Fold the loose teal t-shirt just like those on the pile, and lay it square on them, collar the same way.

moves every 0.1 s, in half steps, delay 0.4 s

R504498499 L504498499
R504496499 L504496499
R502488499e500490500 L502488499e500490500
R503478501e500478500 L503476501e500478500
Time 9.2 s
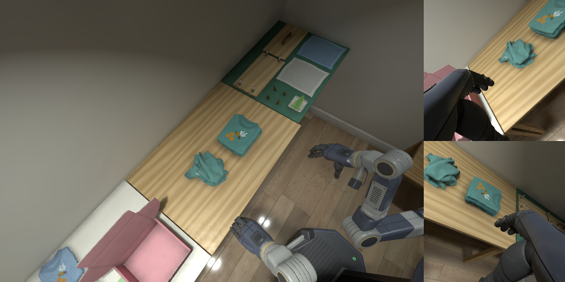C563 R597699324500600500435500576096t515488623i521606624m504606625r487607622l472604602e622712267 L525698263500600500565500424096t515512623i521394624m504394625r487393622l472396602e542711201

R504466501e500468500 L504464501e500468500
R504458499e501460502 L504456499e501460502
R504454499e499458504 L504454499e501458504
R504456501e499460504 L504456499e499460504
R504456501e501458502 L503456501e499458503
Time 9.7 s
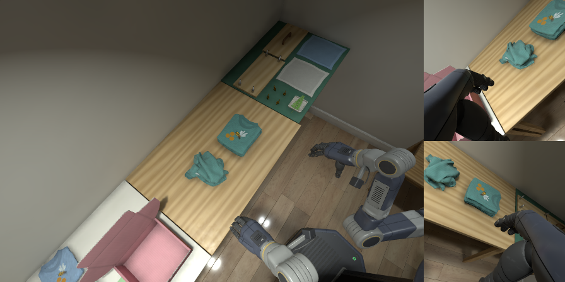C563 R597695324500600500435500576096t515488623i521606624m504606625r487607622l472604602e622710267 L525695263501600500565500424096t515512623i521394624m504394625r487393622l472396602e542708201

R504458499e500460500 L503458501e500460500
R504458499e500460500 L504458499e500460500
R502458499e500460500 L504458499e500460500
R503460501e500462500 L504460499e500462500
R504464501e500464500 L504462499e500466500
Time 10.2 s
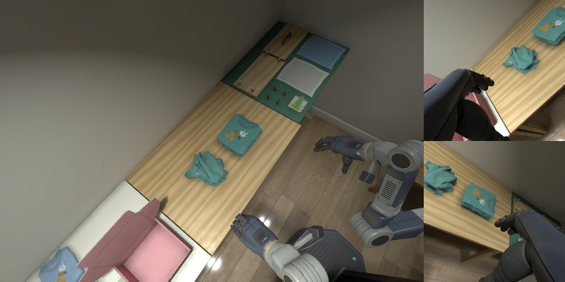C563 R597683324500600500435500576096t515488623i521606624m504606625r487607622l472604602e622698267 L525683263501600500565500424096t515512623i521394624m504394625r487393622l472396602e542696201

R504464499e501466502 L504462499e499464503
R504464499e500466500 L503462501e498466501
R504458501e500460500 L504458501e500460500
R504460499e501460502 L504460499e500462500
R504464499e501466502 L504464499e500466500
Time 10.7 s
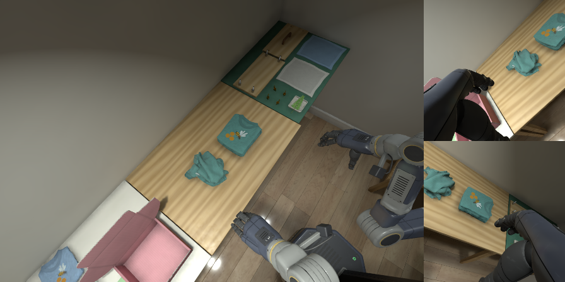C563 R597672324500600500435500576096t515488623i521606624m504606625r487607622l472604602e622687267 L525672263501600500565500424096t515512623i521394624m504394625r487393622l472396602e542685201

R504466501e501468502 L504466499e499470503
R503466501e501466502 L502464499e499468503
R502466499e500468500 L504464501e500466500
R504468499e500468500 L504466501e500468500
R506468498e500470500 L504468499e500470500
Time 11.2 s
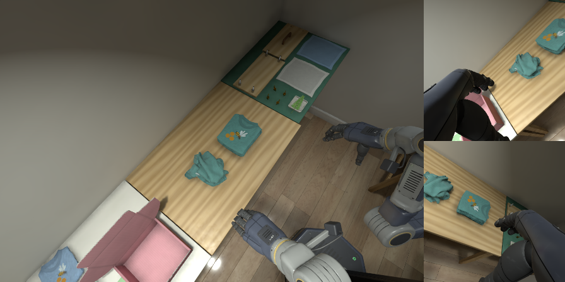C563 R597662324500600500435500576096t515488623i521606624m504606625r487607622l472604602e622677267 L525662263501600500565500424096t515512623i521394624m504394625r487393622l472396602e542675201

R504468501e499470503 L504468499e498472501
R504468501e498470501 L504468499e498470501
R504474501e499474498 L504474501e499474496
R504486499 L504486501
hold
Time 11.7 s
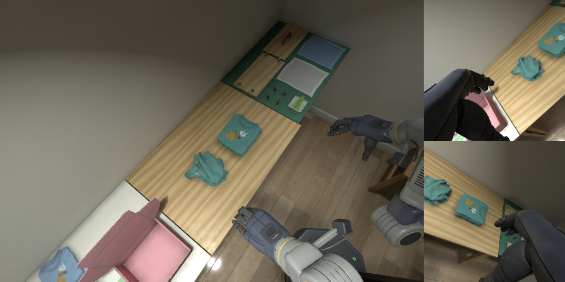C563 R597653324500600500435500576096t515488623i521606624m504606625r487607622l472604602e622668267 L525653263501600500565500424096t515512623i521394624m504394625r487393622l472396602e542666201

hold
hold
hold
L504496499
B501500500
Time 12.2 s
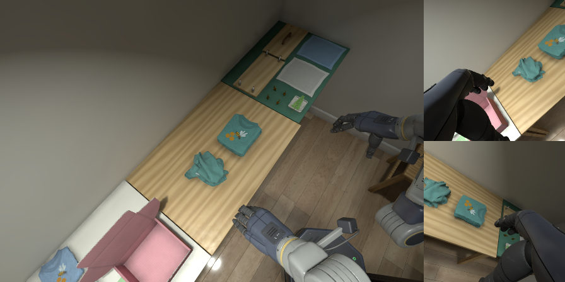C563 R597649324500600500435500576096t515488623i521606624m504606625r487607622l472604602e622663267 L525649263501600500565500424096t515512623i521394624m504394625r487393622l472396602e542661200

B506502502
B513504505
B521506507
R495502504 B528507509
B534509511
B539511513
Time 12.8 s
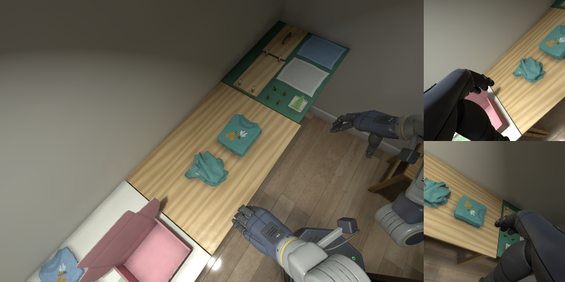C563 R596649324500600500435500576096t515488623i521606624m504606625r487607622l472604602e621662267 L524648263500600500565500424096t515512623i521394624m504394625r487393622l472396602e542661201

B544513514
B548514516
B551515517
B553515518
B555515518
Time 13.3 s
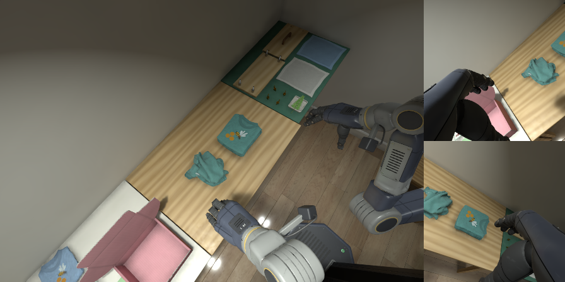C563 R576649332500600500432500573096t515488623i521606624m504606625r487607622l472604602e606662275 L507649268501600500568500427096t515512623i521394624m504394625r487393622l472396602e529661205

B555515518
B554516518
B553515518
B550514517
B547513515
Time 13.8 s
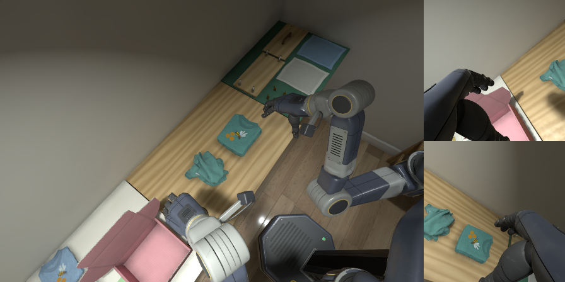C563 R543649341500600500427500568096t515488623i521606624m504606625r487607622l472604602e578662286 L479649273501600500573500432096t515512623i521394624m504394625r487393622l472396602e505661212

B542512514
B537511512
B531509510
B525507508
B518505506
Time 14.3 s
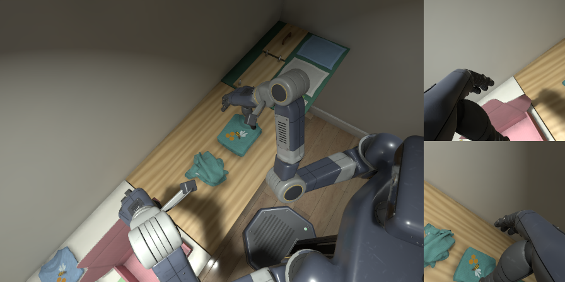C563 R512649349500600500423500564096t515488623i521606624m504606625r487607622l472604602e549662296 L451649276501600500577500436096t515512623i521394624m504394625r487393622l472396602e482661217

B511503504
hold
hold
R509502501t500501500i500499500m500499500r500499500 L509500503t500499500i500501500m500501500r500501500
R513522513501496502500t500504501i500498501l500499501e504508486 L521518520501504502500t500497501i500502501r500502500l500501501e501508491
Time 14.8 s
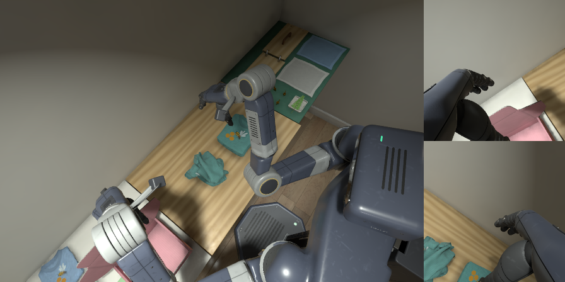C563 R495649351500600500421500561096t515488623i521606624m504606625r487607622l472604602e533662301 L437649277501600500579499439096t515512623i521394624m504394625r487393622l472396602e468661219

R515542527501490504500t500511503i500494502m500495500r500497500l500498501e509510470 L535536541503510503500t500489503i500506502m500505500r500503500l500502501e506508479
R518552530503488503500t500501501i500499501m500498500r500498500e512508465 L542544552503512503500t500499501i500501501m500502500e507508477
R524552530503490503500t500499500i500499500m500497500r500497500l500499501e514504464 L546542552503512503500t499500500i500502500m500503500r500502500l500501501e508500479
R526550529504490505500l500499501e514496466 L550540549503512503500t500498500i500501500m500499500l500501501e509498476
R526550529504490505500t500501500i500499500m500497500r500497500e510502480 L549542547505510503500t500499500m500503500r500503500l500501500e504504486
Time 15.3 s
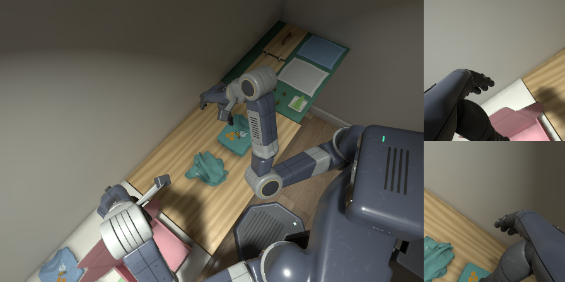C563 R497652353499600500419499559096t515491624i521604625m504605625r487606622l472604603e532663300 L440651280499600500578501437096t515510624i521396625m504395625r488395622l472396603e468661219

R526550527503490503500t500503501i500503499m500499500l500498501e501514496 L548542550505510503500t500498501i500496499m500501500l500502501
R524552528503490503500t500510502i500501500m500498500r500497500l500498501 L546542550503512503500t500491502i500499500m500504500r500503500l500502501
R523552532501490504500t500502500i500503499m500498500l500498501 L544542551504512505500t500499500i500498499l500499500
R523552531501490504500t500501499m500496500r500497500 L543546549503510503500t500500499i500500499m500504500r500503500l501500500
R518558524503490503500i500502499l500499501 L533556538503510501500i500499499l500501501
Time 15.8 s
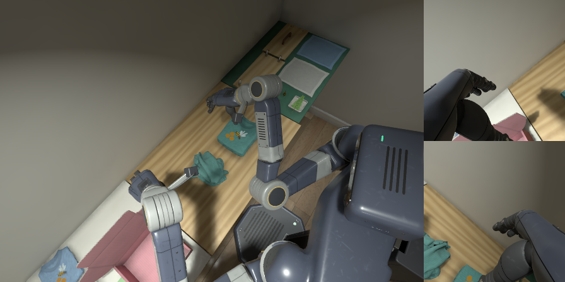C563 R502667361495600503414494550091t515493625i521597627m504601625r488601622l472601604e535664291 L452663294497600504571505430090t515505625i521403627m504399625r488399622l472399604e470662213

R514566517503490501500t500502499i500499498m500496500r500496500l500499501e497530505 L519570525501510502500t500499499i500501498m500504500r500504500e501548497
R511568515500490500500t500506501i500504499m500498500l500497502e498530507 L510578518500510500500t500499500i500497499m500501500l500505502
R511568513500490500500t500517501i500497500m500495500r500497500l500496502e499528509 L508578518500510500500t500487501i500501500m500504500r500503500l500504502
R511570515500490500500t500502500i500499499m500497500r500497500 L509576520500510500500t500497500i500501499r500503500l500503501
R512572517500490500500t500499499i500494499m500496500r500496500l500497501 L509576522500510500500t500498499i500506499m500505500r500505500l500502501
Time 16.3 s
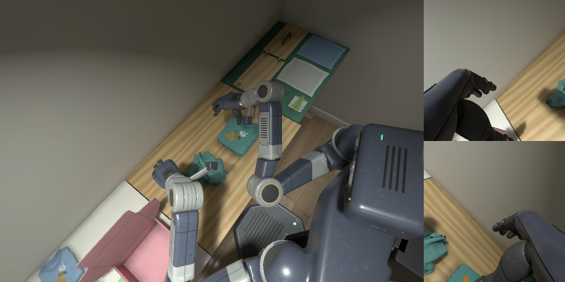C563 R507683369492600504409491541084t515497624i521596627m504597625r488597622l472599605e534671294 L462678307494600506563509423084t515503625i521405627m504403625r488402622l472400605e467670218

R510572518500490500500t500499499i500502499 L509578522500510500500t500502499i500500499m500501500r500503500
R512570517500492500500t501513500i500498501m500495500r500497500l501497501 L511578522501510502500t500489500i500501501m500505500r500503500l500503501
R511568515500492500500t500501500i500496500m500497500r500497500e501530515 L511576520501510502500t500497500i500502500m500503500r500503500l500502501e515548495
R511570515500490500500t500499500i500492500m500496500r500496500l500496501e501526516 L509576520500510500500t500497500i500507499m500505500r500505500l500504501e514544498
R509570516501490502500t500502500i500502500m500499500l500498501e502532518 L509578520500510500500t500496500i500500499m500502500r500503500l500502501e516544499
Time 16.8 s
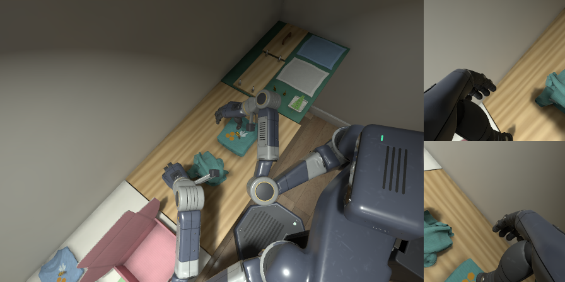C563 R509702373492600503406491532073t515504625i521593626m504591625r488592622l472593608e534679296 L463700312495600507555508417074t515497625i521408626m504409625r488409621l472407608e469684217

R509566514501490502500t500513499i500500501m500497500e502532518 L511572520500510500500t501483499i500504501m500505500r500502500l500502500e517542501
R507540508t500499500i500499499m500499500r500499500l500499500 L506544511t500500499i500501500m500501500e511526501
R505512503i500494499 L503512503t500506500i500504500e504508499
L504498499
hold
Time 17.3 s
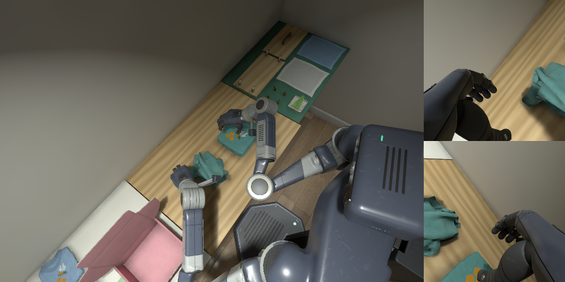C563 R511722378491600502403491524063t515511625i521591626m504587625r488587622l472589609e534689300 L465722318496600507547508412062t515489625i521410625m504414625r488413621l472411609e473698217

hold
hold
hold
L503496501
L503496501
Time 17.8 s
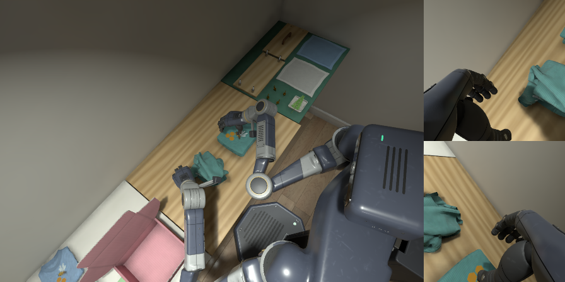C563 R511725378491600502403491522062t515509625i521586626m504586625r488586622l472588609e534691301 L466725319496600507545508411062t515491625i521414626m504415625r488414621l473412609e475701217

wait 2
R503498501
R502494506
R501488510503502501500e499506509
R499480517506504504500e500512513
R500474525507504508500e499512521
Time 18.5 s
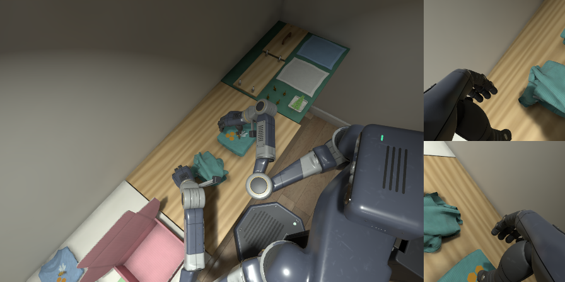C563 R511725378491600502403491522062t515509625i521586626m504586625r488586622l472588609e534691301 L465725319496600507546508411062t515491625i521414626m504415625r488414621l472412609e474701217

R497466530509504510500e498510526
R497458535511506509500e499514530
R497450537512506511500e500520532
R497444537514506512500e502524537
R495438537515506514500e503526541
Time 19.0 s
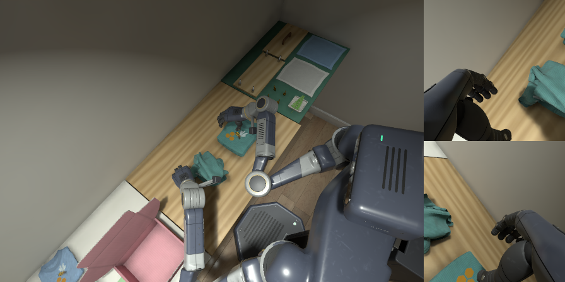C563 R510720383487599507404486524062t515509625i521586626m504586625r488586622l472588609e534693304 L465725319496600507546508411062t515491625i521414626m504415625r488414621l472412609e474701217

R495434537517504513500e504526545
R493432532518502511500e507528548
R494434525518500511500e510530551
R491436518518498511500e515532554
R489440510518496509500e520536555
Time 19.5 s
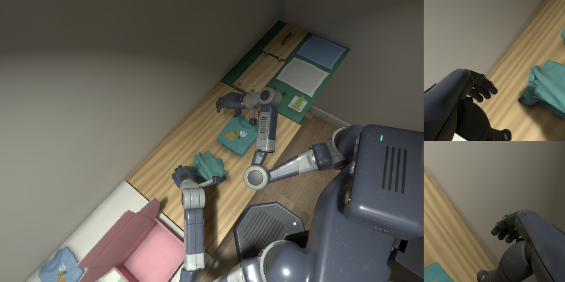C563 R508705394477595520408472527062t515509625i521586626m504586625r488586622l472588609e534698313 L465725319496600507546508411062t515491625i521414626m504415625r488414621l472412609e474701217

R487446500516492505500e523534558
R485456492518490503500e527532556
R480466485516488499500e531532555
R476478478517484494500e533530555
R474488473520480489500e534526554
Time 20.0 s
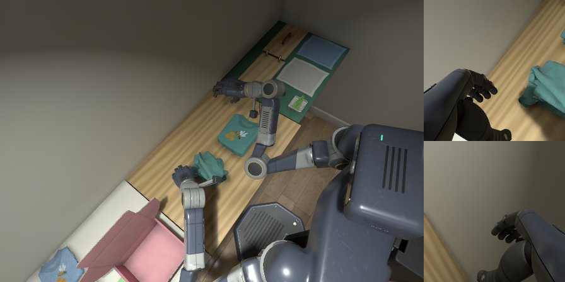C563 R504687399469588536410461519062t515509625i521586626m504586625r488586622l472588609e537706327 L465725319496600507546508411062t515491625i521414626m504415625r488414621l472412609e474701217

R473500469522478484500e536524551
R472510467525474481500e534520548
R470518466527472479500e534516546
R468524466528472476500e534510546
R468530466526470477500e534506546
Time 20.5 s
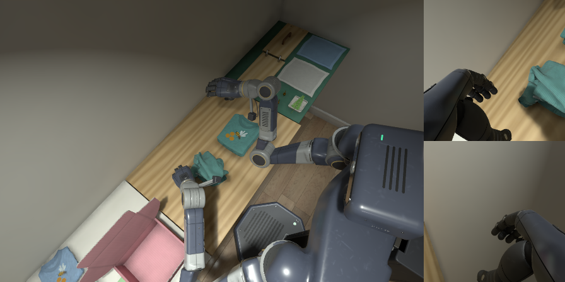C563 R497680394468583546406465498062t515509625i521586626m504586625r488586622l472588609e545714343 L465725319496600507546508411062t515491625i521414626m504415625r488414621l473412609e474701217

R468538466520470479500e536504547
R468544466513472481500e536500547
R469550468505474484500e536496547
R473554469498478486500e539492548
R478558471488482489500e539490548
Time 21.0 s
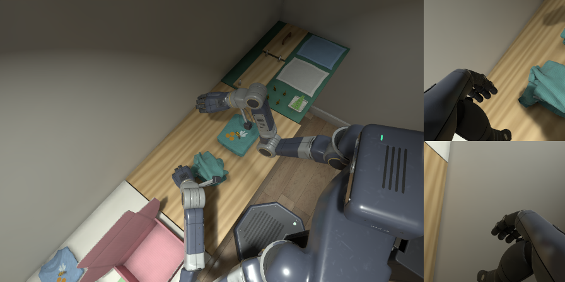C563 R488687385471576559406490467062t515509625i521586626m504586625r488586622l472588609e554718356 L465725319496600507546508411062t515491625i521414626m504415625r488414621l472412609e474701217

R486562475480486490500e541488548
R494566481475490489500e542484545
R501566485473496488500e543482541
R507566489470500487500e542482537
R515566495470504487500e540484533
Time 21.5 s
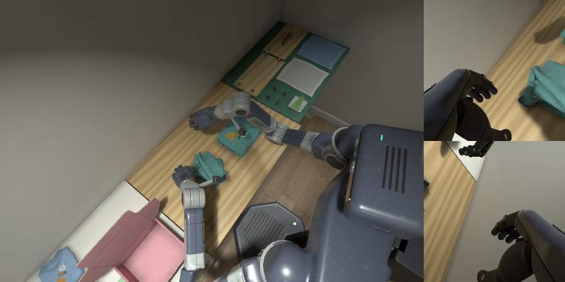C563 R480703376471581552415503448062t515509625i521586626m504586625r488586622l472588609e565717369 L465725319496600507546508411062t515491625i521414626m504415625r488414621l472412609e474701217

R521562500470508487500e539486529
R522558503472510486500e536486526
R523552505475512487500e532486521
R525546505475512489500e531490517
R523540505478512490500e528490514
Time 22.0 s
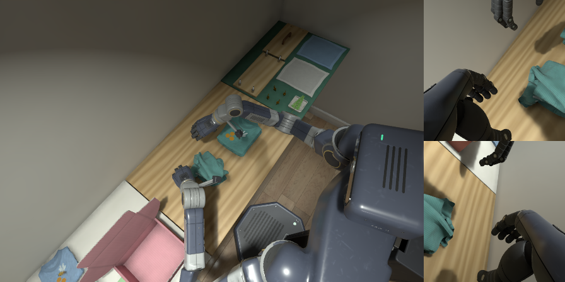C563 R482722373483594529415500447062t515509625i521586626m504586625r488586622l472588609e576712380 L465725319496600507546508411062t515491625i521414626m504415625r488414621l472412609e474701217

R521534506482510491500e521492512
R519528506487508494500e518492509
R515520506490508495500e513494506
R509512503492506496500e508496504
R507508502495504497500e503498503
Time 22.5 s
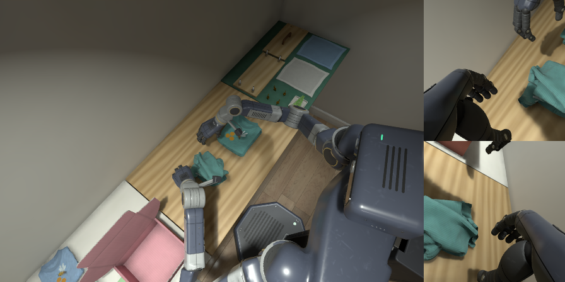C563 R488736374496600507410499457062t515509625i521586626m504586625r488586622l472588609e585709386 L465725319496600507546508411062t515491625i521414626m504415625r488414621l472412609e474701217

hold
hold
hold
hold
R503498497
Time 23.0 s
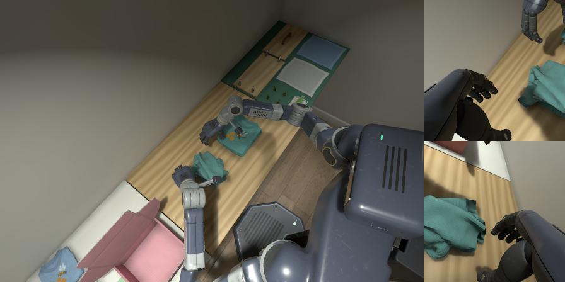C563 R491740375500600500407500462062t515509625i521586626m504586625r488586622l472588609e589708387 L465725319496600507546508411062t515491625i521414626m504415625r488414621l472412609e474701217

hold
R501498497
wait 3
R501514496500490500500t500501500i500499500m500499500r500498500l500498500 L508518518500492500500t500498500m500501500
R498530492500480500500t500507500i500496500m500498500r500497500l500497500 L514538536497484499500t500493500i500502500m500502500r500501500l500501500
R493536492500478500500t500500499i500499500m500499500 L516548543497482497500t500499500i500499500m500501500
R494536494500478500500t500509499i500495500m500496500r500497500l500498500 L514548544497482497500t500495500i500503500m500502500r500501500l500501500
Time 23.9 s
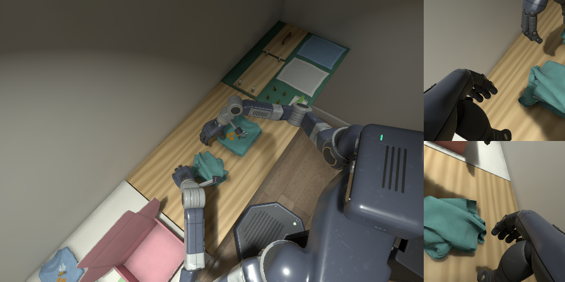C563 R491740374500600500407500462062t515509625i521586626m504586625r488586622l472588609e589708387 L465725319496600507546508411062t515491625i521414626m504415625r488414621l472412609e474701217

R495534491500476500500t500501500i500498500l500498500 L514546544497482499500t500503500i500501500m499500500e498514553
R497534490501476502500t500506500i500496500m500498500r500497500l500497500 L516546541496482499500t500502500i500502500r500501500l500501500
R495534491501478502500t500499500m500497500 L516544541496482499500
R495534491500478500500t500504500i500497500m500499500r500497500l500497500 L517546541497482497500i500499500r500502500
R495534491500478500500t500499500m500497500 L516546541497482497500t500495500i500501500m501501500
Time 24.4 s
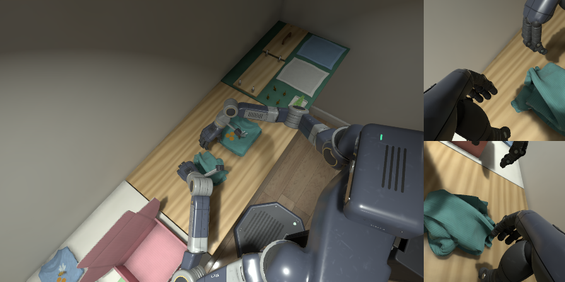C563 R489749373501600500416500446053t515515624i521582626m504583625r488583622l472584609e586710386 L468736329498600504558505419056t515487625i521416626m504416625r488415621l473413609e474705228

R495534491500480500500t500504500i500497500m500499500l500499500 L512544538497482499500t500500499
R496532495500488500500t500499500i501500500m500498500 L510536524t500497500
R499530498 L506528506t500502500e505506509
R503530497i500501500 L502524499t500502500
R503530497 L499524498
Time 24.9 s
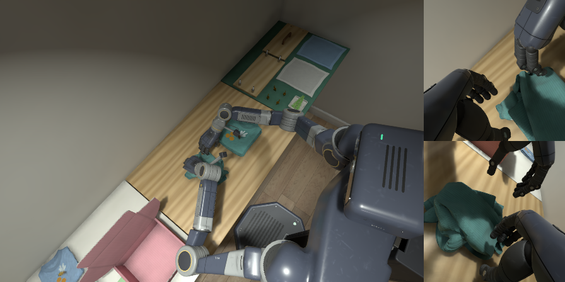C563 R488759370500600500429500429047t515517624i521578626m504579625r488579622l472580609e581711383 L472749341500600500571500430056t515487625i521417626m504416625r488417621l473414609e475709244

R501528497e494502496 L501526497
R502530499 L502526499
R502530499 L502526499
R501528497 L504524499
R502516499 L502514499
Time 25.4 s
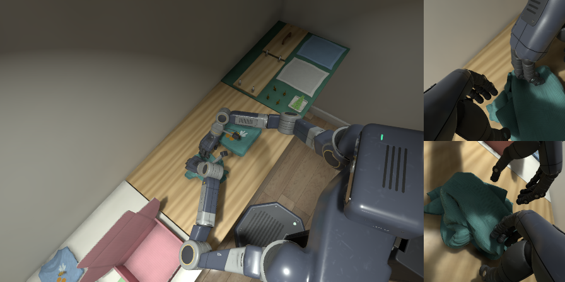C563 R487767370500600500432500427047t515516624i521578626m504578625r488579622l472580609e578714380 L473757343499600500573500432057t515489624i521417626m504417625r488417621l473414609e477712247

hold
hold
hold
Ri501500500
Rm499502501 L499498498
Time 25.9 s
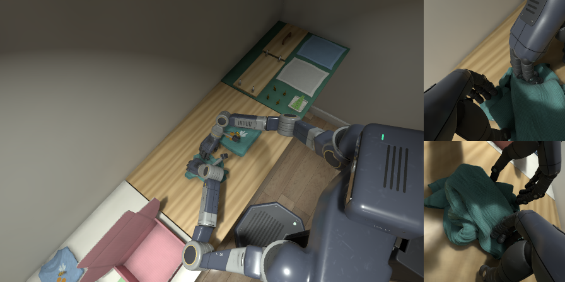C563 R487773370499600500432499427046t515516624i521577625m504577625r488579622l472580609e578715379 L473763343499600500573500432058t515489624i521417626m504417625r488417621l473414609e479715247

hold
hold
L501500497
hold
hold
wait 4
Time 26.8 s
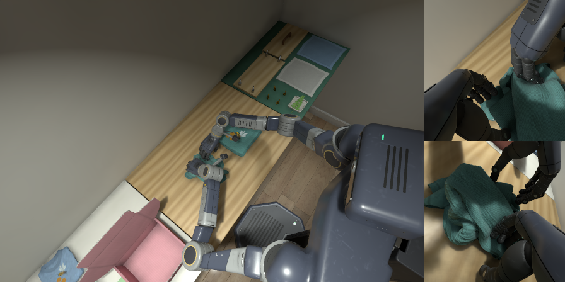C563 R487773370499600499432499427046t515516624i521578626m504578625r488579622l472580609e578715379 L473763343499600500573500432058t515489624i521417626m504417625r488417621l473414609e479715246

Rm500502500
hold
Ri500501501
Rm500502501
Rt500501500i500500501m500501501r500496500l500496500 Lt500498500r500504500l500505500
Rt500506499i500497499m500499500r500494500l500494500 Lt501490500i500504500m500502500r500505500l500506500
Rt500501500i500498499m500499500r500497500l500497500 Lt501482498i500508499m500505499
Rt500506500i500495500m500498500r500496500l500497500 Lt501480497i500510499m500506499r500503500l500503500
Rt500501500i500497500m500497500r499500500l500501500 Lt501485497i500510498m500508499r500506500l500505500
Rt500506499i500497500m500499500r500498500l500498500 Lt500495499i500506499m500506500r500507500l500507500
Rt500499500i500499500r500499500l500499500 Lt500501501m500504500r500506500
Rt500501500i500499500r500497500l500497500 Lt499506502i500499501r500502500l500501500
Rt501510498i500493499m500497500 Lt499510502i500496501m500499501r500497500l500497500
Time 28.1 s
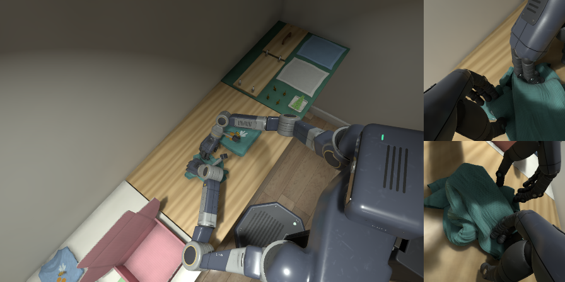C563 R487773370499600499432499427040t515521624i521576625m504576625r488573622l472575609e578715379 L473763343499600500573500432031t516471622i520426625m504422624r488422622l472421609e479715246

Rt501520495i500488498m500494499 Lt499512502i501495501m500497501r500496500l500496500
Rt499497501i500500501m500500501r500501500l500501500 Ll500497500
Ri500500501m500500501
Rt499491503i500502501r500499500l500498500 Lt500497500i500501500m500501500r500504500l500504500
Rt500503500i500499500r500496500l500496500 Lt501492499i500503500m500502500r500506500l500506500
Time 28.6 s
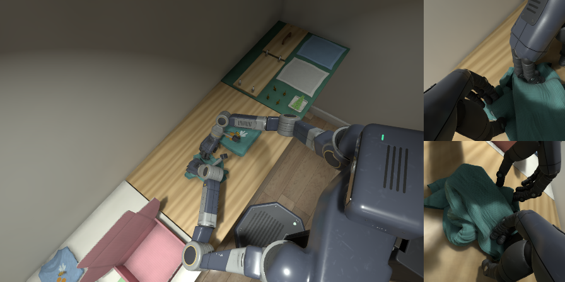C563 R487773370499600499432499427030t516528623i521573625m504573625r487570622l472572609e578715379 L473763343499600500573500432033t515475624i521428625m504427625r488427622l472425609e479715246

R502506499t501500500i501500500r500498500l500498500 Lt501488498i499505499m500503499
Rt500499500i500498500m500498500 Ll500503500
Rt500499500i500496500m500496500r500499500l501500500 Lt500491498i500505499m500503499r500502500l500502500
R504504499t500505499i500499500m499500500r500498500l500498500 Lt500491498i500505500m500504500
Rt500500501m500500501r500499500l500499500 Lt500494499r500502500l500502500
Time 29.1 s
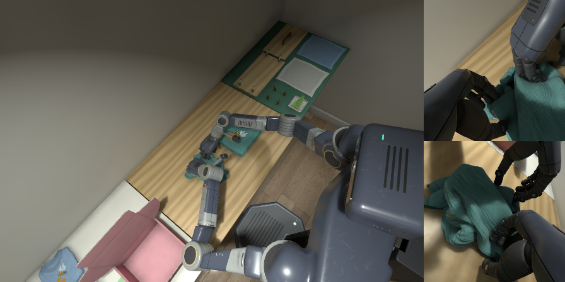C563 R487773370499600499432499427029t515527624i521571625m504571625r487568622l472570609e578715379 L473763343499600500573500432034t515476624i521428625m504426625r488430622l472428609e479715247

Rt500503500i500499500r500497500l500497500 Lt500498500r500503500l500503500
Rt501509498i500494499m500497500l500497500 Lt500502501m500502500r500504500l500504500
Rt500499500i500498500m500498500r500501500l500501500 Lt500504501
Rt500504499r500499500l500499500 Li500499500
Rt499496501i500501501r500501500l501500500 Lt499504501r499499500l500499500
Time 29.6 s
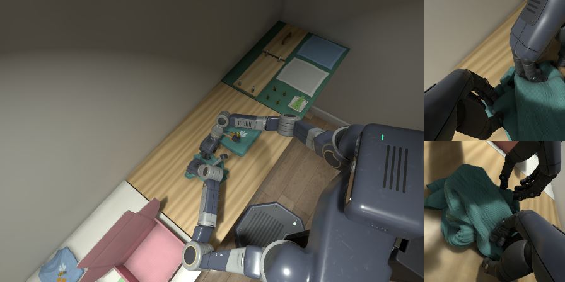C563 R487773370499600499432499427027t515527624i521569625m504569625r488567622l472569609e578715379 L473763343499600500573500432015t516463622i521435625m504431624r488433622l472431609e479715246

Rt499500500r500497500l500497500 Lt499506502i500498501m500500501r499497500l500497500
Rt501507498i500496499m500498499l500498500 Lt499507502r500496500l500496500
Rt500501500i500496500m500496500r500498500 Lt500502501r500501500l501501500
Rt500499501i500496500 Lt501492498i500504499m500502499r500504500l501504500
Rm500497501 Lt502484496i500507498m500504499
Rt500505499i500497499m500499500r500498500l500497500 Lt501486496i500507498r500503500l500503500
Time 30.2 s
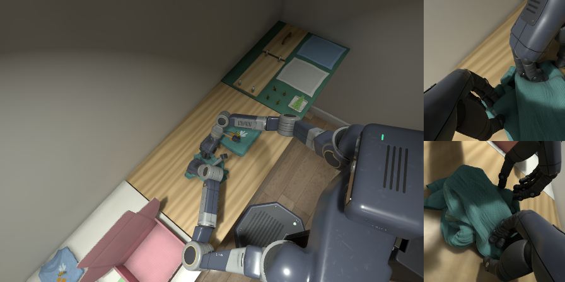C563 R487773370499600500432499427023t515530624i521568625m504567625r488565622l473567609e578715379 L473763343499600500573500432021t515469623i521434625m504433625r487435622l472433609e479715246

Rt500500501i501500500r500499500l500499500 Lt501487496i500507498m500504499
Rt500502500i500499500r500496500l500496500 Lt501487495i500507498m500504499r500502500l500502500
Rt501509497i500495499m500497499 Lt501492497r500502500l500502500
Rt502519492i500489497m500494498r500497500 Lt500495498i500505499r500502500l500502500
Rt503525489i500486495m500493498 Lt501491496i500508498m500503499r500502500l500502500
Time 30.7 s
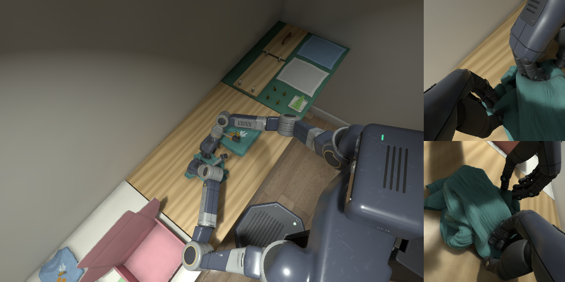C563 R487773370499600499432499427017t515532624i521564625m504563625r488563622l472565609e578715379 L473763343499600500573500432007t516459621i521439624m504436624r487437622l473435609e479715246

Rt503521489i499487495m500494498
Rt503520490i499486495m500495499l500499500 Lt502485493i499511496m500504499l500501500
Rt503520489i499485494m500494498r500499500 Lt503480490i499515495m500505499r500501500l500501500
Ri499484494r500498500l500498500 Lt503479489i499516494r500502500l500502500
R502502499t504520489i499483493m500493497r500497500l500498500 Lt504479488i499517493m500504498r500502500l500502500
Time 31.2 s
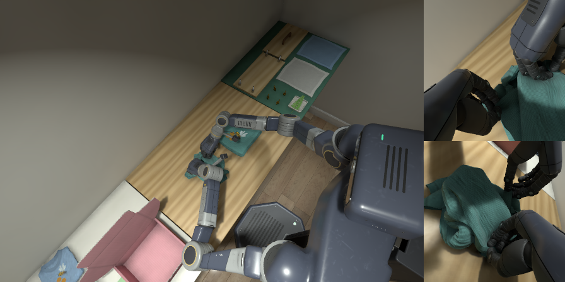C563 R487773370500600500432500427000t516546620i521559624m504558623r488558622l472561609e578715379 L473763343499600500573500432000t516454620i521441624m504440623r487440622l473438609e479715246

Lt504479488i498519493m500504499r500503500l500503500
Ri500482493m501492497l501498500 Lm500504499
Rt504520489 Lm500504499
Rr500499500 Lt504478487i499520492m500505498r500502500l500501500
Ri497483493m500491497l500499500 Ll500501500
R504502499t503520489r500499500 Ll500501500
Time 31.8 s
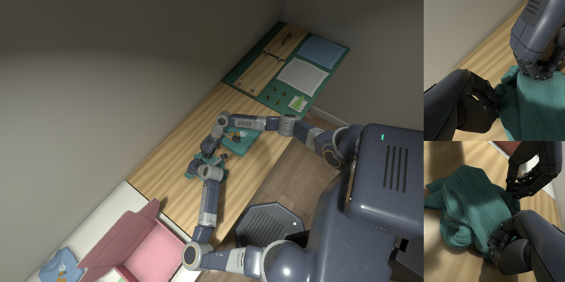C563 R487773370500600500432500427000t515550619i521559624m504558623r488556622l472558609e578715379 L473763343499600500573500432000t516450619i522440625m504445622r487443622l472442609e479715246

Rr500499500l500499500 Li499521492l500501500
Ri499482492m501491496r500499500l500499500
Rt505521488i500481492m501490496r500498500l500498500 Lt505477487
Lr500501500
Li501521491m501505498l500501500
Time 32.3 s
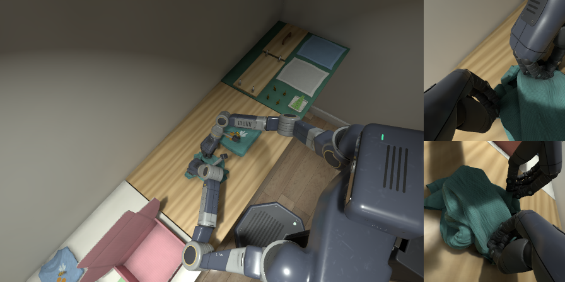C563 R487773370500600500432500427000t514551619i520558625m503557624r488554622l473556609e578715379 L473763343499600500573500432000t515450620i520440625m504447622r487446622l472444609e479715246

Rt504520488m502490496r500499500l500499500 Lt505476486i501522491
Ri496487494
Rr500499500 Lr500501500l500501500
Rm501489495 Lt504481488i492513494m500506498
Lt504484490i493510495
Lt503492495i496505498
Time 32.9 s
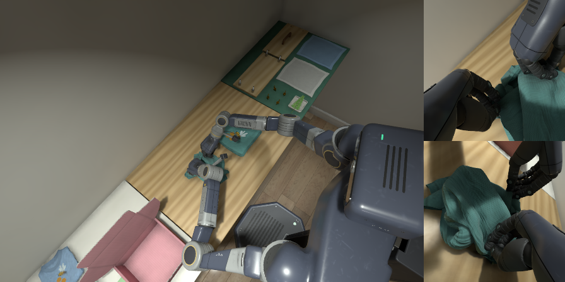C563 R487773370500600500432500427000t515554618i524551623m503557625r488552622l472554609e578715379 L473763343499600500573500432000t516448619i526442625m504448622r487447622l472445609e479715246

Li497507497
Lt500519511i499495504m500501502r500505500l500505500
Lt501519511
Lt501517509i499499502m501503501l501504500
R504490499 L501490496t501514507i499504499m501505500
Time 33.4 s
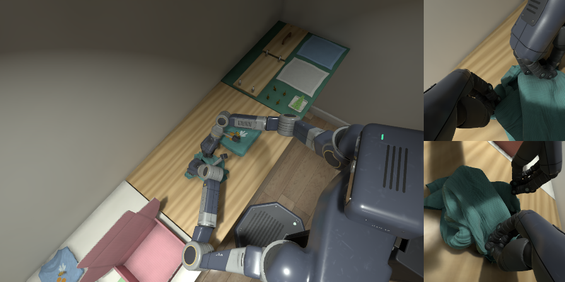C563 R487773370500600500432500427000t515554618i523552624m504557625r488551622l472553609e578715379 L473763343499600500573500432000t515436613i522453621m504448623r487448622l472446609e479715246

R506474498 L499476490i499505499
R508462498 L498468488t502506502i498507497m501504497
R508458498 L500468487t504492495i497515493m501508495e487484494
R508458498 L499468485t505482488i496522489m502511493
R508460498 L498470486
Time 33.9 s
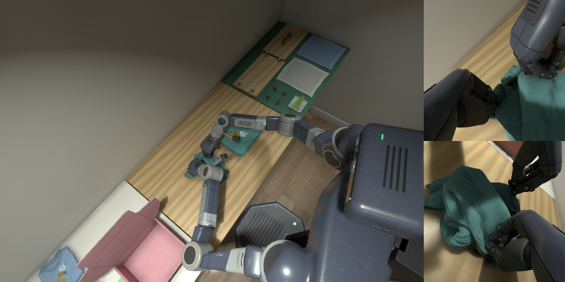C563 R487772370500600500432500427000t515554618i523552624m504557625r488551622l472553609e578715379 L473762343499600500573500432000t514440618i522448626m503449626r487453622l472451609e479715246

R504474499 L499480492i497518491
hold
hold
Lt502487492i496515492m498508495r500496500l500496500
Lt501494497i497510494m498506496
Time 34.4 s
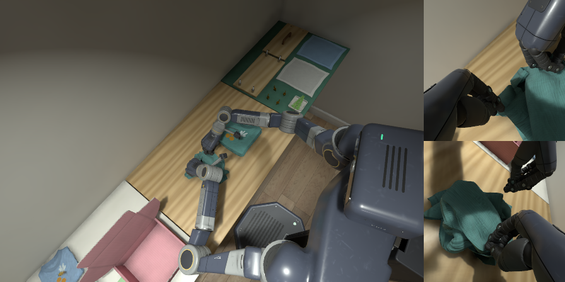C563 R489762370500600500432500427000t515554618i523552624m504557625r488551622l472553609e580713382 L472754339499600500573501432000t516439617i523452624m506450625r487453622l473451609e477712244

Lt500502503i498506496m498503498
Lt500510506i500500498m500500499
Lt499516507i499496500m500498500
Li500498499
L501498497i501501498m500499500
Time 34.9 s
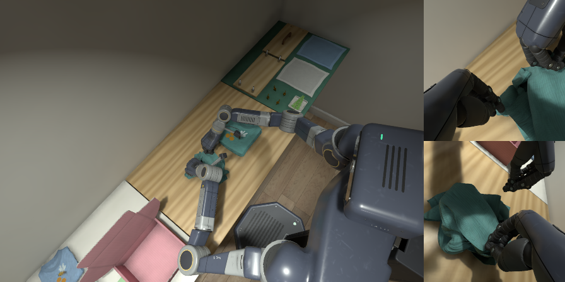C563 R489761370500600500432500427000t515554618i523552624m504557625r488551622l472553609e580712382 L472753339499600500573500432000t514438617i523454623m503451624r487450621l473448609e476712244

L503496495505506503500t499516506i501498500m499498500r500499500l500498500
L506496492512514505500t498520507i501497500m500495500r500497500l500496500
L505496490515518506500t498524507i502488502m500489501r500492500l500492500
L505496490513518506500t497521506i501491502m500493501r500495500l500496500
L505496490513518506500t497527506i502486503m499489502r500492500l500493500
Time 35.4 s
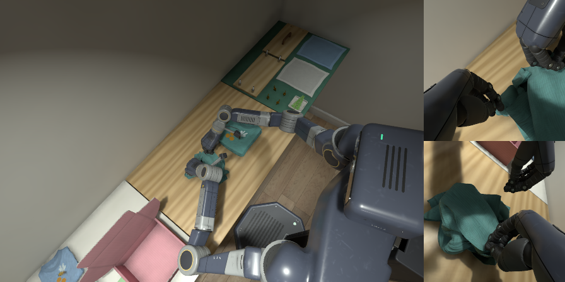C563 R489761370500600500432500427000t515554618i523552624m504557625r488551622l472553609e580712382 L472753339499600500573500432000t514440619i523452621m503450624r487449622l473447609e476712244

R502498499 L506496492515518506500t497522505i501493502m499494502r500498500l500498500
L506496492515518506500t497523505i503486503m499488502r500493500l500493500
L505496490513518506500t499508501i500497501m501498500r500499500l500499500
L505496490513518506500t501509500i499493501m501494500r500493500l500493500
L505496490515518506500t502503499i497500500m501500500r500499500l500499500
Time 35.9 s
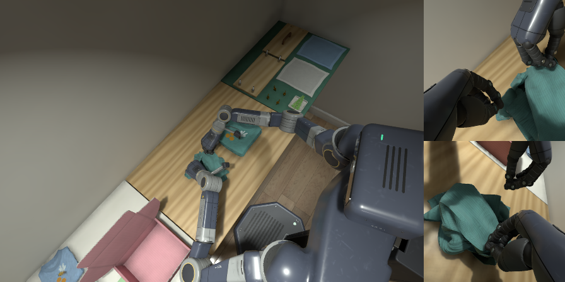C563 R489761370500600500432500427000t515554618i523552624m504557625r488551622l472553609e580712382 L473752338495599512562513422000t514446621i524447621m503445623r487442622l473440609e479714233

L503496491514518504500t502508499i498494500m501494500r500493500l500493500
L503496491514518504500t501502499i498499500m501499500r500499500l500499500e497482465
L503496491513518506500t501507500i499493501m500493500r500493500l500493500
L503496491513518506500t501503500i499497501m500497500r500497500l500497500
L503496491515518506500t501507500i499494500m500493500r500493500l500493500
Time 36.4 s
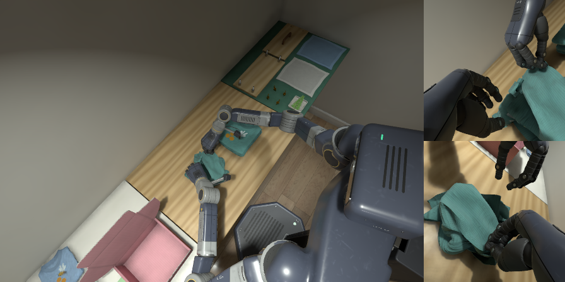C563 R489761370500600500432500427000t515554618i523552624m504557625r488551622l472553609e580712382 L474751336492596526546527415023t512472626i524434624m503434625r487434622l472433609e482715222

L503498491515518506500t501502500i499499500m500498500r500498500l500498500
L506498492513518506500t501506499i499495500m500495500r500494500l500494500
L506496492513518506500t501502499i499498500m500499500r500498500l500498500
L504496492514518504500t501506499i499494500m500494500r500494500l500494500
L503496491514518504500t500503500i500497500m500497500r500497500l500497500
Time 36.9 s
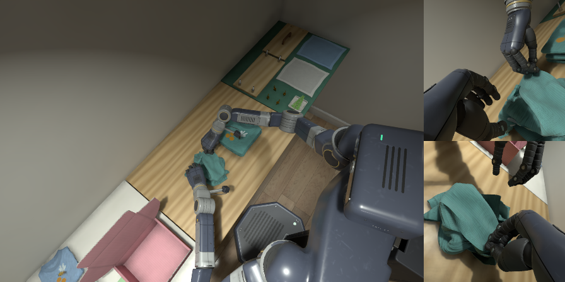C563 R489761370500600500432500427000t515554618i523552624m504557625r488551622l472553609e580712382 L474750334492592540529540413036t514479625i522428625m504428625r487428622l472426609e482710213

L503496491513518506500t500506500i500494500m500494500r500494500l501494500
L503498491513518506500l500496500
L504498494
L504498499503504501500
hold
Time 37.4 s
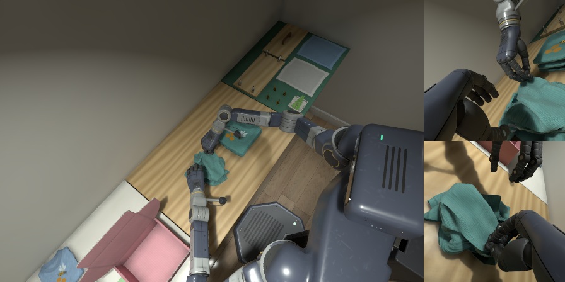C563 R489761370500600500432500427000t515554618i523552624m504557625r488551622l472553609e580712382 L475749333496585552512552416049t515485624i521421625m504421625r487421622l472419610e478700208

hold
hold
hold
hold
L506500500
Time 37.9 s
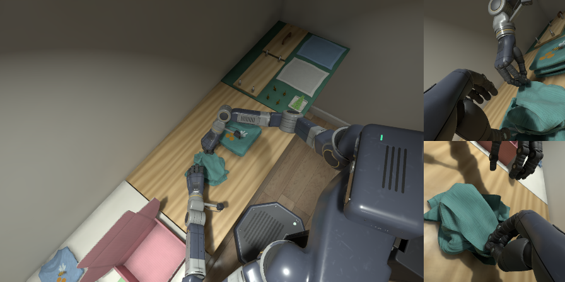C563 R489761370500600500432500427000t515554618i523552624m504557625r488551622l472553609e580712382 L475749332498582557503557418057t515489624i521418625m504417625r487417622l472415610e476695208

hold
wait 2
L494514506500512500500
L486528515500522500500t500499500i500501500m500501500r500501500l500501500
L481534519500526500500
L485532520500526500500t500498500m501500500r500502500l500502500
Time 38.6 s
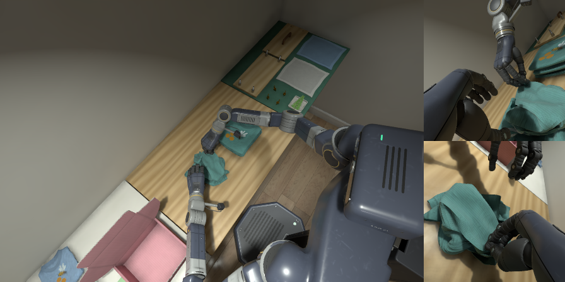C563 R489761370500600500432500427000t515554618i523552624m504557625r488551622l472553609e580712382 L476749332498582557503557418057t515489624i521418625m504417625r487417622l472415610e476696208

L495524518500516500500t500494500i500502500m500501500
L506518517t500498500m500502500r500502500
L509516516t500496500i500503500l500501500
L510516518t500500501m500502500r500502500l500501500
L509518520t500497500m500501500
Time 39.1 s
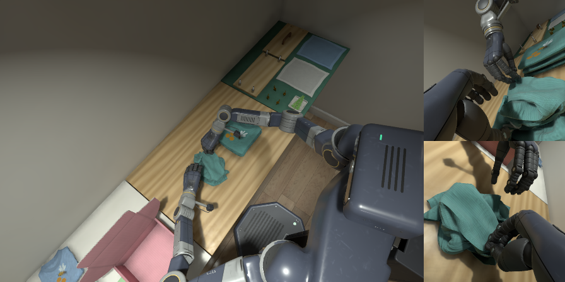C563 R489761370500600500432500427000t515554618i523552624m504557625r488551622l472553609e580712382 L472756336509582557487557419055t515488624i521418625m504418625r487418622l472417610e467685223

L508516518t500501500m500501500
L505510509
L503502501
hold
hold
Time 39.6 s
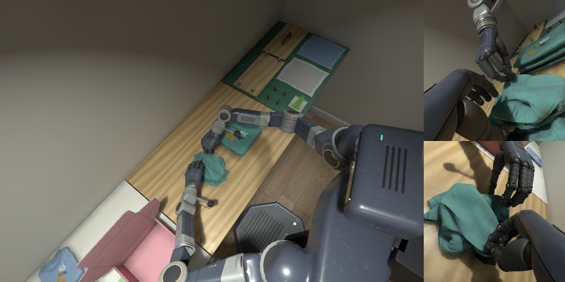C563 R489761370500600500432500427000t515554618i523552624m504557625r488551622l472553609e580712382 L474761341510582557486558419048t515483624i521421625m504420625r487421622l472418610e467689229

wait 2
L504498501t500498500i500501500r500506500l500506500
L508498499t501490499i500505500m500503500
L510498499t500495500m500505500l500503500
L508498498t500496500i500504500m500505500r500504500l500504500
L508498498t500498500i500504500m500505500
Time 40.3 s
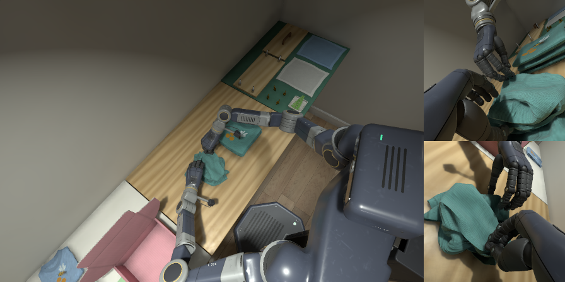C563 R489761370500600500432500427000t515554618i523552624m504557625r488551622l472553609e580712382 L474762342510582557487557419049t515485624i521422625m504421625r487421622l472419610e467691230

L508500499i500504500m500505500
Lt500493499m500502500r500503500l501504500
Lt500499500m500502500r500501500l501501500
Lt500494499i500503499m500502499r500505500l500505500
Lt501485496i500509498m500506499
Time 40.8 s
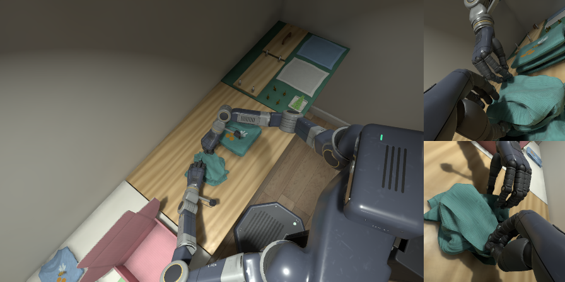C563 R489761370500600500432500427000t515554618i523552624m504557625r488551622l472553609e580712382 L476762342510582557487558419035t515478624i521428625m504427625r487429622l472426610e468691229

Lt502474491i500514496m500508498r500504500
Lt503471488i500516495m500509497r500503500l500503500
L502496499i499513496m500508498r500504500l500504500
Lt502484493m500506499r500504500l500504500
Lt502485493i499513496m501506499r500504500l500504500
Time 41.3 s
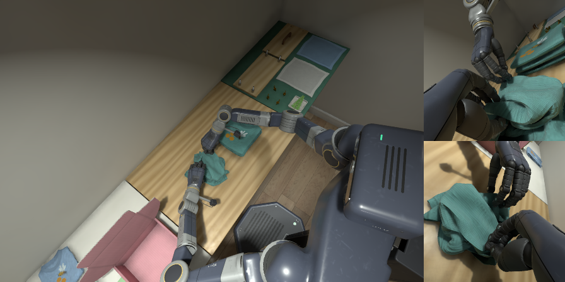C563 R489761370500600500432500427000t515554618i523552624m504557625r488551622l472553609e580712382 L477762342510582557487558419015t516465621i521436624m504433624r487434622l472432610e468692229

Lt502483492i500515495m501507498r500504500l500504500
Lt502484492i500515495r500504500l500504500
Lt502482491i500516495m500507498
Lt502480490i500518494m500508498r500502500l501502500
L501498497t502479489m500508497r500502500l501502500
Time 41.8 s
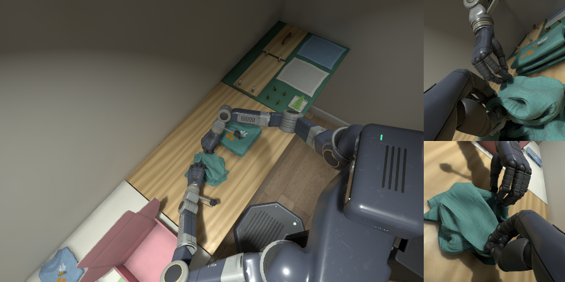C563 R489761370500600500432500427000t515554618i523552624m504557625r488551622l472553609e580712382 L477762342510582557487557419000t517455619i520440624m504440623r487440622l472438610e468692229

Lt502477488i498519492m500509496r500502500l500503500
L502496499m500509496r500502500
Li498520492r500502500
L502498499t504477487
Lm501509496l500501500
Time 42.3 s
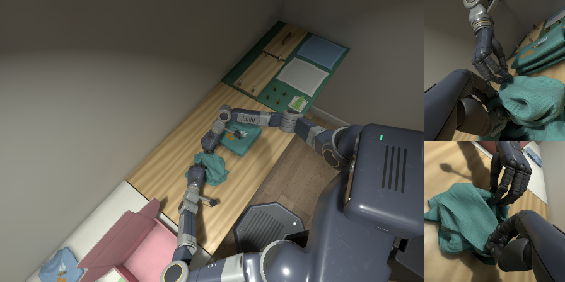C563 R489761370500600500432500427000t515554618i523552624m504557625r488551622l472553609e580712382 L477762342510582557487557419000t517455620i522441625m504442624r487444622l473442610e468692229

hold
Lt504476487r500501500
hold
R502496499 L502496499i503521492
R506484498500504500500 L501484496498496501500t504475487l501501500
R510472497500508500500 L499470492496492501500m501510496
R511466494500510500500 L501464489496490501500t502474486i495521491r500501500
R509466495500510500500 L501464489496490501500m501511496l500501499
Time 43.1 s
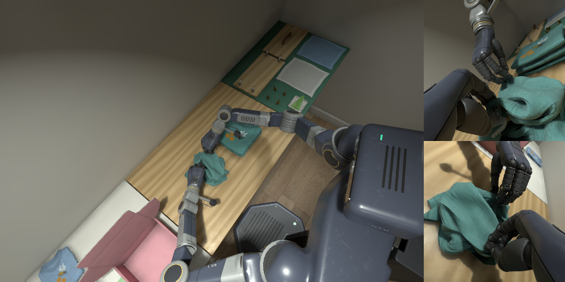C563 R489761370500600500432500427000t515554618i523552624m504557625r488551622l472553609e580712382 L477762342510582557487557419000t515455620i518441625m504443624r487447622l472445610e468691229

R510466497500510500500 L499464490496490499500i496522491r500502500
R510466497501512502500 L499464490496488499500t504475486i502523490l500501500
R513456496497516505500 L498456486494486500500
R518446492494518508500e532500507 L498446482492484501500t502474486i500524490m500508496l500501500
R520442491495520510500e533500506 L500440479492484501500i490520491r500501500l500501500
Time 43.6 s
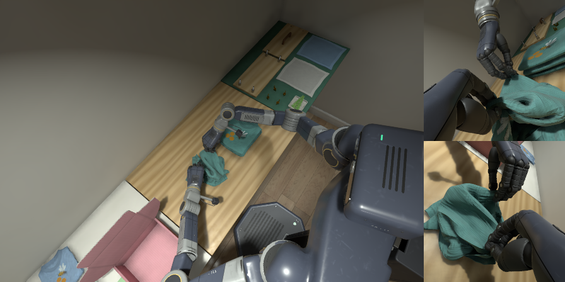C563 R491753369500600500426500432000t515554618i523552624m504557625r488551622l472553609e583712383 L476754340505584554492555417000t516454621i516440626m504445624r487448622l473446609e468688224

R520444491495520510500e531502505 L500442479494484500500l500501500
R518444492492520509500 L498442480494482500500i493521491m501506498l500501500
R518444492492520509500 L498442480491482499500i495523490
R519444494495520510500 L498442480491484499500i497525490l500501500
R519446494495518510500 L498446482494484500500t504477486i496526489m501507497r500501500
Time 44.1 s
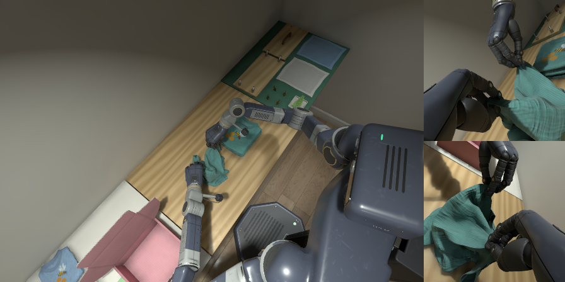C563 R494740367493600497416493446000t515554618i523552624m504557625r488551622l472553609e591712385 L475740335498587549505549413000t515450620i525442626m504449623r487450622l473448609e470684215

R513466496497512505500 L498466488496490499500
Ll500501500
Lt504476486
hold
hold
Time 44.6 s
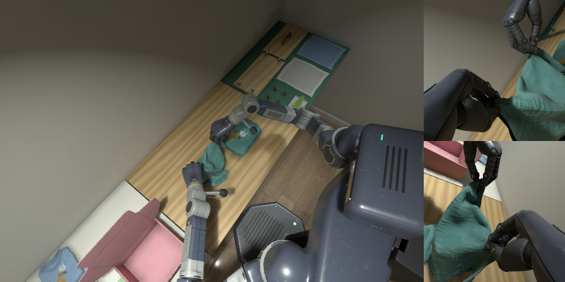C563 R499725366484598493409482462000t515554618i523552624m504556625r488551622l472553609e598714385 L473726330491590542519543412000t516450620i523440627m504448624r487451622l472449609e472680209

Lm501508496
hold
R504498499 L503498497
hold
hold
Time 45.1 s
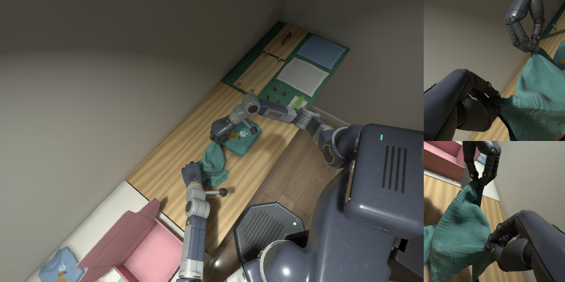C563 R499725366484599494409483463000t515554618i523552624m504556625r488551622l472553609e599714385 L473725330491591541519542411000t516450620i524440627m504448624r487451622l472450609e471678208

hold
hold
hold
hold
hold
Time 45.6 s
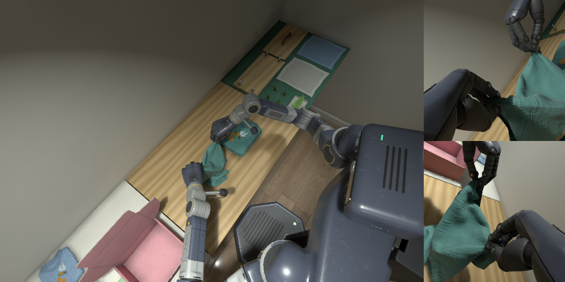C563 R499725366484599494409483463000t515554618i523552624m504556625r488551622l472553609e599714385 L473725330491591541519542411000t516450620i524440627m505448625r487451622l472450609e472678208

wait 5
R503474497499502504500 L500474494503498501500
R505450496498506507500 L496450489
R506440494496506508500e500480513 L496440487503498501500
R506440494497506509500e500478513 L498440486505498503500
R505442496499506509500 L496442487505498503500
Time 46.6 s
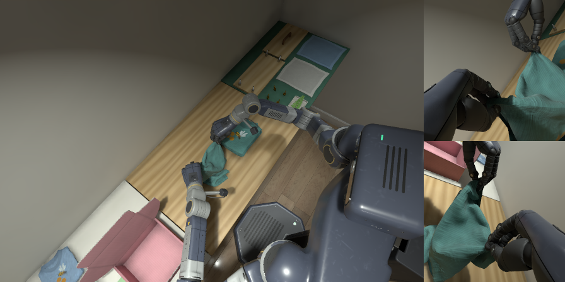C563 R499725366484598494409483463000t515554618i523552624m504556625r488551622l472553609e599714385 L473725330491591542519542412000t516450620i524440627m505448625r487451622l472450609e472678208

R503442497499506509500 L496442487504498501500
R503442495498506507500 L496442487504498501500
R504442494498506507500 L496442487504498501500e518448484
R504442494499506509500 L496442487504498501500e518466484
R505442496497506509500 L496442489504498501500e515484480
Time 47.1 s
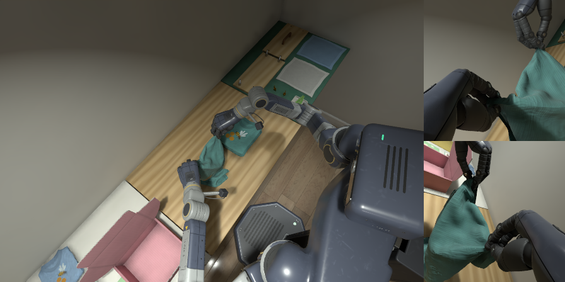C563 R499709365476597493409475469000t515554618i523552624m504556625r488551622l472553609e599709388 L471709326489589545521546414000t516450620i524440627m505448625r487451622l472450609e473665204

R505442496497506509500 L496442487504498501500e511504484
R504442494498506507500 L496442487504498501500e508520485
R504442494498506507500 L496442487504498501500e506522485
R503444495499506509500 L496442487505498503500
R505444496499506509500 L496442487
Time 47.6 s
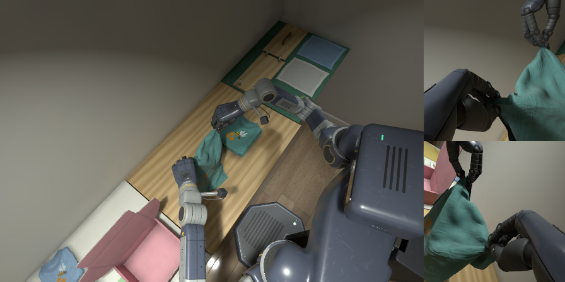C563 R500693364468594492409467475000t515554618i523552624m504556625r488551622l472553609e597704391 L470693323488587548522550416000t516450620i524440627m505448625r487451622l472450609e478654199

R507442496499506509500 L496442487503498501500
R505442496499506509500e493466511 L496440489504498501500e501510496
R505442496498506507500e495464510 L496442487504498501500e498518501
R503442497496506508500e492466509 L496442487504498501500
R504442494497506509500 L496442487504496501500
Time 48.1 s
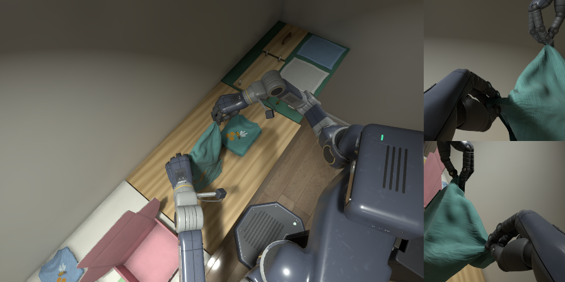C563 R500677363460592493411460481000t515554618i523552624m504556625r488551622l472553609e594696394 L468677320486585551523553418000t516450620i524440627m505448625r487451622l472450609e481656194

R504442494499506509500 L496442487504496501500
R504446494498506507500 L498446488505498503500e497504503
R503466497499504504500 L499466492e494508506
hold
L500498500
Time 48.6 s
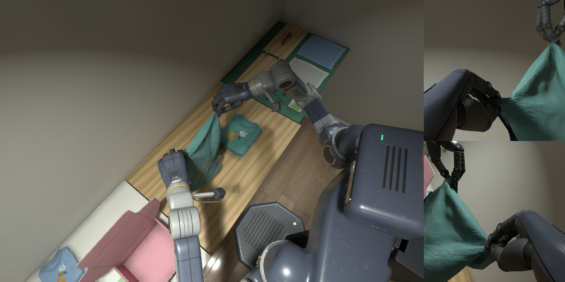C563 R500661362453588493413452487000t515554618i523552624m504556625r488551622l472553609e592687396 L466661316484583554525556421000t516450620i524440627m505448625r487451622l472450609e482656193

hold
hold
hold
hold
hold
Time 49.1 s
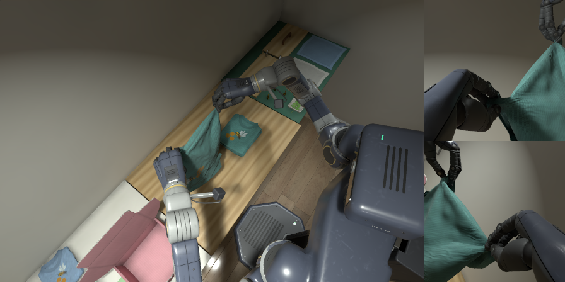C563 R500655361451587494414450489000t515554618i523552624m504556625r488551622l472553609e591682397 L465655315483582555524558422000t516450620i524440627m505448625r487451622l472450609e482657193

hold
hold
hold
hold
hold
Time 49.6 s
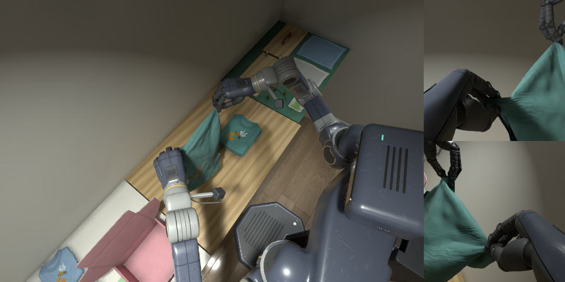C563 R500655361451587494414450489000t515554618i523552624m504556625r488551622l472553609e591682397 L465655315483582555524558422000t516450620i524440627m505448625r487451622l472450609e482657193

hold
hold
hold
hold
hold
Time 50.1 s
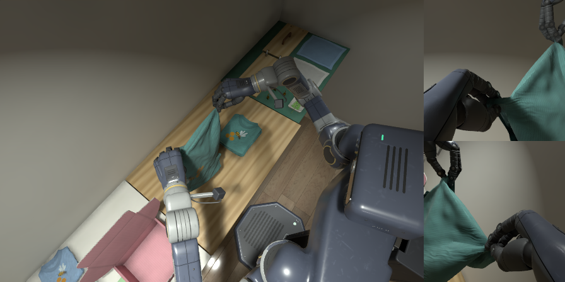C563 R500655361451587494414450489000t515554618i523552624m504556625r488551622l472553609e591682397 L465655315483582555524558422000t516450620i524440627m505448625r487451622l472450609e482657193

hold
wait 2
R498492486499500503500 L509520501501502491500
R491486473 L512542505501504483500
R488482468501500504500 L513552506501506479500
R486482469501500504500 L513552506501506479500e494536500
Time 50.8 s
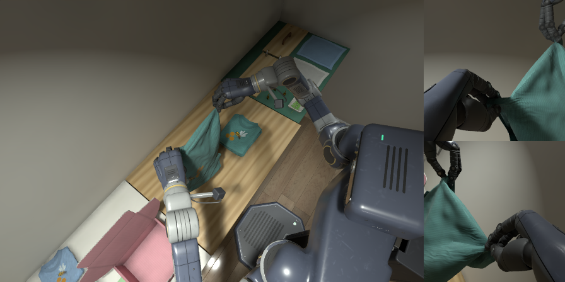C563 R500655361451587494414450489000t515554618i523552624m504556625r488551622l472553609e591682397 L465655315483582555524558422000t516450620i524440627m505448625r487451622l472450609e482657193

R488484470499500504500 L515550506502506480500
R488484470 L515548506502504480500
R488482470499500504500 L515550506501504479500
R488482470 L515550506500506479500
R488484470499500503500 L513552506500506481500r500501500e498538507
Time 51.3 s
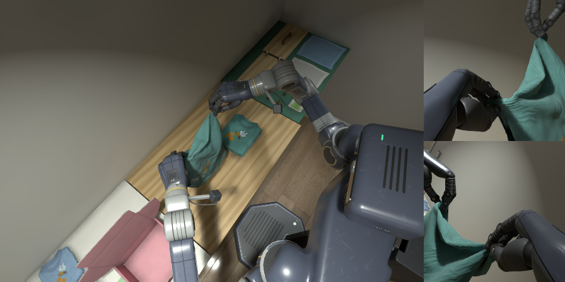C563 R497652354448585494415448489000t515554618i523552624m504556625r488551622l472553609e587679397 L468667317499583556530554421000t516450620i524440627m505448625r487451622l472450609e480665194

R488484470499500504500 L513552506502504480500
R490482470e484478497 L513550506501504479500
R490482470499500504500 L515550506501504479500
R488482470499500504500 L515550506502504480500i495527489
R489484472 L513548506501506483500i495526489
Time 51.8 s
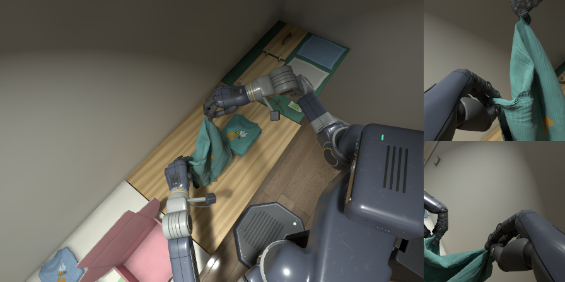C563 R493647346446584493417445489000t515554618i523552624m504556625r488551622l472553609e580674395 L472682319518580557536549421000t516450620i524440627m505448625r487452622l472450609e480676195

R494490483499500503500 L508530504501504489500t502485492i496521492m500505497r500497500l500498500
Lt499501500i496511496m499499499r500493500l500495500
Lt498513504i496503498m499495500r500489501l500493500
R506498500 L504498499498500501500t498515504i496502498m500494500r500492500l501494500
L504498499t499516504i496503498m500494500l500494500
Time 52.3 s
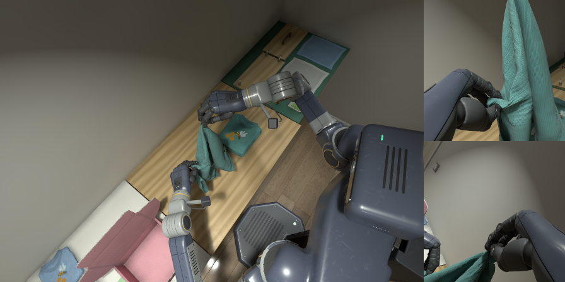C563 R489643338444582493419443489000t515554618i523552624m504556625r488551622l472553609e574668394 L476695321535574557541543420000t517450620i526440627m505448625r487452622l472450609e481690197

Lt500511502i497499499m500495500r500497499l500494500
Lt500505500i499497500r500496500l500494500
Lt500501500i501496501
hold
Lt500503500i501495500m500496500r500496500l500496500
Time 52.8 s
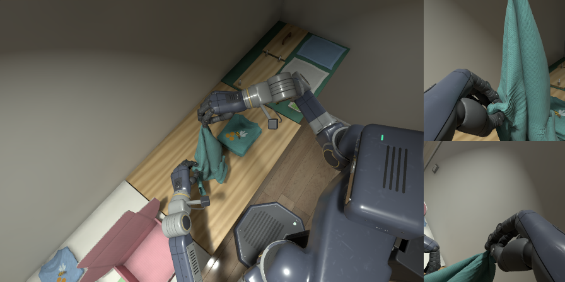C563 R489643338443582492419442490000t515554618i523552624m504556625r488551622l472553609e574668393 L476695321535574557541542419009t515466624i521442625m504441625r487441622l473441609e482691197

hold
hold
hold
Lt500504500i500497500m500496500r500496500l500496500
hold
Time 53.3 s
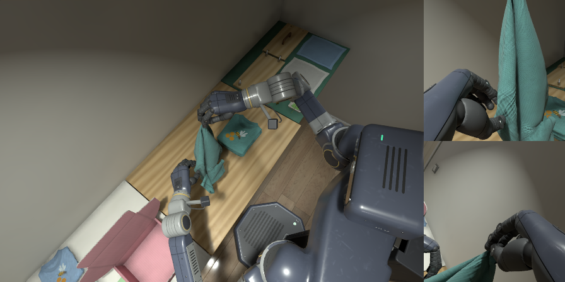C563 R489643338443582492419442490000t515554618i523552624m504556625r488551622l472553609e574668393 L476695321535574557541542419019t515470625i521436625m504437625r487436622l473434609e482691197

hold
hold
Lt500503500i500496500m500496500r500497500l500497500
Lt500504500r500496500l500496500
Ll500497500
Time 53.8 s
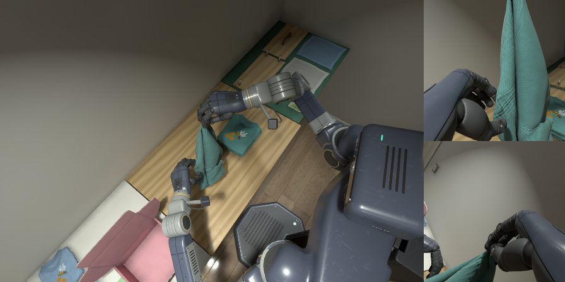C563 R489643338443582492419442490000t515554618i523552624m504556625r488551622l472553609e574668393 L476695321535574557541542419028t515475625i521432625m504432625r487431622l473429609e482691197

hold
Lt501503500i500497500m500497500r500497500l500497500
L498500488501500496500e506502494
L497502478501498491500t500503500i500496500m500497500r500497500l500497500
L495502472501498489500t500504500i500496500m500497500r500497500l500497500
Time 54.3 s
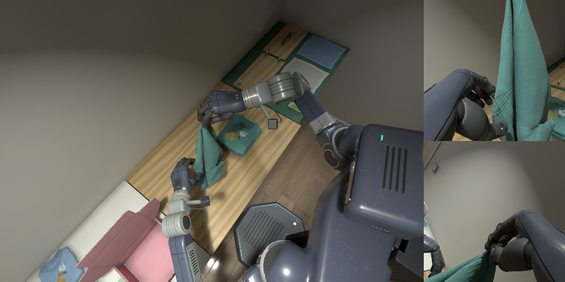C563 R489643338443582492419442490000t515554618i523552624m504556625r488551622l472553609e574668393 L476695321535574557541542419036t514479624i521428625m504428625r487427622l473425609e482691197

L495502472499500492500m500497500r500497500l500497500
L493502473499500492500t500504500i499496500m500496500r500496500l500496500
L496502474499500490500t500503500m500496500
L496500474499498490500t500505500i500496500m500495500r500496500l500495500
L495500472501498491500l500497500
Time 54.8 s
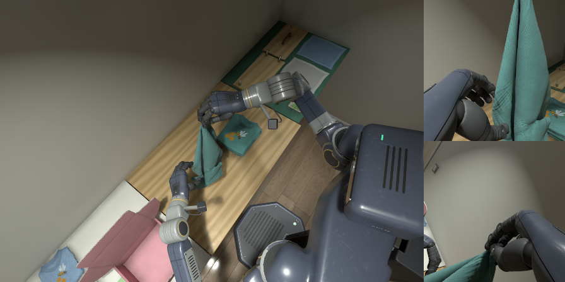C563 R489643338443582492419442490000t515554618i523552624m504556625r488551622l472553609e574668393 L475696316539572558545540420045t515483624i522423625m504423625r487423622l472421609e485693194

L495502472501500491500t500505500i500495500m500496500r500495500l501498500
L496502474499500492500l500498500
L499500485e506498492
L501500496499500498500l500498500
hold
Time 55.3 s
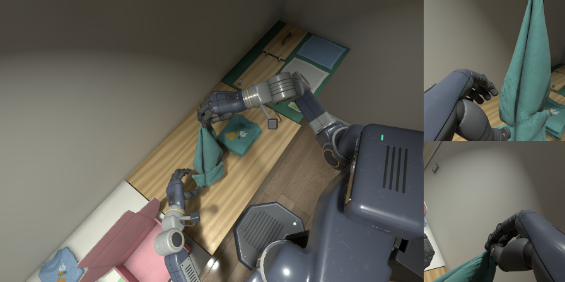C563 R489643338443582492419442490000t515554618i523552624m504556625r488551622l472553609e574668393 L473696309545568558549536421057t515489625i521418625m504417625r487417622l472415609e490697191

hold
hold
hold
hold
hold
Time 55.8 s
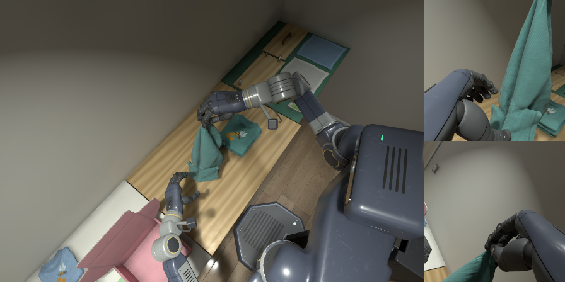C563 R489643338443582492419442490000t515554618i523552624m504556625r488551622l472553609e574668393 L472697306547566558550534420062t515492625i521415625m504415625r487414622l473412609e492698189

hold
hold
hold
hold
hold
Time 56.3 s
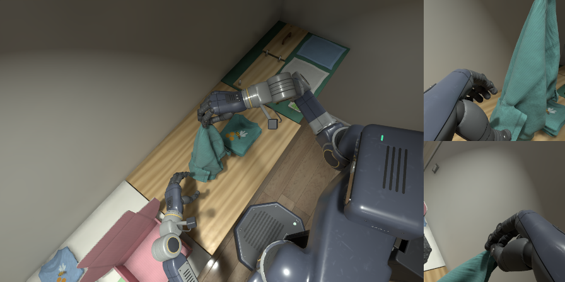C563 R489643338443582492419442490000t515554618i523552624m504556625r488551622l472553609e574668393 L472697306547566558550534420062t515492625i521415625m504415625r487414622l473412609e492698189

hold
hold
hold
hold
hold
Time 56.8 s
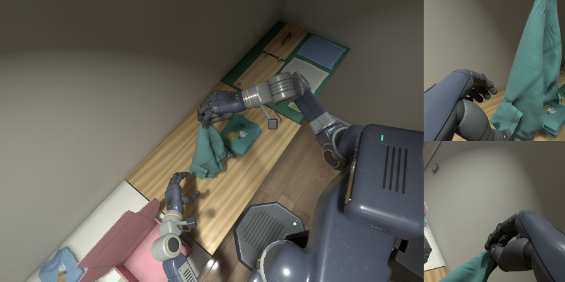C563 R489643338443582492419442490000t515554618i523552624m504556625r488551622l472553609e574668393 L472697306547566558550534420062t515492625i521415625m504415625r487414622l473412609e492698189

hold
hold
hold
hold
hold
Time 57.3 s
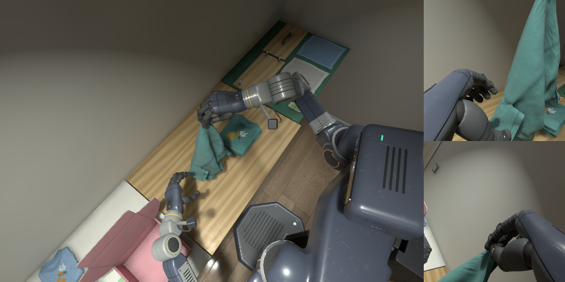C563 R489643338443582492419442490000t515554618i523552624m504556625r488551622l472553609e574668393 L472697306547566558550534420062t515492625i521415625m504415625r487414622l473412609e492698189

hold
hold
hold
hold
hold
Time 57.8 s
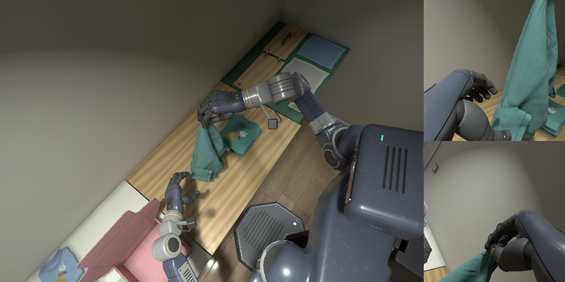C563 R489643338443582492419442490000t515554618i523552624m504556625r488551622l472553609e574668393 L472697306547566558550534420062t515492625i521415625m504415625r487414622l473412609e492698189

hold
hold
hold
hold
hold
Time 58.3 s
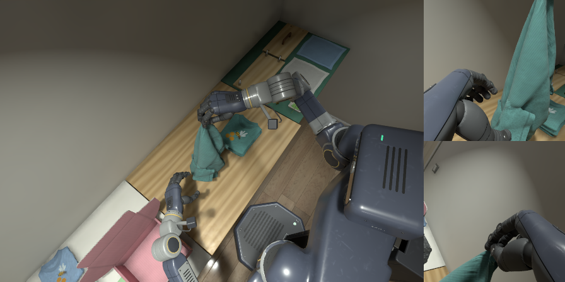C563 R489643338443582492419442490000t515554618i523552624m504556625r488551622l472553609e574668393 L472697306547566558550534420062t515492625i521415625m504415625r487414622l473412609e492698189

hold
hold
hold
hold
hold
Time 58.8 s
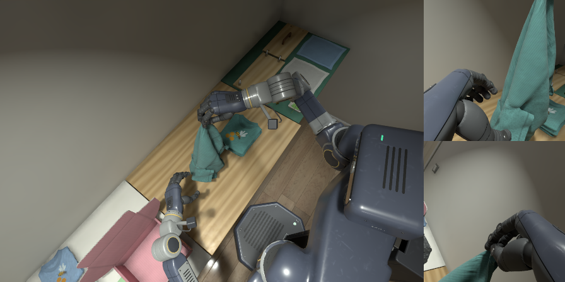C563 R489643338443582492419442490000t515554618i523552624m504556625r488551622l472553609e574668393 L472697306547566558550534420062t515492625i521415625m504415625r487414622l473412609e492698189

hold
hold
hold
hold
hold
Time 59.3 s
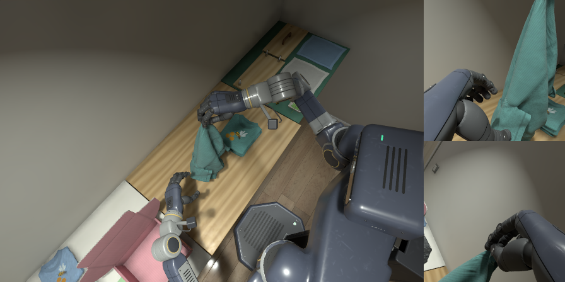C563 R489643338443582492419442490000t515554618i523552624m504556625r488551622l472553609e574668393 L472697306547566558550534420062t515492625i521415625m504415625r487414622l473412609e492698189

hold
hold
hold
hold
hold
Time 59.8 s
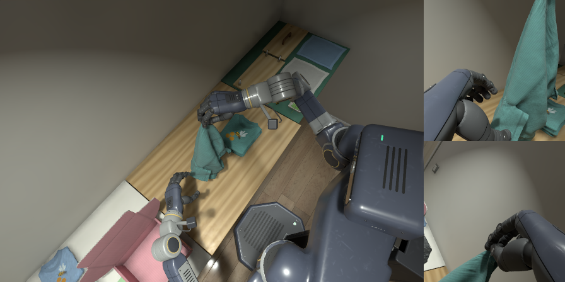C563 R489643338443582492419442490000t515554618i523552624m504556625r488551622l472553609e574668393 L472697306547566558550534420062t515492625i521415625m504415625r487414622l473412609e492698189

hold
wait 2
R499490511 L503498503496494514500
R492480521 L504500505492488526500t500499500i500501500r500501500l500501500
R492476526 L506500506489488531500
R494476525 L504500507490488533500
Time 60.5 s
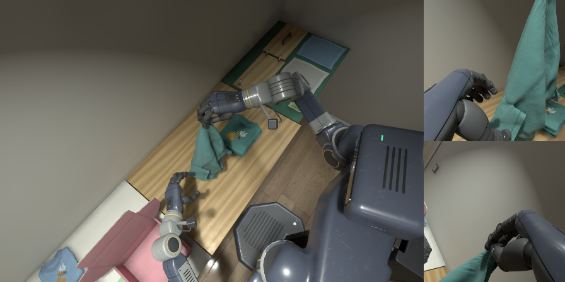C563 R489643338443582492419442490000t515554618i523552624m504556625r488551622l472553609e574668393 L472697306547566558550534420062t515492625i521415625m504415625r487414622l473412609e492698189

R492478528 L504502507490488533500m500501500e490436489
R492478528 L504502507489488531500m501500500
R494478525 L506502506489488531500i500501500m500501500
R493478523 L507502508489488531500r500501500l500501500
R492476526 L507502508490488533500t500495500i500503500m500501500
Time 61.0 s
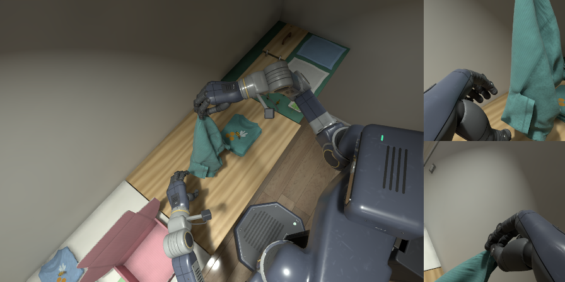C563 R487638344443582492419442490000t515554618i523552624m504556625r488551622l472553609e574667393 L471698308523580555549540422061t515491625i521415625m504415625r487415622l473413609e491689186

R492476526 L504504507490488533500t501500500i500501500
R492478526 L502504508489488531500t500496500i500503500m500502500
R492478526 L503504510489488531500t500501500i500499500m500501500r500501500
R492478526 L503504510490488533500i500499500
R494478525 L502504508492488532500e469516542
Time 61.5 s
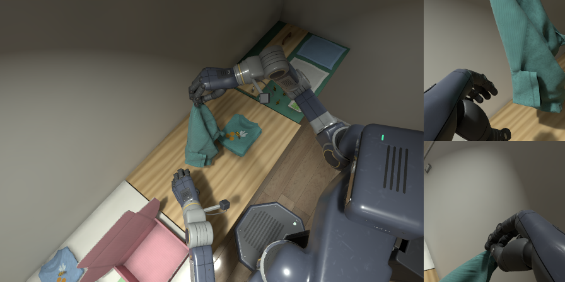C563 R483632352443582492419442490000t515554618i523552624m504556625r488551622l472553609e573664393 L471699310492588547545545423057t515489625i521417625m504416625r487416622l473414609e487676186

R496482520 L504506507500498532500e490524520
R496484514 L507508508506508532500
R497486509 L507510508510514530500l500501500
R497488509e502488499 L507510508509514529500
R498488513 L505512509509514529500
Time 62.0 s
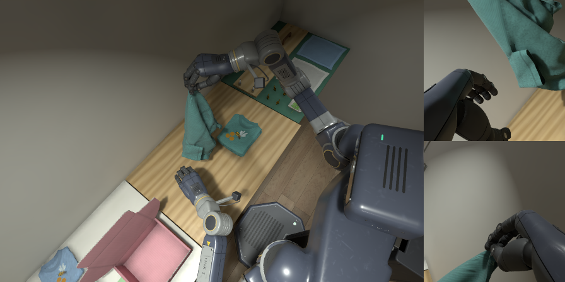C563 R480626359443582492419442490000t515554618i523552624m504556625r488551622l472553609e572661392 L470701312462585537539551423057t515489625i521417625m504417625r487416622l473414609e479681196

R499488515 L506512511510514530500
R498488513 L506514511510514530500
R498488513 L506512511509514529500
R497488511 L505512509509514529500
R495488512 L505512509510514530500
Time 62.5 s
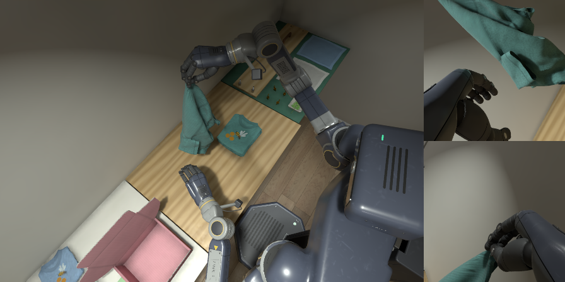C563 R479623363443582492419442490000t515554618i523552624m504556625r488551622l472553609e571658391 L471703315446568549513565425057t515489625i521417625m504417625r487417622l473415609e486695193

R496486514 L505514509510514530500
R498486513 L506514511509514529500
R498488513 L506514511509514529500
R498488513 L505514509509516529500
R497488511 L505512509509516529500
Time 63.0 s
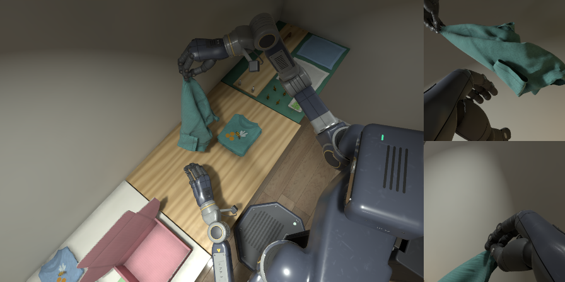C563 R477620366443582492419442490000t515554618i523552624m504556625r488551622l472553609e570656390 L471706318437546562484571431057t515489625i521417625m504417625r487417622l473415609e502713191

R497488511 L506512511509514529500
R497488511 L504514511509514529500
R497488511 L501514510507514529500t500499500i500501500e512522532
L504512513502506531500t500499500e493510517
R500496500 L508512518495496531500r500501500e489506512
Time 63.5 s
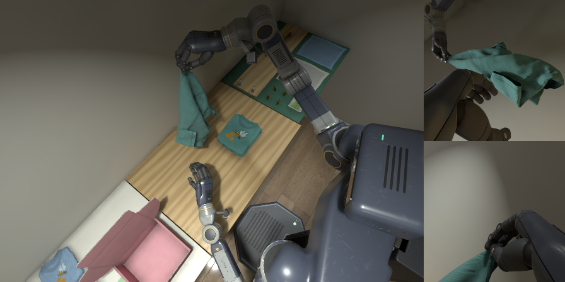C563 R475617370443582492419442490000t515554618i523552624m504556625r488551622l472553609e569654389 L472709322436522574455568441057t515489625i521417625m504417625r487417622l473415609e521729198

L508512518493492532500m500501500e496508514
L508512518494492533500m500500501e504510520
L509512520492492534500m500501500e505510522
L509514520492492534500l500501500e502508518
L506514519494492533500i500501500
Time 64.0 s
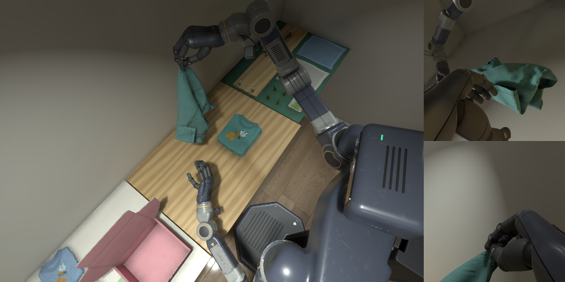C563 R474615372443582492419442490000t515554618i523552624m504556625r488551622l472553609e568652388 L473712326436503577435552445056t515489625i521418625m504417625r487417622l473415609e525735206

L506512517493494532500r500501500
L506512519492492532500t500495500i500503500m500501500
L508512518492492534500t500499500i500501500m500500501
L508514518494492533500m500501500
L506514517494492533500t500501500r500501500l500501500
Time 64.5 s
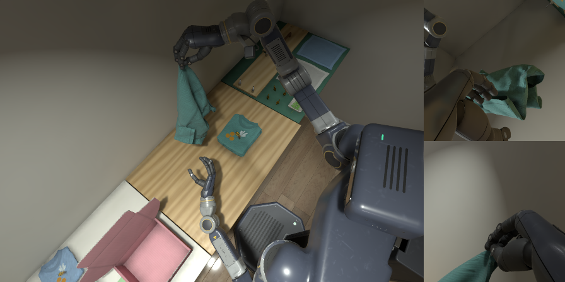C563 R474615372443582492419442490000t515554618i523552624m504556625r488551622l472553609e568652388 L474715332432486572427526437056t515489625i521418625m504418625r487417622l473416609e527738211

L506512517492492534500
L506512519492494532500
L506514519493494532500
L506512517495492531500
L503506510496494520500
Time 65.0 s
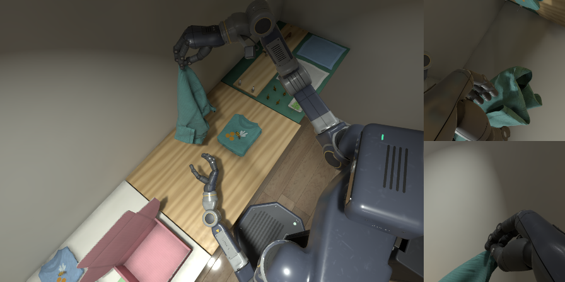C563 R474615372443582492419442490000t515554618i523552624m504556625r488551622l472553609e568652388 L475719337434469568429497430053t515487625i521420625m504419625r487419622l473417609e530741218

hold
R503498497
hold
hold
hold
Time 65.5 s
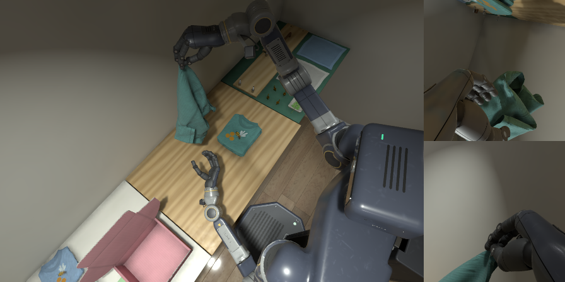C563 R474615372443582492419442490000t515554618i523552624m504556625r488551622l472553609e568652388 L476721342439457567436476427053t515487625i521419625m504419625r487419622l473417609e533743223

hold
L504496499
L502484506499500498500
L502472512499498496500
L501468516499496496500
L501466516499496496500
L501466515499496496500
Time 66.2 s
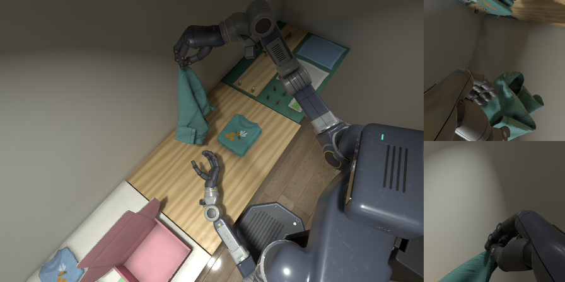C563 R474615372443582492419442490000t515554618i523552624m504556625r488551622l472553609e568652388 L476721342439458567436477427053t515487625i521419625m504419625r487419622l473417609e532743223

L502466514499496496500
L502466514499496496500
L501466515501496497500
L490476514
L480486511
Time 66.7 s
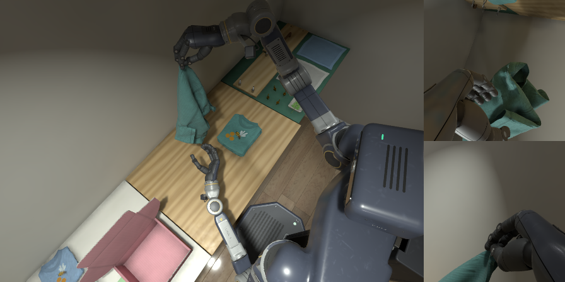C563 R474615372443582492419442490000t515554618i523552624m504556625r488551622l472553609e568652388 L476713347435461566437478425053t515487625i521419625m504419625r487419622l473417609e524742224

L475492508
L475492506
L475492506
L477492507
L487496504
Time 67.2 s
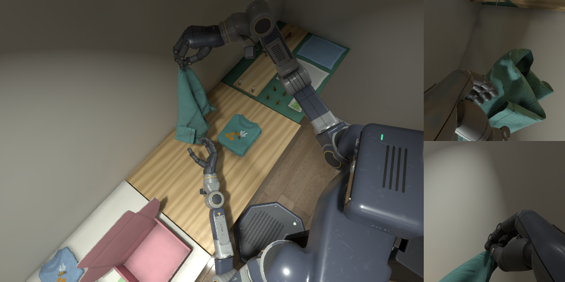C563 R474615372443582492419442490000t515554618i523552624m504556625r488551622l472553609e568652388 L473706351433462564439479424053t515487625i521419625m504419625r487419622l473417609e504734223

L496498499
L501498497
hold
hold
hold
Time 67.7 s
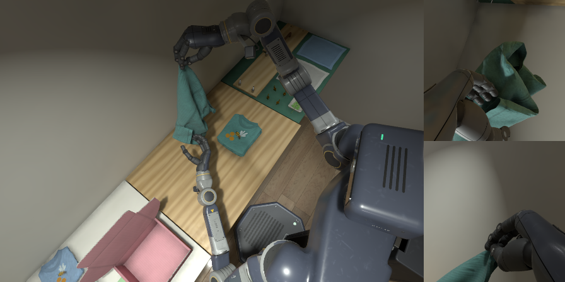C563 R474615372443582492419442490000t515554618i523552624m504556625r488551622l472553609e568652388 L466705353433462564439479424053t515487625i521419625m504419625r487419622l473417609e502734227

hold
hold
hold
hold
hold
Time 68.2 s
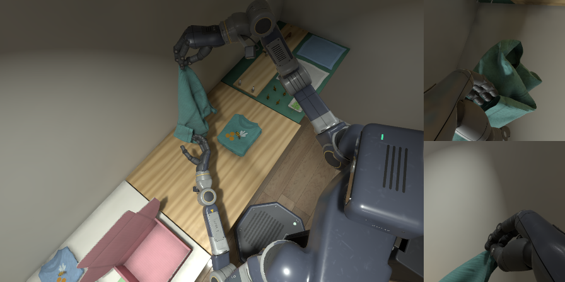C563 R474615372443582492419442490000t515554618i523552624m504556625r488551622l472553609e568652388 L466705353433462564439479424053t515487625i521419625m504419625r487419622l473417609e502734227

hold
hold
hold
hold
hold
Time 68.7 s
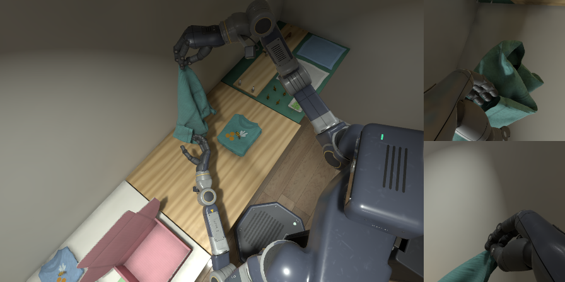C563 R474615372443582492419442490000t515554618i523552624m504556625r488551622l472553609e568652388 L466705353433462564439479424053t515487625i521419625m504419625r487419622l473417609e502734227

hold
hold
hold
L492498501
L482498502
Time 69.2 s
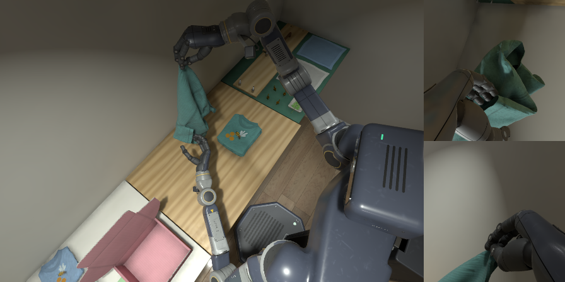C563 R474615372443582492419442490000t515554618i523552624m504556625r488551622l472553609e568652388 L466705353433462564439479424053t515487625i521419625m504419625r487419622l473417609e502734227

L478498503
L475496502
L476496504
L478496503
L478496503
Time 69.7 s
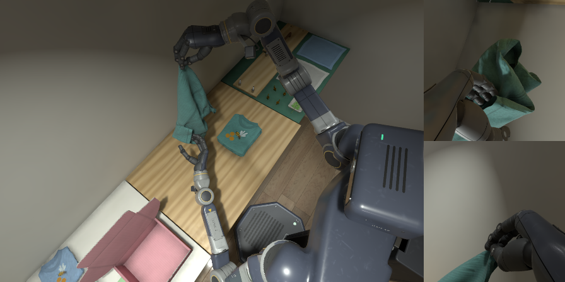C563 R474615372443582492419442490000t515554618i523552624m504556625r488551622l472553609e568652388 L463705353433462564439479424053t515487625i521419625m504419625r487419622l473417609e503734228

L477496501
L477496501
L478496503
L488498502
hold
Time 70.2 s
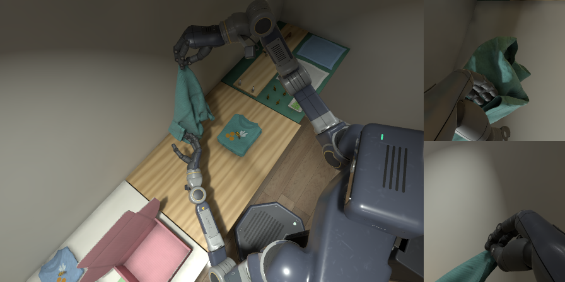C563 R474615372443582492419442490000t515554618i523552624m504556625r488551622l472553609e568652388 L456704355433462564439479424053t515487625i521419625m504419625r487419622l473417609e501734231

hold
hold
hold
hold
hold
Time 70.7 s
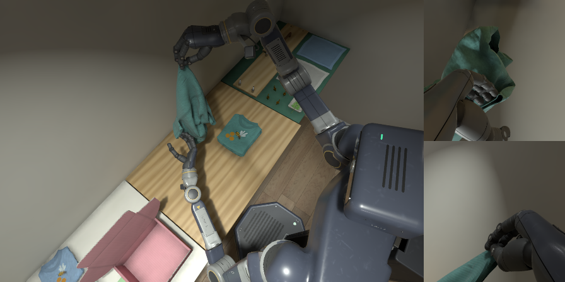C563 R474615372443582492419442490000t515554618i523552624m504556625r488551622l472553609e568652388 L452704355433462564439479424053t515487625i521419625m504419625r487419622l473417609e500734233

hold
hold
hold
hold
hold
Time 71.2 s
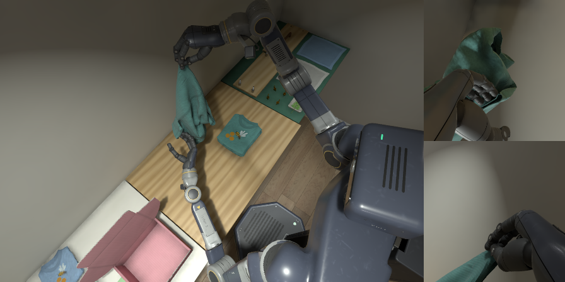C563 R474615372443582492419442490000t515554618i523552624m504556625r488551622l472553609e568652388 L452704355433462564439479424053t515487625i521419625m504419625r487419622l473417609e500734233

hold
hold
hold
hold
hold
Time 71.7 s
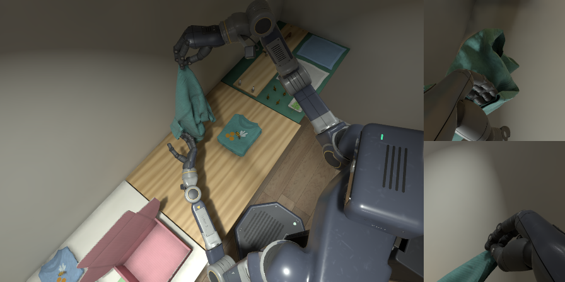C563 R474615372443582492419442490000t515554618i523552624m504556625r488551622l472553609e568652388 L452704355433462564439479424053t515487625i521419625m504419625r487419622l473417609e500734233

hold
hold
hold
hold
hold
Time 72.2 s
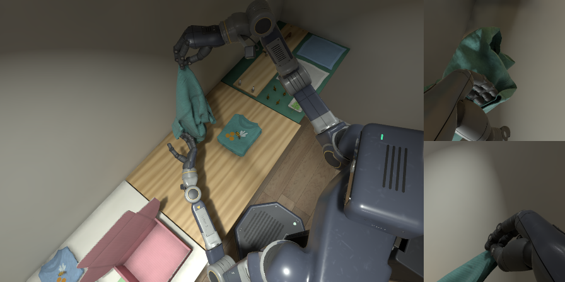C563 R474615372443582492419442490000t515554618i523552624m504556625r488551622l472553609e568652388 L452704355433462564439479424053t515487625i521419625m504419625r487419622l473417609e500734233

hold
hold
hold
hold
hold
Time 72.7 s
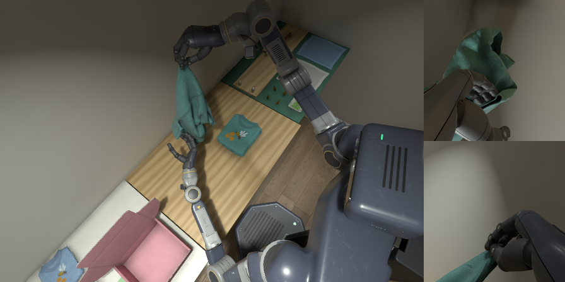C563 R474615372443582492419442490000t515554618i523552624m504556625r488551622l472553609e568652388 L452704355433462564439479424053t515487625i521419625m504419625r487419622l473417609e500734233

hold
hold
hold
hold
hold
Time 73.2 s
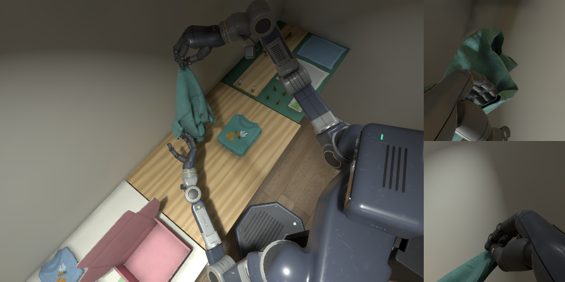C563 R474615372443582492419442490000t515554618i523552624m504556625r488551622l472553609e568652388 L452704355433462564439479424053t515487625i521419625m504419625r487419622l473417609e500734233

hold
hold
hold
hold
hold
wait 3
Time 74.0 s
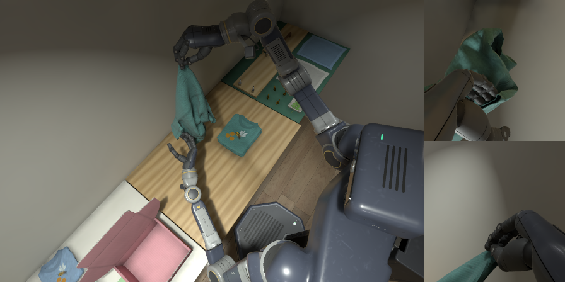C563 R474615372443582492419442490000t515554618i523552624m504556625r488551622l472553609e568652388 L452704355433462564439479424053t515487625i521419625m504419625r487419622l473417609e500734233

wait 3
L495500497500504500500
L490500495500510500500
L489498493500512500500
L487498494500510500500
L487498494500510500500
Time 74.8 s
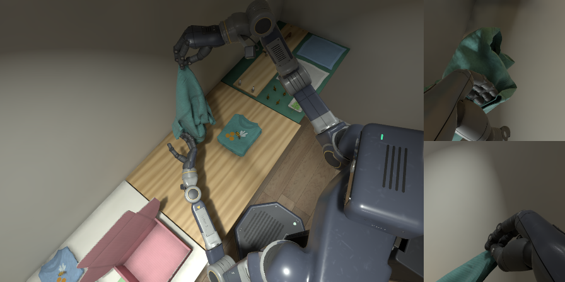C563 R474615372443582492419442490000t515554618i523552624m504556625r488551622l472553609e568652388 L452704355433462564438479424053t515487625i521419625m504419625r487419622l473417609e500734233

L489498493500512500500
L490498495500512500500
L488498495500510500500
L488498495500510500500
L490498495500510500500
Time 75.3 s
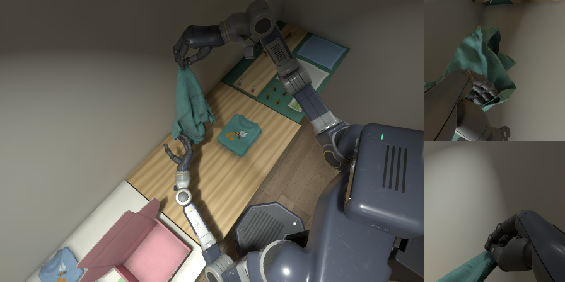C563 R474615372443582492419442490000t515554618i523552624m504556625r488551622l472553609e568652388 L449704354440463571431479431053t515487625i521419625m504419625r487419622l473417609e499733234

hold
hold
hold
L501498497
L501498497
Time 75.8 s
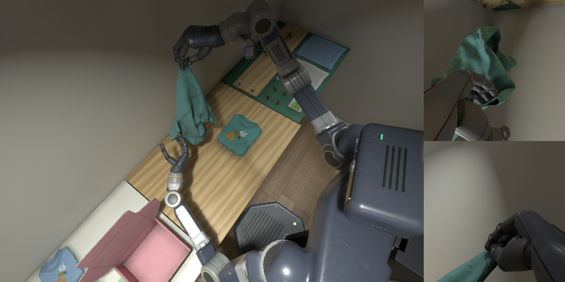C563 R474615372443582492419442490000t515554618i523552624m504556625r488551622l472553609e568652388 L446704353447463576424479438053t515487625i521419625m504419625r487419622l473417609e495730235

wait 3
L509494510t500498500i500501500r500506500l500506500
L514490525t500492499i500504500m500502500
L506492544t500495500i500505500m500505500l500504500
L493496557t500497500i500505500
L494498540t500499500i500501500m500501500r500503500l500503500
Lt500490499i500505500m500501500r500504500l500504500
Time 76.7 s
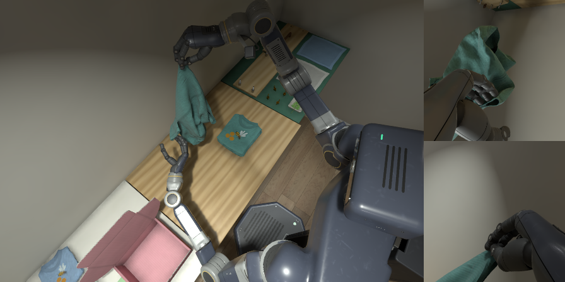C563 R474615372443582492419442490000t515554618i523552624m504556625r488551622l472553609e568652388 L446704354447463576424479438052t515487625i521420625m504419625r487420622l473419609e494730235

Lt500498500i500502500
L503498495t500494499i500505499m500503499r500504500l500503500
Lt500501500i500501500m500500501r500501500l500501500
Lt500495499i500503500m500501500r500502500l500502500
Lt500500501m500502501
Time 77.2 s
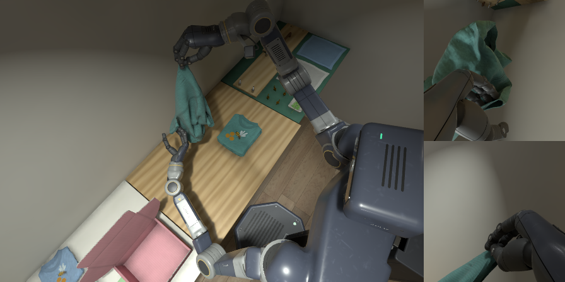C563 R474615373443582492419442490000t515554618i523552624m504556625r488551622l472553609e568652388 L446703364447463577424479438040t515479624i521425625m504423625r487427622l472425609e491727242

L503498501m500505500
Lm500505500
Lt500495499i500502500m500501499r500503500l500504500
Lt501489497i500506499m500502499r500504500
Lt500499500i500499500m500501500r500504500l500504500
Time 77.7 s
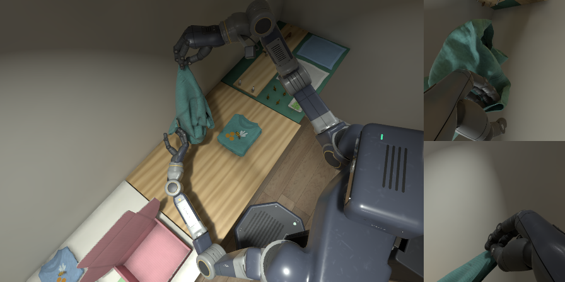C563 R474615372443582492419442490000t515554618i523552624m504556625r488551622l472553609e568652388 L446703364447463576424479438031t515474624i521430625m504426625r487431622l472428609e491727242

Lt500496499i500501500m500503500
Lt499504502r500499500l500499500
Lt500499500m500501500r500501500l500501500
Lt501491498i500505499m500502500r500502500l500502500
Lt500499500i500503500m500504500r500502500l500502500
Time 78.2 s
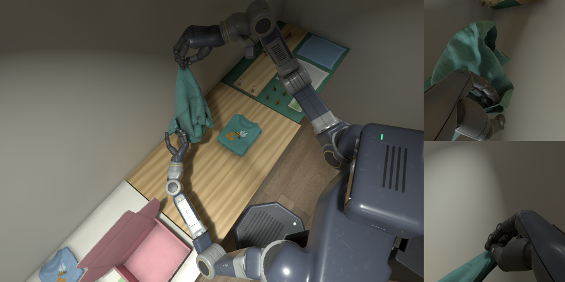C563 R474615372443582492419442490000t515554618i523552624m504556625r488551622l472553609e568652388 L446703364447463576424479438021t516468623i521434625m504430625r487435622l472433609e491727243

L504500499
Lt499500500m500501500r500502500l500502500
Lt501490497i500504499m500501499r500503500l500503500
L502498499t501489497m500501499
Lt501486496i500507498m500503499
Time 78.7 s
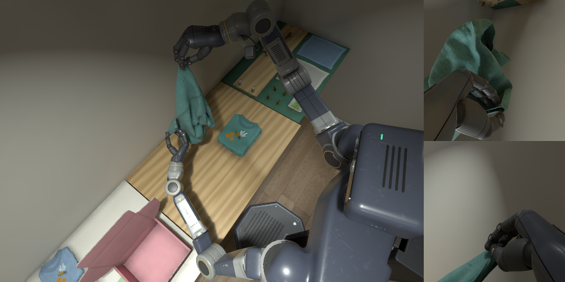C563 R474615372443582492419442490000t515554618i523552624m504556625r488551622l472553609e568652388 L446703364447463576424479438014t516465623i521437624m504434625r487437622l472435610e491727243

Lt501490496i500506498m500503499
Lt501492497m500503499r500501500l500501500
L502498499i500505499m500503500r500502500l500502500
hold
L504498499t501493497i500507498
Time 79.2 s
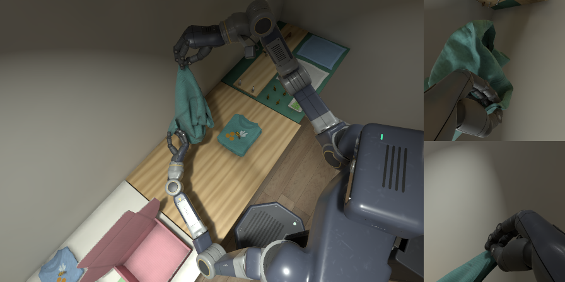C563 R474615372443582492419442490000t515554618i523552624m504556625r488551622l472553609e568652388 L446703365447463576424479438003t516457621i521441624m504437624r487439622l472437609e491727243

L504498499m500502500r500502500l501502500
Lt501492498
Li499507498
Lt501492497i499508497m500502499r500501500l500501500
Lt501491496i499510497r500502500l500501500
Lm500503499
Ll500501500
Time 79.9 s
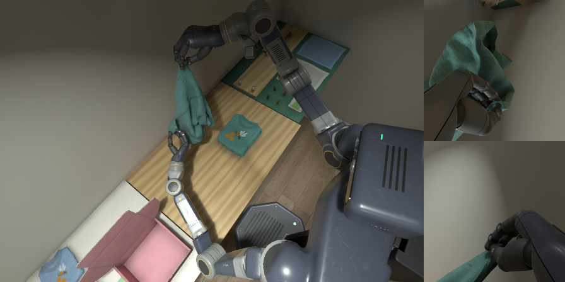C563 R474615372443582492419442490000t515554618i523552624m504556625r488551622l472553609e568652388 L446703365447463576424479438000t516454620i521441624m504441624r487443622l473441610e491727243

hold
hold
Ll500501500
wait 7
Le489492497
Le478482490
Le472476486
Le473474488
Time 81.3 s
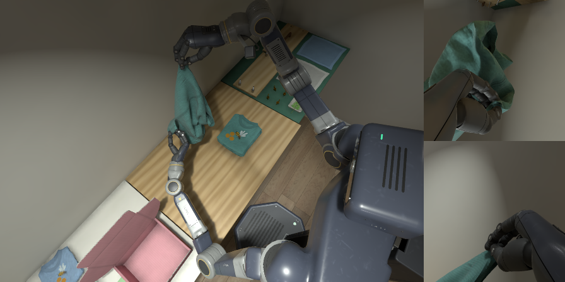C563 R474615372443582492419442490000t515554618i523552624m504556625r488551622l472553609e568652388 L446703365447463576424479438000t516454621i521441625m504443624r487445622l473443609e491727243

Le475474489
R509504501502500499500 L504490492502500493500e480478485
R521516508501500497500 L509476482502498480500
R530524513 L513464475503496472500
R532526515499500498500 L517460474505494469500t501490496
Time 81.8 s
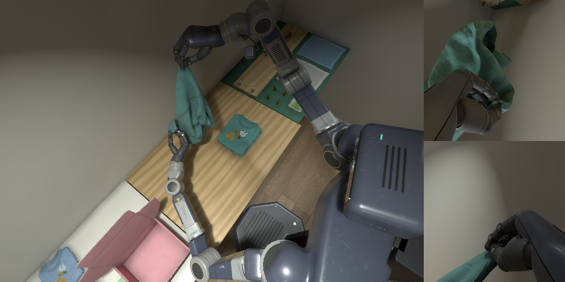C563 R474615372443582492419442490000t515554618i523552624m504556625r488551622l472553609e568652388 L446703365447463576424479438000t516454621i521441625m504443624r487445622l473443609e486723239

R532526513 L515460474505494469500
R529526512501500497500 L512462473503496470500
R528526514501500496500 L512462473503496470500i500511497r500501500
R530526513e523520512 L512460473505494469500
R530528513501500497500e527522512 L512460473505494471500
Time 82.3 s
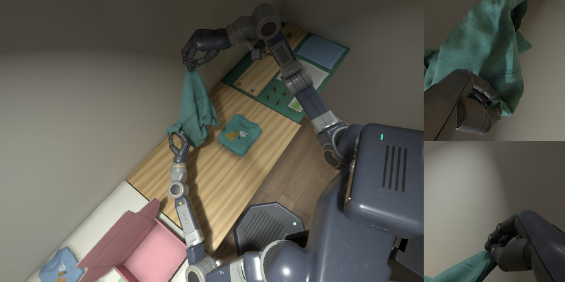C563 R480621375444583493418444490000t515554618i523552624m504556625r488551622l472553609e572656391 L448696360438473573424498435000t516454621i521441625m504443624r487445622l473443609e483719232

R532526513501500497500 L512460473505494471500m500503499l500501500
R530526513499500496500 L512462473505496469500t501489495
R529526512499500496500 L512462473503496470500
R529526512501500497500 L510460472503494470500r500501500
R529526512501500497500 L512460471505494469500
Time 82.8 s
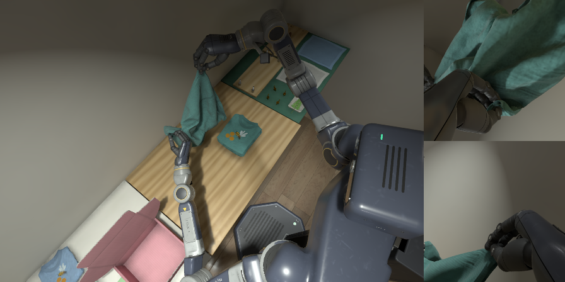C563 R487629380446584493417446489000t515554618i523552624m504556625r488551622l472553609e579663395 L451686352429490569430522432000t516454621i522442625m504443624r487446622l473443609e479712224

R530524513 L512460473505494469500
R530524513499500498500 L510460474505494469500
R530526513501500496500 L510462474503494470500
R530528513 L510462474503496470500
R523532505501500497500 L511458475505496469500
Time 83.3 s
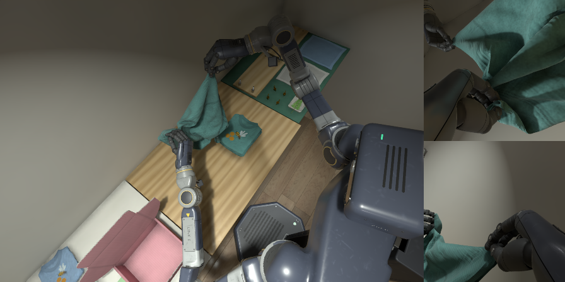C563 R495636384448585493415448489000t515554618i523552624m504556625r488551622l472553609e585670397 L453677345425510566444544430000t516454621i522442625m504444624r487447622l473444609e475701218

R508542491501500496500e515528499 L515454482505494469500
R498548482500500494500 L519452487503494472500
R495550478500500494500 L520454489503494472500
R495552478501500496500 L518454490505494469500i499510496
R496552480501498496500 L518452490505494469500
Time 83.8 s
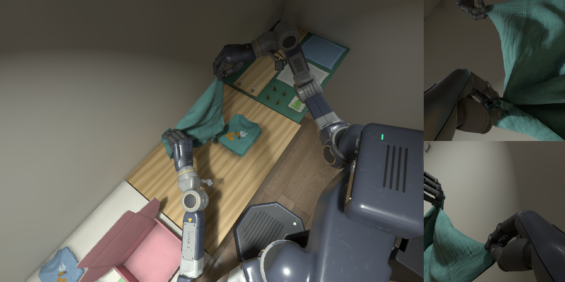C563 R502645387451587494414450489000t515554618i523552624m504556625r488551622l472553609e590677398 L456667338428530563463560429000t515455621i522442625m504444624r487447622l473444609e472689213

R496550480501500496500 L520452489505494469500e492446507
R498550480501500496500e503516495 L520452489505494469500e494448508
R498550480501500496500e506528494 L517452488503496470500e495458512
R498550480501500496500 L517454488503496470500e497460511
R496550480501500496500 L518454490505494471500
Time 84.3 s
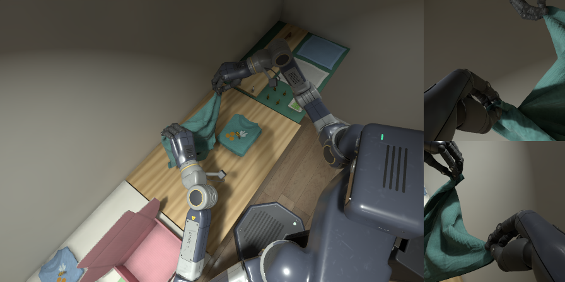C563 R500660382455589494411455489000t515554618i523552624m504556625r488551622l472553609e592686397 L461655336436547561486571430000t515454621i522442625m504444624r487447622l473444609e468677216

R496552480500500494500 L518454490505494471500
R496552480500500494500 L517454488503494470500
R497550478501500496500 L517452488503494470500e493482532
R498550480501500496500 L518452490505494469500e490496545
R496550480501500496500 L518454490505496469500e491498549
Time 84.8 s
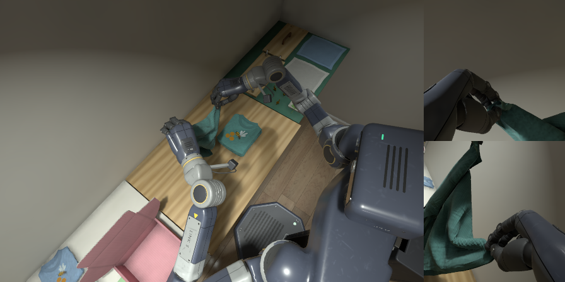C563 R499674376459591495410459489000t515554618i523552624m504556625r488551622l472553609e594694394 L466643333449562560511574433000t515454621i522442625m504444624r487447622l473444609e467664218

R496552480501500496500 L517456488503496470500e495490548
R498552480503500495500 L517456488503494470500e495488550
R499538484501500496500 L514464491503496478500e497492543
R499516492 L509482495501498489500
hold
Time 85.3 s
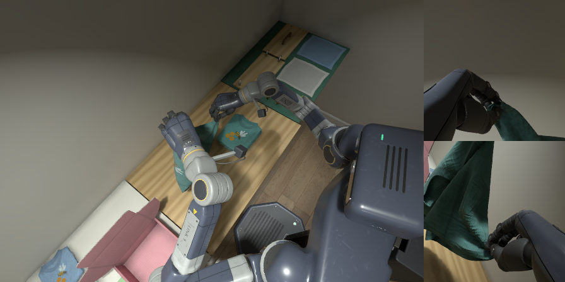C563 R497688371464593495408463488000t515554618i523552624m504556625r488551622l472553609e595703391 L471631331467572561536569437000t515454621i522442625m504443624r487447622l473444609e466659227

hold
hold
hold
hold
hold
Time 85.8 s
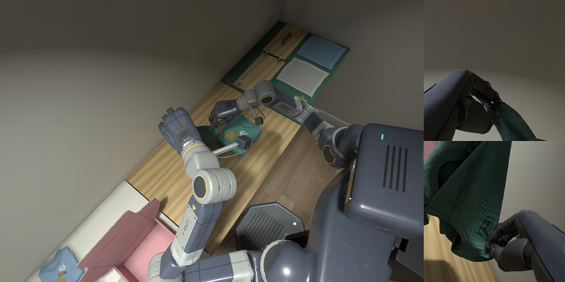C563 R497695369466594495407466488000t515554618i523552624m504556625r488551622l472553609e595707389 L473625330476576561547564439000t515454621i522442625m504443624r487447622l473444609e465657235

hold
hold
hold
R502500499t504518489
Rt502508496i497491496m500493497r500502500l500502500
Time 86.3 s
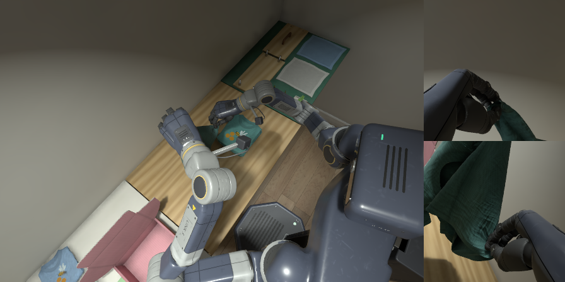C563 R497695369466594495407466488000t515554618i523552624m504556625r488551622l472553609e595707389 L473625330476576561547564439000t515454621i522442625m504443624r487447622l473444609e465657235

Rt501491503i498500500m500499499r500506500l500505500
Rt500482505i499505501m500502500r500507500l500506500
Rt500480506i499504501l500505500
Rt501479506m501502500
Ri499505500m500504500r500505500l500505500
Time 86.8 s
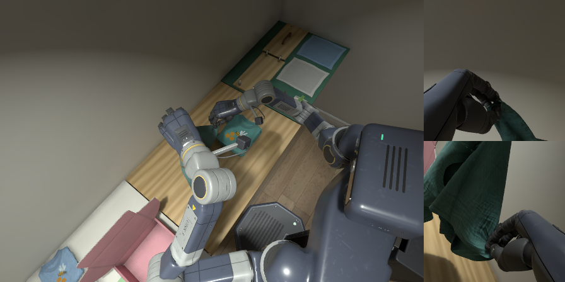C563 R497695369466594495407466488000t515554619i523553624m503556625r488552622l472555609e595707389 L473625330476576561547564439000t515454621i522442625m504443624r487447622l473444609e465657235

Rt500496500
hold
Rt500501499
Rt500497500i500505500m500504500r500504500l500504500
Rl500504500
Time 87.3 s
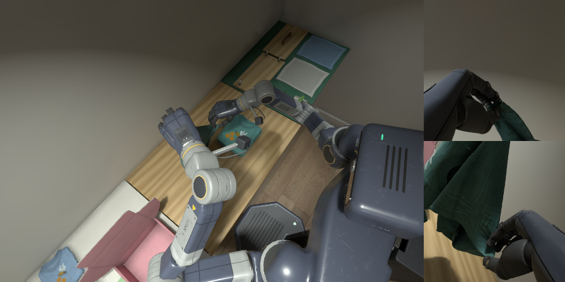C563 R497695369466594495407466488015t515530625i521560625m504561625r488561622l472563609e595707389 L473625330476576561547564439000t515454621i522442625m504443624r487447622l473444609e465657235

hold
hold
Rt500496500i500504500m500504500r500504500l500505500
Rt500496500m500504500r500504500
Rl500503500
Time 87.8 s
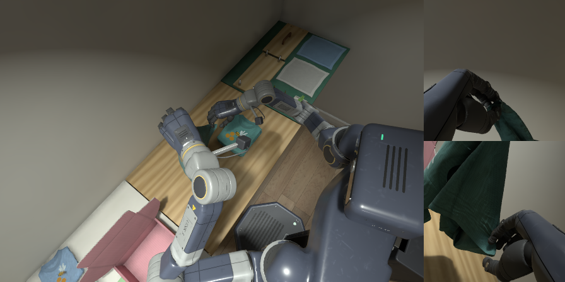C563 R497695369466594495407466488022t515528624i521566625m504565625r488566622l472568609e595707389 L473625330476576561547564439000t515454621i522442625m504443624r487447622l473444609e465657235

hold
R507498502498500501500t500497500i500502500m500503500r500503500l500502500
R525496511488504502500
R542496520479506500500t500496500i500504500m500504500r500504500l500504500
R550496524475506502500t500497500
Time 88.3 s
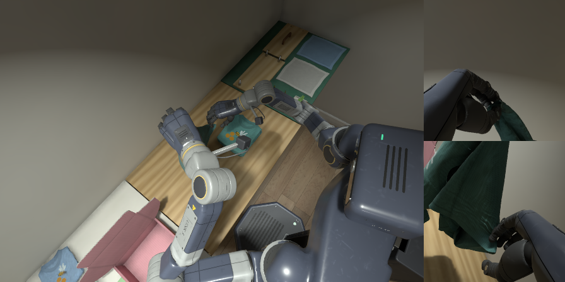C563 R497695369466594495407466488030t515524624i521570625m504570625r488570622l472572609e595707389 L473625330476576561547564439000t515454621i522442625m504443624r487447622l473444609e465657235

R550496524475504502500t500496500i500504500m500504500r500504500l500504500e538520488
R547496522475504502500e536518488
R547496522475506502500t500495500i500504500m500504500r500504500l500504500e530518484
R548496524475506500500e528520482
R548496524475506500500t500495500i500504500m500504500r500504500l500504500e526516483
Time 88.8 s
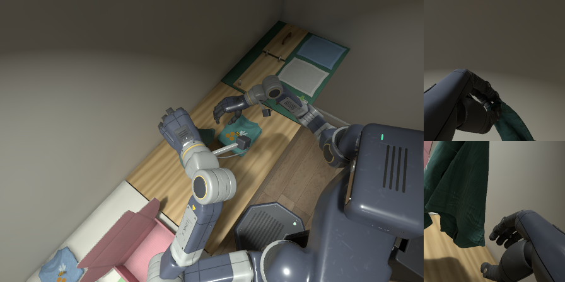C563 R505695373464592482407463498039t515520624i521574625m504574625r487575622l472576609e601711387 L473625330476576561546564439000t515454621i522442625m504443624r487447622l473444609e465657235

R547496522475506502500e526516483 L501500497
R547498521475504502500t500496500i500504500m500504500r500504500l501504500
R547498522475504502500
R542498520479504500500
R524498509487502500500
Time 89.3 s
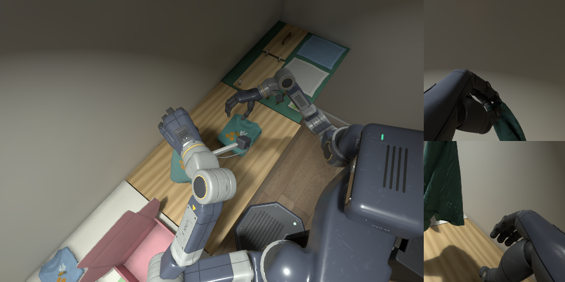C563 R518693379462585463408464511051t515514624i521579625m504580625r487580622l472582609e611717382 L473625330476576561546564439000t515454621i522442625m504443624r487447622l473444609e465657235

hold
hold
R499498498502500499500
hold
hold
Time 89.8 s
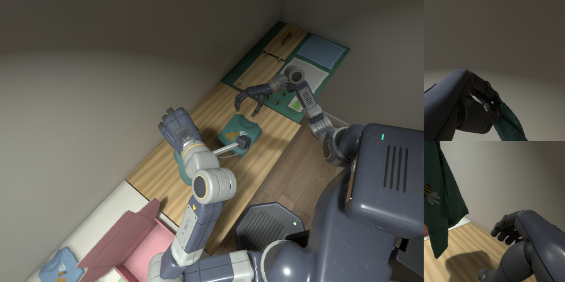C563 R527693384460576450408465521057t514511624i521582625m504583625r487583622l473585609e616721378 L473625330475576561546564439000t515454621i522442625m504443624r487447622l473444609e465657235

hold
hold
hold
hold
hold
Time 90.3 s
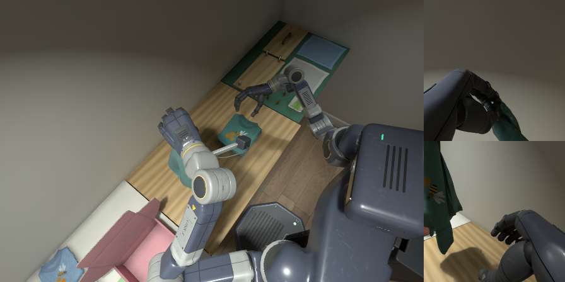C563 R527693384460577450408466521057t514511624i521582625m504583625r487583622l473585609e616720378 L473625330476576561547564439000t515454621i522442625m504443624r487447622l473444609e465657235

hold
hold
hold
hold
hold
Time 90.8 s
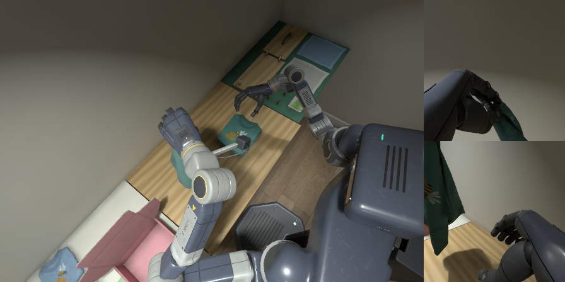C563 R527693384460577450408466520057t514511624i521582625m504583625r487583622l473585609e616720378 L473625330476576561546564439000t515454621i522442625m504443624r487447622l473444609e465657235

hold
hold
hold
hold
hold
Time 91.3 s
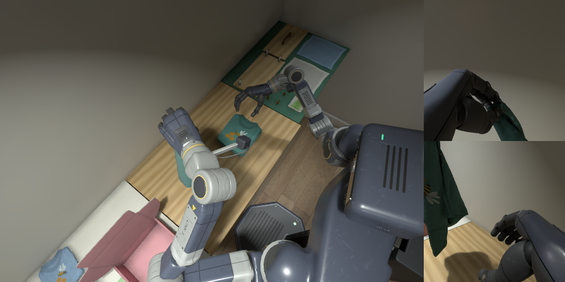C563 R527693384460577450408466520057t514511624i521582625m504583625r487583622l473585609e616720378 L473625330476576561546564439000t515454621i522442625m504443624r487447622l473444609e465657235

hold
hold
hold
hold
hold
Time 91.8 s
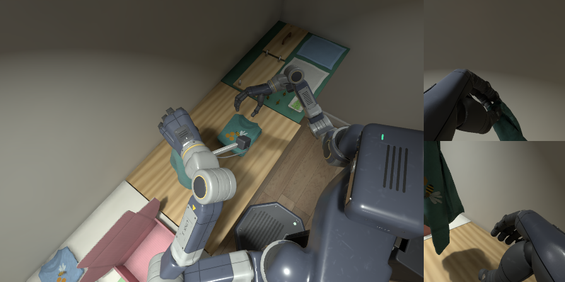C563 R527693384460577450408466520057t514511624i521582625m504583625r487583622l473585609e616720378 L473625330476576561546564439000t515454621i522442625m504443624r487447622l473444609e465657235

hold
hold
hold
hold
hold
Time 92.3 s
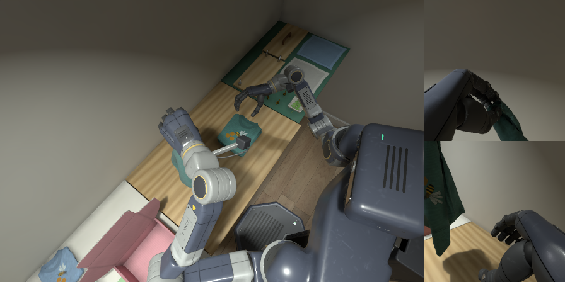C563 R527693384460577450408466520057t514511624i521582625m504583625r487583622l473585609e616720378 L473625330476576561546564439000t515454621i522442625m504443624r487447622l473444609e465657235

hold
hold
hold
hold
hold
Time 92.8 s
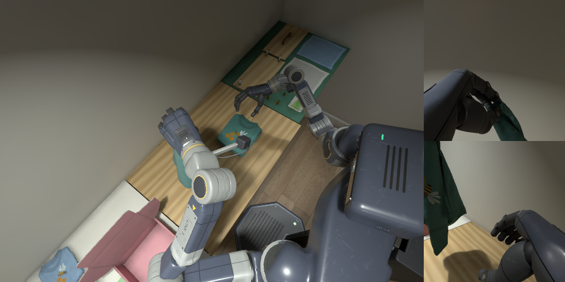C563 R527693384460577450408466520057t514511624i521582625m504583625r487583622l473585609e616720378 L473625330476576561546564439000t515454621i522442625m504443624r487447622l473444609e465657235

hold
hold
hold
hold
hold
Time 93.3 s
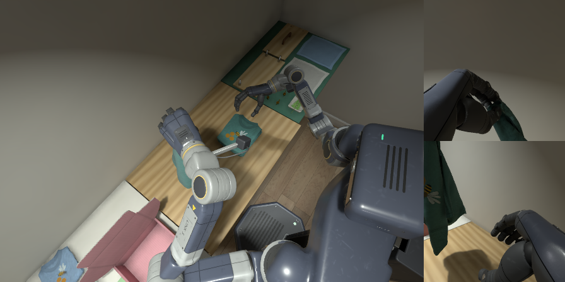C563 R527693384460577450408466520057t514511624i521582625m504583625r487583622l473585609e616720378 L473625330476576561546564439000t515454621i522442625m504443624r487447622l473444609e465657235

hold
hold
hold
hold
hold
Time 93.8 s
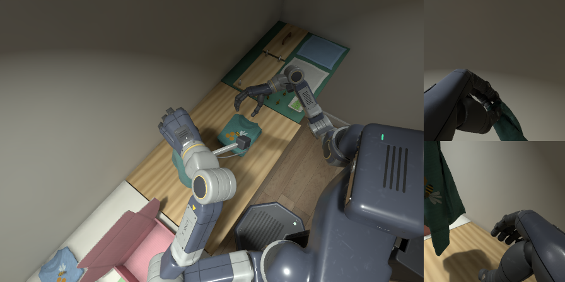C563 R527693384460577450408466520057t514511624i521582625m504583625r487583622l473585609e616720378 L473625330476576561546564439000t515454621i522442625m504443624r487447622l473444609e465657235

hold
hold
hold
hold
hold
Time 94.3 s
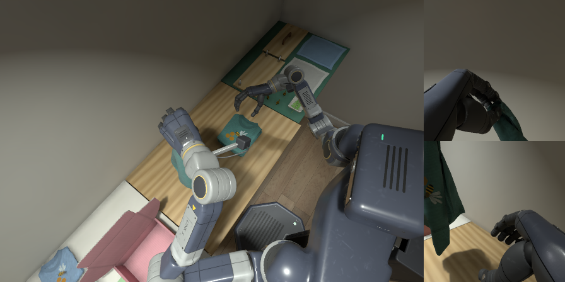C563 R527693384460577450408466520057t514511624i521582625m504583625r487583622l473585609e616720378 L473625330476576561546564439000t515454621i522442625m504443624r487447622l473444609e465657235

hold
hold
hold
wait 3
R494510489492506502500 L498496501500508500500
R487522479484510503500 L494494502501516502500
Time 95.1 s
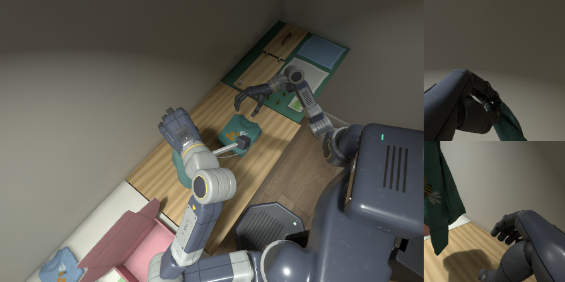C563 R527693384460577450408466520057t514511624i521582625m504583625r487583622l473585609e616720378 L473625330476576561546564439000t515454621i522442625m504443624r487447622l473444609e465657235

R484528476480512504500 L492492502501518502500
R484526476480512504500t501500500m500499500r500499500 L492492501501518502500
R484526478482512504500 L492494502501518502500
R484526478482512504500 L492494502501518502500
R484526476480512504500 L495492504501518502500
R484526476480512504500t500501500i500499500l500499500 L495492504501516502500
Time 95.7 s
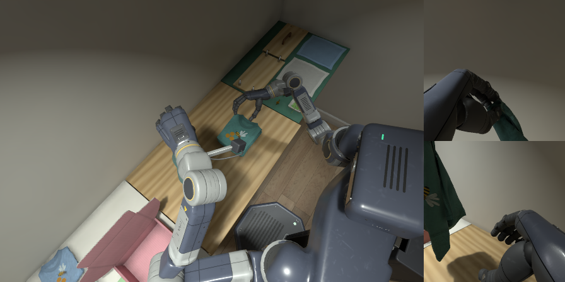C563 R524697381455571445411466529057t514511624i521582625m504583625r487583622l473585609e615726372 L472625331481576563540564435000t515454621i522442625m504444624r487447622l473444609e464661236

R484526478482512504500 L493494504500516500500
R486526477482514504500 L492492502500518500500
R486526477483514506500 L492492502501518502500e500504506
R484528476483512506500t500501500 L493492504501518502500e500504513
R484528476482510504500 L493492504499518503500e500506519
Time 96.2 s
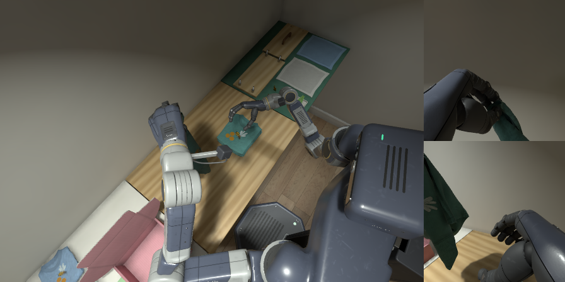C563 R519704374446558439416470545056t515511624i521582625m504582625r487583622l473585609e613736359 L470623332490575565528565429000t515454621i522442625m504444624r487447622l473444609e464665238

R484526476480512504500 L495494504499518503500e501502515
R484526476480512504500 L493494504501516502500
R486526475482512504500t500501500r500499500l500499500 L493492504501516502500
R486526475482512504500m500499500 L495492504501518502500
R486528477480512504500 L495494504500518500500
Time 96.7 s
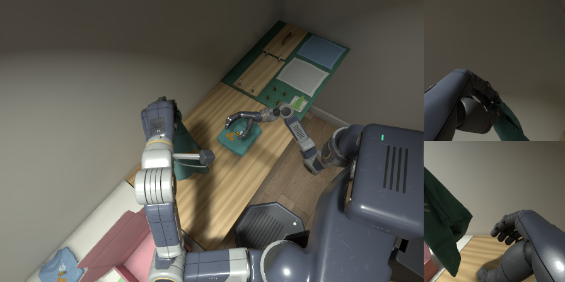C563 R514711368437545437423476560055t515512624i521582625m504582625r487583622l473584609e610742341 L468621334501576566514565425000t515454621i522442625m504444624r487447622l473444609e464666242

R484528476480512504500e482492426 L493494504498518501500
R484528476482512504500e480488427 L494492506499518503500
R486526475482512504500i500499500 L494492506501518502500
R486526477482512504500 L493494504501516502500
R484528476482512504500 L496492506501516502500
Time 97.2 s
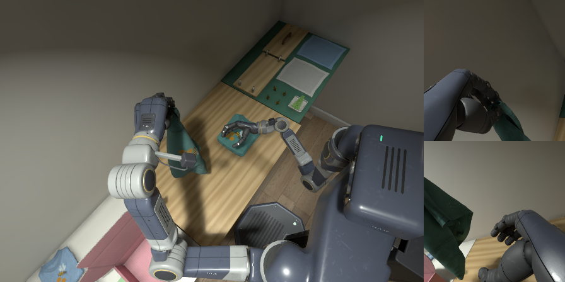C563 R509718362428531438432485572054t515513624i521582625m504581625r487582622l473583609e606746321 L466620335511576565501565424000t515454621i522442625m504444624r487447622l473444609e464666247

R486526477482510504500 L497492505501516502500
R494514487489506504500 L499496503499510503500
R501504496 L503498501500504500500
L504498501
hold
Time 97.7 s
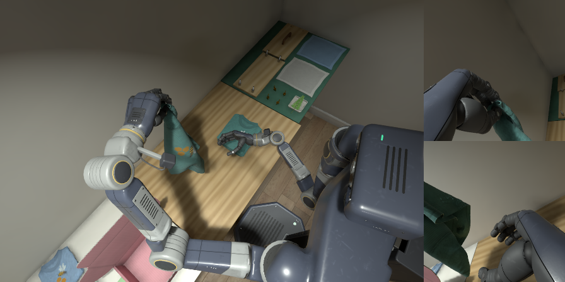C563 R504725355420518443441497581053t515513624i521581625m504581625r487582622l473583609e601742301 L463618337520576562487565425000t515454621i522442625m504444624r487447622l473444609e465663253

hold
hold
hold
hold
hold
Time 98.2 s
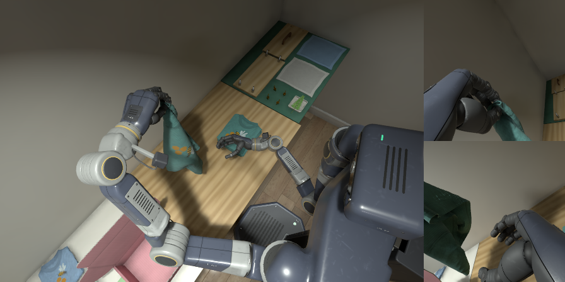C563 R503727354418513444443500582053t515513624i521581625m504581625r487582622l473583609e601740297 L463618337523576561483565426000t515454621i522442625m504444624r487447622l473444609e465662254

hold
hold
hold
hold
hold
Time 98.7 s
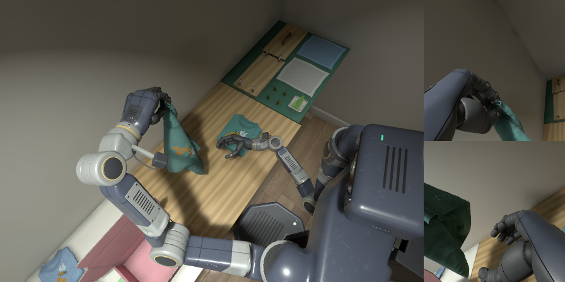C563 R502727354418514444443500582053t515513624i521581625m504581625r487582622l473583609e601740297 L463618337523576561483565426000t515454621i522442625m504444624r487447622l473444609e465662254

hold
hold
R497496503498494501500 L506498498500506500500
R493494504495486504500 L509498495500510500500
R494496506494484506500 L511498494500512500500
R494496506493484504500 L511498494501514502500
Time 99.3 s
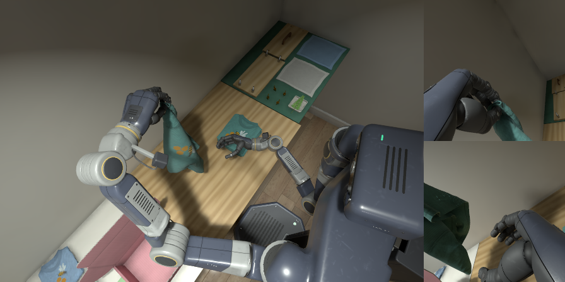C563 R503727354418514444443500582053t515513624i521581625m504581625r487582622l473583609e601740297 L463618337523576561483565426000t515454621i522442625m504444624r487447622l473444609e465662254

R493494504495484504500 L511498494500512500500
R492494502496484506500 L511498494498512501500
R492496502494484506500 L508498493498512501500
R493496504493484504500 L508498493500512500500
R493496504493484504500 L510500492500514500500
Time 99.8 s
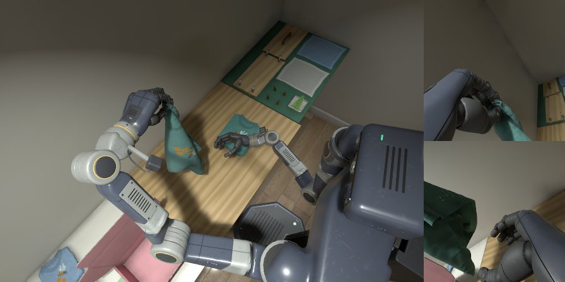C563 R500726355426508433433502574053t515513624i521581625m504581625r487582622l473583609e603744309 L465618336529576558476565428000t515454621i522442625m504444624r487447622l473444609e466661256

R492496502493484504500 L511498494500514500500
R492496502495484504500 L509498495500512500500
R492494502495484504500e510488568 L508498493500512500500
R492494502493484504500 L508500493500512500500
R493494504494484506500 L510500492500512500500
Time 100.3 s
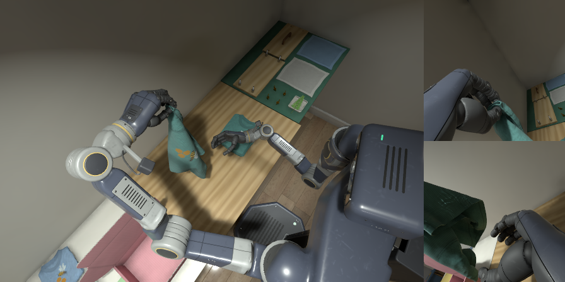C563 R498725355437501422422503563053t515513624i521581625m504581625r487582622l473583609e608745327 L467618334536576554467564431000t515454621i522442625m504444624r487447622l473444609e467659259

R492494502496484506500 L510498492501512502500
R492496502495484504500 L508498493500512500500
R490496503493484504500 L511498494500512500500
R490494503493484504500 L511498494500512500500
R492494502493484504500 L508500493500514500500
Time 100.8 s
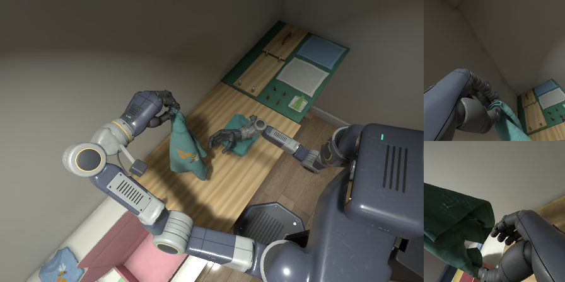C563 R496723356451494413413502549053t515513624i521581625m504581625r487582622l473583609e609742344 L469618333542576550460564435000t515454621i522442625m504444624r487447622l473444609e468657261

R492494502495484504500t500499500l500501500 L508500493500514500500
R490496503496484506500 L510498492500512500500
R492494502496486506500 L510498492500510500500
R496496499497492503500 L507498496500506500500
hold
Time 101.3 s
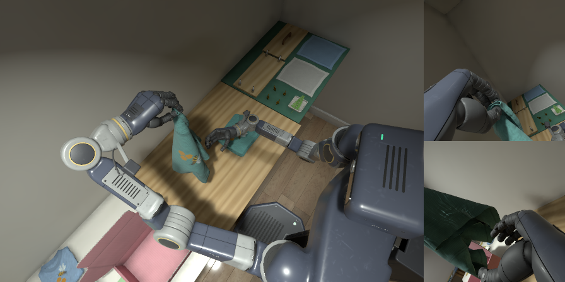C563 R493722357465486407406502535053t515513624i521581625m504581625r487582622l473583609e604738355 L470618331547576544452564441000t515454621i522442625m504444624r487447622l473444609e469654264

hold
L503500497
hold
hold
hold
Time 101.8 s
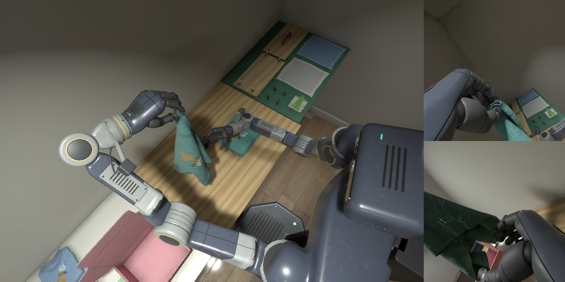C563 R492721357473483405404500527054t515512624i521581625m504581625r487582622l473584609e599735361 L472618331550576541448564444000t515454621i522442625m504444624r487447622l473444609e470652266

hold
hold
hold
hold
hold
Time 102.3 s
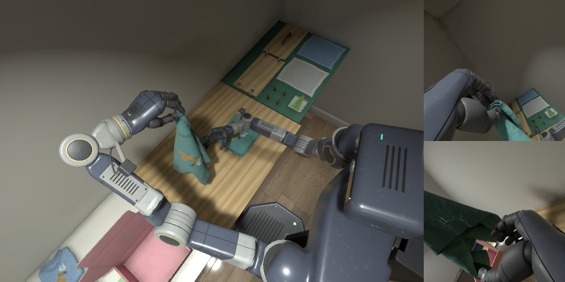C563 R492721357473483405404500527054t515512624i521581625m504581625r487582622l473584609e599735361 L472618330550576541449564443000t515454621i522442625m504444624r487447622l473444609e470653266

hold
hold
hold
hold
hold
hold
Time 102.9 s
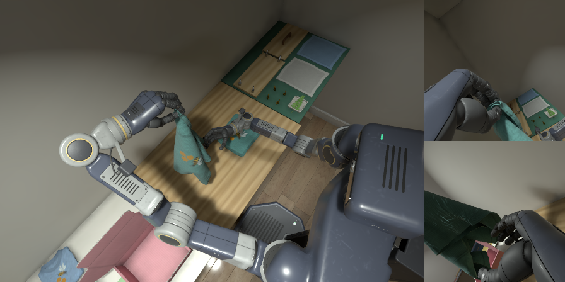C563 R492721357473483405404500527054t515512624i521581625m504581625r487582622l473584609e599735361 L472618330550576541449564443000t515454621i522442625m504444624r487447622l473444609e470653266

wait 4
R491496480494494500500
R479496461486486502500
R474496452484484503500
R474496452486486502500e466492507
R476494451486486502500
R479494454487486504500
R487492460490492503500
R495488466
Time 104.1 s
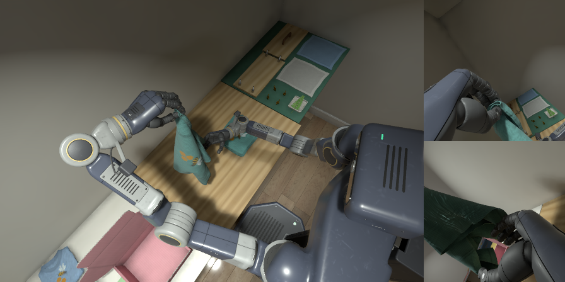C563 R488720351481475405402501519054t515512624i521581625m504581625r487582622l473584609e594735361 L472618331550576541449564443000t515454621i522442625m504444624r487447622l473444609e470653266

R500488466
R500488466
R500488466
R498486467
R498486467
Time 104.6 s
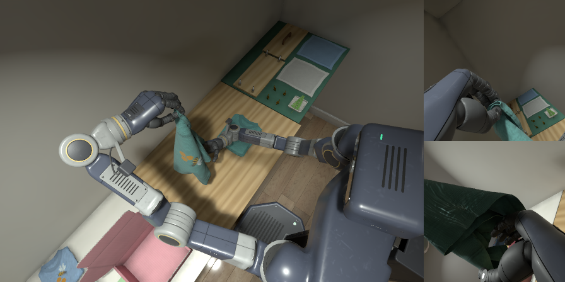C563 R484718339491465407401500510054t515512624i521581625m504581625r487582622l473584609e589734360 L471618330550576541449564443000t515454621i522442625m504444624r487447622l473444609e470653266

R499488471
R501492483
R502496493
hold
hold
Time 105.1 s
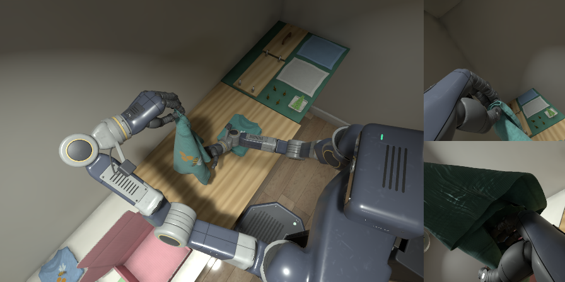C563 R483715330490466407401500510054t515512624i521581625m504581625r487582622l473584609e589736356 L472618330550576541449564443000t515454621i522442625m504444624r487447622l473444609e470653266

hold
hold
hold
hold
hold
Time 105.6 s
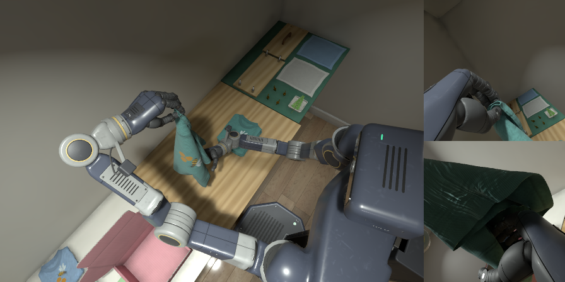C563 R482714328490466407401500510054t515512624i521581625m504581625r487582622l473584609e590737356 L472618330550576541449564443000t515454621i522442625m504444624r487447622l473444609e470653266

hold
hold
hold
hold
hold
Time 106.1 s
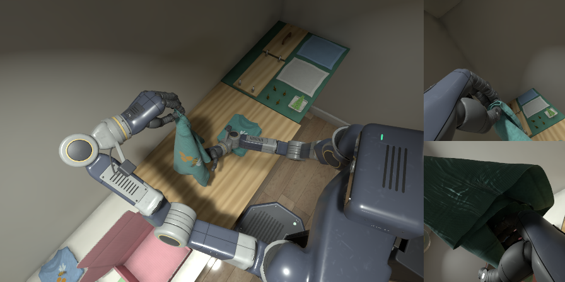C563 R482714328490466407401500510054t515512624i521581625m504581625r487582622l473584609e590737356 L472618330550576541449564443000t515454621i522442625m504444624r487447622l473444609e470653266

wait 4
Rt500503500i500499500r500494500l500493500
Rt500509499i500495500m500498499
Rt500503500i500498500m500499500
Rt500509499i500495500m500496500r500497500l500498500
R501500497t500500501i500498501m500496501r500499500l500501500
Rt500501500i500499500m501500500r500498500l500498500
R501498497t500507499i500495500m500498500r500496500l500496500
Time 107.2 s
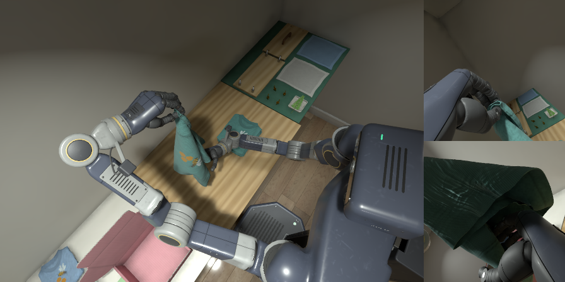C563 R482714328490466407401500510049t515515624i521579625m504581625r487577622l473579609e590737356 L472618330550576541449564443000t515454621i522442625m504444624r487447622l473444609e470653266

Rt500499500i500499500r500501500l500501500
Rt500500501i500498500m500495500r500499500l500499500
Rt500501500i500499500m500499500r500497500l500497500
Rt500509498i500495499m500499499l500495500
Rt499500500i500499500m500498500r500501500l500501500
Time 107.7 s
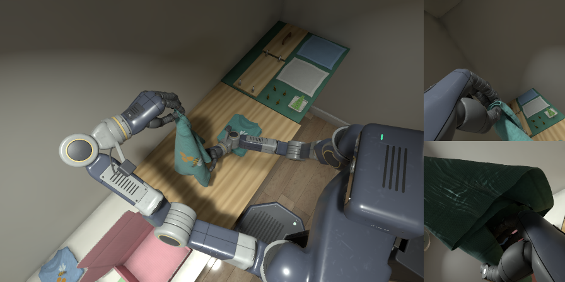C563 R482714328490466407401500510040t515521624i521575625m504578625r488573622l473575609e589737356 L472618330550576541449564443000t515454621i522442625m504444624r487447622l473444609e470653266

Rt500500501i500498500m500496500r500499500l500499500
R501498497
Rt501503499m500501500r500495500l500495500
Rt501512497i500494499m500498499r500495500l500495500
Rt501517495i500491498m500496499
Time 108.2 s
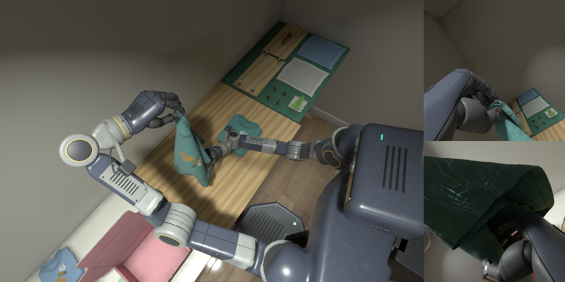C563 R482714328490466407401500510031t515526623i521570625m504574625r488571622l472573610e589737356 L472618330550576541449564443000t515454621i522442625m504444624r487447622l473444609e470653266

Rt501516496i500491498m500495499
R503498497t501511497i500494499m500496500r500499500l500499500
Rt500506499i500496500m500497500r500498500l500498500
R501498497t500504499i500496500m500497500r500497500l500497500
Rt500504499i499496499m500496499r500496500l500496500
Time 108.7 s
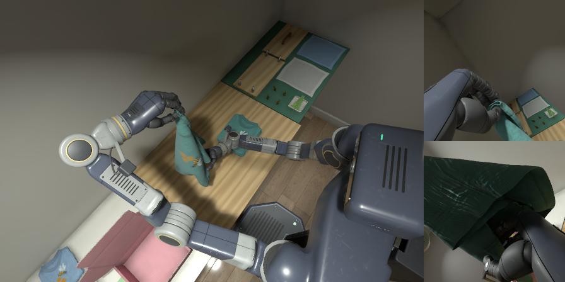C563 R482714328490466407401500510017t516535622i521565624m504569624r488566622l472568610e589736356 L472618330550576541449564443000t515454621i522442625m504444624r487447622l473444609e470653266

Rt500505499i499495499m500496500r500496500l500496500
Rt500506498i500495498
R501498497t501506498i500494498m500498500r500498500l500498500
Rt501507497i500493498m500498499r500498500l500498500e497496511
hold
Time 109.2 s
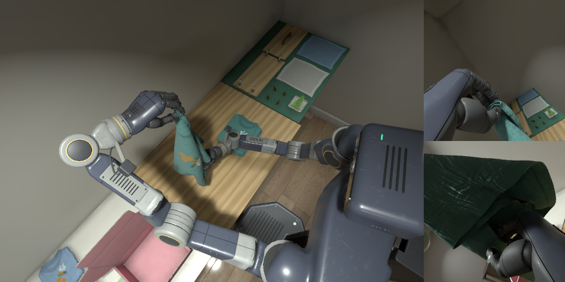C563 R482714327490466407401500510002t516544620i521559624m504564624r488562622l472565610e589737356 L472618330550576541449564443000t515454621i522442625m504444624r487447622l473444609e470653266

R502498499m500498500
Ri500492498r500499500l500499500
Rr500499500
Rt500508497m500498499l500499500
Rt500509497i499492497r500499500l501499500
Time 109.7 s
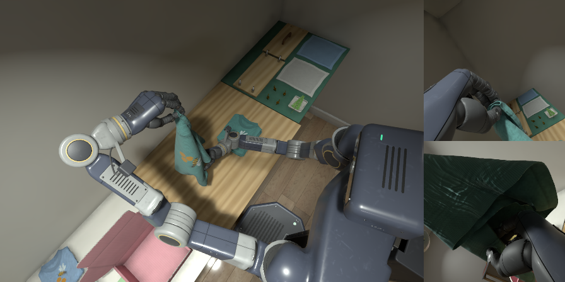C563 R482714327490466407401500510000t516544620i521559624m504560623r488559622l472561610e589736357 L472618330550576541449565443000t515454621i522442625m504444624r487447622l473444609e470653266

Rr500499500
Ri499491497m500498500l500499500
Rt501509497r500499500
Rl500499500
Rt501510496i500490497m500497499r500499500
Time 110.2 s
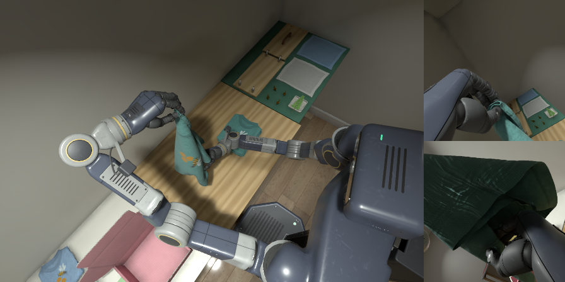C563 R482714327490466407401500510000t517544621i521559625m504559624r488557622l472559610e589736357 L472618330550576541449564443000t515454621i522442625m504444624r487447622l473444609e470653266

Rr500499500l500499500
Rr500499500
R511490509508502499500t500511496i499489496r500499500l500499500 L499498490499496498500
R523480524519508500500m501497499 L493500477498490494500
R528474535525512500500r500499500 L489502468497486490500e483526466
R530474534528512501500l500499500 L489502466497484490500
R530474532528512501500i499488496 L488500468497484490500
R528474535526512502500 L488500470497484490500
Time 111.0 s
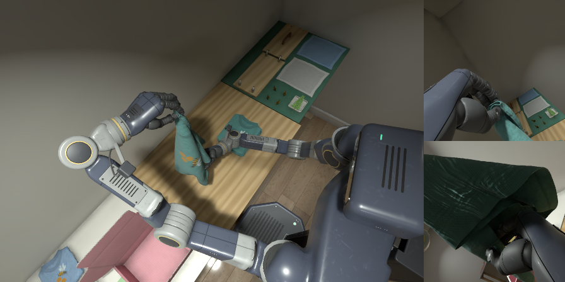C563 R483713329489470405401500512000t517545622i521559625m504558624r488555622l472557610e590736357 L471618329550576542451565442000t515454621i522442625m504443624r487447622l473444609e470653265

R528474535526512502500m500496499 L488500470497486490500
R530474534527512500500t501511495r500499500 L488500470497486490500
R530470532525510500500 L488504470497484490500
R528464529526510502500t501512495l500499500e523478531 L489510472497484490500
R528462527526512502500 L489512472497486490500
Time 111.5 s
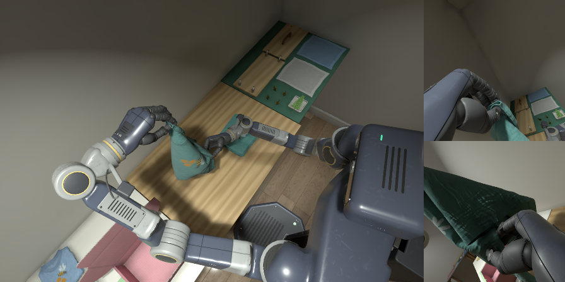C563 R490707338477494403403494523000t516545622i521560626m504558624r488554622l472556610e598735361 L467618321550572547466567434000t515454621i522442625m504443624r487447622l473444609e466661256

R526462529527512500500i500487496 L489512472495486491500
R526462529525512500500 L489512474495484491500
R528462527526512502500 L489512474497484490500
R528462527526512502500r500499500 L491514471497484490500
R528462527525512500500m500496498 L491512471497484490500
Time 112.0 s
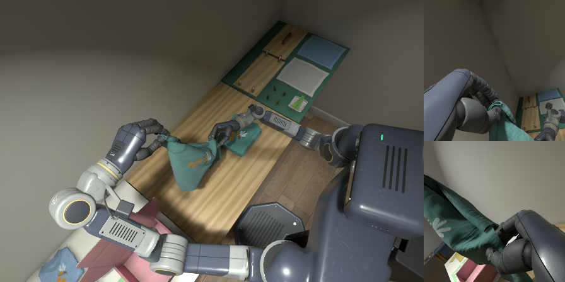C563 R496699347466518408406486532000t517545622i521560626m504558625r488553622l472555610e605731368 L463621313550569552482567428000t515454621i522442625m504443624r487447622l473444609e464668248

R525458524525512500500e520460536 L490514476498486492500e502522468
R521454520528512501500 L494520481498486492500
R521452518528512501500 L496524482497484490500
R521452518525512500500 L496524482495484491500
R520454517525512500500 L496522482495486491500
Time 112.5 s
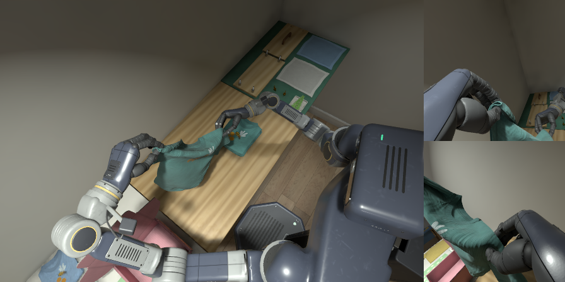C563 R503690356456540419410477538000t517544622i522559626m504557624r488553622l472555610e611724376 L459624306547567558500566424000t515454621i522442625m504443624r487447622l473444609e464675240

R520452517526512502500 L496522482497486490500
R520452517526512502500 L496522482497484490500
R520454517525512500500e514444529 L496524482497484490500
R517452513525512500500 L499526485497484490500
R513448508526512502500 L503526491497486490500
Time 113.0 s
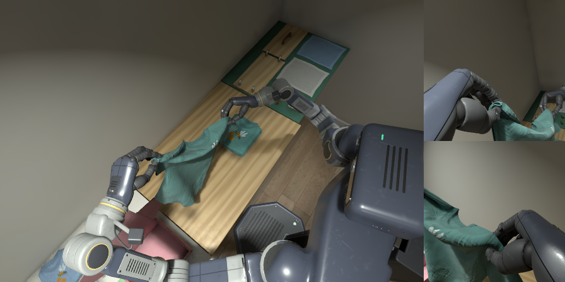C563 R507678362447558438415466541000t517545622i522559626m504557624r488552622l472555610e615711385 L457631302544565562516562423000t514454621i522442625m504443624r487447622l473444609e465683232

R510446505526512502500 L504528492497486490500
R510448505527512500500 L506528494495484491500
R510450505527512500500 L506528494495484491500
R509450503525512500500e502434514 L506528494497484490500
R509448503526512502500t500512495e503432510 L504528492497484490500
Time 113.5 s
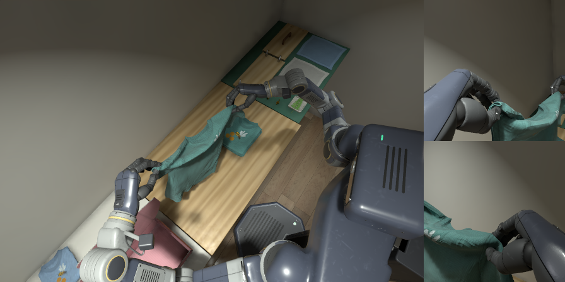C563 R511664367440570461421455541000t517545622i522559626m504556624r488552622l472555610e618697393 L457638299541562567533558425000t514454621i522442625m504443624r487447622l473444609e468691226

R510448505526512502500 L504528494498486492500
R508464504519508500500 L504520494498490494500
R504486501
L502500499
hold
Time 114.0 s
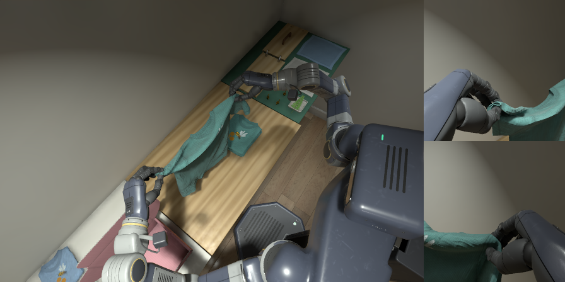C563 R513651369437576487425445537000t517545622i522559626m504555624r488552622l472555610e618678397 L457646298536561570549551430000t514454621i522442625m504443624r487447622l473444609e472699222

hold
hold
hold
hold
hold
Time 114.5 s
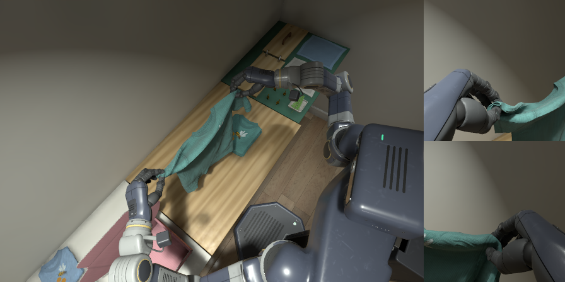C563 R514648370437577493426443536000t517545622i522559626m504555624r488552622l472555610e618673397 L457648297535561571553550431000t514454621i522442625m504443624r487447622l473444609e474702221

hold
hold
hold
hold
hold
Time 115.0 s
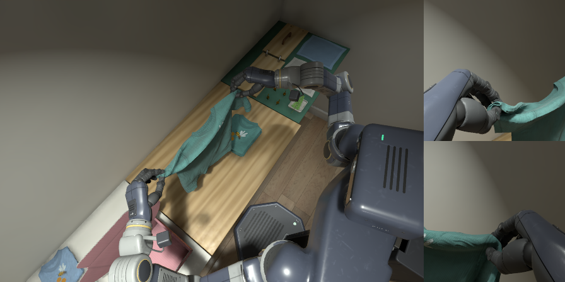C563 R514648370437577493426443536000t517545622i522559626m504555624r488552622l472555610e618673397 L457648297535561571552550431000t514454621i522442625m504443624r487447622l473444609e474702221

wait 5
R482508516 L482506516496492508500e497492497
R461516534502502499500 L462516533492484515500
R452520539504502499500 L457520541491482518500
R452520539504502499500e476502504 L457518541489482518500
R454520538504504499500e476502504 L457516541489482518500
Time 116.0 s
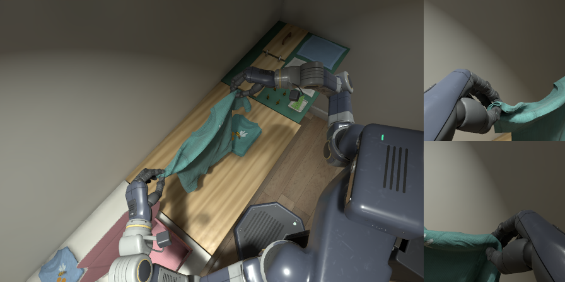C563 R514648370437577493426443536000t517545622i522559626m504555624r488552622l472555610e618673397 L457648297535561571552550431000t514454621i522442625m504443624r487447622l473444609e474702221

R455518538e470510504 L458516539491482518500
R454518538504502499500e465510503 L460518538491482518500
R454518540504502499500e469504502 L458518539491482518500
R454520538 L457518541491482518500
R454520538503504501500 L457518541491482518500
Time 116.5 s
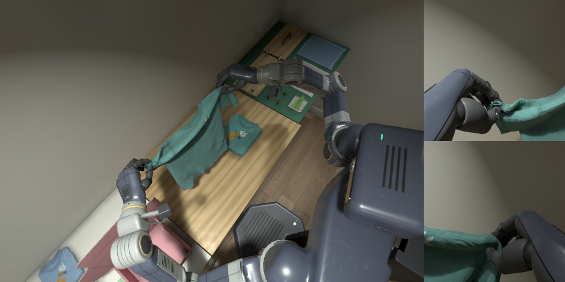C563 R501653380438578496426443536000t517545622i522559626m504555624r488552622l472555610e611675398 L444653308514571569555552435000t514454621i522442625m504443624r487447622l473444609e472698223

R454518538504504501500 L459518541491482518500
R454518538504502499500 L458518539491482518500
R457520535504502499500e466500499 L459518536492486515500
R460522532504504501500e472502499 L462520533495490512500e495494523
R462520531505504503500e472506497 L464522533495492510500e496494520
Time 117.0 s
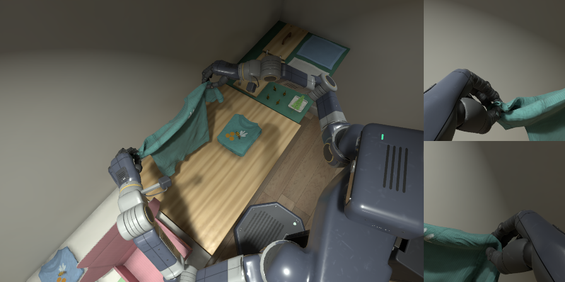C563 R487659391438579498426443536000t517545622i522559626m504555624r488552622l472555610e602677399 L431659319491578562557555439000t514454621i522442625m504443624r487447622l473444609e470696228

R461520529505504503500e469508495 L462520533495492510500e495494525
R459520530505504503500e465506495 L462520533495492510500
R460520532505502503500 L462522533495492510500
R462522531504502501500 L462520533495490510500
R462522531504504501500 L462520533495490510500
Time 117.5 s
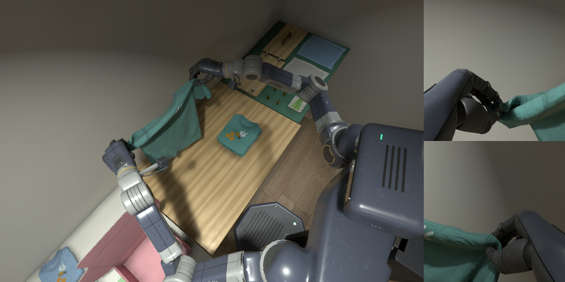C563 R474665402439579503427442535000t517545622i522559626m504555624r488552622l472555610e594678398 L419665329474580554557558442000t514454621i522442625m504443624r487447622l473444609e468694234

R461520529505504503500 L462518531495492512500
R464522526505502503500 L467522528497492509500
R488526508504502501500e488508495 L489528510498494507500
R511530490504504499500e513516500 L512534492
R525532481e519528500 L525534481
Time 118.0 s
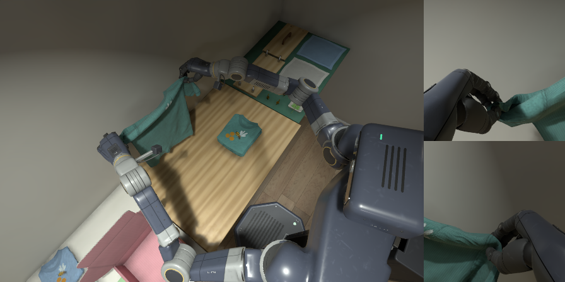C563 R462671411438578508428440535000t517545622i522559626m504555623r488552622l472555610e585680396 L407671339463580547556560443000t514454621i522442625m504443624r487447622l473444609e467692242

R527536481502502499500e521530500 L527534479
R524536482502502499500 L524536482
R522536482502502499500 L522536482
R528528476501500497500 L528528476497500499500
R537518471499500496500 L537520471497500497500e512520473
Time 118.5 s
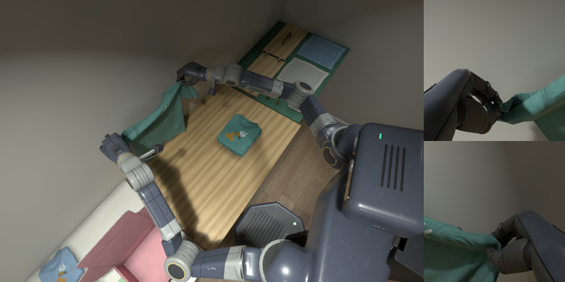C563 R460680413438578512429439534000t517545622i522559626m504555623r488552622l472555610e584684395 L404680340457579544555562444000t514454621i522442625m504443624r487447622l473444609e469698243

R540514468 L540514468
R540514468499500496500 L540514468497500497500
R538516469 L539514471
R539516471499500496500e527514498 L539516471497502497500
R539516471497500497500e528512497 L538516469
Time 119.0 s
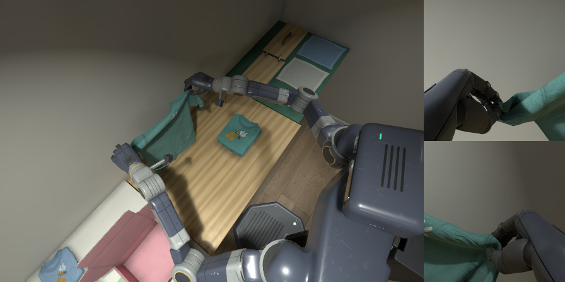C563 R467688407440579514428439535000t517545622i522559626m504555623r488552622l472555610e591692395 L412688335457579543556561443000t514454621i522442625m504443624r487447622l473444609e473706236

R538516469499500496500 L539516471497500497500
R536516469499498496500 L537516471
R535514472 L533514472497500499500
R534514474499500496500 L534514474497500499500
R532514475 L534514474497500497500e515514480
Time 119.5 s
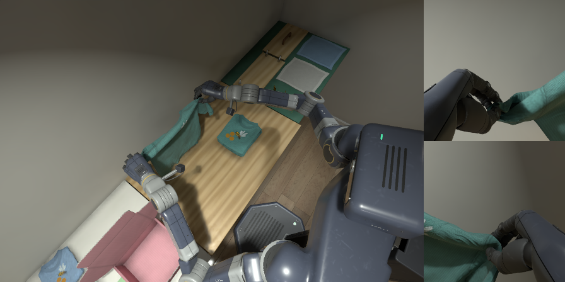C563 R478693399442580513427442536000t517545622i522559626m504555623r488552622l472555610e599697394 L422693326459581542557558442000t514454621i522442625m504443624r487447622l473444609e479713230

R534514474499500496500 L534514474
R533514472e523512493 L534514474497500497500
R533514472497500499500e525510492 L534514474
R534514474497500499500e522512489 L531514473
R534514474499500496500 L531516473497500499500
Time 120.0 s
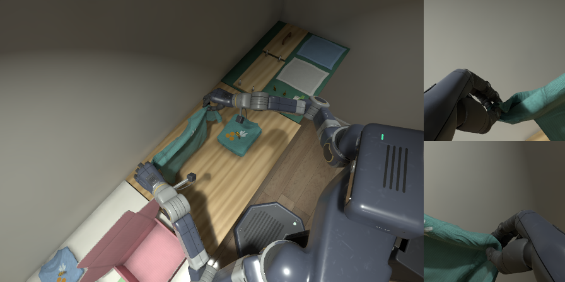C563 R487697392444582512425444536000t517545622i522559626m504555623r488552622l472555610e606703391 L432697319461583540558556441000t514454621i522442625m504443624r487447622l473444609e484719225

R530512476 L530514476497500497500
R518508484499500498500 L520508485
hold
R502500499
hold
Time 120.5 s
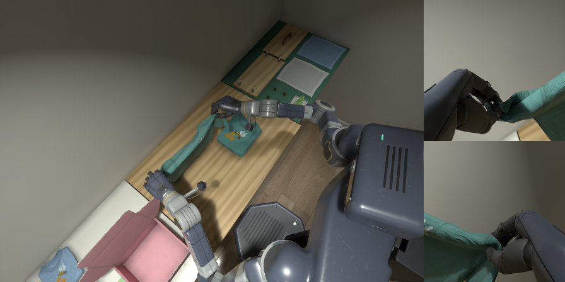C563 R496702385446583511424446537000t517545622i522559626m504555623r488552622l472555610e613707388 L441702312462584539559554440000t514454621i522442625m504443624r487447622l473444609e492725220

L501498497
hold
hold
R502498499
hold
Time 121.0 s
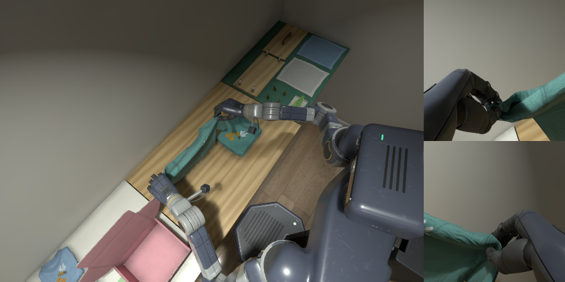C563 R498703383447584510424447537000t517545622i522559626m504555623r488552622l472555610e614708387 L443703311463585538559553439000t514454621i522442625m504443624r487447622l473444609e494726220

hold
hold
hold
hold
hold
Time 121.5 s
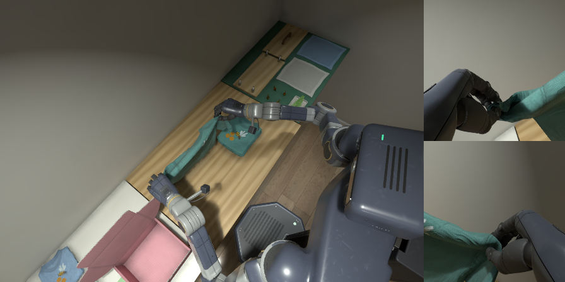C563 R498703383447584510424447537000t517545622i522559626m504555623r488552622l472555610e614708387 L443703311463585538559553440000t514454621i522442625m504443624r487447622l473444609e494726220

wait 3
R492482509501500502500 L492484509
R485466520 L485468518503498501500
R480462523501500504500 L480460523503496503500
R480464523 L480462523503496503500
R482462521503500503500 L482462523503496503500
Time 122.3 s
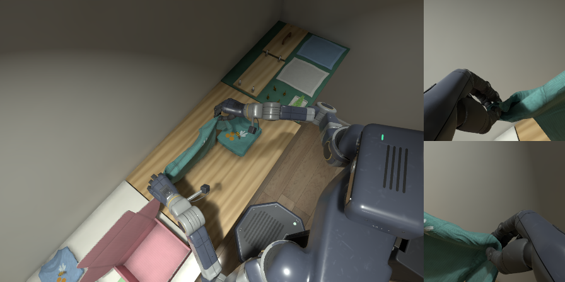C563 R498703383447584510424447537000t517545622i522559626m504555623r488552622l472555610e614708387 L443703311463585538559553440000t514454621i522442625m504443624r487447622l473444609e494726220

R483462520503500503500e484468516 L483460520503496503500e466466519
R483462520501500504500 L483460520503496503500e468466519
R482464523501500504500 L480464521503496503500e471470522
R476472525501500504500 L477474526501496504500
R471482526501500504500 L473482528501496504500
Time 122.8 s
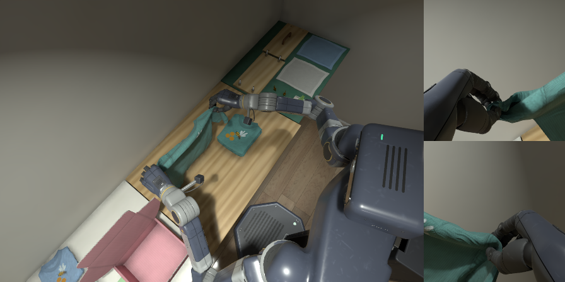C563 R493693389445583511425445536000t517545622i522559626m504555623r488552622l472555610e609702392 L437694317460583539560555442000t514454621i522442625m504443624r487447622l473444609e484719225

R471486528 L471488528501496504500
R471488528501500504500 L471488528499494504500
R471488528 L471486528499494504500
R471488528e477480506 L471486526501494504500
R471486526503500503500e477478506 L471488526501494504500
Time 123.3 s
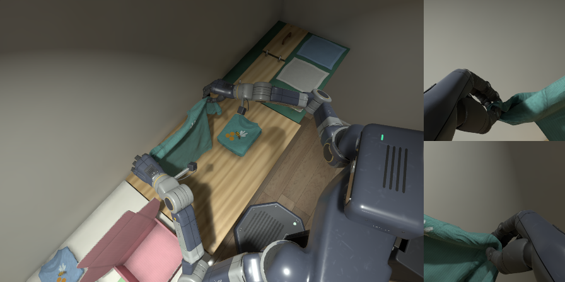C563 R486686396442581512427442536000t517545622i522559626m504555623r488552622l472555610e604695395 L431686324457582538561558445000t514454621i522442625m504443624r487447622l473444609e477711231

R471488526 L471488528501496504500
R471488526 L471486528501496504500
R471486528501500504500 L471486526501494504500
R471486528 L471486526501494504500e490474526
R473488528 L475488525501496502500
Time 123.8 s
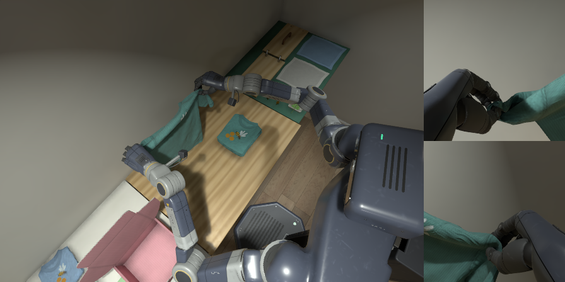C563 R477682404441579513428440535000t517545622i522559626m504555623r488552622l472555610e598691396 L422683332452580536562559449000t514454621i522442625m504443624r487447622l473444609e473706239

R481492519 L481492519501498502500
R487496511 L485498513501498502500
R490498508 L489496510
R490498508 L490498508
R490498508 L490498508
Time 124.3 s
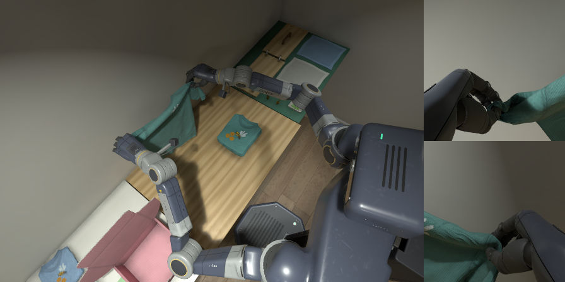C563 R468680412439578513429439534000t517545622i522559626m504555623r488552622l472555610e591686396 L413679340449579534562561451000t514454621i522442625m504443624r487447622l473444609e470699246

R489498510 L490498509
R489498510 L490498509
R490498508 L490498508
R495498504
L500498500
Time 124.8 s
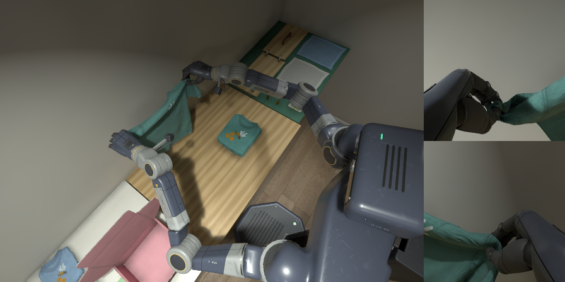C563 R464679415439578514429439534000t517545622i522559626m504555623r488552622l472555610e587685396 L409679343448579534562562452000t514454621i522442625m504443624r487447622l473444609e470698249

hold
hold
hold
hold
hold
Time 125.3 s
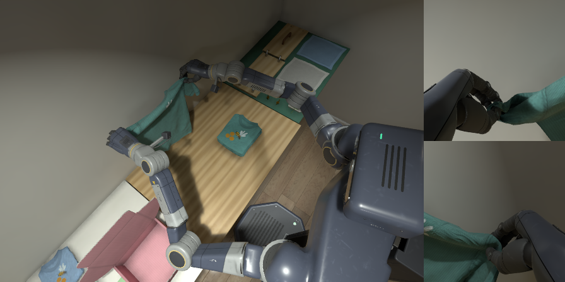C563 R462679418439578514429439534000t517545622i522559626m504555623r488552622l472555610e585684396 L406679345448579534562562452000t514454621i522442625m504443624r487447622l473444609e469696251

hold
hold
hold
hold
hold
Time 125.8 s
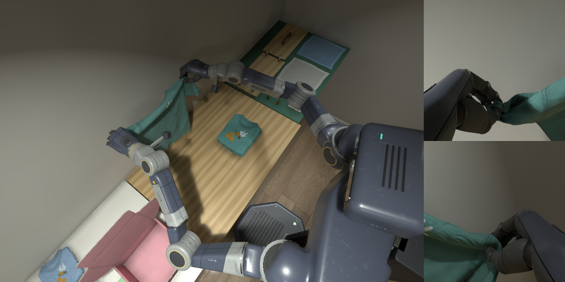C563 R462679418439578514429439534000t517545622i522559626m504555623r488552622l472555610e585684396 L406679345448579534562562452000t514454621i522442625m504443624r487447622l473444609e469696251

hold
hold
hold
hold
hold
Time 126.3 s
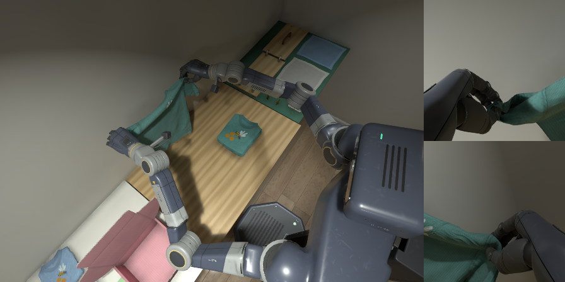C563 R462679418439578514429439534000t517545622i522559626m504555623r488552622l472555610e585684396 L406679345448579534562562452000t514454621i522442625m504443624r487447622l473444609e469696251

hold
Re492516494
Re480538485
Re470548478
Re467548475
Re463546472
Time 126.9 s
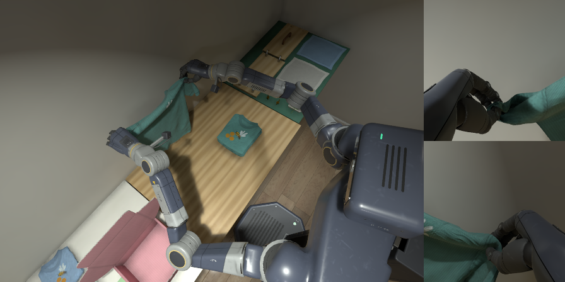C563 R462679418439578514429439534000t517545622i522559626m504555623r488552622l472555610e585684396 L406679345448579534562562452000t514454621i522442625m504443624r487447622l473444609e469696251

Re463542470
Re463534470
Re464532468
Re462528466
Re461526464
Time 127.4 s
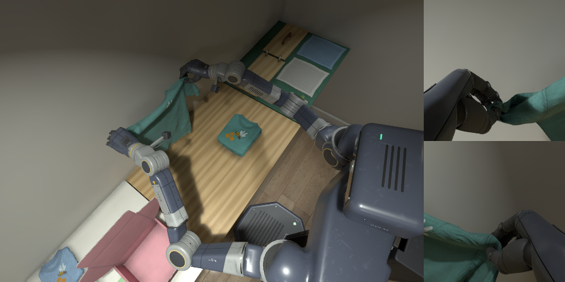C563 R462679417439578513429439534000t517545622i522559626m504555623r488552622l472555610e578696390 L406679345448579534562562452000t514454621i522442625m504443624r487447622l473444609e469697251

R503498497e464522466 L503500497
R510504491e481520475 L510502491
R517508486 L517508486
R520508485 L520510485
R522510484 L520510485
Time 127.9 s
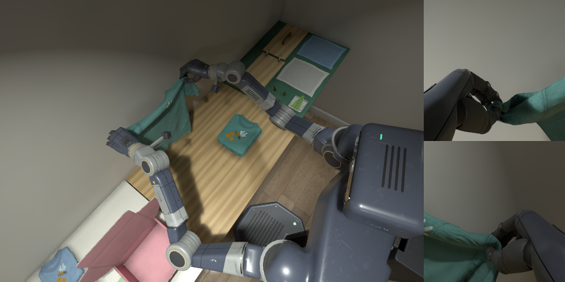C563 R462679418439578513429439534000t517545622i522559626m504555623r488552622l472555610e568705381 L406679345448579534562562452000t514454621i522442625m504443624r487447622l473444609e469697251

R520510485 L520510485
R520510485 L520512485
R520510485 L520512483
R520512483 L520510483e503510484
R520512483 L520510485
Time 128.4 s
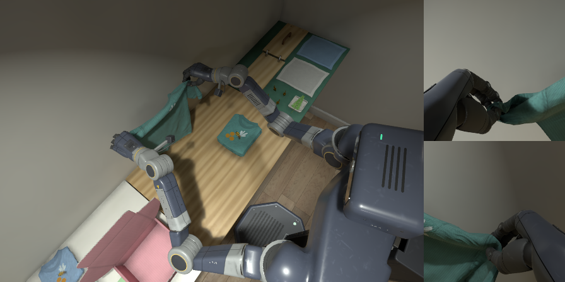C563 R466682414439578514429438534000t517545622i522559626m504555623r488552622l472555610e568711377 L410681342448578534562562452000t514454621i522442625m504443624r487447622l473444609e471700248

R520510485 L520510483
R524512484 L524514482497500499500
R527516479499500498500 L527516481
R526518477 L529518478497500499500
R529516478499500498500 L529516478
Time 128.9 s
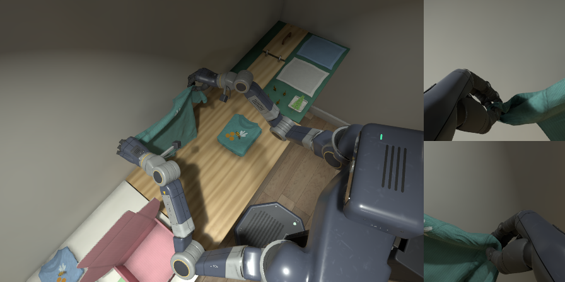C563 R471685411439578514429438534000t517545622i522559626m504555623r488552622l472555610e572716374 L415685338448578534562562452000t514454621i522442625m504443624r487447622l473444609e472704244

R529516478499500498500 L527516479497498499500
R529518478499500496500 L529518478
R529518478 L529518478497500499500
R529518478499500498500 L527518479497500499500e511514482
R527524479497500497500 L529522478497500497500
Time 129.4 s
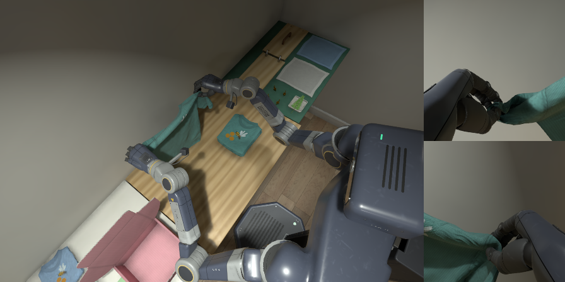C563 R477690405440579514428439535000t517545622i522559626m504555623r488552622l472555610e576722371 L422690333449579532563561451000t514454621i522442625m504443624r487447622l473444609e475710240

R527528479 L529530478
R528532476499500498500 L529532478497500499500
R528532476499500496500 L527532479497498499500
R527532479 L529532478497498497500
R527532479499498496500 L529532478497500497500
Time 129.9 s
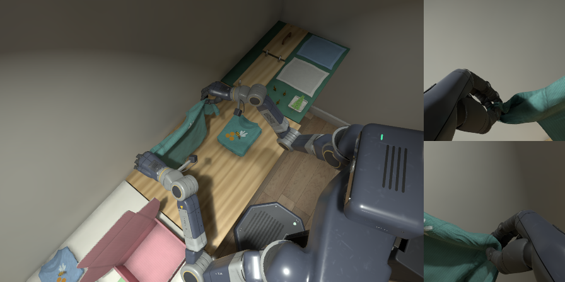C563 R485696400442580513427442536000t517545622i522559626m504555623r488552622l472555610e581728366 L429695328450581530564558450000t514454621i522442625m504443624r487447622l473444609e479716235

R528532476 L529532478497500499500
R528532476499500496500 L527532479497500499500e532524481
R529532478 L527534479497500497500e532522481
R527532479499500498500 L527534479497500497500e537524484
R527532479497500497500t500512495 L529534478497500497500e539526485
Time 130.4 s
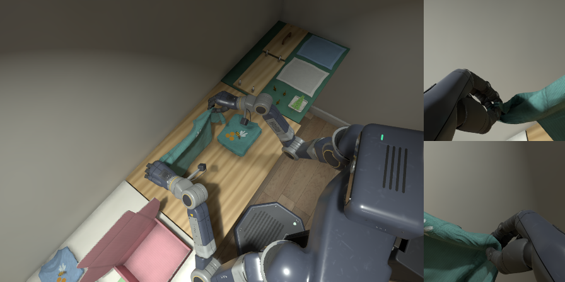C563 R492705394444582512425444536000t517545622i522559626m504555623r488552622l472555610e588735358 L437705322451583528566556449000t514454621i522442625m504443624r487447622l473444609e488724231

R527532479 L529532478e544526486
R528530476499496496500 L526530477497500497500
R527528474499494496500l500499500 L525526475
R527526472499492496500 L525526473499500496500
R527526472499492496500 L527526472501502496500
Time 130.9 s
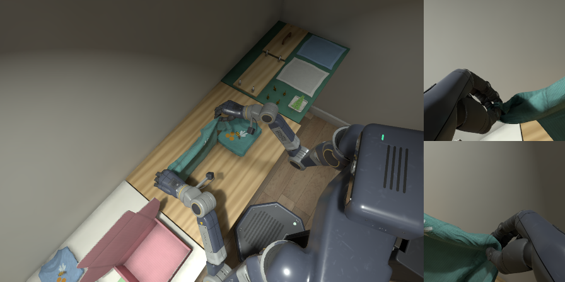C563 R499714388446584510424446537000t517545622i522559626m504555623r488552622l472555610e594741347 L444714316453584526567553448000t514454621i522442625m504443624r487447622l473444609e498731226

R525526475499492496500 L527526472498502494500
R525524475499492496500 L525526473498502494500e564520496
R527524474499492496500 L525528473e574518501
R527526472499492496500 L525526475501500496500e575516503
R527526472497494497500 L525524475501500496500e549502482
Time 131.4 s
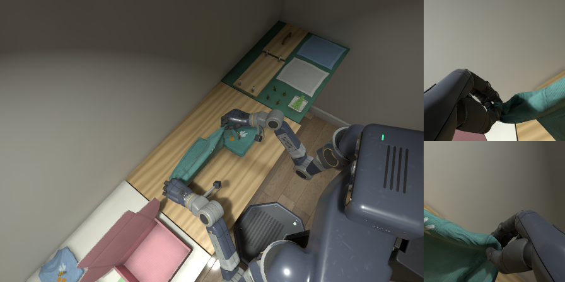C563 R506722381448585507421449533000t517545622i522559626m504555623r488552622l472554610e600744336 L451722310456586526568551447000t514454621i522442625m504443624r487447622l473444609e514738223

R525526475499494496500 L523524474499502496500e512484441
R521524474499496496500 L520526470500506494500e485468415
R519524473499498496500 L518528471501510491500e476458407
R518524471 L516526472501510491500e476452413
R519524473499500496500 L515524474502510493500e480448420
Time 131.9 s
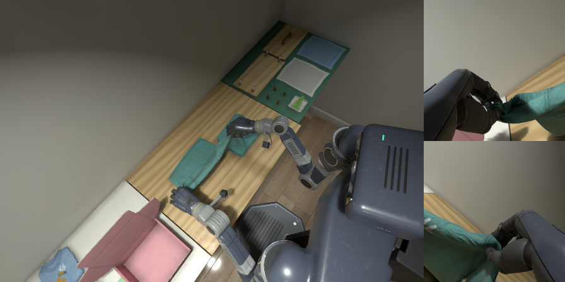C563 R514730374451587502417452529000t517545622i522559626m504555623r488552622l472554610e605745325 L458729303459588526570548447000t514454621i522442625m504443624r487447622l473444609e532742222

R519524475499500496500 L515524476502510493500e476440421
R517524474499500496500 L515524474500510494500e471430423
R517524474499500496500 L515524474500510494500e471424430
R519522473499500496500 L513524475502510493500e474422439
R519522473499500496500 L515522474502510493500e477424449
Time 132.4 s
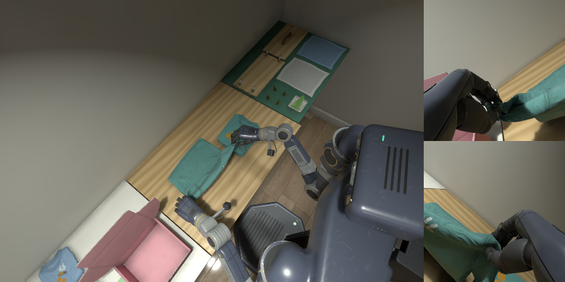C563 R519737366454589500415455527000t517545622i522559626m504555623r488552622l472554610e608744313 L463737296467589530568545442000t514454621i522442625m504443624r487447622l473444609e527731198

R519524475 L515522476502510493500e482430458
R518526477499500498500 L514524479503506495500e486442469
R518526477499500498500 L515526480503502495500e489454478
R518528477499500496500e522484470 L515526482503502495500e491462484
R518528479e531482477 L513526481503502495500e492466488
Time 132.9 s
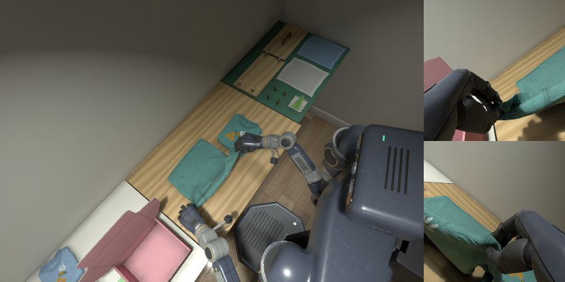C563 R523743359457590499413459528000t517545622i522559626m504555623r488552622l472554610e612740301 L467744289476591534565541436000t514454621i522442625m504443624r487447622l473444609e520710180

R518528479e529480478 L513528481501502496500e492470490
R517526480499500498500e529482480 L513526483501502496500e493474492
R517528480e531482486 L513526483503502495500e494476494
R518528479499500498500e529482484 L513528483502504493500e494478496
R519526481499500496500e519482481 L514526485e497486497
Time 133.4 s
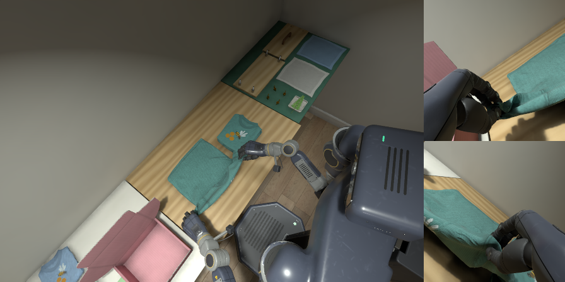C563 R528751353459591499412461528000t517545622i522559626m504555623r488552622l472554610e618736291 L470751284482591537565539435000t514454621i522442625m504443624r487447622l473444609e518698174

R518526484 L515524489499500498500e497492499
R518526486 L515524489e498496501
R518524486497500499500 L513524489497500499500e496496499
R518524486 L513524489e496496499
R518524486499500498500 L513524489497500499500e496498501
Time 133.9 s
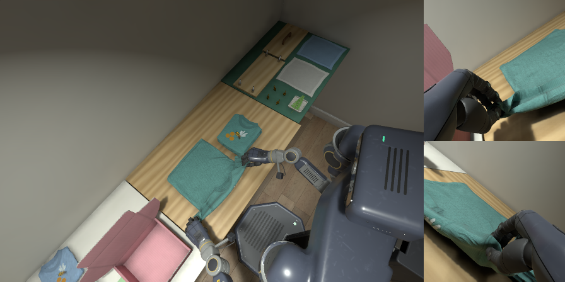C563 R532759347461592498412463528000t517545622i522559626m504555623r488552622l472554610e626730286 L474759279487591539565537433000t514454621i522442625m504443624r487447622l473444609e517692172

R518524486 L515524489e498500501
R517524486499498498500 L514520491499500498500e498500501
R510514492 L509512495
R506504498499500498500 L504504499
hold
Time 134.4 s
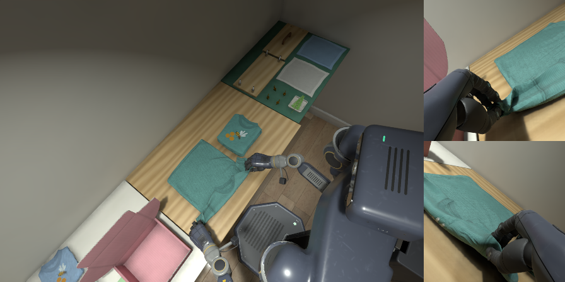C563 R537766343462593498411465529000t517545622i522559626m504555623r488552622l472554610e630725281 L477766276488592537565535433000t514454621i522442625m504443624r487447622l473444609e516692172

hold
hold
hold
R499498503
L501500502
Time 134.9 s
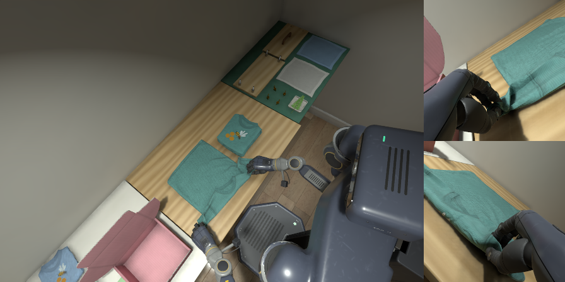C563 R539769341464593497410466529000t517545622i522559626m504555623r488552622l472554610e631724280 L479769275489592537566535433000t514454621i522442625m504443624r487447622l473444609e517692172

hold
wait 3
L499506503490506495500
L494512506482512491500
L488516508480514490500
L490514508480514490500t503489496
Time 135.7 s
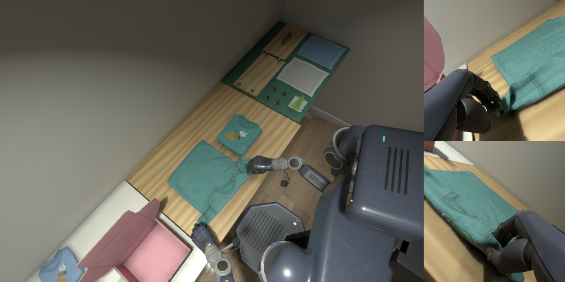C563 R539769342464593497410466529000t517545622i522559626m504555623r488552622l472554610e631724280 L479769275489592537566535433000t514454621i522442625m504443624r487447622l473444609e516692172

L497508503487508494500t502494498i499507498m501502500r500499500l500499500
R503500501 Lt501505501i499501499m500499500r500495500l500495500
Lt501512503i499498500m500497501r500493500l500494500
Lt501513503i499497500m500496501r500494500l500494500
hold
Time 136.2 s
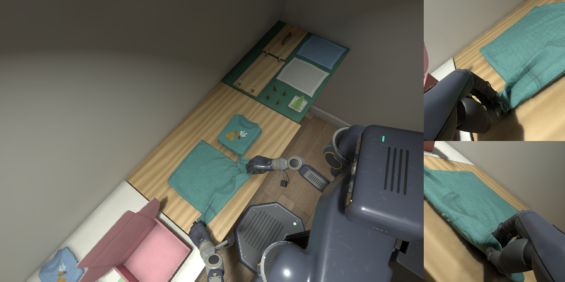C563 R539769342464593497410466529000t517545622i522559626m504555623r488552622l472554610e631724280 L477773276500597524560519423000t514454621i522442625m504443624r487447622l473444609e493679182

Lt500506500i500496500m500496500r500496500l500496500
Li500496500m500497500r500496500l500497500
L504498499t500502500
hold
Lt500504500i500497500m500497500r500497500l500496500
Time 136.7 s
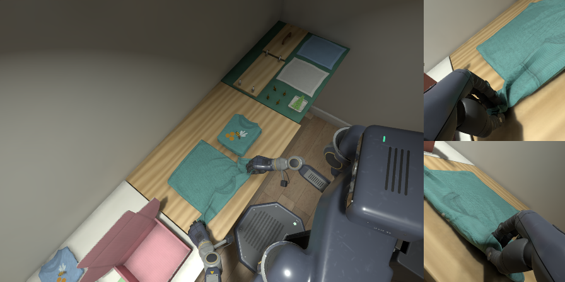C563 R539769342464593497410466529000t517545622i522559626m504555623r488552622l472554610e631724280 L477773275501597522560517422012t515467624i521440625m504439625r487440622l473437609e491678184

Lt500503500r500497500
hold
Lm500499500
Lt500504500i500496500m500496500r500496500l500497500
hold
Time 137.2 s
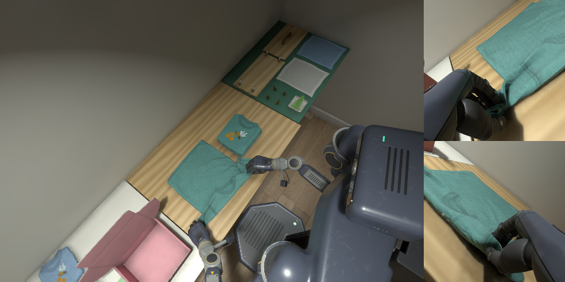C563 R539769342464593497410466529000t517545622i522559626m504555623r488552622l472554610e631724280 L477773275501597522560517422020t515471624i521436625m504436625r487435622l473433609e491678183

L504498499
hold
Lt500503500i500497500m500497500r500497500l499496500
hold
L502500499
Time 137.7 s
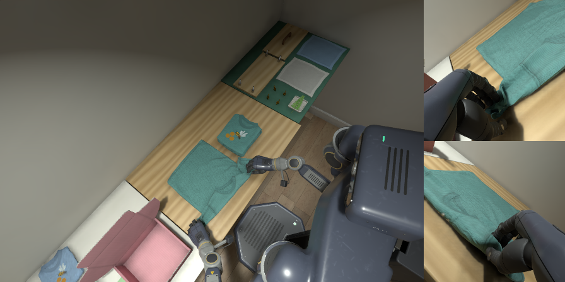C563 R539769342464593497410466529000t517545622i522559626m504555623r488552622l472554610e631724280 L477773275501597522560517422031t515476624i521430625m504430625r487430622l473428609e491678183

hold
Lt500504500i500496500m500496500r500497500l500497500
L502498499
hold
hold
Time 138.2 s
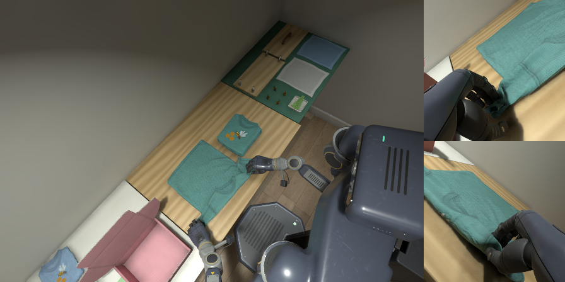C563 R539769342464593497410466529000t517545622i522559626m504555623r488552622l472554610e631724280 L477773275501597522560517422037t515479624i521427625m504427625r487426622l472424609e491678183

Lt501503500i500497500m500497500r500496500l500497500
hold
L504498499
hold
L503496501498502501500t500501500
L504484505494508502500l500499500
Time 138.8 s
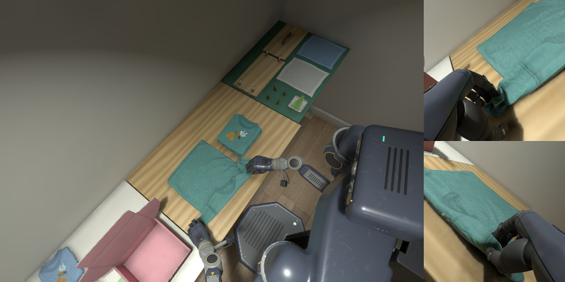C563 R539769342464593497410466529000t517545622i522559626m504555623r488552622l472554610e631724280 L477773275501597522560517422046t515483624i521423625m504423625r487423622l472421610e492678183

L506472506492512502500
L507466508490514503500
L505464509490514503500
L505464509490514503500
L506468506490512501500
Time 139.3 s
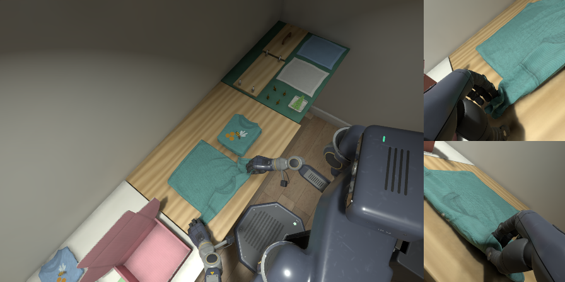C563 R539769342464593497410466529000t517545622i522559626m504555623r488552622l472554610e631724280 L478772275501598521558516420050t515485624i521421625m504421625r487420622l472419610e489675184

L506480504492508501500e491470518
Le511510484
Le521528468
Le521526468
Le522526470
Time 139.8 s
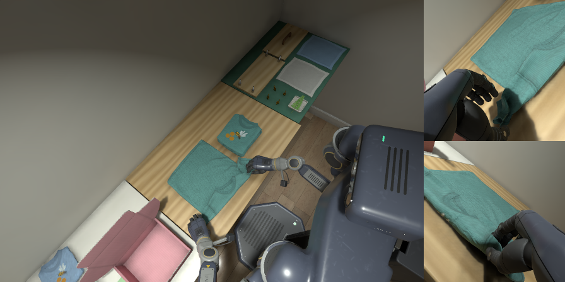C563 R539769342464593497410466529000t517545622i522559626m504555623r488552622l472554610e631724280 L479763276501599511547510412050t515486624i521421625m504421625r487420622l472418610e481658194

Le522528472
Le522528476
L502498499e524526475
Le524530475
Le526532477
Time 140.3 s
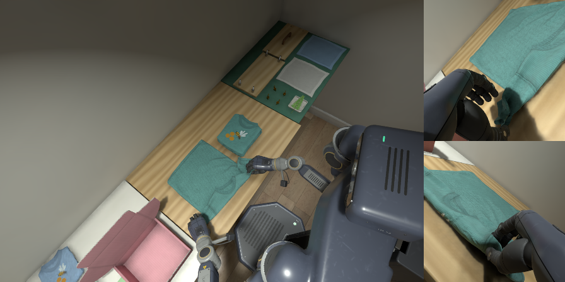C563 R539769342464593497410466529000t517545622i522559626m504555623r488552622l472554610e631724280 L479762276501600510546508412050t515486624i521421625m504421625r487420622l472418610e486663188

Le529536478
Le532538477
Le535542478
L505496509498502501500r500501500l500501500e523538486
L507484527496510501500e485516513
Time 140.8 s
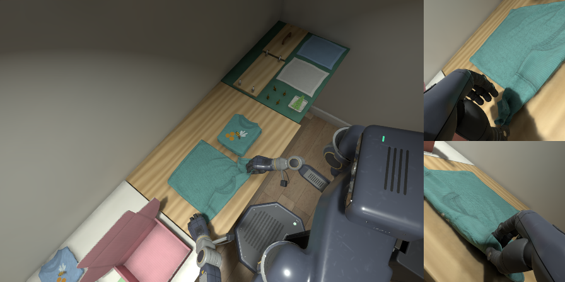C563 R539769342464593497410466529000t517545622i522559626m504555623r488552622l472554610e631724280 L479762276501599510546508412050t515486624i521421625m504421625r487420622l472418610e492671182

L508474544492514502500t500498500i500501500m500501500e450492535
L510472549490514503500t500493499i500503500m500502499e438482548
L510472549490514503500t500499500i500500501m500501500r500501500l500501500e441482551
L510472549492516501500i500501500
L509476541494514500500
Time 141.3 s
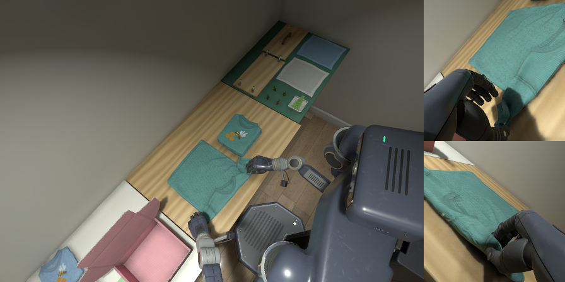C563 R539769342464593497410466529000t517545622i522559626m504555623r488552622l472554610e631724280 L479760279501600509543507410050t515486624i521421625m504421625r487421622l472419610e497680179

L507488523496506501500
hold
L504498499i500499500
hold
hold
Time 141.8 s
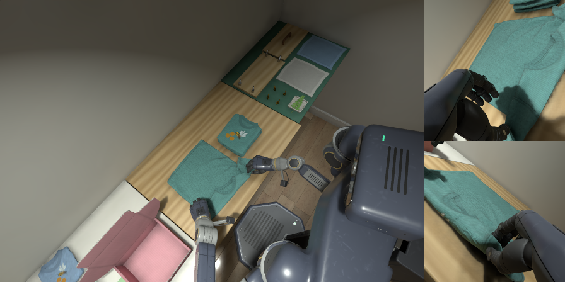C563 R539769342464593497410466529000t517545622i522559626m504555623r488552622l472554610e631724280 L481753291501600500530500405047t515484624i521423625m504422625r487422622l472420609e481674193

L503514510500488500500t500499500i500501500m500502500r500501500l500501500
L504528518497474499500t500496500m500501500r500503500l500503500
L504532520497468499500t500498500i500503500m500503500l500502500
L504532520497468499500t500495500m500501500r500503500l500503500
L504532520496470499500t500499500i500502500m500503500
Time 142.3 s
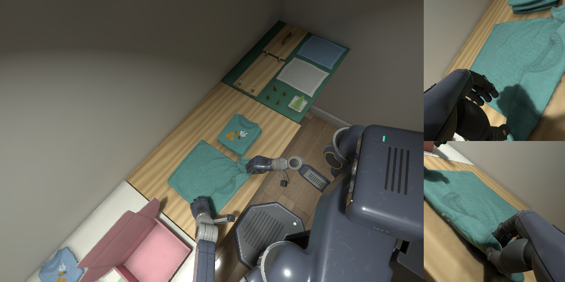C563 R539769342464593497410466529000t517545622i522559626m504555623r488552622l472554610e631724280 L482753292500600500530500405047t515484624i521422625m504422625r487422622l472420609e480674194

L505532522496470499500t500496500m500501500r500502500l500503500
L505534522497470499500t500490498i500505499m500503499
L504532518498472501500t500498500i500501500m500501500
L504526511498482501500t500493499i500504500m500503500
L504520505t500505501i500499501m500501501
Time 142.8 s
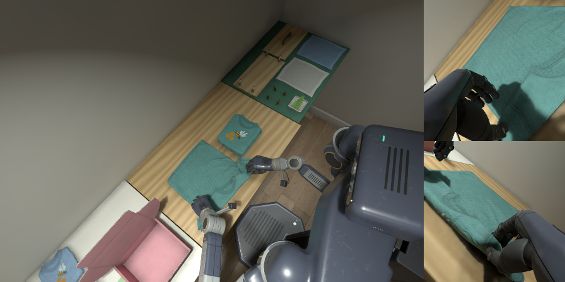C563 R539769342464593497410466529000t517545622i522559626m504555623r488552622l472554610e631724280 L482762297503600498555497416040t515480624i521425625m504425625r487425622l473423609e483697199

L503520501
L504520501
L504520499
L502516499e501502502
L503510501e497498503
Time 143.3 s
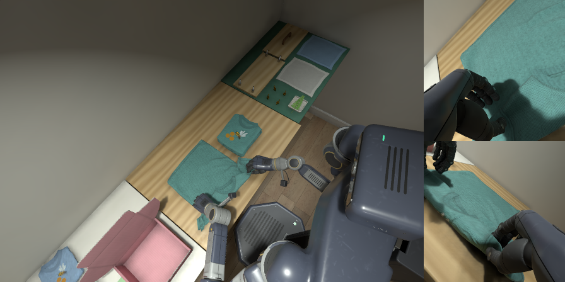C563 R539769342464593497410466529000t517545622i522559626m504555623r488552622l472554610e631724280 L483770301504600496570495429030t515473624i521429625m504428625r487426622l473425609e486710206

Le498500501
Lm500499500
hold
Lt500499500i501500500r500504500l500503500
Lt500493499i500503500m500501500r500507500l500506500
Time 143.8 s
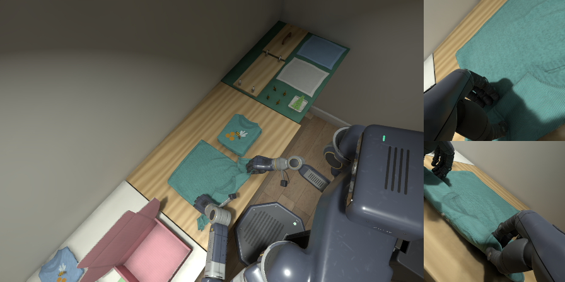C563 R539769342464593497410466529000t517545622i522559626m504555623r488552622l472554610e631724280 L483774301504600497570495429036t515479624i521428625m504428625r487426622l473425609e486711206

L504504499t501488498i500506499m500503500
Lt501484496i500508498m500504499l500504500
Lt501485496i500508498m500505499r500503500l500503500
L503502497i500506499m500504499r500503500l500503500
L505500496t501494499i500505500m500504500l500503500
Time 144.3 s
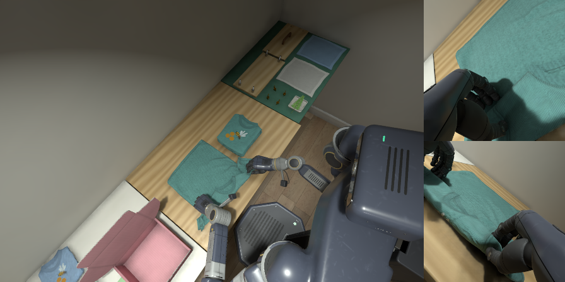C563 R539769342464593497410466529000t517545622i522559626m504555623r488552622l472554610e631724280 L483774301503600497570495429032t515476624i521429625m504429625r487432622l473429609e486711206

Lt500495499i500505499m500504500r500503500l500503500
Li500504499r500503500l500503500
Li500504500m500503500r500504500l500503500
L504500499t500497500l500503500
Lt500495499i500504499m500503500
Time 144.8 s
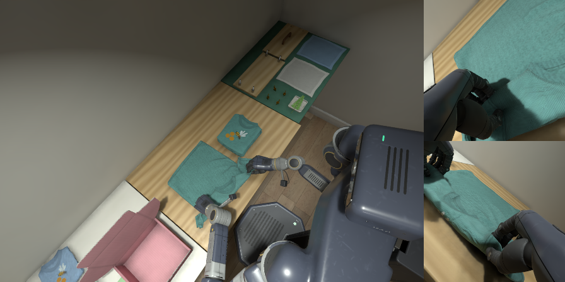C563 R539769342464593497410466529000t517545622i522559626m504555623r488552622l472554610e631724280 L483775301504600496570495429007t516459620i521439624m504436624r487436622l473434610e486711206

L503500497t500493498i500506498m500504499r500502500l500503500
L503500497t500492497r500503500
Li499507498m500504499l500502500
L504500499t500492497
Ll500501500
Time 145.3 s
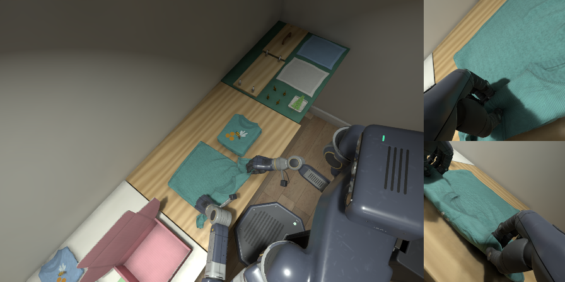C563 R539769342464593497410466529000t517545622i522559626m504555623r488552622l472554610e631724280 L483774301504600496570495429003t517458621i521441624m504439624r487440622l473439609e487711206

L503500497t501491497i500508498m501504499r500502499l500501500
L503500497l500501500
Ll500501500
L504500499t500490496i500509497m500504499r500502500l500502500
hold
hold
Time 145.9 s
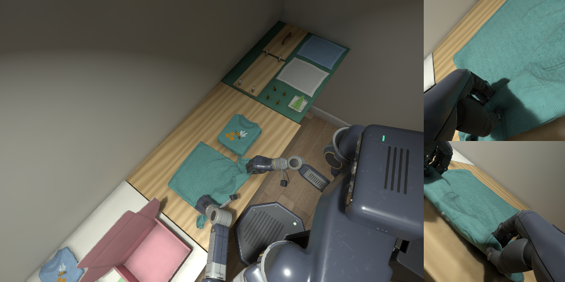C563 R539769342464593497410466529000t517545622i522559626m504555623r488552622l472554610e631724280 L484774300504600496570495429001t516457621i520441624m504441624r487443622l473441610e487711206

Lt500489496
Lm500504498
Li499509497
Lr500501500l500501500
L504500499i499510497m500505499
L505490496
L506482494t501488495r500502500
L504476494i500510496m500505498l500501500
L505474496
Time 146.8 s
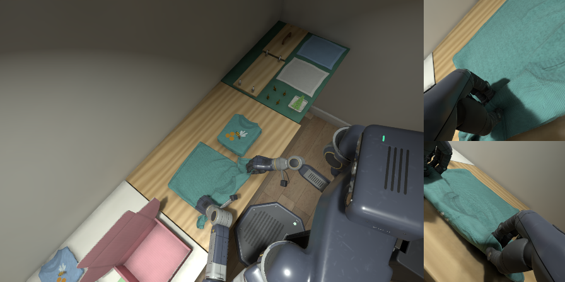C563 R539769342464593497410466529000t517545622i522559626m504555623r488552622l472554610e631724280 L484774300504600496570495429001t517457622i521441625m504442624r487445622l473444610e487711205

L507474496
L507476496
L505486496
hold
hold
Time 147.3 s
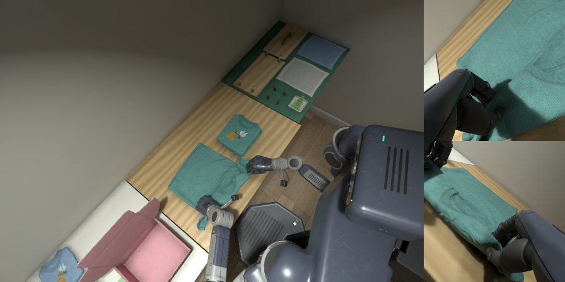C563 R539769342464593497410466529000t517545622i522559626m504555623r488552622l472554610e631724280 L485769299504600496570495429000t517458622i521442625m504443625r487446622l473445609e487710204

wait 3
L508492493501504502500
L514484485503506501500
L515482482503508501500
L515484482503508503500
L515484482503508503500
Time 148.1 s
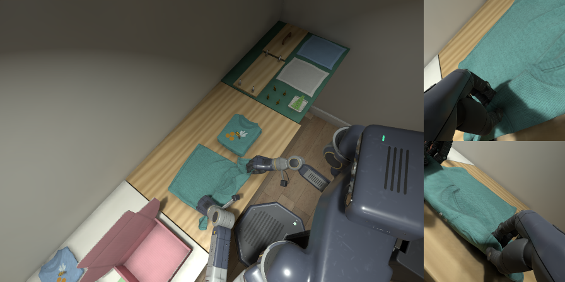C563 R539769342464593497410466529000t517545622i522559626m504555623r488552622l472554610e631724280 L486767298504600496570495428000t517458622i521442625m504443625r487446622l473445609e486709204

L518484484503508501500
L518484484503508501500
R502498499 L515486482503508501500
R503494497 L517494480503512503500
R506490492 L518502479506514504500e517472467
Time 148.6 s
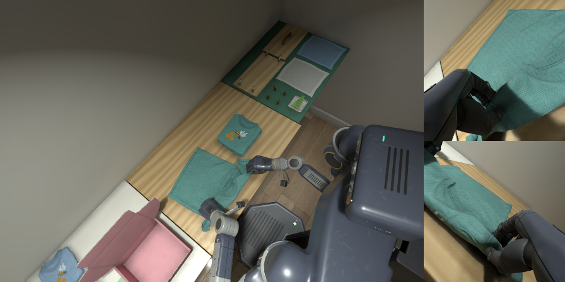C563 R539769342464593497410466529000t517545622i522559626m504555623r488552622l472554610e631724280 L489762293501600499564498423000t517458622i521442625m504443625r487447622l473445609e488705197

R506488492 L520506479506514504500
R506488494 L520506477506516504500
R506490494 L520506477508516504500
R506490492e515492499 L518506479507514502500
L513504487503508501500
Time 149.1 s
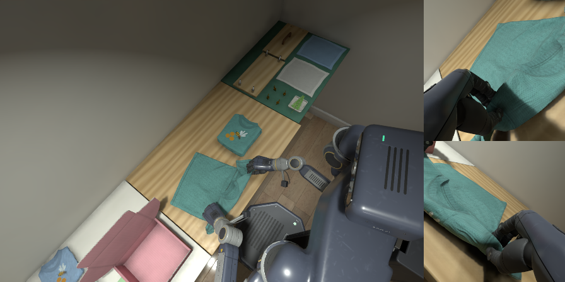C563 R539768341464593497410466529000t517545622i522559626m504555623r488552622l472554610e631723280 L494761289498600503556503417000t517458622i521442625m504443625r487447622l473445609e492698190

R502496499
hold
R501500502
hold
hold
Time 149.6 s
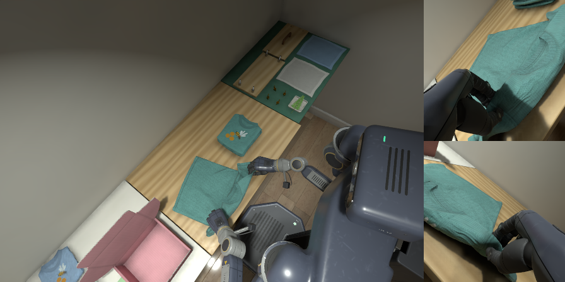C563 R540765339464593497410466528000t517545622i522559626m504555623r488552622l472554610e634721279 L498762284496600508546509412000t517458622i521442625m504443625r487447622l473445609e498693182

hold
R504500501
hold
R502500499
hold
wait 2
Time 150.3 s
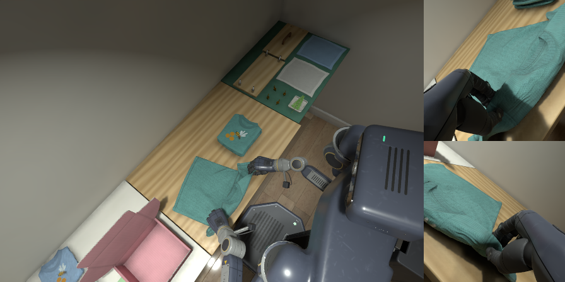C563 R540765339464593497410466529000t517545622i522559626m504555623r488552622l472554610e634721279 L498762284496600508546508412000t517458622i521442625m504443625r487447622l473445609e498693182

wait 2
L502500499
L502508499
L503514501t500489496i499510497
L503510501t500490496i499509497m501504498
Lt500491497i500508497m501503498
Lt499495499i500506498m500502499r500499500l499498500
Lt498504501i500500499m500498500r500494500l500494500
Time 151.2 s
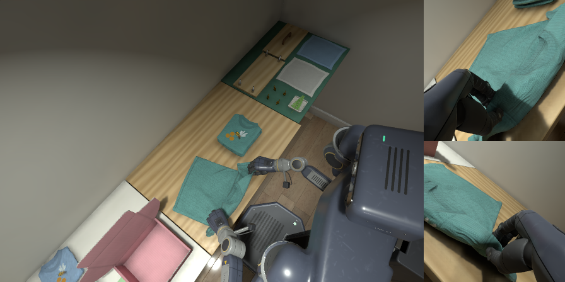C563 R540765339464593497410466529000t517545622i522559626m504555623r488552622l472554610e634721279 L498763284496600507546508412000t517458622i521442625m504443625r487447622l473445609e498693182

Lt498509502i500497500m500496500r500492499
Lt498510501i500496500m500496500r500493500l500494500
Lt499507501l500495500
Lt500505500i500496500m500496500r500496500l500494500
hold
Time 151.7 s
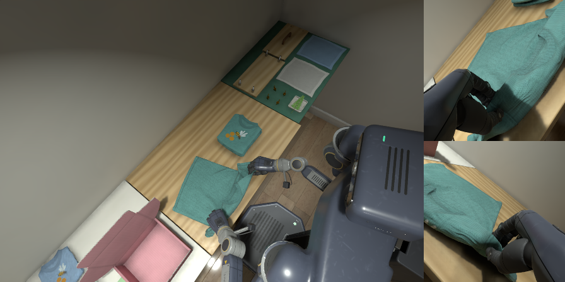C563 R540765339464593497410466529000t517545622i522559626m504555623r488552622l472554610e634721279 L498765284496600508546508412002t517459623i521442625m504442625r487445622l473443609e499694182

Lt500502500
hold
hold
hold
L504504499
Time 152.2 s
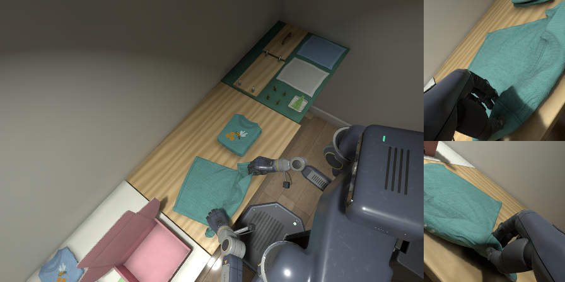C563 R540765339464593497410466529000t517545622i522559626m504555623r488552622l472554610e634721279 L498765284496600508546508412019t515470624i521436625m504436625r487436622l473434610e499694182

L505510496
L506512494
L506510494
hold
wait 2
Lt500497500r500504500l499505500
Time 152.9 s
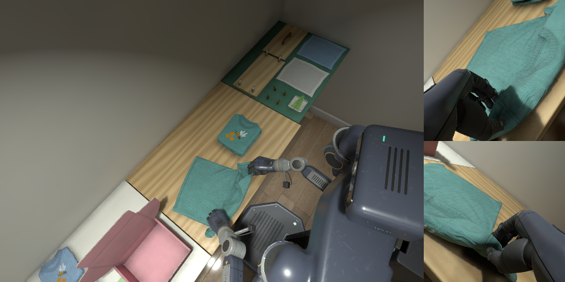C563 R540765339464593497410466529000t517545622i522559626m504555623r488552622l472554610e634721279 L498766283496600508546508412020t515470624i521435625m504436625r487435622l473433610e500695181

Lt501490498i500504499m500502500
Lt502483495i500508498m500504499
Lt502483494i500509498m500505499r500502500
Li500507498r500502500l500502500
Lt500493498m500503499r500502500
Lr500502500
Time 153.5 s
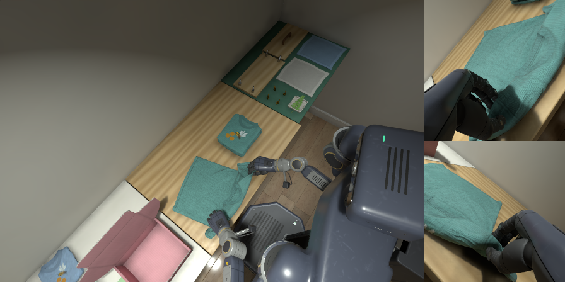C563 R540765339464593497410466529000t517545622i522559626m504555623r488552622l472554610e634721279 L499767283496600508546508412016t515467624i521436625m504436625r487438622l472437610e501695181

Lt500493497i499506498m500503499r500502500l500502500
Lt501493497i499507498
hold
Lr500501500
Lt501492497i500508498m500503500l500501500
hold
Lt501491497r500501500l500501500
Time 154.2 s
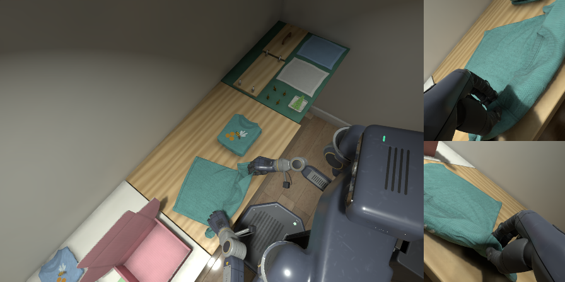C563 R540765339464593497410466529000t517545622i522559626m504555623r488552622l472554610e634721279 L499767283496600508546508412000t516455621i521441624m504442624r487443622l472441609e501695181

Lt501490496i499509497m500503498r500502500l500502500
Lm500503499
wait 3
L500490500m501503499r500501500
L499480503
L497474503t501489496
L497474503
L499476503
L499476504i500510497m500504499l500501500
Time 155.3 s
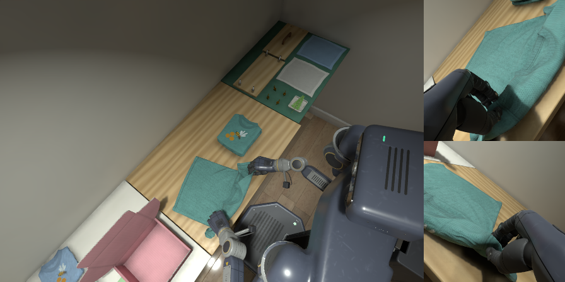C563 R540765339464593497410466529000t517545622i522559626m504555623r488552622l472554610e634721279 L498766283496600508546508412000t516455621i521442625m504443624r487446622l472444609e501695181

L501484502m500504498
Li499511496r500501500
Lt501488495m500504498l500501500
hold
L501500502
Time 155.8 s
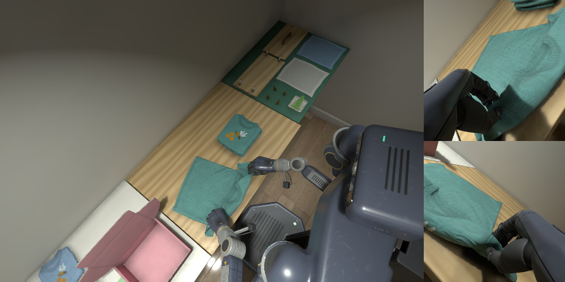C563 R540765339464593497410466529000t517545622i522559626m504555623r488552622l472554610e634721279 L497759284496600508546508412000t516455622i521441625m504443625r487446622l472444610e497690181

hold
hold
hold
hold
hold
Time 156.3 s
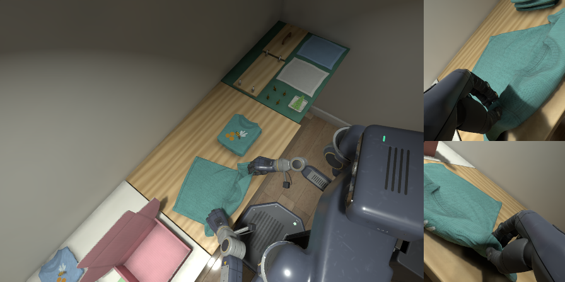C563 R540765339464593497410466529000t517545622i522559626m504555623r488552622l472554610e634721279 L497759284496600508546508412000t516455622i520441625m504444625r487447622l472445610e497690181

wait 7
R497484505499502498500 L497488503503496501500
R493468511499504496500e492510507 L493478504503492501500
R494462513500506494500e494516515 L492474507503492501500
R493462511500504494500e487518513 L490474508503492501500
R491464511500504494500e478520509 L490474508503490501500
R492462513500506494500 L490474508501490504500
R494462513498506494500 L490474508501492504500
R493464511498504494500 L490474508503492501500
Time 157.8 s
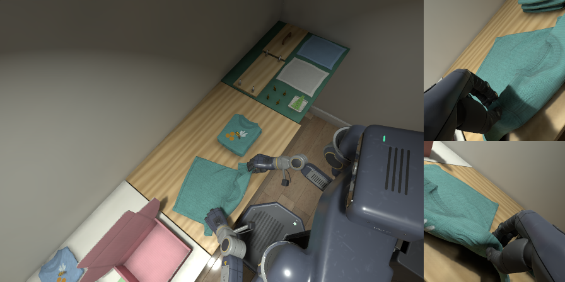C563 R539760341466594498410469531000t517545622i522559626m504555623r488552622l472554610e633723280 L496756284495599509550510414000t516455622i520441625m504444625r487447622l472445609e497690181

R491464511500504494500 L492476507503490501500
R492462513500506494500 L490474508503490503500
R488458514500504500500 L485464511506492504500
R482452516502500506500 L482454514509494508500e489490504
R481452519502500508500 L480450515509496510500e489486504
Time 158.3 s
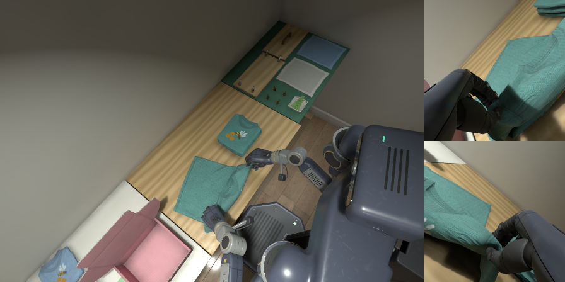C563 R536750344472596498410474535000t517545622i522559626m504555623r488552622l472554610e626729284 L492749286493599511557513419000t516455622i520441625m504444625r487447622l472445609e496691182

R481452519503500510500 L480450515509496510500
R478450518505500509500 L478450516509494510500
R478450518505500509500 L480450517511494507500
R480450517503500510500 L480450517511496507500
R480450517503500510500 L480452515509496510500
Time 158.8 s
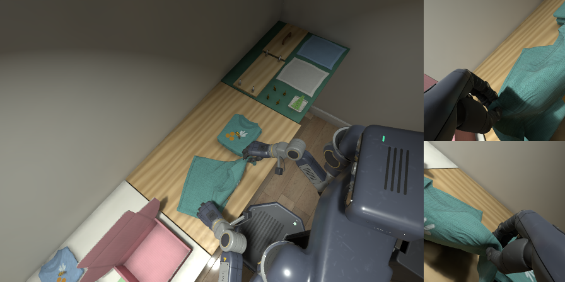C563 R532738348471596500411473538000t517545622i522559626m504555623r488552622l472554610e618738297 L487738290487598516561521424000t516455622i520441625m504444625r487447622l472445609e494690184

R480450517503500510500 L478452516509494510500
R480452517503500510500 L480450517509494510500
R480452517502500508500 L480450515509494510500e480492517
R478452518504500507500 L480450515511494509500e482488514
R477450520505500509500 L476452518509496508500
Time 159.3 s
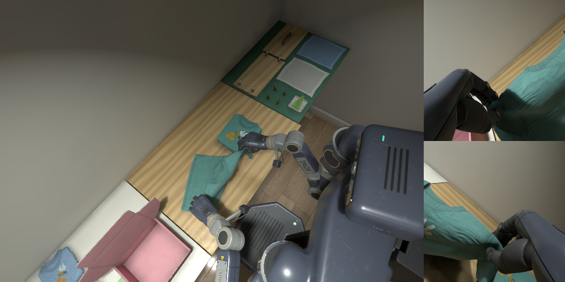C563 R525724353463593504414465536000t517545622i522559626m504555623r488552622l472554610e610744316 L480725294479595524563532429000t516455622i520441625m504444625r487447622l472445609e492690186

R475450521503500510500 L473452521506496506500
R474450523502500508500 L473450521506496506500
R473450521502500508500 L473450521506496506500
R473450521502500508500 L473450521506496506500
R473450521502500508500 L473450519504496507500e476470523
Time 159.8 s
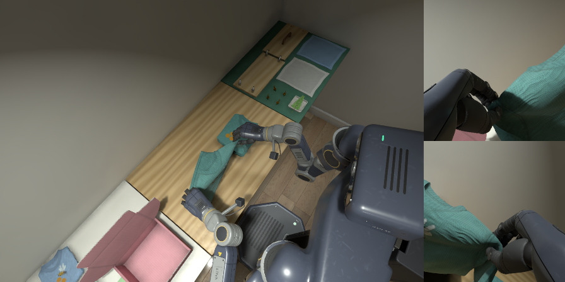C563 R518711358456590507417457535000t517545622i522559626m504555623r488552622l472554610e599744337 L473711299470590531563543436000t516455622i520441625m504444625r487447622l472445609e486687190

R473450521504500507500 L473450519504496507500e478468522
R473452521504500507500e472468549 L473450521506496506500e480474523
R473452521503500510500 L473450521506496506500
R476450523503500510500 L473450521506496506500
R475450521502500508500 L473450519506496506500
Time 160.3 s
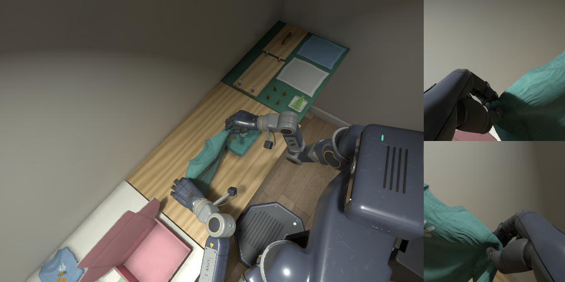C563 R510698364451586509420451534000t517545622i522559626m504555623r488552622l472554610e588737355 L464698305464587534563550440000t516455622i520441625m504444625r487447622l472445609e479681197

R473452521502500508500 L473454519504496505500
R470464524 L470464524503498503500e485480526
R468478530501500504500 L467476528503498503500e487486523
R466484530i499487495 L465482528e488486527
R465482528503500503500 L465482528501498502500
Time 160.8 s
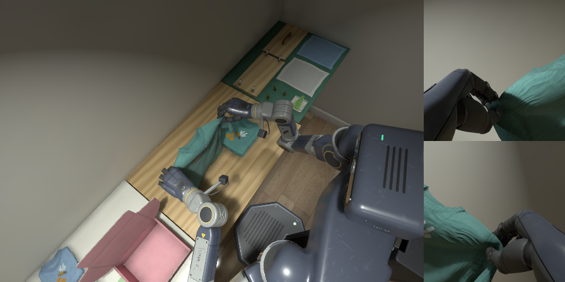C563 R501684370445583512423444532000t517545622i522559626m504555623r488552622l472554610e580727366 L456684311458583537562556445000t516455622i520441625m504444625r487447622l472445609e474675203

R465482528 L465484528503498503500
R466484530 L465482528503498503500
R466482530501500504500 L465482528
R467482528 L466482530501498502500e489486531
R467484528 L466482530501498504500
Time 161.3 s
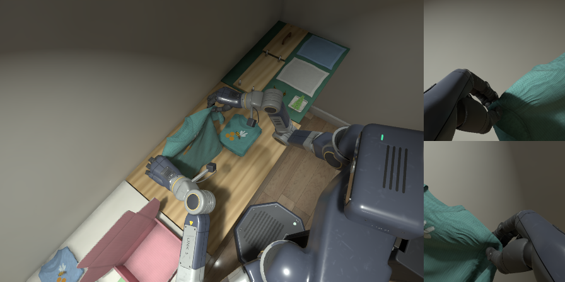C563 R491677378442581513425442531000t517545622i522559626m504555623r488552622l472554610e574721371 L446677319456581537562558448000t516455622i520441625m504444625r487447622l472445609e470670210

R466482530 L465482528503498503500
R466482530501500504500 L464482526503496501500
R465482528 L465482528e492490534
R467484528501502504500 L467482528501498502500e493488532
R469484527 L469482527503498503500e495490529
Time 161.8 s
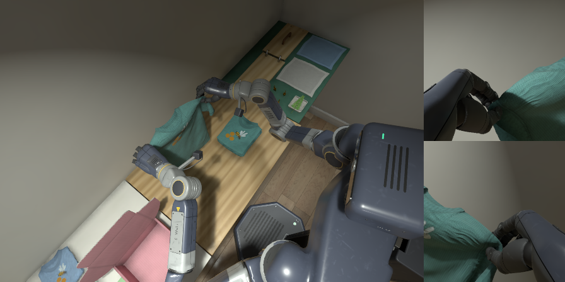C563 R481673386441580513426440531000t517545622i522559626m504555623r488552622l472554610e570715374 L435673327453580538562560449000t516455622i520441625m504444625r487447622l472445609e467668218

R474488523 L475488521
R482494514 L482494516
R487498511 L485498511
R487498513 L485498513
R485498513 L485498513
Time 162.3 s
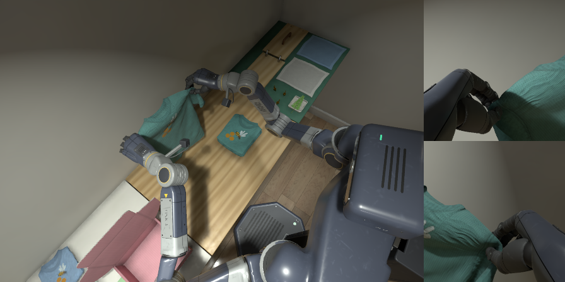C563 R470669394440579514427439531000t517545622i522559626m504555623r488552622l472554610e565709376 L425669335452579538563561452000t516455622i520441625m504444625r487447622l472445609e465666226

R485500513 L485498513
R485498513 L485498513
R487496513 L487498511
R494498506 L494498506
hold
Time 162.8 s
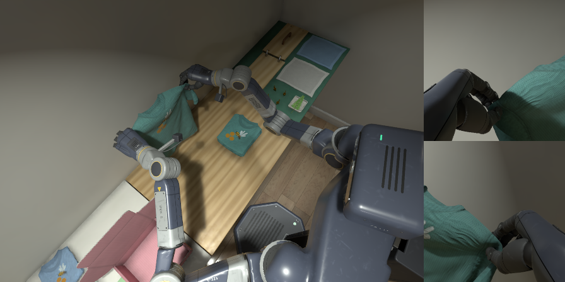C563 R465668398440578514427438531000t517545622i522559626m504555623r488552622l472554610e562706376 L419668339451579538562562452000t516455622i520441625m504444625r487447622l472445609e465666230

hold
L503498497
hold
hold
R502498499
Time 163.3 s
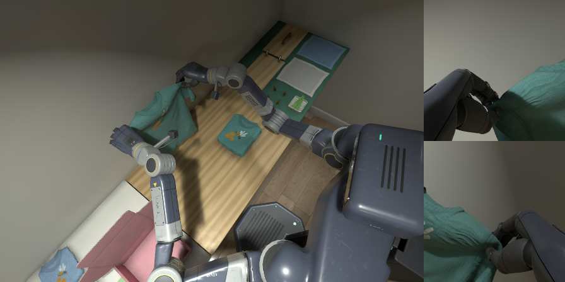C563 R462668401440578514427438531000t517545622i522559626m504555623r488552622l472554610e561704377 L416668342451579538562562452000t516455622i520441625m504444625r487447622l472445609e464666233

hold
L503498497
R503498497
hold
L502498499
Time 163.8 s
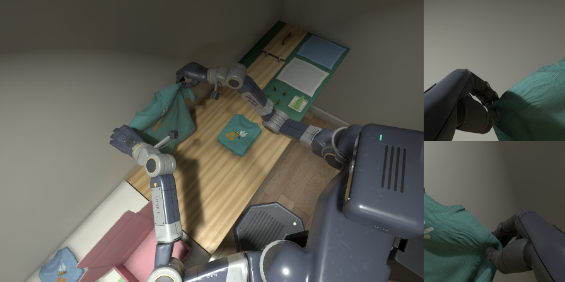C563 R462668401439578514427438531000t517545622i522559626m504555623r488552622l472554610e561704377 L416668341451579538562562452000t516455622i520441625m504444625r487447622l472445609e464666233

hold
hold
hold
hold
hold
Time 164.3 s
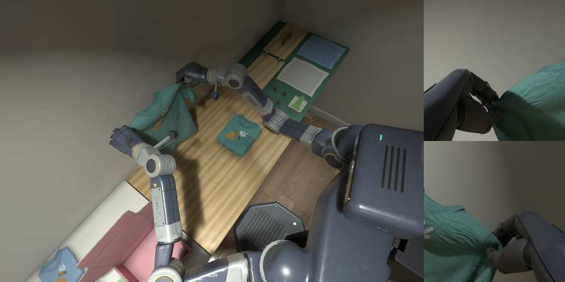C563 R462668401439578514427438531000t517545622i522559626m504555623r488552622l472554610e561704377 L416668341451579538562562452000t516455622i520441625m504444625r487447622l472445609e464666233

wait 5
R503498501 L503498501
R502498506 L501498504 B498501500
R499498511 L501498508 B496503500
R500498513 L500498513e499490517 B493505500
R498496513 L496496514500500500500e499488523 B492506500
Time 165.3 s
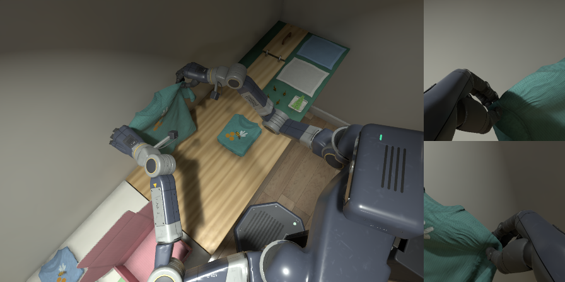C563 R462668401439578514427438531000t517545622i522559626m504555623r488552622l472554610e561704377 L416668341451579538562562452000t516455622i520441625m504444625r487447622l472445609e464666233

R497496516 L495496516 B491506500
R495498523 L497498522 B490507500
R494500527 L494500527 B488508500
R494498527 L494498527 B487508500
R494496525 L494498525 B487508501
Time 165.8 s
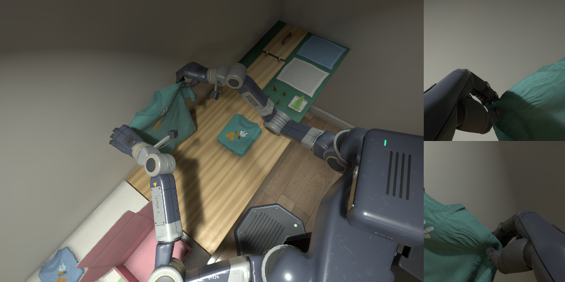C563 R462668401440578514427438531000t517545622i522559626m504555623r488552622l472554610e562703374 L416668341451579538562562452000t516455622i520441625m504444625r487447622l472445609e465665233

R496496527 L495496525 B488509501
R494498527 L494498527 B488509500
R492500526 L492498526 B488508500
R495500523 L493500523 B489507500
R498496520 L499498521 B491507500
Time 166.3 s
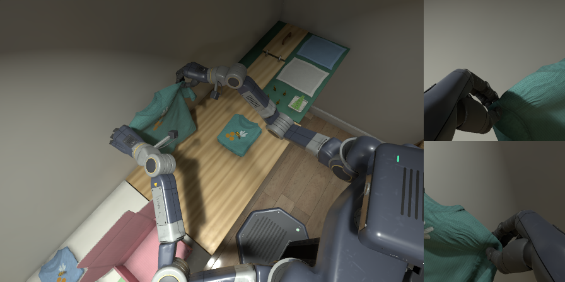C563 R462668401440578514427439531000t517545622i522559626m504555623r488552622l472554610e563699368 L416668341451579538563562452000t516455622i520441625m504444625r487447622l472445609e468665233

R497498518 L500498519 B492506500
R496500514 L496498514 B493504500
R499498509 L497498509 B495503500
R502498508 L502498506 B497502500
hold
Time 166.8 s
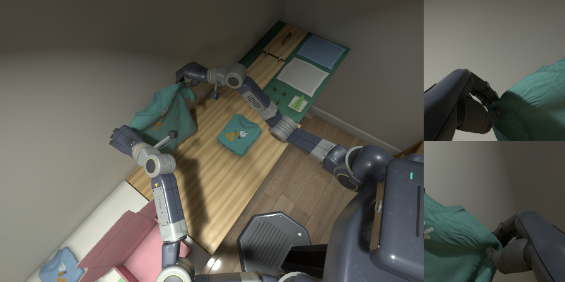C563 R462668401439578514427438531000t517545622i522559626m504555623r488552622l472554610e565695362 L416668341451579538563562452000t516455622i520441625m504444625r487447622l472445609e470665233

hold
hold
hold
hold
hold
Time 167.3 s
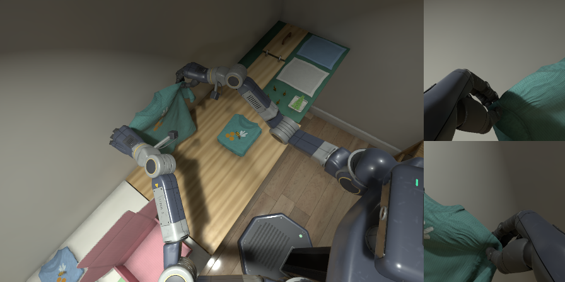C563 R462668401439578514427438531000t517545622i522559626m504555623r488552622l472554610e565694360 L416668341451579538562562452000t516455622i520441625m504444625r487447622l472445609e472664233

hold
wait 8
Le501514508
L504498499e502542518
Re498498501 Le504556526
Le508556531
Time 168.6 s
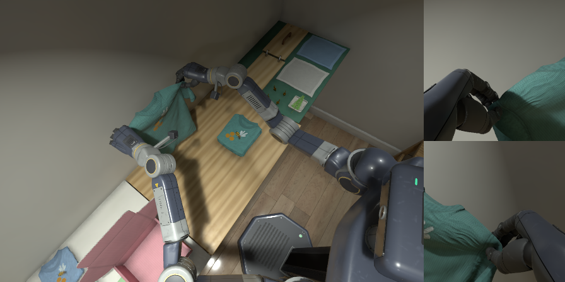C563 R462668401439578514427438531000t517545622i522559626m504555623r488552622l472554610e565694360 L416668341451579538562562452000t516455622i520441625m504444625r487447622l472445609e472664233

Le512554530
Le516554535
Le518550536
Le521544537
Le523540539
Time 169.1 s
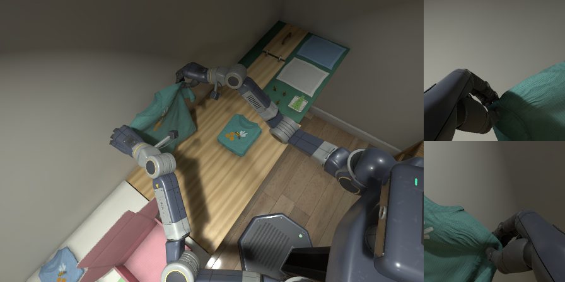C563 R461668401439578514427438531000t517545622i522559626m504555623r488552622l472554610e565694360 L416668341452579538563562452000t516455622i520441625m504444625r487447622l472445609e473675237

Le526536542
Le528532541
Le531528543
Le533526544
Le533520542
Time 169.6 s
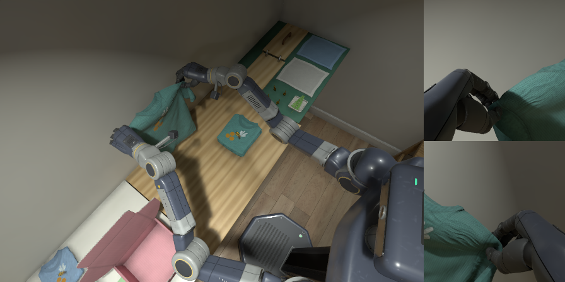C563 R462668401439578514427438531000t517545622i522559626m504555623r488552622l472554610e565694360 L416668341451579538563562452000t516455622i520441625m504444625r487447622l472445609e477688246

R506504494 L507502496e524516530
R513510489502504499500 L513508489499498503500
R518516486 L517510486
R518516484502504499500 L517512486498498501500
R518516484502504499500 L517512486498498501500
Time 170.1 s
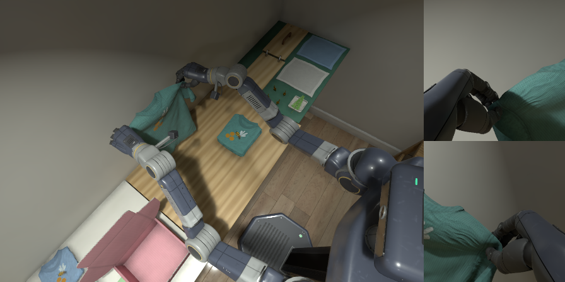C563 R462668401439578514427438531000t517545622i522559626m504555623r488552622l472554610e565694360 L416668341452579538562562452000t516455622i520441625m504444625r487447622l472445609e486696258

R518518484502504499500 L517512486499498503500
R517518486502504499500 L517512486
R517518486501504497500 L517512488498498501500
R516516484503504497500 L517512488496498501500
R516516484502504499500 L519514487
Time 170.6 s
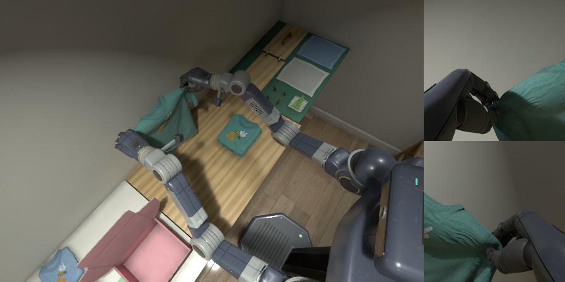C563 R465672398440578518428438532000t517545622i522559626m504555623r488552622l472554610e568701359 L420671339450579536562562452000t516455622i520441625m504444625r487447622l472445609e488702258

R520516485502504499500 L518514484
R522516482501502497500 L520516483
R521516481 L524516482497500499500
R524516482499500498500 L525516481
R524516482 L524516482499502498500
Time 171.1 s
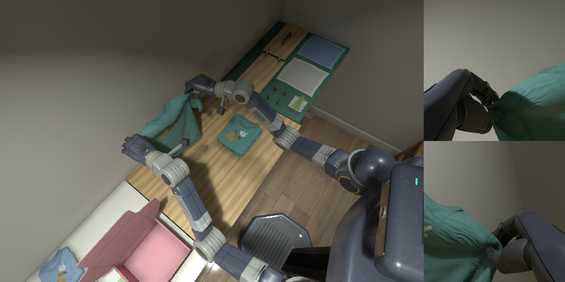C563 R470678395442579521429438534000t517545622i522559626m504555623r488552622l472554610e571708357 L424675336448579534562562452000t516455622i520441625m504444625r487447622l472445609e490707255

R523516480499500498500 L523516480499502498500
R521514481499500498500 L523516480
R522514482 L523516480497500499500
R524516482501500497500 L521516481
R524516482501502496500 L522516482499500498500
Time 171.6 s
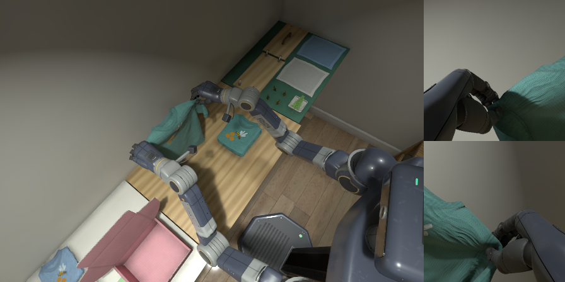C563 R476683390444580522428439535000t517545622i522559626m504555623r488552622l472554610e575714354 L430680331449579533563561451000t516455622i520441625m504444625r487447622l472445609e493713252

R523520480 L524520482499502496500
R523524480499500498500 L525526479
R525528479499500498500 L527530479497500499500
R527528479499500496500 L527530479497500499500
R525530479 L525528479
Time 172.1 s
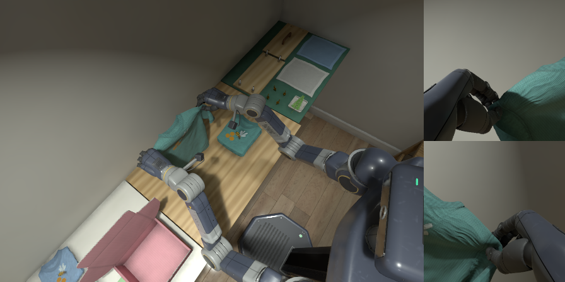C563 R482687386446581523427441535000t517545622i522559626m504555623r488552622l472554610e579720352 L436685326450580533563559450000t516455622i520441625m504444625r487447622l472445609e496719249

R525530479499500498500 L524530477497500499500
R525528479499500496500 L524530477497500497500
R525528479 L525530479
R525530479499500498500 L525528479499502498500
R525530479499500498500 L525530479499502496500
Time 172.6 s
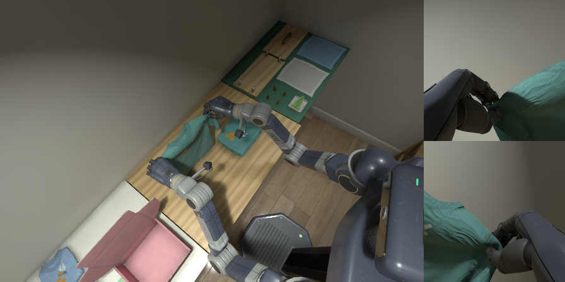C563 R488695380447582522426443536000t517545622i522559626m504555623r488552622l472554610e584727346 L443693321452582532564557449000t516455622i520441625m504444625r487447622l472445609e502726244

R525528479499500496500 L525530479
R525528479 L525530479497500499500
R525528479499500498500 L525528479497500499500
R524528477499500496500 L525530479
R526530477 L526530477497500497500
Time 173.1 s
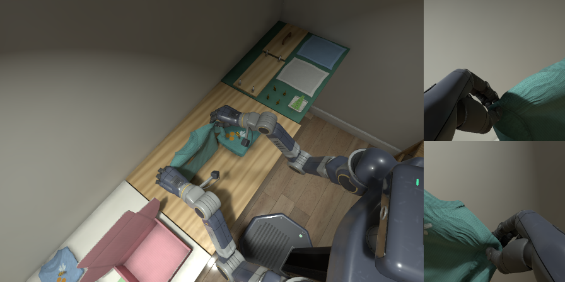C563 R495704375449583522425445536000t517545622i522559626m504555623r488552622l472554610e590733340 L449702316454584531565555447000t516455622i520441625m504444625r487447622l472445609e509733239

R528530476501502496500 L528530476
R528530476 L528530476497500497500
R527530474499500496500 L527532474497502497500
R527530474499500496500 L529530474
R527530474499500496500 L529530474499500496500
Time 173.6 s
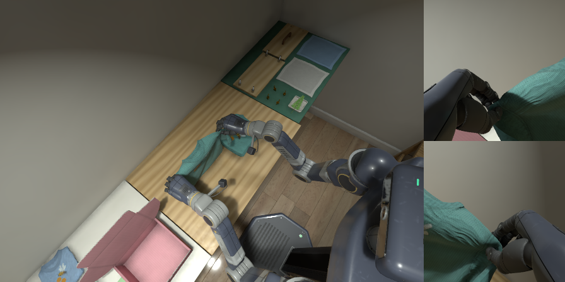C563 R501712370452585521423447537000t517545622i522559626m504555623r488552622l472554610e597739331 L456711310456585529566553446000t516455622i520441625m504444625r487447622l472445609e518739233

R528530476499500496500 L527532474497500497500
R528530476499500496500 L527532474497500497500
R527530474499500496500 L527532474497502497500
R527530474499500496500 L527530474
R526528477499500496500 L528528476499500498500
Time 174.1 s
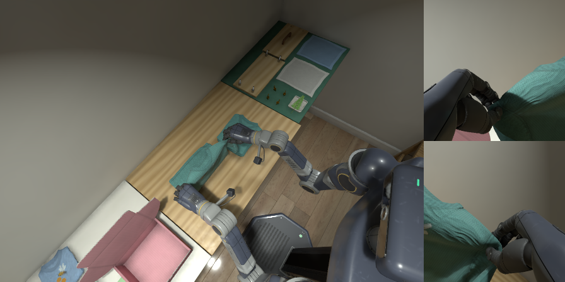C563 R509721363455587521422450538000t517545622i522559626m504555623r488552622l472554610e604743320 L464719303459587528567550444000t516455622i520441625m504444625r487447622l472445609e529743226

R525526479499502496500 L524528477497500497500
R523526480501502496500 L522528478
R523526480 L523528480
R523526480499500498500 L522528478499500498500
R523526480499500496500 L522526478497502497500
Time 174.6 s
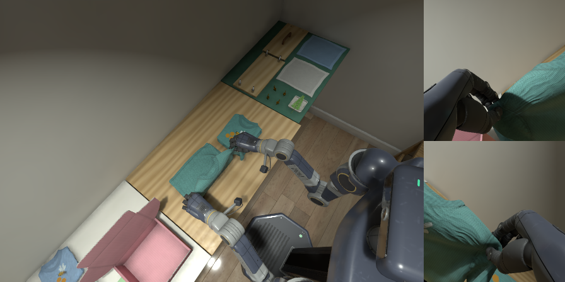C563 R516729357458588520420453538000t517545622i522559626m504555623r488552622l472554610e611745306 L471728297461588527567547443000t516455622i520441625m504444625r487447622l472445609e543745219

R522526478 L522526478
R522526478499500498500 L523526480499500498500
R523526480499500498500 L525526479499500498500
R523526480499500496500e514486451 L525526479497500499500
R523528480e515484451 L523528480497502497500e548484486
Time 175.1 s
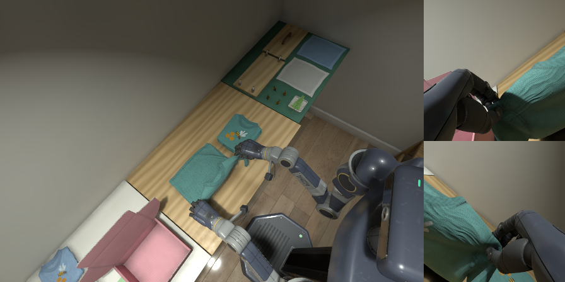C563 R522737352461590520419456539000t517545622i522559626m504555623r488552622l472554610e617744294 L477736291463590525568544441000t516455622i520441625m504444625r487447622l472445609e556744213

R523528480501500496500 L523532480e546482487
R523530480501500496500 L523532480497500497500e544480481
R524530482 L523532480e538478481
R523530480499500496500 L523530480497502499500
R523530480 L524530482499502496500
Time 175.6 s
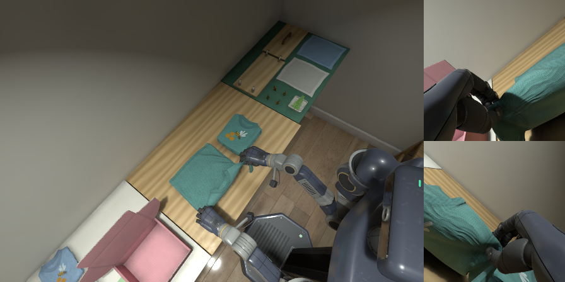C563 R529745346463591520418458540000t517545622i522559626m504555623r488552622l472554610e622740280 L484744286465591524568542440000t516455622i520441625m504444625r487447622l472445609e569740208

R522530482499502496500 L524530482499500496500
R522532482499502496500 L523532480497500497500
R520528483 L520530483
R517524486501500497500 L517526486
R515522489 L515524487497502499500
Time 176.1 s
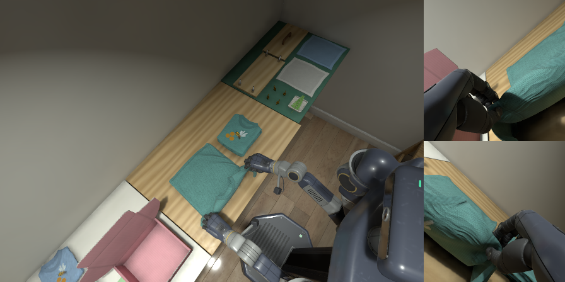C563 R535753341466592520417461540000t517545622i522559626m504555623r488552622l472554610e628735270 L490752281467592522569539439000t516455622i520441625m504444625r487447622l472445609e580735203

R515524489499500498500 L515524489
R515524489499500496500 L515524489
R515522489 L515524487499500498500
R513522489 L515524487
R513524489499500498500 L515522489
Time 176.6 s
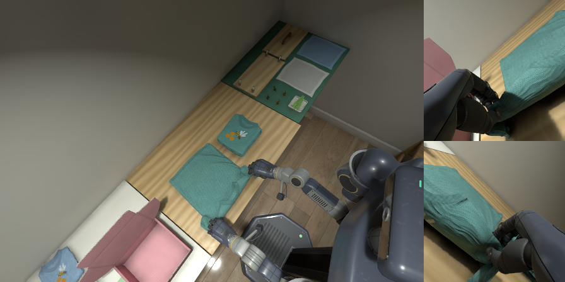C563 R540761337468593520416463540000t517545622i522559626m504555623r488552622l472554610e634729265 L495760276469593521569537437000t516455622i520441625m504444625r487447622l472445609e586729199

R515524489 L515522489497500499500
R515522489501500497500 L513524489
R510516492 L510518491499502498500
hold
hold
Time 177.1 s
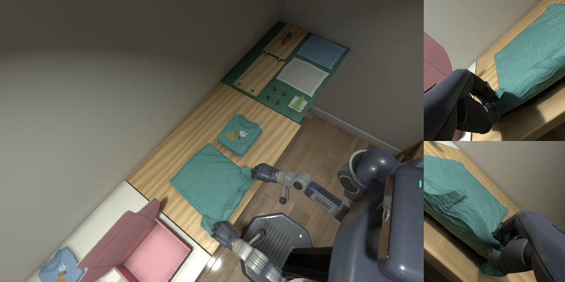C563 R544767334470594519416465541000t517545622i522559626m504555623r488552622l472554610e638726263 L499767273470593520569536437000t516455622i520441625m504444625r487447622l472445609e590725195

hold
hold
hold
hold
R497500499 L498500501
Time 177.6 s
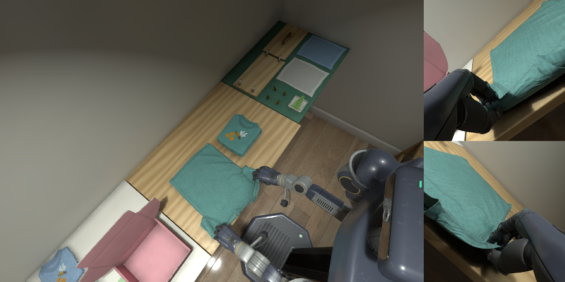C563 R546771332471594520415466540000t517545622i522559626m504555623r488552622l472554610e640724262 L501771271472594520569534436000t516455622i520441625m504444625r487447622l472445609e591724193

hold
R500500500
hold
hold
hold
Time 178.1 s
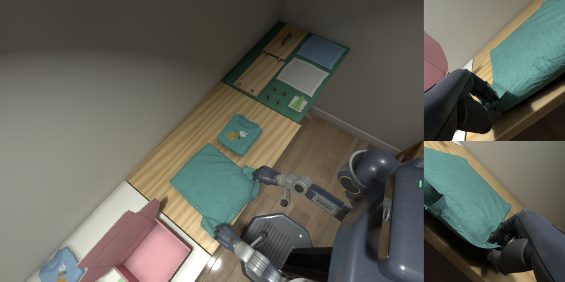C563 R546771332471594520415466540000t517545622i522559626m504555623r488552622l472554610e640725262 L501771272472594520569534436000t516455622i520441625m504444625r487447622l472445609e591724193

hold
hold
hold
hold
hold
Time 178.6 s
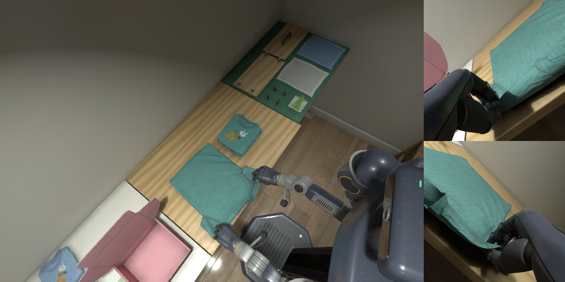C563 R545771332471594520415466540000t517545622i522559626m504555623r488552622l472554610e640725262 L501771272472594520569534436000t516455622i520441625m504444625r487447622l472445609e590724193

hold
hold
hold
hold
hold
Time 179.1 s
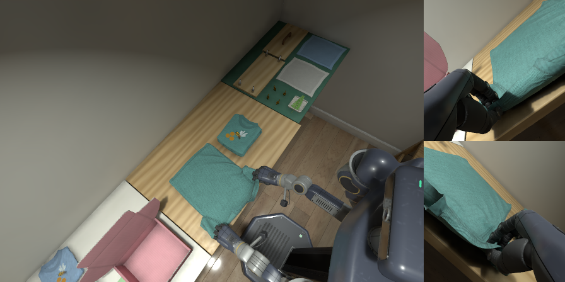C563 R545771332471594520415466540000t517545622i522559626m504555623r488552622l472554610e640725262 L501771272472594520569534436000t516455622i520441625m504444625r487447622l472445609e590724193

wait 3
L502500499501500502500
R502502499502500508500 L504502499506502506500
R504504499505500515500 L503506497514506512500
R506506498506500519500 L504506494520506515500
R506506498508498518500 L504506494519506513500
R504508499507498516500 L504508494517506513500
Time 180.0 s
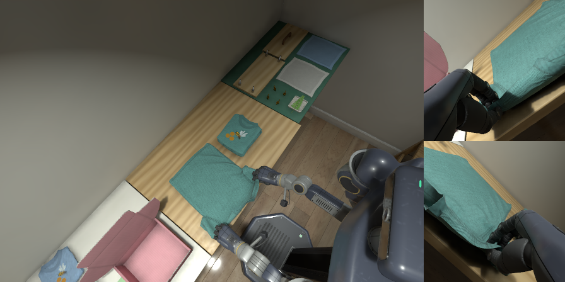C563 R545771333471593520416465540000t517545622i522559626m504555623r488552622l472554610e640725262 L501771272471593520568536436000t516455622i520441625m504444625r487447622l472445609e591724193

R504508501507500516500 L503508495518506515500
R504508501506500517500 L503506495518506515500
R504506499506500517500 L503506495517506513500
R504506499508500518500 L504508494517506513500
R504508501508498518500 L503508495520506515500
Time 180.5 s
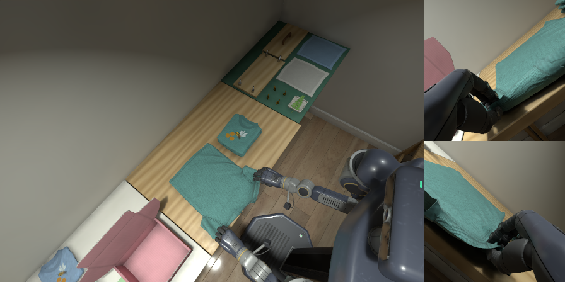C563 R546772332455586525422449537000t517545622i522559626m504555623r488552622l472554610e654723274 L502772271461584537559554440000t516455622i520441625m504444625r487447622l472445609e587720183

R504508499508498518500e513500565 L503508497520506515500
R502506499507500516500 L503508497517506513500
R502504499503500510500 L501504497509504508500
hold
hold
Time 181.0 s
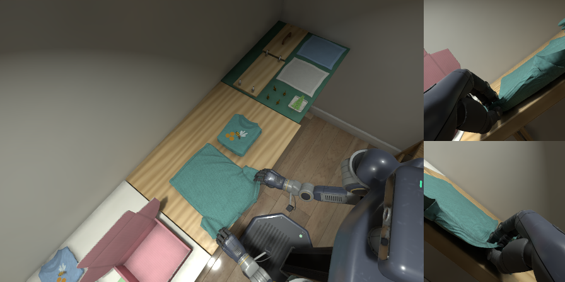C563 R547774332441575529432434532000t517546622i522559626m504555623r488552622l472554610e664721294 L502774270452570553546571448000t516455622i520441625m504444625r487447622l472445609e581720177

L500500500
hold
hold
hold
hold
hold
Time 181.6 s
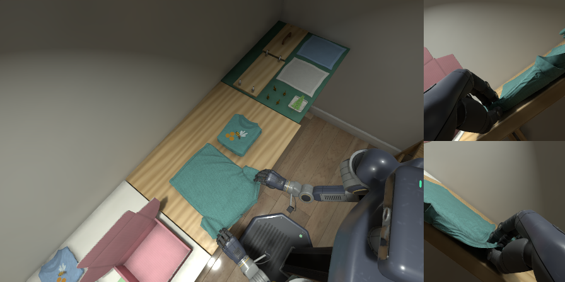C563 R547774332436571531436429531000t517546622i522559626m504555623r488552622l472554610e664721301 L502774270451564558542576451000t516455622i520441625m504444625r487447622l472445609e578722176

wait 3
R498498501 L500498500t501491496i500510497
R498496501t499505498i498491497m500500501r500502500l500503500 L500496500t501493497i500509497m500503499
R498496501t498495501i499496498m500503501r500506500l500506500 L498496501t500497499i500506498m500501499r500498500l500498500
R500496500t498487502i499501499m500505501r500508500l500507500 L499496503t499506501i500501499m500497500r500494500l500494500
R498494501t498486502i500503499m500506501r500508500l500506500 L501494502t499512502i500497500m500495500r500491500l499491500
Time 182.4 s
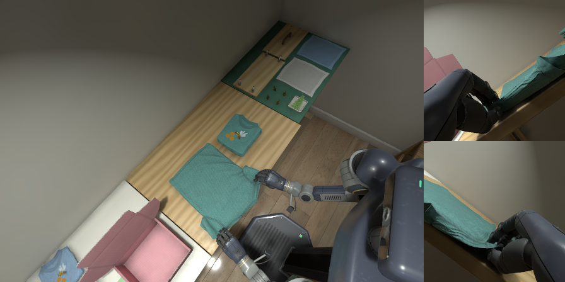C563 R547774332436571531436429531000t517546622i522559626m504555623r488552622l472554610e664721301 L502774270451565558542576451000t516455622i520441625m504444625r487447622l472445609e578722176

R498494501t499490502l500505500 L500494500t499512503m500495501l500494500
R497496499t500491501i500505500m500504500r500505500l500506500 L500496500t500511502i500494501m500494501r500493500l500493500
R499498498t500491501i500504500m500504500r500504500l500505500 L499496503
R499498498t500490500i500504500m500505500r500504500l500505500 L501496502t500507500i500495500m500496500r500495500l500495500
R502498499t500490501i500503501r500503500 L502496499i500497500r500498500
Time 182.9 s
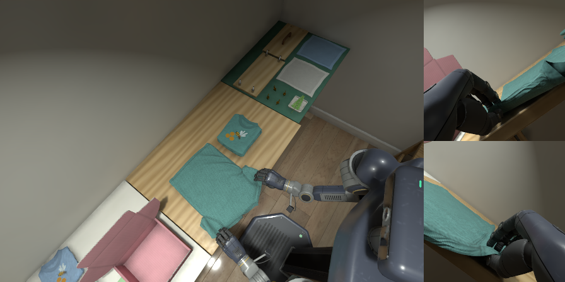C563 R546773332436571531436429531009t515536623i521560625m504560625r488560622l472561609e664721300 L502773270451565558542576451005t515461623i521442625m504441625r487442621l472440609e578721176

R511498494t500490501 L508498491499500498500t500507500i500497500m500498500r500498500l500497500
R521500487499500498500t500491501i500502500m500501500r500502500l501502500 L514498485497500497500t500506500m500498500r500498500
R528500482499500496500t500491501r500501500 L517498482495500497500t500506500
R528500482499500496500t500491501m500501500r500501500 L519500481495500497500t500506501i500499500l500499500
R528502482499500496500t500491501 L518498484497500497500t500500501m500499500
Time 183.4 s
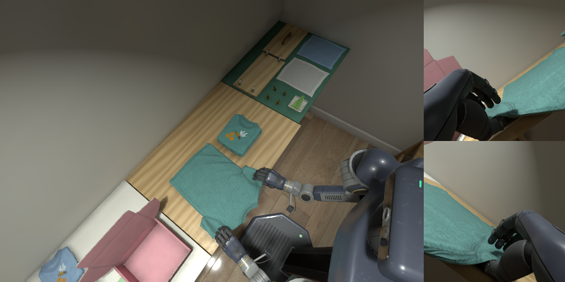C563 R546772332436571531436429531023t515528623i521566625m504567625r488567622l472569610e664721300 L502772271451565558542576451022t515471624i521434625m504434625r487433621l472432610e579721176

R526498483t500501500i500501500m500501500r500501500l500501500 L518498484497500497500t500498500i500499500m500499500r500499500l500499500
R526498483497500497500t500505500 L517498482496500495500
R525496486496498495500i500501500m500502500r500501500l500502500 L515496482494502496500t500499500i500498500m500499500r500498500l500498500
R517484494497490490500m500501500r500501500l500501500 L508486487489510493500m500499500l500499500
R510472505495484485500t499500500i500502500m500502500r500502500l500502500 L499474492484516490500t500501500i500498500m500498500l500498500
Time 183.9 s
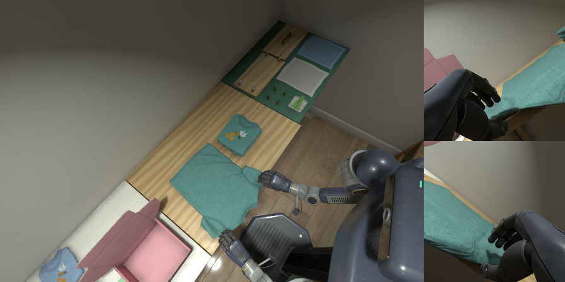C563 R553772328438573530434431532034t515519625i521568625m504568625r488569622l473571610e669716298 L507772266452568556544573448031t515478625i521432626m504432625r487432621l473429610e582716173

R507468508494480481500t500499500 L494468494480520490500t500501500
R507468508494480481500t500498500i500502500m500502500r500502500l500502500 L494466494479520488500t500502500i500499500m500498500r500498500l500498500
R509466508494480483500 L496466493479520488500i500499500
R508468506494482483500 L496468493482518489500
R503480503496488489500 L497480497490512495500
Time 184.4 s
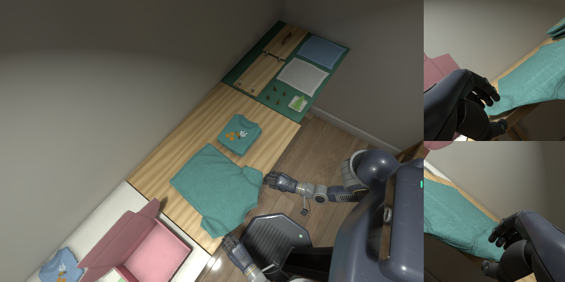C563 R559769326443578524427438529031t515524625i521570625m504570625r488570622l473572610e674708299 L510769262460575553545566439031t515476625i521430626m504430625r487429622l473428610e579709165

R501494502 L498494501497504499500
Le512504505
hold
L502500499
Le512504505
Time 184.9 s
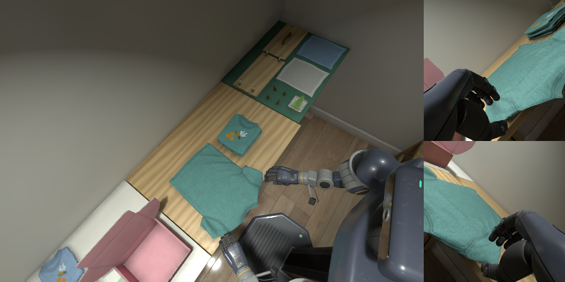C563 R561761327453587511415451518035t515522625i521572625m504572625r487572622l473574610e678700308 L509761260477587544538550422034t515478625i521429626m504428625r487428622l473426610e560699153

hold
Le512504505
hold
Le513504506
Le517506507
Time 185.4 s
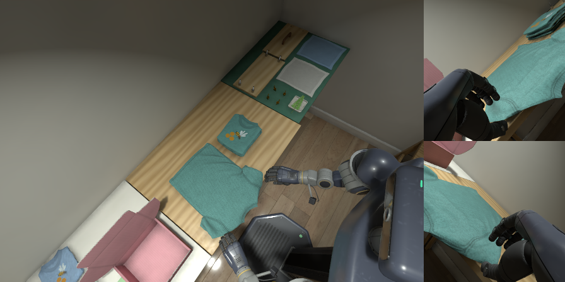C563 R561761327453587511415451518035t515522625i521572625m504572625r487572622l473574610e678700309 L510761260477587544538550422034t515478625i521429626m504428625r487428622l473426610e562700154

Le515506508
Le515506506
Le518506509
Le520506510
Le523508513
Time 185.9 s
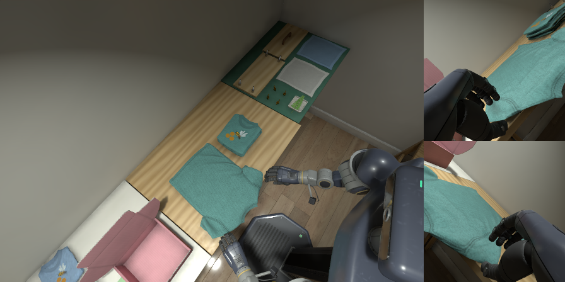C563 R561761327453587511415451518035t515522625i521572625m504572625r487572622l473574610e678700309 L510761260477587544538550422034t515478625i521429626m504428625r487427622l473426610e566701155

Le528510516
Le534512520
Le540514527
Le545516534
Le550518543
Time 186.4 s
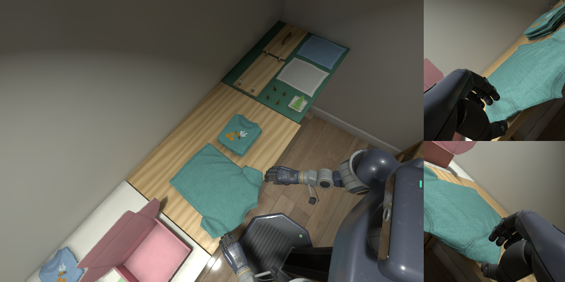C563 R561761327453587511415451518035t515522625i521572625m504572625r487572622l473574610e678700309 L510761260477586544538550422034t515478625i521429626m504428625r487427622l473426610e571703158

Le552520550
Le552520557
Le550522562
Le545520567
Ri500501500 Le542520570
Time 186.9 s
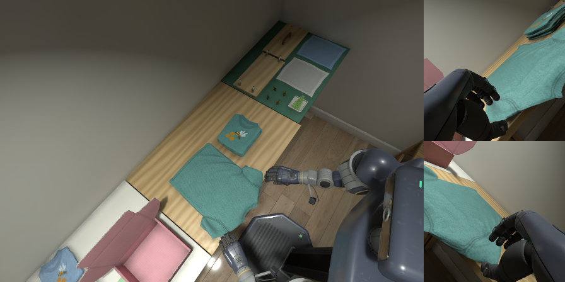C563 R561761327453587511415451518035t515522625i521572625m504572625r487572622l473574610e678700309 L510761260477586545538550423035t515478625i521429626m504428625r487427622l473426610e583707167

R501492502499494496500t500499500m500501500r500501500l500501500 L497490499495506497500t500501500i500499500m500499500l500499500e516520541
R504478505496486489500 L496476495487514492500t500500499i500500499m500500499l500500499e479522499
R501466515496482482500i500501500m500501500r500501500e501478548 L487466498482520491500t500502500i500499500m500499500r501499500l500499500
R493462523500478481500e495492548 L477464506481522494500t500501500
R486458528501476483500t500499500i500501500m500501500r500501500l500501500e488502554 L470462512482522495500t500502500i500498500m500498500r500498500l500498500
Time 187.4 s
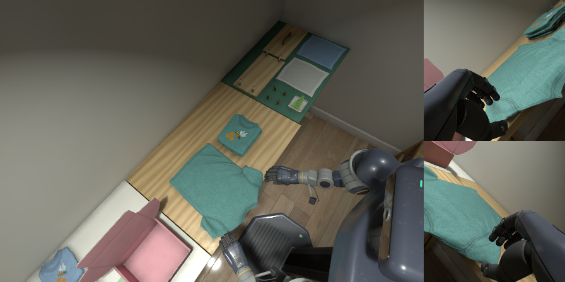C563 R561761327453587511415451518035t515522625i521572625m504572625r487572622l473574610e678700309 L510761260477586544538550423035t515478625i521429626m504428625r487427622l473426610e596713184

R485458530501478483500e482506561 L469460514484522495500t500501500i500499500m500499500r500499500
R487460532501478483500t500498500i500501500m500501500r500502500l500502500e474508563 L471458514484522497500t500502500i500498500m500498500r500499500
R487460532501478483500t500499500r500501500l500501500e471508566 L471458514482522497500t500501500i500499500m500499500
R488462529501480485500t500498500i500501500m500501500r500501500l500502500e468506563 L472462511482522497500t500501500i500499500m500499500r500499500l500499500
R489468525502482487500m500501500e467508555 L478470509486518496500m500499500r500499500
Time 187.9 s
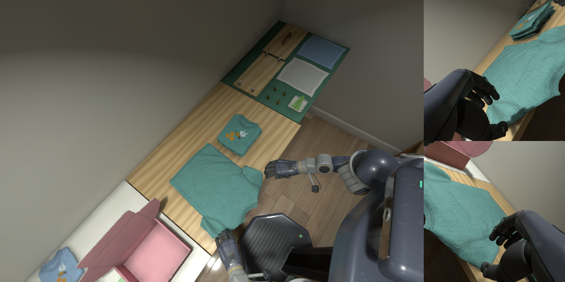C563 R561753332465594502407465503037t515521625i521573625m504573625r487573622l473575610e677696322 L506753260489593534526535410037t515479624i521427625m504427625r488426622l473424609e582725184

R490472522500484487500e467510548 L484472509488516495500
R494480513499490492500e480504534 L491480505492512496500
R499492504e493500511
hold
L503498495
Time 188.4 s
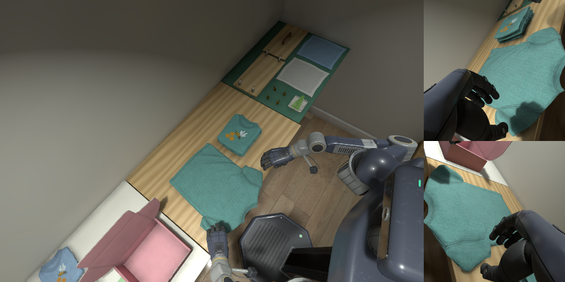C563 R557743339479598497404479483041t515519624i521574625m504575625r487575622l473578610e670698339 L498743263497598521508521403041t515481624i521426625m504425625r488425622l473423609e556744208

hold
hold
B502501500
B512503500
B527506500
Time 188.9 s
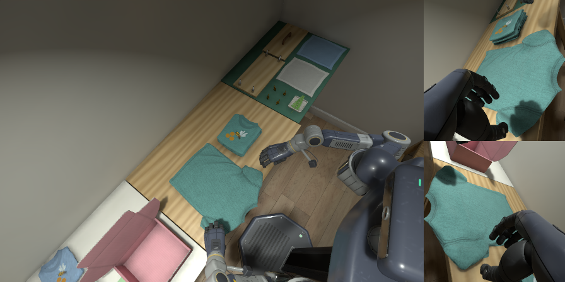C563 R557740341483598496404483479041t515518624i521575625m504575625r487575622l473578610e667699343 L497740264500598518504518402041t515481624i521425625m504425625r488425622l473423609e550745222

B539509500
B543510500
B539509501
B527506501
B511502500
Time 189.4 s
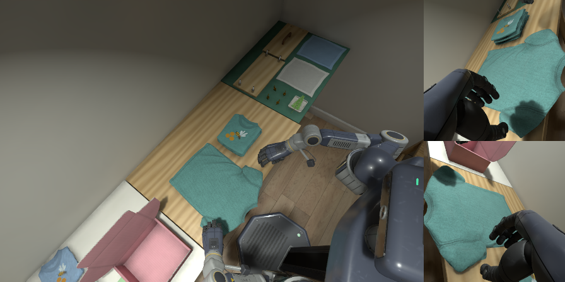C563 R553740343482598496404482479041t515518624i521575625m504575625r487575622l473578610e662699345 L493739266499598518504518402041t515481624i521425625m504425625r488425622l473423609e545745224

hold
hold
hold
R490502503
hold
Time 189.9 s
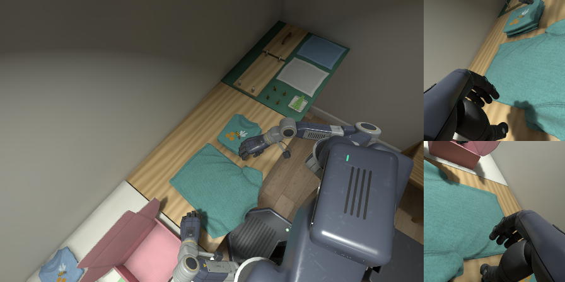C563 R534741351484599496404483479041t515518624i521575625m504575625r487575622l473578610e646698352 L474741274500598517504517402041t515481624i521425625m504425625r488425622l473423609e529745231

hold
hold
hold
hold
hold
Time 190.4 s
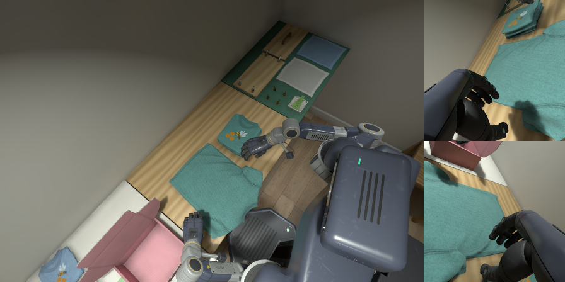C563 R536740351483599496404483479041t515518624i521575625m504575625r487575622l473578610e646699353 L476740274500598518504518402041t515481624i521425625m504425625r488425622l473423609e529745231

R499502498
R503504495498502501500
R506508492494504500500
R506514487492506501500e503520478
R506520485490508501500e504528467
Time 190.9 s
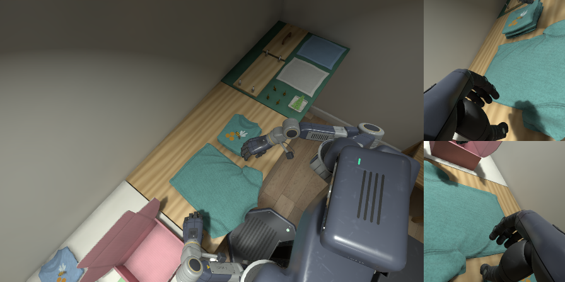C563 R536740351483598496404483479041t515518624i521575625m504575625r487575622l473578610e646699353 L476740273500598518504518402041t515481624i521425625m504425625r488425622l473423609e529745231

R506524481485508501500e505530463
R505526475484510501500e505534456
R501526470482512504500e502538447
R496524463479512507500e497542440
R491524459477510507500e492546435
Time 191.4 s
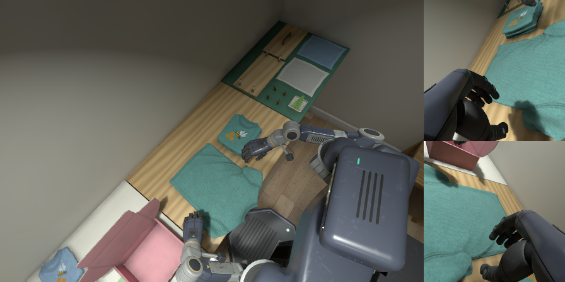C563 R537744348482598491403481485041t515518624i521575625m504575625r487575622l473578610e647702348 L476740274500598518504518402041t515481624i521425625m504425625r488425622l473423609e529745231

R481520456478510509500e483550434
R471514455478510511500e475552430
R460506454478510516500e466554427
R448496456478510518500e456554428
R438484459482508521500e445554434
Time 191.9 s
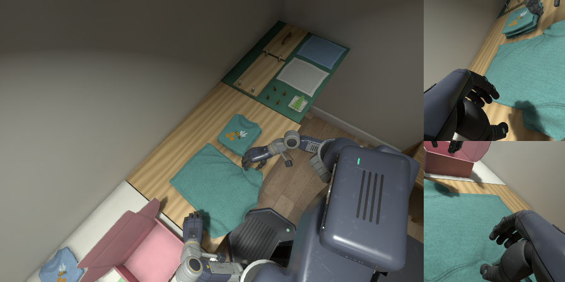C563 R536751339477594475403475499041t515518624i521575625m504575625r487575622l473578610e647713333 L476740273500598518504518402041t515481624i521425625m504425625r488425622l473423609e529745231

R429472462482506523500e434554439
R420462461481502525500e421552450
R416450460479496526500e412548463
R414440463481492525500e406544476
R417430470487490525500e403538492
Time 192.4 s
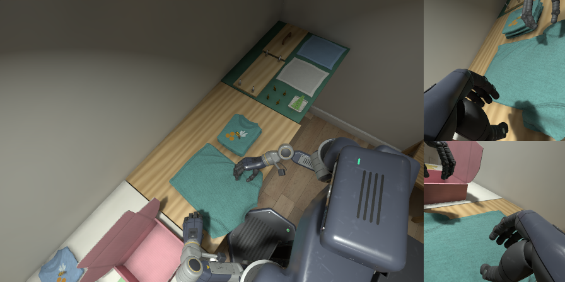C563 R523751327460582459408462514041t515518624i521575625m504575625r487575622l473578610e636728313 L476740273500598518504518402041t515481624i521425625m504425625r488425622l473423609e529745231

R420424482494488525500e401532507
R427422490499486523500e402526522
R436422498505486522500
R445426505513486519500
R454434513518486515500e420502564
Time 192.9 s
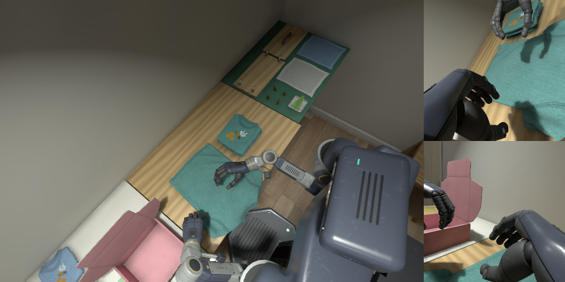C563 R499736316445563445419445518041t515518624i521575625m504575625r487575622l473578610e612741305 L476740273500598518504518402041t515481624i521425625m504425625r488425622l473423609e529745231

R463444521522486510500e432494577
R471458528527488504500e443486590
R480472530529488499500e458480590
R488486535530490495500e470474590
R495498544530494490500e483468590
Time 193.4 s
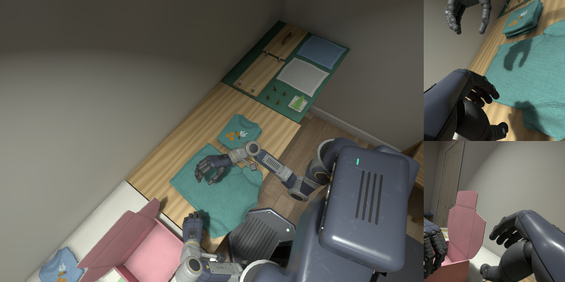C563 R482716316442556441429430503041t515518624i521575625m504575625r487575622l473578610e587745315 L476740273500598518504518402041t515481624i521425625m504425625r488425622l473423609e529745231

R502510550531496486500e495464588
R508518556532498481500e502460583
R515524560529500480500e511458578
R520528563527502479500e519458572
R525532563524504477500e523456564
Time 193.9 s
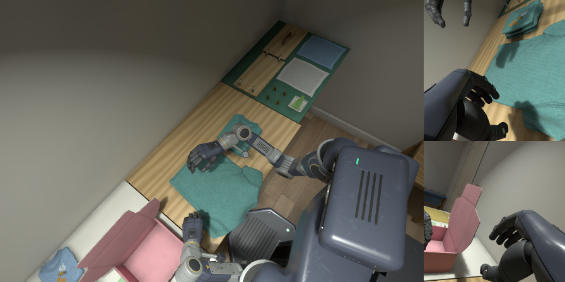C563 R476710326450573453428435476041t515518624i521575625m504575625r487575622l473578610e576739340 L476740273500598518504518402041t515481624i521425625m504425625r488425622l473423609e529745231

R529532562522506476500e526458555
R532530559520506477500e526460546
R531526555517506480500e526464540
R530522547515504482500e523468532
R528520539512504486500e521472525
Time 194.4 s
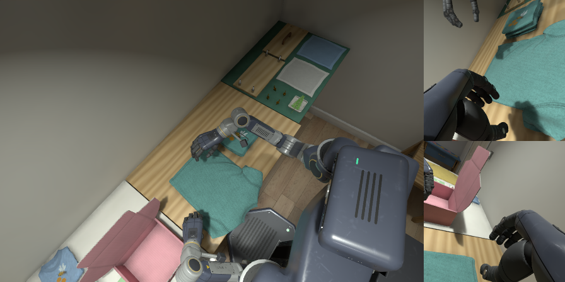C563 R481718344466591475417459462041t515518624i521575625m504575625r487575622l473578610e580728360 L476740273500598518504518402041t515481624i521425625m504425625r488425622l473423609e529745231

R523516532509504489500e517478520
R518510524506504492500e511484513
R512504511504502494500
R505500503
hold
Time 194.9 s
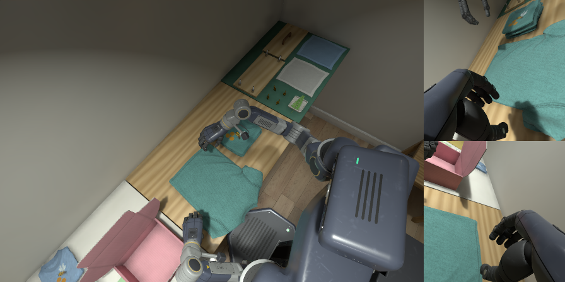C563 R489726360483598491410481462041t515518624i521575625m504575625r487575622l473578610e587719370 L476740273500598518504518402041t515481624i521425625m504425625r488425622l473423609e529745231

hold
hold
hold
hold
hold
hold
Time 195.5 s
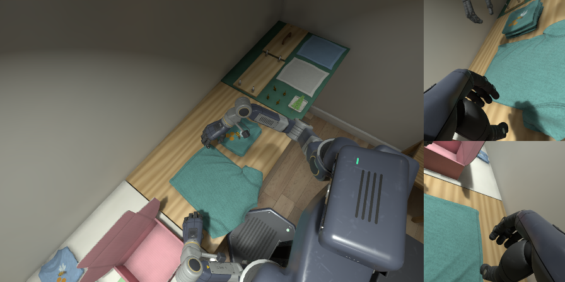C563 R492728363487599495408486463041t515518624i521575625m504575625r487575622l473578610e589717372 L476740273500598518504518402041t515481624i521425625m504425625r488425622l473423609e529745231

L501498502
L500496506503502501500
L499492511508502504500
L499488517510502505500
L499486523510502505500
L497482530515504506500
L499476534517504507500
L500472538520504508500
L501468542523504507500e498500494
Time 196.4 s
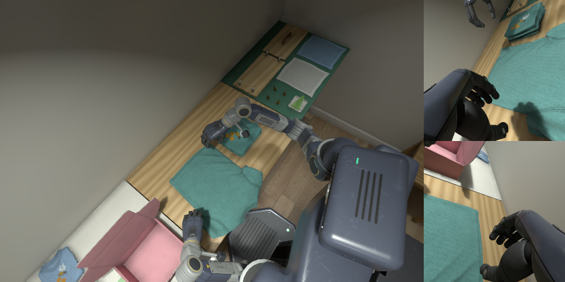C563 R492728363487599495408486463041t515518624i521575625m504575625r487575622l473578610e589717372 L476739276498598522502522402041t515481624i521425625m504425625r488425622l473423609e529745231

L502462546525506506500e496500493
L503456547528506508500e495500497
L505452549530504507500e497500497
L510448551533506506500
L512442551535506503500
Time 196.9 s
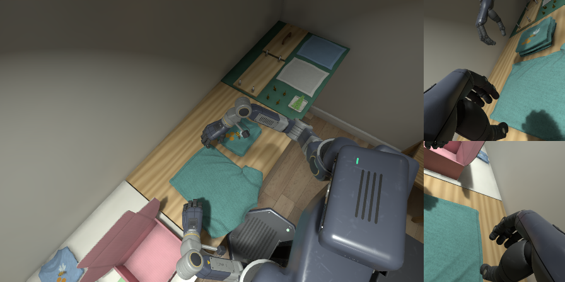C563 R492728363487599495408486463041t515518624i521575625m504575625r487575622l473578610e589717372 L475732287493592538496538407041t515481624i521425625m504425625r488425622l473423609e529745231

L516436549536504501500
L517432545538504500500
L519430540539504498500e495500491
L521428537538504494500e492500490
L520422536541504491500e493500492
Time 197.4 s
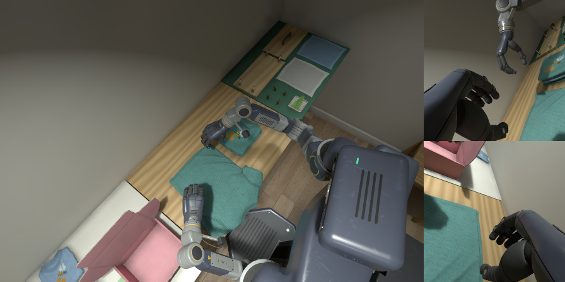C563 R492728363487599495408486463041t515518624i521575625m504575625r487575622l473578610e589717372 L476718303490577563489562422041t515481624i521425625m504425625r488425622l473423609e528745231

L522426529540504487500e496500493
L520430523537502486500e496500493
L516432518536502482500e496500493
L513438513535502478500e494500496
L509444510532502477500e496500495
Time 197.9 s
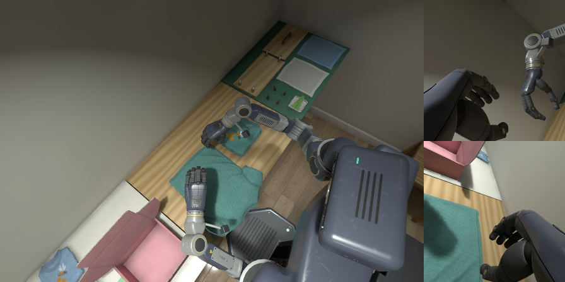C563 R492728363487599495408486463041t515518624i521575625m504575625r487575622l473578610e589717372 L481697315495551586490585449041t515481624i521425625m504425625r488425622l473423609e526745229

L507448508529502474500e494500494
L502454506528502470500e494500494
L499464504524500469500e496500493
L496472506521500468500e496500493
L493480504519500467500e494500494
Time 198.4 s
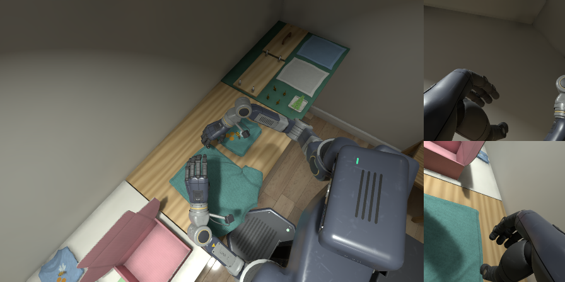C563 R492728363487599495408486463041t515518624i521575625m504575625r487575622l473578610e589717372 L485678321503520598506598480041t515481624i521425625m504425625r488425622l473423609e525745228

L489488506514500466500e493500492
L487496506510500467500e494498494
L490504508508500466500e496498493
L490510509506500467500e496500493
L491516511504500467500e494500494
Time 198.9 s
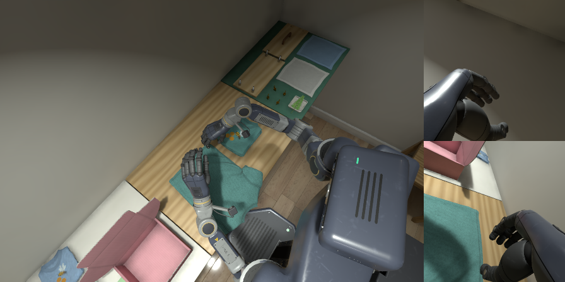C563 R492728363487599495408486463041t515518624i521575625m504575625r487575622l473578610e589717372 L484668323506497600535594501041t515481624i521425625m504425625r488425622l473423609e524745226

L493520511500500468500e494500494
L493524511499500471500e496498493
L495526510497500472500e496498495
L497528511496500474500e496500495
L499530511494500477500e494500494
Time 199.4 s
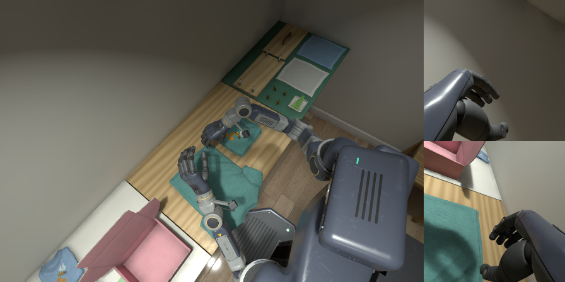C563 R492728363487599495408486463041t515518624i521575625m504575625r487575622l473578610e589717372 L480670326503488599563577507041t515481624i521425625m504425625r488425622l473423609e523745224

L501528508495500478500e494500494
L502526506494500483500e496500495
L502524506495502485500e496500495
L503520503496502487500e497498497
L503516503497500490500e497498497
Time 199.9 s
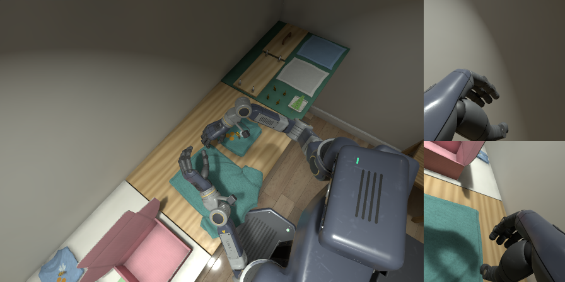C563 R492728363487599495408486463041t515518624i521575625m504575625r487575622l473578610e589717372 L478677330500490599581558506041t515481624i521425625m504425625r488425622l473423609e522745223

L503512501498500494500e497500499
L504508499497500497500e499500498
hold
L501500497500500500500
L501500497
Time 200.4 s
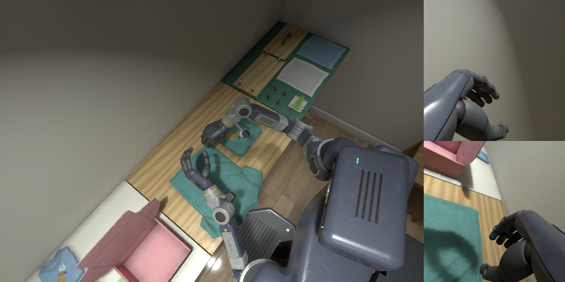C563 R492728363487599495408486463041t515518624i521575625m504575625r487575622l473578610e589717372 L478684332500494600589546503041t515481624i521425625m504425625r488425622l473423609e522745222

hold
hold
hold
hold
L502500493
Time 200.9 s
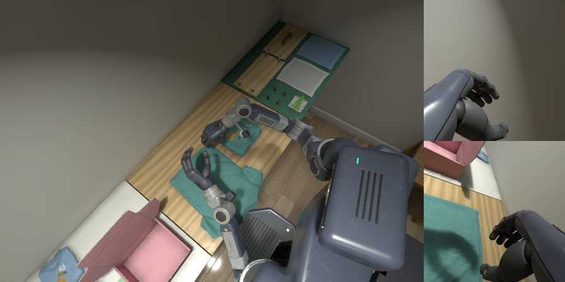C563 R492728363487599495408486463041t515518624i521575625m504575625r487575622l473578610e589717372 L478685333500495600589545502041t515481624i521425625m504425625r488425622l473423609e522745222

hold
hold
hold
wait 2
L501502496498500501500
L497506497494500502500
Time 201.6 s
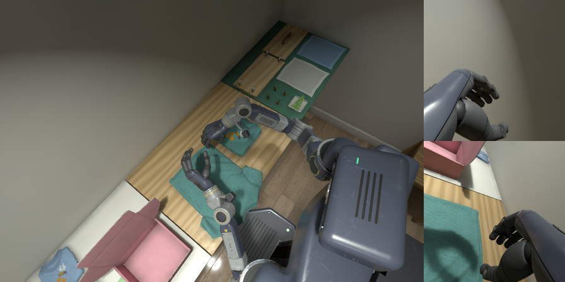C563 R492728363487599495408486463041t515518624i521575625m504575625r487575622l473578610e589717372 L478685332500495600589545503041t515481624i521425625m504425625r488425622l473423609e520744221

L494512496491498505500e489498491
L492516494486498509500e485496486
L489522493483498512500e477496480
L489526491479500513500e471494476
L488534489475500514500e467490471
L487538485470500518500e465486465
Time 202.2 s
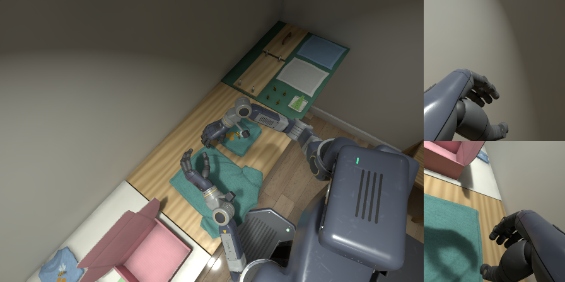C563 R492728363487599495408486463041t515518624i521575625m504575625r487575622l473578610e589717372 L477687332499500600588547501041t515481624i521425625m504425625r488425622l473423609e519744219

L486544483467502521500e462482462
L487550481465504522500e461478458
L488556477461506521500e462474454
L490560470457508522500e460470450
L495564464456512525500e462466447
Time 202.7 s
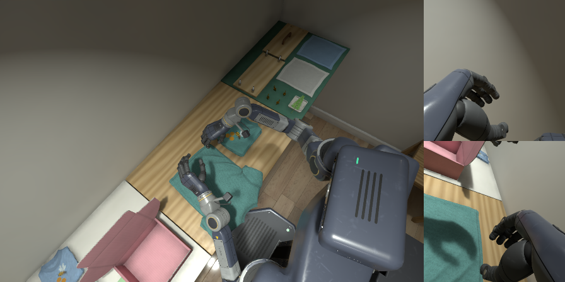C563 R492728363487599495408486463041t515518624i521575625m504575625r487575622l473578610e589717372 L473697330497524597580558488041t515481624i521425625m504425625r488425622l473423609e511742212

L497566459456514525500e466460446
L499566452455518523500e469456445
L504568446454520521500e473452444
L510564440456524521500e478448444
L512560435458526520500e480446445
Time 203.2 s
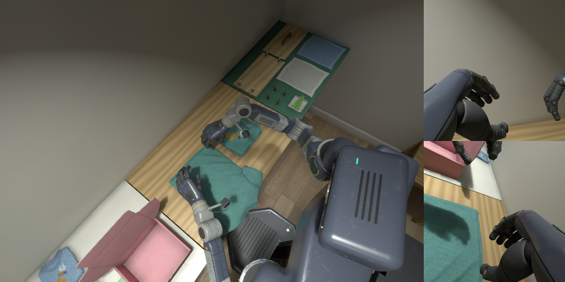C563 R492728363487599495408486463041t515518624i521575625m504575625r487575622l473578610e589717372 L471715322495558581565564458041t515481624i521425625m504425625r488425622l473423609e501734199

L516556432461528517500e485444448
L520550432464528514500e489444453
L520542432468528512500e493444458
L523536434471528509500e496444461
L524530438475528506500e500448466
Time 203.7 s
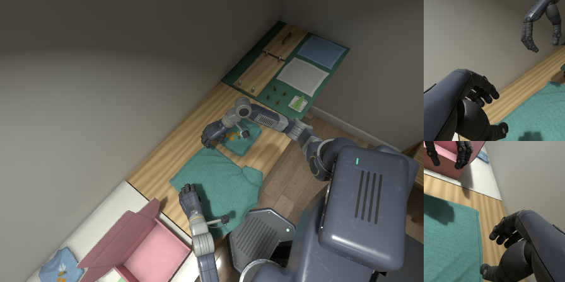C563 R492728363487599495408486463041t515518624i521575625m504575625r487575622l473578610e589717372 L472734305495585552541549423041t515481624i521425625m504425625r488425622l473423609e496721183

L525522441478526505500e501452470
L523516448484524503500e502456474
L521512455487520500500e502462480
L519510462489518499500e503468482
L517506469492514501500
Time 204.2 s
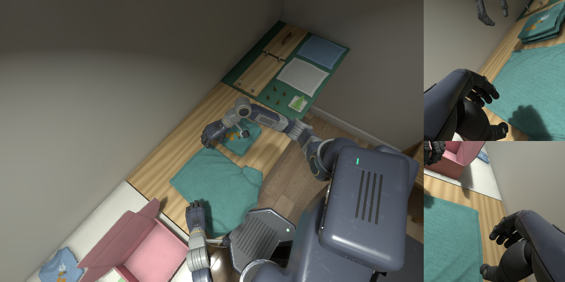C563 R492728363487599495408486463041t515518624i521575625m504575625r487575622l473578610e589717372 L478745286497596528514528405041t515481624i521425625m504425625r488425622l473423609e495706171

L513502477494510502500
L510500484497506499500
L506500492499504498500
hold
hold
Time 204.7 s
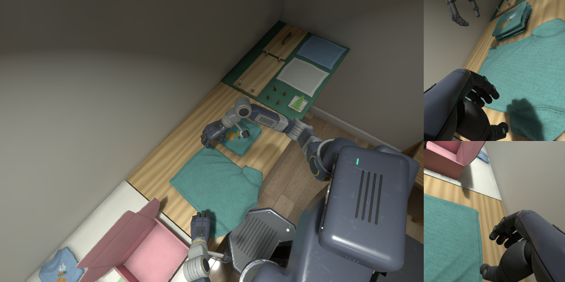C563 R492728363487599495408486463041t515518624i521575625m504575625r487575622l473578610e589717372 L483748275500598518498518402041t515481624i521425625m504425625r488425622l473423609e497696165

hold
hold
L503500501
hold
L503498501
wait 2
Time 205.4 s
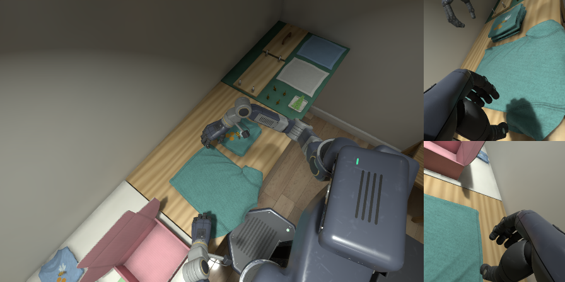C563 R492728363487599495408486463041t515518624i521575625m504575625r487575622l473578610e589717372 L484748274501598518495518402041t515481624i521425625m504425625r488425622l473423609e498694164

R480512483499496498500l500499500 L503506497498502501500t500501500i500499500r500499500l500499500e490492501
R458524469501492497500t500501500 L502510493498504501500e487482498
R448530464503492497500 L501512491500506500500e487478498
R448530464501492497500t501502500 L501512491m500499500e489480499
R450530464501490497500t500501500m500499500 L501512491498504501500
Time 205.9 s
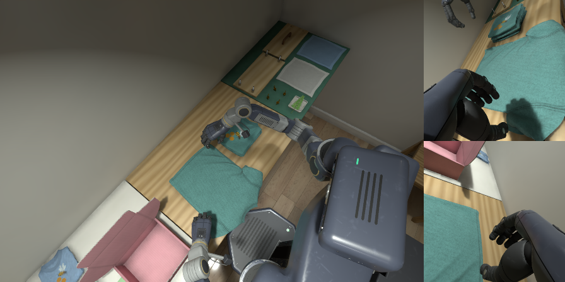C563 R492728363487599495408486463041t515518624i521575625m504575625r487575622l473578610e589717372 L484748274501598518495518402041t515481624i521425625m504425625r488425622l473423609e497694164

R452528463502490499500i500499500r500499500 L504512492498506501500t501501500i500499500
R450528464502492499500 L504512492498506501500
R451528466502492499500l500499500 L502512493500504500500r500499500l500499500
R451528466502490499500 L502512493500504500500t500501500
R451528466501490497500e448486490 L504510492498506501500m500499500
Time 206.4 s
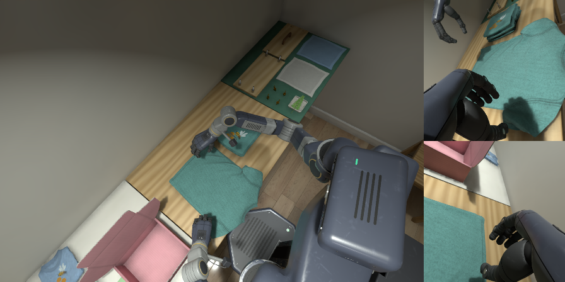C563 R478736354491599495411489455040t515520625i521575625m504575625r487575622l472577610e577716372 L484751272502599516491516402043t514482624i521425625m504424625r488424622l473422609e494690164

R451528466501492497500e448484488 L504510492498506501500
R451528466502492499500t500502500r500499500e448486481 L502512493500506500500i500499500r500499500
R451528466502492499500t500501500i500499500m500499500e446488478 L504512492500504500500
R451528466502492499500i499500500l500499500 L504512492498504501500t500501500l499499500
R453528465502490499500i500499500 L504512492498506501500
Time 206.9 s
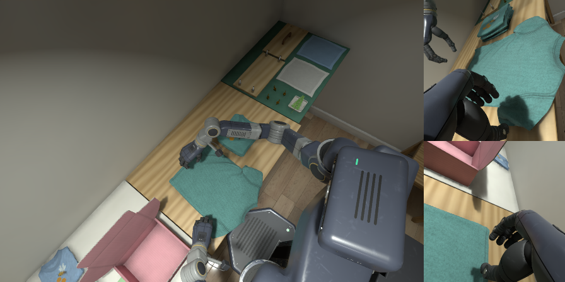C563 R464744344493600496416492447039t515520624i521574625m504574625r487574622l472576610e563713369 L485754270503599515486515402044t515483624i521424625m504424625r488423622l473421609e495690164

R453528465501490497500t500501500 L504510492m500499500l500499500
R451528466501492497500 L504510492500504500500
R453528467502492499500 L502512493500506500500
R467532477 L503520495
R482536489 L504526499
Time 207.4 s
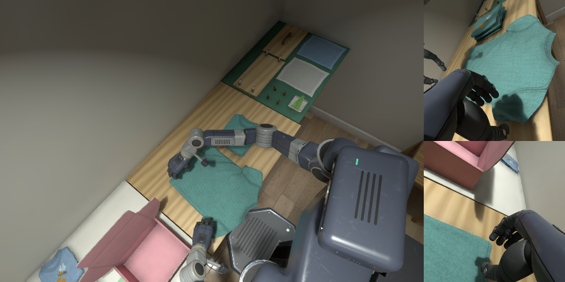C563 R450752334496600497420495440037t515521625i521573625m504573625r487573622l472576610e548710362 L485758268503599514481514403046t515483624i521423625m504423625r488422622l472420609e495691164

R490538495 L504528501
R490538495 L504528501e485500507
R490538495 L504528499e475488508
R488536495 L501528497499500503500e484498507
R492528496 L502524499e496510506
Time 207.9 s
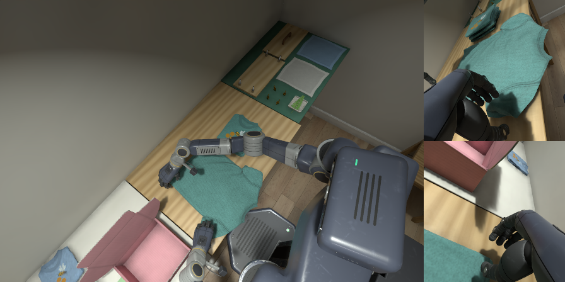C563 R439761327498600498424497436036t515522625i521573625m504573625r487573622l472575610e536707351 L485763267504599514478515404046t515484624i521423625m504422625r488422622l473420609e496693164

R502520499 L504520501e499514504
R504518501 L504518501e499512504
R504518501 L504518501
R504510499t500499500
R504508501 L502508499
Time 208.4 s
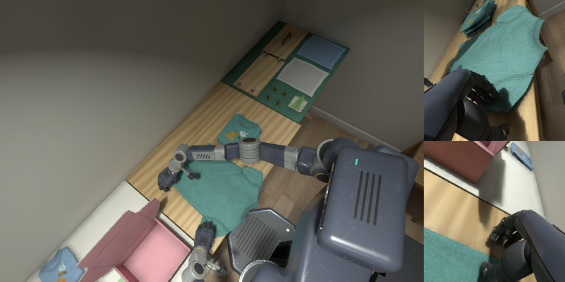C563 R436772326498600498424497436036t515522625i521573625m504573625r487573622l472575610e531707344 L485771266503599513478514403046t515484624i521423625m504422625r488422622l473420609e493694166

hold
hold
R507508502r500497500l500497500 L501506502t501498501i500502500m500503500r500502500l500503500
R508506504t500505500i500498500m500499500r500494500l500494500 L502506506t501496500m500501500r500506500l500506500
R508506504t500503500i500497500m500497500r500497500l500498500 Lt501489499i500506499m500503499
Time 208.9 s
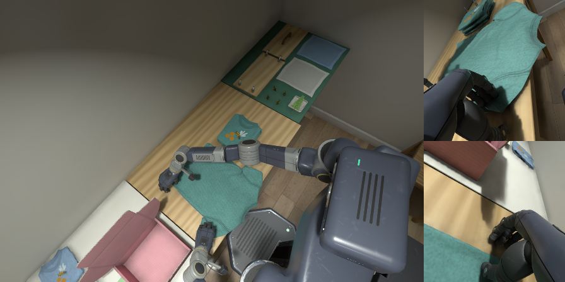C563 R436774326497600498423496436036t515521624i521573625m504573625r487573622l472575610e530707342 L486774266503599513478514403047t514484624i521423625m504422625r488422622l473420609e493696167

R508506504t500503500i500498500m500499500r500497500l500497500 L504506507t501486498i500506499m500503499r500504500l500504500
R508506504t501509498i500495499m500497499r500497500l500497500 L505506509t501481497i500508499m500505499r500502500
R509506503t500504500i500495500m500495500r500496500l500496500 L504504507t500488498i500506499m500504500r500503500l500503500
R509504503 L504500507t500490498i500507499m500505500r500504500l500504500
Rt500501501i500497500m500496500r500497500l500496500 L504498505t500491498i500508499m500506500r500505500l500505500
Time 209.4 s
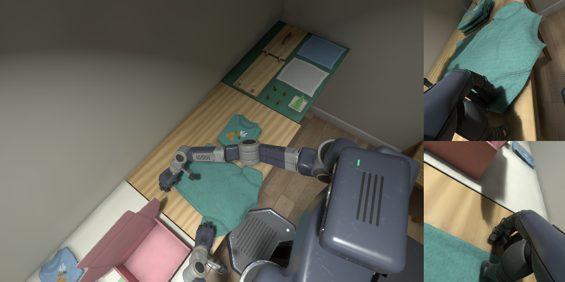C563 R436774326497600498423497436033t515523624i521571625m504572625r487569622l472571610e530707343 L486774267503599512478513403043t515482624i521426625m504424625r488427622l473425609e492695167

R508504504t500501501i500497500m500495500 L504498505t501492498i500507499m500506500r500505500l500505500
R509504503t500502501i500496500m500495500r500496500l500496500 L502500506t501493498i500506499m500505499r500505500l500505500
R509504503t500502500i500496500m500496500 L502500508t500495499i500505499m500504500r500504500l500505500
R509502503i500499500m500499500r500495500l500496500 Lt500495499i499505499m500504500r500504500
R509502503t501509498i499496499m500498499r500495500l500495500 L504498505i499506499l500503500
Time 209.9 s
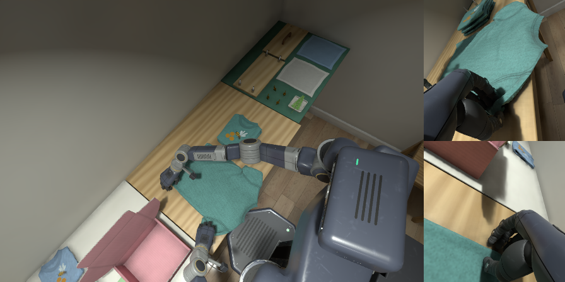C563 R437774327497600498424497436021t515529624i521565625m504566625r487565622l472567610e532708344 L486774268503599513478514403013t516462621i521436624m504432624r488432622l473430609e492697168

R508502504t501515495i499492497m500496498 L504498505t501494498i500506499m500503500r500503500l500503500
R508500504t502516494i499491497m500495498 L504500505t501493497i500507498m500503499r500503500l499503500
R508498504i500494498m500496499r500499500 L504500505i500507498m500503499
R507498502r500499500l501499500 L504500505t501492497r500502500l500502500
R507498502i500494498 L504500507
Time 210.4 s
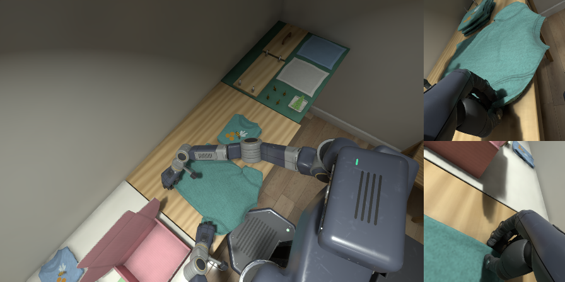C563 R438774328497600498423496436011t515535623i521560625m504561625r487558622l472560610e533709345 L486774270503599513478514403004t516458620i520440624m504438624r488439622l473437609e491697169

Rt501509497i500493498m500498500r500499500l500499500 Li499508498m500503500
Rr500499500 Lt501491497r500501500l500501500
Rm500497500r500498500l500499500
Rt501510496i499492497m500496499l500498500 L502500499t501490497i500509497m501503499r500502500l500502500
Rt501511496r500498500
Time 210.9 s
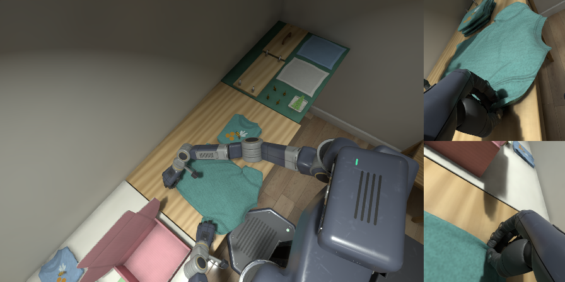C563 R439775329497600498424496436000t516543621i521557624m504557624r487556622l473558610e534710346 L487774271503599513478514403002t516457621i521441624m504440623r488443622l473441609e489698170

Lt501490496m500504499
Ri500491498 Lt501489496i499510497r500501500l500501500
Rl500499500
R505498503i500490497r500499500
Rt501512495m501496498l500498500 Li500511497m501504499r500501500l500501500
Rr500499500 Lt501488495i500511496
Lr500501500l500501500
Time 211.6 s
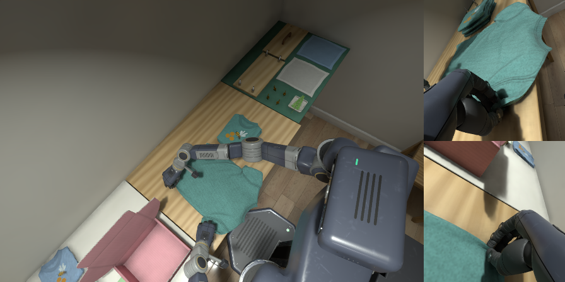C563 R439775329497600498424496436000t516543622i521557625m504556624r487553622l472555610e534710346 L487774271503599514478514403001t516457622i521441625m504442624r488445622l473443609e489698170

Li499511496m500505498r500501500
hold
R504494501 L505496503
R506488504 L506484506498500501500
R506482506499500503500 L507476508l500501500
R508478504497500503500 L508474510496500501500
R508478506497500503500e509496516 L509472510t501487495e479484507
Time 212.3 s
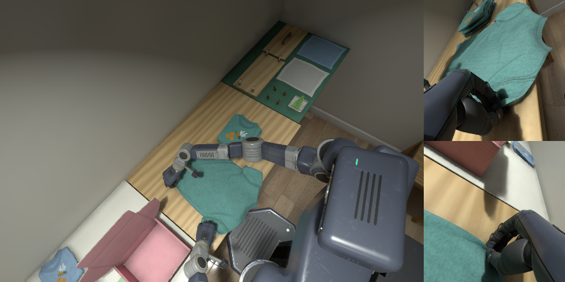C563 R439774329497600498424496436000t516543622i521556625m504556624r487552622l472553610e535710347 L487774272503599514478514403000t516458622i520442625m504442625r488447622l473445609e489698170

R506480504 L509472508498500501500
R506480506497500503500 L510474511496500501500i500512496
R511484507497500505500 L514476517496500501500r500501500
R514486512497500505500 L517478520496500501500
R514488512495500504500 L519478521496500501500
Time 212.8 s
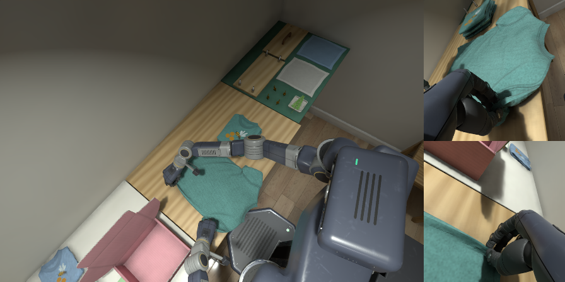C563 R440770330496600496424494436000t516543622i521556625m504556624r487552622l472553610e537710350 L488768273502599511478512403000t516457622i520441625m504444624r488447622l473445609e486695171

R512488511495500504500 L519478521496500501500m500503499
R511488509496500506500 L519480521496500501500
R512488511496500506500 L521482520494500502500
R514492512496500506500 L523486524494500502500l500501500
R515496514 L523490526496500501500
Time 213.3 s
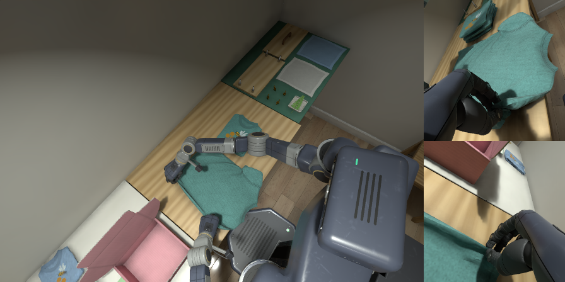C563 R442766333492599493424490436000t516543622i521556625m504556624r487552622l472553610e541712354 L491762278502600508478508403000t516457622i521442626m504445624r488448622l473446609e482695174

R515496514497500503500 L524492528496500501500i499512496
R514496512496500506500 L526492527496500501500
R514496512496500506500 L526492527496500501500t502486495
R512496511497500503500 L519494521496500501500r500501500
Lm500503499
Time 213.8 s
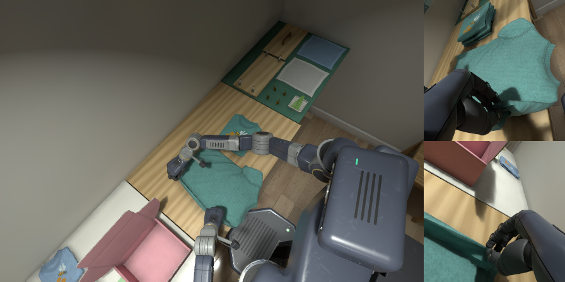C563 R445764336488599490424484437000t516543622i521556625m504556624r487552622l472553610e546714356 L496758284501600503478503403000t516457622i521442626m504445624r488448622l473446609e478702180

L504498501i500513495l499501500
Lt502486494
Lm501504499r500501500
hold
hold
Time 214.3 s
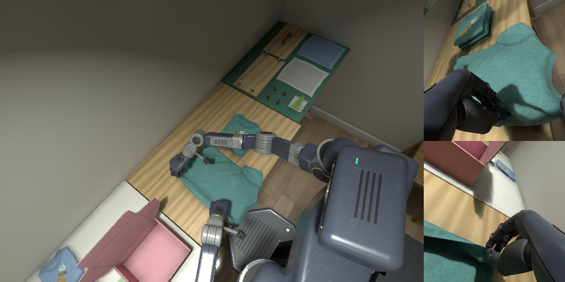C563 R447763339484598487425479437000t516543622i521556625m504556624r487552622l472553610e550716358 L501756290500600500478500403000t515457623i521442626m504445624r488449622l473446609e475708189

Lt501485494
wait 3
R508502506497500505500 L512504511496500501500
R512504511496500506500 L520508523494500502500
R515506514496500506500 L526508529492500502500
R516506516496500506500 L526508527492500502500
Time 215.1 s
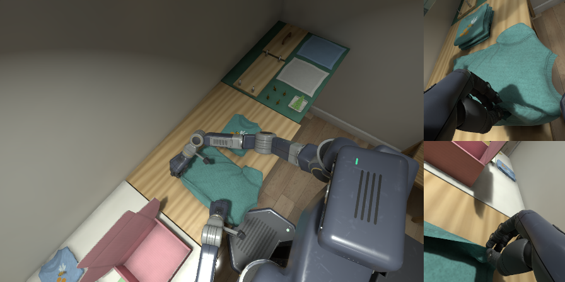C563 R447763338485598487425480437000t516543622i521556625m504556624r487552622l472553610e550716357 L501756289500600500478500403000t516457623i522442626m505446625r488450622l472447609e475708189

R515506514496500506500 L526510527492500502500
R514506512496500506500 L525510525492500502500
R514508512494500508500 L523514524492500502500
R513510513494500508500 L523518524492500502500
R513512513494500506500 L523522524490500503500
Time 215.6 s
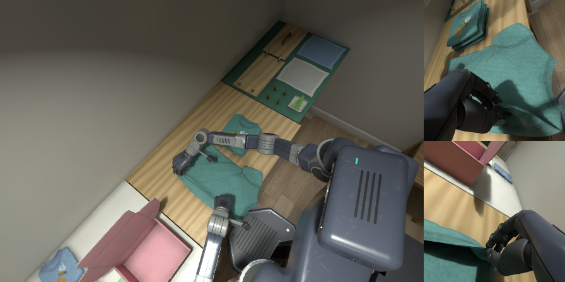C563 R450765342480596483426474438000t516543622i521556625m504556624r487552622l472553610e553719358 L506759295498600494478494403000t516457623i522442626m505446625r488450622l472447609e472714200

R514512512494500506500 L523522524490500503500i498513495
R514512510494500508500 L523522524490500501500
R512512511496500508500 L519520521490500503500l500501500
L513512513
hold
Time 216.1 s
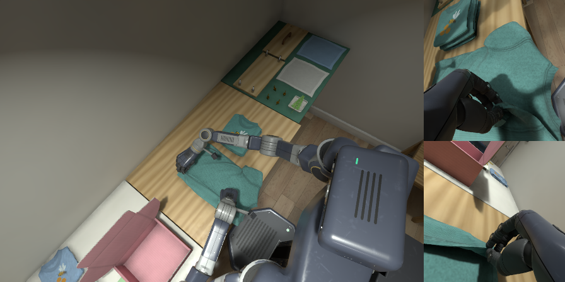C563 R453768345474594478428465440000t516543622i521556625m504556624r487552622l472553610e557722357 L512764302496599485478485404000t516457623i522442626m505446625r488450622l472447609e471720215

R501498497500500500500
hold
hold
hold
hold
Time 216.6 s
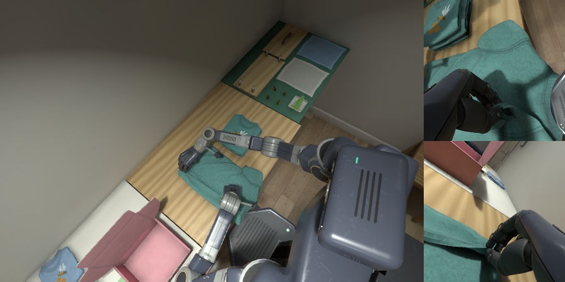C563 R454770347470592475430461441000t516543622i521556625m504556624r487552622l472553610e559724355 L515767306495598480478479405000t516457623i521442626m505446625r488450622l472448609e472723225

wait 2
R504504501498500501500 L504506501496500501500
R508508504497500503500 L508514504494500500500
R511510507497500505500 L508518506494500500500
R509510508497500505500 L508518506494500502500
R507506502
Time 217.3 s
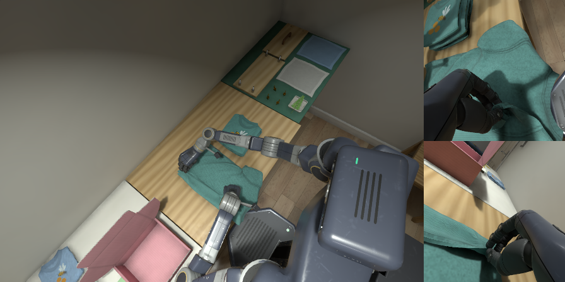C563 R454770347470592475430461441000t516543622i521556625m504556624r487552622l472553610e559724355 L515767306495598480478479405000t516457623i521442626m505446625r488450622l472448609e472723225

hold
Ri499490496m500497499
L502500499
hold
hold
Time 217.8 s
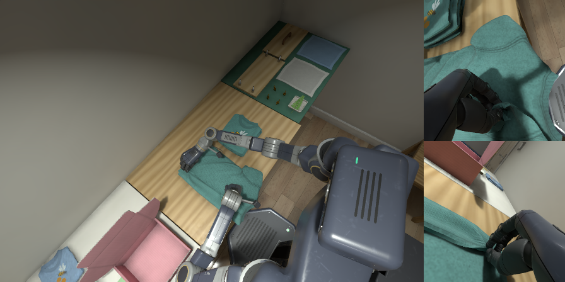C563 R456773348467590473431457442000t516544622i521556625m504554624r487552622l472553610e560726355 L516771307494597475478474406000t516457623i521442626m505446625r488450622l472448609e473724229

hold
R502498499
Rt500509497i499492497m500499500r500501500l500501500 Lt501489496i500511497m500502499r500499500l500498500
Rt499499500i499499499m500503501r500505500l500505500 Lt500499499i500504498m500498500r500494500l500494500
R502498499t499491502i500503500m500506501r500508500l500508500 Lt500508501i500499499m500494500r500492500l500491500
Rt499490502i500503500m500506501r500507500l500505499 Lt499509501i500497499r500491500
Rt499491502l500505500 Lt500509501m499495501l500495500
Rt500494501i500504500m500504500r500504500l500505500 Lt500506501i500496501m500496501r500495500l500495500
Rm500503500r500504500l501505500
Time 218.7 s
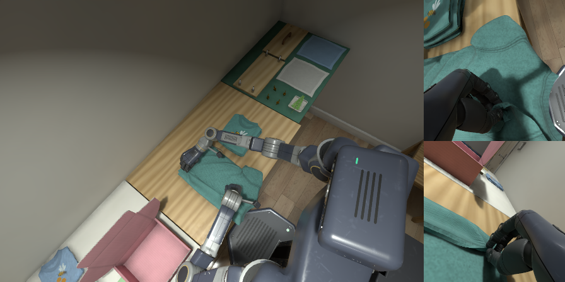C563 R456773348467591473431458442000t516543622i521557625m504555624r487553622l472555610e560726355 L516771307494597475478474406000t516458623i521443626m504446625r488448621l472446609e473724229

R501496497 Li500498500m500498500l500497500
Rr500501500l500501500 Lr500499500
R502498499t500496500i500503500m500503500r500503500l500503500 Lt500502500i500498500m500498500r500498500l500498500
Lt500503500i500497500m500497500r500497500l500497500
Lr500497500
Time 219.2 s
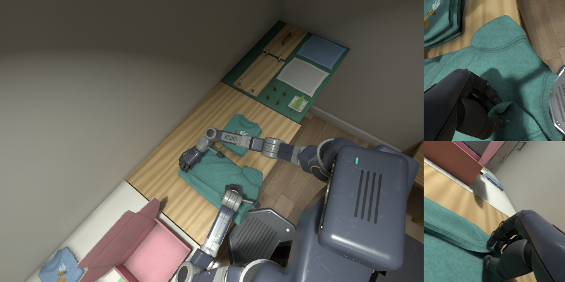C563 R456772348467591473431458442015t515532624i521562625m504562625r487562622l472564609e560726355 L516771307494597475478474406016t515469625i521438626m504438625r488438621l472436609e473724229

Rt500499500
R502498499t500499500i500501500m500501500r500501500l500501500 Li500499500m500499500l500499500
R506494504e501494510 L504496505i500499500r500499500
R511492509t500498500i500502500m500501500r500501500l500502500 L508492512t500501500i500498500m500499500r500499500l500499500
R513490513m500501500 L509492516m500499500r500499500l500499500
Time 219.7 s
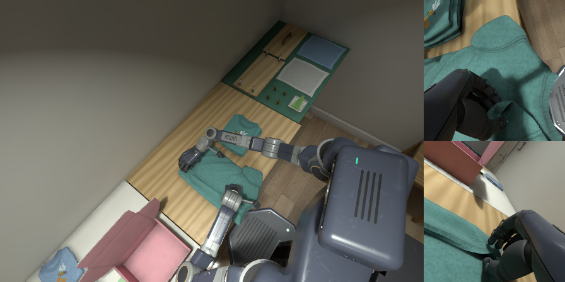C563 R456772348467591473431457442022t515528624i521565625m504566625r487566622l473568609e560726355 L516771307494597475478474406023t515472625i521435625m504435625r488434621l473432609e473724229

R514490512t500498500m500501500r500501500 L509492516t500502500m500498500r500498500l500498500
R513490513m500501500 L509492514r500499500
R513490513t500498500i500502500m500502500r500502500l500502500 L509490514t500503500i500498500m500498500r500498500l500498500
R514482518504498494500 L514484517504500499500
R518476522508496491500t500498500i500502500m500502500r500502500l500502500 L517476520508504498500t500502500i500497500m500498500r500497500l500498500
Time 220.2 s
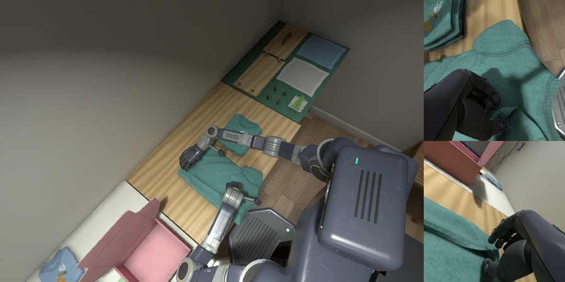C563 R458771351467590473431457442025t515527624i521567625m504567625r487567622l473570609e561725356 L518770310494597475478474406025t515473625i521433625m504433625r488433621l473431609e473724232

R518472524510498491500 L518472522510504497500t500502500m500498500l500498500
R518472524509498489500t500498500i500502500m500502500r500502500l500502500 L519472521512504498500t500502500i500498500m500497500r500498500l500497500
R518472522509496489500 L519472521512504498500t500502500i500498500r500498500
R516472522508496491500 L517474520510504497500
R511482513504498494500 L513482513506504498500
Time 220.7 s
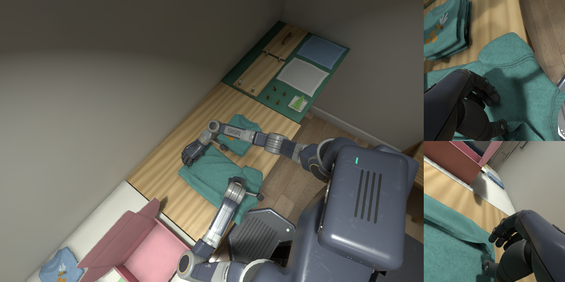C563 R462767356472593476430463439030t515524624i521569625m504569625r487570622l473572609e563724359 L521766315495598478476478405031t515476625i521430625m504430625r488429621l473428609e474724238

hold
hold
hold
hold
hold
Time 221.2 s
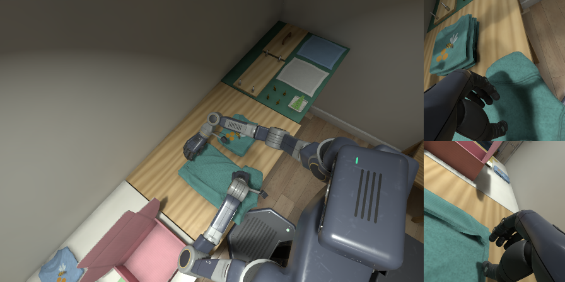C563 R465761362479596481429472436033t514523624i521571625m504571625r487571622l472573609e564720364 L525760321496599486473486405036t514478625i521428625m504428625r488427622l473426609e474724242

hold
R501498497
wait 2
R514498517506496494500 L490500489504502499500t501501500i500499500m500499500r500499500l500499500e493498479
R526496536511490490500i500501500 L479502482506502498500t501502500l500498500e490498457
R529494543513490489500i500499500 L474502479508502498500m500499500e492500450
R528496541513490487500 L475502476508504498500i500499500m500499500r500499500
R530496541513488487500 L477502476508504498500t500501500
R530496541513488487500i500501500r500499500l500499500 L478502478506504498500i500499500m500499500r500499500l500499500
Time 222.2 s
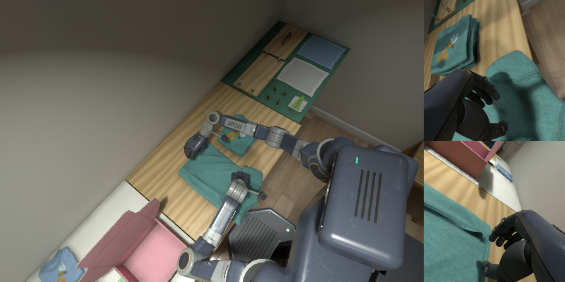C563 R467761365483597484430476433033t514523624i521571625m504571625r487572622l472574609e564719365 L523760319496599488472488405037t515479625i521427625m504427625r488427622l473425609e474724240

R530496541513490487500t501504500i500499500m500499500e492466520 L476502478506504498500
R530496541513490489500t501500500i500501500m500501500 L476502478508504498500t500501500i500499500m500499500r500499500
R530496541513490489500t501504500i500499500m500499500 L476502478508504498500
R527496537513490489500t500499500 L478502478506504498500
R518496522508492493500 L487502485
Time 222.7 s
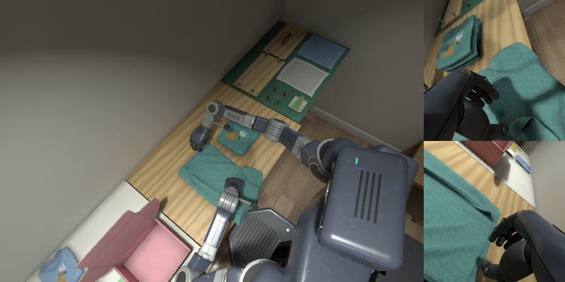C563 R476760377495600494435492424033t515523624i521571625m504571625r487571622l472573609e562711370 L516761314498600495469495405040t515480625i521426625m504426625r487425622l473423609e472724226

R506498506 L496500495
R502500499
hold
hold
hold
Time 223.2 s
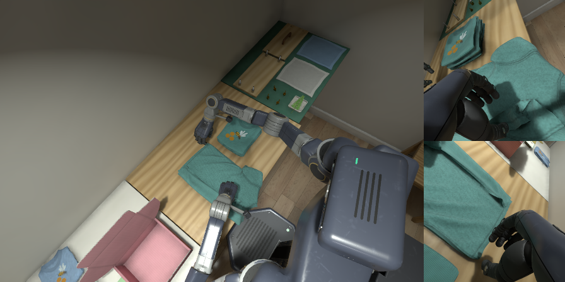C563 R482759387503600504442505419031t515524624i521570625m504570625r487571622l472573609e561705374 L511761310500600500466500406041t515481625i521425625m504425625r487425622l473423609e472721214

L499506490509502495500
L496512480518504492500
L494512477522506491500
L496512476522508491500
L497514478520506491500
L496516480518504492500
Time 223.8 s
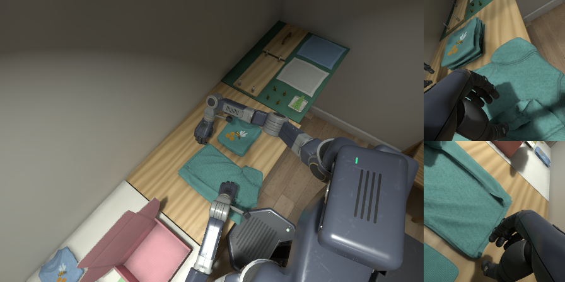C563 R482760387503600504442505419031t515524624i521570625m504570625r487571622l472573609e561705374 L511762309501600502465503406041t515481625i521425625m504425625r487425622l473423609e473721212

L499518490511504496500
L501518497504502499500
L503518503
L506518506
L509512514
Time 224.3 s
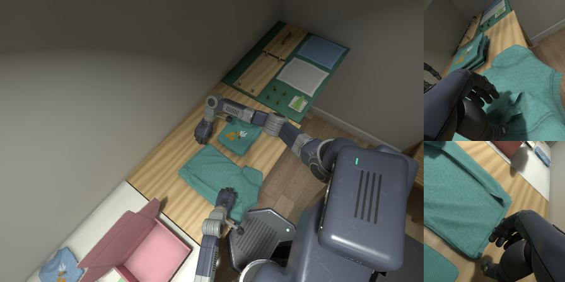C563 R482760387503600504442505419031t515524624i521570625m504570625r487571622l472573609e560705374 L510766304510597522461524411041t515481625i521425625m504425625r487425622l473423609e475715195

L511504522
L515498527
L516498529
L516498529
L515498527
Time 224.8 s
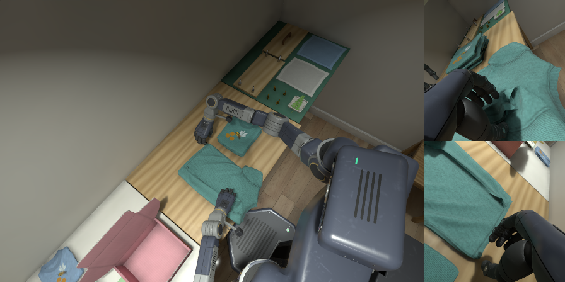C563 R482760387503600504442505419031t515524624i521570625m504570625r487571622l472573609e560705374 L510770306511597523461526412041t515481625i521425625m504425625r487425622l473423609e475716197

L515500527
L514500525
L509498514
L503498503
hold
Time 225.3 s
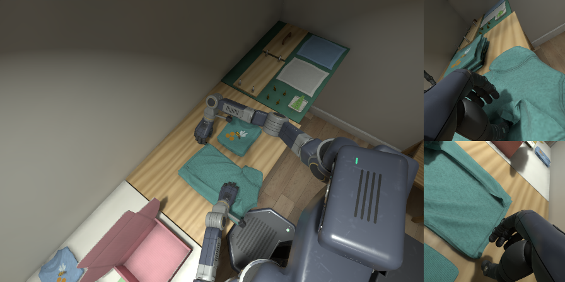C563 R482760387503600504442505419031t515524624i521570625m504570625r487571622l472573609e560705374 L514770314511597523461526412041t515481625i521425625m504425625r487425622l473423609e477723205

hold
hold
L511500507
L520500515
L523500518
L523498518
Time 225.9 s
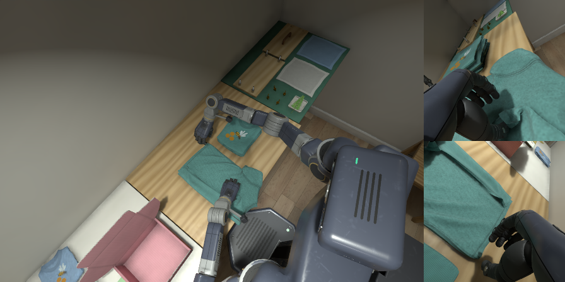C563 R482760387503600504442505419031t515524624i521570625m504570625r487571622l472573609e560705374 L516770317511597523461526412041t515481625i521425625m504425625r487425622l473423609e479725208

L522498516
L522498516
L523498518
L521498518
L523490520
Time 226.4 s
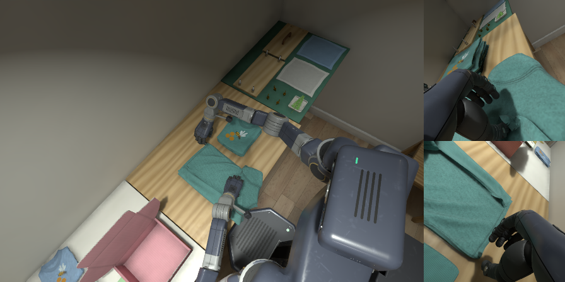C563 R482760387503600504442505419031t515524624i521570625m504570625r487571622l472573609e560705374 L521770322511597523461525412041t515481625i521425625m504425625r487425622l473423609e482729212

L525478524
L527474525
L526474523
L522474522493498504500
L519474519485496507500
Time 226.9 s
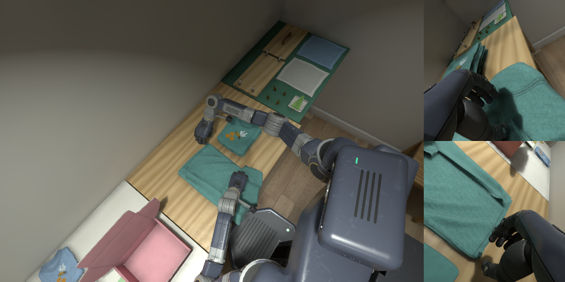C563 R482760387503600504442505419031t515524624i521570625m504570625r487571622l472573609e560705374 L526769327511597523461525412041t515481625i521425625m504425625r487425622l473423609e486733219

L518476517482496508500
L516478518484494507500
L512484511491496505500
hold
hold
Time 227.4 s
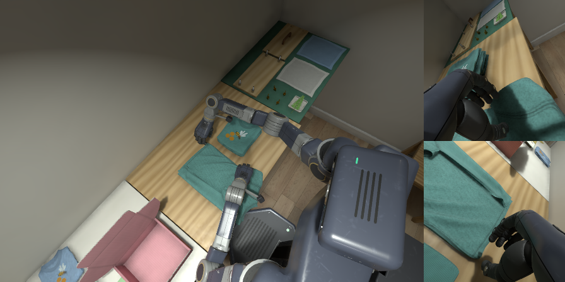C563 R482760387503600504442505419031t515524624i521570625m504570625r487571622l472573609e560705374 L532762334507599516462517409041t515481625i521425625m504425625r487425622l473423609e489736231

hold
hold
hold
R504508501498500501500 L517506513493504504500t500501500i500499500m500499500r500499500l500499500
R507516502497500503500 L533512529487508506500t500502500i500498500m500498500r500498500l500498500
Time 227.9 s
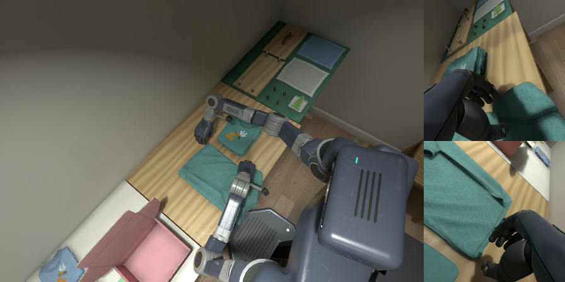C563 R482760387503600504442505419031t515524624i521570625m504570625r487571622l472573609e561705374 L534760336504599510463510408041t515481625i521425625m504425625r487425622l473423609e487734241

R505520503495500504500 L539514536485510507500
R506520504495502504500i500501500 L539514536485510507500t500502500i500498500m500498500r500498500l500498500
R507518502495500504500 L540512533485508507500
R507518502495500504500 L538514532487508506500
R504520499 L526518521493506504500
R503520497499500503500 L514524510
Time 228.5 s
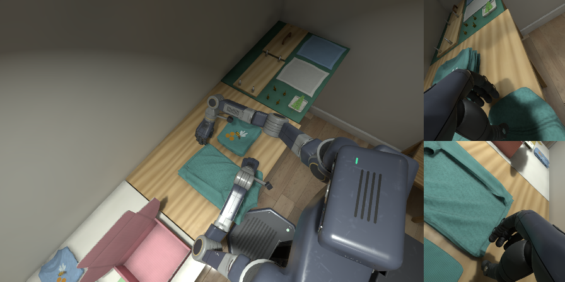C563 R482763387501600502442502419031t515524624i521570625m504570625r487571622l472573609e560706373 L539762341500600501458501409044t515482625i521424625m504423625r487423622l473421609e485729253

R503520497 L508528506500500500500
R503520497498500501500 L508528504498500501500
R501518497 L506520500
R501512497 L504514499
R501510497 L499512498
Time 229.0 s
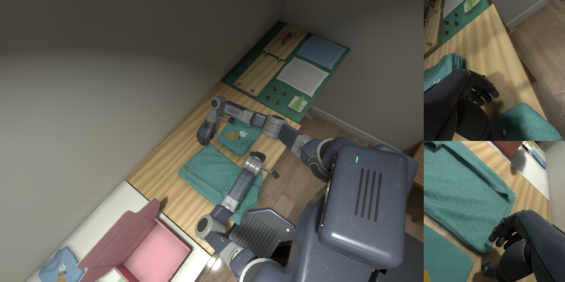C563 R483769388498600498442497419032t515524624i521571625m504570625r487571622l472573609e560707372 L547767348495600492453490412046t515484625i521422625m504422626r487422622l473420609e489724268

R501510496 L499510498
L499506498
R501500497
Ri500500501
Rt500499500
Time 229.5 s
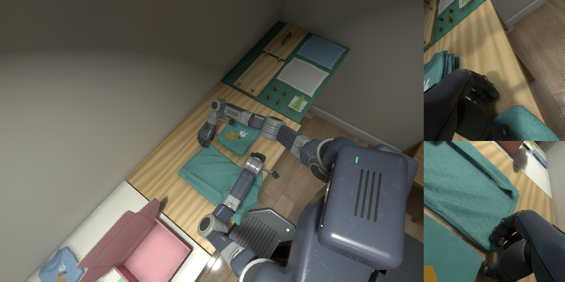C563 R484774388498600497442496419032t515524624i521571625m504570625r487571622l472573609e557708370 L548773349495599490453489412047t515484625i521422625m504422626r487422622l473420609e491725269

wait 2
L499498496i499500500
hold
L499500496
Ri500501500
Li501500500
hold
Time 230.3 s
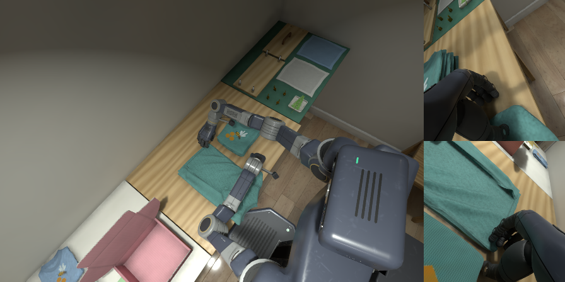C563 R484774388498600496442496419032t515523624i521570626m504570625r487571622l472573609e557708370 L548774349495599491453489412047t515484625i521422625m504422625r487422622l473420609e491725268

R501500496t500502500i500498500r500494500l500494500 Lt500497500i500501500m500501500r500506500l499506500
Rt500507499i500496499m500498500 L499500496t500492499i500504500m500503500
R500500494t500500501i500499500m500500501r500497500l500497500 L498500492t501486498i500507499m500504499r500505500
Rt500505499i500496499m500498499r500498500l500498500 L498500492t501481496i500511499m500506499r500503500l500503500
R500500494t500501500i500498500m500497500r500500499l501500500 L498500494t501487497i500508499m500506499r500504500l500504500
R498500494t500504499i500499500m500498500r500498500l500498500 L498500494t501488497i500508499m500507499r500505500l500505500
R498500494t501508499i500497500m500498500r500498500l500498500 L500500494t499508503i500500501m500504501r500503500l500502500
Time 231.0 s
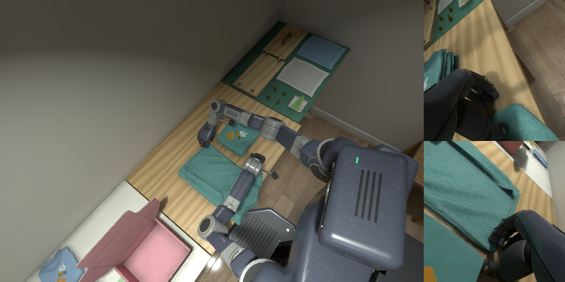C563 R483774388498600497442496419027t515527624i521568625m504569625r487565622l472567609e557708370 L547774348495599491453489412039t515479624i521425625m504424625r487427622l472425609e491725268

Rt500501501i500499501m500497500r500499500l500499500 L498500492t499505502i500500501m500500501r500504500l500504500
R500500494t500501501i500498501m500496500r500498500l500498500 L498498492t500496500i500504500m500501500r500504500l500504500
R498500494t499498500i500501500m500500501r500497500l500497500 L498498494t501484495i500510497m500504498r500504500l500505500
Rt500506498i500498499m500499499r500496500l500496500 L498500494t500503501i500502500m500503500
R498500494t500501500i500500501m500499500r500496500l500496500 L498500494t499508503m500503501
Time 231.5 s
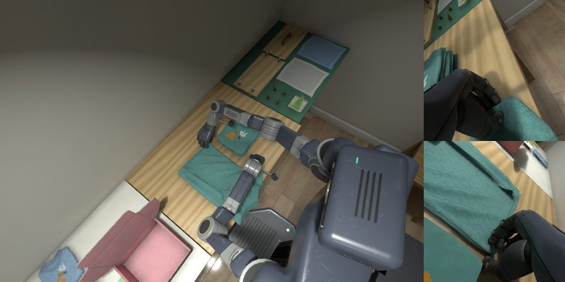C563 R483774387498600497442496419018t516532623i521564625m504566625r487563622l472565609e557708370 L547774347495599491453489412018t516466623i521435625m504432625r487433622l472430609e491726267

Rt500505499i500497500m500498500 L498500494t499507504i500499502m500503501r500503500l500503500
R500500494t501511497i500494498m500497499 L498500492i500502501m500504501
R500500494t502517494i500492497m500495498r500499500l500499500 L498500492t500497500i500504500m500505500r500505500l500504500
R500500494 L498500492i500504500m500505500
R498498494i499495499r500499500l500499500 Lt500496500i500505500m500506500r500505500l500505500
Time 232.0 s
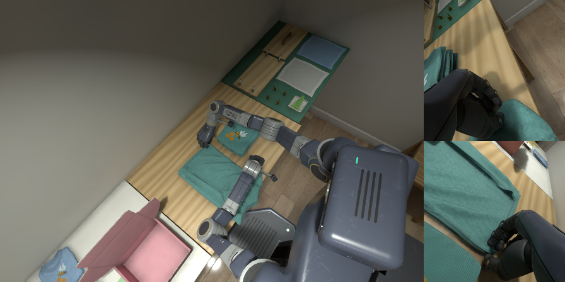C563 R482774387498600497442496419013t515534623i521561625m504563625r487559622l472561609e557708369 L546774346495599491453490412014t515466624i521438625m504436625r487437622l472436609e490726265

R498498494i499494499r500499500 L498502494i500505500m500505500r500505500l500505500e495496497
Rt501509497m500498500r500499500l500499500 L498502494t500497501i500506500m500506500r500505500l500505500e493496498
Ri500493498r500498500l500499500 Lt500496500i500506499m500506499r500505500l500505500
Rt501510497m500497500l500498500 Lt500495500i500508498m500506499r500505500l500505500
Rt501511496i500492497r500498500 Lt500494499i500507498m500506499r500505500l500505500
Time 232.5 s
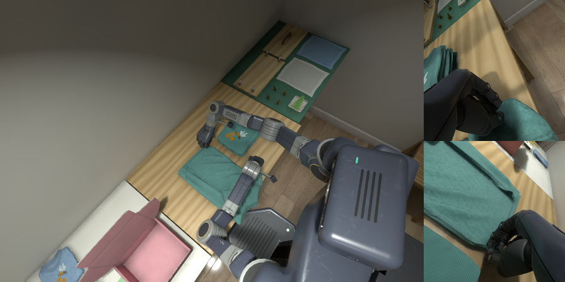C563 R482775386498600497442496419000t516543621i521557624m504558623r487557622l472559609e557709369 L545774345495599491453489412004t515462624i521444626m504444626r487444622l472442609e490727264

Rm500496499l500498500 Lt501490497i499508498m500502499
Ri499491497r500499500 L499502496t502482493i498512495m501504497
Rr500499500 Lt502476490i498516494m501506497
Lm501506497
Rt501512496
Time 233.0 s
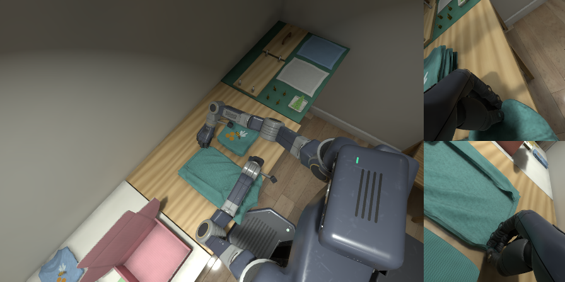C563 R482774386498600497442496419000t516543622i521557624m504558624r487555622l472557609e557708369 L545774345495599491453490412000t515461626i522446627m504450626r487452622l472450609e489726264

hold
Ri500490497l501499500 Lm500506497
Rt501512495m500496499r500499500 L501498497t502479492i496512495
Rl500499500 L502488499502498499500t501488495i496506497m500501498r500496500l500496500
Ri499489496m501495498r500499500l500499500 L502480499506498498500t500500499i497498499m501495500r500492500l500493500
Rr500499500 L500476500506500498500t501507500i499491501m501492500r501494499l500490500
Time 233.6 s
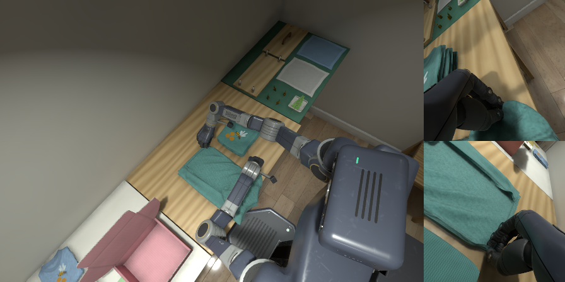C563 R482774386498600497442496419000t516543622i521558625m504557624r487554622l472556609e557708369 L545774344495599491453489412000t515459625i524449626m504450625r487453622l472451609e489726264

L500480500504500499500t502508500i498495499r500492500l500494500
Rm500495498 L502488499503500497500t501511500i499492499m500492500r500491500l500493500
L502494499t500506500m500495500l500494500
L502496499502500499500t500506500i500494500m500494500r500493500l500492500
L502496499502500499500t500506500i500494500m500494500r500493500l500492500
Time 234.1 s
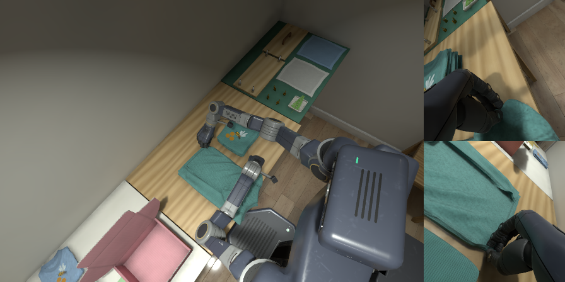C563 R482774386498600497442496419000t516543622i521558625m505557625r487552622l473554609e557708369 L545770345496600494454492412003t515461624i522443626m504444625r488446621l472442609e489727263

L502498499504500499500t500506500i500495500m500495500r500494500l500494500
L500498500t500506500i500494500m500494500r500494500l500494500
L499496498502500499500t500505500i500495500m500495500r500496500
L502496499502500499500t500507500i500494500m500493500r500494500l500494500
L502496499503500497500
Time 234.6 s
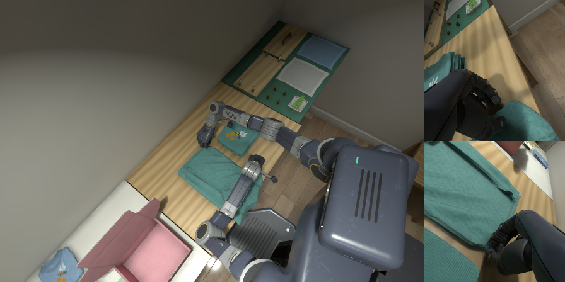C563 R482774386498600497442496419000t516543622i521558625m504557625r487552622l473554609e557708369 L546769345498600495453495412023t515472624i521434625m504434625r488433621l473431609e488727263

Lt500506500i500494500m500494500r500494500l500494500
L499496498502500499500
L500496500502500499500t500506500i500494500m500494500r500494500l500494500
L502496499504500499500m500496500
Ll500497500
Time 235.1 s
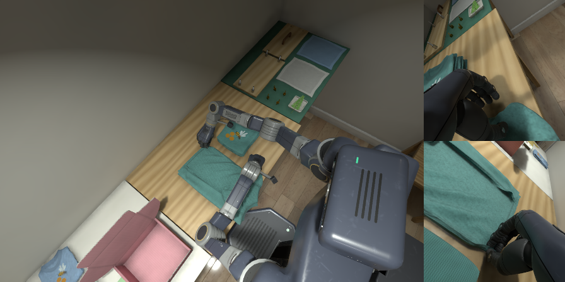C563 R482774386498600497442496419000t516543622i521558625m504557625r487552622l473554609e557708369 L546768346499600498453498412041t515481624i521426625m504425625r488425621l473423609e489727262

hold
hold
hold
L501508496500502500500
L501516496
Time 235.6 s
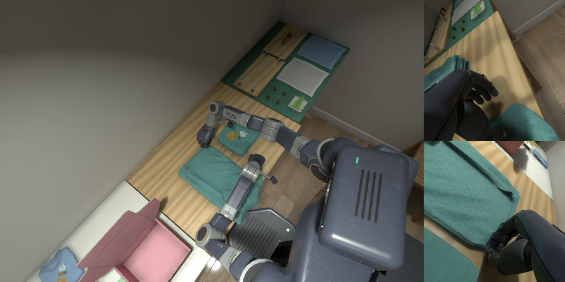C563 R482774386498600497442496419000t516543622i521558625m504557625r487552622l473554609e557708369 L546768346500600500453500411054t515487624i521419625m504419625r488419621l473416609e489728261

L500520494500502500500
L500520494500504500500
L500520494
L500520494500502500500
hold
L499502498
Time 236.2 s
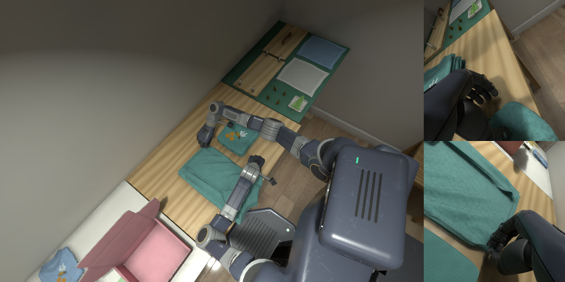C563 R482774386498600497442496419000t516543622i521558625m504557625r487552622l473554609e557708369 L546771345500600500452500412054t515487624i521419625m504419625r488419621l473416609e489729260

L499500498
hold
Lt500499500r500503500l500503500
L499500496t500494500i500503500m500501500r500506500l500506500
L498500494t500496500m500503500r500503500l500502500
L498500494t500496500i500502500m500501500r500503500l500504500
L498500494t501491500i500505500m500503500r500503500l500504500
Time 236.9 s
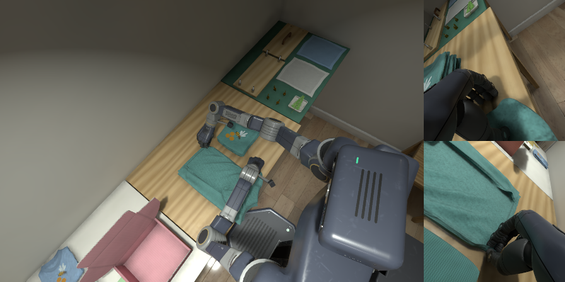C563 R482774386498600497442496419000t516543622i521558625m504557625r487552622l473554609e557708369 L546775345500600500451500413054t515487624i521419625m504419625r488419621l473416609e490730258

L498500494t500497500m500505500l500503500
L498500494t500497500i500504500r500504500l500503500
L498500494i500503500m500505500
L498500494t500499500i500501500m500501500r500504500l500504500
L498500494t500492499i500504500m500501500r500503500l500504500
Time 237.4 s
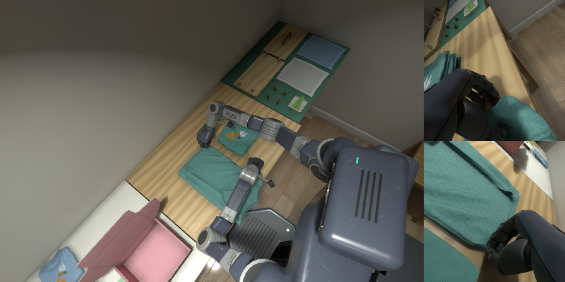C563 R482774386498600497442496419000t516543622i521558625m504557625r487552622l473554609e557708369 L546775344500600500451500413045t515481624i521423625m504421625r488424621l473423609e489730257

L498500494t500497500i500504500m500505500r500504500l500505500
L498500494t500498501i500504500r500503500
L498500494t500499501i500504500m500505500r500505500l500504500
L498500494t500498500i500504500m500505500
L498500494t500497500i500504500m500505500r500505500l500505500
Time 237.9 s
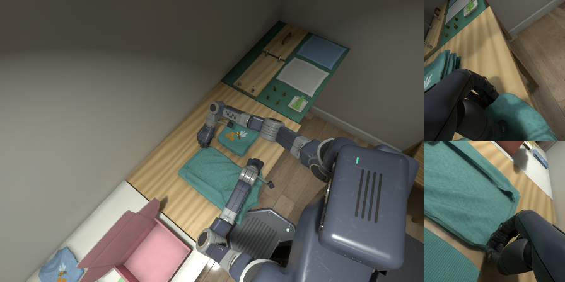C563 R482774386498600497442496419000t516543622i521558625m504557625r487552622l473554609e557708369 L545775343500600500451500413034t515476624i521428625m504426625r488430621l473428609e489730256

L498500494t500497500i500504500m500505500r500503500
L498500494i500504500m500505500r500504500l500505500
L498500494t500497500i500504500m500505500
L498500494t500497500i500504500m500505500r500504500l500504500
L498500492t499497500i500504500m500504500
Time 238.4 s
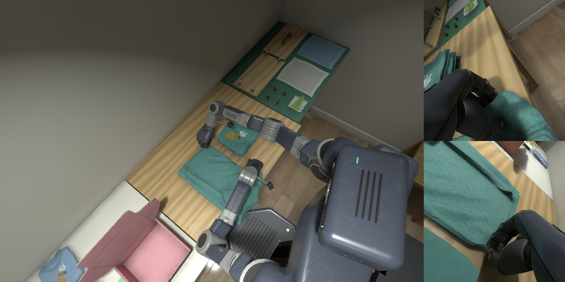C563 R482774386498600497442496419000t516543622i521558625m504557625r487552622l473554609e557708369 L544775342500600500451500413022t515471624i521435625m504435625r488436621l473434609e489731255

Lt499497500i500505500m500505500r500505500l500505500
L498500494t500497501i500505500m500506500r500505500l500505500
L496500495t500497501i500505500m500506500r500505500l500505500
Lt500495500i500506500m500506499r500505500l500506500
Lt500494499i500507499m500507499r500505500l500506500
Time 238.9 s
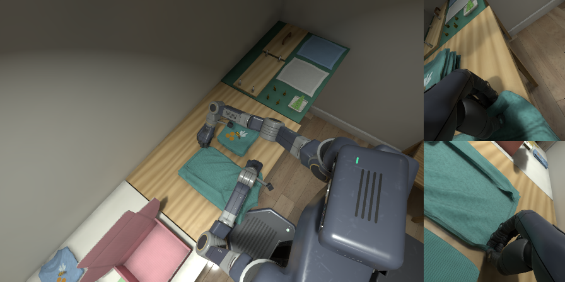C563 R482774386498600497442496419000t516543622i521558625m504557625r487552622l473554609e557708369 L544775341500600500451500413010t515466624i521441625m504442626r488441622l473440609e489731254

Lt500492499i500508498r500505500
Lt500492498i500506498m500503498r500504500
Lt501483495i499510497m500506497
Lt502476491i498514495m501508496
Lt502475490i498515494m501509495
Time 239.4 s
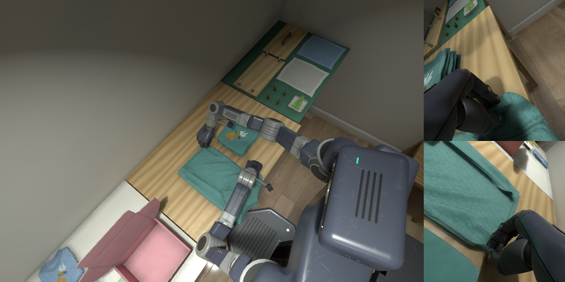C563 R482774386498600497442496419000t516543622i521558625m504557625r487552622l473554609e557708369 L543774340500600500451500413003t515464625i521446626m504448627r487449622l473448610e489732253

hold
hold
Lm501509496
L501500497
R500492494502502499500 L499492496502502499500e491496499
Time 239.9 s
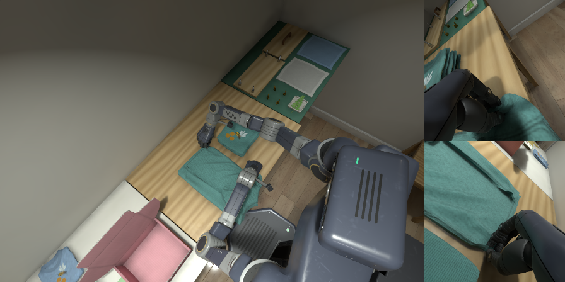C563 R482774386498600497442496419000t516543622i521558625m504557625r487552622l473554609e556708369 L543774340500600500451500413000t515463625i522448626m504448627r487453622l473451609e489732253

R498484492 L496482495504502499500e490496495
R498480492504502499500 L496476493504500499500e491498492
R498478492504504499500t501513494 L497476490
R498478492503504497500 L497476490501500497500
R495478491 L495474491503500497500
R491478486503504497500e500490506 L489476487506500498500
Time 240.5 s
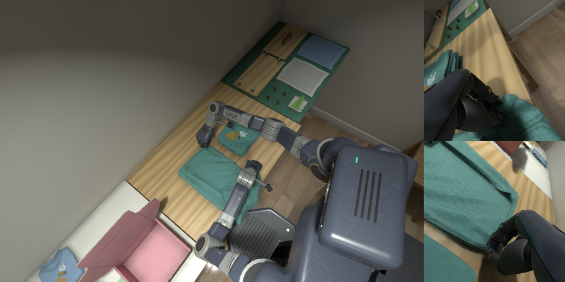C563 R481773385498600498441497420000t516543622i521558625m504556625r487552622l473554609e558709370 L543772340500600501450501413000t515463625i522448626m504448627r487453622l473451609e488731252

R488478483507506496500 L484476478507500496500
R485478480509504495500 L481474475507500496500
R485480480506504494500 L481476475507500496500
R491488486 L489486485
R498496494502500499500 L498496494502500499500
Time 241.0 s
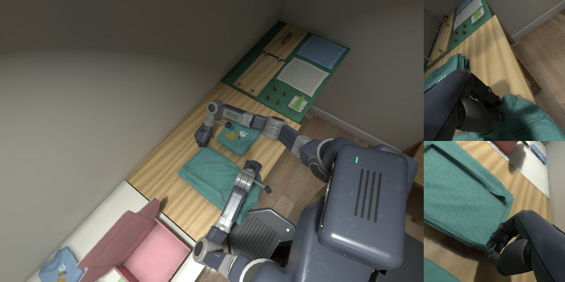C563 R479767383501600501438502422000t516543622i521557625m504556625r487552622l473554609e560709371 L541765337503600505450505413000t515463625i522448626m504448627r487453622l473451609e486731249

hold
hold
hold
hold
hold
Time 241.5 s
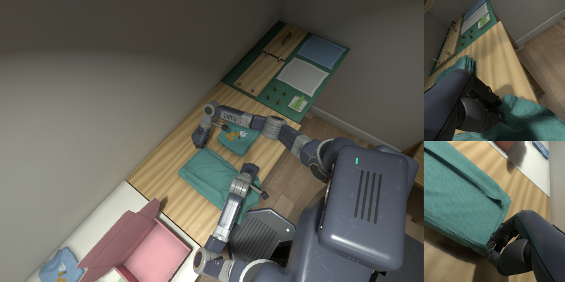C563 R477764380505600505436507423000t516543622i521557625m504556625r487552622l473554609e559708371 L538762334505599509451511414000t515463625i522448626m504448627r487453622l473451609e486733241

hold
L499500498
hold
R495496491502502499500 L492498488502500499500
R488494483505504496500 L483494474505500496500
R483494474506504494500 L477492468507500496500
R481494473506504494500 L474492466509500495500e503506444
R479498475508504493500 L474498466507500496500
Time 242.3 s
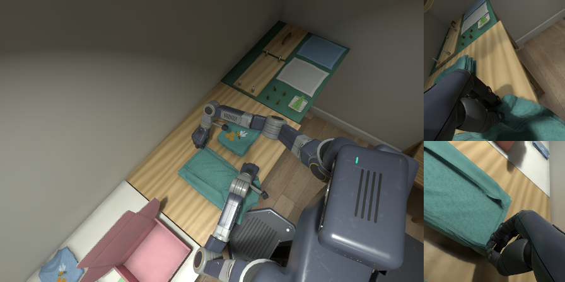C563 R477764380505600505436507423000t516543622i521557625m504556625r487552622l473554609e559708371 L537762334505599509450511414000t515463625i522448626m504448627r487453622l473451609e486733241

R479504473508504493500 L474506466507500496500
R481508475507506496500 L476510466507500496500
R481508475507506496500 L474512466507500496500
R484510476504504494500 L477514469507500496500
R487512481503502497500 L481516475505500496500
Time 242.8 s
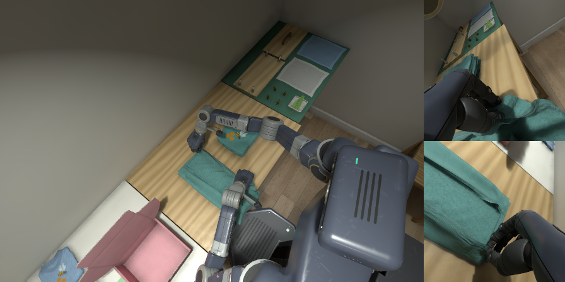C563 R472763374511599511434516427000t516543622i521557625m504556625r487552622l473554609e556707370 L531761326509598516451519415000t515463625i522448626m504448627r487453622l473451609e488736227

R491514486503502497500 L485518480503500497500
R492514488503504497500 L486520482504500499500
R492512488503504497500 L487518481506500498500
R492512488503502497500 L487518481505500496500
R494508489504502499500 L491512486503500497500
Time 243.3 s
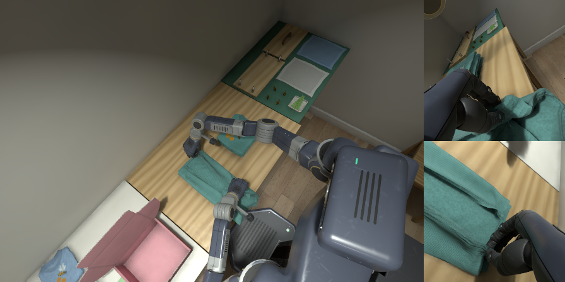C563 R467767369515598516432522430000t516542622i521557625m504556625r487552622l473554609e550706367 L525764318513596523452526416000t515463625i522447626m504448627r487453622l473451609e488733212

L496506493
hold
hold
L502498499
hold
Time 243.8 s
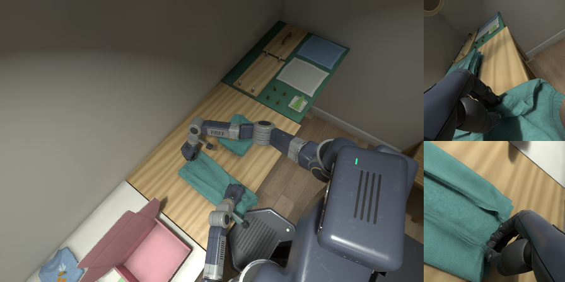C563 R465770366519597518431526433000t516542622i521557625m504556625r487552622l473554609e547706364 L521769314515595527453531417000t515463625i522447626m504448627r487453622l473451609e485729204

hold
L504498499
L504498501
hold
hold
R501500497
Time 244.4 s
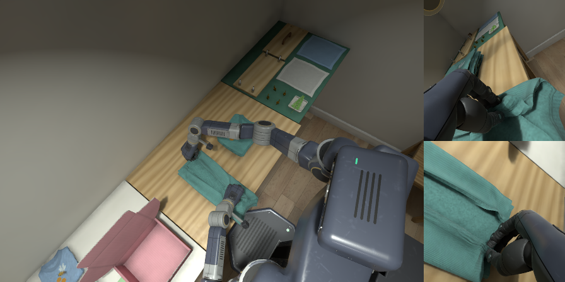C563 R465770366518597518431526433000t516542622i521557625m504556625r487552622l473554609e547706364 L521769314515595527453531417000t515463625i522447626m504448627r487453622l473451609e485728204

R498504494 L504502501
R494508489501500497500 L505504503
R492508488 L505506503
R492506490502500499500 L505506503
R498504492
hold
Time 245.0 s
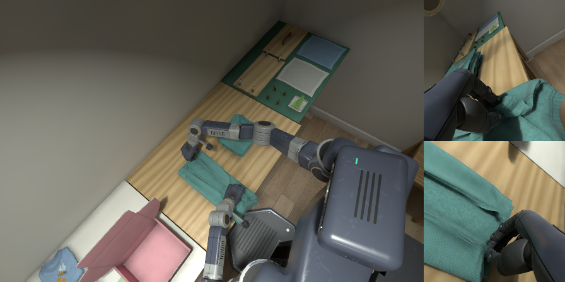C563 R465770366518597518431526433000t516542622i521557625m504556625r487552622l473554609e547706364 L522769315515595527453531417000t515463625i522447626m504448627r487453622l473451609e485729205

hold
hold
hold
hold
hold
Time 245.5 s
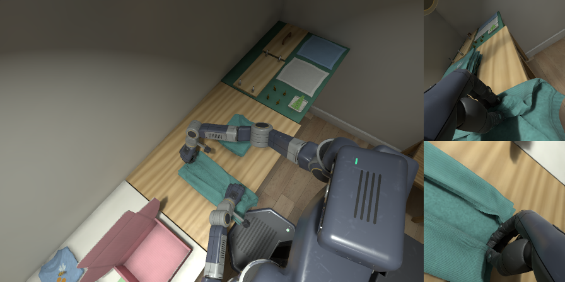C563 R463772364520596519431527433000t516542622i521557625m504556625r487552622l473554609e544706362 L522770315515595526453531417000t515463625i522447626m504448627r487453622l473451609e486729205

hold
Rt501510496i500491497m500497499 Lt502478492i498513495m500508496r500499500
Rt501508497i500492497 L502500499499500503500t501486495i498507497m500504497r500496500l499497500
Rt500505498i500494498m500499499r500502500l500501500 L502500499497500503500t500499498i499496499m500494498r500490500l499490500
R502496499t499496501i500500499m500502500r500506500l500506500 L503498501496500501500t500499499i499498499m500497498r500493500l499495500
Rt499491502i500504500m500504500r500508500l500507500 L503498501496500501500t500507500i500491499m500490499r500492500l500491500
Rt499489502i500505501m500505501r500508500l499508500 L502500499497500503500t500505500i500494499m500494499
Rt499491501i500506501m500505501r500507500l500507500 Lt500510500i500491499m500491500r500491500l500493500
Ri500504500m500504500l500505500 L502498499498500501500t500504500i500497500m500498500r500495500l500494500
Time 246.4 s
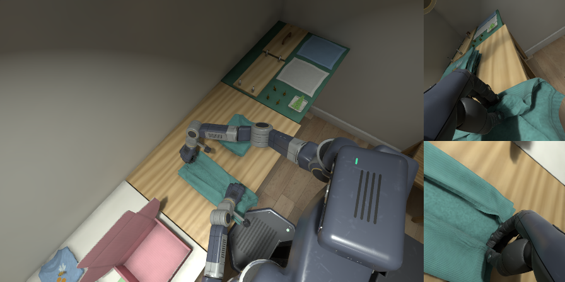C563 R463772364520596519431527433000t516542622i521557625m504557625r487553622l473555609e544706362 L522770315514596525453529417003t515463624i521445626m504445626r487446622l472445609e486730206

Rt500496500i500504500m500504500r500504500l501505500 L502498499496500501500t500506500i500495501m500495501r500492500l500492500
R501496497i500503500m500503500r500503500l500503500 L502498499497500503500i500496501l500493500
R498494494l500502500 L502498499495500504500t500505500i500495500m500494500r500494500l500494500
R498494492t500498500i500502500m500502500r500502500l500502500 L502498499493500504500t500503500i500497500m500497500r500497500l500497500
R495494491l500501500 L502500499493500504500t500505500i500495500m500495500r500495500l500495500
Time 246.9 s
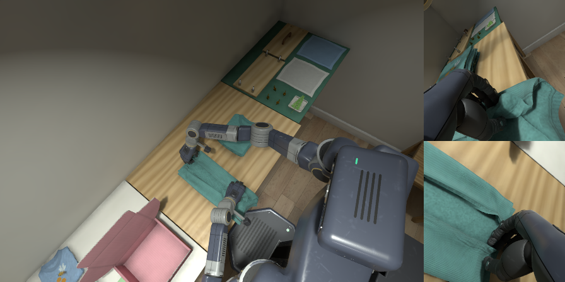C563 R463772364520596519431527433018t515530624i521564625m504564625r487564622l472566609e544706362 L522770315513597522452526416021t515471624i521435625m504435625r487436622l472435609e486730207

R494494489t500498500l500501500 L502500499493500504500t500503500i500497500m500497500r500497500l500497500
R494492489m500501500r500501500l500501500e489488497 L502498499493500504500t500506500i500495500m500495500r500495500l500495500
R495492491i500501500m500501500r500501500 L502498499493500504500t500503500i500497500m500497500r500497500
R496494493l500501500 L501498497493500504500t500506500i500495500m500495500r500495500l500494500
R497494490t500499500i500501500m500501500r500501500l500501500 L499498498493500504500t500503500i500497500m500497500r500497500l500497500
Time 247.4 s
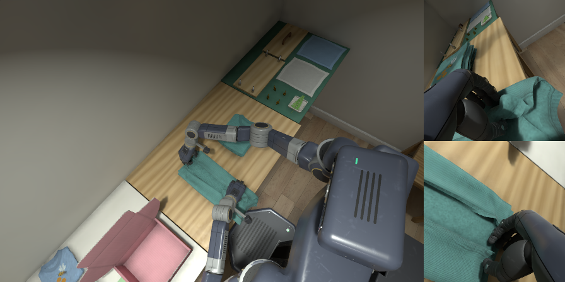C563 R462771362520596519431527433025t515527624i521567625m504567625r487567622l472569609e543706362 L522770315510598517451519415035t515478624i521428626m504428626r487428622l472426610e486731210

R495492491i500501500l500501500 L502498499493500504500t500506500i500494500m500495500r500494500l500495500
R494492489t500497500i500502500m500502500r500502500l500503500 L502500499493500504500t500503500i500497500m500497500r500497500l500498500
R491482490497502503500i500502500m500502500r500502500l500502500 L502500499495500504500t500504500i500496500m500496500r500496500l500496500
R487468492492504509500t501497500i500503500m500503500r500503500l500503500 L502498499497500503500t500503500
R485462492491504511500 L504498499497500503500i500497500m500497500r500497500l500498500
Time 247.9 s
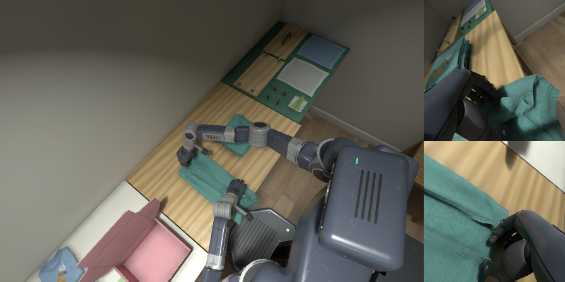C563 R460769360520596519431527433028t515526624i521568625m504568625r487569622l472571609e542704361 L522770315506599510451511414047t515484624i521422626m504422626r487422622l472419610e486732214

R487466494490504509500 L503500501497500503500
R492478496t500499500 Li500499500
R499492498
hold
L501498497
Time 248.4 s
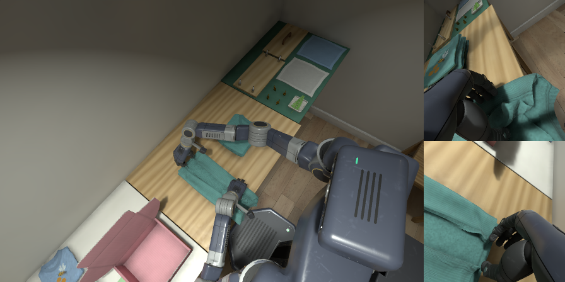C563 R456763357514598513428520433034t515522624i521572625m504572625r487572622l472574609e542703361 L522770315503600505451506413057t514489624i521417626m504417626r487416622l472414610e486733217

hold
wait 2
L498496494491504505500
L495492491480508511500
L495490491477510514500
L494490489481508513500
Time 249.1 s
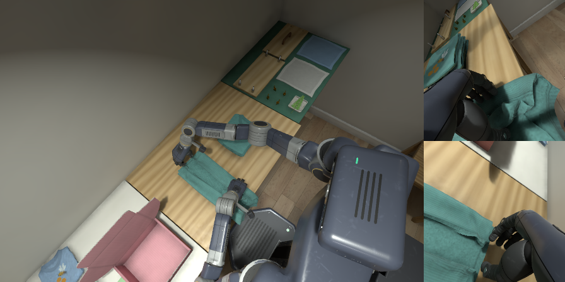C563 R455761357513598512427518434035t515522624i521572625m504572625r487572622l472574609e542703362 L522770315502600505450505413058t514489624i521417626m504416626r487416622l472414610e486733218

L490492482490504508500
L486496475497502503500
L484500470
L484500470
L482500472
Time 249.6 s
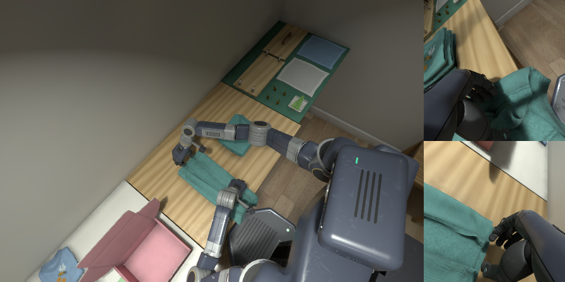C563 R455761357513598512427518434035t515522624i521572625m504572625r487572622l472574609e541703362 L520768312494599490445488417058t514489624i521417626m504416626r487416622l472414610e481730227

L481500475
L483500474
L485500473
L490500482
hold
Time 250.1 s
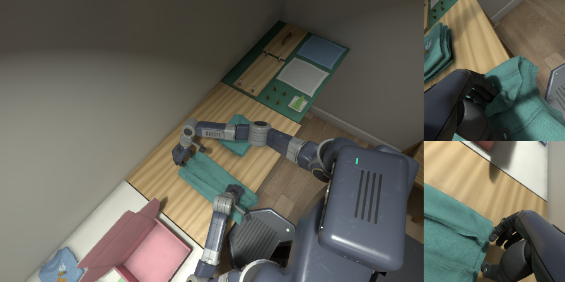C563 R455761357513598512427518434035t515522624i521572625m504572625r487572622l472574609e542703362 L515768305492599489445486418058t514489624i521417626m504416626r487416622l472414610e480729219

hold
hold
hold
L495500491
L487500481
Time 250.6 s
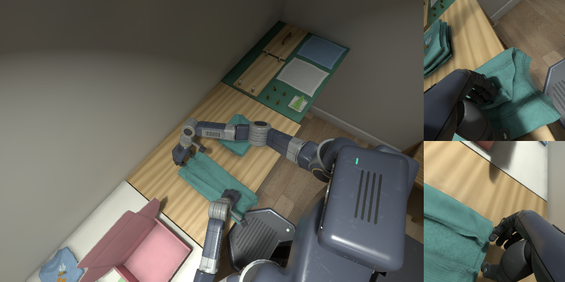C563 R455761357513598512427518434035t515522624i521572625m504572625r487572622l472574609e542703362 L512768300492599489445487418058t514489624i521417626m504416626r487416622l472414610e480727213

L486500477
L486500477
L486500477
L484500478
L484500476
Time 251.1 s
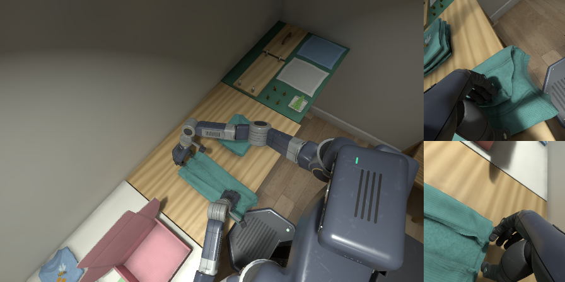C563 R455761357513598512427518434035t515522624i521572625m504572625r487572622l472574609e542703362 L510768298492599489445486418058t514489624i521417626m504416626r487416622l472414610e480726210

L481500473
L479500469e507490468
L478496471
L478480484500496500500
L479464499502492499500
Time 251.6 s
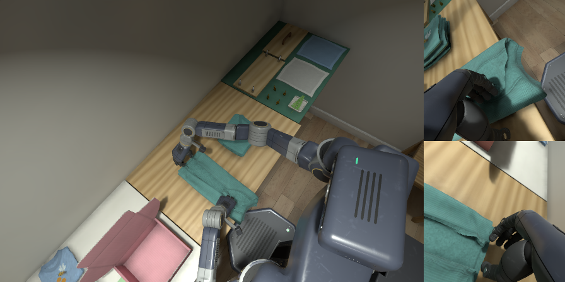C563 R455761357513598512427518434035t515522624i521572625m504572625r487572622l472574609e542703362 L506768292492599489445487418058t514489624i521417626m504416626r487416622l472414610e480723203

L478458503503490497500
L478460505503492497500
L488474502502496499500
hold
hold
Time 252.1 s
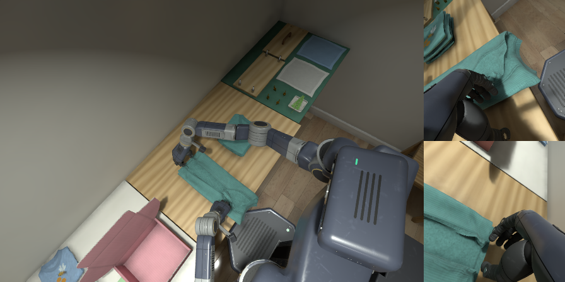C563 R455761357513598512427518434035t515522624i521572625m504572625r487572622l472574609e542703362 L499764287493599489447487416058t515489624i521417626m504416626r487416622l472414610e480720196

hold
hold
hold
L503502501
hold
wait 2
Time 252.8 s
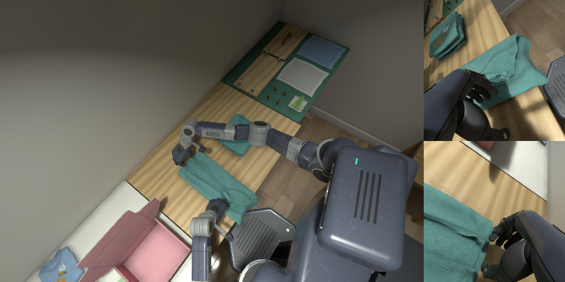C563 R455761357513598512427518434035t515522624i521572625m504572625r487572622l472574609e542703362 L496759287495599491450489414058t514489624i521417626m504416626r487416622l472414610e480719196

L518504517500504500500
L537510536498510501500
L546512544497512503500
L546512544497512503500
L543512543499512503500
L542512539498512501500
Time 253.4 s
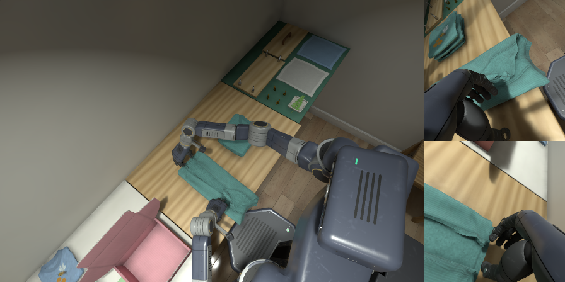C563 R455761357513598512427518434035t515522624i521572625m504572625r487572622l472574609e542703362 L498759289495599491449489415058t514489624i521417626m504416626r487416622l472414610e479720198

L533514531500508500500
L525518525500504500500
L520520523501504502500
L517518520503504501500
L508514510502502499500
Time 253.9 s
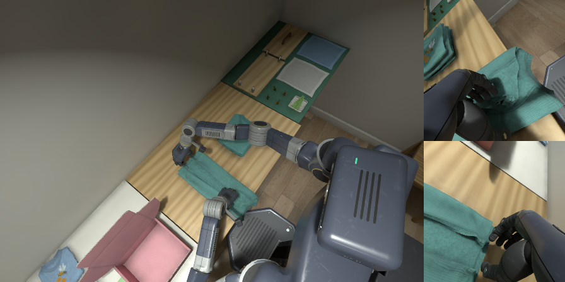C563 R455761357513598512427518434035t515522624i521572625m504572625r487572622l472574609e542703362 L509763301492599489440486422058t514489624i521417626m504416626r487416622l472414610e475724216

L499510498
L496510493
L493508492
L488504489
L484502484
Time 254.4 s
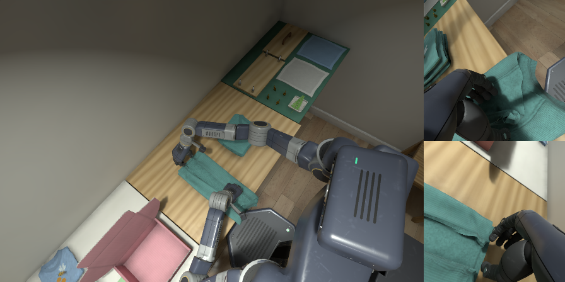C563 R455761357513598512427518434035t515522624i521572625m504572625r487572622l472574609e542703362 L514768307491599489437486424058t514489624i521417626m504416626r487416622l472414610e475726222

L484500482
L484498482
L484498482
L484500482
L482500483
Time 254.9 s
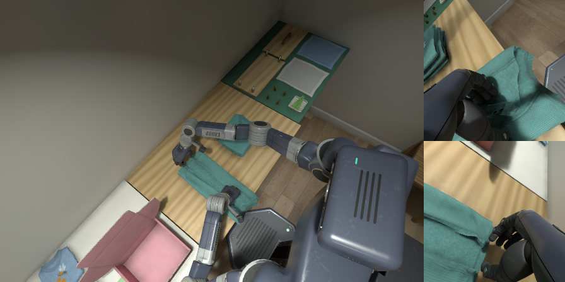C563 R455761357513598512427518434035t515522624i521572625m504572625r487572622l472574609e542703362 L511770304491599489437486424058t514489624i521417626m504416626r487416622l472414610e476726218

L482498483
L484498482
L484500482
L482500483
L482498483
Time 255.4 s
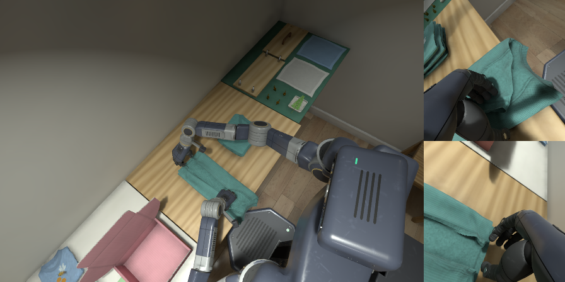C563 R455761357513598512427518434035t515522624i521572625m504572625r487572622l472574609e542703362 L506770300491599489437486424058t514489624i521417626m504416626r487416622l472414610e476724212

L484498484
L482496485
L481480487502494499500
L478462490502486499500
L477454493503482497500
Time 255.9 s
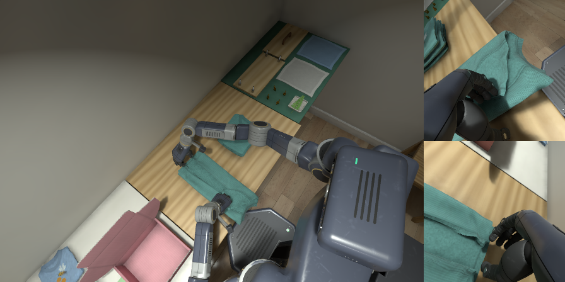C563 R455761357513598512427518434035t515522624i521572625m504572625r487572622l472574609e542703362 L500770295491599490437486424058t514489624i521417626m504416626r487416622l472414610e476722206

L479458494503482497500
L486474496
L497490497500496500500
L502498499
hold
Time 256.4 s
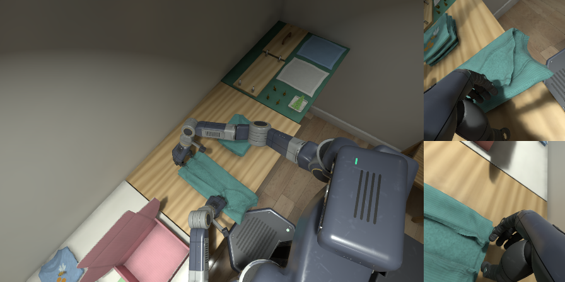C563 R455761357513598512427518434035t515522624i521572625m504572625r487572622l472574609e542703362 L494763292494599491443489418058t514489624i521417626m504416626r487416622l472414610e477720201

R504498501501502502500t500499500i500501500m500501500r500501500l500501500 L501500504500498500500m500501500r500501500
R508496506499512503500 L490496522502486499500e492500515
R511492515494522502500t500498500i500502500m500502500r500502500l500502500 L480494542503474497500i500501500
R514492518494528502500 L475492552503468497500
R514494518495528504500t500498500i500502500m500502500r500502500l500502500 L475492552503468497500t501499500l500501500
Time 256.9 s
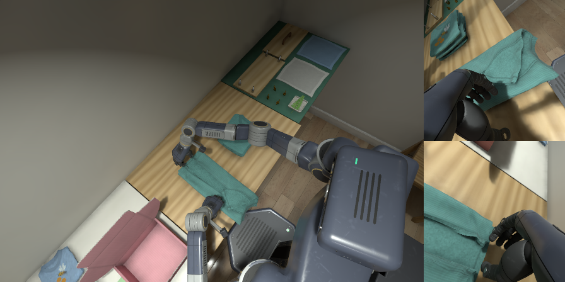C563 R455761357513598512427518434035t515522624i521572625m504572625r487572622l472574609e542703362 L492760291495599491448489415058t514489624i521417626m504416626r487416622l472414610e477719200

R514492518495528504500e531508517 L475492552503468497500
R514492518494528502500t500498500i500502500m500502500r500502500l500502500 L474492550503466497500r500501500
R516492516494528502500 L474490550504466499500i500501500m500501500
R516492516495528504500t500498500i500502500m500502500r500502500l500502500 L474492550504468499500t500499500i500501500l500501500
R514492518495526504500 L474492550503468497500t500495500i500502500m500502500
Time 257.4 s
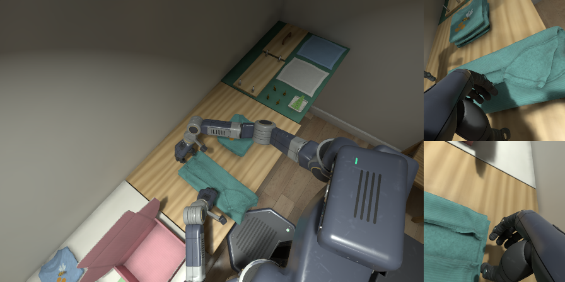C563 R458760361513599505415514449040t515520624i521574626m504574625r487575622l472577609e548706365 L487758302499600492468492406057t515489624i521417626m504417626r487417622l472415610e475721207

R514494517494526502500t500498500r500502500l500502500 L472494551505468496500t500499500i500501500m500501500r500501500
R513500513496526501500i500501500m500501500 L462502552506472498500
R511510509497522503500m500501500 L452510552504478499500e484490541
R511514507497520505500t500499500 L445514552503482497500e482484542
R511512507497520505500t500499500i500501500m500501500r500501500l500501500 L445516552503482497500i500501500m500501500r500501500e486486542
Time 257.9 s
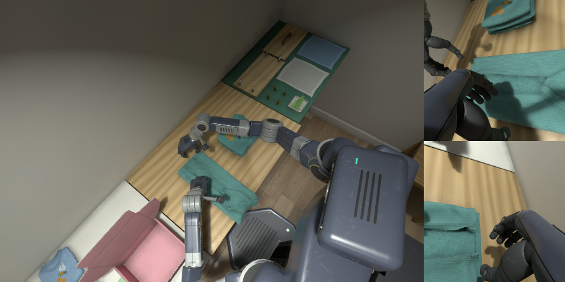C563 R461758366510599497404509472044t515517624i521577626m504577626r487577622l472579609e557709369 L479756316505600495499495400054t515487624i521418626m504418626r487417622l473416610e473723218

R513512506497520505500 L445516552504480499500e490488545
R513512506497520505500t500499500i500501500m500501500 L446516553504480499500t500499500l500501500e490488547
R511512507499522504500 L446516553504480499500e491486549
R511512507499522504500t500498500i500501500m500501500r500501500l500501500 L445514552504482499500i500501500m500501500e493484551
R511512507497520505500 L445514552504482499500e496482552
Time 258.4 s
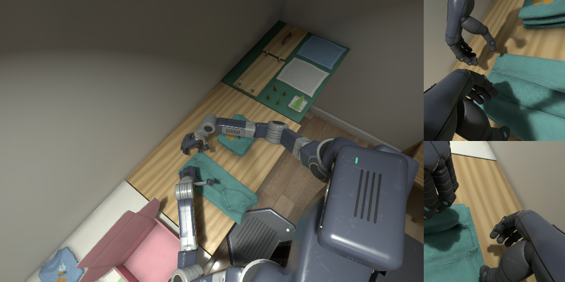C563 R463760368506599491400505493047t515516624i521578626m504578626r487579622l472581609e563714369 L466759331509600499520497402053t515487624i521419626m504419626r487418622l473416610e470721229

R512514505497518503500 L450516548504482499500e496480554
R508520504499512503500 L470522531502488499500
R502524499 L491526511
R501528496 L500528500
R501526496500500500500 L501526497
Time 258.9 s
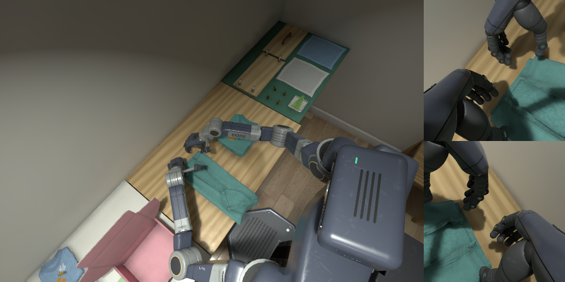C563 R466764371499599489401501513050t515514624i521579625m504579626r487580622l472582609e570720366 L450764346511599503538499407051t515486624i521420626m504420626r487419622l473417610e468717243

R501520497 L502520499
R499514498 L502514499
R502512499e495496504 L502512499
R502510499 L502510499
hold
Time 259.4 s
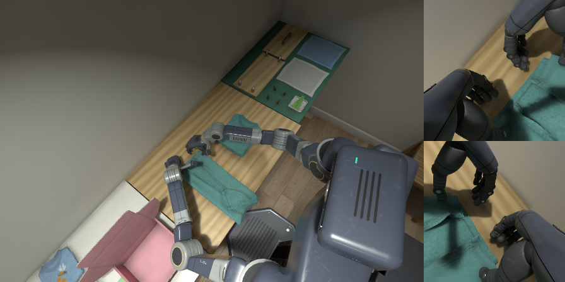C563 R466771371498599488402500519051t515514624i521579625m504579626r487580622l472582609e571723364 L446771350511599505543499410051t515486624i521420626m504420626r487419622l473417610e469716248

hold
L501502497
Rt500500501
hold
Rt500501500m500499500r500497500l501497500 Lt500497500i500502500m500502500r500503500l500502500
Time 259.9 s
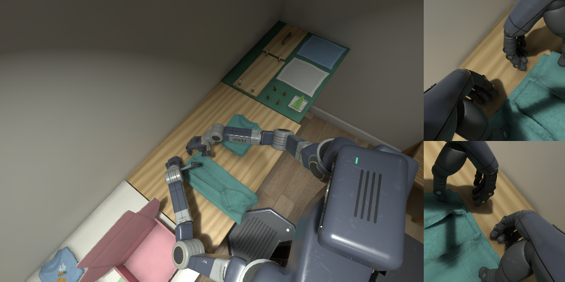C563 R466774371497599488402500519051t515513624i521579625m504579626r487580622l472582609e571723364 L446774351511599505542500409051t515487624i521420626m504420626r487419622l473417610e470717248

R504502499t500506500i500497500m500498500r500494500l501494500 L503502495t500495500i500503500r500507500l500507500
R506504498t500504500m500496500r500497500l500498500 Lt500497500i500503500m500504500r500503500l500501500
R508502498t500504500m500498500r500496500l500496500 L504502492m500501500r500506500l500505500
Rt500510498i499495499m500497499r500496500l500496500 Lt500492499i500505499m500503499r500505499l500505499
R505504496t499501500i500499500m500499500 L504502494t500496500i500504500m500504500r500503499l500502499
R507502496t500505500i500497500m500497500r500496500l500496500 L504502494t500496500i500505500m500505500r500503500l500503500
Rt500501500m500497500r500498500l500498500 L502502493t500497500i500504500m500505500
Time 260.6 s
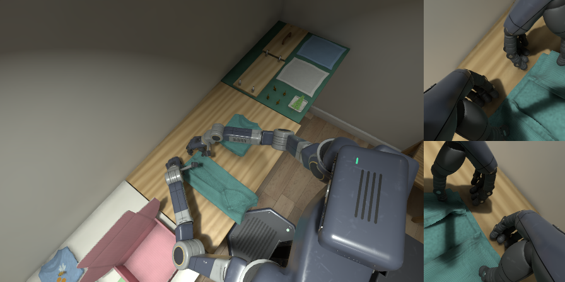C563 R467774371498599488402500519047t515516625i521577626m504577626r487576622l473578609e571723364 L446774350511599505542499409047t515485624i521423626m504423626r487424622l473422610e470717248

R506502498t500503500i500495500m500495500r500496500l500496500 L502502493t500496500i500505500m500505500r500504500l500505500
R508502498t500503500i500495500m500495500 L504502494m500504500
R508502498i500495500m500495500r500496500l500496500 L504502494t500497500i500505500m500505500r500505500l500505500
R505502496t500502501i500495500m500495500l500497500 L502502493t500497500
R505502496t499502501i500495500m500495500r500495500l500495500 L502502493t500497500i500505500m500505500r500505500l500505500
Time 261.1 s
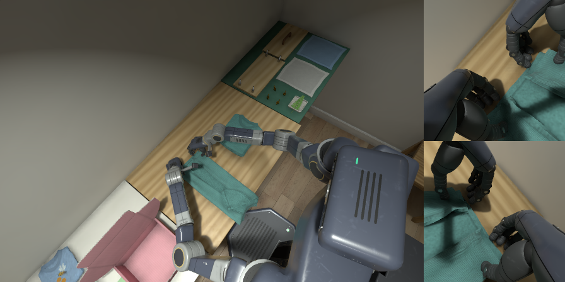C563 R468774371498599488402500519036t515522624i521573625m504573625r487570622l472572609e572723364 L447774349511599505542499409035t515479624i521429625m504429625r487429622l473427609e470718247

R507502496t499503500i500495500m500495500 L504502494t500497500
Rt500504500i500495500m500495500r500495500l500495500 L504502494t500493501i500505500m500505500r500504500l500505500
R506504498t500504500i500496500m500496500 L504502492t500497499i500503499m500501499r500506500l500506500
R508502498t500504500i500495500m500495500r500496500l500496500 Lt501489497i500507498m500504499r500507500l500507500
R508504498t500504500i500496500m500496500 L503502495t501481494i499511497m501506498r500506500l500506500
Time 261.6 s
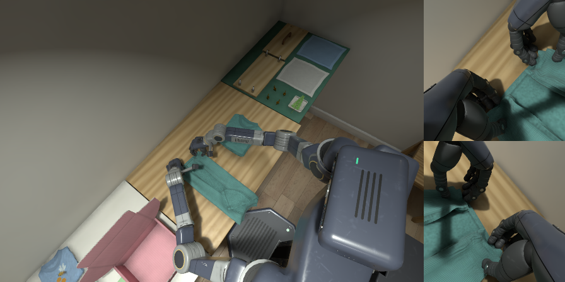C563 R469774371498599488402500519023t515527624i521565625m504566625r487565622l472567609e574724363 L447774348511599505542499409024t515474624i521436625m504436625r487436622l473433609e470719245

R506504498t500504500i500494500m500495500r500494500l500494500 L503502495m501506498
R507502496t500504500i500494500m500494500r500494500l500494500 L504500492m500504499r500502500
R507504496t499505500i500494500m500494500r500494500l500494500 Lt501491497i500507498m500504500r500502500l500502500
Rt499505500i500493499m500494499r500494500l501494500 Lt501490496i500508497r500502500
Rt499506500i500493498m500493499r500494500l501494500 Lt501489496i500509497m500504499r500503500l500503500
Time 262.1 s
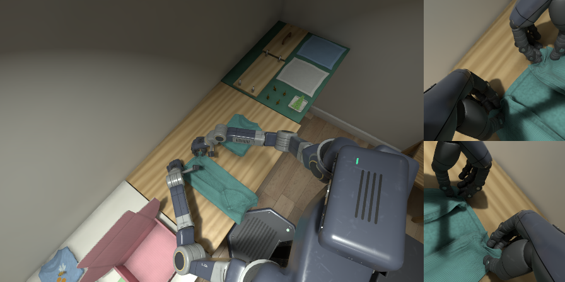C563 R470774370497599488402500519011t515532624i521558626m504559626r487558622l472560609e575725363 L448774347511599505542499409004t516463622i521445624m504442624r487444622l473443609e470719244

Rt500507499m500493499 Li500510497m500504499r500503500
Rt500509497i499493498m501497498 Lt501488496
Rt501518494i498489496m501495497 L501500497m500504499r500502500l500502500
Rt502525490i498485494m501493496 Lt501487495i499510496m500505498
Lr500502500l500502500
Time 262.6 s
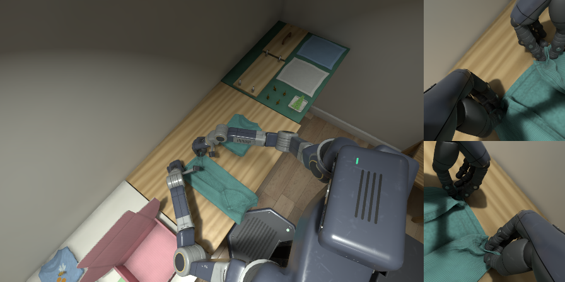C563 R471774370497599488402500519001t515536625i522552626m503552626r487549622l472551610e576725363 L448774346511599505542500409000t516460622i521445624m504446624r487448622l473446609e471720243

Lt501487495i498511496
hold
hold
Lt502486495
R504502499 L501498497i500511496
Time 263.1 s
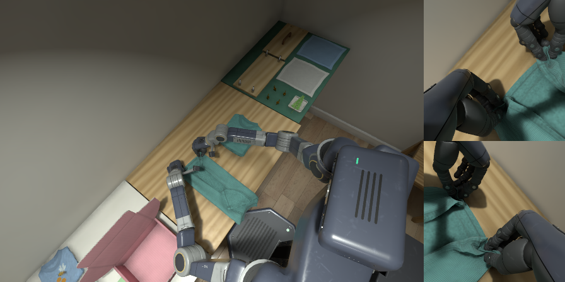C563 R471774370497599488402500519000t516537625i523551626m504550626r487547622l473549610e576725363 L448774346511599505542500409000t515459622i521446625m504447624r487452622l473449609e471720243

R505492496 L503488497503500501500m501505498l499501500
R508482493501500502500 L506478494r500501500
R510474492501500504500 L510472491503500501500i499511495l500501500
R510470492501500504500 L510472491504500501500t502486494m500505498
R510470492 L510472491e494496487
R510470492501500504500 L510472491503500501500e494494487
R515464489502500506500 L513464487505500503500i498511496
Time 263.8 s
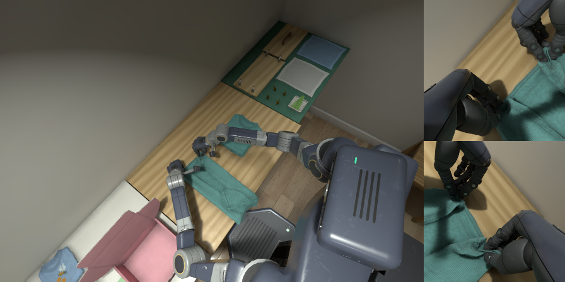C563 R472772369497599488402499519000t516538625i523551626m504550626r487547622l473549610e577725363 L449772345510599506542501409000t515459622i522447625m505448625r487452622l472450609e471720242

R522458482501500508500 L519458481508500504500
R523454480501500508500 L524454477508500504500
R524456482502500508500e523504499 L523456480508500504500m500505498
R515474489 L513474489
R505492496 L503492497t502485495i500512496
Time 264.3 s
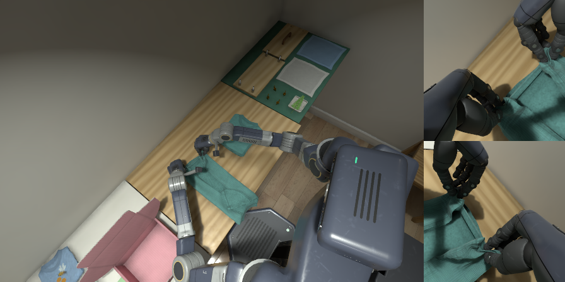C563 R475763367492599489402494519000t516538625i523551626m504550626r487547622l473549610e581726362 L452763343509599510542506410000t515459622i521447625m504448625r487453622l473451609e470721237

hold
Li499512495m501505498
Lt502484494i498512495m501506498
L503498497
Lm500507497
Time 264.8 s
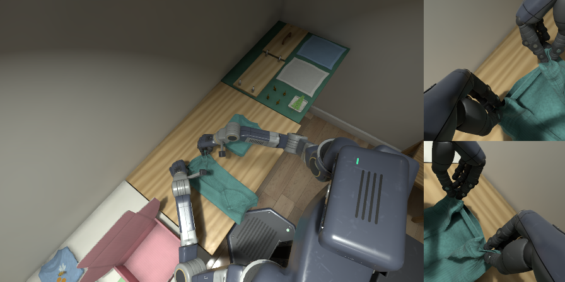C563 R479756364488599490402490519000t516538625i523551626m504550626r487547622l473549610e586728361 L455756340506599514542510410000t515459623i521448626m504448625r487453622l473451609e472723232

Li499513495
hold
hold
Lm501507497
hold
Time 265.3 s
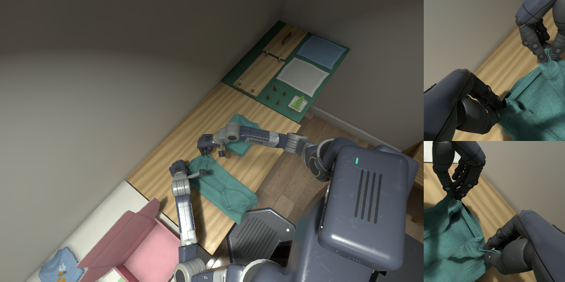C563 R479756364488599490402490519000t516538625i523551626m504550626r487547622l473549610e586728361 L455756340507599514542510410000t515458623i521448626m504448626r487453622l473451609e472723232

hold
Lt502484493
hold
R501498497501500502500 L501498497
R508484493502500506500 L508484491505500503500
R517466486501500510500 L516466484510500505500
R522456482502500512500 L521458481512500505500
R522456482502500514500 L523458480512500505500e508508474
R513472489 L515470487508500504500
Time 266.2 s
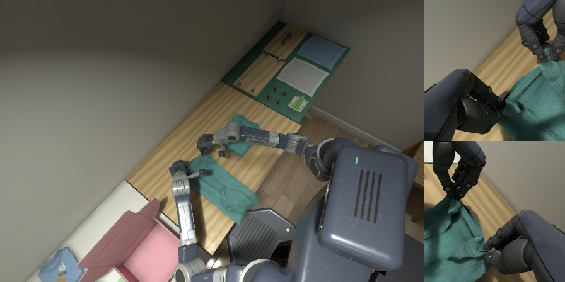C563 R478755364487599490402489519000t516538625i523551626m504550626r487547622l473549610e586728361 L455755340506599515542511410000t515458623i523450625m504449626r487453622l473451609e472723232

R505490496 L504488494
Rt502523491
R500500500
hold
hold
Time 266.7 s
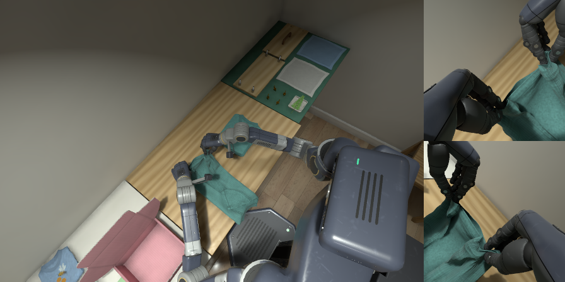C563 R482746361478597492404479519000t515538625i523551626m504550626r487547622l473549610e591731357 L460746336502597524542521411000t515458623i523450625m504449626r487453622l473451609e474725226

L503498497
L503498497
hold
R502498499501500502500
hold
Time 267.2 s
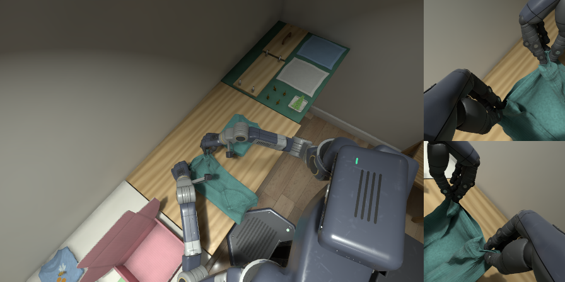C563 R482746361478597492404480518000t515538625i523551626m504550626r487547622l473549610e591731357 L460746336502597523542520411000t515458623i523450625m504449626r487453622l473451609e474725226

hold
hold
hold
B497500500
B487500500
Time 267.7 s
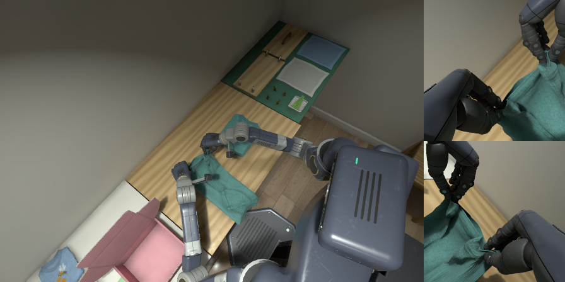C563 R482746361477597492404479518000t515538625i523551626m504550626r487547622l473549610e592731357 L460746336502597523542520411000t515458623i523450625m504449626r487453622l473451609e474725226

R503498497 B472501500
B458501500
B449501500
B448501500
B454501500
B467501500
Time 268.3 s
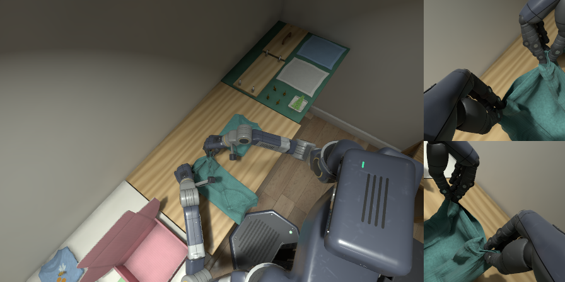C563 R488747357478597491404479518000t515538625i523551626m504550626r487547622l473549610e596731353 L465747332503597523542520411000t515458623i523450625m504449626r487453622l473451609e479725222

B483501500
hold
hold
hold
hold
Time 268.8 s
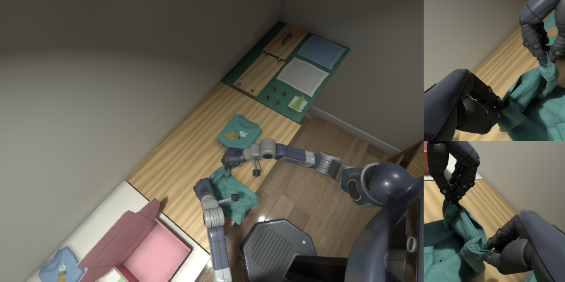C563 R508746340477597492404479518000t515538625i523551626m504550626r487547622l473549610e616731338 L486745315502597524541521411000t515458623i523450625m504449626r487453622l473451609e499725207

hold
hold
hold
hold
hold
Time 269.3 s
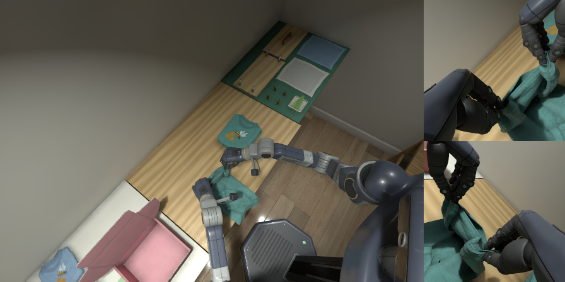C563 R507746341477597492404479518000t515538625i523551626m504550626r487547622l473549610e616731337 L484746316502597523542520411000t515458623i523450625m504449626r487453622l473451609e499725206

hold
hold
hold
B495500500
B482501500
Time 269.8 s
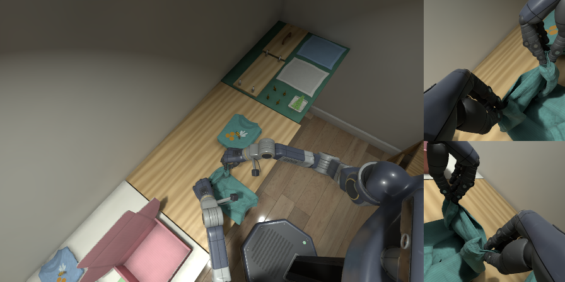C563 R507746341477597492404479518000t515538625i523551626m504550626r487547622l473549610e616731337 L484746316502597523542520411000t515458623i523450625m504449626r487453622l473451609e499725206

B467501500
B455502500
B450502500
B454502500
B465501500
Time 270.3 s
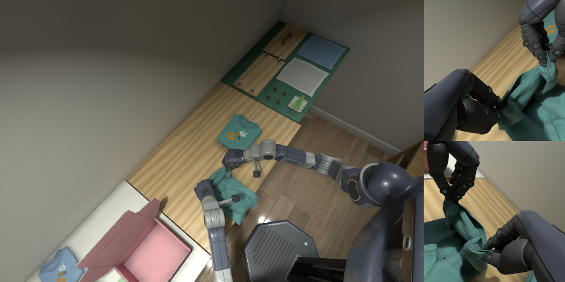C563 R510747339478597491404480519000t515538625i523551626m504550626r487547622l473549610e619731335 L487747314503597523542520411000t515458623i523450625m504449626r487453622l473451609e502725204

B481500500
hold
hold
hold
hold
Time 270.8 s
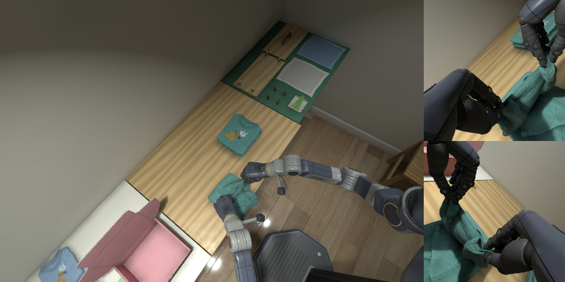C563 R530745322477597492404479518000t515538625i523551626m504550626r487547622l473549610e637731320 L507745297502597524541521411000t515458623i523450625m504449626r487453622l473451609e520725189

hold
hold
hold
hold
hold
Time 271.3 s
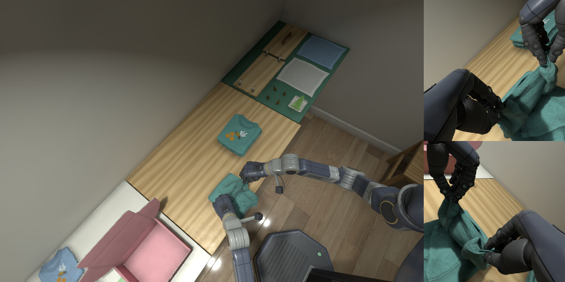C563 R528746324477597492404479518000t515538625i523551626m504550626r487547622l473549610e638731319 L506746299502597523542520411000t515458623i523450625m504449626r487453622l473451609e521725188

hold
hold
hold
Re497502505 Le497502503
R502498499e495508510 L502498499e493508504
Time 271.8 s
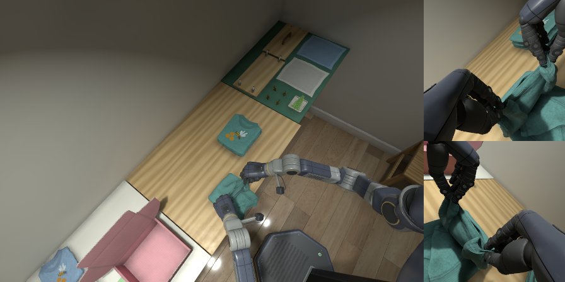C563 R529746323477597492404479518000t515538625i523551626m504550626r487547622l473549610e638731319 L506746299502597523542520411000t515458623i523450625m504449626r487453622l473451609e521725188

Re494512513 Le489510506
Re492514515 Le487512506
R501496497e489516518 Le485516507
Re488520521 L501496497e484520507
Re488520521 Le482520510
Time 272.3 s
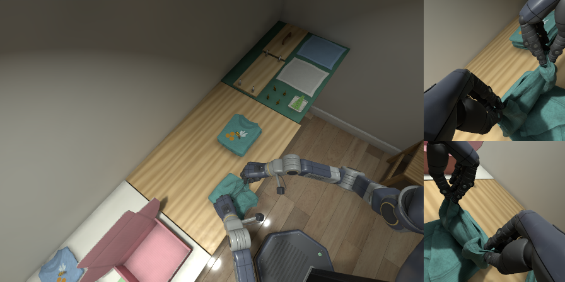C563 R529746323477597492404479518000t515538625i523551626m504550626r487547622l473549610e638732320 L507746298503597523542520411000t515458623i523450625m504449626r487453622l473451609e520726188

Re487520523 Le482520510
Re487520523 Le480520511
Re487520523 Le481520513
Re486518521 Le483518512
Re485518520 Le485518511
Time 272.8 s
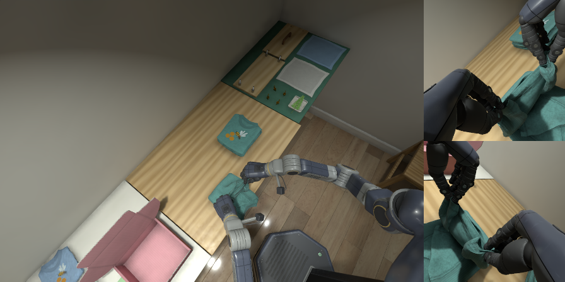C563 R529746323477597492404479519000t515538625i523551626m504550626r487547622l473549610e636737324 L506746298502597523542520411000t515458623i523450625m504449626r487453622l473451609e517731190

R501500497e487516517 Le487516511
Re489512516 L501500497e488512508
R502500499e491510511 Le490510508
Re492508509 Le494508506
L502500499
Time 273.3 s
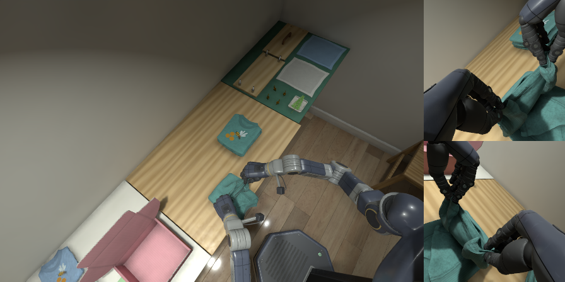C563 R529746323477597492404479518000t515538625i523551626m504550626r487547622l473549610e632743330 L506746298502597523542520411000t515458623i523450625m504449626r487453622l473451609e512737193

hold
hold
hold
hold
hold
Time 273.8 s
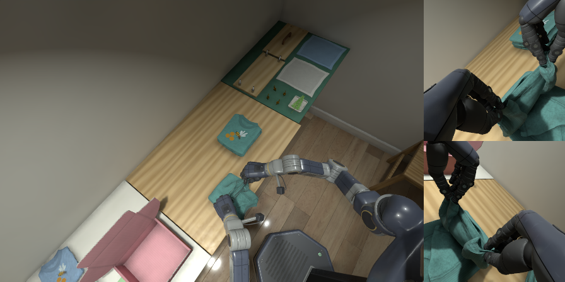C563 R529746323477597492404479518000t515538625i523551626m504550626r487547622l473549610e630745333 L506746298502597523542520411000t515458623i523450625m504449626r487453622l473451609e510739194

R487484511499500498500 L487482511
R471466522 L473466521497500499500
R466460526501500497500 L468460525
R466460526501500496500 L468460525497500499500
R468458525 L468458525
R470462524499500498500 L468462525
R469478527499500498500 L469476527497500499500
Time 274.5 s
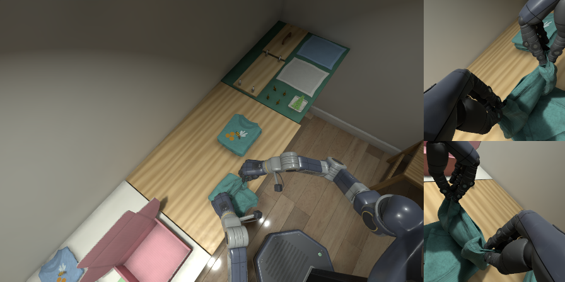C563 R526743326478597491404480518000t515538625i523551626m504550626r487547622l473549610e627742335 L503743301503597523542519411000t515458623i523450625m504449626r487453622l473451609e508736197

R467492528499500498500 L467490528
R465498528 L467498528497500499500
R466498526501500497500 L466500526
R466498526501500496500 L466498526498500501500e498478526
R470498524e473476502 L468498525498498501500e498476526
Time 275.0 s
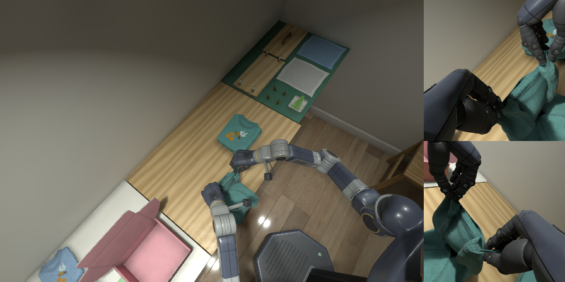C563 R516733333481598491403483518000t515538625i523551626m504550626r487547622l473549610e616731340 L494733308504598520542517411000t515458623i523450625m504449626r487453622l473451609e504726206

R482498516e486484502 L482498516
L497500503500500500500
hold
L501498496
hold
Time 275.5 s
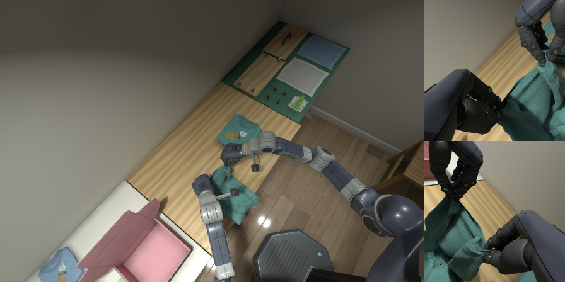C563 R507733341484598491403486518000t515538625i523551626m504550626r487547622l473549610e609725340 L485733316505598518542514410000t515458623i523450625m504449626r487453622l473451609e503720213

hold
hold
hold
hold
hold
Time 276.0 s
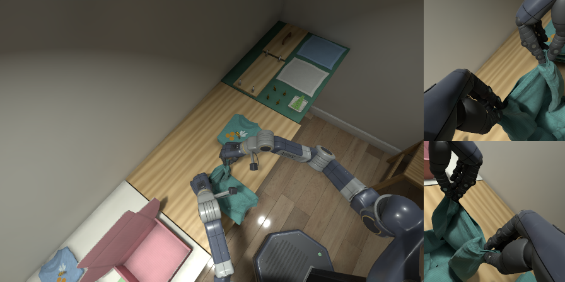C563 R506733342484598491403486518000t515538625i523551626m504550626r487547622l473549610e608724340 L484733316505598518542514410000t515458623i523450625m504449626r487453622l473451609e503720214

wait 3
R515516487501500504500 L517516486503500501500
R529532474501500508500 L529532474508500504500
R536538469501500508500 L534538468510500505500
R534536470502500508500 L534536468508500504500
R531534473503500510500 L531536471508500504500
R528534476501500508500 L527534474508500504500
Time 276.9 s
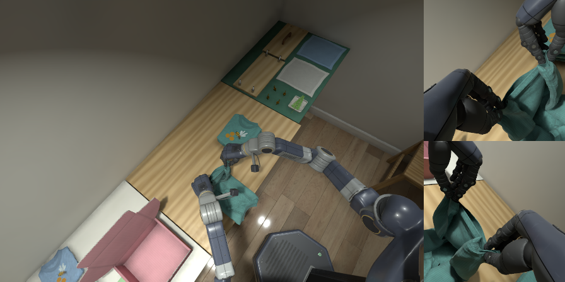C563 R508736340482598491403484518000t515538625i523551626m504550626r487547622l473549610e610726340 L486736315505598519542515410000t515458623i523450625m504449626r487453622l473451609e503722212

R528532476501500508500 L526532477508500504500e518538465
R528530476502500508500 L525530475508500504500
R528530476502500508500e537538473 L527530474508500504500
R526530477501500508500e539538471 L527532474507500502500
R527530479501500510500e537540465 L528530476509500501500
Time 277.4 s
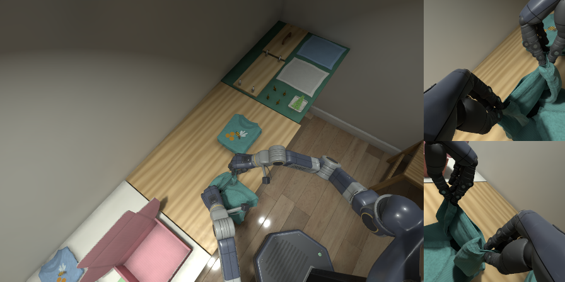C563 R516746333474596492405476518000t515538625i523551626m504550626r487547622l473549610e621741336 L494746308500596527541525412000t515458623i523450625m504449626r487453622l473451609e508736201

R527528479503500510500 L526526477509500503500
R527524479502500508500 L526524477508500504500
R526524477501500508500 L526526477508500504500
R526526477501500508500 L525526475508500504500
R525524479502500508500 L524522477508502504500
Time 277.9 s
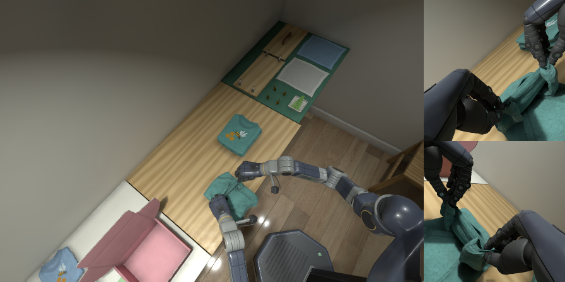C563 R523754327465594494407467518000t515538625i523551626m504550626r487547622l473549610e632752327 L501754302498594535540533415000t515458623i523450625m504449626r487453622l473451609e515747191

R515512487 L515514487
hold
R500500500
hold
hold
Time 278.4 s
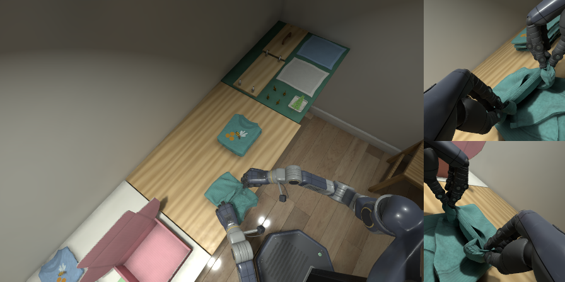C563 R529761322458591496410460518000t515538625i523551626m504550626r487547622l473549610e641763313 L507761296494591542539540417000t515458623i523450625m504449626r487453622l473451609e528758183

hold
hold
R510508492501500504500 L515508487505498503500
R518518486501500508500 L525518475508498504500e554528472
R523520480501500510500 L532520470508500504500
R521520481503500510500 L531520471508502504500
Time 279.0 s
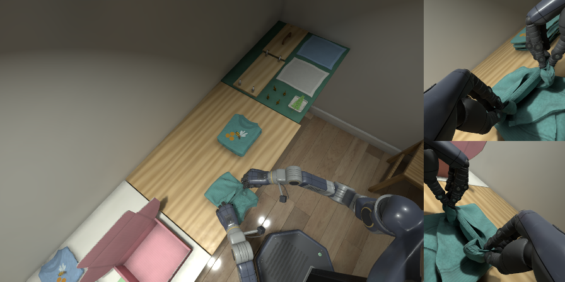C563 R529761321459591496410460517000t515538625i523551626m504550626r487547622l473549610e641763312 L507761296495591541539540417000t515458623i523451625m504449626r487453622l473451609e529759183

R520520485502500508500e512520427 L526518477508500504500
R517516488501500508500e507516430 L521516481508500504500
R517516488501498508500e505512433 L520514483508500504500
R515512487502498508500 L518512484508500504500
R508504493502500506500e501504464 L513506487
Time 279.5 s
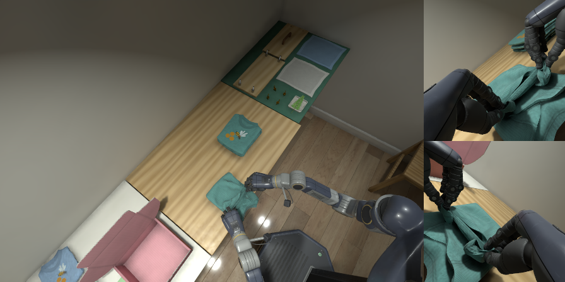C563 R533765318453588497413454517000t515538625i523551626m504550626r487547622l473549610e646769297 L513765291492588547538546420000t515458623i523451625m504449626r487453622l473451609e543765177

Re498502486
hold
R502500499
L501500497
L501500497502500499500
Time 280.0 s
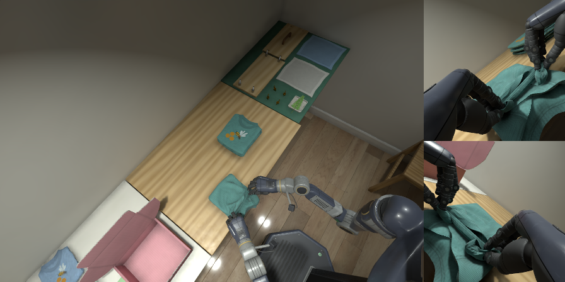C563 R536768316446584498417447516000t515538625i523551626m504550626r487547622l473549610e647772281 L518768287488584553536553423000t515458623i523451625m504449626r487453622l473451609e557768172

hold
hold
hold
R506494498501500502500 L505494496501500502500
R511490494501500504500 L508490493503500501500
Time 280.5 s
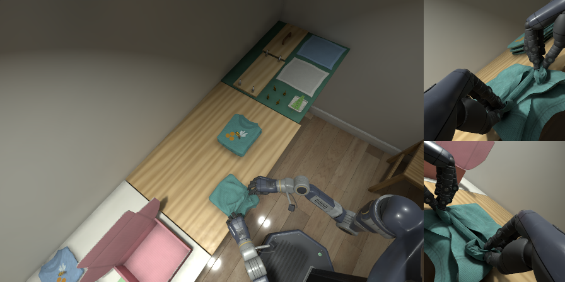C563 R536768315446584498417447516000t515538625i523551626m504550626r487547622l473549610e647772280 L518768287489584553536553423000t515458623i523451625m504449626r487453622l473451609e556768171

R512488492502500506500e539490529 L510488492505500503500
R511490490502500506500e539488529 L510490492505500503500
R510500491502500506500e543484528 L508500493505500503500
R508512493501500508500e547480529 L508512493508500504500
R509518495501500510500e547478529 L506518492509500503500
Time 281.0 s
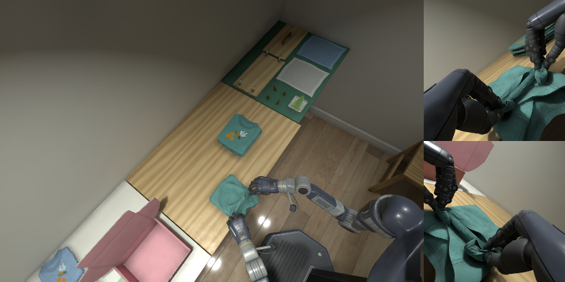C563 R538767315445583498417446516000t515538625i523551626m504550626r487547622l473549610e650771282 L519767286488583554536554424000t515458623i523451625m504449626r487453622l473451609e557768170

R509518495503500510500e542480526 L508518491508500504500
R507510496e525486517 L507510496505500503500
Re508494506
R499500498498500501500
R499500498
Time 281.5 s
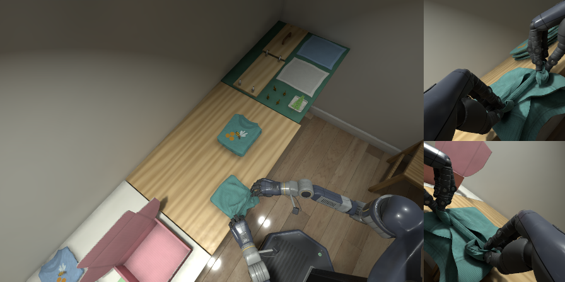C563 R540769313439579499422440515000t515538625i523551626m504550626r487547622l473549610e662766290 L520769285486579559534560428000t514458623i523451625m504449626r487453622l473451609e557766164

L501500497
hold
hold
hold
hold
hold
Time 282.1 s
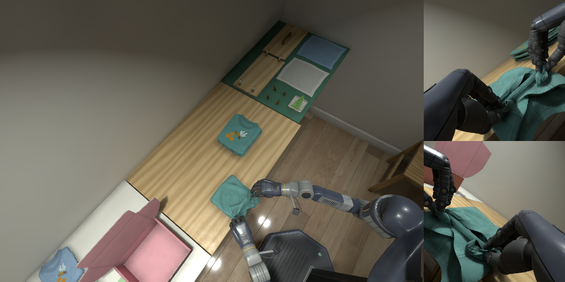C563 R540770313438578499423438515000t515538625i523551626m504550626r487547622l473549610e665765292 L521770285485578561533562429000t514458623i523451625m504449626r487453622l473451609e558765162

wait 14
Rl500501500 Lt503484494
Rt501515495i497492497m501498498r500503500l499504500e502498506 Lt502490497i498505498m501503498r500497500l499497500e489496497
Rt500505498i499503500m500503499r500508500l499508500 Lt501500500i499497500m500498499r500492500l499492501
Rt500499500i499508501m500506500r501506499l500509500e502498508 L500498500t501505501i499492500m500495499l501494500
Rt500498500i499508501m500506500r500507500l501505500 Lt501506501i499493500m500496499r500493500l501494500
Rt500497500i498503498l500504500 Lt501505501m500497499l500496499
Ri499499498m500501500l500502500 Lt500502500i499499500m500499500
Ri500498499r500501500
Rt500498500i500501500m500502500r500503500l500503500 Lt500502500i500498500m500498501r500497500l500497500
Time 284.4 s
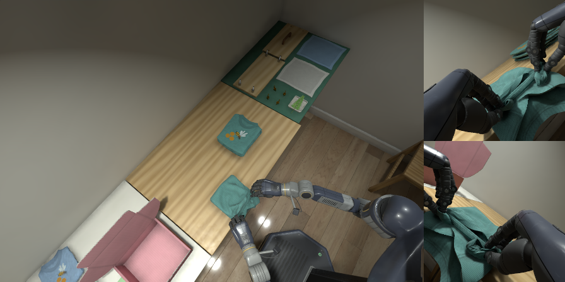C563 R540770313438578499423438515001t515539624i522555627m504554625r487553622l472556609e665764294 L521770285485578561534562429000t514460623i522446626m504446625r487447622l472445610e556765162

R502498499e502498506 L501498497m500498500
Rt500496500i500504500m500504500r500505500l500504500e504494511 Lt500504500i500496500m500496500r500496500l500496500
Rr500503500e502494514 L502498499r500497500
R500498500e502496512 Li500498500
Re500498506
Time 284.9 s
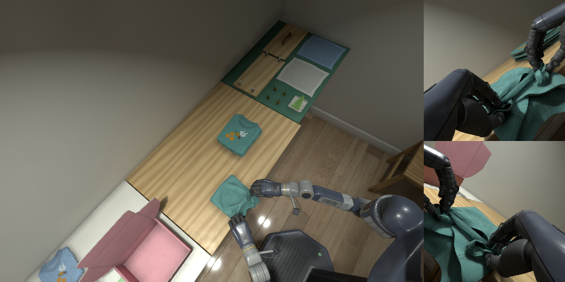C563 R540770313438578499423438515008t515535624i521558625m504558626r487558622l472561609e665764294 L521770285485578561534562429008t515465624i521442625m504442625r487441622l473439609e556765162

Rt500497500i500503500m500503500r500503500l500503500 Lt500503500i500497500m500497500r500497500l500497500
R501498497e502496508
Ri500502500e504496511 L499498498i500498500r500498500
hold
Rt501498500i500502500m500502500r500502500l500502500 L502498499t500502500i500498500m500497500r500498500l500498500
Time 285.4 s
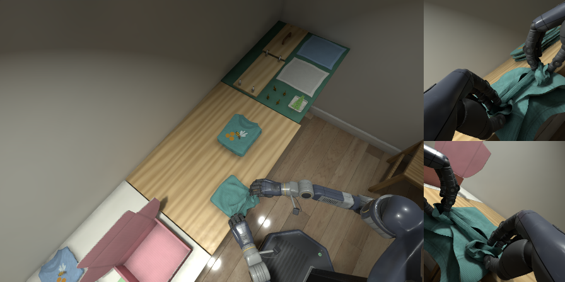C563 R540770313438578499423438515015t515532624i521562625m504562626r487562622l472564609e666763297 L521770285485578561534562429015t515468624i521438625m504439625r487438622l473436609e557765162

Re500496506
Ri500502500 Ll500498500
R502498499t500499500
Rt500497500i500503500m500503500r500503500l500503500e500498506 Lt500503500i500497500m500498500r500497500l500497500
Re501496510
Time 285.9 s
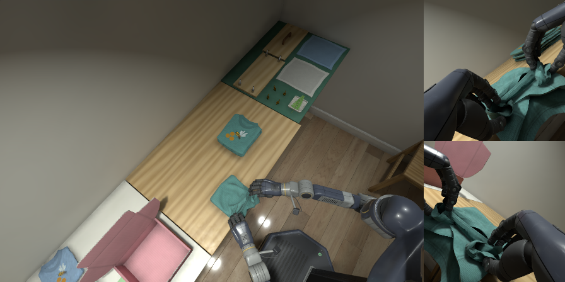C563 R540770313438578499423438515022t515528624i521565625m504565626r487566622l472568609e667762298 L521769285485578561533562429022t515471624i521435625m504434625r487434622l473432609e556765162

Re501494510 L502496499
hold
hold
hold
B498500500
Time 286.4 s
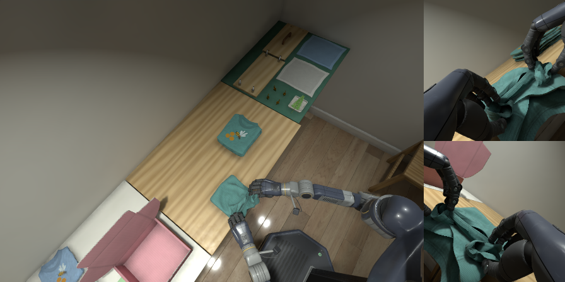C563 R540769313438578499423439515028t515525624i521568625m504569626r487569622l472571609e667761300 L521769285485578561534562429028t515475624i521432625m504432625r487431622l473429609e556765162

B488500500
B475500500
R506494494 L506496494 B467500500
B472500500
B486500500
hold
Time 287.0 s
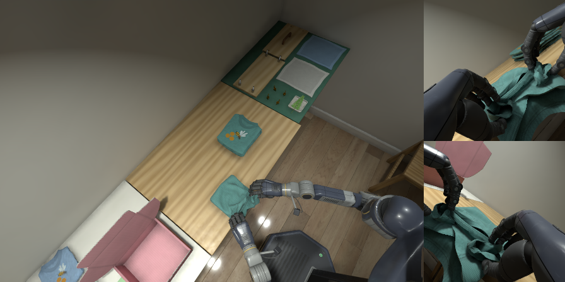C563 R542770312438579499422439515029t515525624i521569625m504569626r487569622l472571609e669761299 L523770284485578560534561429029t515475624i521431625m504431625r487431622l473429609e558765161

R488508508499500498500
hold
hold
hold
hold
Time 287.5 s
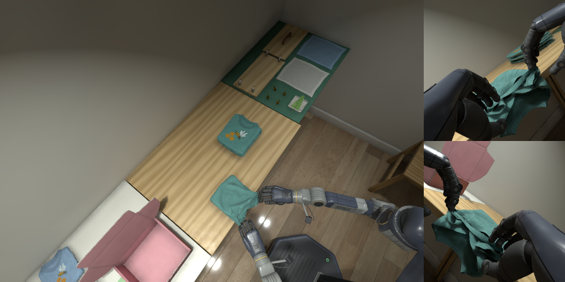C563 R550769305438578499423438515029t515525624i521569625m504569626r487569622l472571609e678761293 L531769277485578561534562429029t515475624i521431625m504431625r487431622l473429609e567765154

hold
hold
hold
hold
R503502497501498504500t500497500i500503500m500503500r500503500l500503500 L501502496503502503500t500503500i500497500m500497500r500497500l500497500
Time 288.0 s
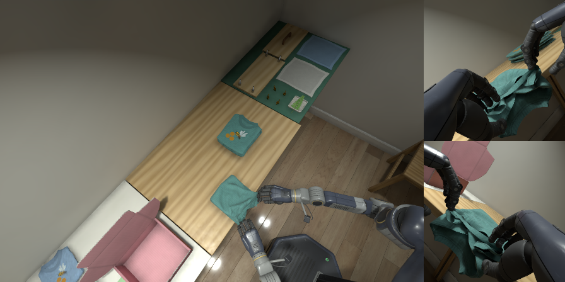C563 R550769305438578500423438515029t515525624i521569625m504569626r487569622l472571609e677761293 L531769277485578561533562429029t515475624i521431625m504431625r487431622l473429609e566765154

R506504498502498508500t500496500i500504500m500504500r500504500l500504500e519478527 L500506494508502504500t500504500i500496500m500496500r500496500l500496500
R508506498503498510500t500495500i500505500m500505500r500505500l500505500e523474531 L499506492508502504500t500505500i500495500m500495500r500495500l500495500
R508508498503498510500i500503500 L501506491508502504500
R507508496503496510500t500495500i500504500m500504500r500504500l500505500 L502506493508504504500t500505500i500496500m500495500r500496500l500495500
R505506496503496510500l500503500 L500506494508504504500i500497500
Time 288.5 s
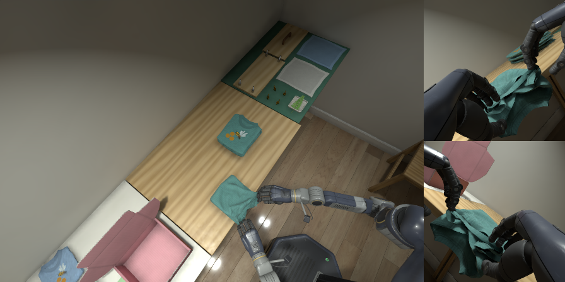C563 R550770305436577499424437514032t515523624i521570625m504571626r487571622l472573609e678760294 L530770277484577562532563429032t515476624i521430625m504430625r487429622l473427609e566764154

R506506498502498508500t500495500i500505500m500505500r500505500l500505500 L500506494508502506500t501506500i500495500m500495500r500495500l500495500
R506506498502498508500t500497500i500503500m500503500r500503500l500503500 L499508492508502506500t501504500
R508506498501498510500t500495500i500505500m500505500r500505500l500505500 L501506491509504503500t500505500i500495500m500495500r500495500l500495500
R508506498501498510500t500497500i500503500m500503500r500503500l500503500 L502506493509504503500l500497500
R506506498503496510500t500494500i500506500m500506500r500506500l501503500 L500506494508502504500t500505500i500495500m500495500r500495500l500495500
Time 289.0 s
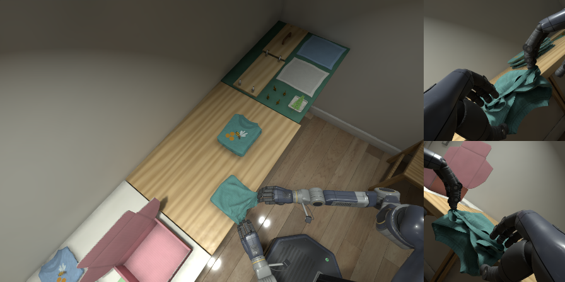C563 R551772305430571500429430510045t515517624i521577625m504577626r487577622l472579610e683753302 L530771276483572568528569434045t514483624i521423625m504423625r487423622l473420609e564761148

R506506498502496508500t500497500i500503500m500503500r500503500l501502500 L500506494508502504500i500497500l500498500
R503506497502498508500t500494500i500506500m500505500r500506500l501503500 L499506496508502504500t500506500i500495500m500495500r500495500l500496500
R500506500502498508500t500496500i500503500r500503500l500504499 L497506499508502504500t500503500i500497500m501497500
R498506501502498508500t500494500i500506500m500506500r500506500l500505499 L497506499506502504500t500505500i500494500m501495500r500495500
R498506501500498506500i500503500m500503500r500503500 L496506501505502503500i500497500m500497500l500498499
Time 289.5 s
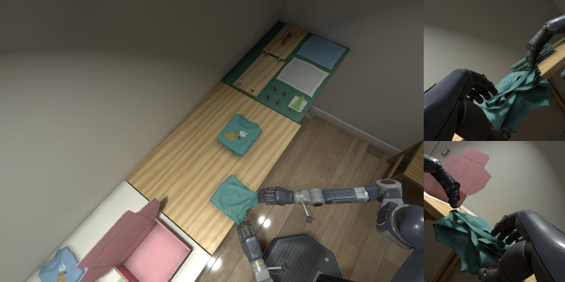C563 R552773305424565499435424507058t515510624i521584625m504584626r487584622l472586610e684747310 L530773274482565574523576439059t515490624i521416625m504416625r487416622l473413609e562758145

R498506501500498506500t500494500i500505500m500505500r501505500l499507498 L496506501507502502500t500506500i500495500m500495500r500495500l499495498
R498506501502500508500 L498506501508502504500t500503500i500497500m500497500l499496499
R498506501502500508500t500495500i500505500m500506500r500505500l499506498 L497506499508500504500t500506500i500494500m500494500r500495500l499493497
R498506501502498508500t500496500i500504500r500504500l500504498e488494514 L497506499507500502500t500503500i500497500m500497500l500496498
R498504501501498508500t500495500i500505500m500505500r500505500l500504498 L496506501505502503500t500506500i500495500m500495500r500495500l500495498
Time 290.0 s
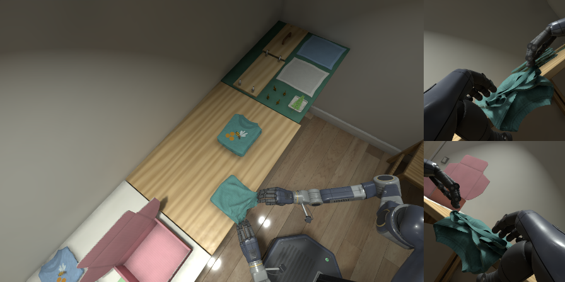C563 R552775305420560498440420505072t515503624i521590625m504590626r487591622l473590609e682744314 L529775274482560578520580443071t515496624i521410625m504410625r487409622l473410609e560757144

R499506503500498506500t501496500i500504500m500504500r500505500l500504498 L496506501506502504500l500497499
R499506503502498506500t501496500i500505500m500505500r500505500l500506497 L496506501508502504500t500505500i500495500m500494500r500495500l500496498
R498506501502498508500t500496500i500504500m500505500r500505500l500505497 L496506501507502502500
R498506501501500508500t500496499i500503499m500504499r500504499l499505497 L496504501507502502500t500504500i500496500m500495500r501495500l500496498
R496504501500500506500l499504498 L495504504507502502500
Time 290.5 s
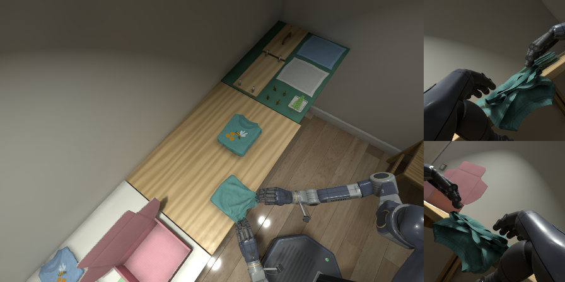C563 R551776306416554498446416503088t514495624i521598626m504598626r488598622l473596606e679744316 L528776275481554582516584448087t515504624i521402626m504403625r487402622l472402605e558757145

R480502504501500504500r500501500 L489504518505500503500
R463500508i500504499m501501500r500501500 L481500533t500501500i500498500m500499500
R455498510501500502500 L479498540
R455498510m500501500 L478498543
R455498510501500502500 L478498543503500501500
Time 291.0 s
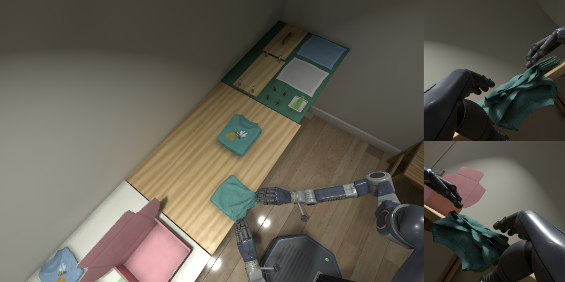C563 R549778307413548498452413502096t515490624i521600626m503604625r488604621l472601604e676745317 L526778276481548585513587453096t515510624i521398625m504396626r488396622l472397603e556757147

R459498509 L481498538
R476498504 L490498520
R494498500 L497498505
hold
hold
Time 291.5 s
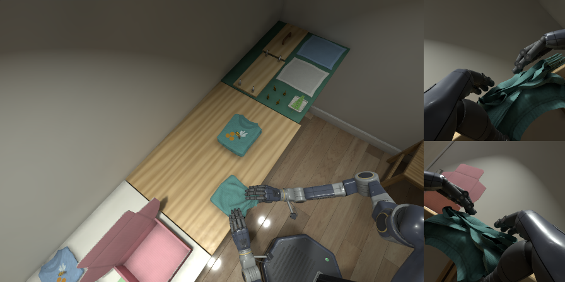C563 R537778310412547498453412501096t515489623i521604625m504605625r487605621l472603603e666749319 L520778288481547586513588455096t515511623i521396624m504396626r488395622l472397603e551761158

hold
hold
hold
hold
R510502499500500513500 L503502491513500502500
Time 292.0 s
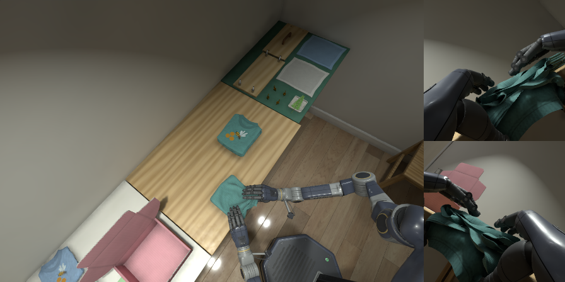C563 R535778310412547498453412501096t515489623i521604625m504605625r487605621l472603603e663750319 L519778290481547586513588455096t515511623i521396624m504396626r488395622l472397603e550761161

R519506500502500527500 L506506481525500506500
R523508499502500531500 L507510477528500508500
R522508497501500529500 L506508479528500508500
R516508497501500529500 L503508484528500510500
R512508498501500529500 L503508489528500510500
R510508499501500529500e457522485 L503508489530500507500
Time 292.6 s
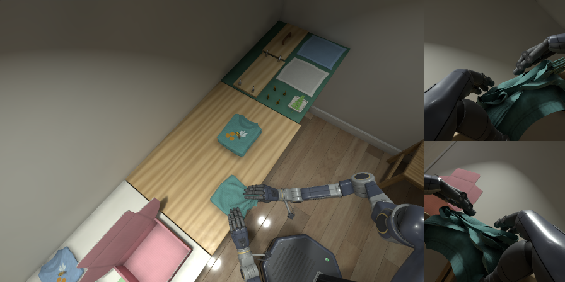C563 R536778310408538498462408501096t515489623i521604625m504605625r487605621l472603603e662751318 L519778288479538590511592463096t515511623i521396624m504396626r488395622l472397603e552763161

R508508499500500527500 L503506489527500506500
R506504500501500516500 L502502493516500505500
R504500499502500506500
R502496499501500502500
hold
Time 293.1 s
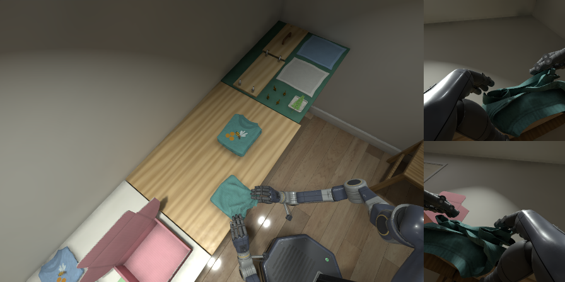C563 R540780310401511498489401500096t515489623i521604625m504605625r487605621l472603603e655757313 L520780284477511597503599489096t515511623i521396624m504396626r488395622l472397603e555766169

hold
hold
R501500497
hold
hold
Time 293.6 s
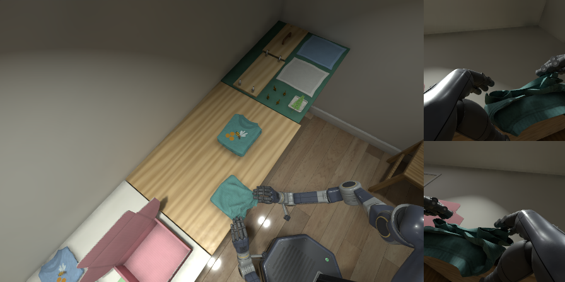C563 R541780310400503498497400500096t515489623i521604625m504605625r487605621l472603603e652759311 L520780283477503597501600497096t515511623i521396624m504396626r488395622l472397603e554766172

hold
R489500499 L497500511
R475500502 L494502525
R471502501 L491502530
R475500500t500502501i500498501m500498501r500498500l500499501 L490500526t500498501i500502501r500502500l500502501
R489494497501500496500 L495494512495500497500m500502500
R504490499499500490500t500504501i500497500m500496500r500496500l500497501 L503490495491500497500t500496501i500505501m500504500r500503500l500502501
R510488499499500490500t500505501i500499500m500500499r500495500l500497502 L505488488491500497500t500496501m500501500r500505500l500504502
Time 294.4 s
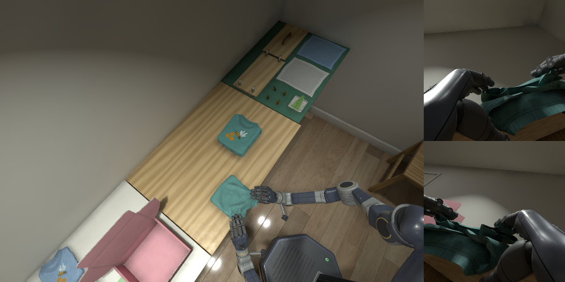C563 R537780310400503498497400500096t515489623i521604625m504605625r487605621l472603603e649759311 L519780287477504597501600496096t515511623i521396624m504396626r488395622l472397603e552766175

R510488497501500489500t500512502i500496501m500498500r500495500l500497502 L505488490491500497500t500489502i500507501m500502500r500506500
R508488498500500487500t500520503i499491503m500496501 L505490490489500497500t500498500i499500500m500500499l500501501
R510488499500500487500t501516502i499492502r500498500 L505490490489500497500t500495501i500502501m500502500l500502501
R510488497499500490500t500492498i500501499m500498500r500497500l500498501 L505488490489500497500t500503499i500501499m500503500r499501500l499500500
R510488497499500490500t500487497i501503498m500497499r500495500l500496502 L505488490489500497500t500499499m500506500r499504500l500504502
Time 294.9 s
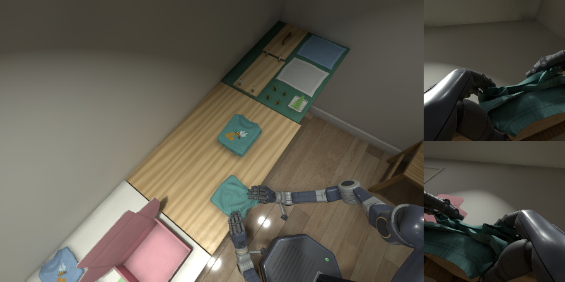C563 R536779310401510498490400500092t515494625i521601625m504602625r488600621l472600605e650758312 L518779288478510597503599490091t515506625i521401626m504398626r488401622l472401605e552766174

R506490498501500489500t500491497m500497499 L504490492489500497500t500500499i500501499
R504492499501500489500i500498499m500496500r500495500l501496502 L503492495489500497500t500498499i500504500m500505500r500504500l500504502
R501492497500500487500t500503500i500496500m500495500 L501492497489500497500t500497500i500505500m500505500r500504500
R501492497500500487500t500505500i500496500m500495500r500495500l500496501 L502492499489500497500t500496500i500505500m500505500r500504500l500504501
R504492499498500488500t500506500i500495500m500495500l500497501 L501492497489500497500t500495500i500504500m500505500r500504500l500503501
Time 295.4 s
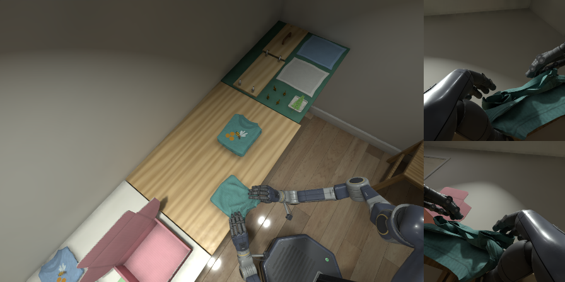C563 R538777310402521498479402501082t515499625i521596626m504596625r488594621l472595607e659755315 L519777286478521595506598479083t515501625i521405625m504403625r487406622l472405607e555765166

R504492499498500488500i500496500m500495500r500495500l500495501 L503492497491500497500i500505500m500505500r500504500l500505501
R503492497500500487500t500504500i500496500m500495500 L503490497490500495500t500496500i500505500m500505500r500504500
R501492497501500489500t500505500i500495500m500495500r500495500l500495500 L504492499488500495500t500496500i500505500m500505500r500505500l500505500
R502492499501500489500m500495500r500496500 L502492499489500497500t500495500i500505500m500505500r500505500
R501490497500500487500t500505500i500495500m500495500r500495500l500496500 L502492499489500497500t500496500i500505500m500505500r500505500l500504500
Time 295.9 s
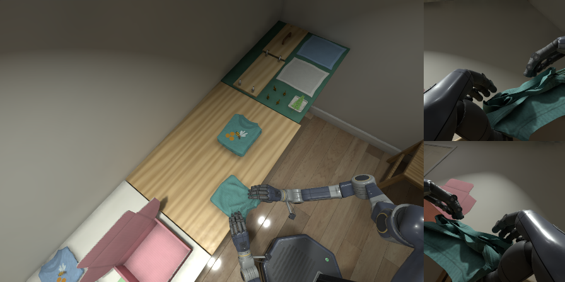C563 R539775310405532498468405501070t515505624i521590626m504589625r488588621l472589609e663752317 L520775286478532592509595469070t515496624i521411625m504411625r487412622l473411609e554763161

R503490497498500488500t500505500i500495500m500495500r500496500l500497500 L501492497489500497500t500496500i500505500m500505500r500504500
R504492499499500490500i500495500 L503492497489500497500t500496500
R502496499500500494500t500501500i500499500m500499500r500496500l500496500 Lt500496500
Rt500508500i500496500m500497500r500496500l500496500 Lt500496500i500503500r500506500l500506500
Rt500502500i500498500m500499500 Lt501489499i500507499m500504500r500506500l500507500
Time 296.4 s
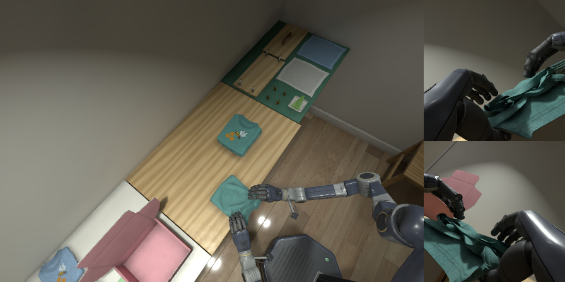C563 R539774309410543498457410501056t515511624i521583626m504581625r488581621l473582609e667749318 L520774286480543588512590459056t515490624i521419625m504419625r487419622l473418609e553762158

R501498497t500508499i500495499m500497499r500497500l500497500 Lt501483497i500510498m500506499r500506500
Rt500498500i500500499m500501500r500503500l500504500 Lt501489498i500507499r500505500l500504500
Ri500501500l500504500 Lt500496500i500504500m500504500r500506500l500505500
Lt499502501m500503500r500505500l500506500
Lt499503501r500504500
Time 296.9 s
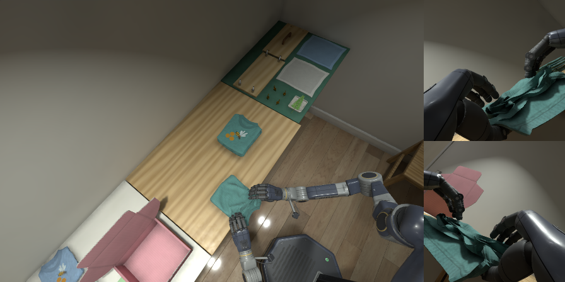C563 R539773309412547498453412502045t515517624i521578625m504577625r488575621l473577609e669748318 L520773285480547586513588455040t516480624i521427625m504424625r487426622l473425609e552761156

Lm500502501r500503500l500504500
Lt500502501i500500501r500503500
hold
Li500501500m500502499r500502500l500502500
Li500502500m500502500r500502500l500502500
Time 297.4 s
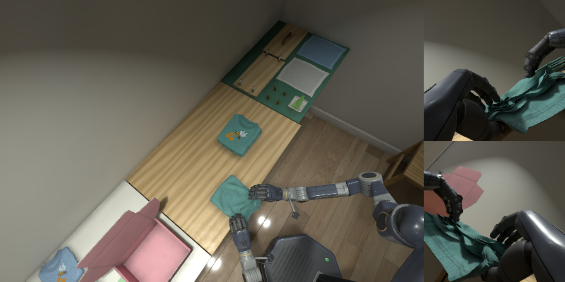C563 R539773309412547498453412502047t515516624i521578625m504578625r488578621l472580609e669748318 L520773285480547586513588455029t515475624i521432624m504430625r487434622l473432610e552761156

R500498500499500498500t500503500i500499500m500499500r500494500l500495500 L500498500497500499500i500501500r500501500
R498498501499500492500t500507499i500497500m500498500 L498498501491500499500t500502500i500497500m500497500r500495500l499495500
R497498499500500487500t500501500i500499500m500499500r500497500 L499498503487500498500t500503500i500494500m500495500r500490500l499491500
R497498499499500485500t500506500i500497500m500498500r500498500l500497500 L501498502486500496500t500504500i500493500m500495500r500490500l500490500
R498498501499500485500t501513498i500493499m500496499r500498500 L501498502486500496500t500501500i500498500m500499500r500495500l500495500
R498498501499500485500t501520495i500489498m500494498l500498500 L499498503486500496500
R497498499499500485500t501517495i500490498m500493498r500496500l500497500 L499498503486500496500t500496500i500501500r500505500l500505500
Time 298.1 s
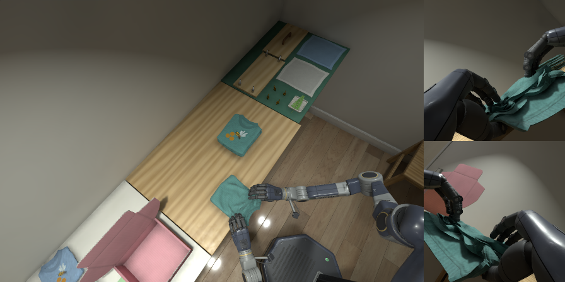C563 R539773309414550498450414502042t515520624i521577625m504577625r488573621l472576609e669748319 L520773286481551584514586451032t515477624i521431625m504430625r487434622l472432610e551760156

R496498501499500485500t500511497i500493499m500494499r500496500l500496500 L499498503486500496500t500489498i500504499m500502499
R497498499499500485500i500495499m500495500r500496500l500495500 L499498503486500496500t501482496i500508499m500504499r500504500
R497498499499500485500t500504500i500496500r500496500l500496500 L499498503486500496500t502481495i500509498m500505499r500503500l500502500
R497498499500500487500t500504499i500495499m500496500r500496500l500496500 L498498501489500497500t501488497i500506499m500504499l500502500
R500500500501500491500t500504499r500496500l500497500 L498498501493500498500t499496499i500501500m500502500r500503500l500503500
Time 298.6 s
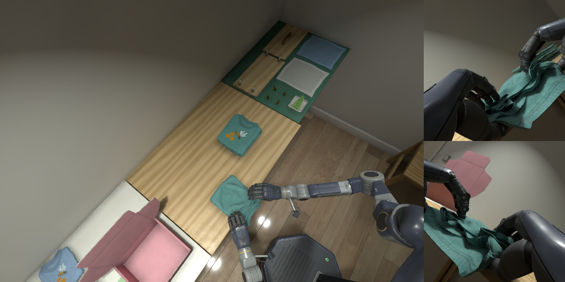C563 R538774310422562497438422502014t516539620i521565623m504570623r488570621l472572609e670747319 L520774287483562576517578440034t515477624i521428625m504428625r487430622l472428610e547758156

R502500499501500496500t500505499i499494499m500496500r500496500l500497500 L498498501496500499500t498503501i500498501r500503500l500504500
R502498499499500496500t501506499l500497500 L502500499496500499500t499503502i500499501m500501501r500503499
R502498499499500496500m500496499 L503498497496500499500i500501500
R502500499501500496500t501508497i500493498m500496499r500497500l500497500 L501500497496500499500t500499500m500502500r500502500l500502500
R502500499501500496500i500492498m500496499 L499500498496500499500t500498500i500503500m500502500r500503500
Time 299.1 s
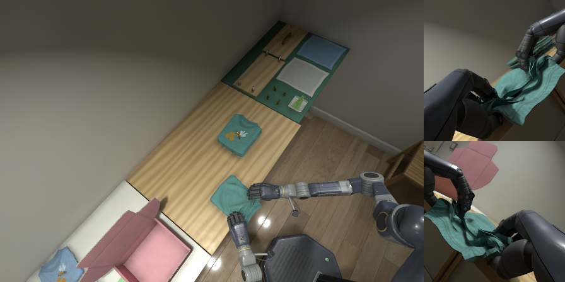C563 R538774310429570497429429502007t516542620i521562623m504565624r488564622l472566609e669748318 L519774287486570570520571432012t516462621i521436624m504433624r487434622l473432610e543755157

R502500499501500496500m500496499 L501500497496500499500m500502500l500502500
R502500499501500496500r500498500 L502500499496500499500m500502500
R502500499499500496500t501509497i500492498m500496499l500499500 L502500499496500499500t500498500i500503500m500503500r500502500l500502500
R502500499498500494500 Li500503499r500502500l500502500
R502500499501500496500m500495499r500498500 L501500497497500499500i500503499r500502500l500502500
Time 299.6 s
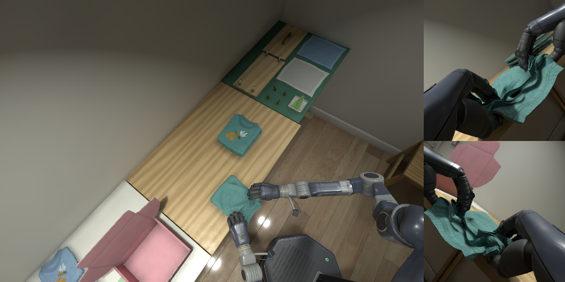C563 R538774310432573497427432502005t516542621i521562624m504563624r488561622l472562609e669748318 L519774287486573566520568429012t516462622i521437625m504435625r487438622l473436610e541754157

R501500497501500496500t501510496i500491497l501499500 L501500497495500497500t500497499i500503499m500503499r500502500l500502500
Rr500498499
Rt501511496m501495498r500498499l500499500
R502500499
Rl500499500
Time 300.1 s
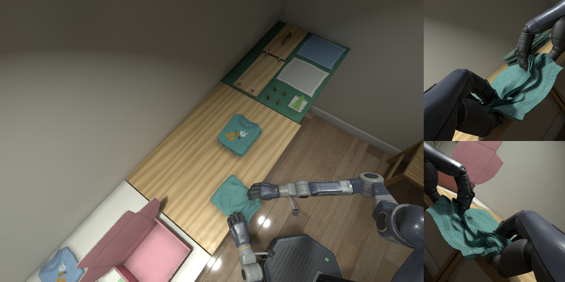C563 R538774310435576497424435502005t516541622i521561625m504562625r488559622l472561609e669749318 L519774286487576564521565427009t516461623i521438625m504437625r487440622l473439610e539753157

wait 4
L500500500
hold
hold
R496484501497502499500e493516485 L495486504499496498500
R491470505496504495500e486528477 L490470508496494495500
R490464508496506493500i499491497e481526479 L490462509494494494500r500501500
R490462508496506493500 L490460508494494494500
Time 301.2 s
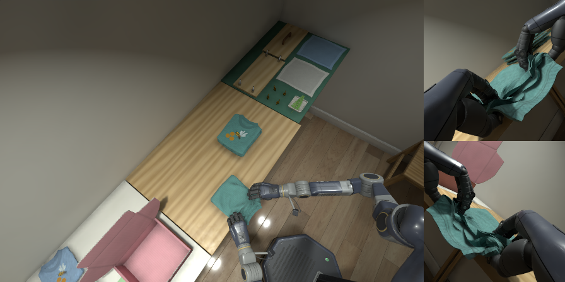C563 R538774310436577497423436502005t517541622i521561625m505562625r487558622l472559609e668749317 L519774286488577563521564426008t516461622i521438625m504438625r487441622l473440610e539753157

R490462508496506493500 L492462507496494493500
R490462508494508494500 L492462509496494495500
R490462508494508494500 L490464509496494495500
R492464507496506495500 L492466507496494495500
R495478504 L495478504497496497500
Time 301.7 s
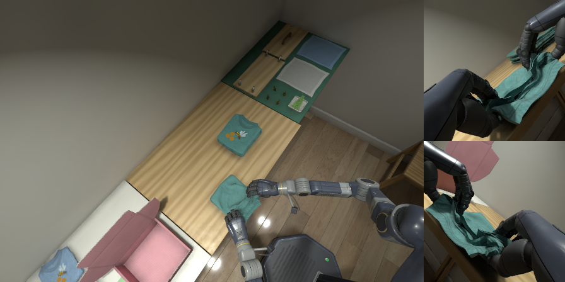C563 R536767312440580497420440508004t517542622i521561625m505562625r487558622l472559609e665754313 L517767288489580559528559425007t516461622i521439625m504439625r487442622l473440610e536752161

R500492500 L500490500i500503500
hold
Ll500501500
Li500503499r500501500
Lm500502500
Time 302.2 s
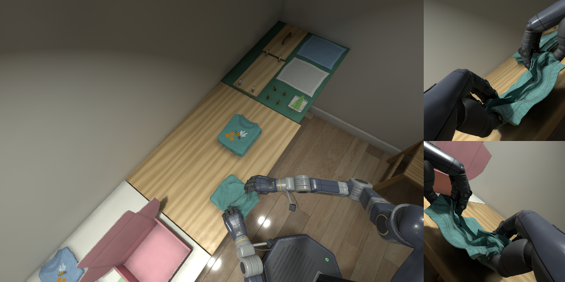C563 R533759314444582496418444514004t516542622i521561625m505562625r487558622l472559609e658756314 L514759290490583555534555424007t516461622i521439625m504439625r487442622l473440610e531750165

Lt500497499
hold
Lt500496499
hold
hold
Lm500502499r500501500l500501500
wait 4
R502496499
R502490499e497490505 L502490499e496490501
R502478499e497478503 L502478499e496478501
R501466497e498466501 L501466497e498466501
R501456497e496460501 L501456497e498458501
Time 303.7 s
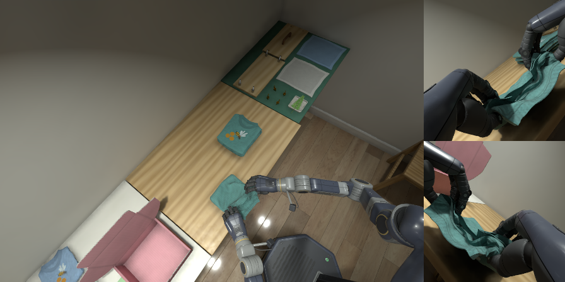C563 R533759314443582497418444514004t516542622i521561625m505562625r487558622l472559609e658756314 L514759290490582556534555424007t516461623i521440625m504440625r487444622l473442610e531750165

R501448497e496456506 L501448497e495454504
R502450499e496456506 L502450499e495456504
R502456499e497458503 L502456499e499458503
R502458499r500499500e498460501 L502458499e501460502
R502462499500500500500e498460501 L501462497e500460500
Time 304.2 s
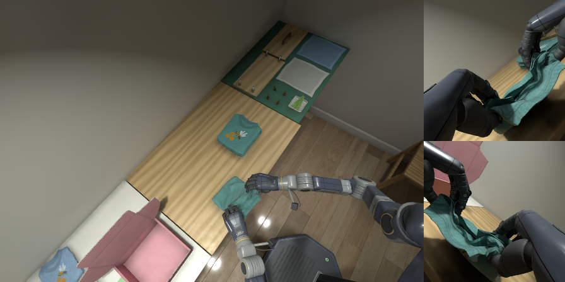C563 R533750314443582497418444514004t516542622i521561625m505562625r487558622l472559609e658749314 L514751290490583555534555424007t516461623i521440625m504440625r487444622l473442610e531743165

R501462497e498460501 L501462497e500460500
R501458497e498460501 L499458498e499460503
R502460499e498460501 L502460499e499460503
R502460499e498460501 L502462499e498460501
R502460499e498460501 L501460497e498460501
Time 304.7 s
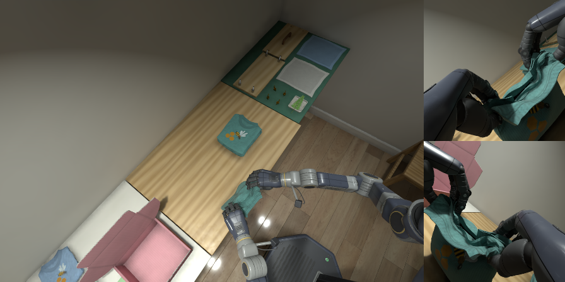C563 R533739314444582496418444514004t516542622i521561625m505562625r487558622l472559609e658738315 L514739290490583555534555424007t516461623i521440625m504440625r487444622l473442610e530732166

R501460497e498460501 L501458497e500460500
R501460497e498460501 L501458497e501460502
R502460499e498460501 L502460499e499460503
R502460499e499460503 L502460499e499460503
R502460499e499460503 L502460499e498460501
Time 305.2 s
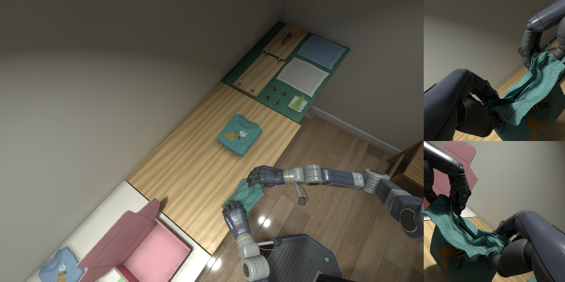C563 R533728314443582496418444514004t516542622i521561625m505562625r487558622l472559609e658727315 L514728290490583555534555424007t516461623i521440625m504440625r487444622l473442610e530721166

R503466497e499462498 L501466497e502462499
R503476497e503468495 L501478497e504468499
L501490497e502484499
Le501496502
hold
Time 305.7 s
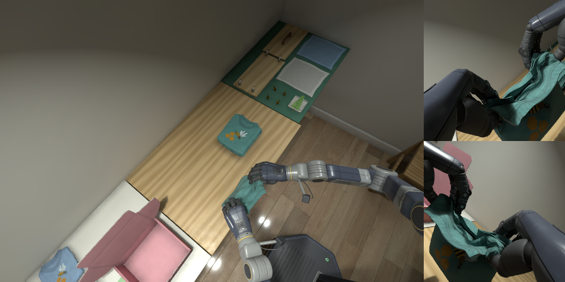C563 R533717314443582496418444514004t516542622i521561625m505562625r487558622l472559609e658716315 L514717290490582556534555424007t516461623i521440625m504440625r487444622l473442610e530710166

hold
R502498499
hold
hold
hold
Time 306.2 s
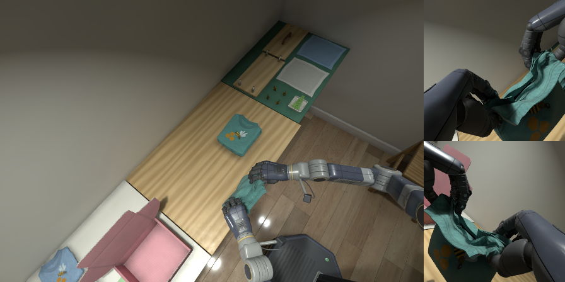C563 R533715314443582496418444514004t516542622i521561625m505562625r487558622l472559609e658712314 L514716290490583556534555424007t516461623i521440625m504440625r487444622l473442610e531706165

hold
R503494497494510496500 L497494505494506496500
R503488495491520490500 L495490510487512494500
R502486493490522489500 L491486511485514492500t500495499i500504499
R502488493489524487500 L490486509487512492500t500496499i500503499
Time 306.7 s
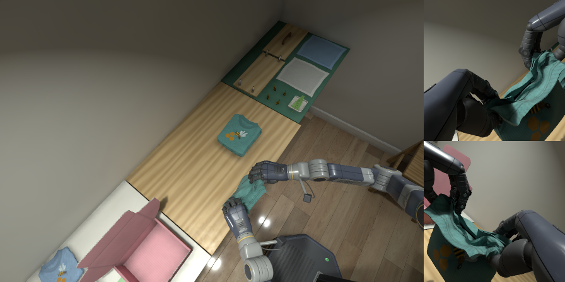C563 R533715314443582496418444514004t516542622i521561625m505562625r487558622l472559609e658712314 L514715290490582556534555424007t516461623i521440625m504440625r487444622l473442610e531706165

R504488494487524487500 L493486511487512492500
R504486494488524489500 L493486511487512492500
R505486496490524489500 L493486511487514492500
R504488494490522489500 L494486513487514492500
R503488495488522489500 L494486513487512492500
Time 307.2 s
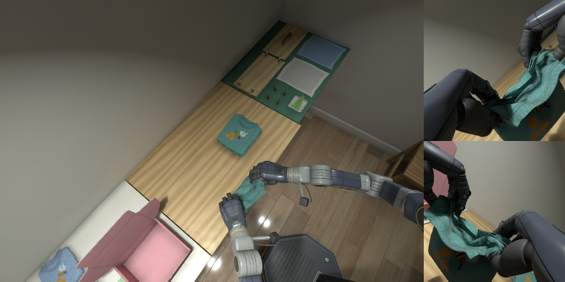C563 R534713313451587498418455534004t516542622i521561625m505562625r487558622l472559609e651717309 L512713293501589546529544415007t516461623i521440625m504440625r487444622l473442610e518691168

R503488495488522489500r500499500 L493486511487512492500
R504488494490522489500m500495499 L493488511487512492500
R504488494490524489500 L494488513487512494500
R503488495490524489500e455474523 L494488513487514494500
R503488497490520489500t501512496i499491498m500495498l500499500e456474521 L495488510487512492500
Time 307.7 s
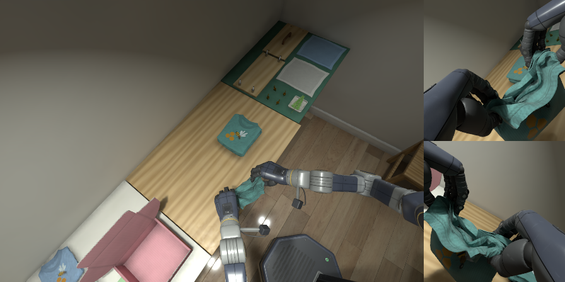C563 R535710312461592498423469556004t516542622i521561625m505562625r487558622l472559609e641716310 L510710296513593534521530407007t516461623i521440625m504440625r487444622l473442610e510675175

R504492499493512492500e472486511 L497492505492506494500
Rt501512495i500490497r500498499e490494503 L501496502497502499500
Rt502513495m500494498l500499500
Ri500490497r500497500
Rr500498500
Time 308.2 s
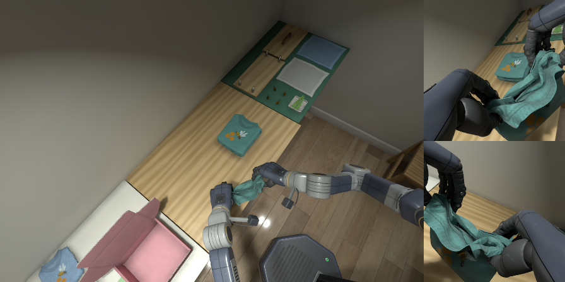C563 R536708311470595496434482573004t515541622i521560625m505561625r487557622l472558609e630710315 L508708299523595520512518402007t516461623i521440625m504440625r487444622l473442610e508671185

hold
Rt501514494i499490496l500499500
hold
hold
Rm500494498
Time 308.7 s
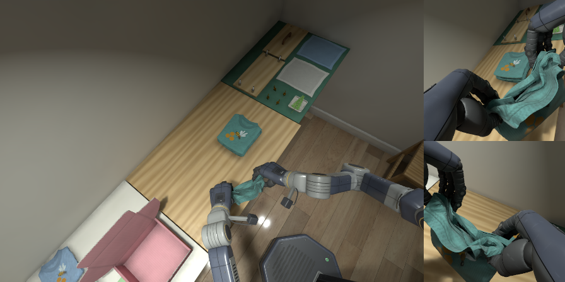C563 R536708311470595496434483574004t516541623i521560625m504560625r487556622l472557609e629710315 L508708299523595520511517402007t516461623i521440625m504440625r487444622l473442610e508670186

hold
hold
hold
hold
B502500498
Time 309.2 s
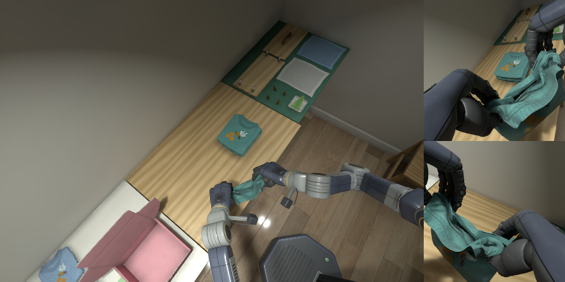C563 R536708311471595496434483574004t515541622i521560625m504560626r487556622l472556609e629710315 L508708299523595520512517402007t516461623i521440625m504440625r487444622l473442610e508670186

B509500494
B518499487
B527499481
B534499475
B541498471
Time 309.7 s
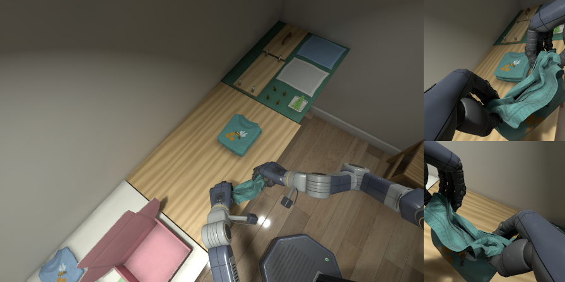C563 R536707311470595496435483574004t515541622i521560625m504560626r487556622l472556609e629710315 L508707299523595520511517402007t516461623i521440625m504440625r487444622l473442610e508670187

B545497467
B548497465
B550497463
B551497463
B550497464
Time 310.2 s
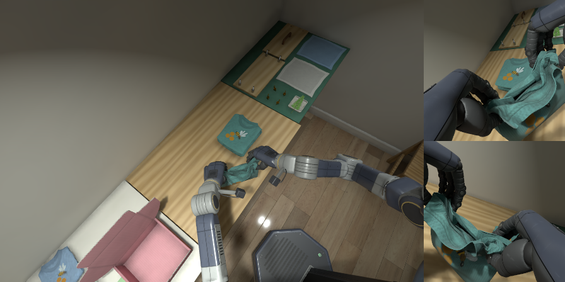C563 R531708331470595498441483579004t515541622i521560625m504560626r487556622l472556609e625710325 L502708322525595517503517402007t516461623i521440625m504440625r487444622l473442610e495670207

B547498466
R503498497 B542498469
B536498473
B530498479
B522499484
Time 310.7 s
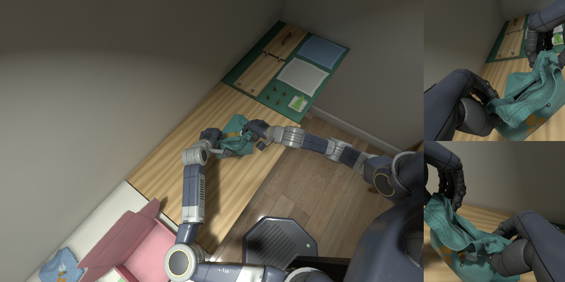C563 R528708363470595502453483587004t515541622i521560625m504560626r487556622l472556609e620710343 L498708357527595514489517402007t516461623i521440625m504440625r487444622l473442610e475670244

B513500490
hold
hold
hold
hold
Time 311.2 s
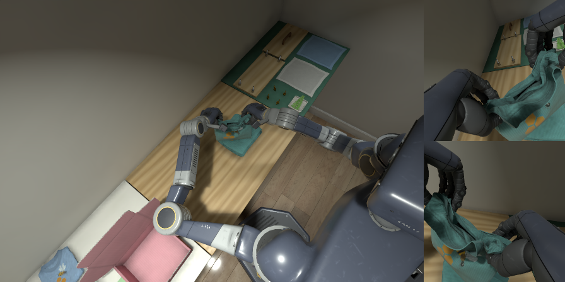C563 R529708382471595505461483590004t515541622i521560625m504560626r487556622l472556609e618710356 L499708379528595511480517403007t516461623i521440625m504440625r487444622l473442610e464670270

hold
hold
hold
hold
hold
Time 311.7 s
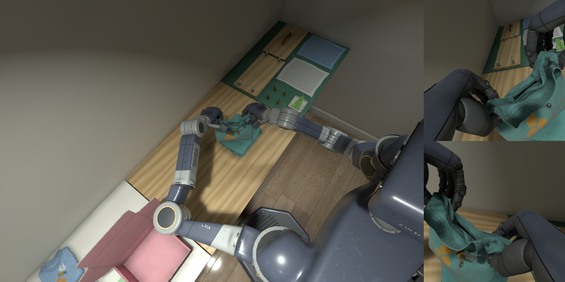C563 R529707381471595505461483590004t515541622i521560625m504560626r487556622l472556609e618710357 L499707379528595511480517404007t516461623i521440625m504440625r487444622l473442610e463670272

hold
hold
hold
hold
R499498496 L501498496 B500500499
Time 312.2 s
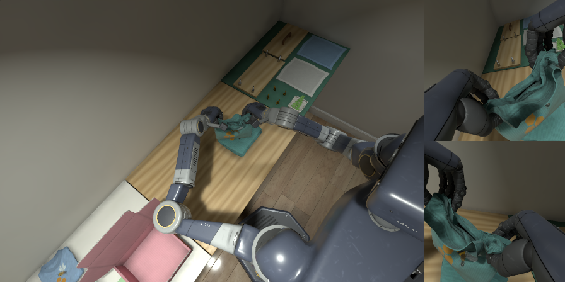C563 R529707382471595505461483590004t515541622i521560625m504560626r487556622l472556609e618710357 L499708379528595511480517404007t516461623i521440625m504440625r487444622l473442610e463670272

R498498492 L499498490 B501500498
R496498489500498500500 L496498487500498500500 B502499496
R491498486500496500500 L493500484500496500500 B503498493
R489500485500496500500 L489500480500496500500 B504498491
R487500481500496500500 L488498477500496500500 B506498489
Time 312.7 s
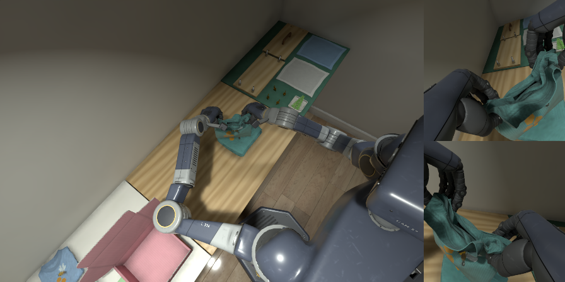C563 R528708382471595505461483591004t515541622i521560625m504560626r487556622l472556609e618710357 L499708379528595511480517404007t516461623i521440625m504440625r487444622l473442610e463670272

R484498476500496500500 L484498471500496500500 B506498488
R481498473500494500500 L481500466500494500500 B507498486
R480498471500494500500 L479498463500494500500e489498461 B507497484
R479498467500492500500 L478498459500494500500e489496459 B508497483
R478498465501492502500 L478498459498494501500 B509497482
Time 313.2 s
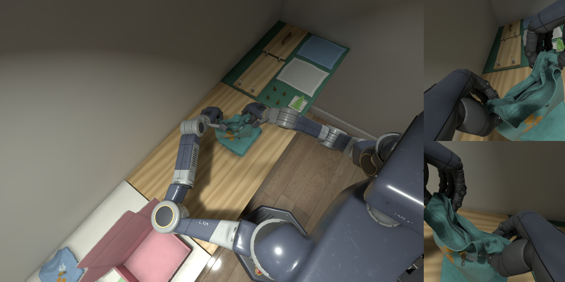C563 R529708382471596505461483591004t515541622i521560625m504560626r487556622l472556609e618709358 L499708379528595511480518404007t516461623i521440625m504440625r487444622l473442610e462671273

R476498464501492502500 L477498455498492501500 B509496480
R473500463500492500500 L472500452500492500500 B510496479
R472500461500492500500e477490507 L473500450500492500500 B510496479
R472498459500492500500 L473498448500492500500 B511496478
R469498457500490500500 L472498446500492500500e495498441 B511496477
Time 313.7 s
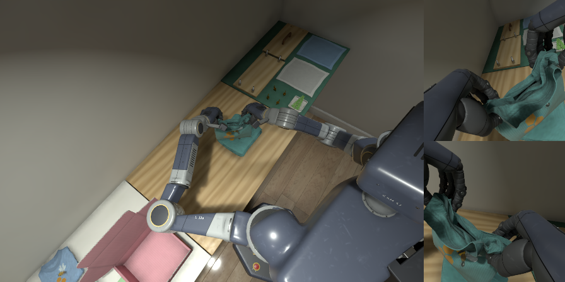C563 R528707381470595505461483590004t515541622i521560625m504560626r487556622l472556609e618709361 L499707379529595511480517404007t516461623i521440625m504440625r487444622l473442610e458671273

R469498457500490500500 L472498446500492500500 B511496476
R469500457500492500500 L471498449498490501500 B511495476
R471500457500492500500 L470500447498490501500 B511495476
R471498457500490500500 L472500446500492500500 B511496477
R471498457500490500500 L472498446500492500500e505500439 B511496477
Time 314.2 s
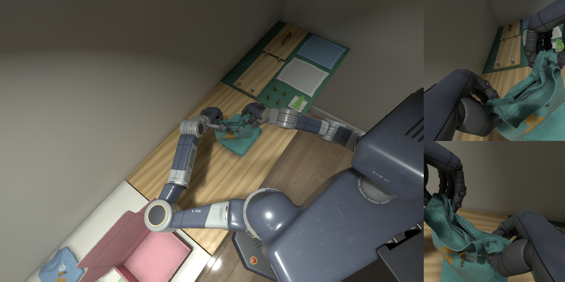C563 R528707382471595505461483590004t515541622i521560625m504560626r487556622l472556609e619707365 L499708379529595511480518404007t516461623i521440625m504440625r487444622l473442610e456672274

R471498457500490500500 L473498448500492500500 B511496477
R472498461501492502500 L473498450500492500500 B510496478
R475500462499492503500e478492503 L474498452498492501500 B510496479
R475500462498492501500 L476498453499492503500 B509496480
R476498466500492500500 L478498457501492502500 B509496481
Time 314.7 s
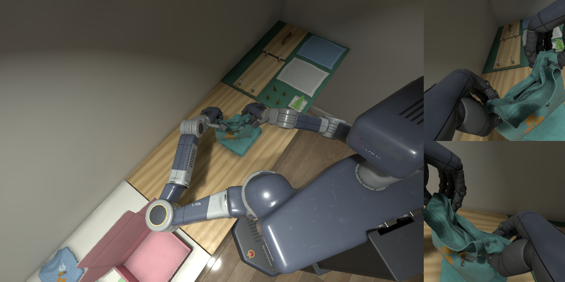C563 R529708382471596505461483590004t515541622i521560625m504560626r487556622l472556609e619706369 L499708379529595511480518404007t516461623i521440625m504440625r487444622l473442610e457673274

R479498467500494500500 L479500461500494500500 B508497482
R481498468500494500500 L481500462500494500500 B508497483
R481498473500494500500 L483498466500494500500e512498460 B507497485
R484498476500494500500 L484498470498496501500e510498465 B506497487
R489498478 L488498475498496501500e508498474 B505498489
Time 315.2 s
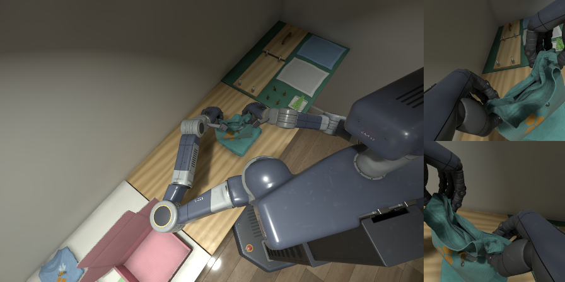C563 R529708382471595505461483591004t515541622i521560625m504560626r487556622l472556609e620704372 L499708379528595512480518404007t516461623i521440625m504440625r487444622l473442610e460675274

R492498482501496502500 L491498478500496500500e509500476 B505499491
R491498486 L492498482 B504499493
R494500489500498500500 L494498487500498500500 B502499494
R498500492 L498498492 B501499496
hold
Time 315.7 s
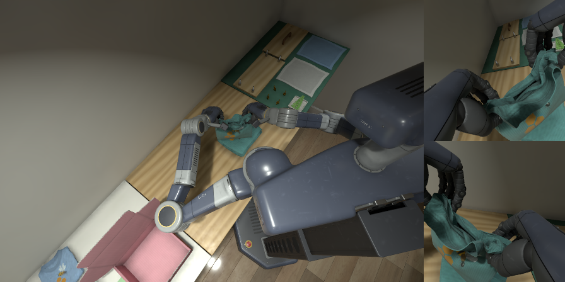C563 R529707382471596505462483591004t515541622i521560625m504560626r487556622l472556609e620703374 L500708379528595511480517404007t516461623i521440625m504440625r487444622l473442610e463675274

hold
L501498497
hold
hold
hold
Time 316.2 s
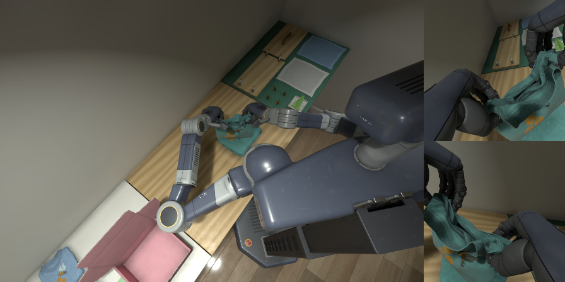C563 R529708382471595505462483591004t515541622i521560625m504560626r487556622l472556609e620703374 L500708380528595511479517404007t516461623i521440625m504440625r487444622l473442610e464675274

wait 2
R499502490496510501500 L500502500496508501500
R493506484492522502500 L499504503492516502500
R489508480490526503500 L497506505490520503500
R491508480490524503500 L497506505490520503500
R491506480492524502500 L497506505492518502500
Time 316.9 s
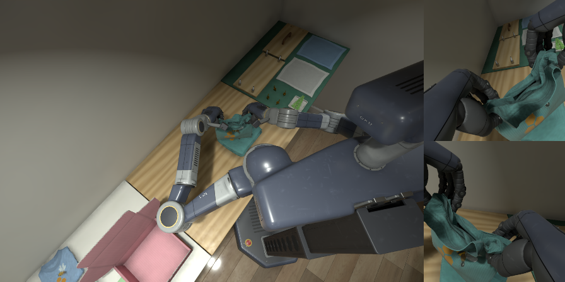C563 R529708382470595505463483591004t515541622i521560625m504560626r487556622l472556609e620703374 L500708379528595510479517404007t516461623i521440625m504440625r487444622l473442610e464675274

R493506479492524502500 L499506503493518504500
R493506479490524503500 L499506503491518505500
R492506482490526503500 L499506503490518503500
R492506482490526503500 L499506504490518503500
R491508480490524503500 L497506505490518503500e491486537
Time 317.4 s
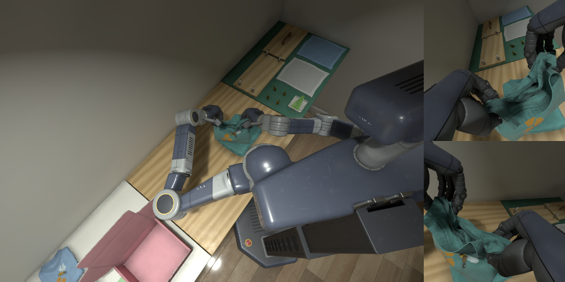C563 R526710377469595504485491598004t515541622i521560625m504560626r487556622l472556609e611704371 L498710381527596497461508408007t516461623i521440625m504440625r487444622l473442610e461674282

R491508480492524502500m500494497 L497506503490520503500
R491506480492524501500 L499506503491520505500
R491504478490524503500e471484495 L499506504492518502500
R489506478490524503500e476444537 L499506503492518502500
R492508482490524503500e478418556 L499506503490518503500
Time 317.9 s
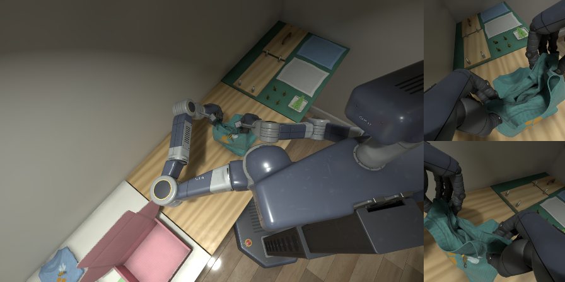C563 R523712372467594503509500600004t515541622i521559625m504560626r487556622l472556609e602703366 L497712381522596484446499416007t516461623i521440625m504440625r487444622l473442610e458671292

R495506485490526503500e477428539 L499506504491518505500
R494506483490524503500e474448517 L499508504491518505500
R494506481490522501500e475460506 L499506503490518503500
R496502487494514502500e484476501 L500502500
hold
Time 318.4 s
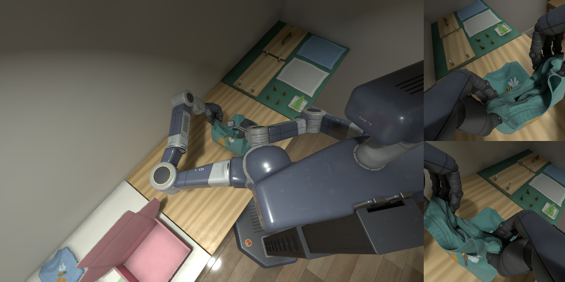C563 R520715366465594503532509594004t514541622i521559625m504560625r487556622l472556609e595693370 L495714382516595472432490428007t516461623i521440625m504440625r487444622l473442610e457668302

hold
hold
hold
L502498499500502500500
R506500498 L504498499
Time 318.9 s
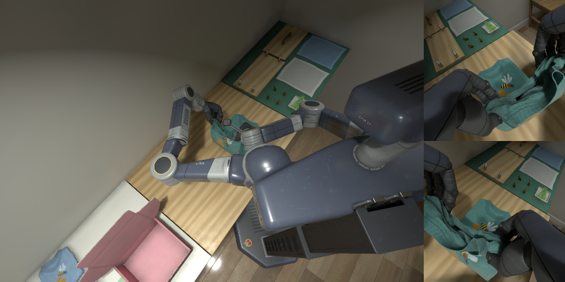C563 R518716364464593503544514589004t514541622i521559625m504560625r487556622l472556609e590684372 L494716383511593466425486435007t516461623i521440625m504440625r487444622l473442610e457667309

hold
hold
hold
hold
hold
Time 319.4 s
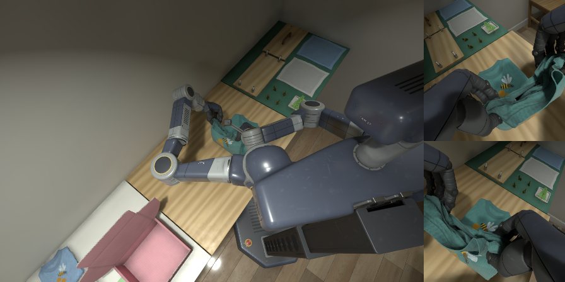C563 R519716364464593502544514589004t514541622i521559625m504560625r487556622l472556609e590684372 L495716383511593466424486436007t516461623i521440625m504440625r487444622l473442610e457667310

hold
hold
hold
hold
hold
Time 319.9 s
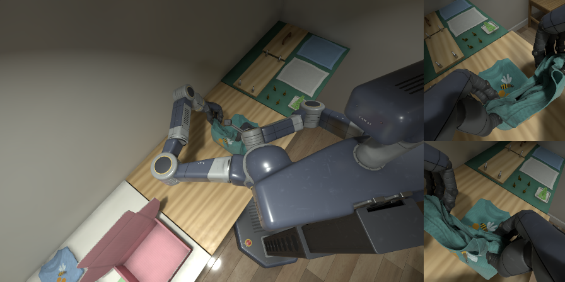C563 R519716364464593502544514589004t514541622i521559625m504560625r487556622l472556609e590685372 L495716383511593466425486436007t516461623i521440625m504440625r487444622l473442610e457667310

hold
hold
hold
hold
R508506506498500501500 L506504506501498502500
R513514513496498501500 L512510511499498503500
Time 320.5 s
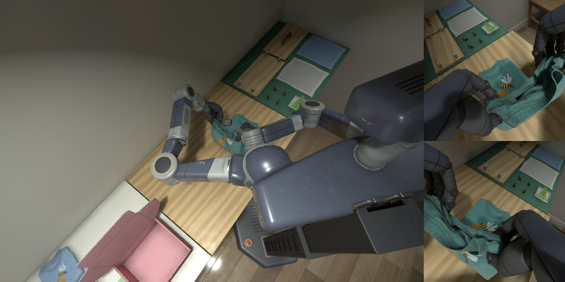C563 R519716364464593502544514589004t514541622i521559625m504560625r487556622l472556609e590685372 L495716383511593466425486436007t516461623i521440625m504440625r487444622l473442610e457667310

R516518516 L513514515497498503500
R516518518499498503500 L513514515497498503500
R514520517497498503500 L513512515499498503500
R515518514497498503500 L513512513499498503500
R513518515499498503500 L513512513497496503500
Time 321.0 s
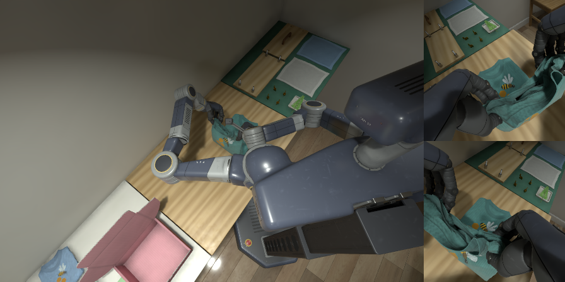C563 R520718366464593501543516589004t514541622i521559625m504560625r487556622l472556609e593686373 L496717385510593466425484435007t516461623i521440625m504440625r487444622l473442610e458667311

R514518517498498501500 L513512513e505498522
R515516514496498501500 L513512515497500503500e506498525
R514514512495500504500 L513514515497500503500e507498529
R515516514495502504500 L515516514497500503500
R515514514495502504500 L515514514497502503500
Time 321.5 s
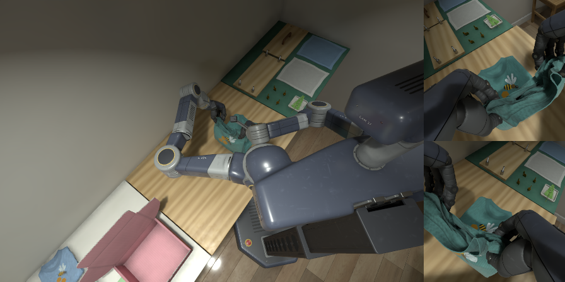C563 R523724371462592498541519589004t514541622i521559625m504560625r487556622l472556609e600690376 L499721389509593463427481434007t516461623i521440625m504440625r487444622l473442610e459668317

R514514512495502504500 L515514514495502504500
R514514512497502503500 L515514514495502504500
R514514512497500503500 L515514514497500503500
R517514513495500504500e525506506 L515514514497500505500
R515516514495502504500 L516516516496502506500
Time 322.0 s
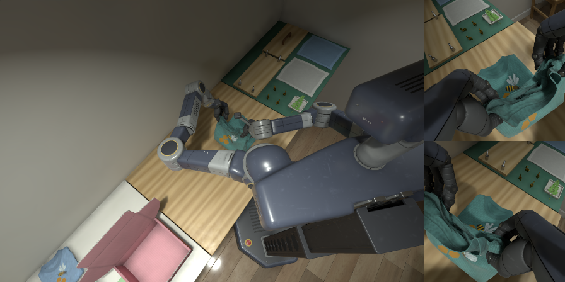C563 R526728375459591494541524588004t514541622i521559625m504560625r487556622l472556609e607693377 L502726393506591460427476435007t516461623i521440625m504440625r487444622l473442610e461668323

R515518514495502504500 L516518516495502504500
R515518514496502506500 L518518515495502504500
R515518514496504506500 L518518515496502506500
R516518511495504504500 L516520516496502506500
R516518511495502504500 L516520516495502504500
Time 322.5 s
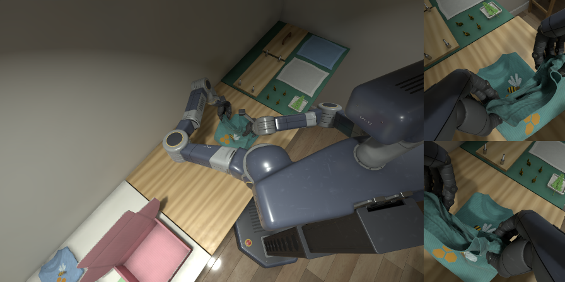C563 R529733379456589490541529587004t514541622i521559625m504560625r487556622l472556609e613696378 L505731398502589455428471437007t516461623i521440625m504440625r487444622l473442610e464669331

R515518514495502504500 L516518516495504504500
R513516513495502504500 L515516514496502506500
R511510507 L511510507
hold
hold
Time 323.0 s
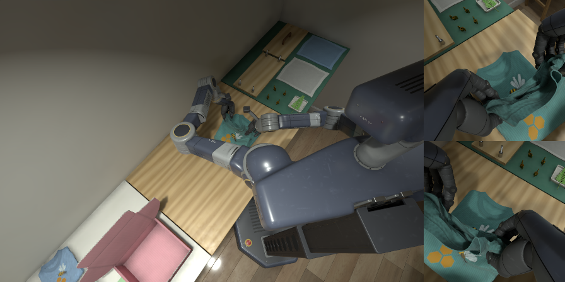C563 R533738383452587487541535584004t514541622i521559625m504560625r487556622l472556609e621700377 L509736403498587450428465441007t516461623i521440625m504440625r487444622l473442610e469671340

L501498497
hold
L504498499500502500500
Le502492508
R505502503499500503500 L505502503
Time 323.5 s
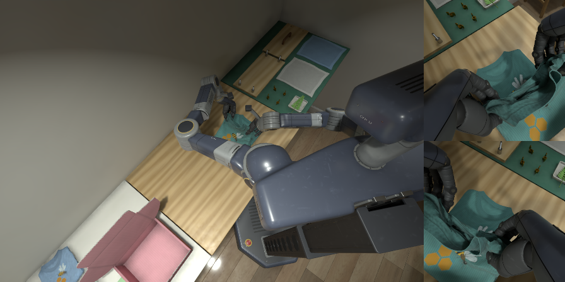C563 R534740384451586486542537583004t514541622i521559625m504560625r487556622l472556609e624702376 L510738404496586449428462442007t516461623i521440625m504440625r487444622l473442610e472671344

R509508508497500503500e515500501 L509508510499500503500
R514514510497502503500 L514516512495500504500
R515518514495502504500 L515518514495502504500
R515518514495500504500 L515516514495502504500
R515514514497502503500 L515516514497500505500
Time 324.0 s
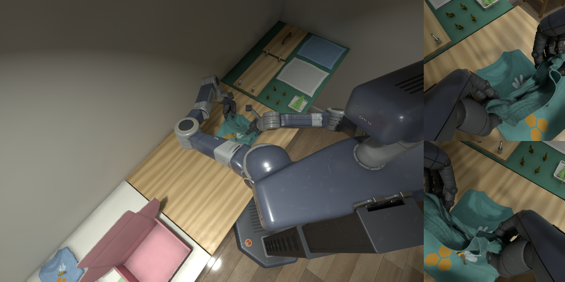C563 R534740385450585485541538583004t514541622i521559625m504560625r487556622l472556609e624702376 L511739405496586449428462442007t516461623i521440625m504440625r487444622l473442610e472670345

R514516512497502503500 L514516512497500505500
R514516510495502504500 L514516512497502503500
R513516513496500506500 L514516512497502503500
R513514513497500503500 L513514513497500503500
R514514510497502503500 L513514513497500503500
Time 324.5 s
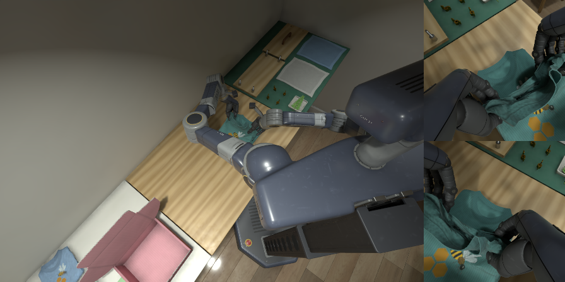C563 R538745389448583483541543581004t514541622i521559625m504560625r487556622l472556609e630704375 L514744409492583445429457445007t516461623i521440625m504440625r487444622l473442610e478672351

R511512509497500503500 L512514511497502503500
R511512509497500503500 L511514509497502503500
R511514509497500503500 L512514511497500503500
R512514511497502503500e515500499 L512514511497500503500
R512514511497502503500 L512512511497500505500
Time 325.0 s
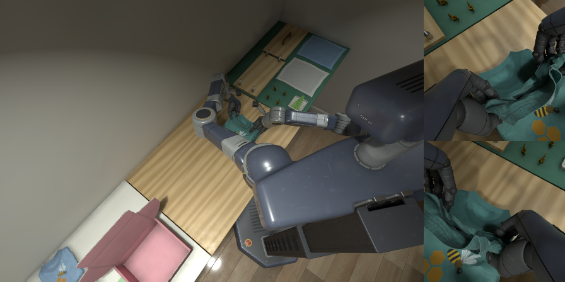C563 R540749393444581480540547578004t514541623i521559625m504560625r487556622l472556609e634707373 L517749413490581442429453447007t516461623i521440625m504440625r487444622l473442610e486674358

R509510508 L509508508
R505504503 L505504503
R502498499500500500500
hold
hold
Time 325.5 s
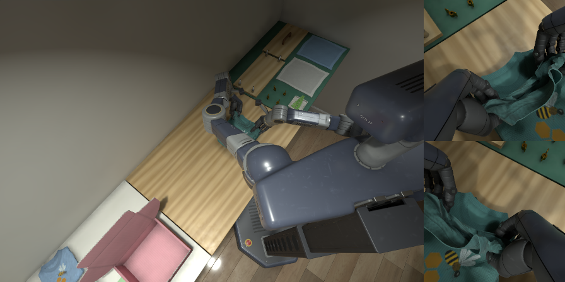C563 R543753396442578478539551576004t515541623i521559625m504560625r487556622l472556609e638708372 L520753416487578439431449449007t516461623i521440625m504440625r487444622l473442610e495676363

hold
hold
L501496496
hold
L501498496
hold
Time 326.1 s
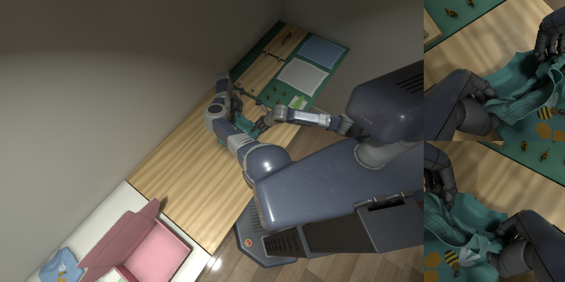C563 R543753396442578477539551576004t515541623i521559625m504560625r487556622l472556609e639708371 L520753417487579440431449449007t516461623i521440625m504440625r487444622l473442610e496676364

hold
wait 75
R503504501 L504504499498500501500
R505508503499500503500 L505508503
R506510504 L505510503498500501500
R505510503498500501500 L503508503499500503500
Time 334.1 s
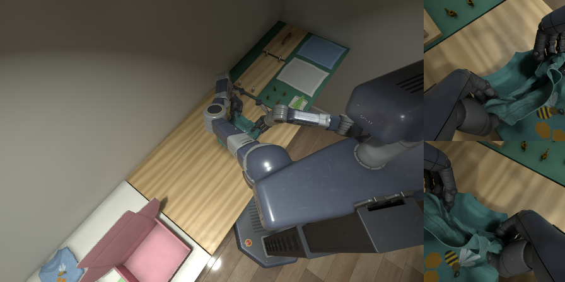C563 R543753396442578477539551576004t515541623i521559625m504560625r487556622l472556609e639708371 L520753416487579440431449449007t516461623i521440625m504440625r487444622l473442610e496676364

L503504501
R502502499 L501500497
hold
hold
hold
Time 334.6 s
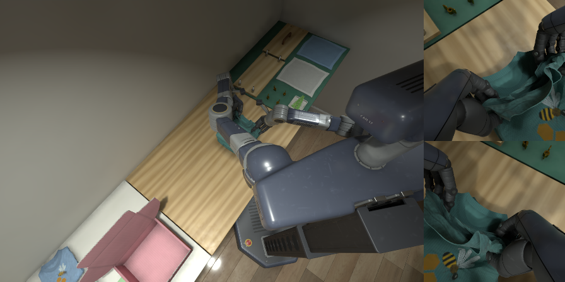C563 R544756397441577476539553576004t515541623i521559625m504560625r487556622l472556609e639709370 L521755418486577438431447450007t516461623i521440625m504440625r487444622l473442610e500677366

hold
R501498497t502513495i499491497 L501498496502500499500
R499498496502500499500t502512496m500495498 L501498496501500497500
R498496494504500499500t502508497i500494498m500497498r500500499l500502500 L498496494501500497500t499498500i499502500r500499500l499499500
R498496494503500497500t501497500i500500499m500501499r500505500l500507500 L498496494503500497500t499505501i500498500m500498500r500494500l499494500
R498498494503500497500t500489501i500505500m500505500r500509500l499510500 L498496494t499509501i500496500m500495500r500491500l500491500
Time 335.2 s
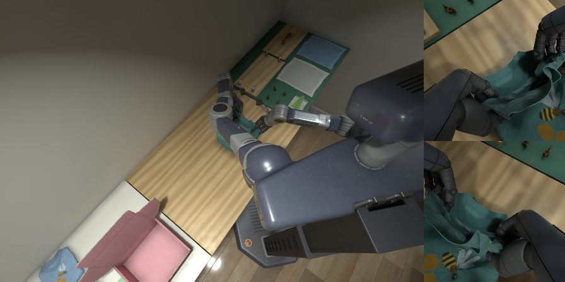C563 R544756397441577476539553576004t515541623i521559625m504560625r487556622l472556609e639709370 L521756417486577438431447450007t516461623i521440625m504440625r487444622l473442610e501677366

R498498494t500490502i500504501m500504501l500507500 L498496492504500499500t499509501m500496501r500493500l500493500
R498496494504500499500t500486502i500509501m500507501r500508500l501508500 L498496494504500499500t499510500i500493500m500494500r500493500l500493500
R498496494503500497500t500492501i500505500l501506500 L498496494503500497500t500506500i500495500
Rt500496500 Lm500497500
hold
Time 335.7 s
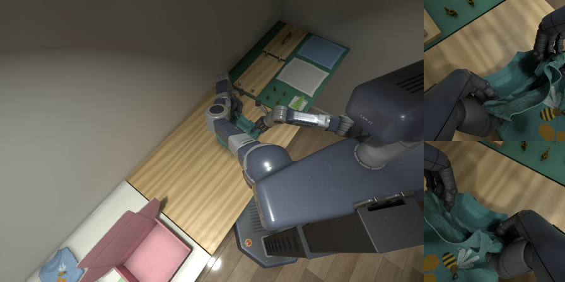C563 R543755397443579478540550577010t515536623i521561625m504562625r487560622l472563609e638708371 L520755417487579440430450449013t516466624i521438625m504438625r487438622l472436610e498677364

hold
Rr501501500
hold
Rr500501500
hold
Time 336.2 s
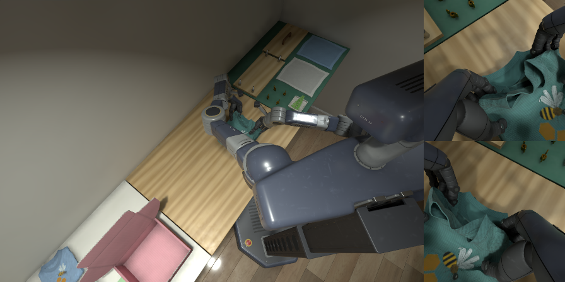C563 R543755396444580479541548578029t515525625i521568625m504569626r487568622l473571609e637708371 L520755416489580442430452448028t515475624i521431625m504432625r487431622l472430610e494677362

hold
hold
hold
hold
R499498498
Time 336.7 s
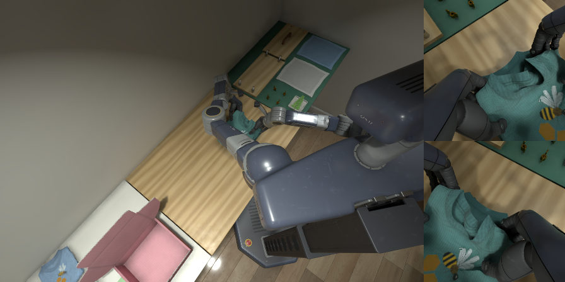C563 R543755396444580479540548578029t515525624i521568625m504569626r487569622l473571609e637708371 L520755416489580442430452448029t515475624i521431625m504432625r487431622l472429610e495677362

R504498499r500501500 L504498501m500499500r500499500l500499500
R510498505502500499500 L509498508504500499500
R516498510504498499500t500499500i500501501m500501500r500501500l500501500 L512496511505500496500t500501500i500499500r500499500l500499500
R518498509 L513496513505500496500
R517500507501500497500i500501500m500502500r500501500l500502500 L513498513503500497500t500502500m500499500r500499500l500499500
R518500509503500497500t500499500 L514498512503500497500
R516498510t500499500i500501500r500501500 L513498513505498496500i500499500m500498500r500498500l500498500
R516498510503500497500t500499500e511492507 L513496513505498496500m500499500
R513498506i500501500r500501500 L509496510503500497500
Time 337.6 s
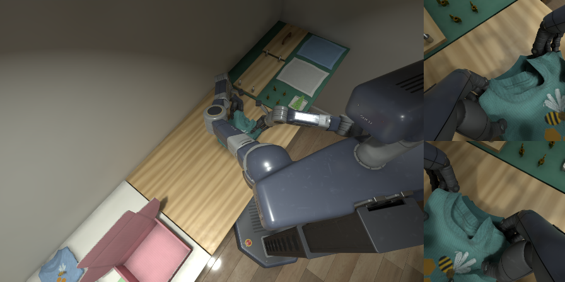C563 R545755398445581480540547579030t515524624i521569626m504569626r487570622l473572609e639708371 L521755419490582444429455446030t515475624i521431625m504431625r487430622l472429610e497677363

R507498502
hold
L501498496
hold
hold
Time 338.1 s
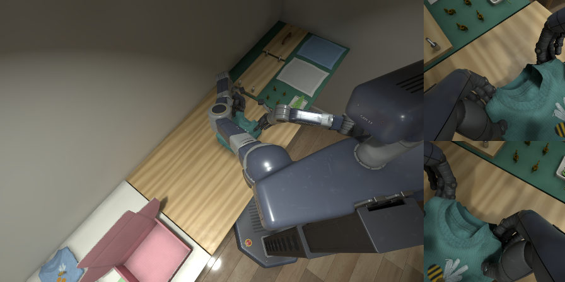C563 R549755401447583482541544580033t515523624i521571626m504571626r487571622l473573609e642707372 L525755424493584446427459445033t515477624i521429625m504429625r487428622l473427610e501678366

R510498505502500499500 L506498504505500496500
R520498510505500496500 L512498511510500492500
R523500513505500496500 L513496513512500492500
R523500513505500496500 L513496513510500492500
R523500513505500496500 L513498513510500491500
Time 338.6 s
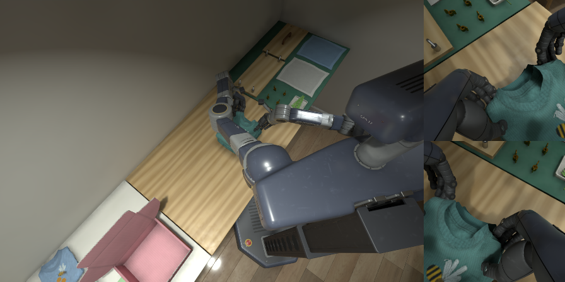C563 R549755401447583482541544580033t515523624i521571626m504571626r487571622l473573609e642707371 L525755424493584447427459445033t515477624i521429625m504429625r487428622l473426610e501678366

R523498513505500496500 L515498514511500490500
R521498512505500496500 L512496511510500492500
R518498511505500496500 L511492507508500493500
R518498511505500496500 L508490506508500493500
R520498510504500494500e511492507 L508492504508500493500e493496498
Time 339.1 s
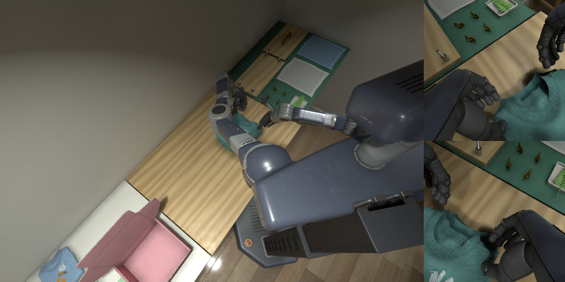C563 R555755405450585486543539582033t515523624i521571626m504571626r487571622l473573609e645708371 L528755428500589455425470441033t515477624i521429625m504429625r487428622l473426610e501679365

R520498510504500494500e511490507 L508492504508500493500
R520494510505500496500 L506488506508500493500
R518474509508500493500 L508472504510500492500
R516454503511500490500 L504456499510500492500
R513444500513500489500 L501446497510500491500
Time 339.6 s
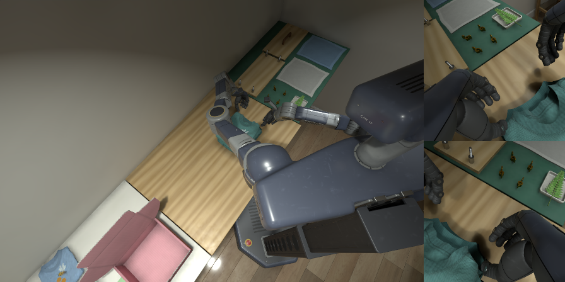C563 R560755409453588490544533583033t515523624i521571626m504571626r487571622l473573609e648707371 L531753432507592462423481439033t515477624i521429625m504429625r487428622l473426610e499679364

R513448500513500489500e497476524 L501450497510500491500
R509466501508500493500 L501470497
L501490497
hold
hold
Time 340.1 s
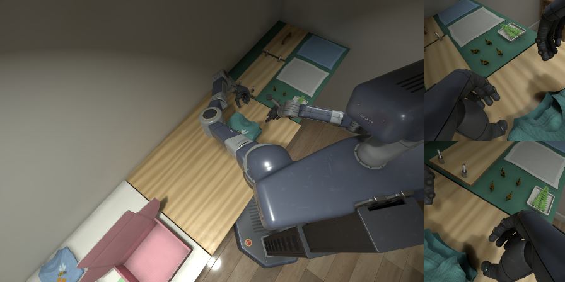C563 R565747411460591497546523586033t515523624i521571626m504571626r487571622l473573609e650704373 L532745434513595471422492438033t515477624i521429625m504429625r487428622l473426610e492678360

R507486496t500497500i500503500m500503500r500503500l500504500 L501484491t500504500i500497500m500497500r500497500l500497500
R513470494 L499470485t500505500i500495500m500496500r500496500l500496500
R515464493t500494500i500506500m500506500r500506500l500506500 L499464484502500499500t500506500i500494500m500494500r500495500l500495500
R515464493t500497500i500503500m500503500r500503500l500502500 L501464483m500496500
R515464495t500494500i500506500m500506500r500506500l500505500 L501464483t500505500i500495500m500495500r500495500l500495500e483484493
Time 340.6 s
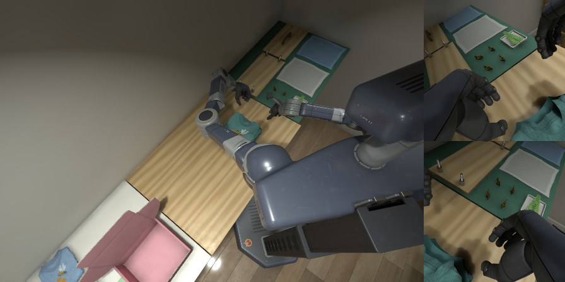C563 R566743412462593501547518587033t515523624i521571626m504571626r487571622l473573609e650701376 L532741434515595473422495438033t515477624i521429625m504429625r487428622l473426610e489677359

R515466495500498500500t500497500i500502500m500502500r500502500l500502500 L498464482500498500500e480482490
R520474491500494500500t500493500i500507500m500507500r500506500l500507500 L491468465500494500500t500506500i500494500m500494500r500494500l500494500e463486472
R530480488500490500500t500497500i500502500m500502500r500502500l500503500 L483472447500490500500t500503500i500497500m500497500r501497500l500497499e448492452
R534482487500486500500t500492500i500507500m500507500r500507500l501505500 L476474440500486500500t500507500i500494500m500494500r501494500l500494499e448496443
R532482488502486499500t500497500i500503500m500503500r500503500l500502500 L476474438499486498500t500503500i500497500m500497500r500497500l500497500e452492442
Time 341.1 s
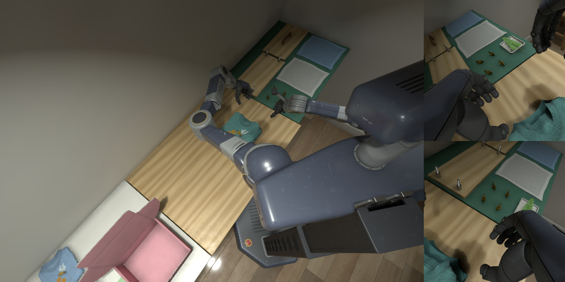C563 R570734411462593501547518587045t515517624i521577626m504577626r487578622l472579610e652700376 L532732430516595474422496438047t515484624i521422625m504422625r487422622l473420610e483674355

R532482489502486499500t500492500i500508500m500508500r500508500l500506499 L478472440499486498500t500507500i500493500m500493500r500493500l500494499
R532482489500486500500t500497500i500503500m500503500r500504500l500503499e540488487 L478474440498486501500t500503500i500497500m500497500r500497500l500498500
R534482489498486501500t500492500i500507500m500508500r500508500l500507498 L477474442498488501500t500508500i500493500m500493500r500493500l500494498
R534484487500486500500t500496500i500504500m501504500r500504500l500504498 L478476440500488500500t500503500i500497500m500497500r500497500l500498499
R531488486500488500500t500493500i500506500m501506500r500506500l500506498 L480482433500486500500t500507500i500494500m500494500r500494500l500495498
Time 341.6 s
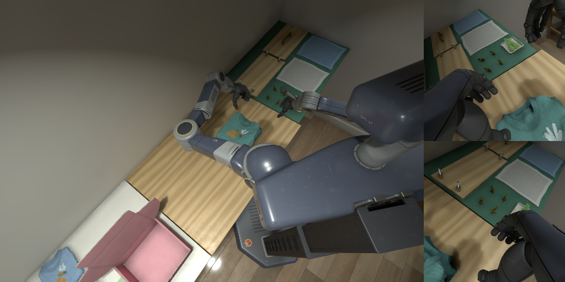C563 R577728409462593498538518591061t515509625i521585626m504585626r487585622l473587610e661698374 L527725418518595476428496430062t515491624i521415625m504415625r488414622l472411609e470671341

R531492486500490500500t500495500i500505500m500505500r500505500 L479490429498486501500t500504500i500497500m500497500l500497499
R529492486500490500500t500495500i500505500m500505500r500505500l500504498 L479494429498486501500t501505500i500495500m500495500r500495499l500496498e481490428
R530494488500490500500t500495500i500505500m500505500r500505500l500503498 L481494428498488501500t501503500m500496500r500496499e484488425
R532494488500488500500 L481494428496488501500t500504500i499496500m500495500r500496500l500497498e488488424
R532494488500488500500t501497499i500503499m500504499r500504500 L481494428497486499500t500504500i499497500r500496500l500497499e495492420
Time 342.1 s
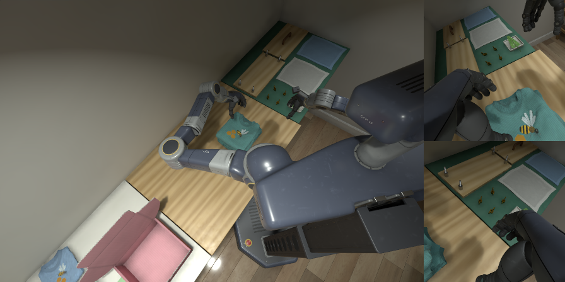C563 R586724406463593493526518595078t515500625i521593626m504593626r487594622l472595607e671696369 L521719401521595478438496422077t514499624i521407625m504407626r488407622l473406607e460669322

R531494486500490500500 L482494426497486499500t500504500i500497500m500496500r500496500
R529492486500490500500t500497499i500503499m500504499r500503500l500502500 L480492427498488501500t500503500i500497500m500496500r500497500l500498499
R531494486500490500500 L480492427498488501500t500502500i500497500r500497500l499497499
R531494486500490500500t500498500i500502500m500502500e530486469 L481494428496486501500t500503499i500497499m500496500r500496500l499496498
R531494486500490500500t500497499i500502499m500503500r500503499l500503498 L481494428496486501500t500503499i500498499
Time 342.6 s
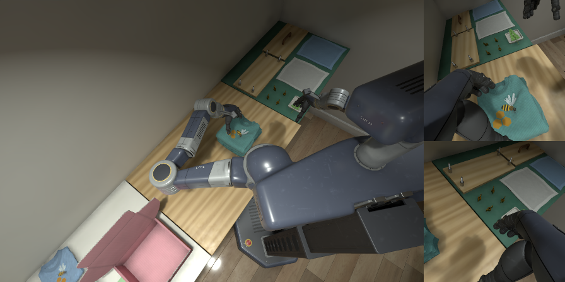C563 R594722402464593489516518597093t515493624i521601626m504600626r487601622l472600604e681696361 L516717382524595480449495414092t515506624i521400625m504400626r487399622l473400605e457666300

R528494489500490500500 L482494432498488501500e530486419
R516496493 L490496457
R507498496500498500500
hold
R501500502
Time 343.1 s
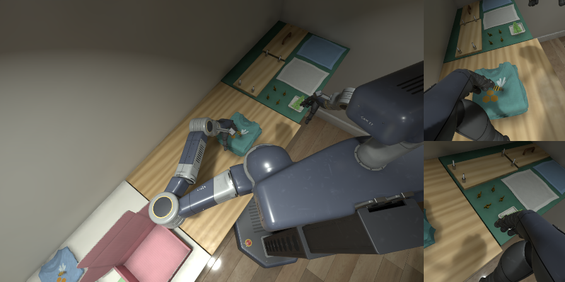C563 R603721399465593486507518598096t515489623i521605625m504605625r487605622l472602604e689693352 L510715362526595481461493408096t515511623i521398625m504394626r487393622l472396603e462665274

hold
hold
hold
hold
hold
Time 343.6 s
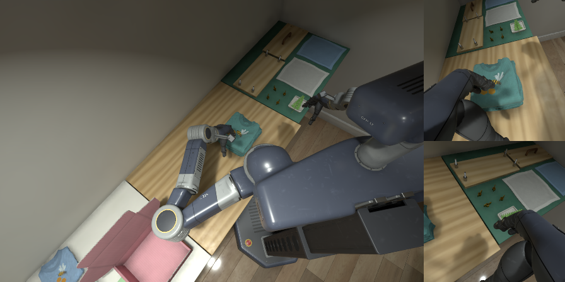C563 R605720398466593485504518598096t515487623i521601626m504607625r487607621l472604602e691693350 L509715357527595482463493407096t515512623i521399626m504394626r487393622l472395602e464664268

hold
hold
hold
hold
hold
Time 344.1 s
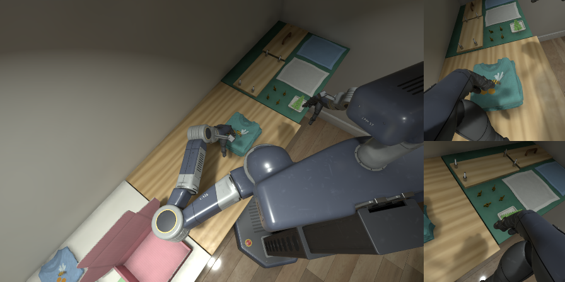C563 R605720398466593485504518598096t515488623i521601626m504607625r487607621l472604602e691693350 L509715357526595482463492407096t515512623i521399626m504394626r487393622l472395602e464664268

hold
hold
hold
hold
hold
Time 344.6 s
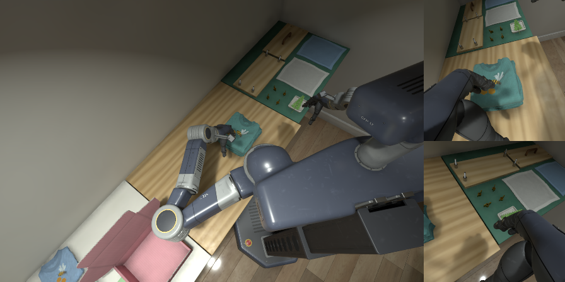C563 R605720398466593485504518598096t515488623i521601626m504607625r487607621l472604602e691693350 L509715357526595482463492407096t515512623i521399626m504394626r487393622l472395602e464664268

hold
hold
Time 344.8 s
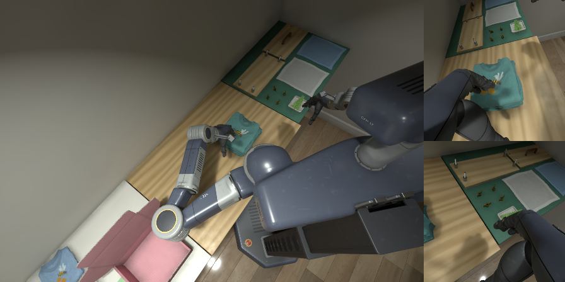C563 R605720398466593485504518598096t515488623i521601626m504607625r487607621l472604602e691693350 L509715357526595482463492407096t515512623i521399626m504394626r487393622l472395602e464664268

hold
hold
hold
hold
hold
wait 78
done
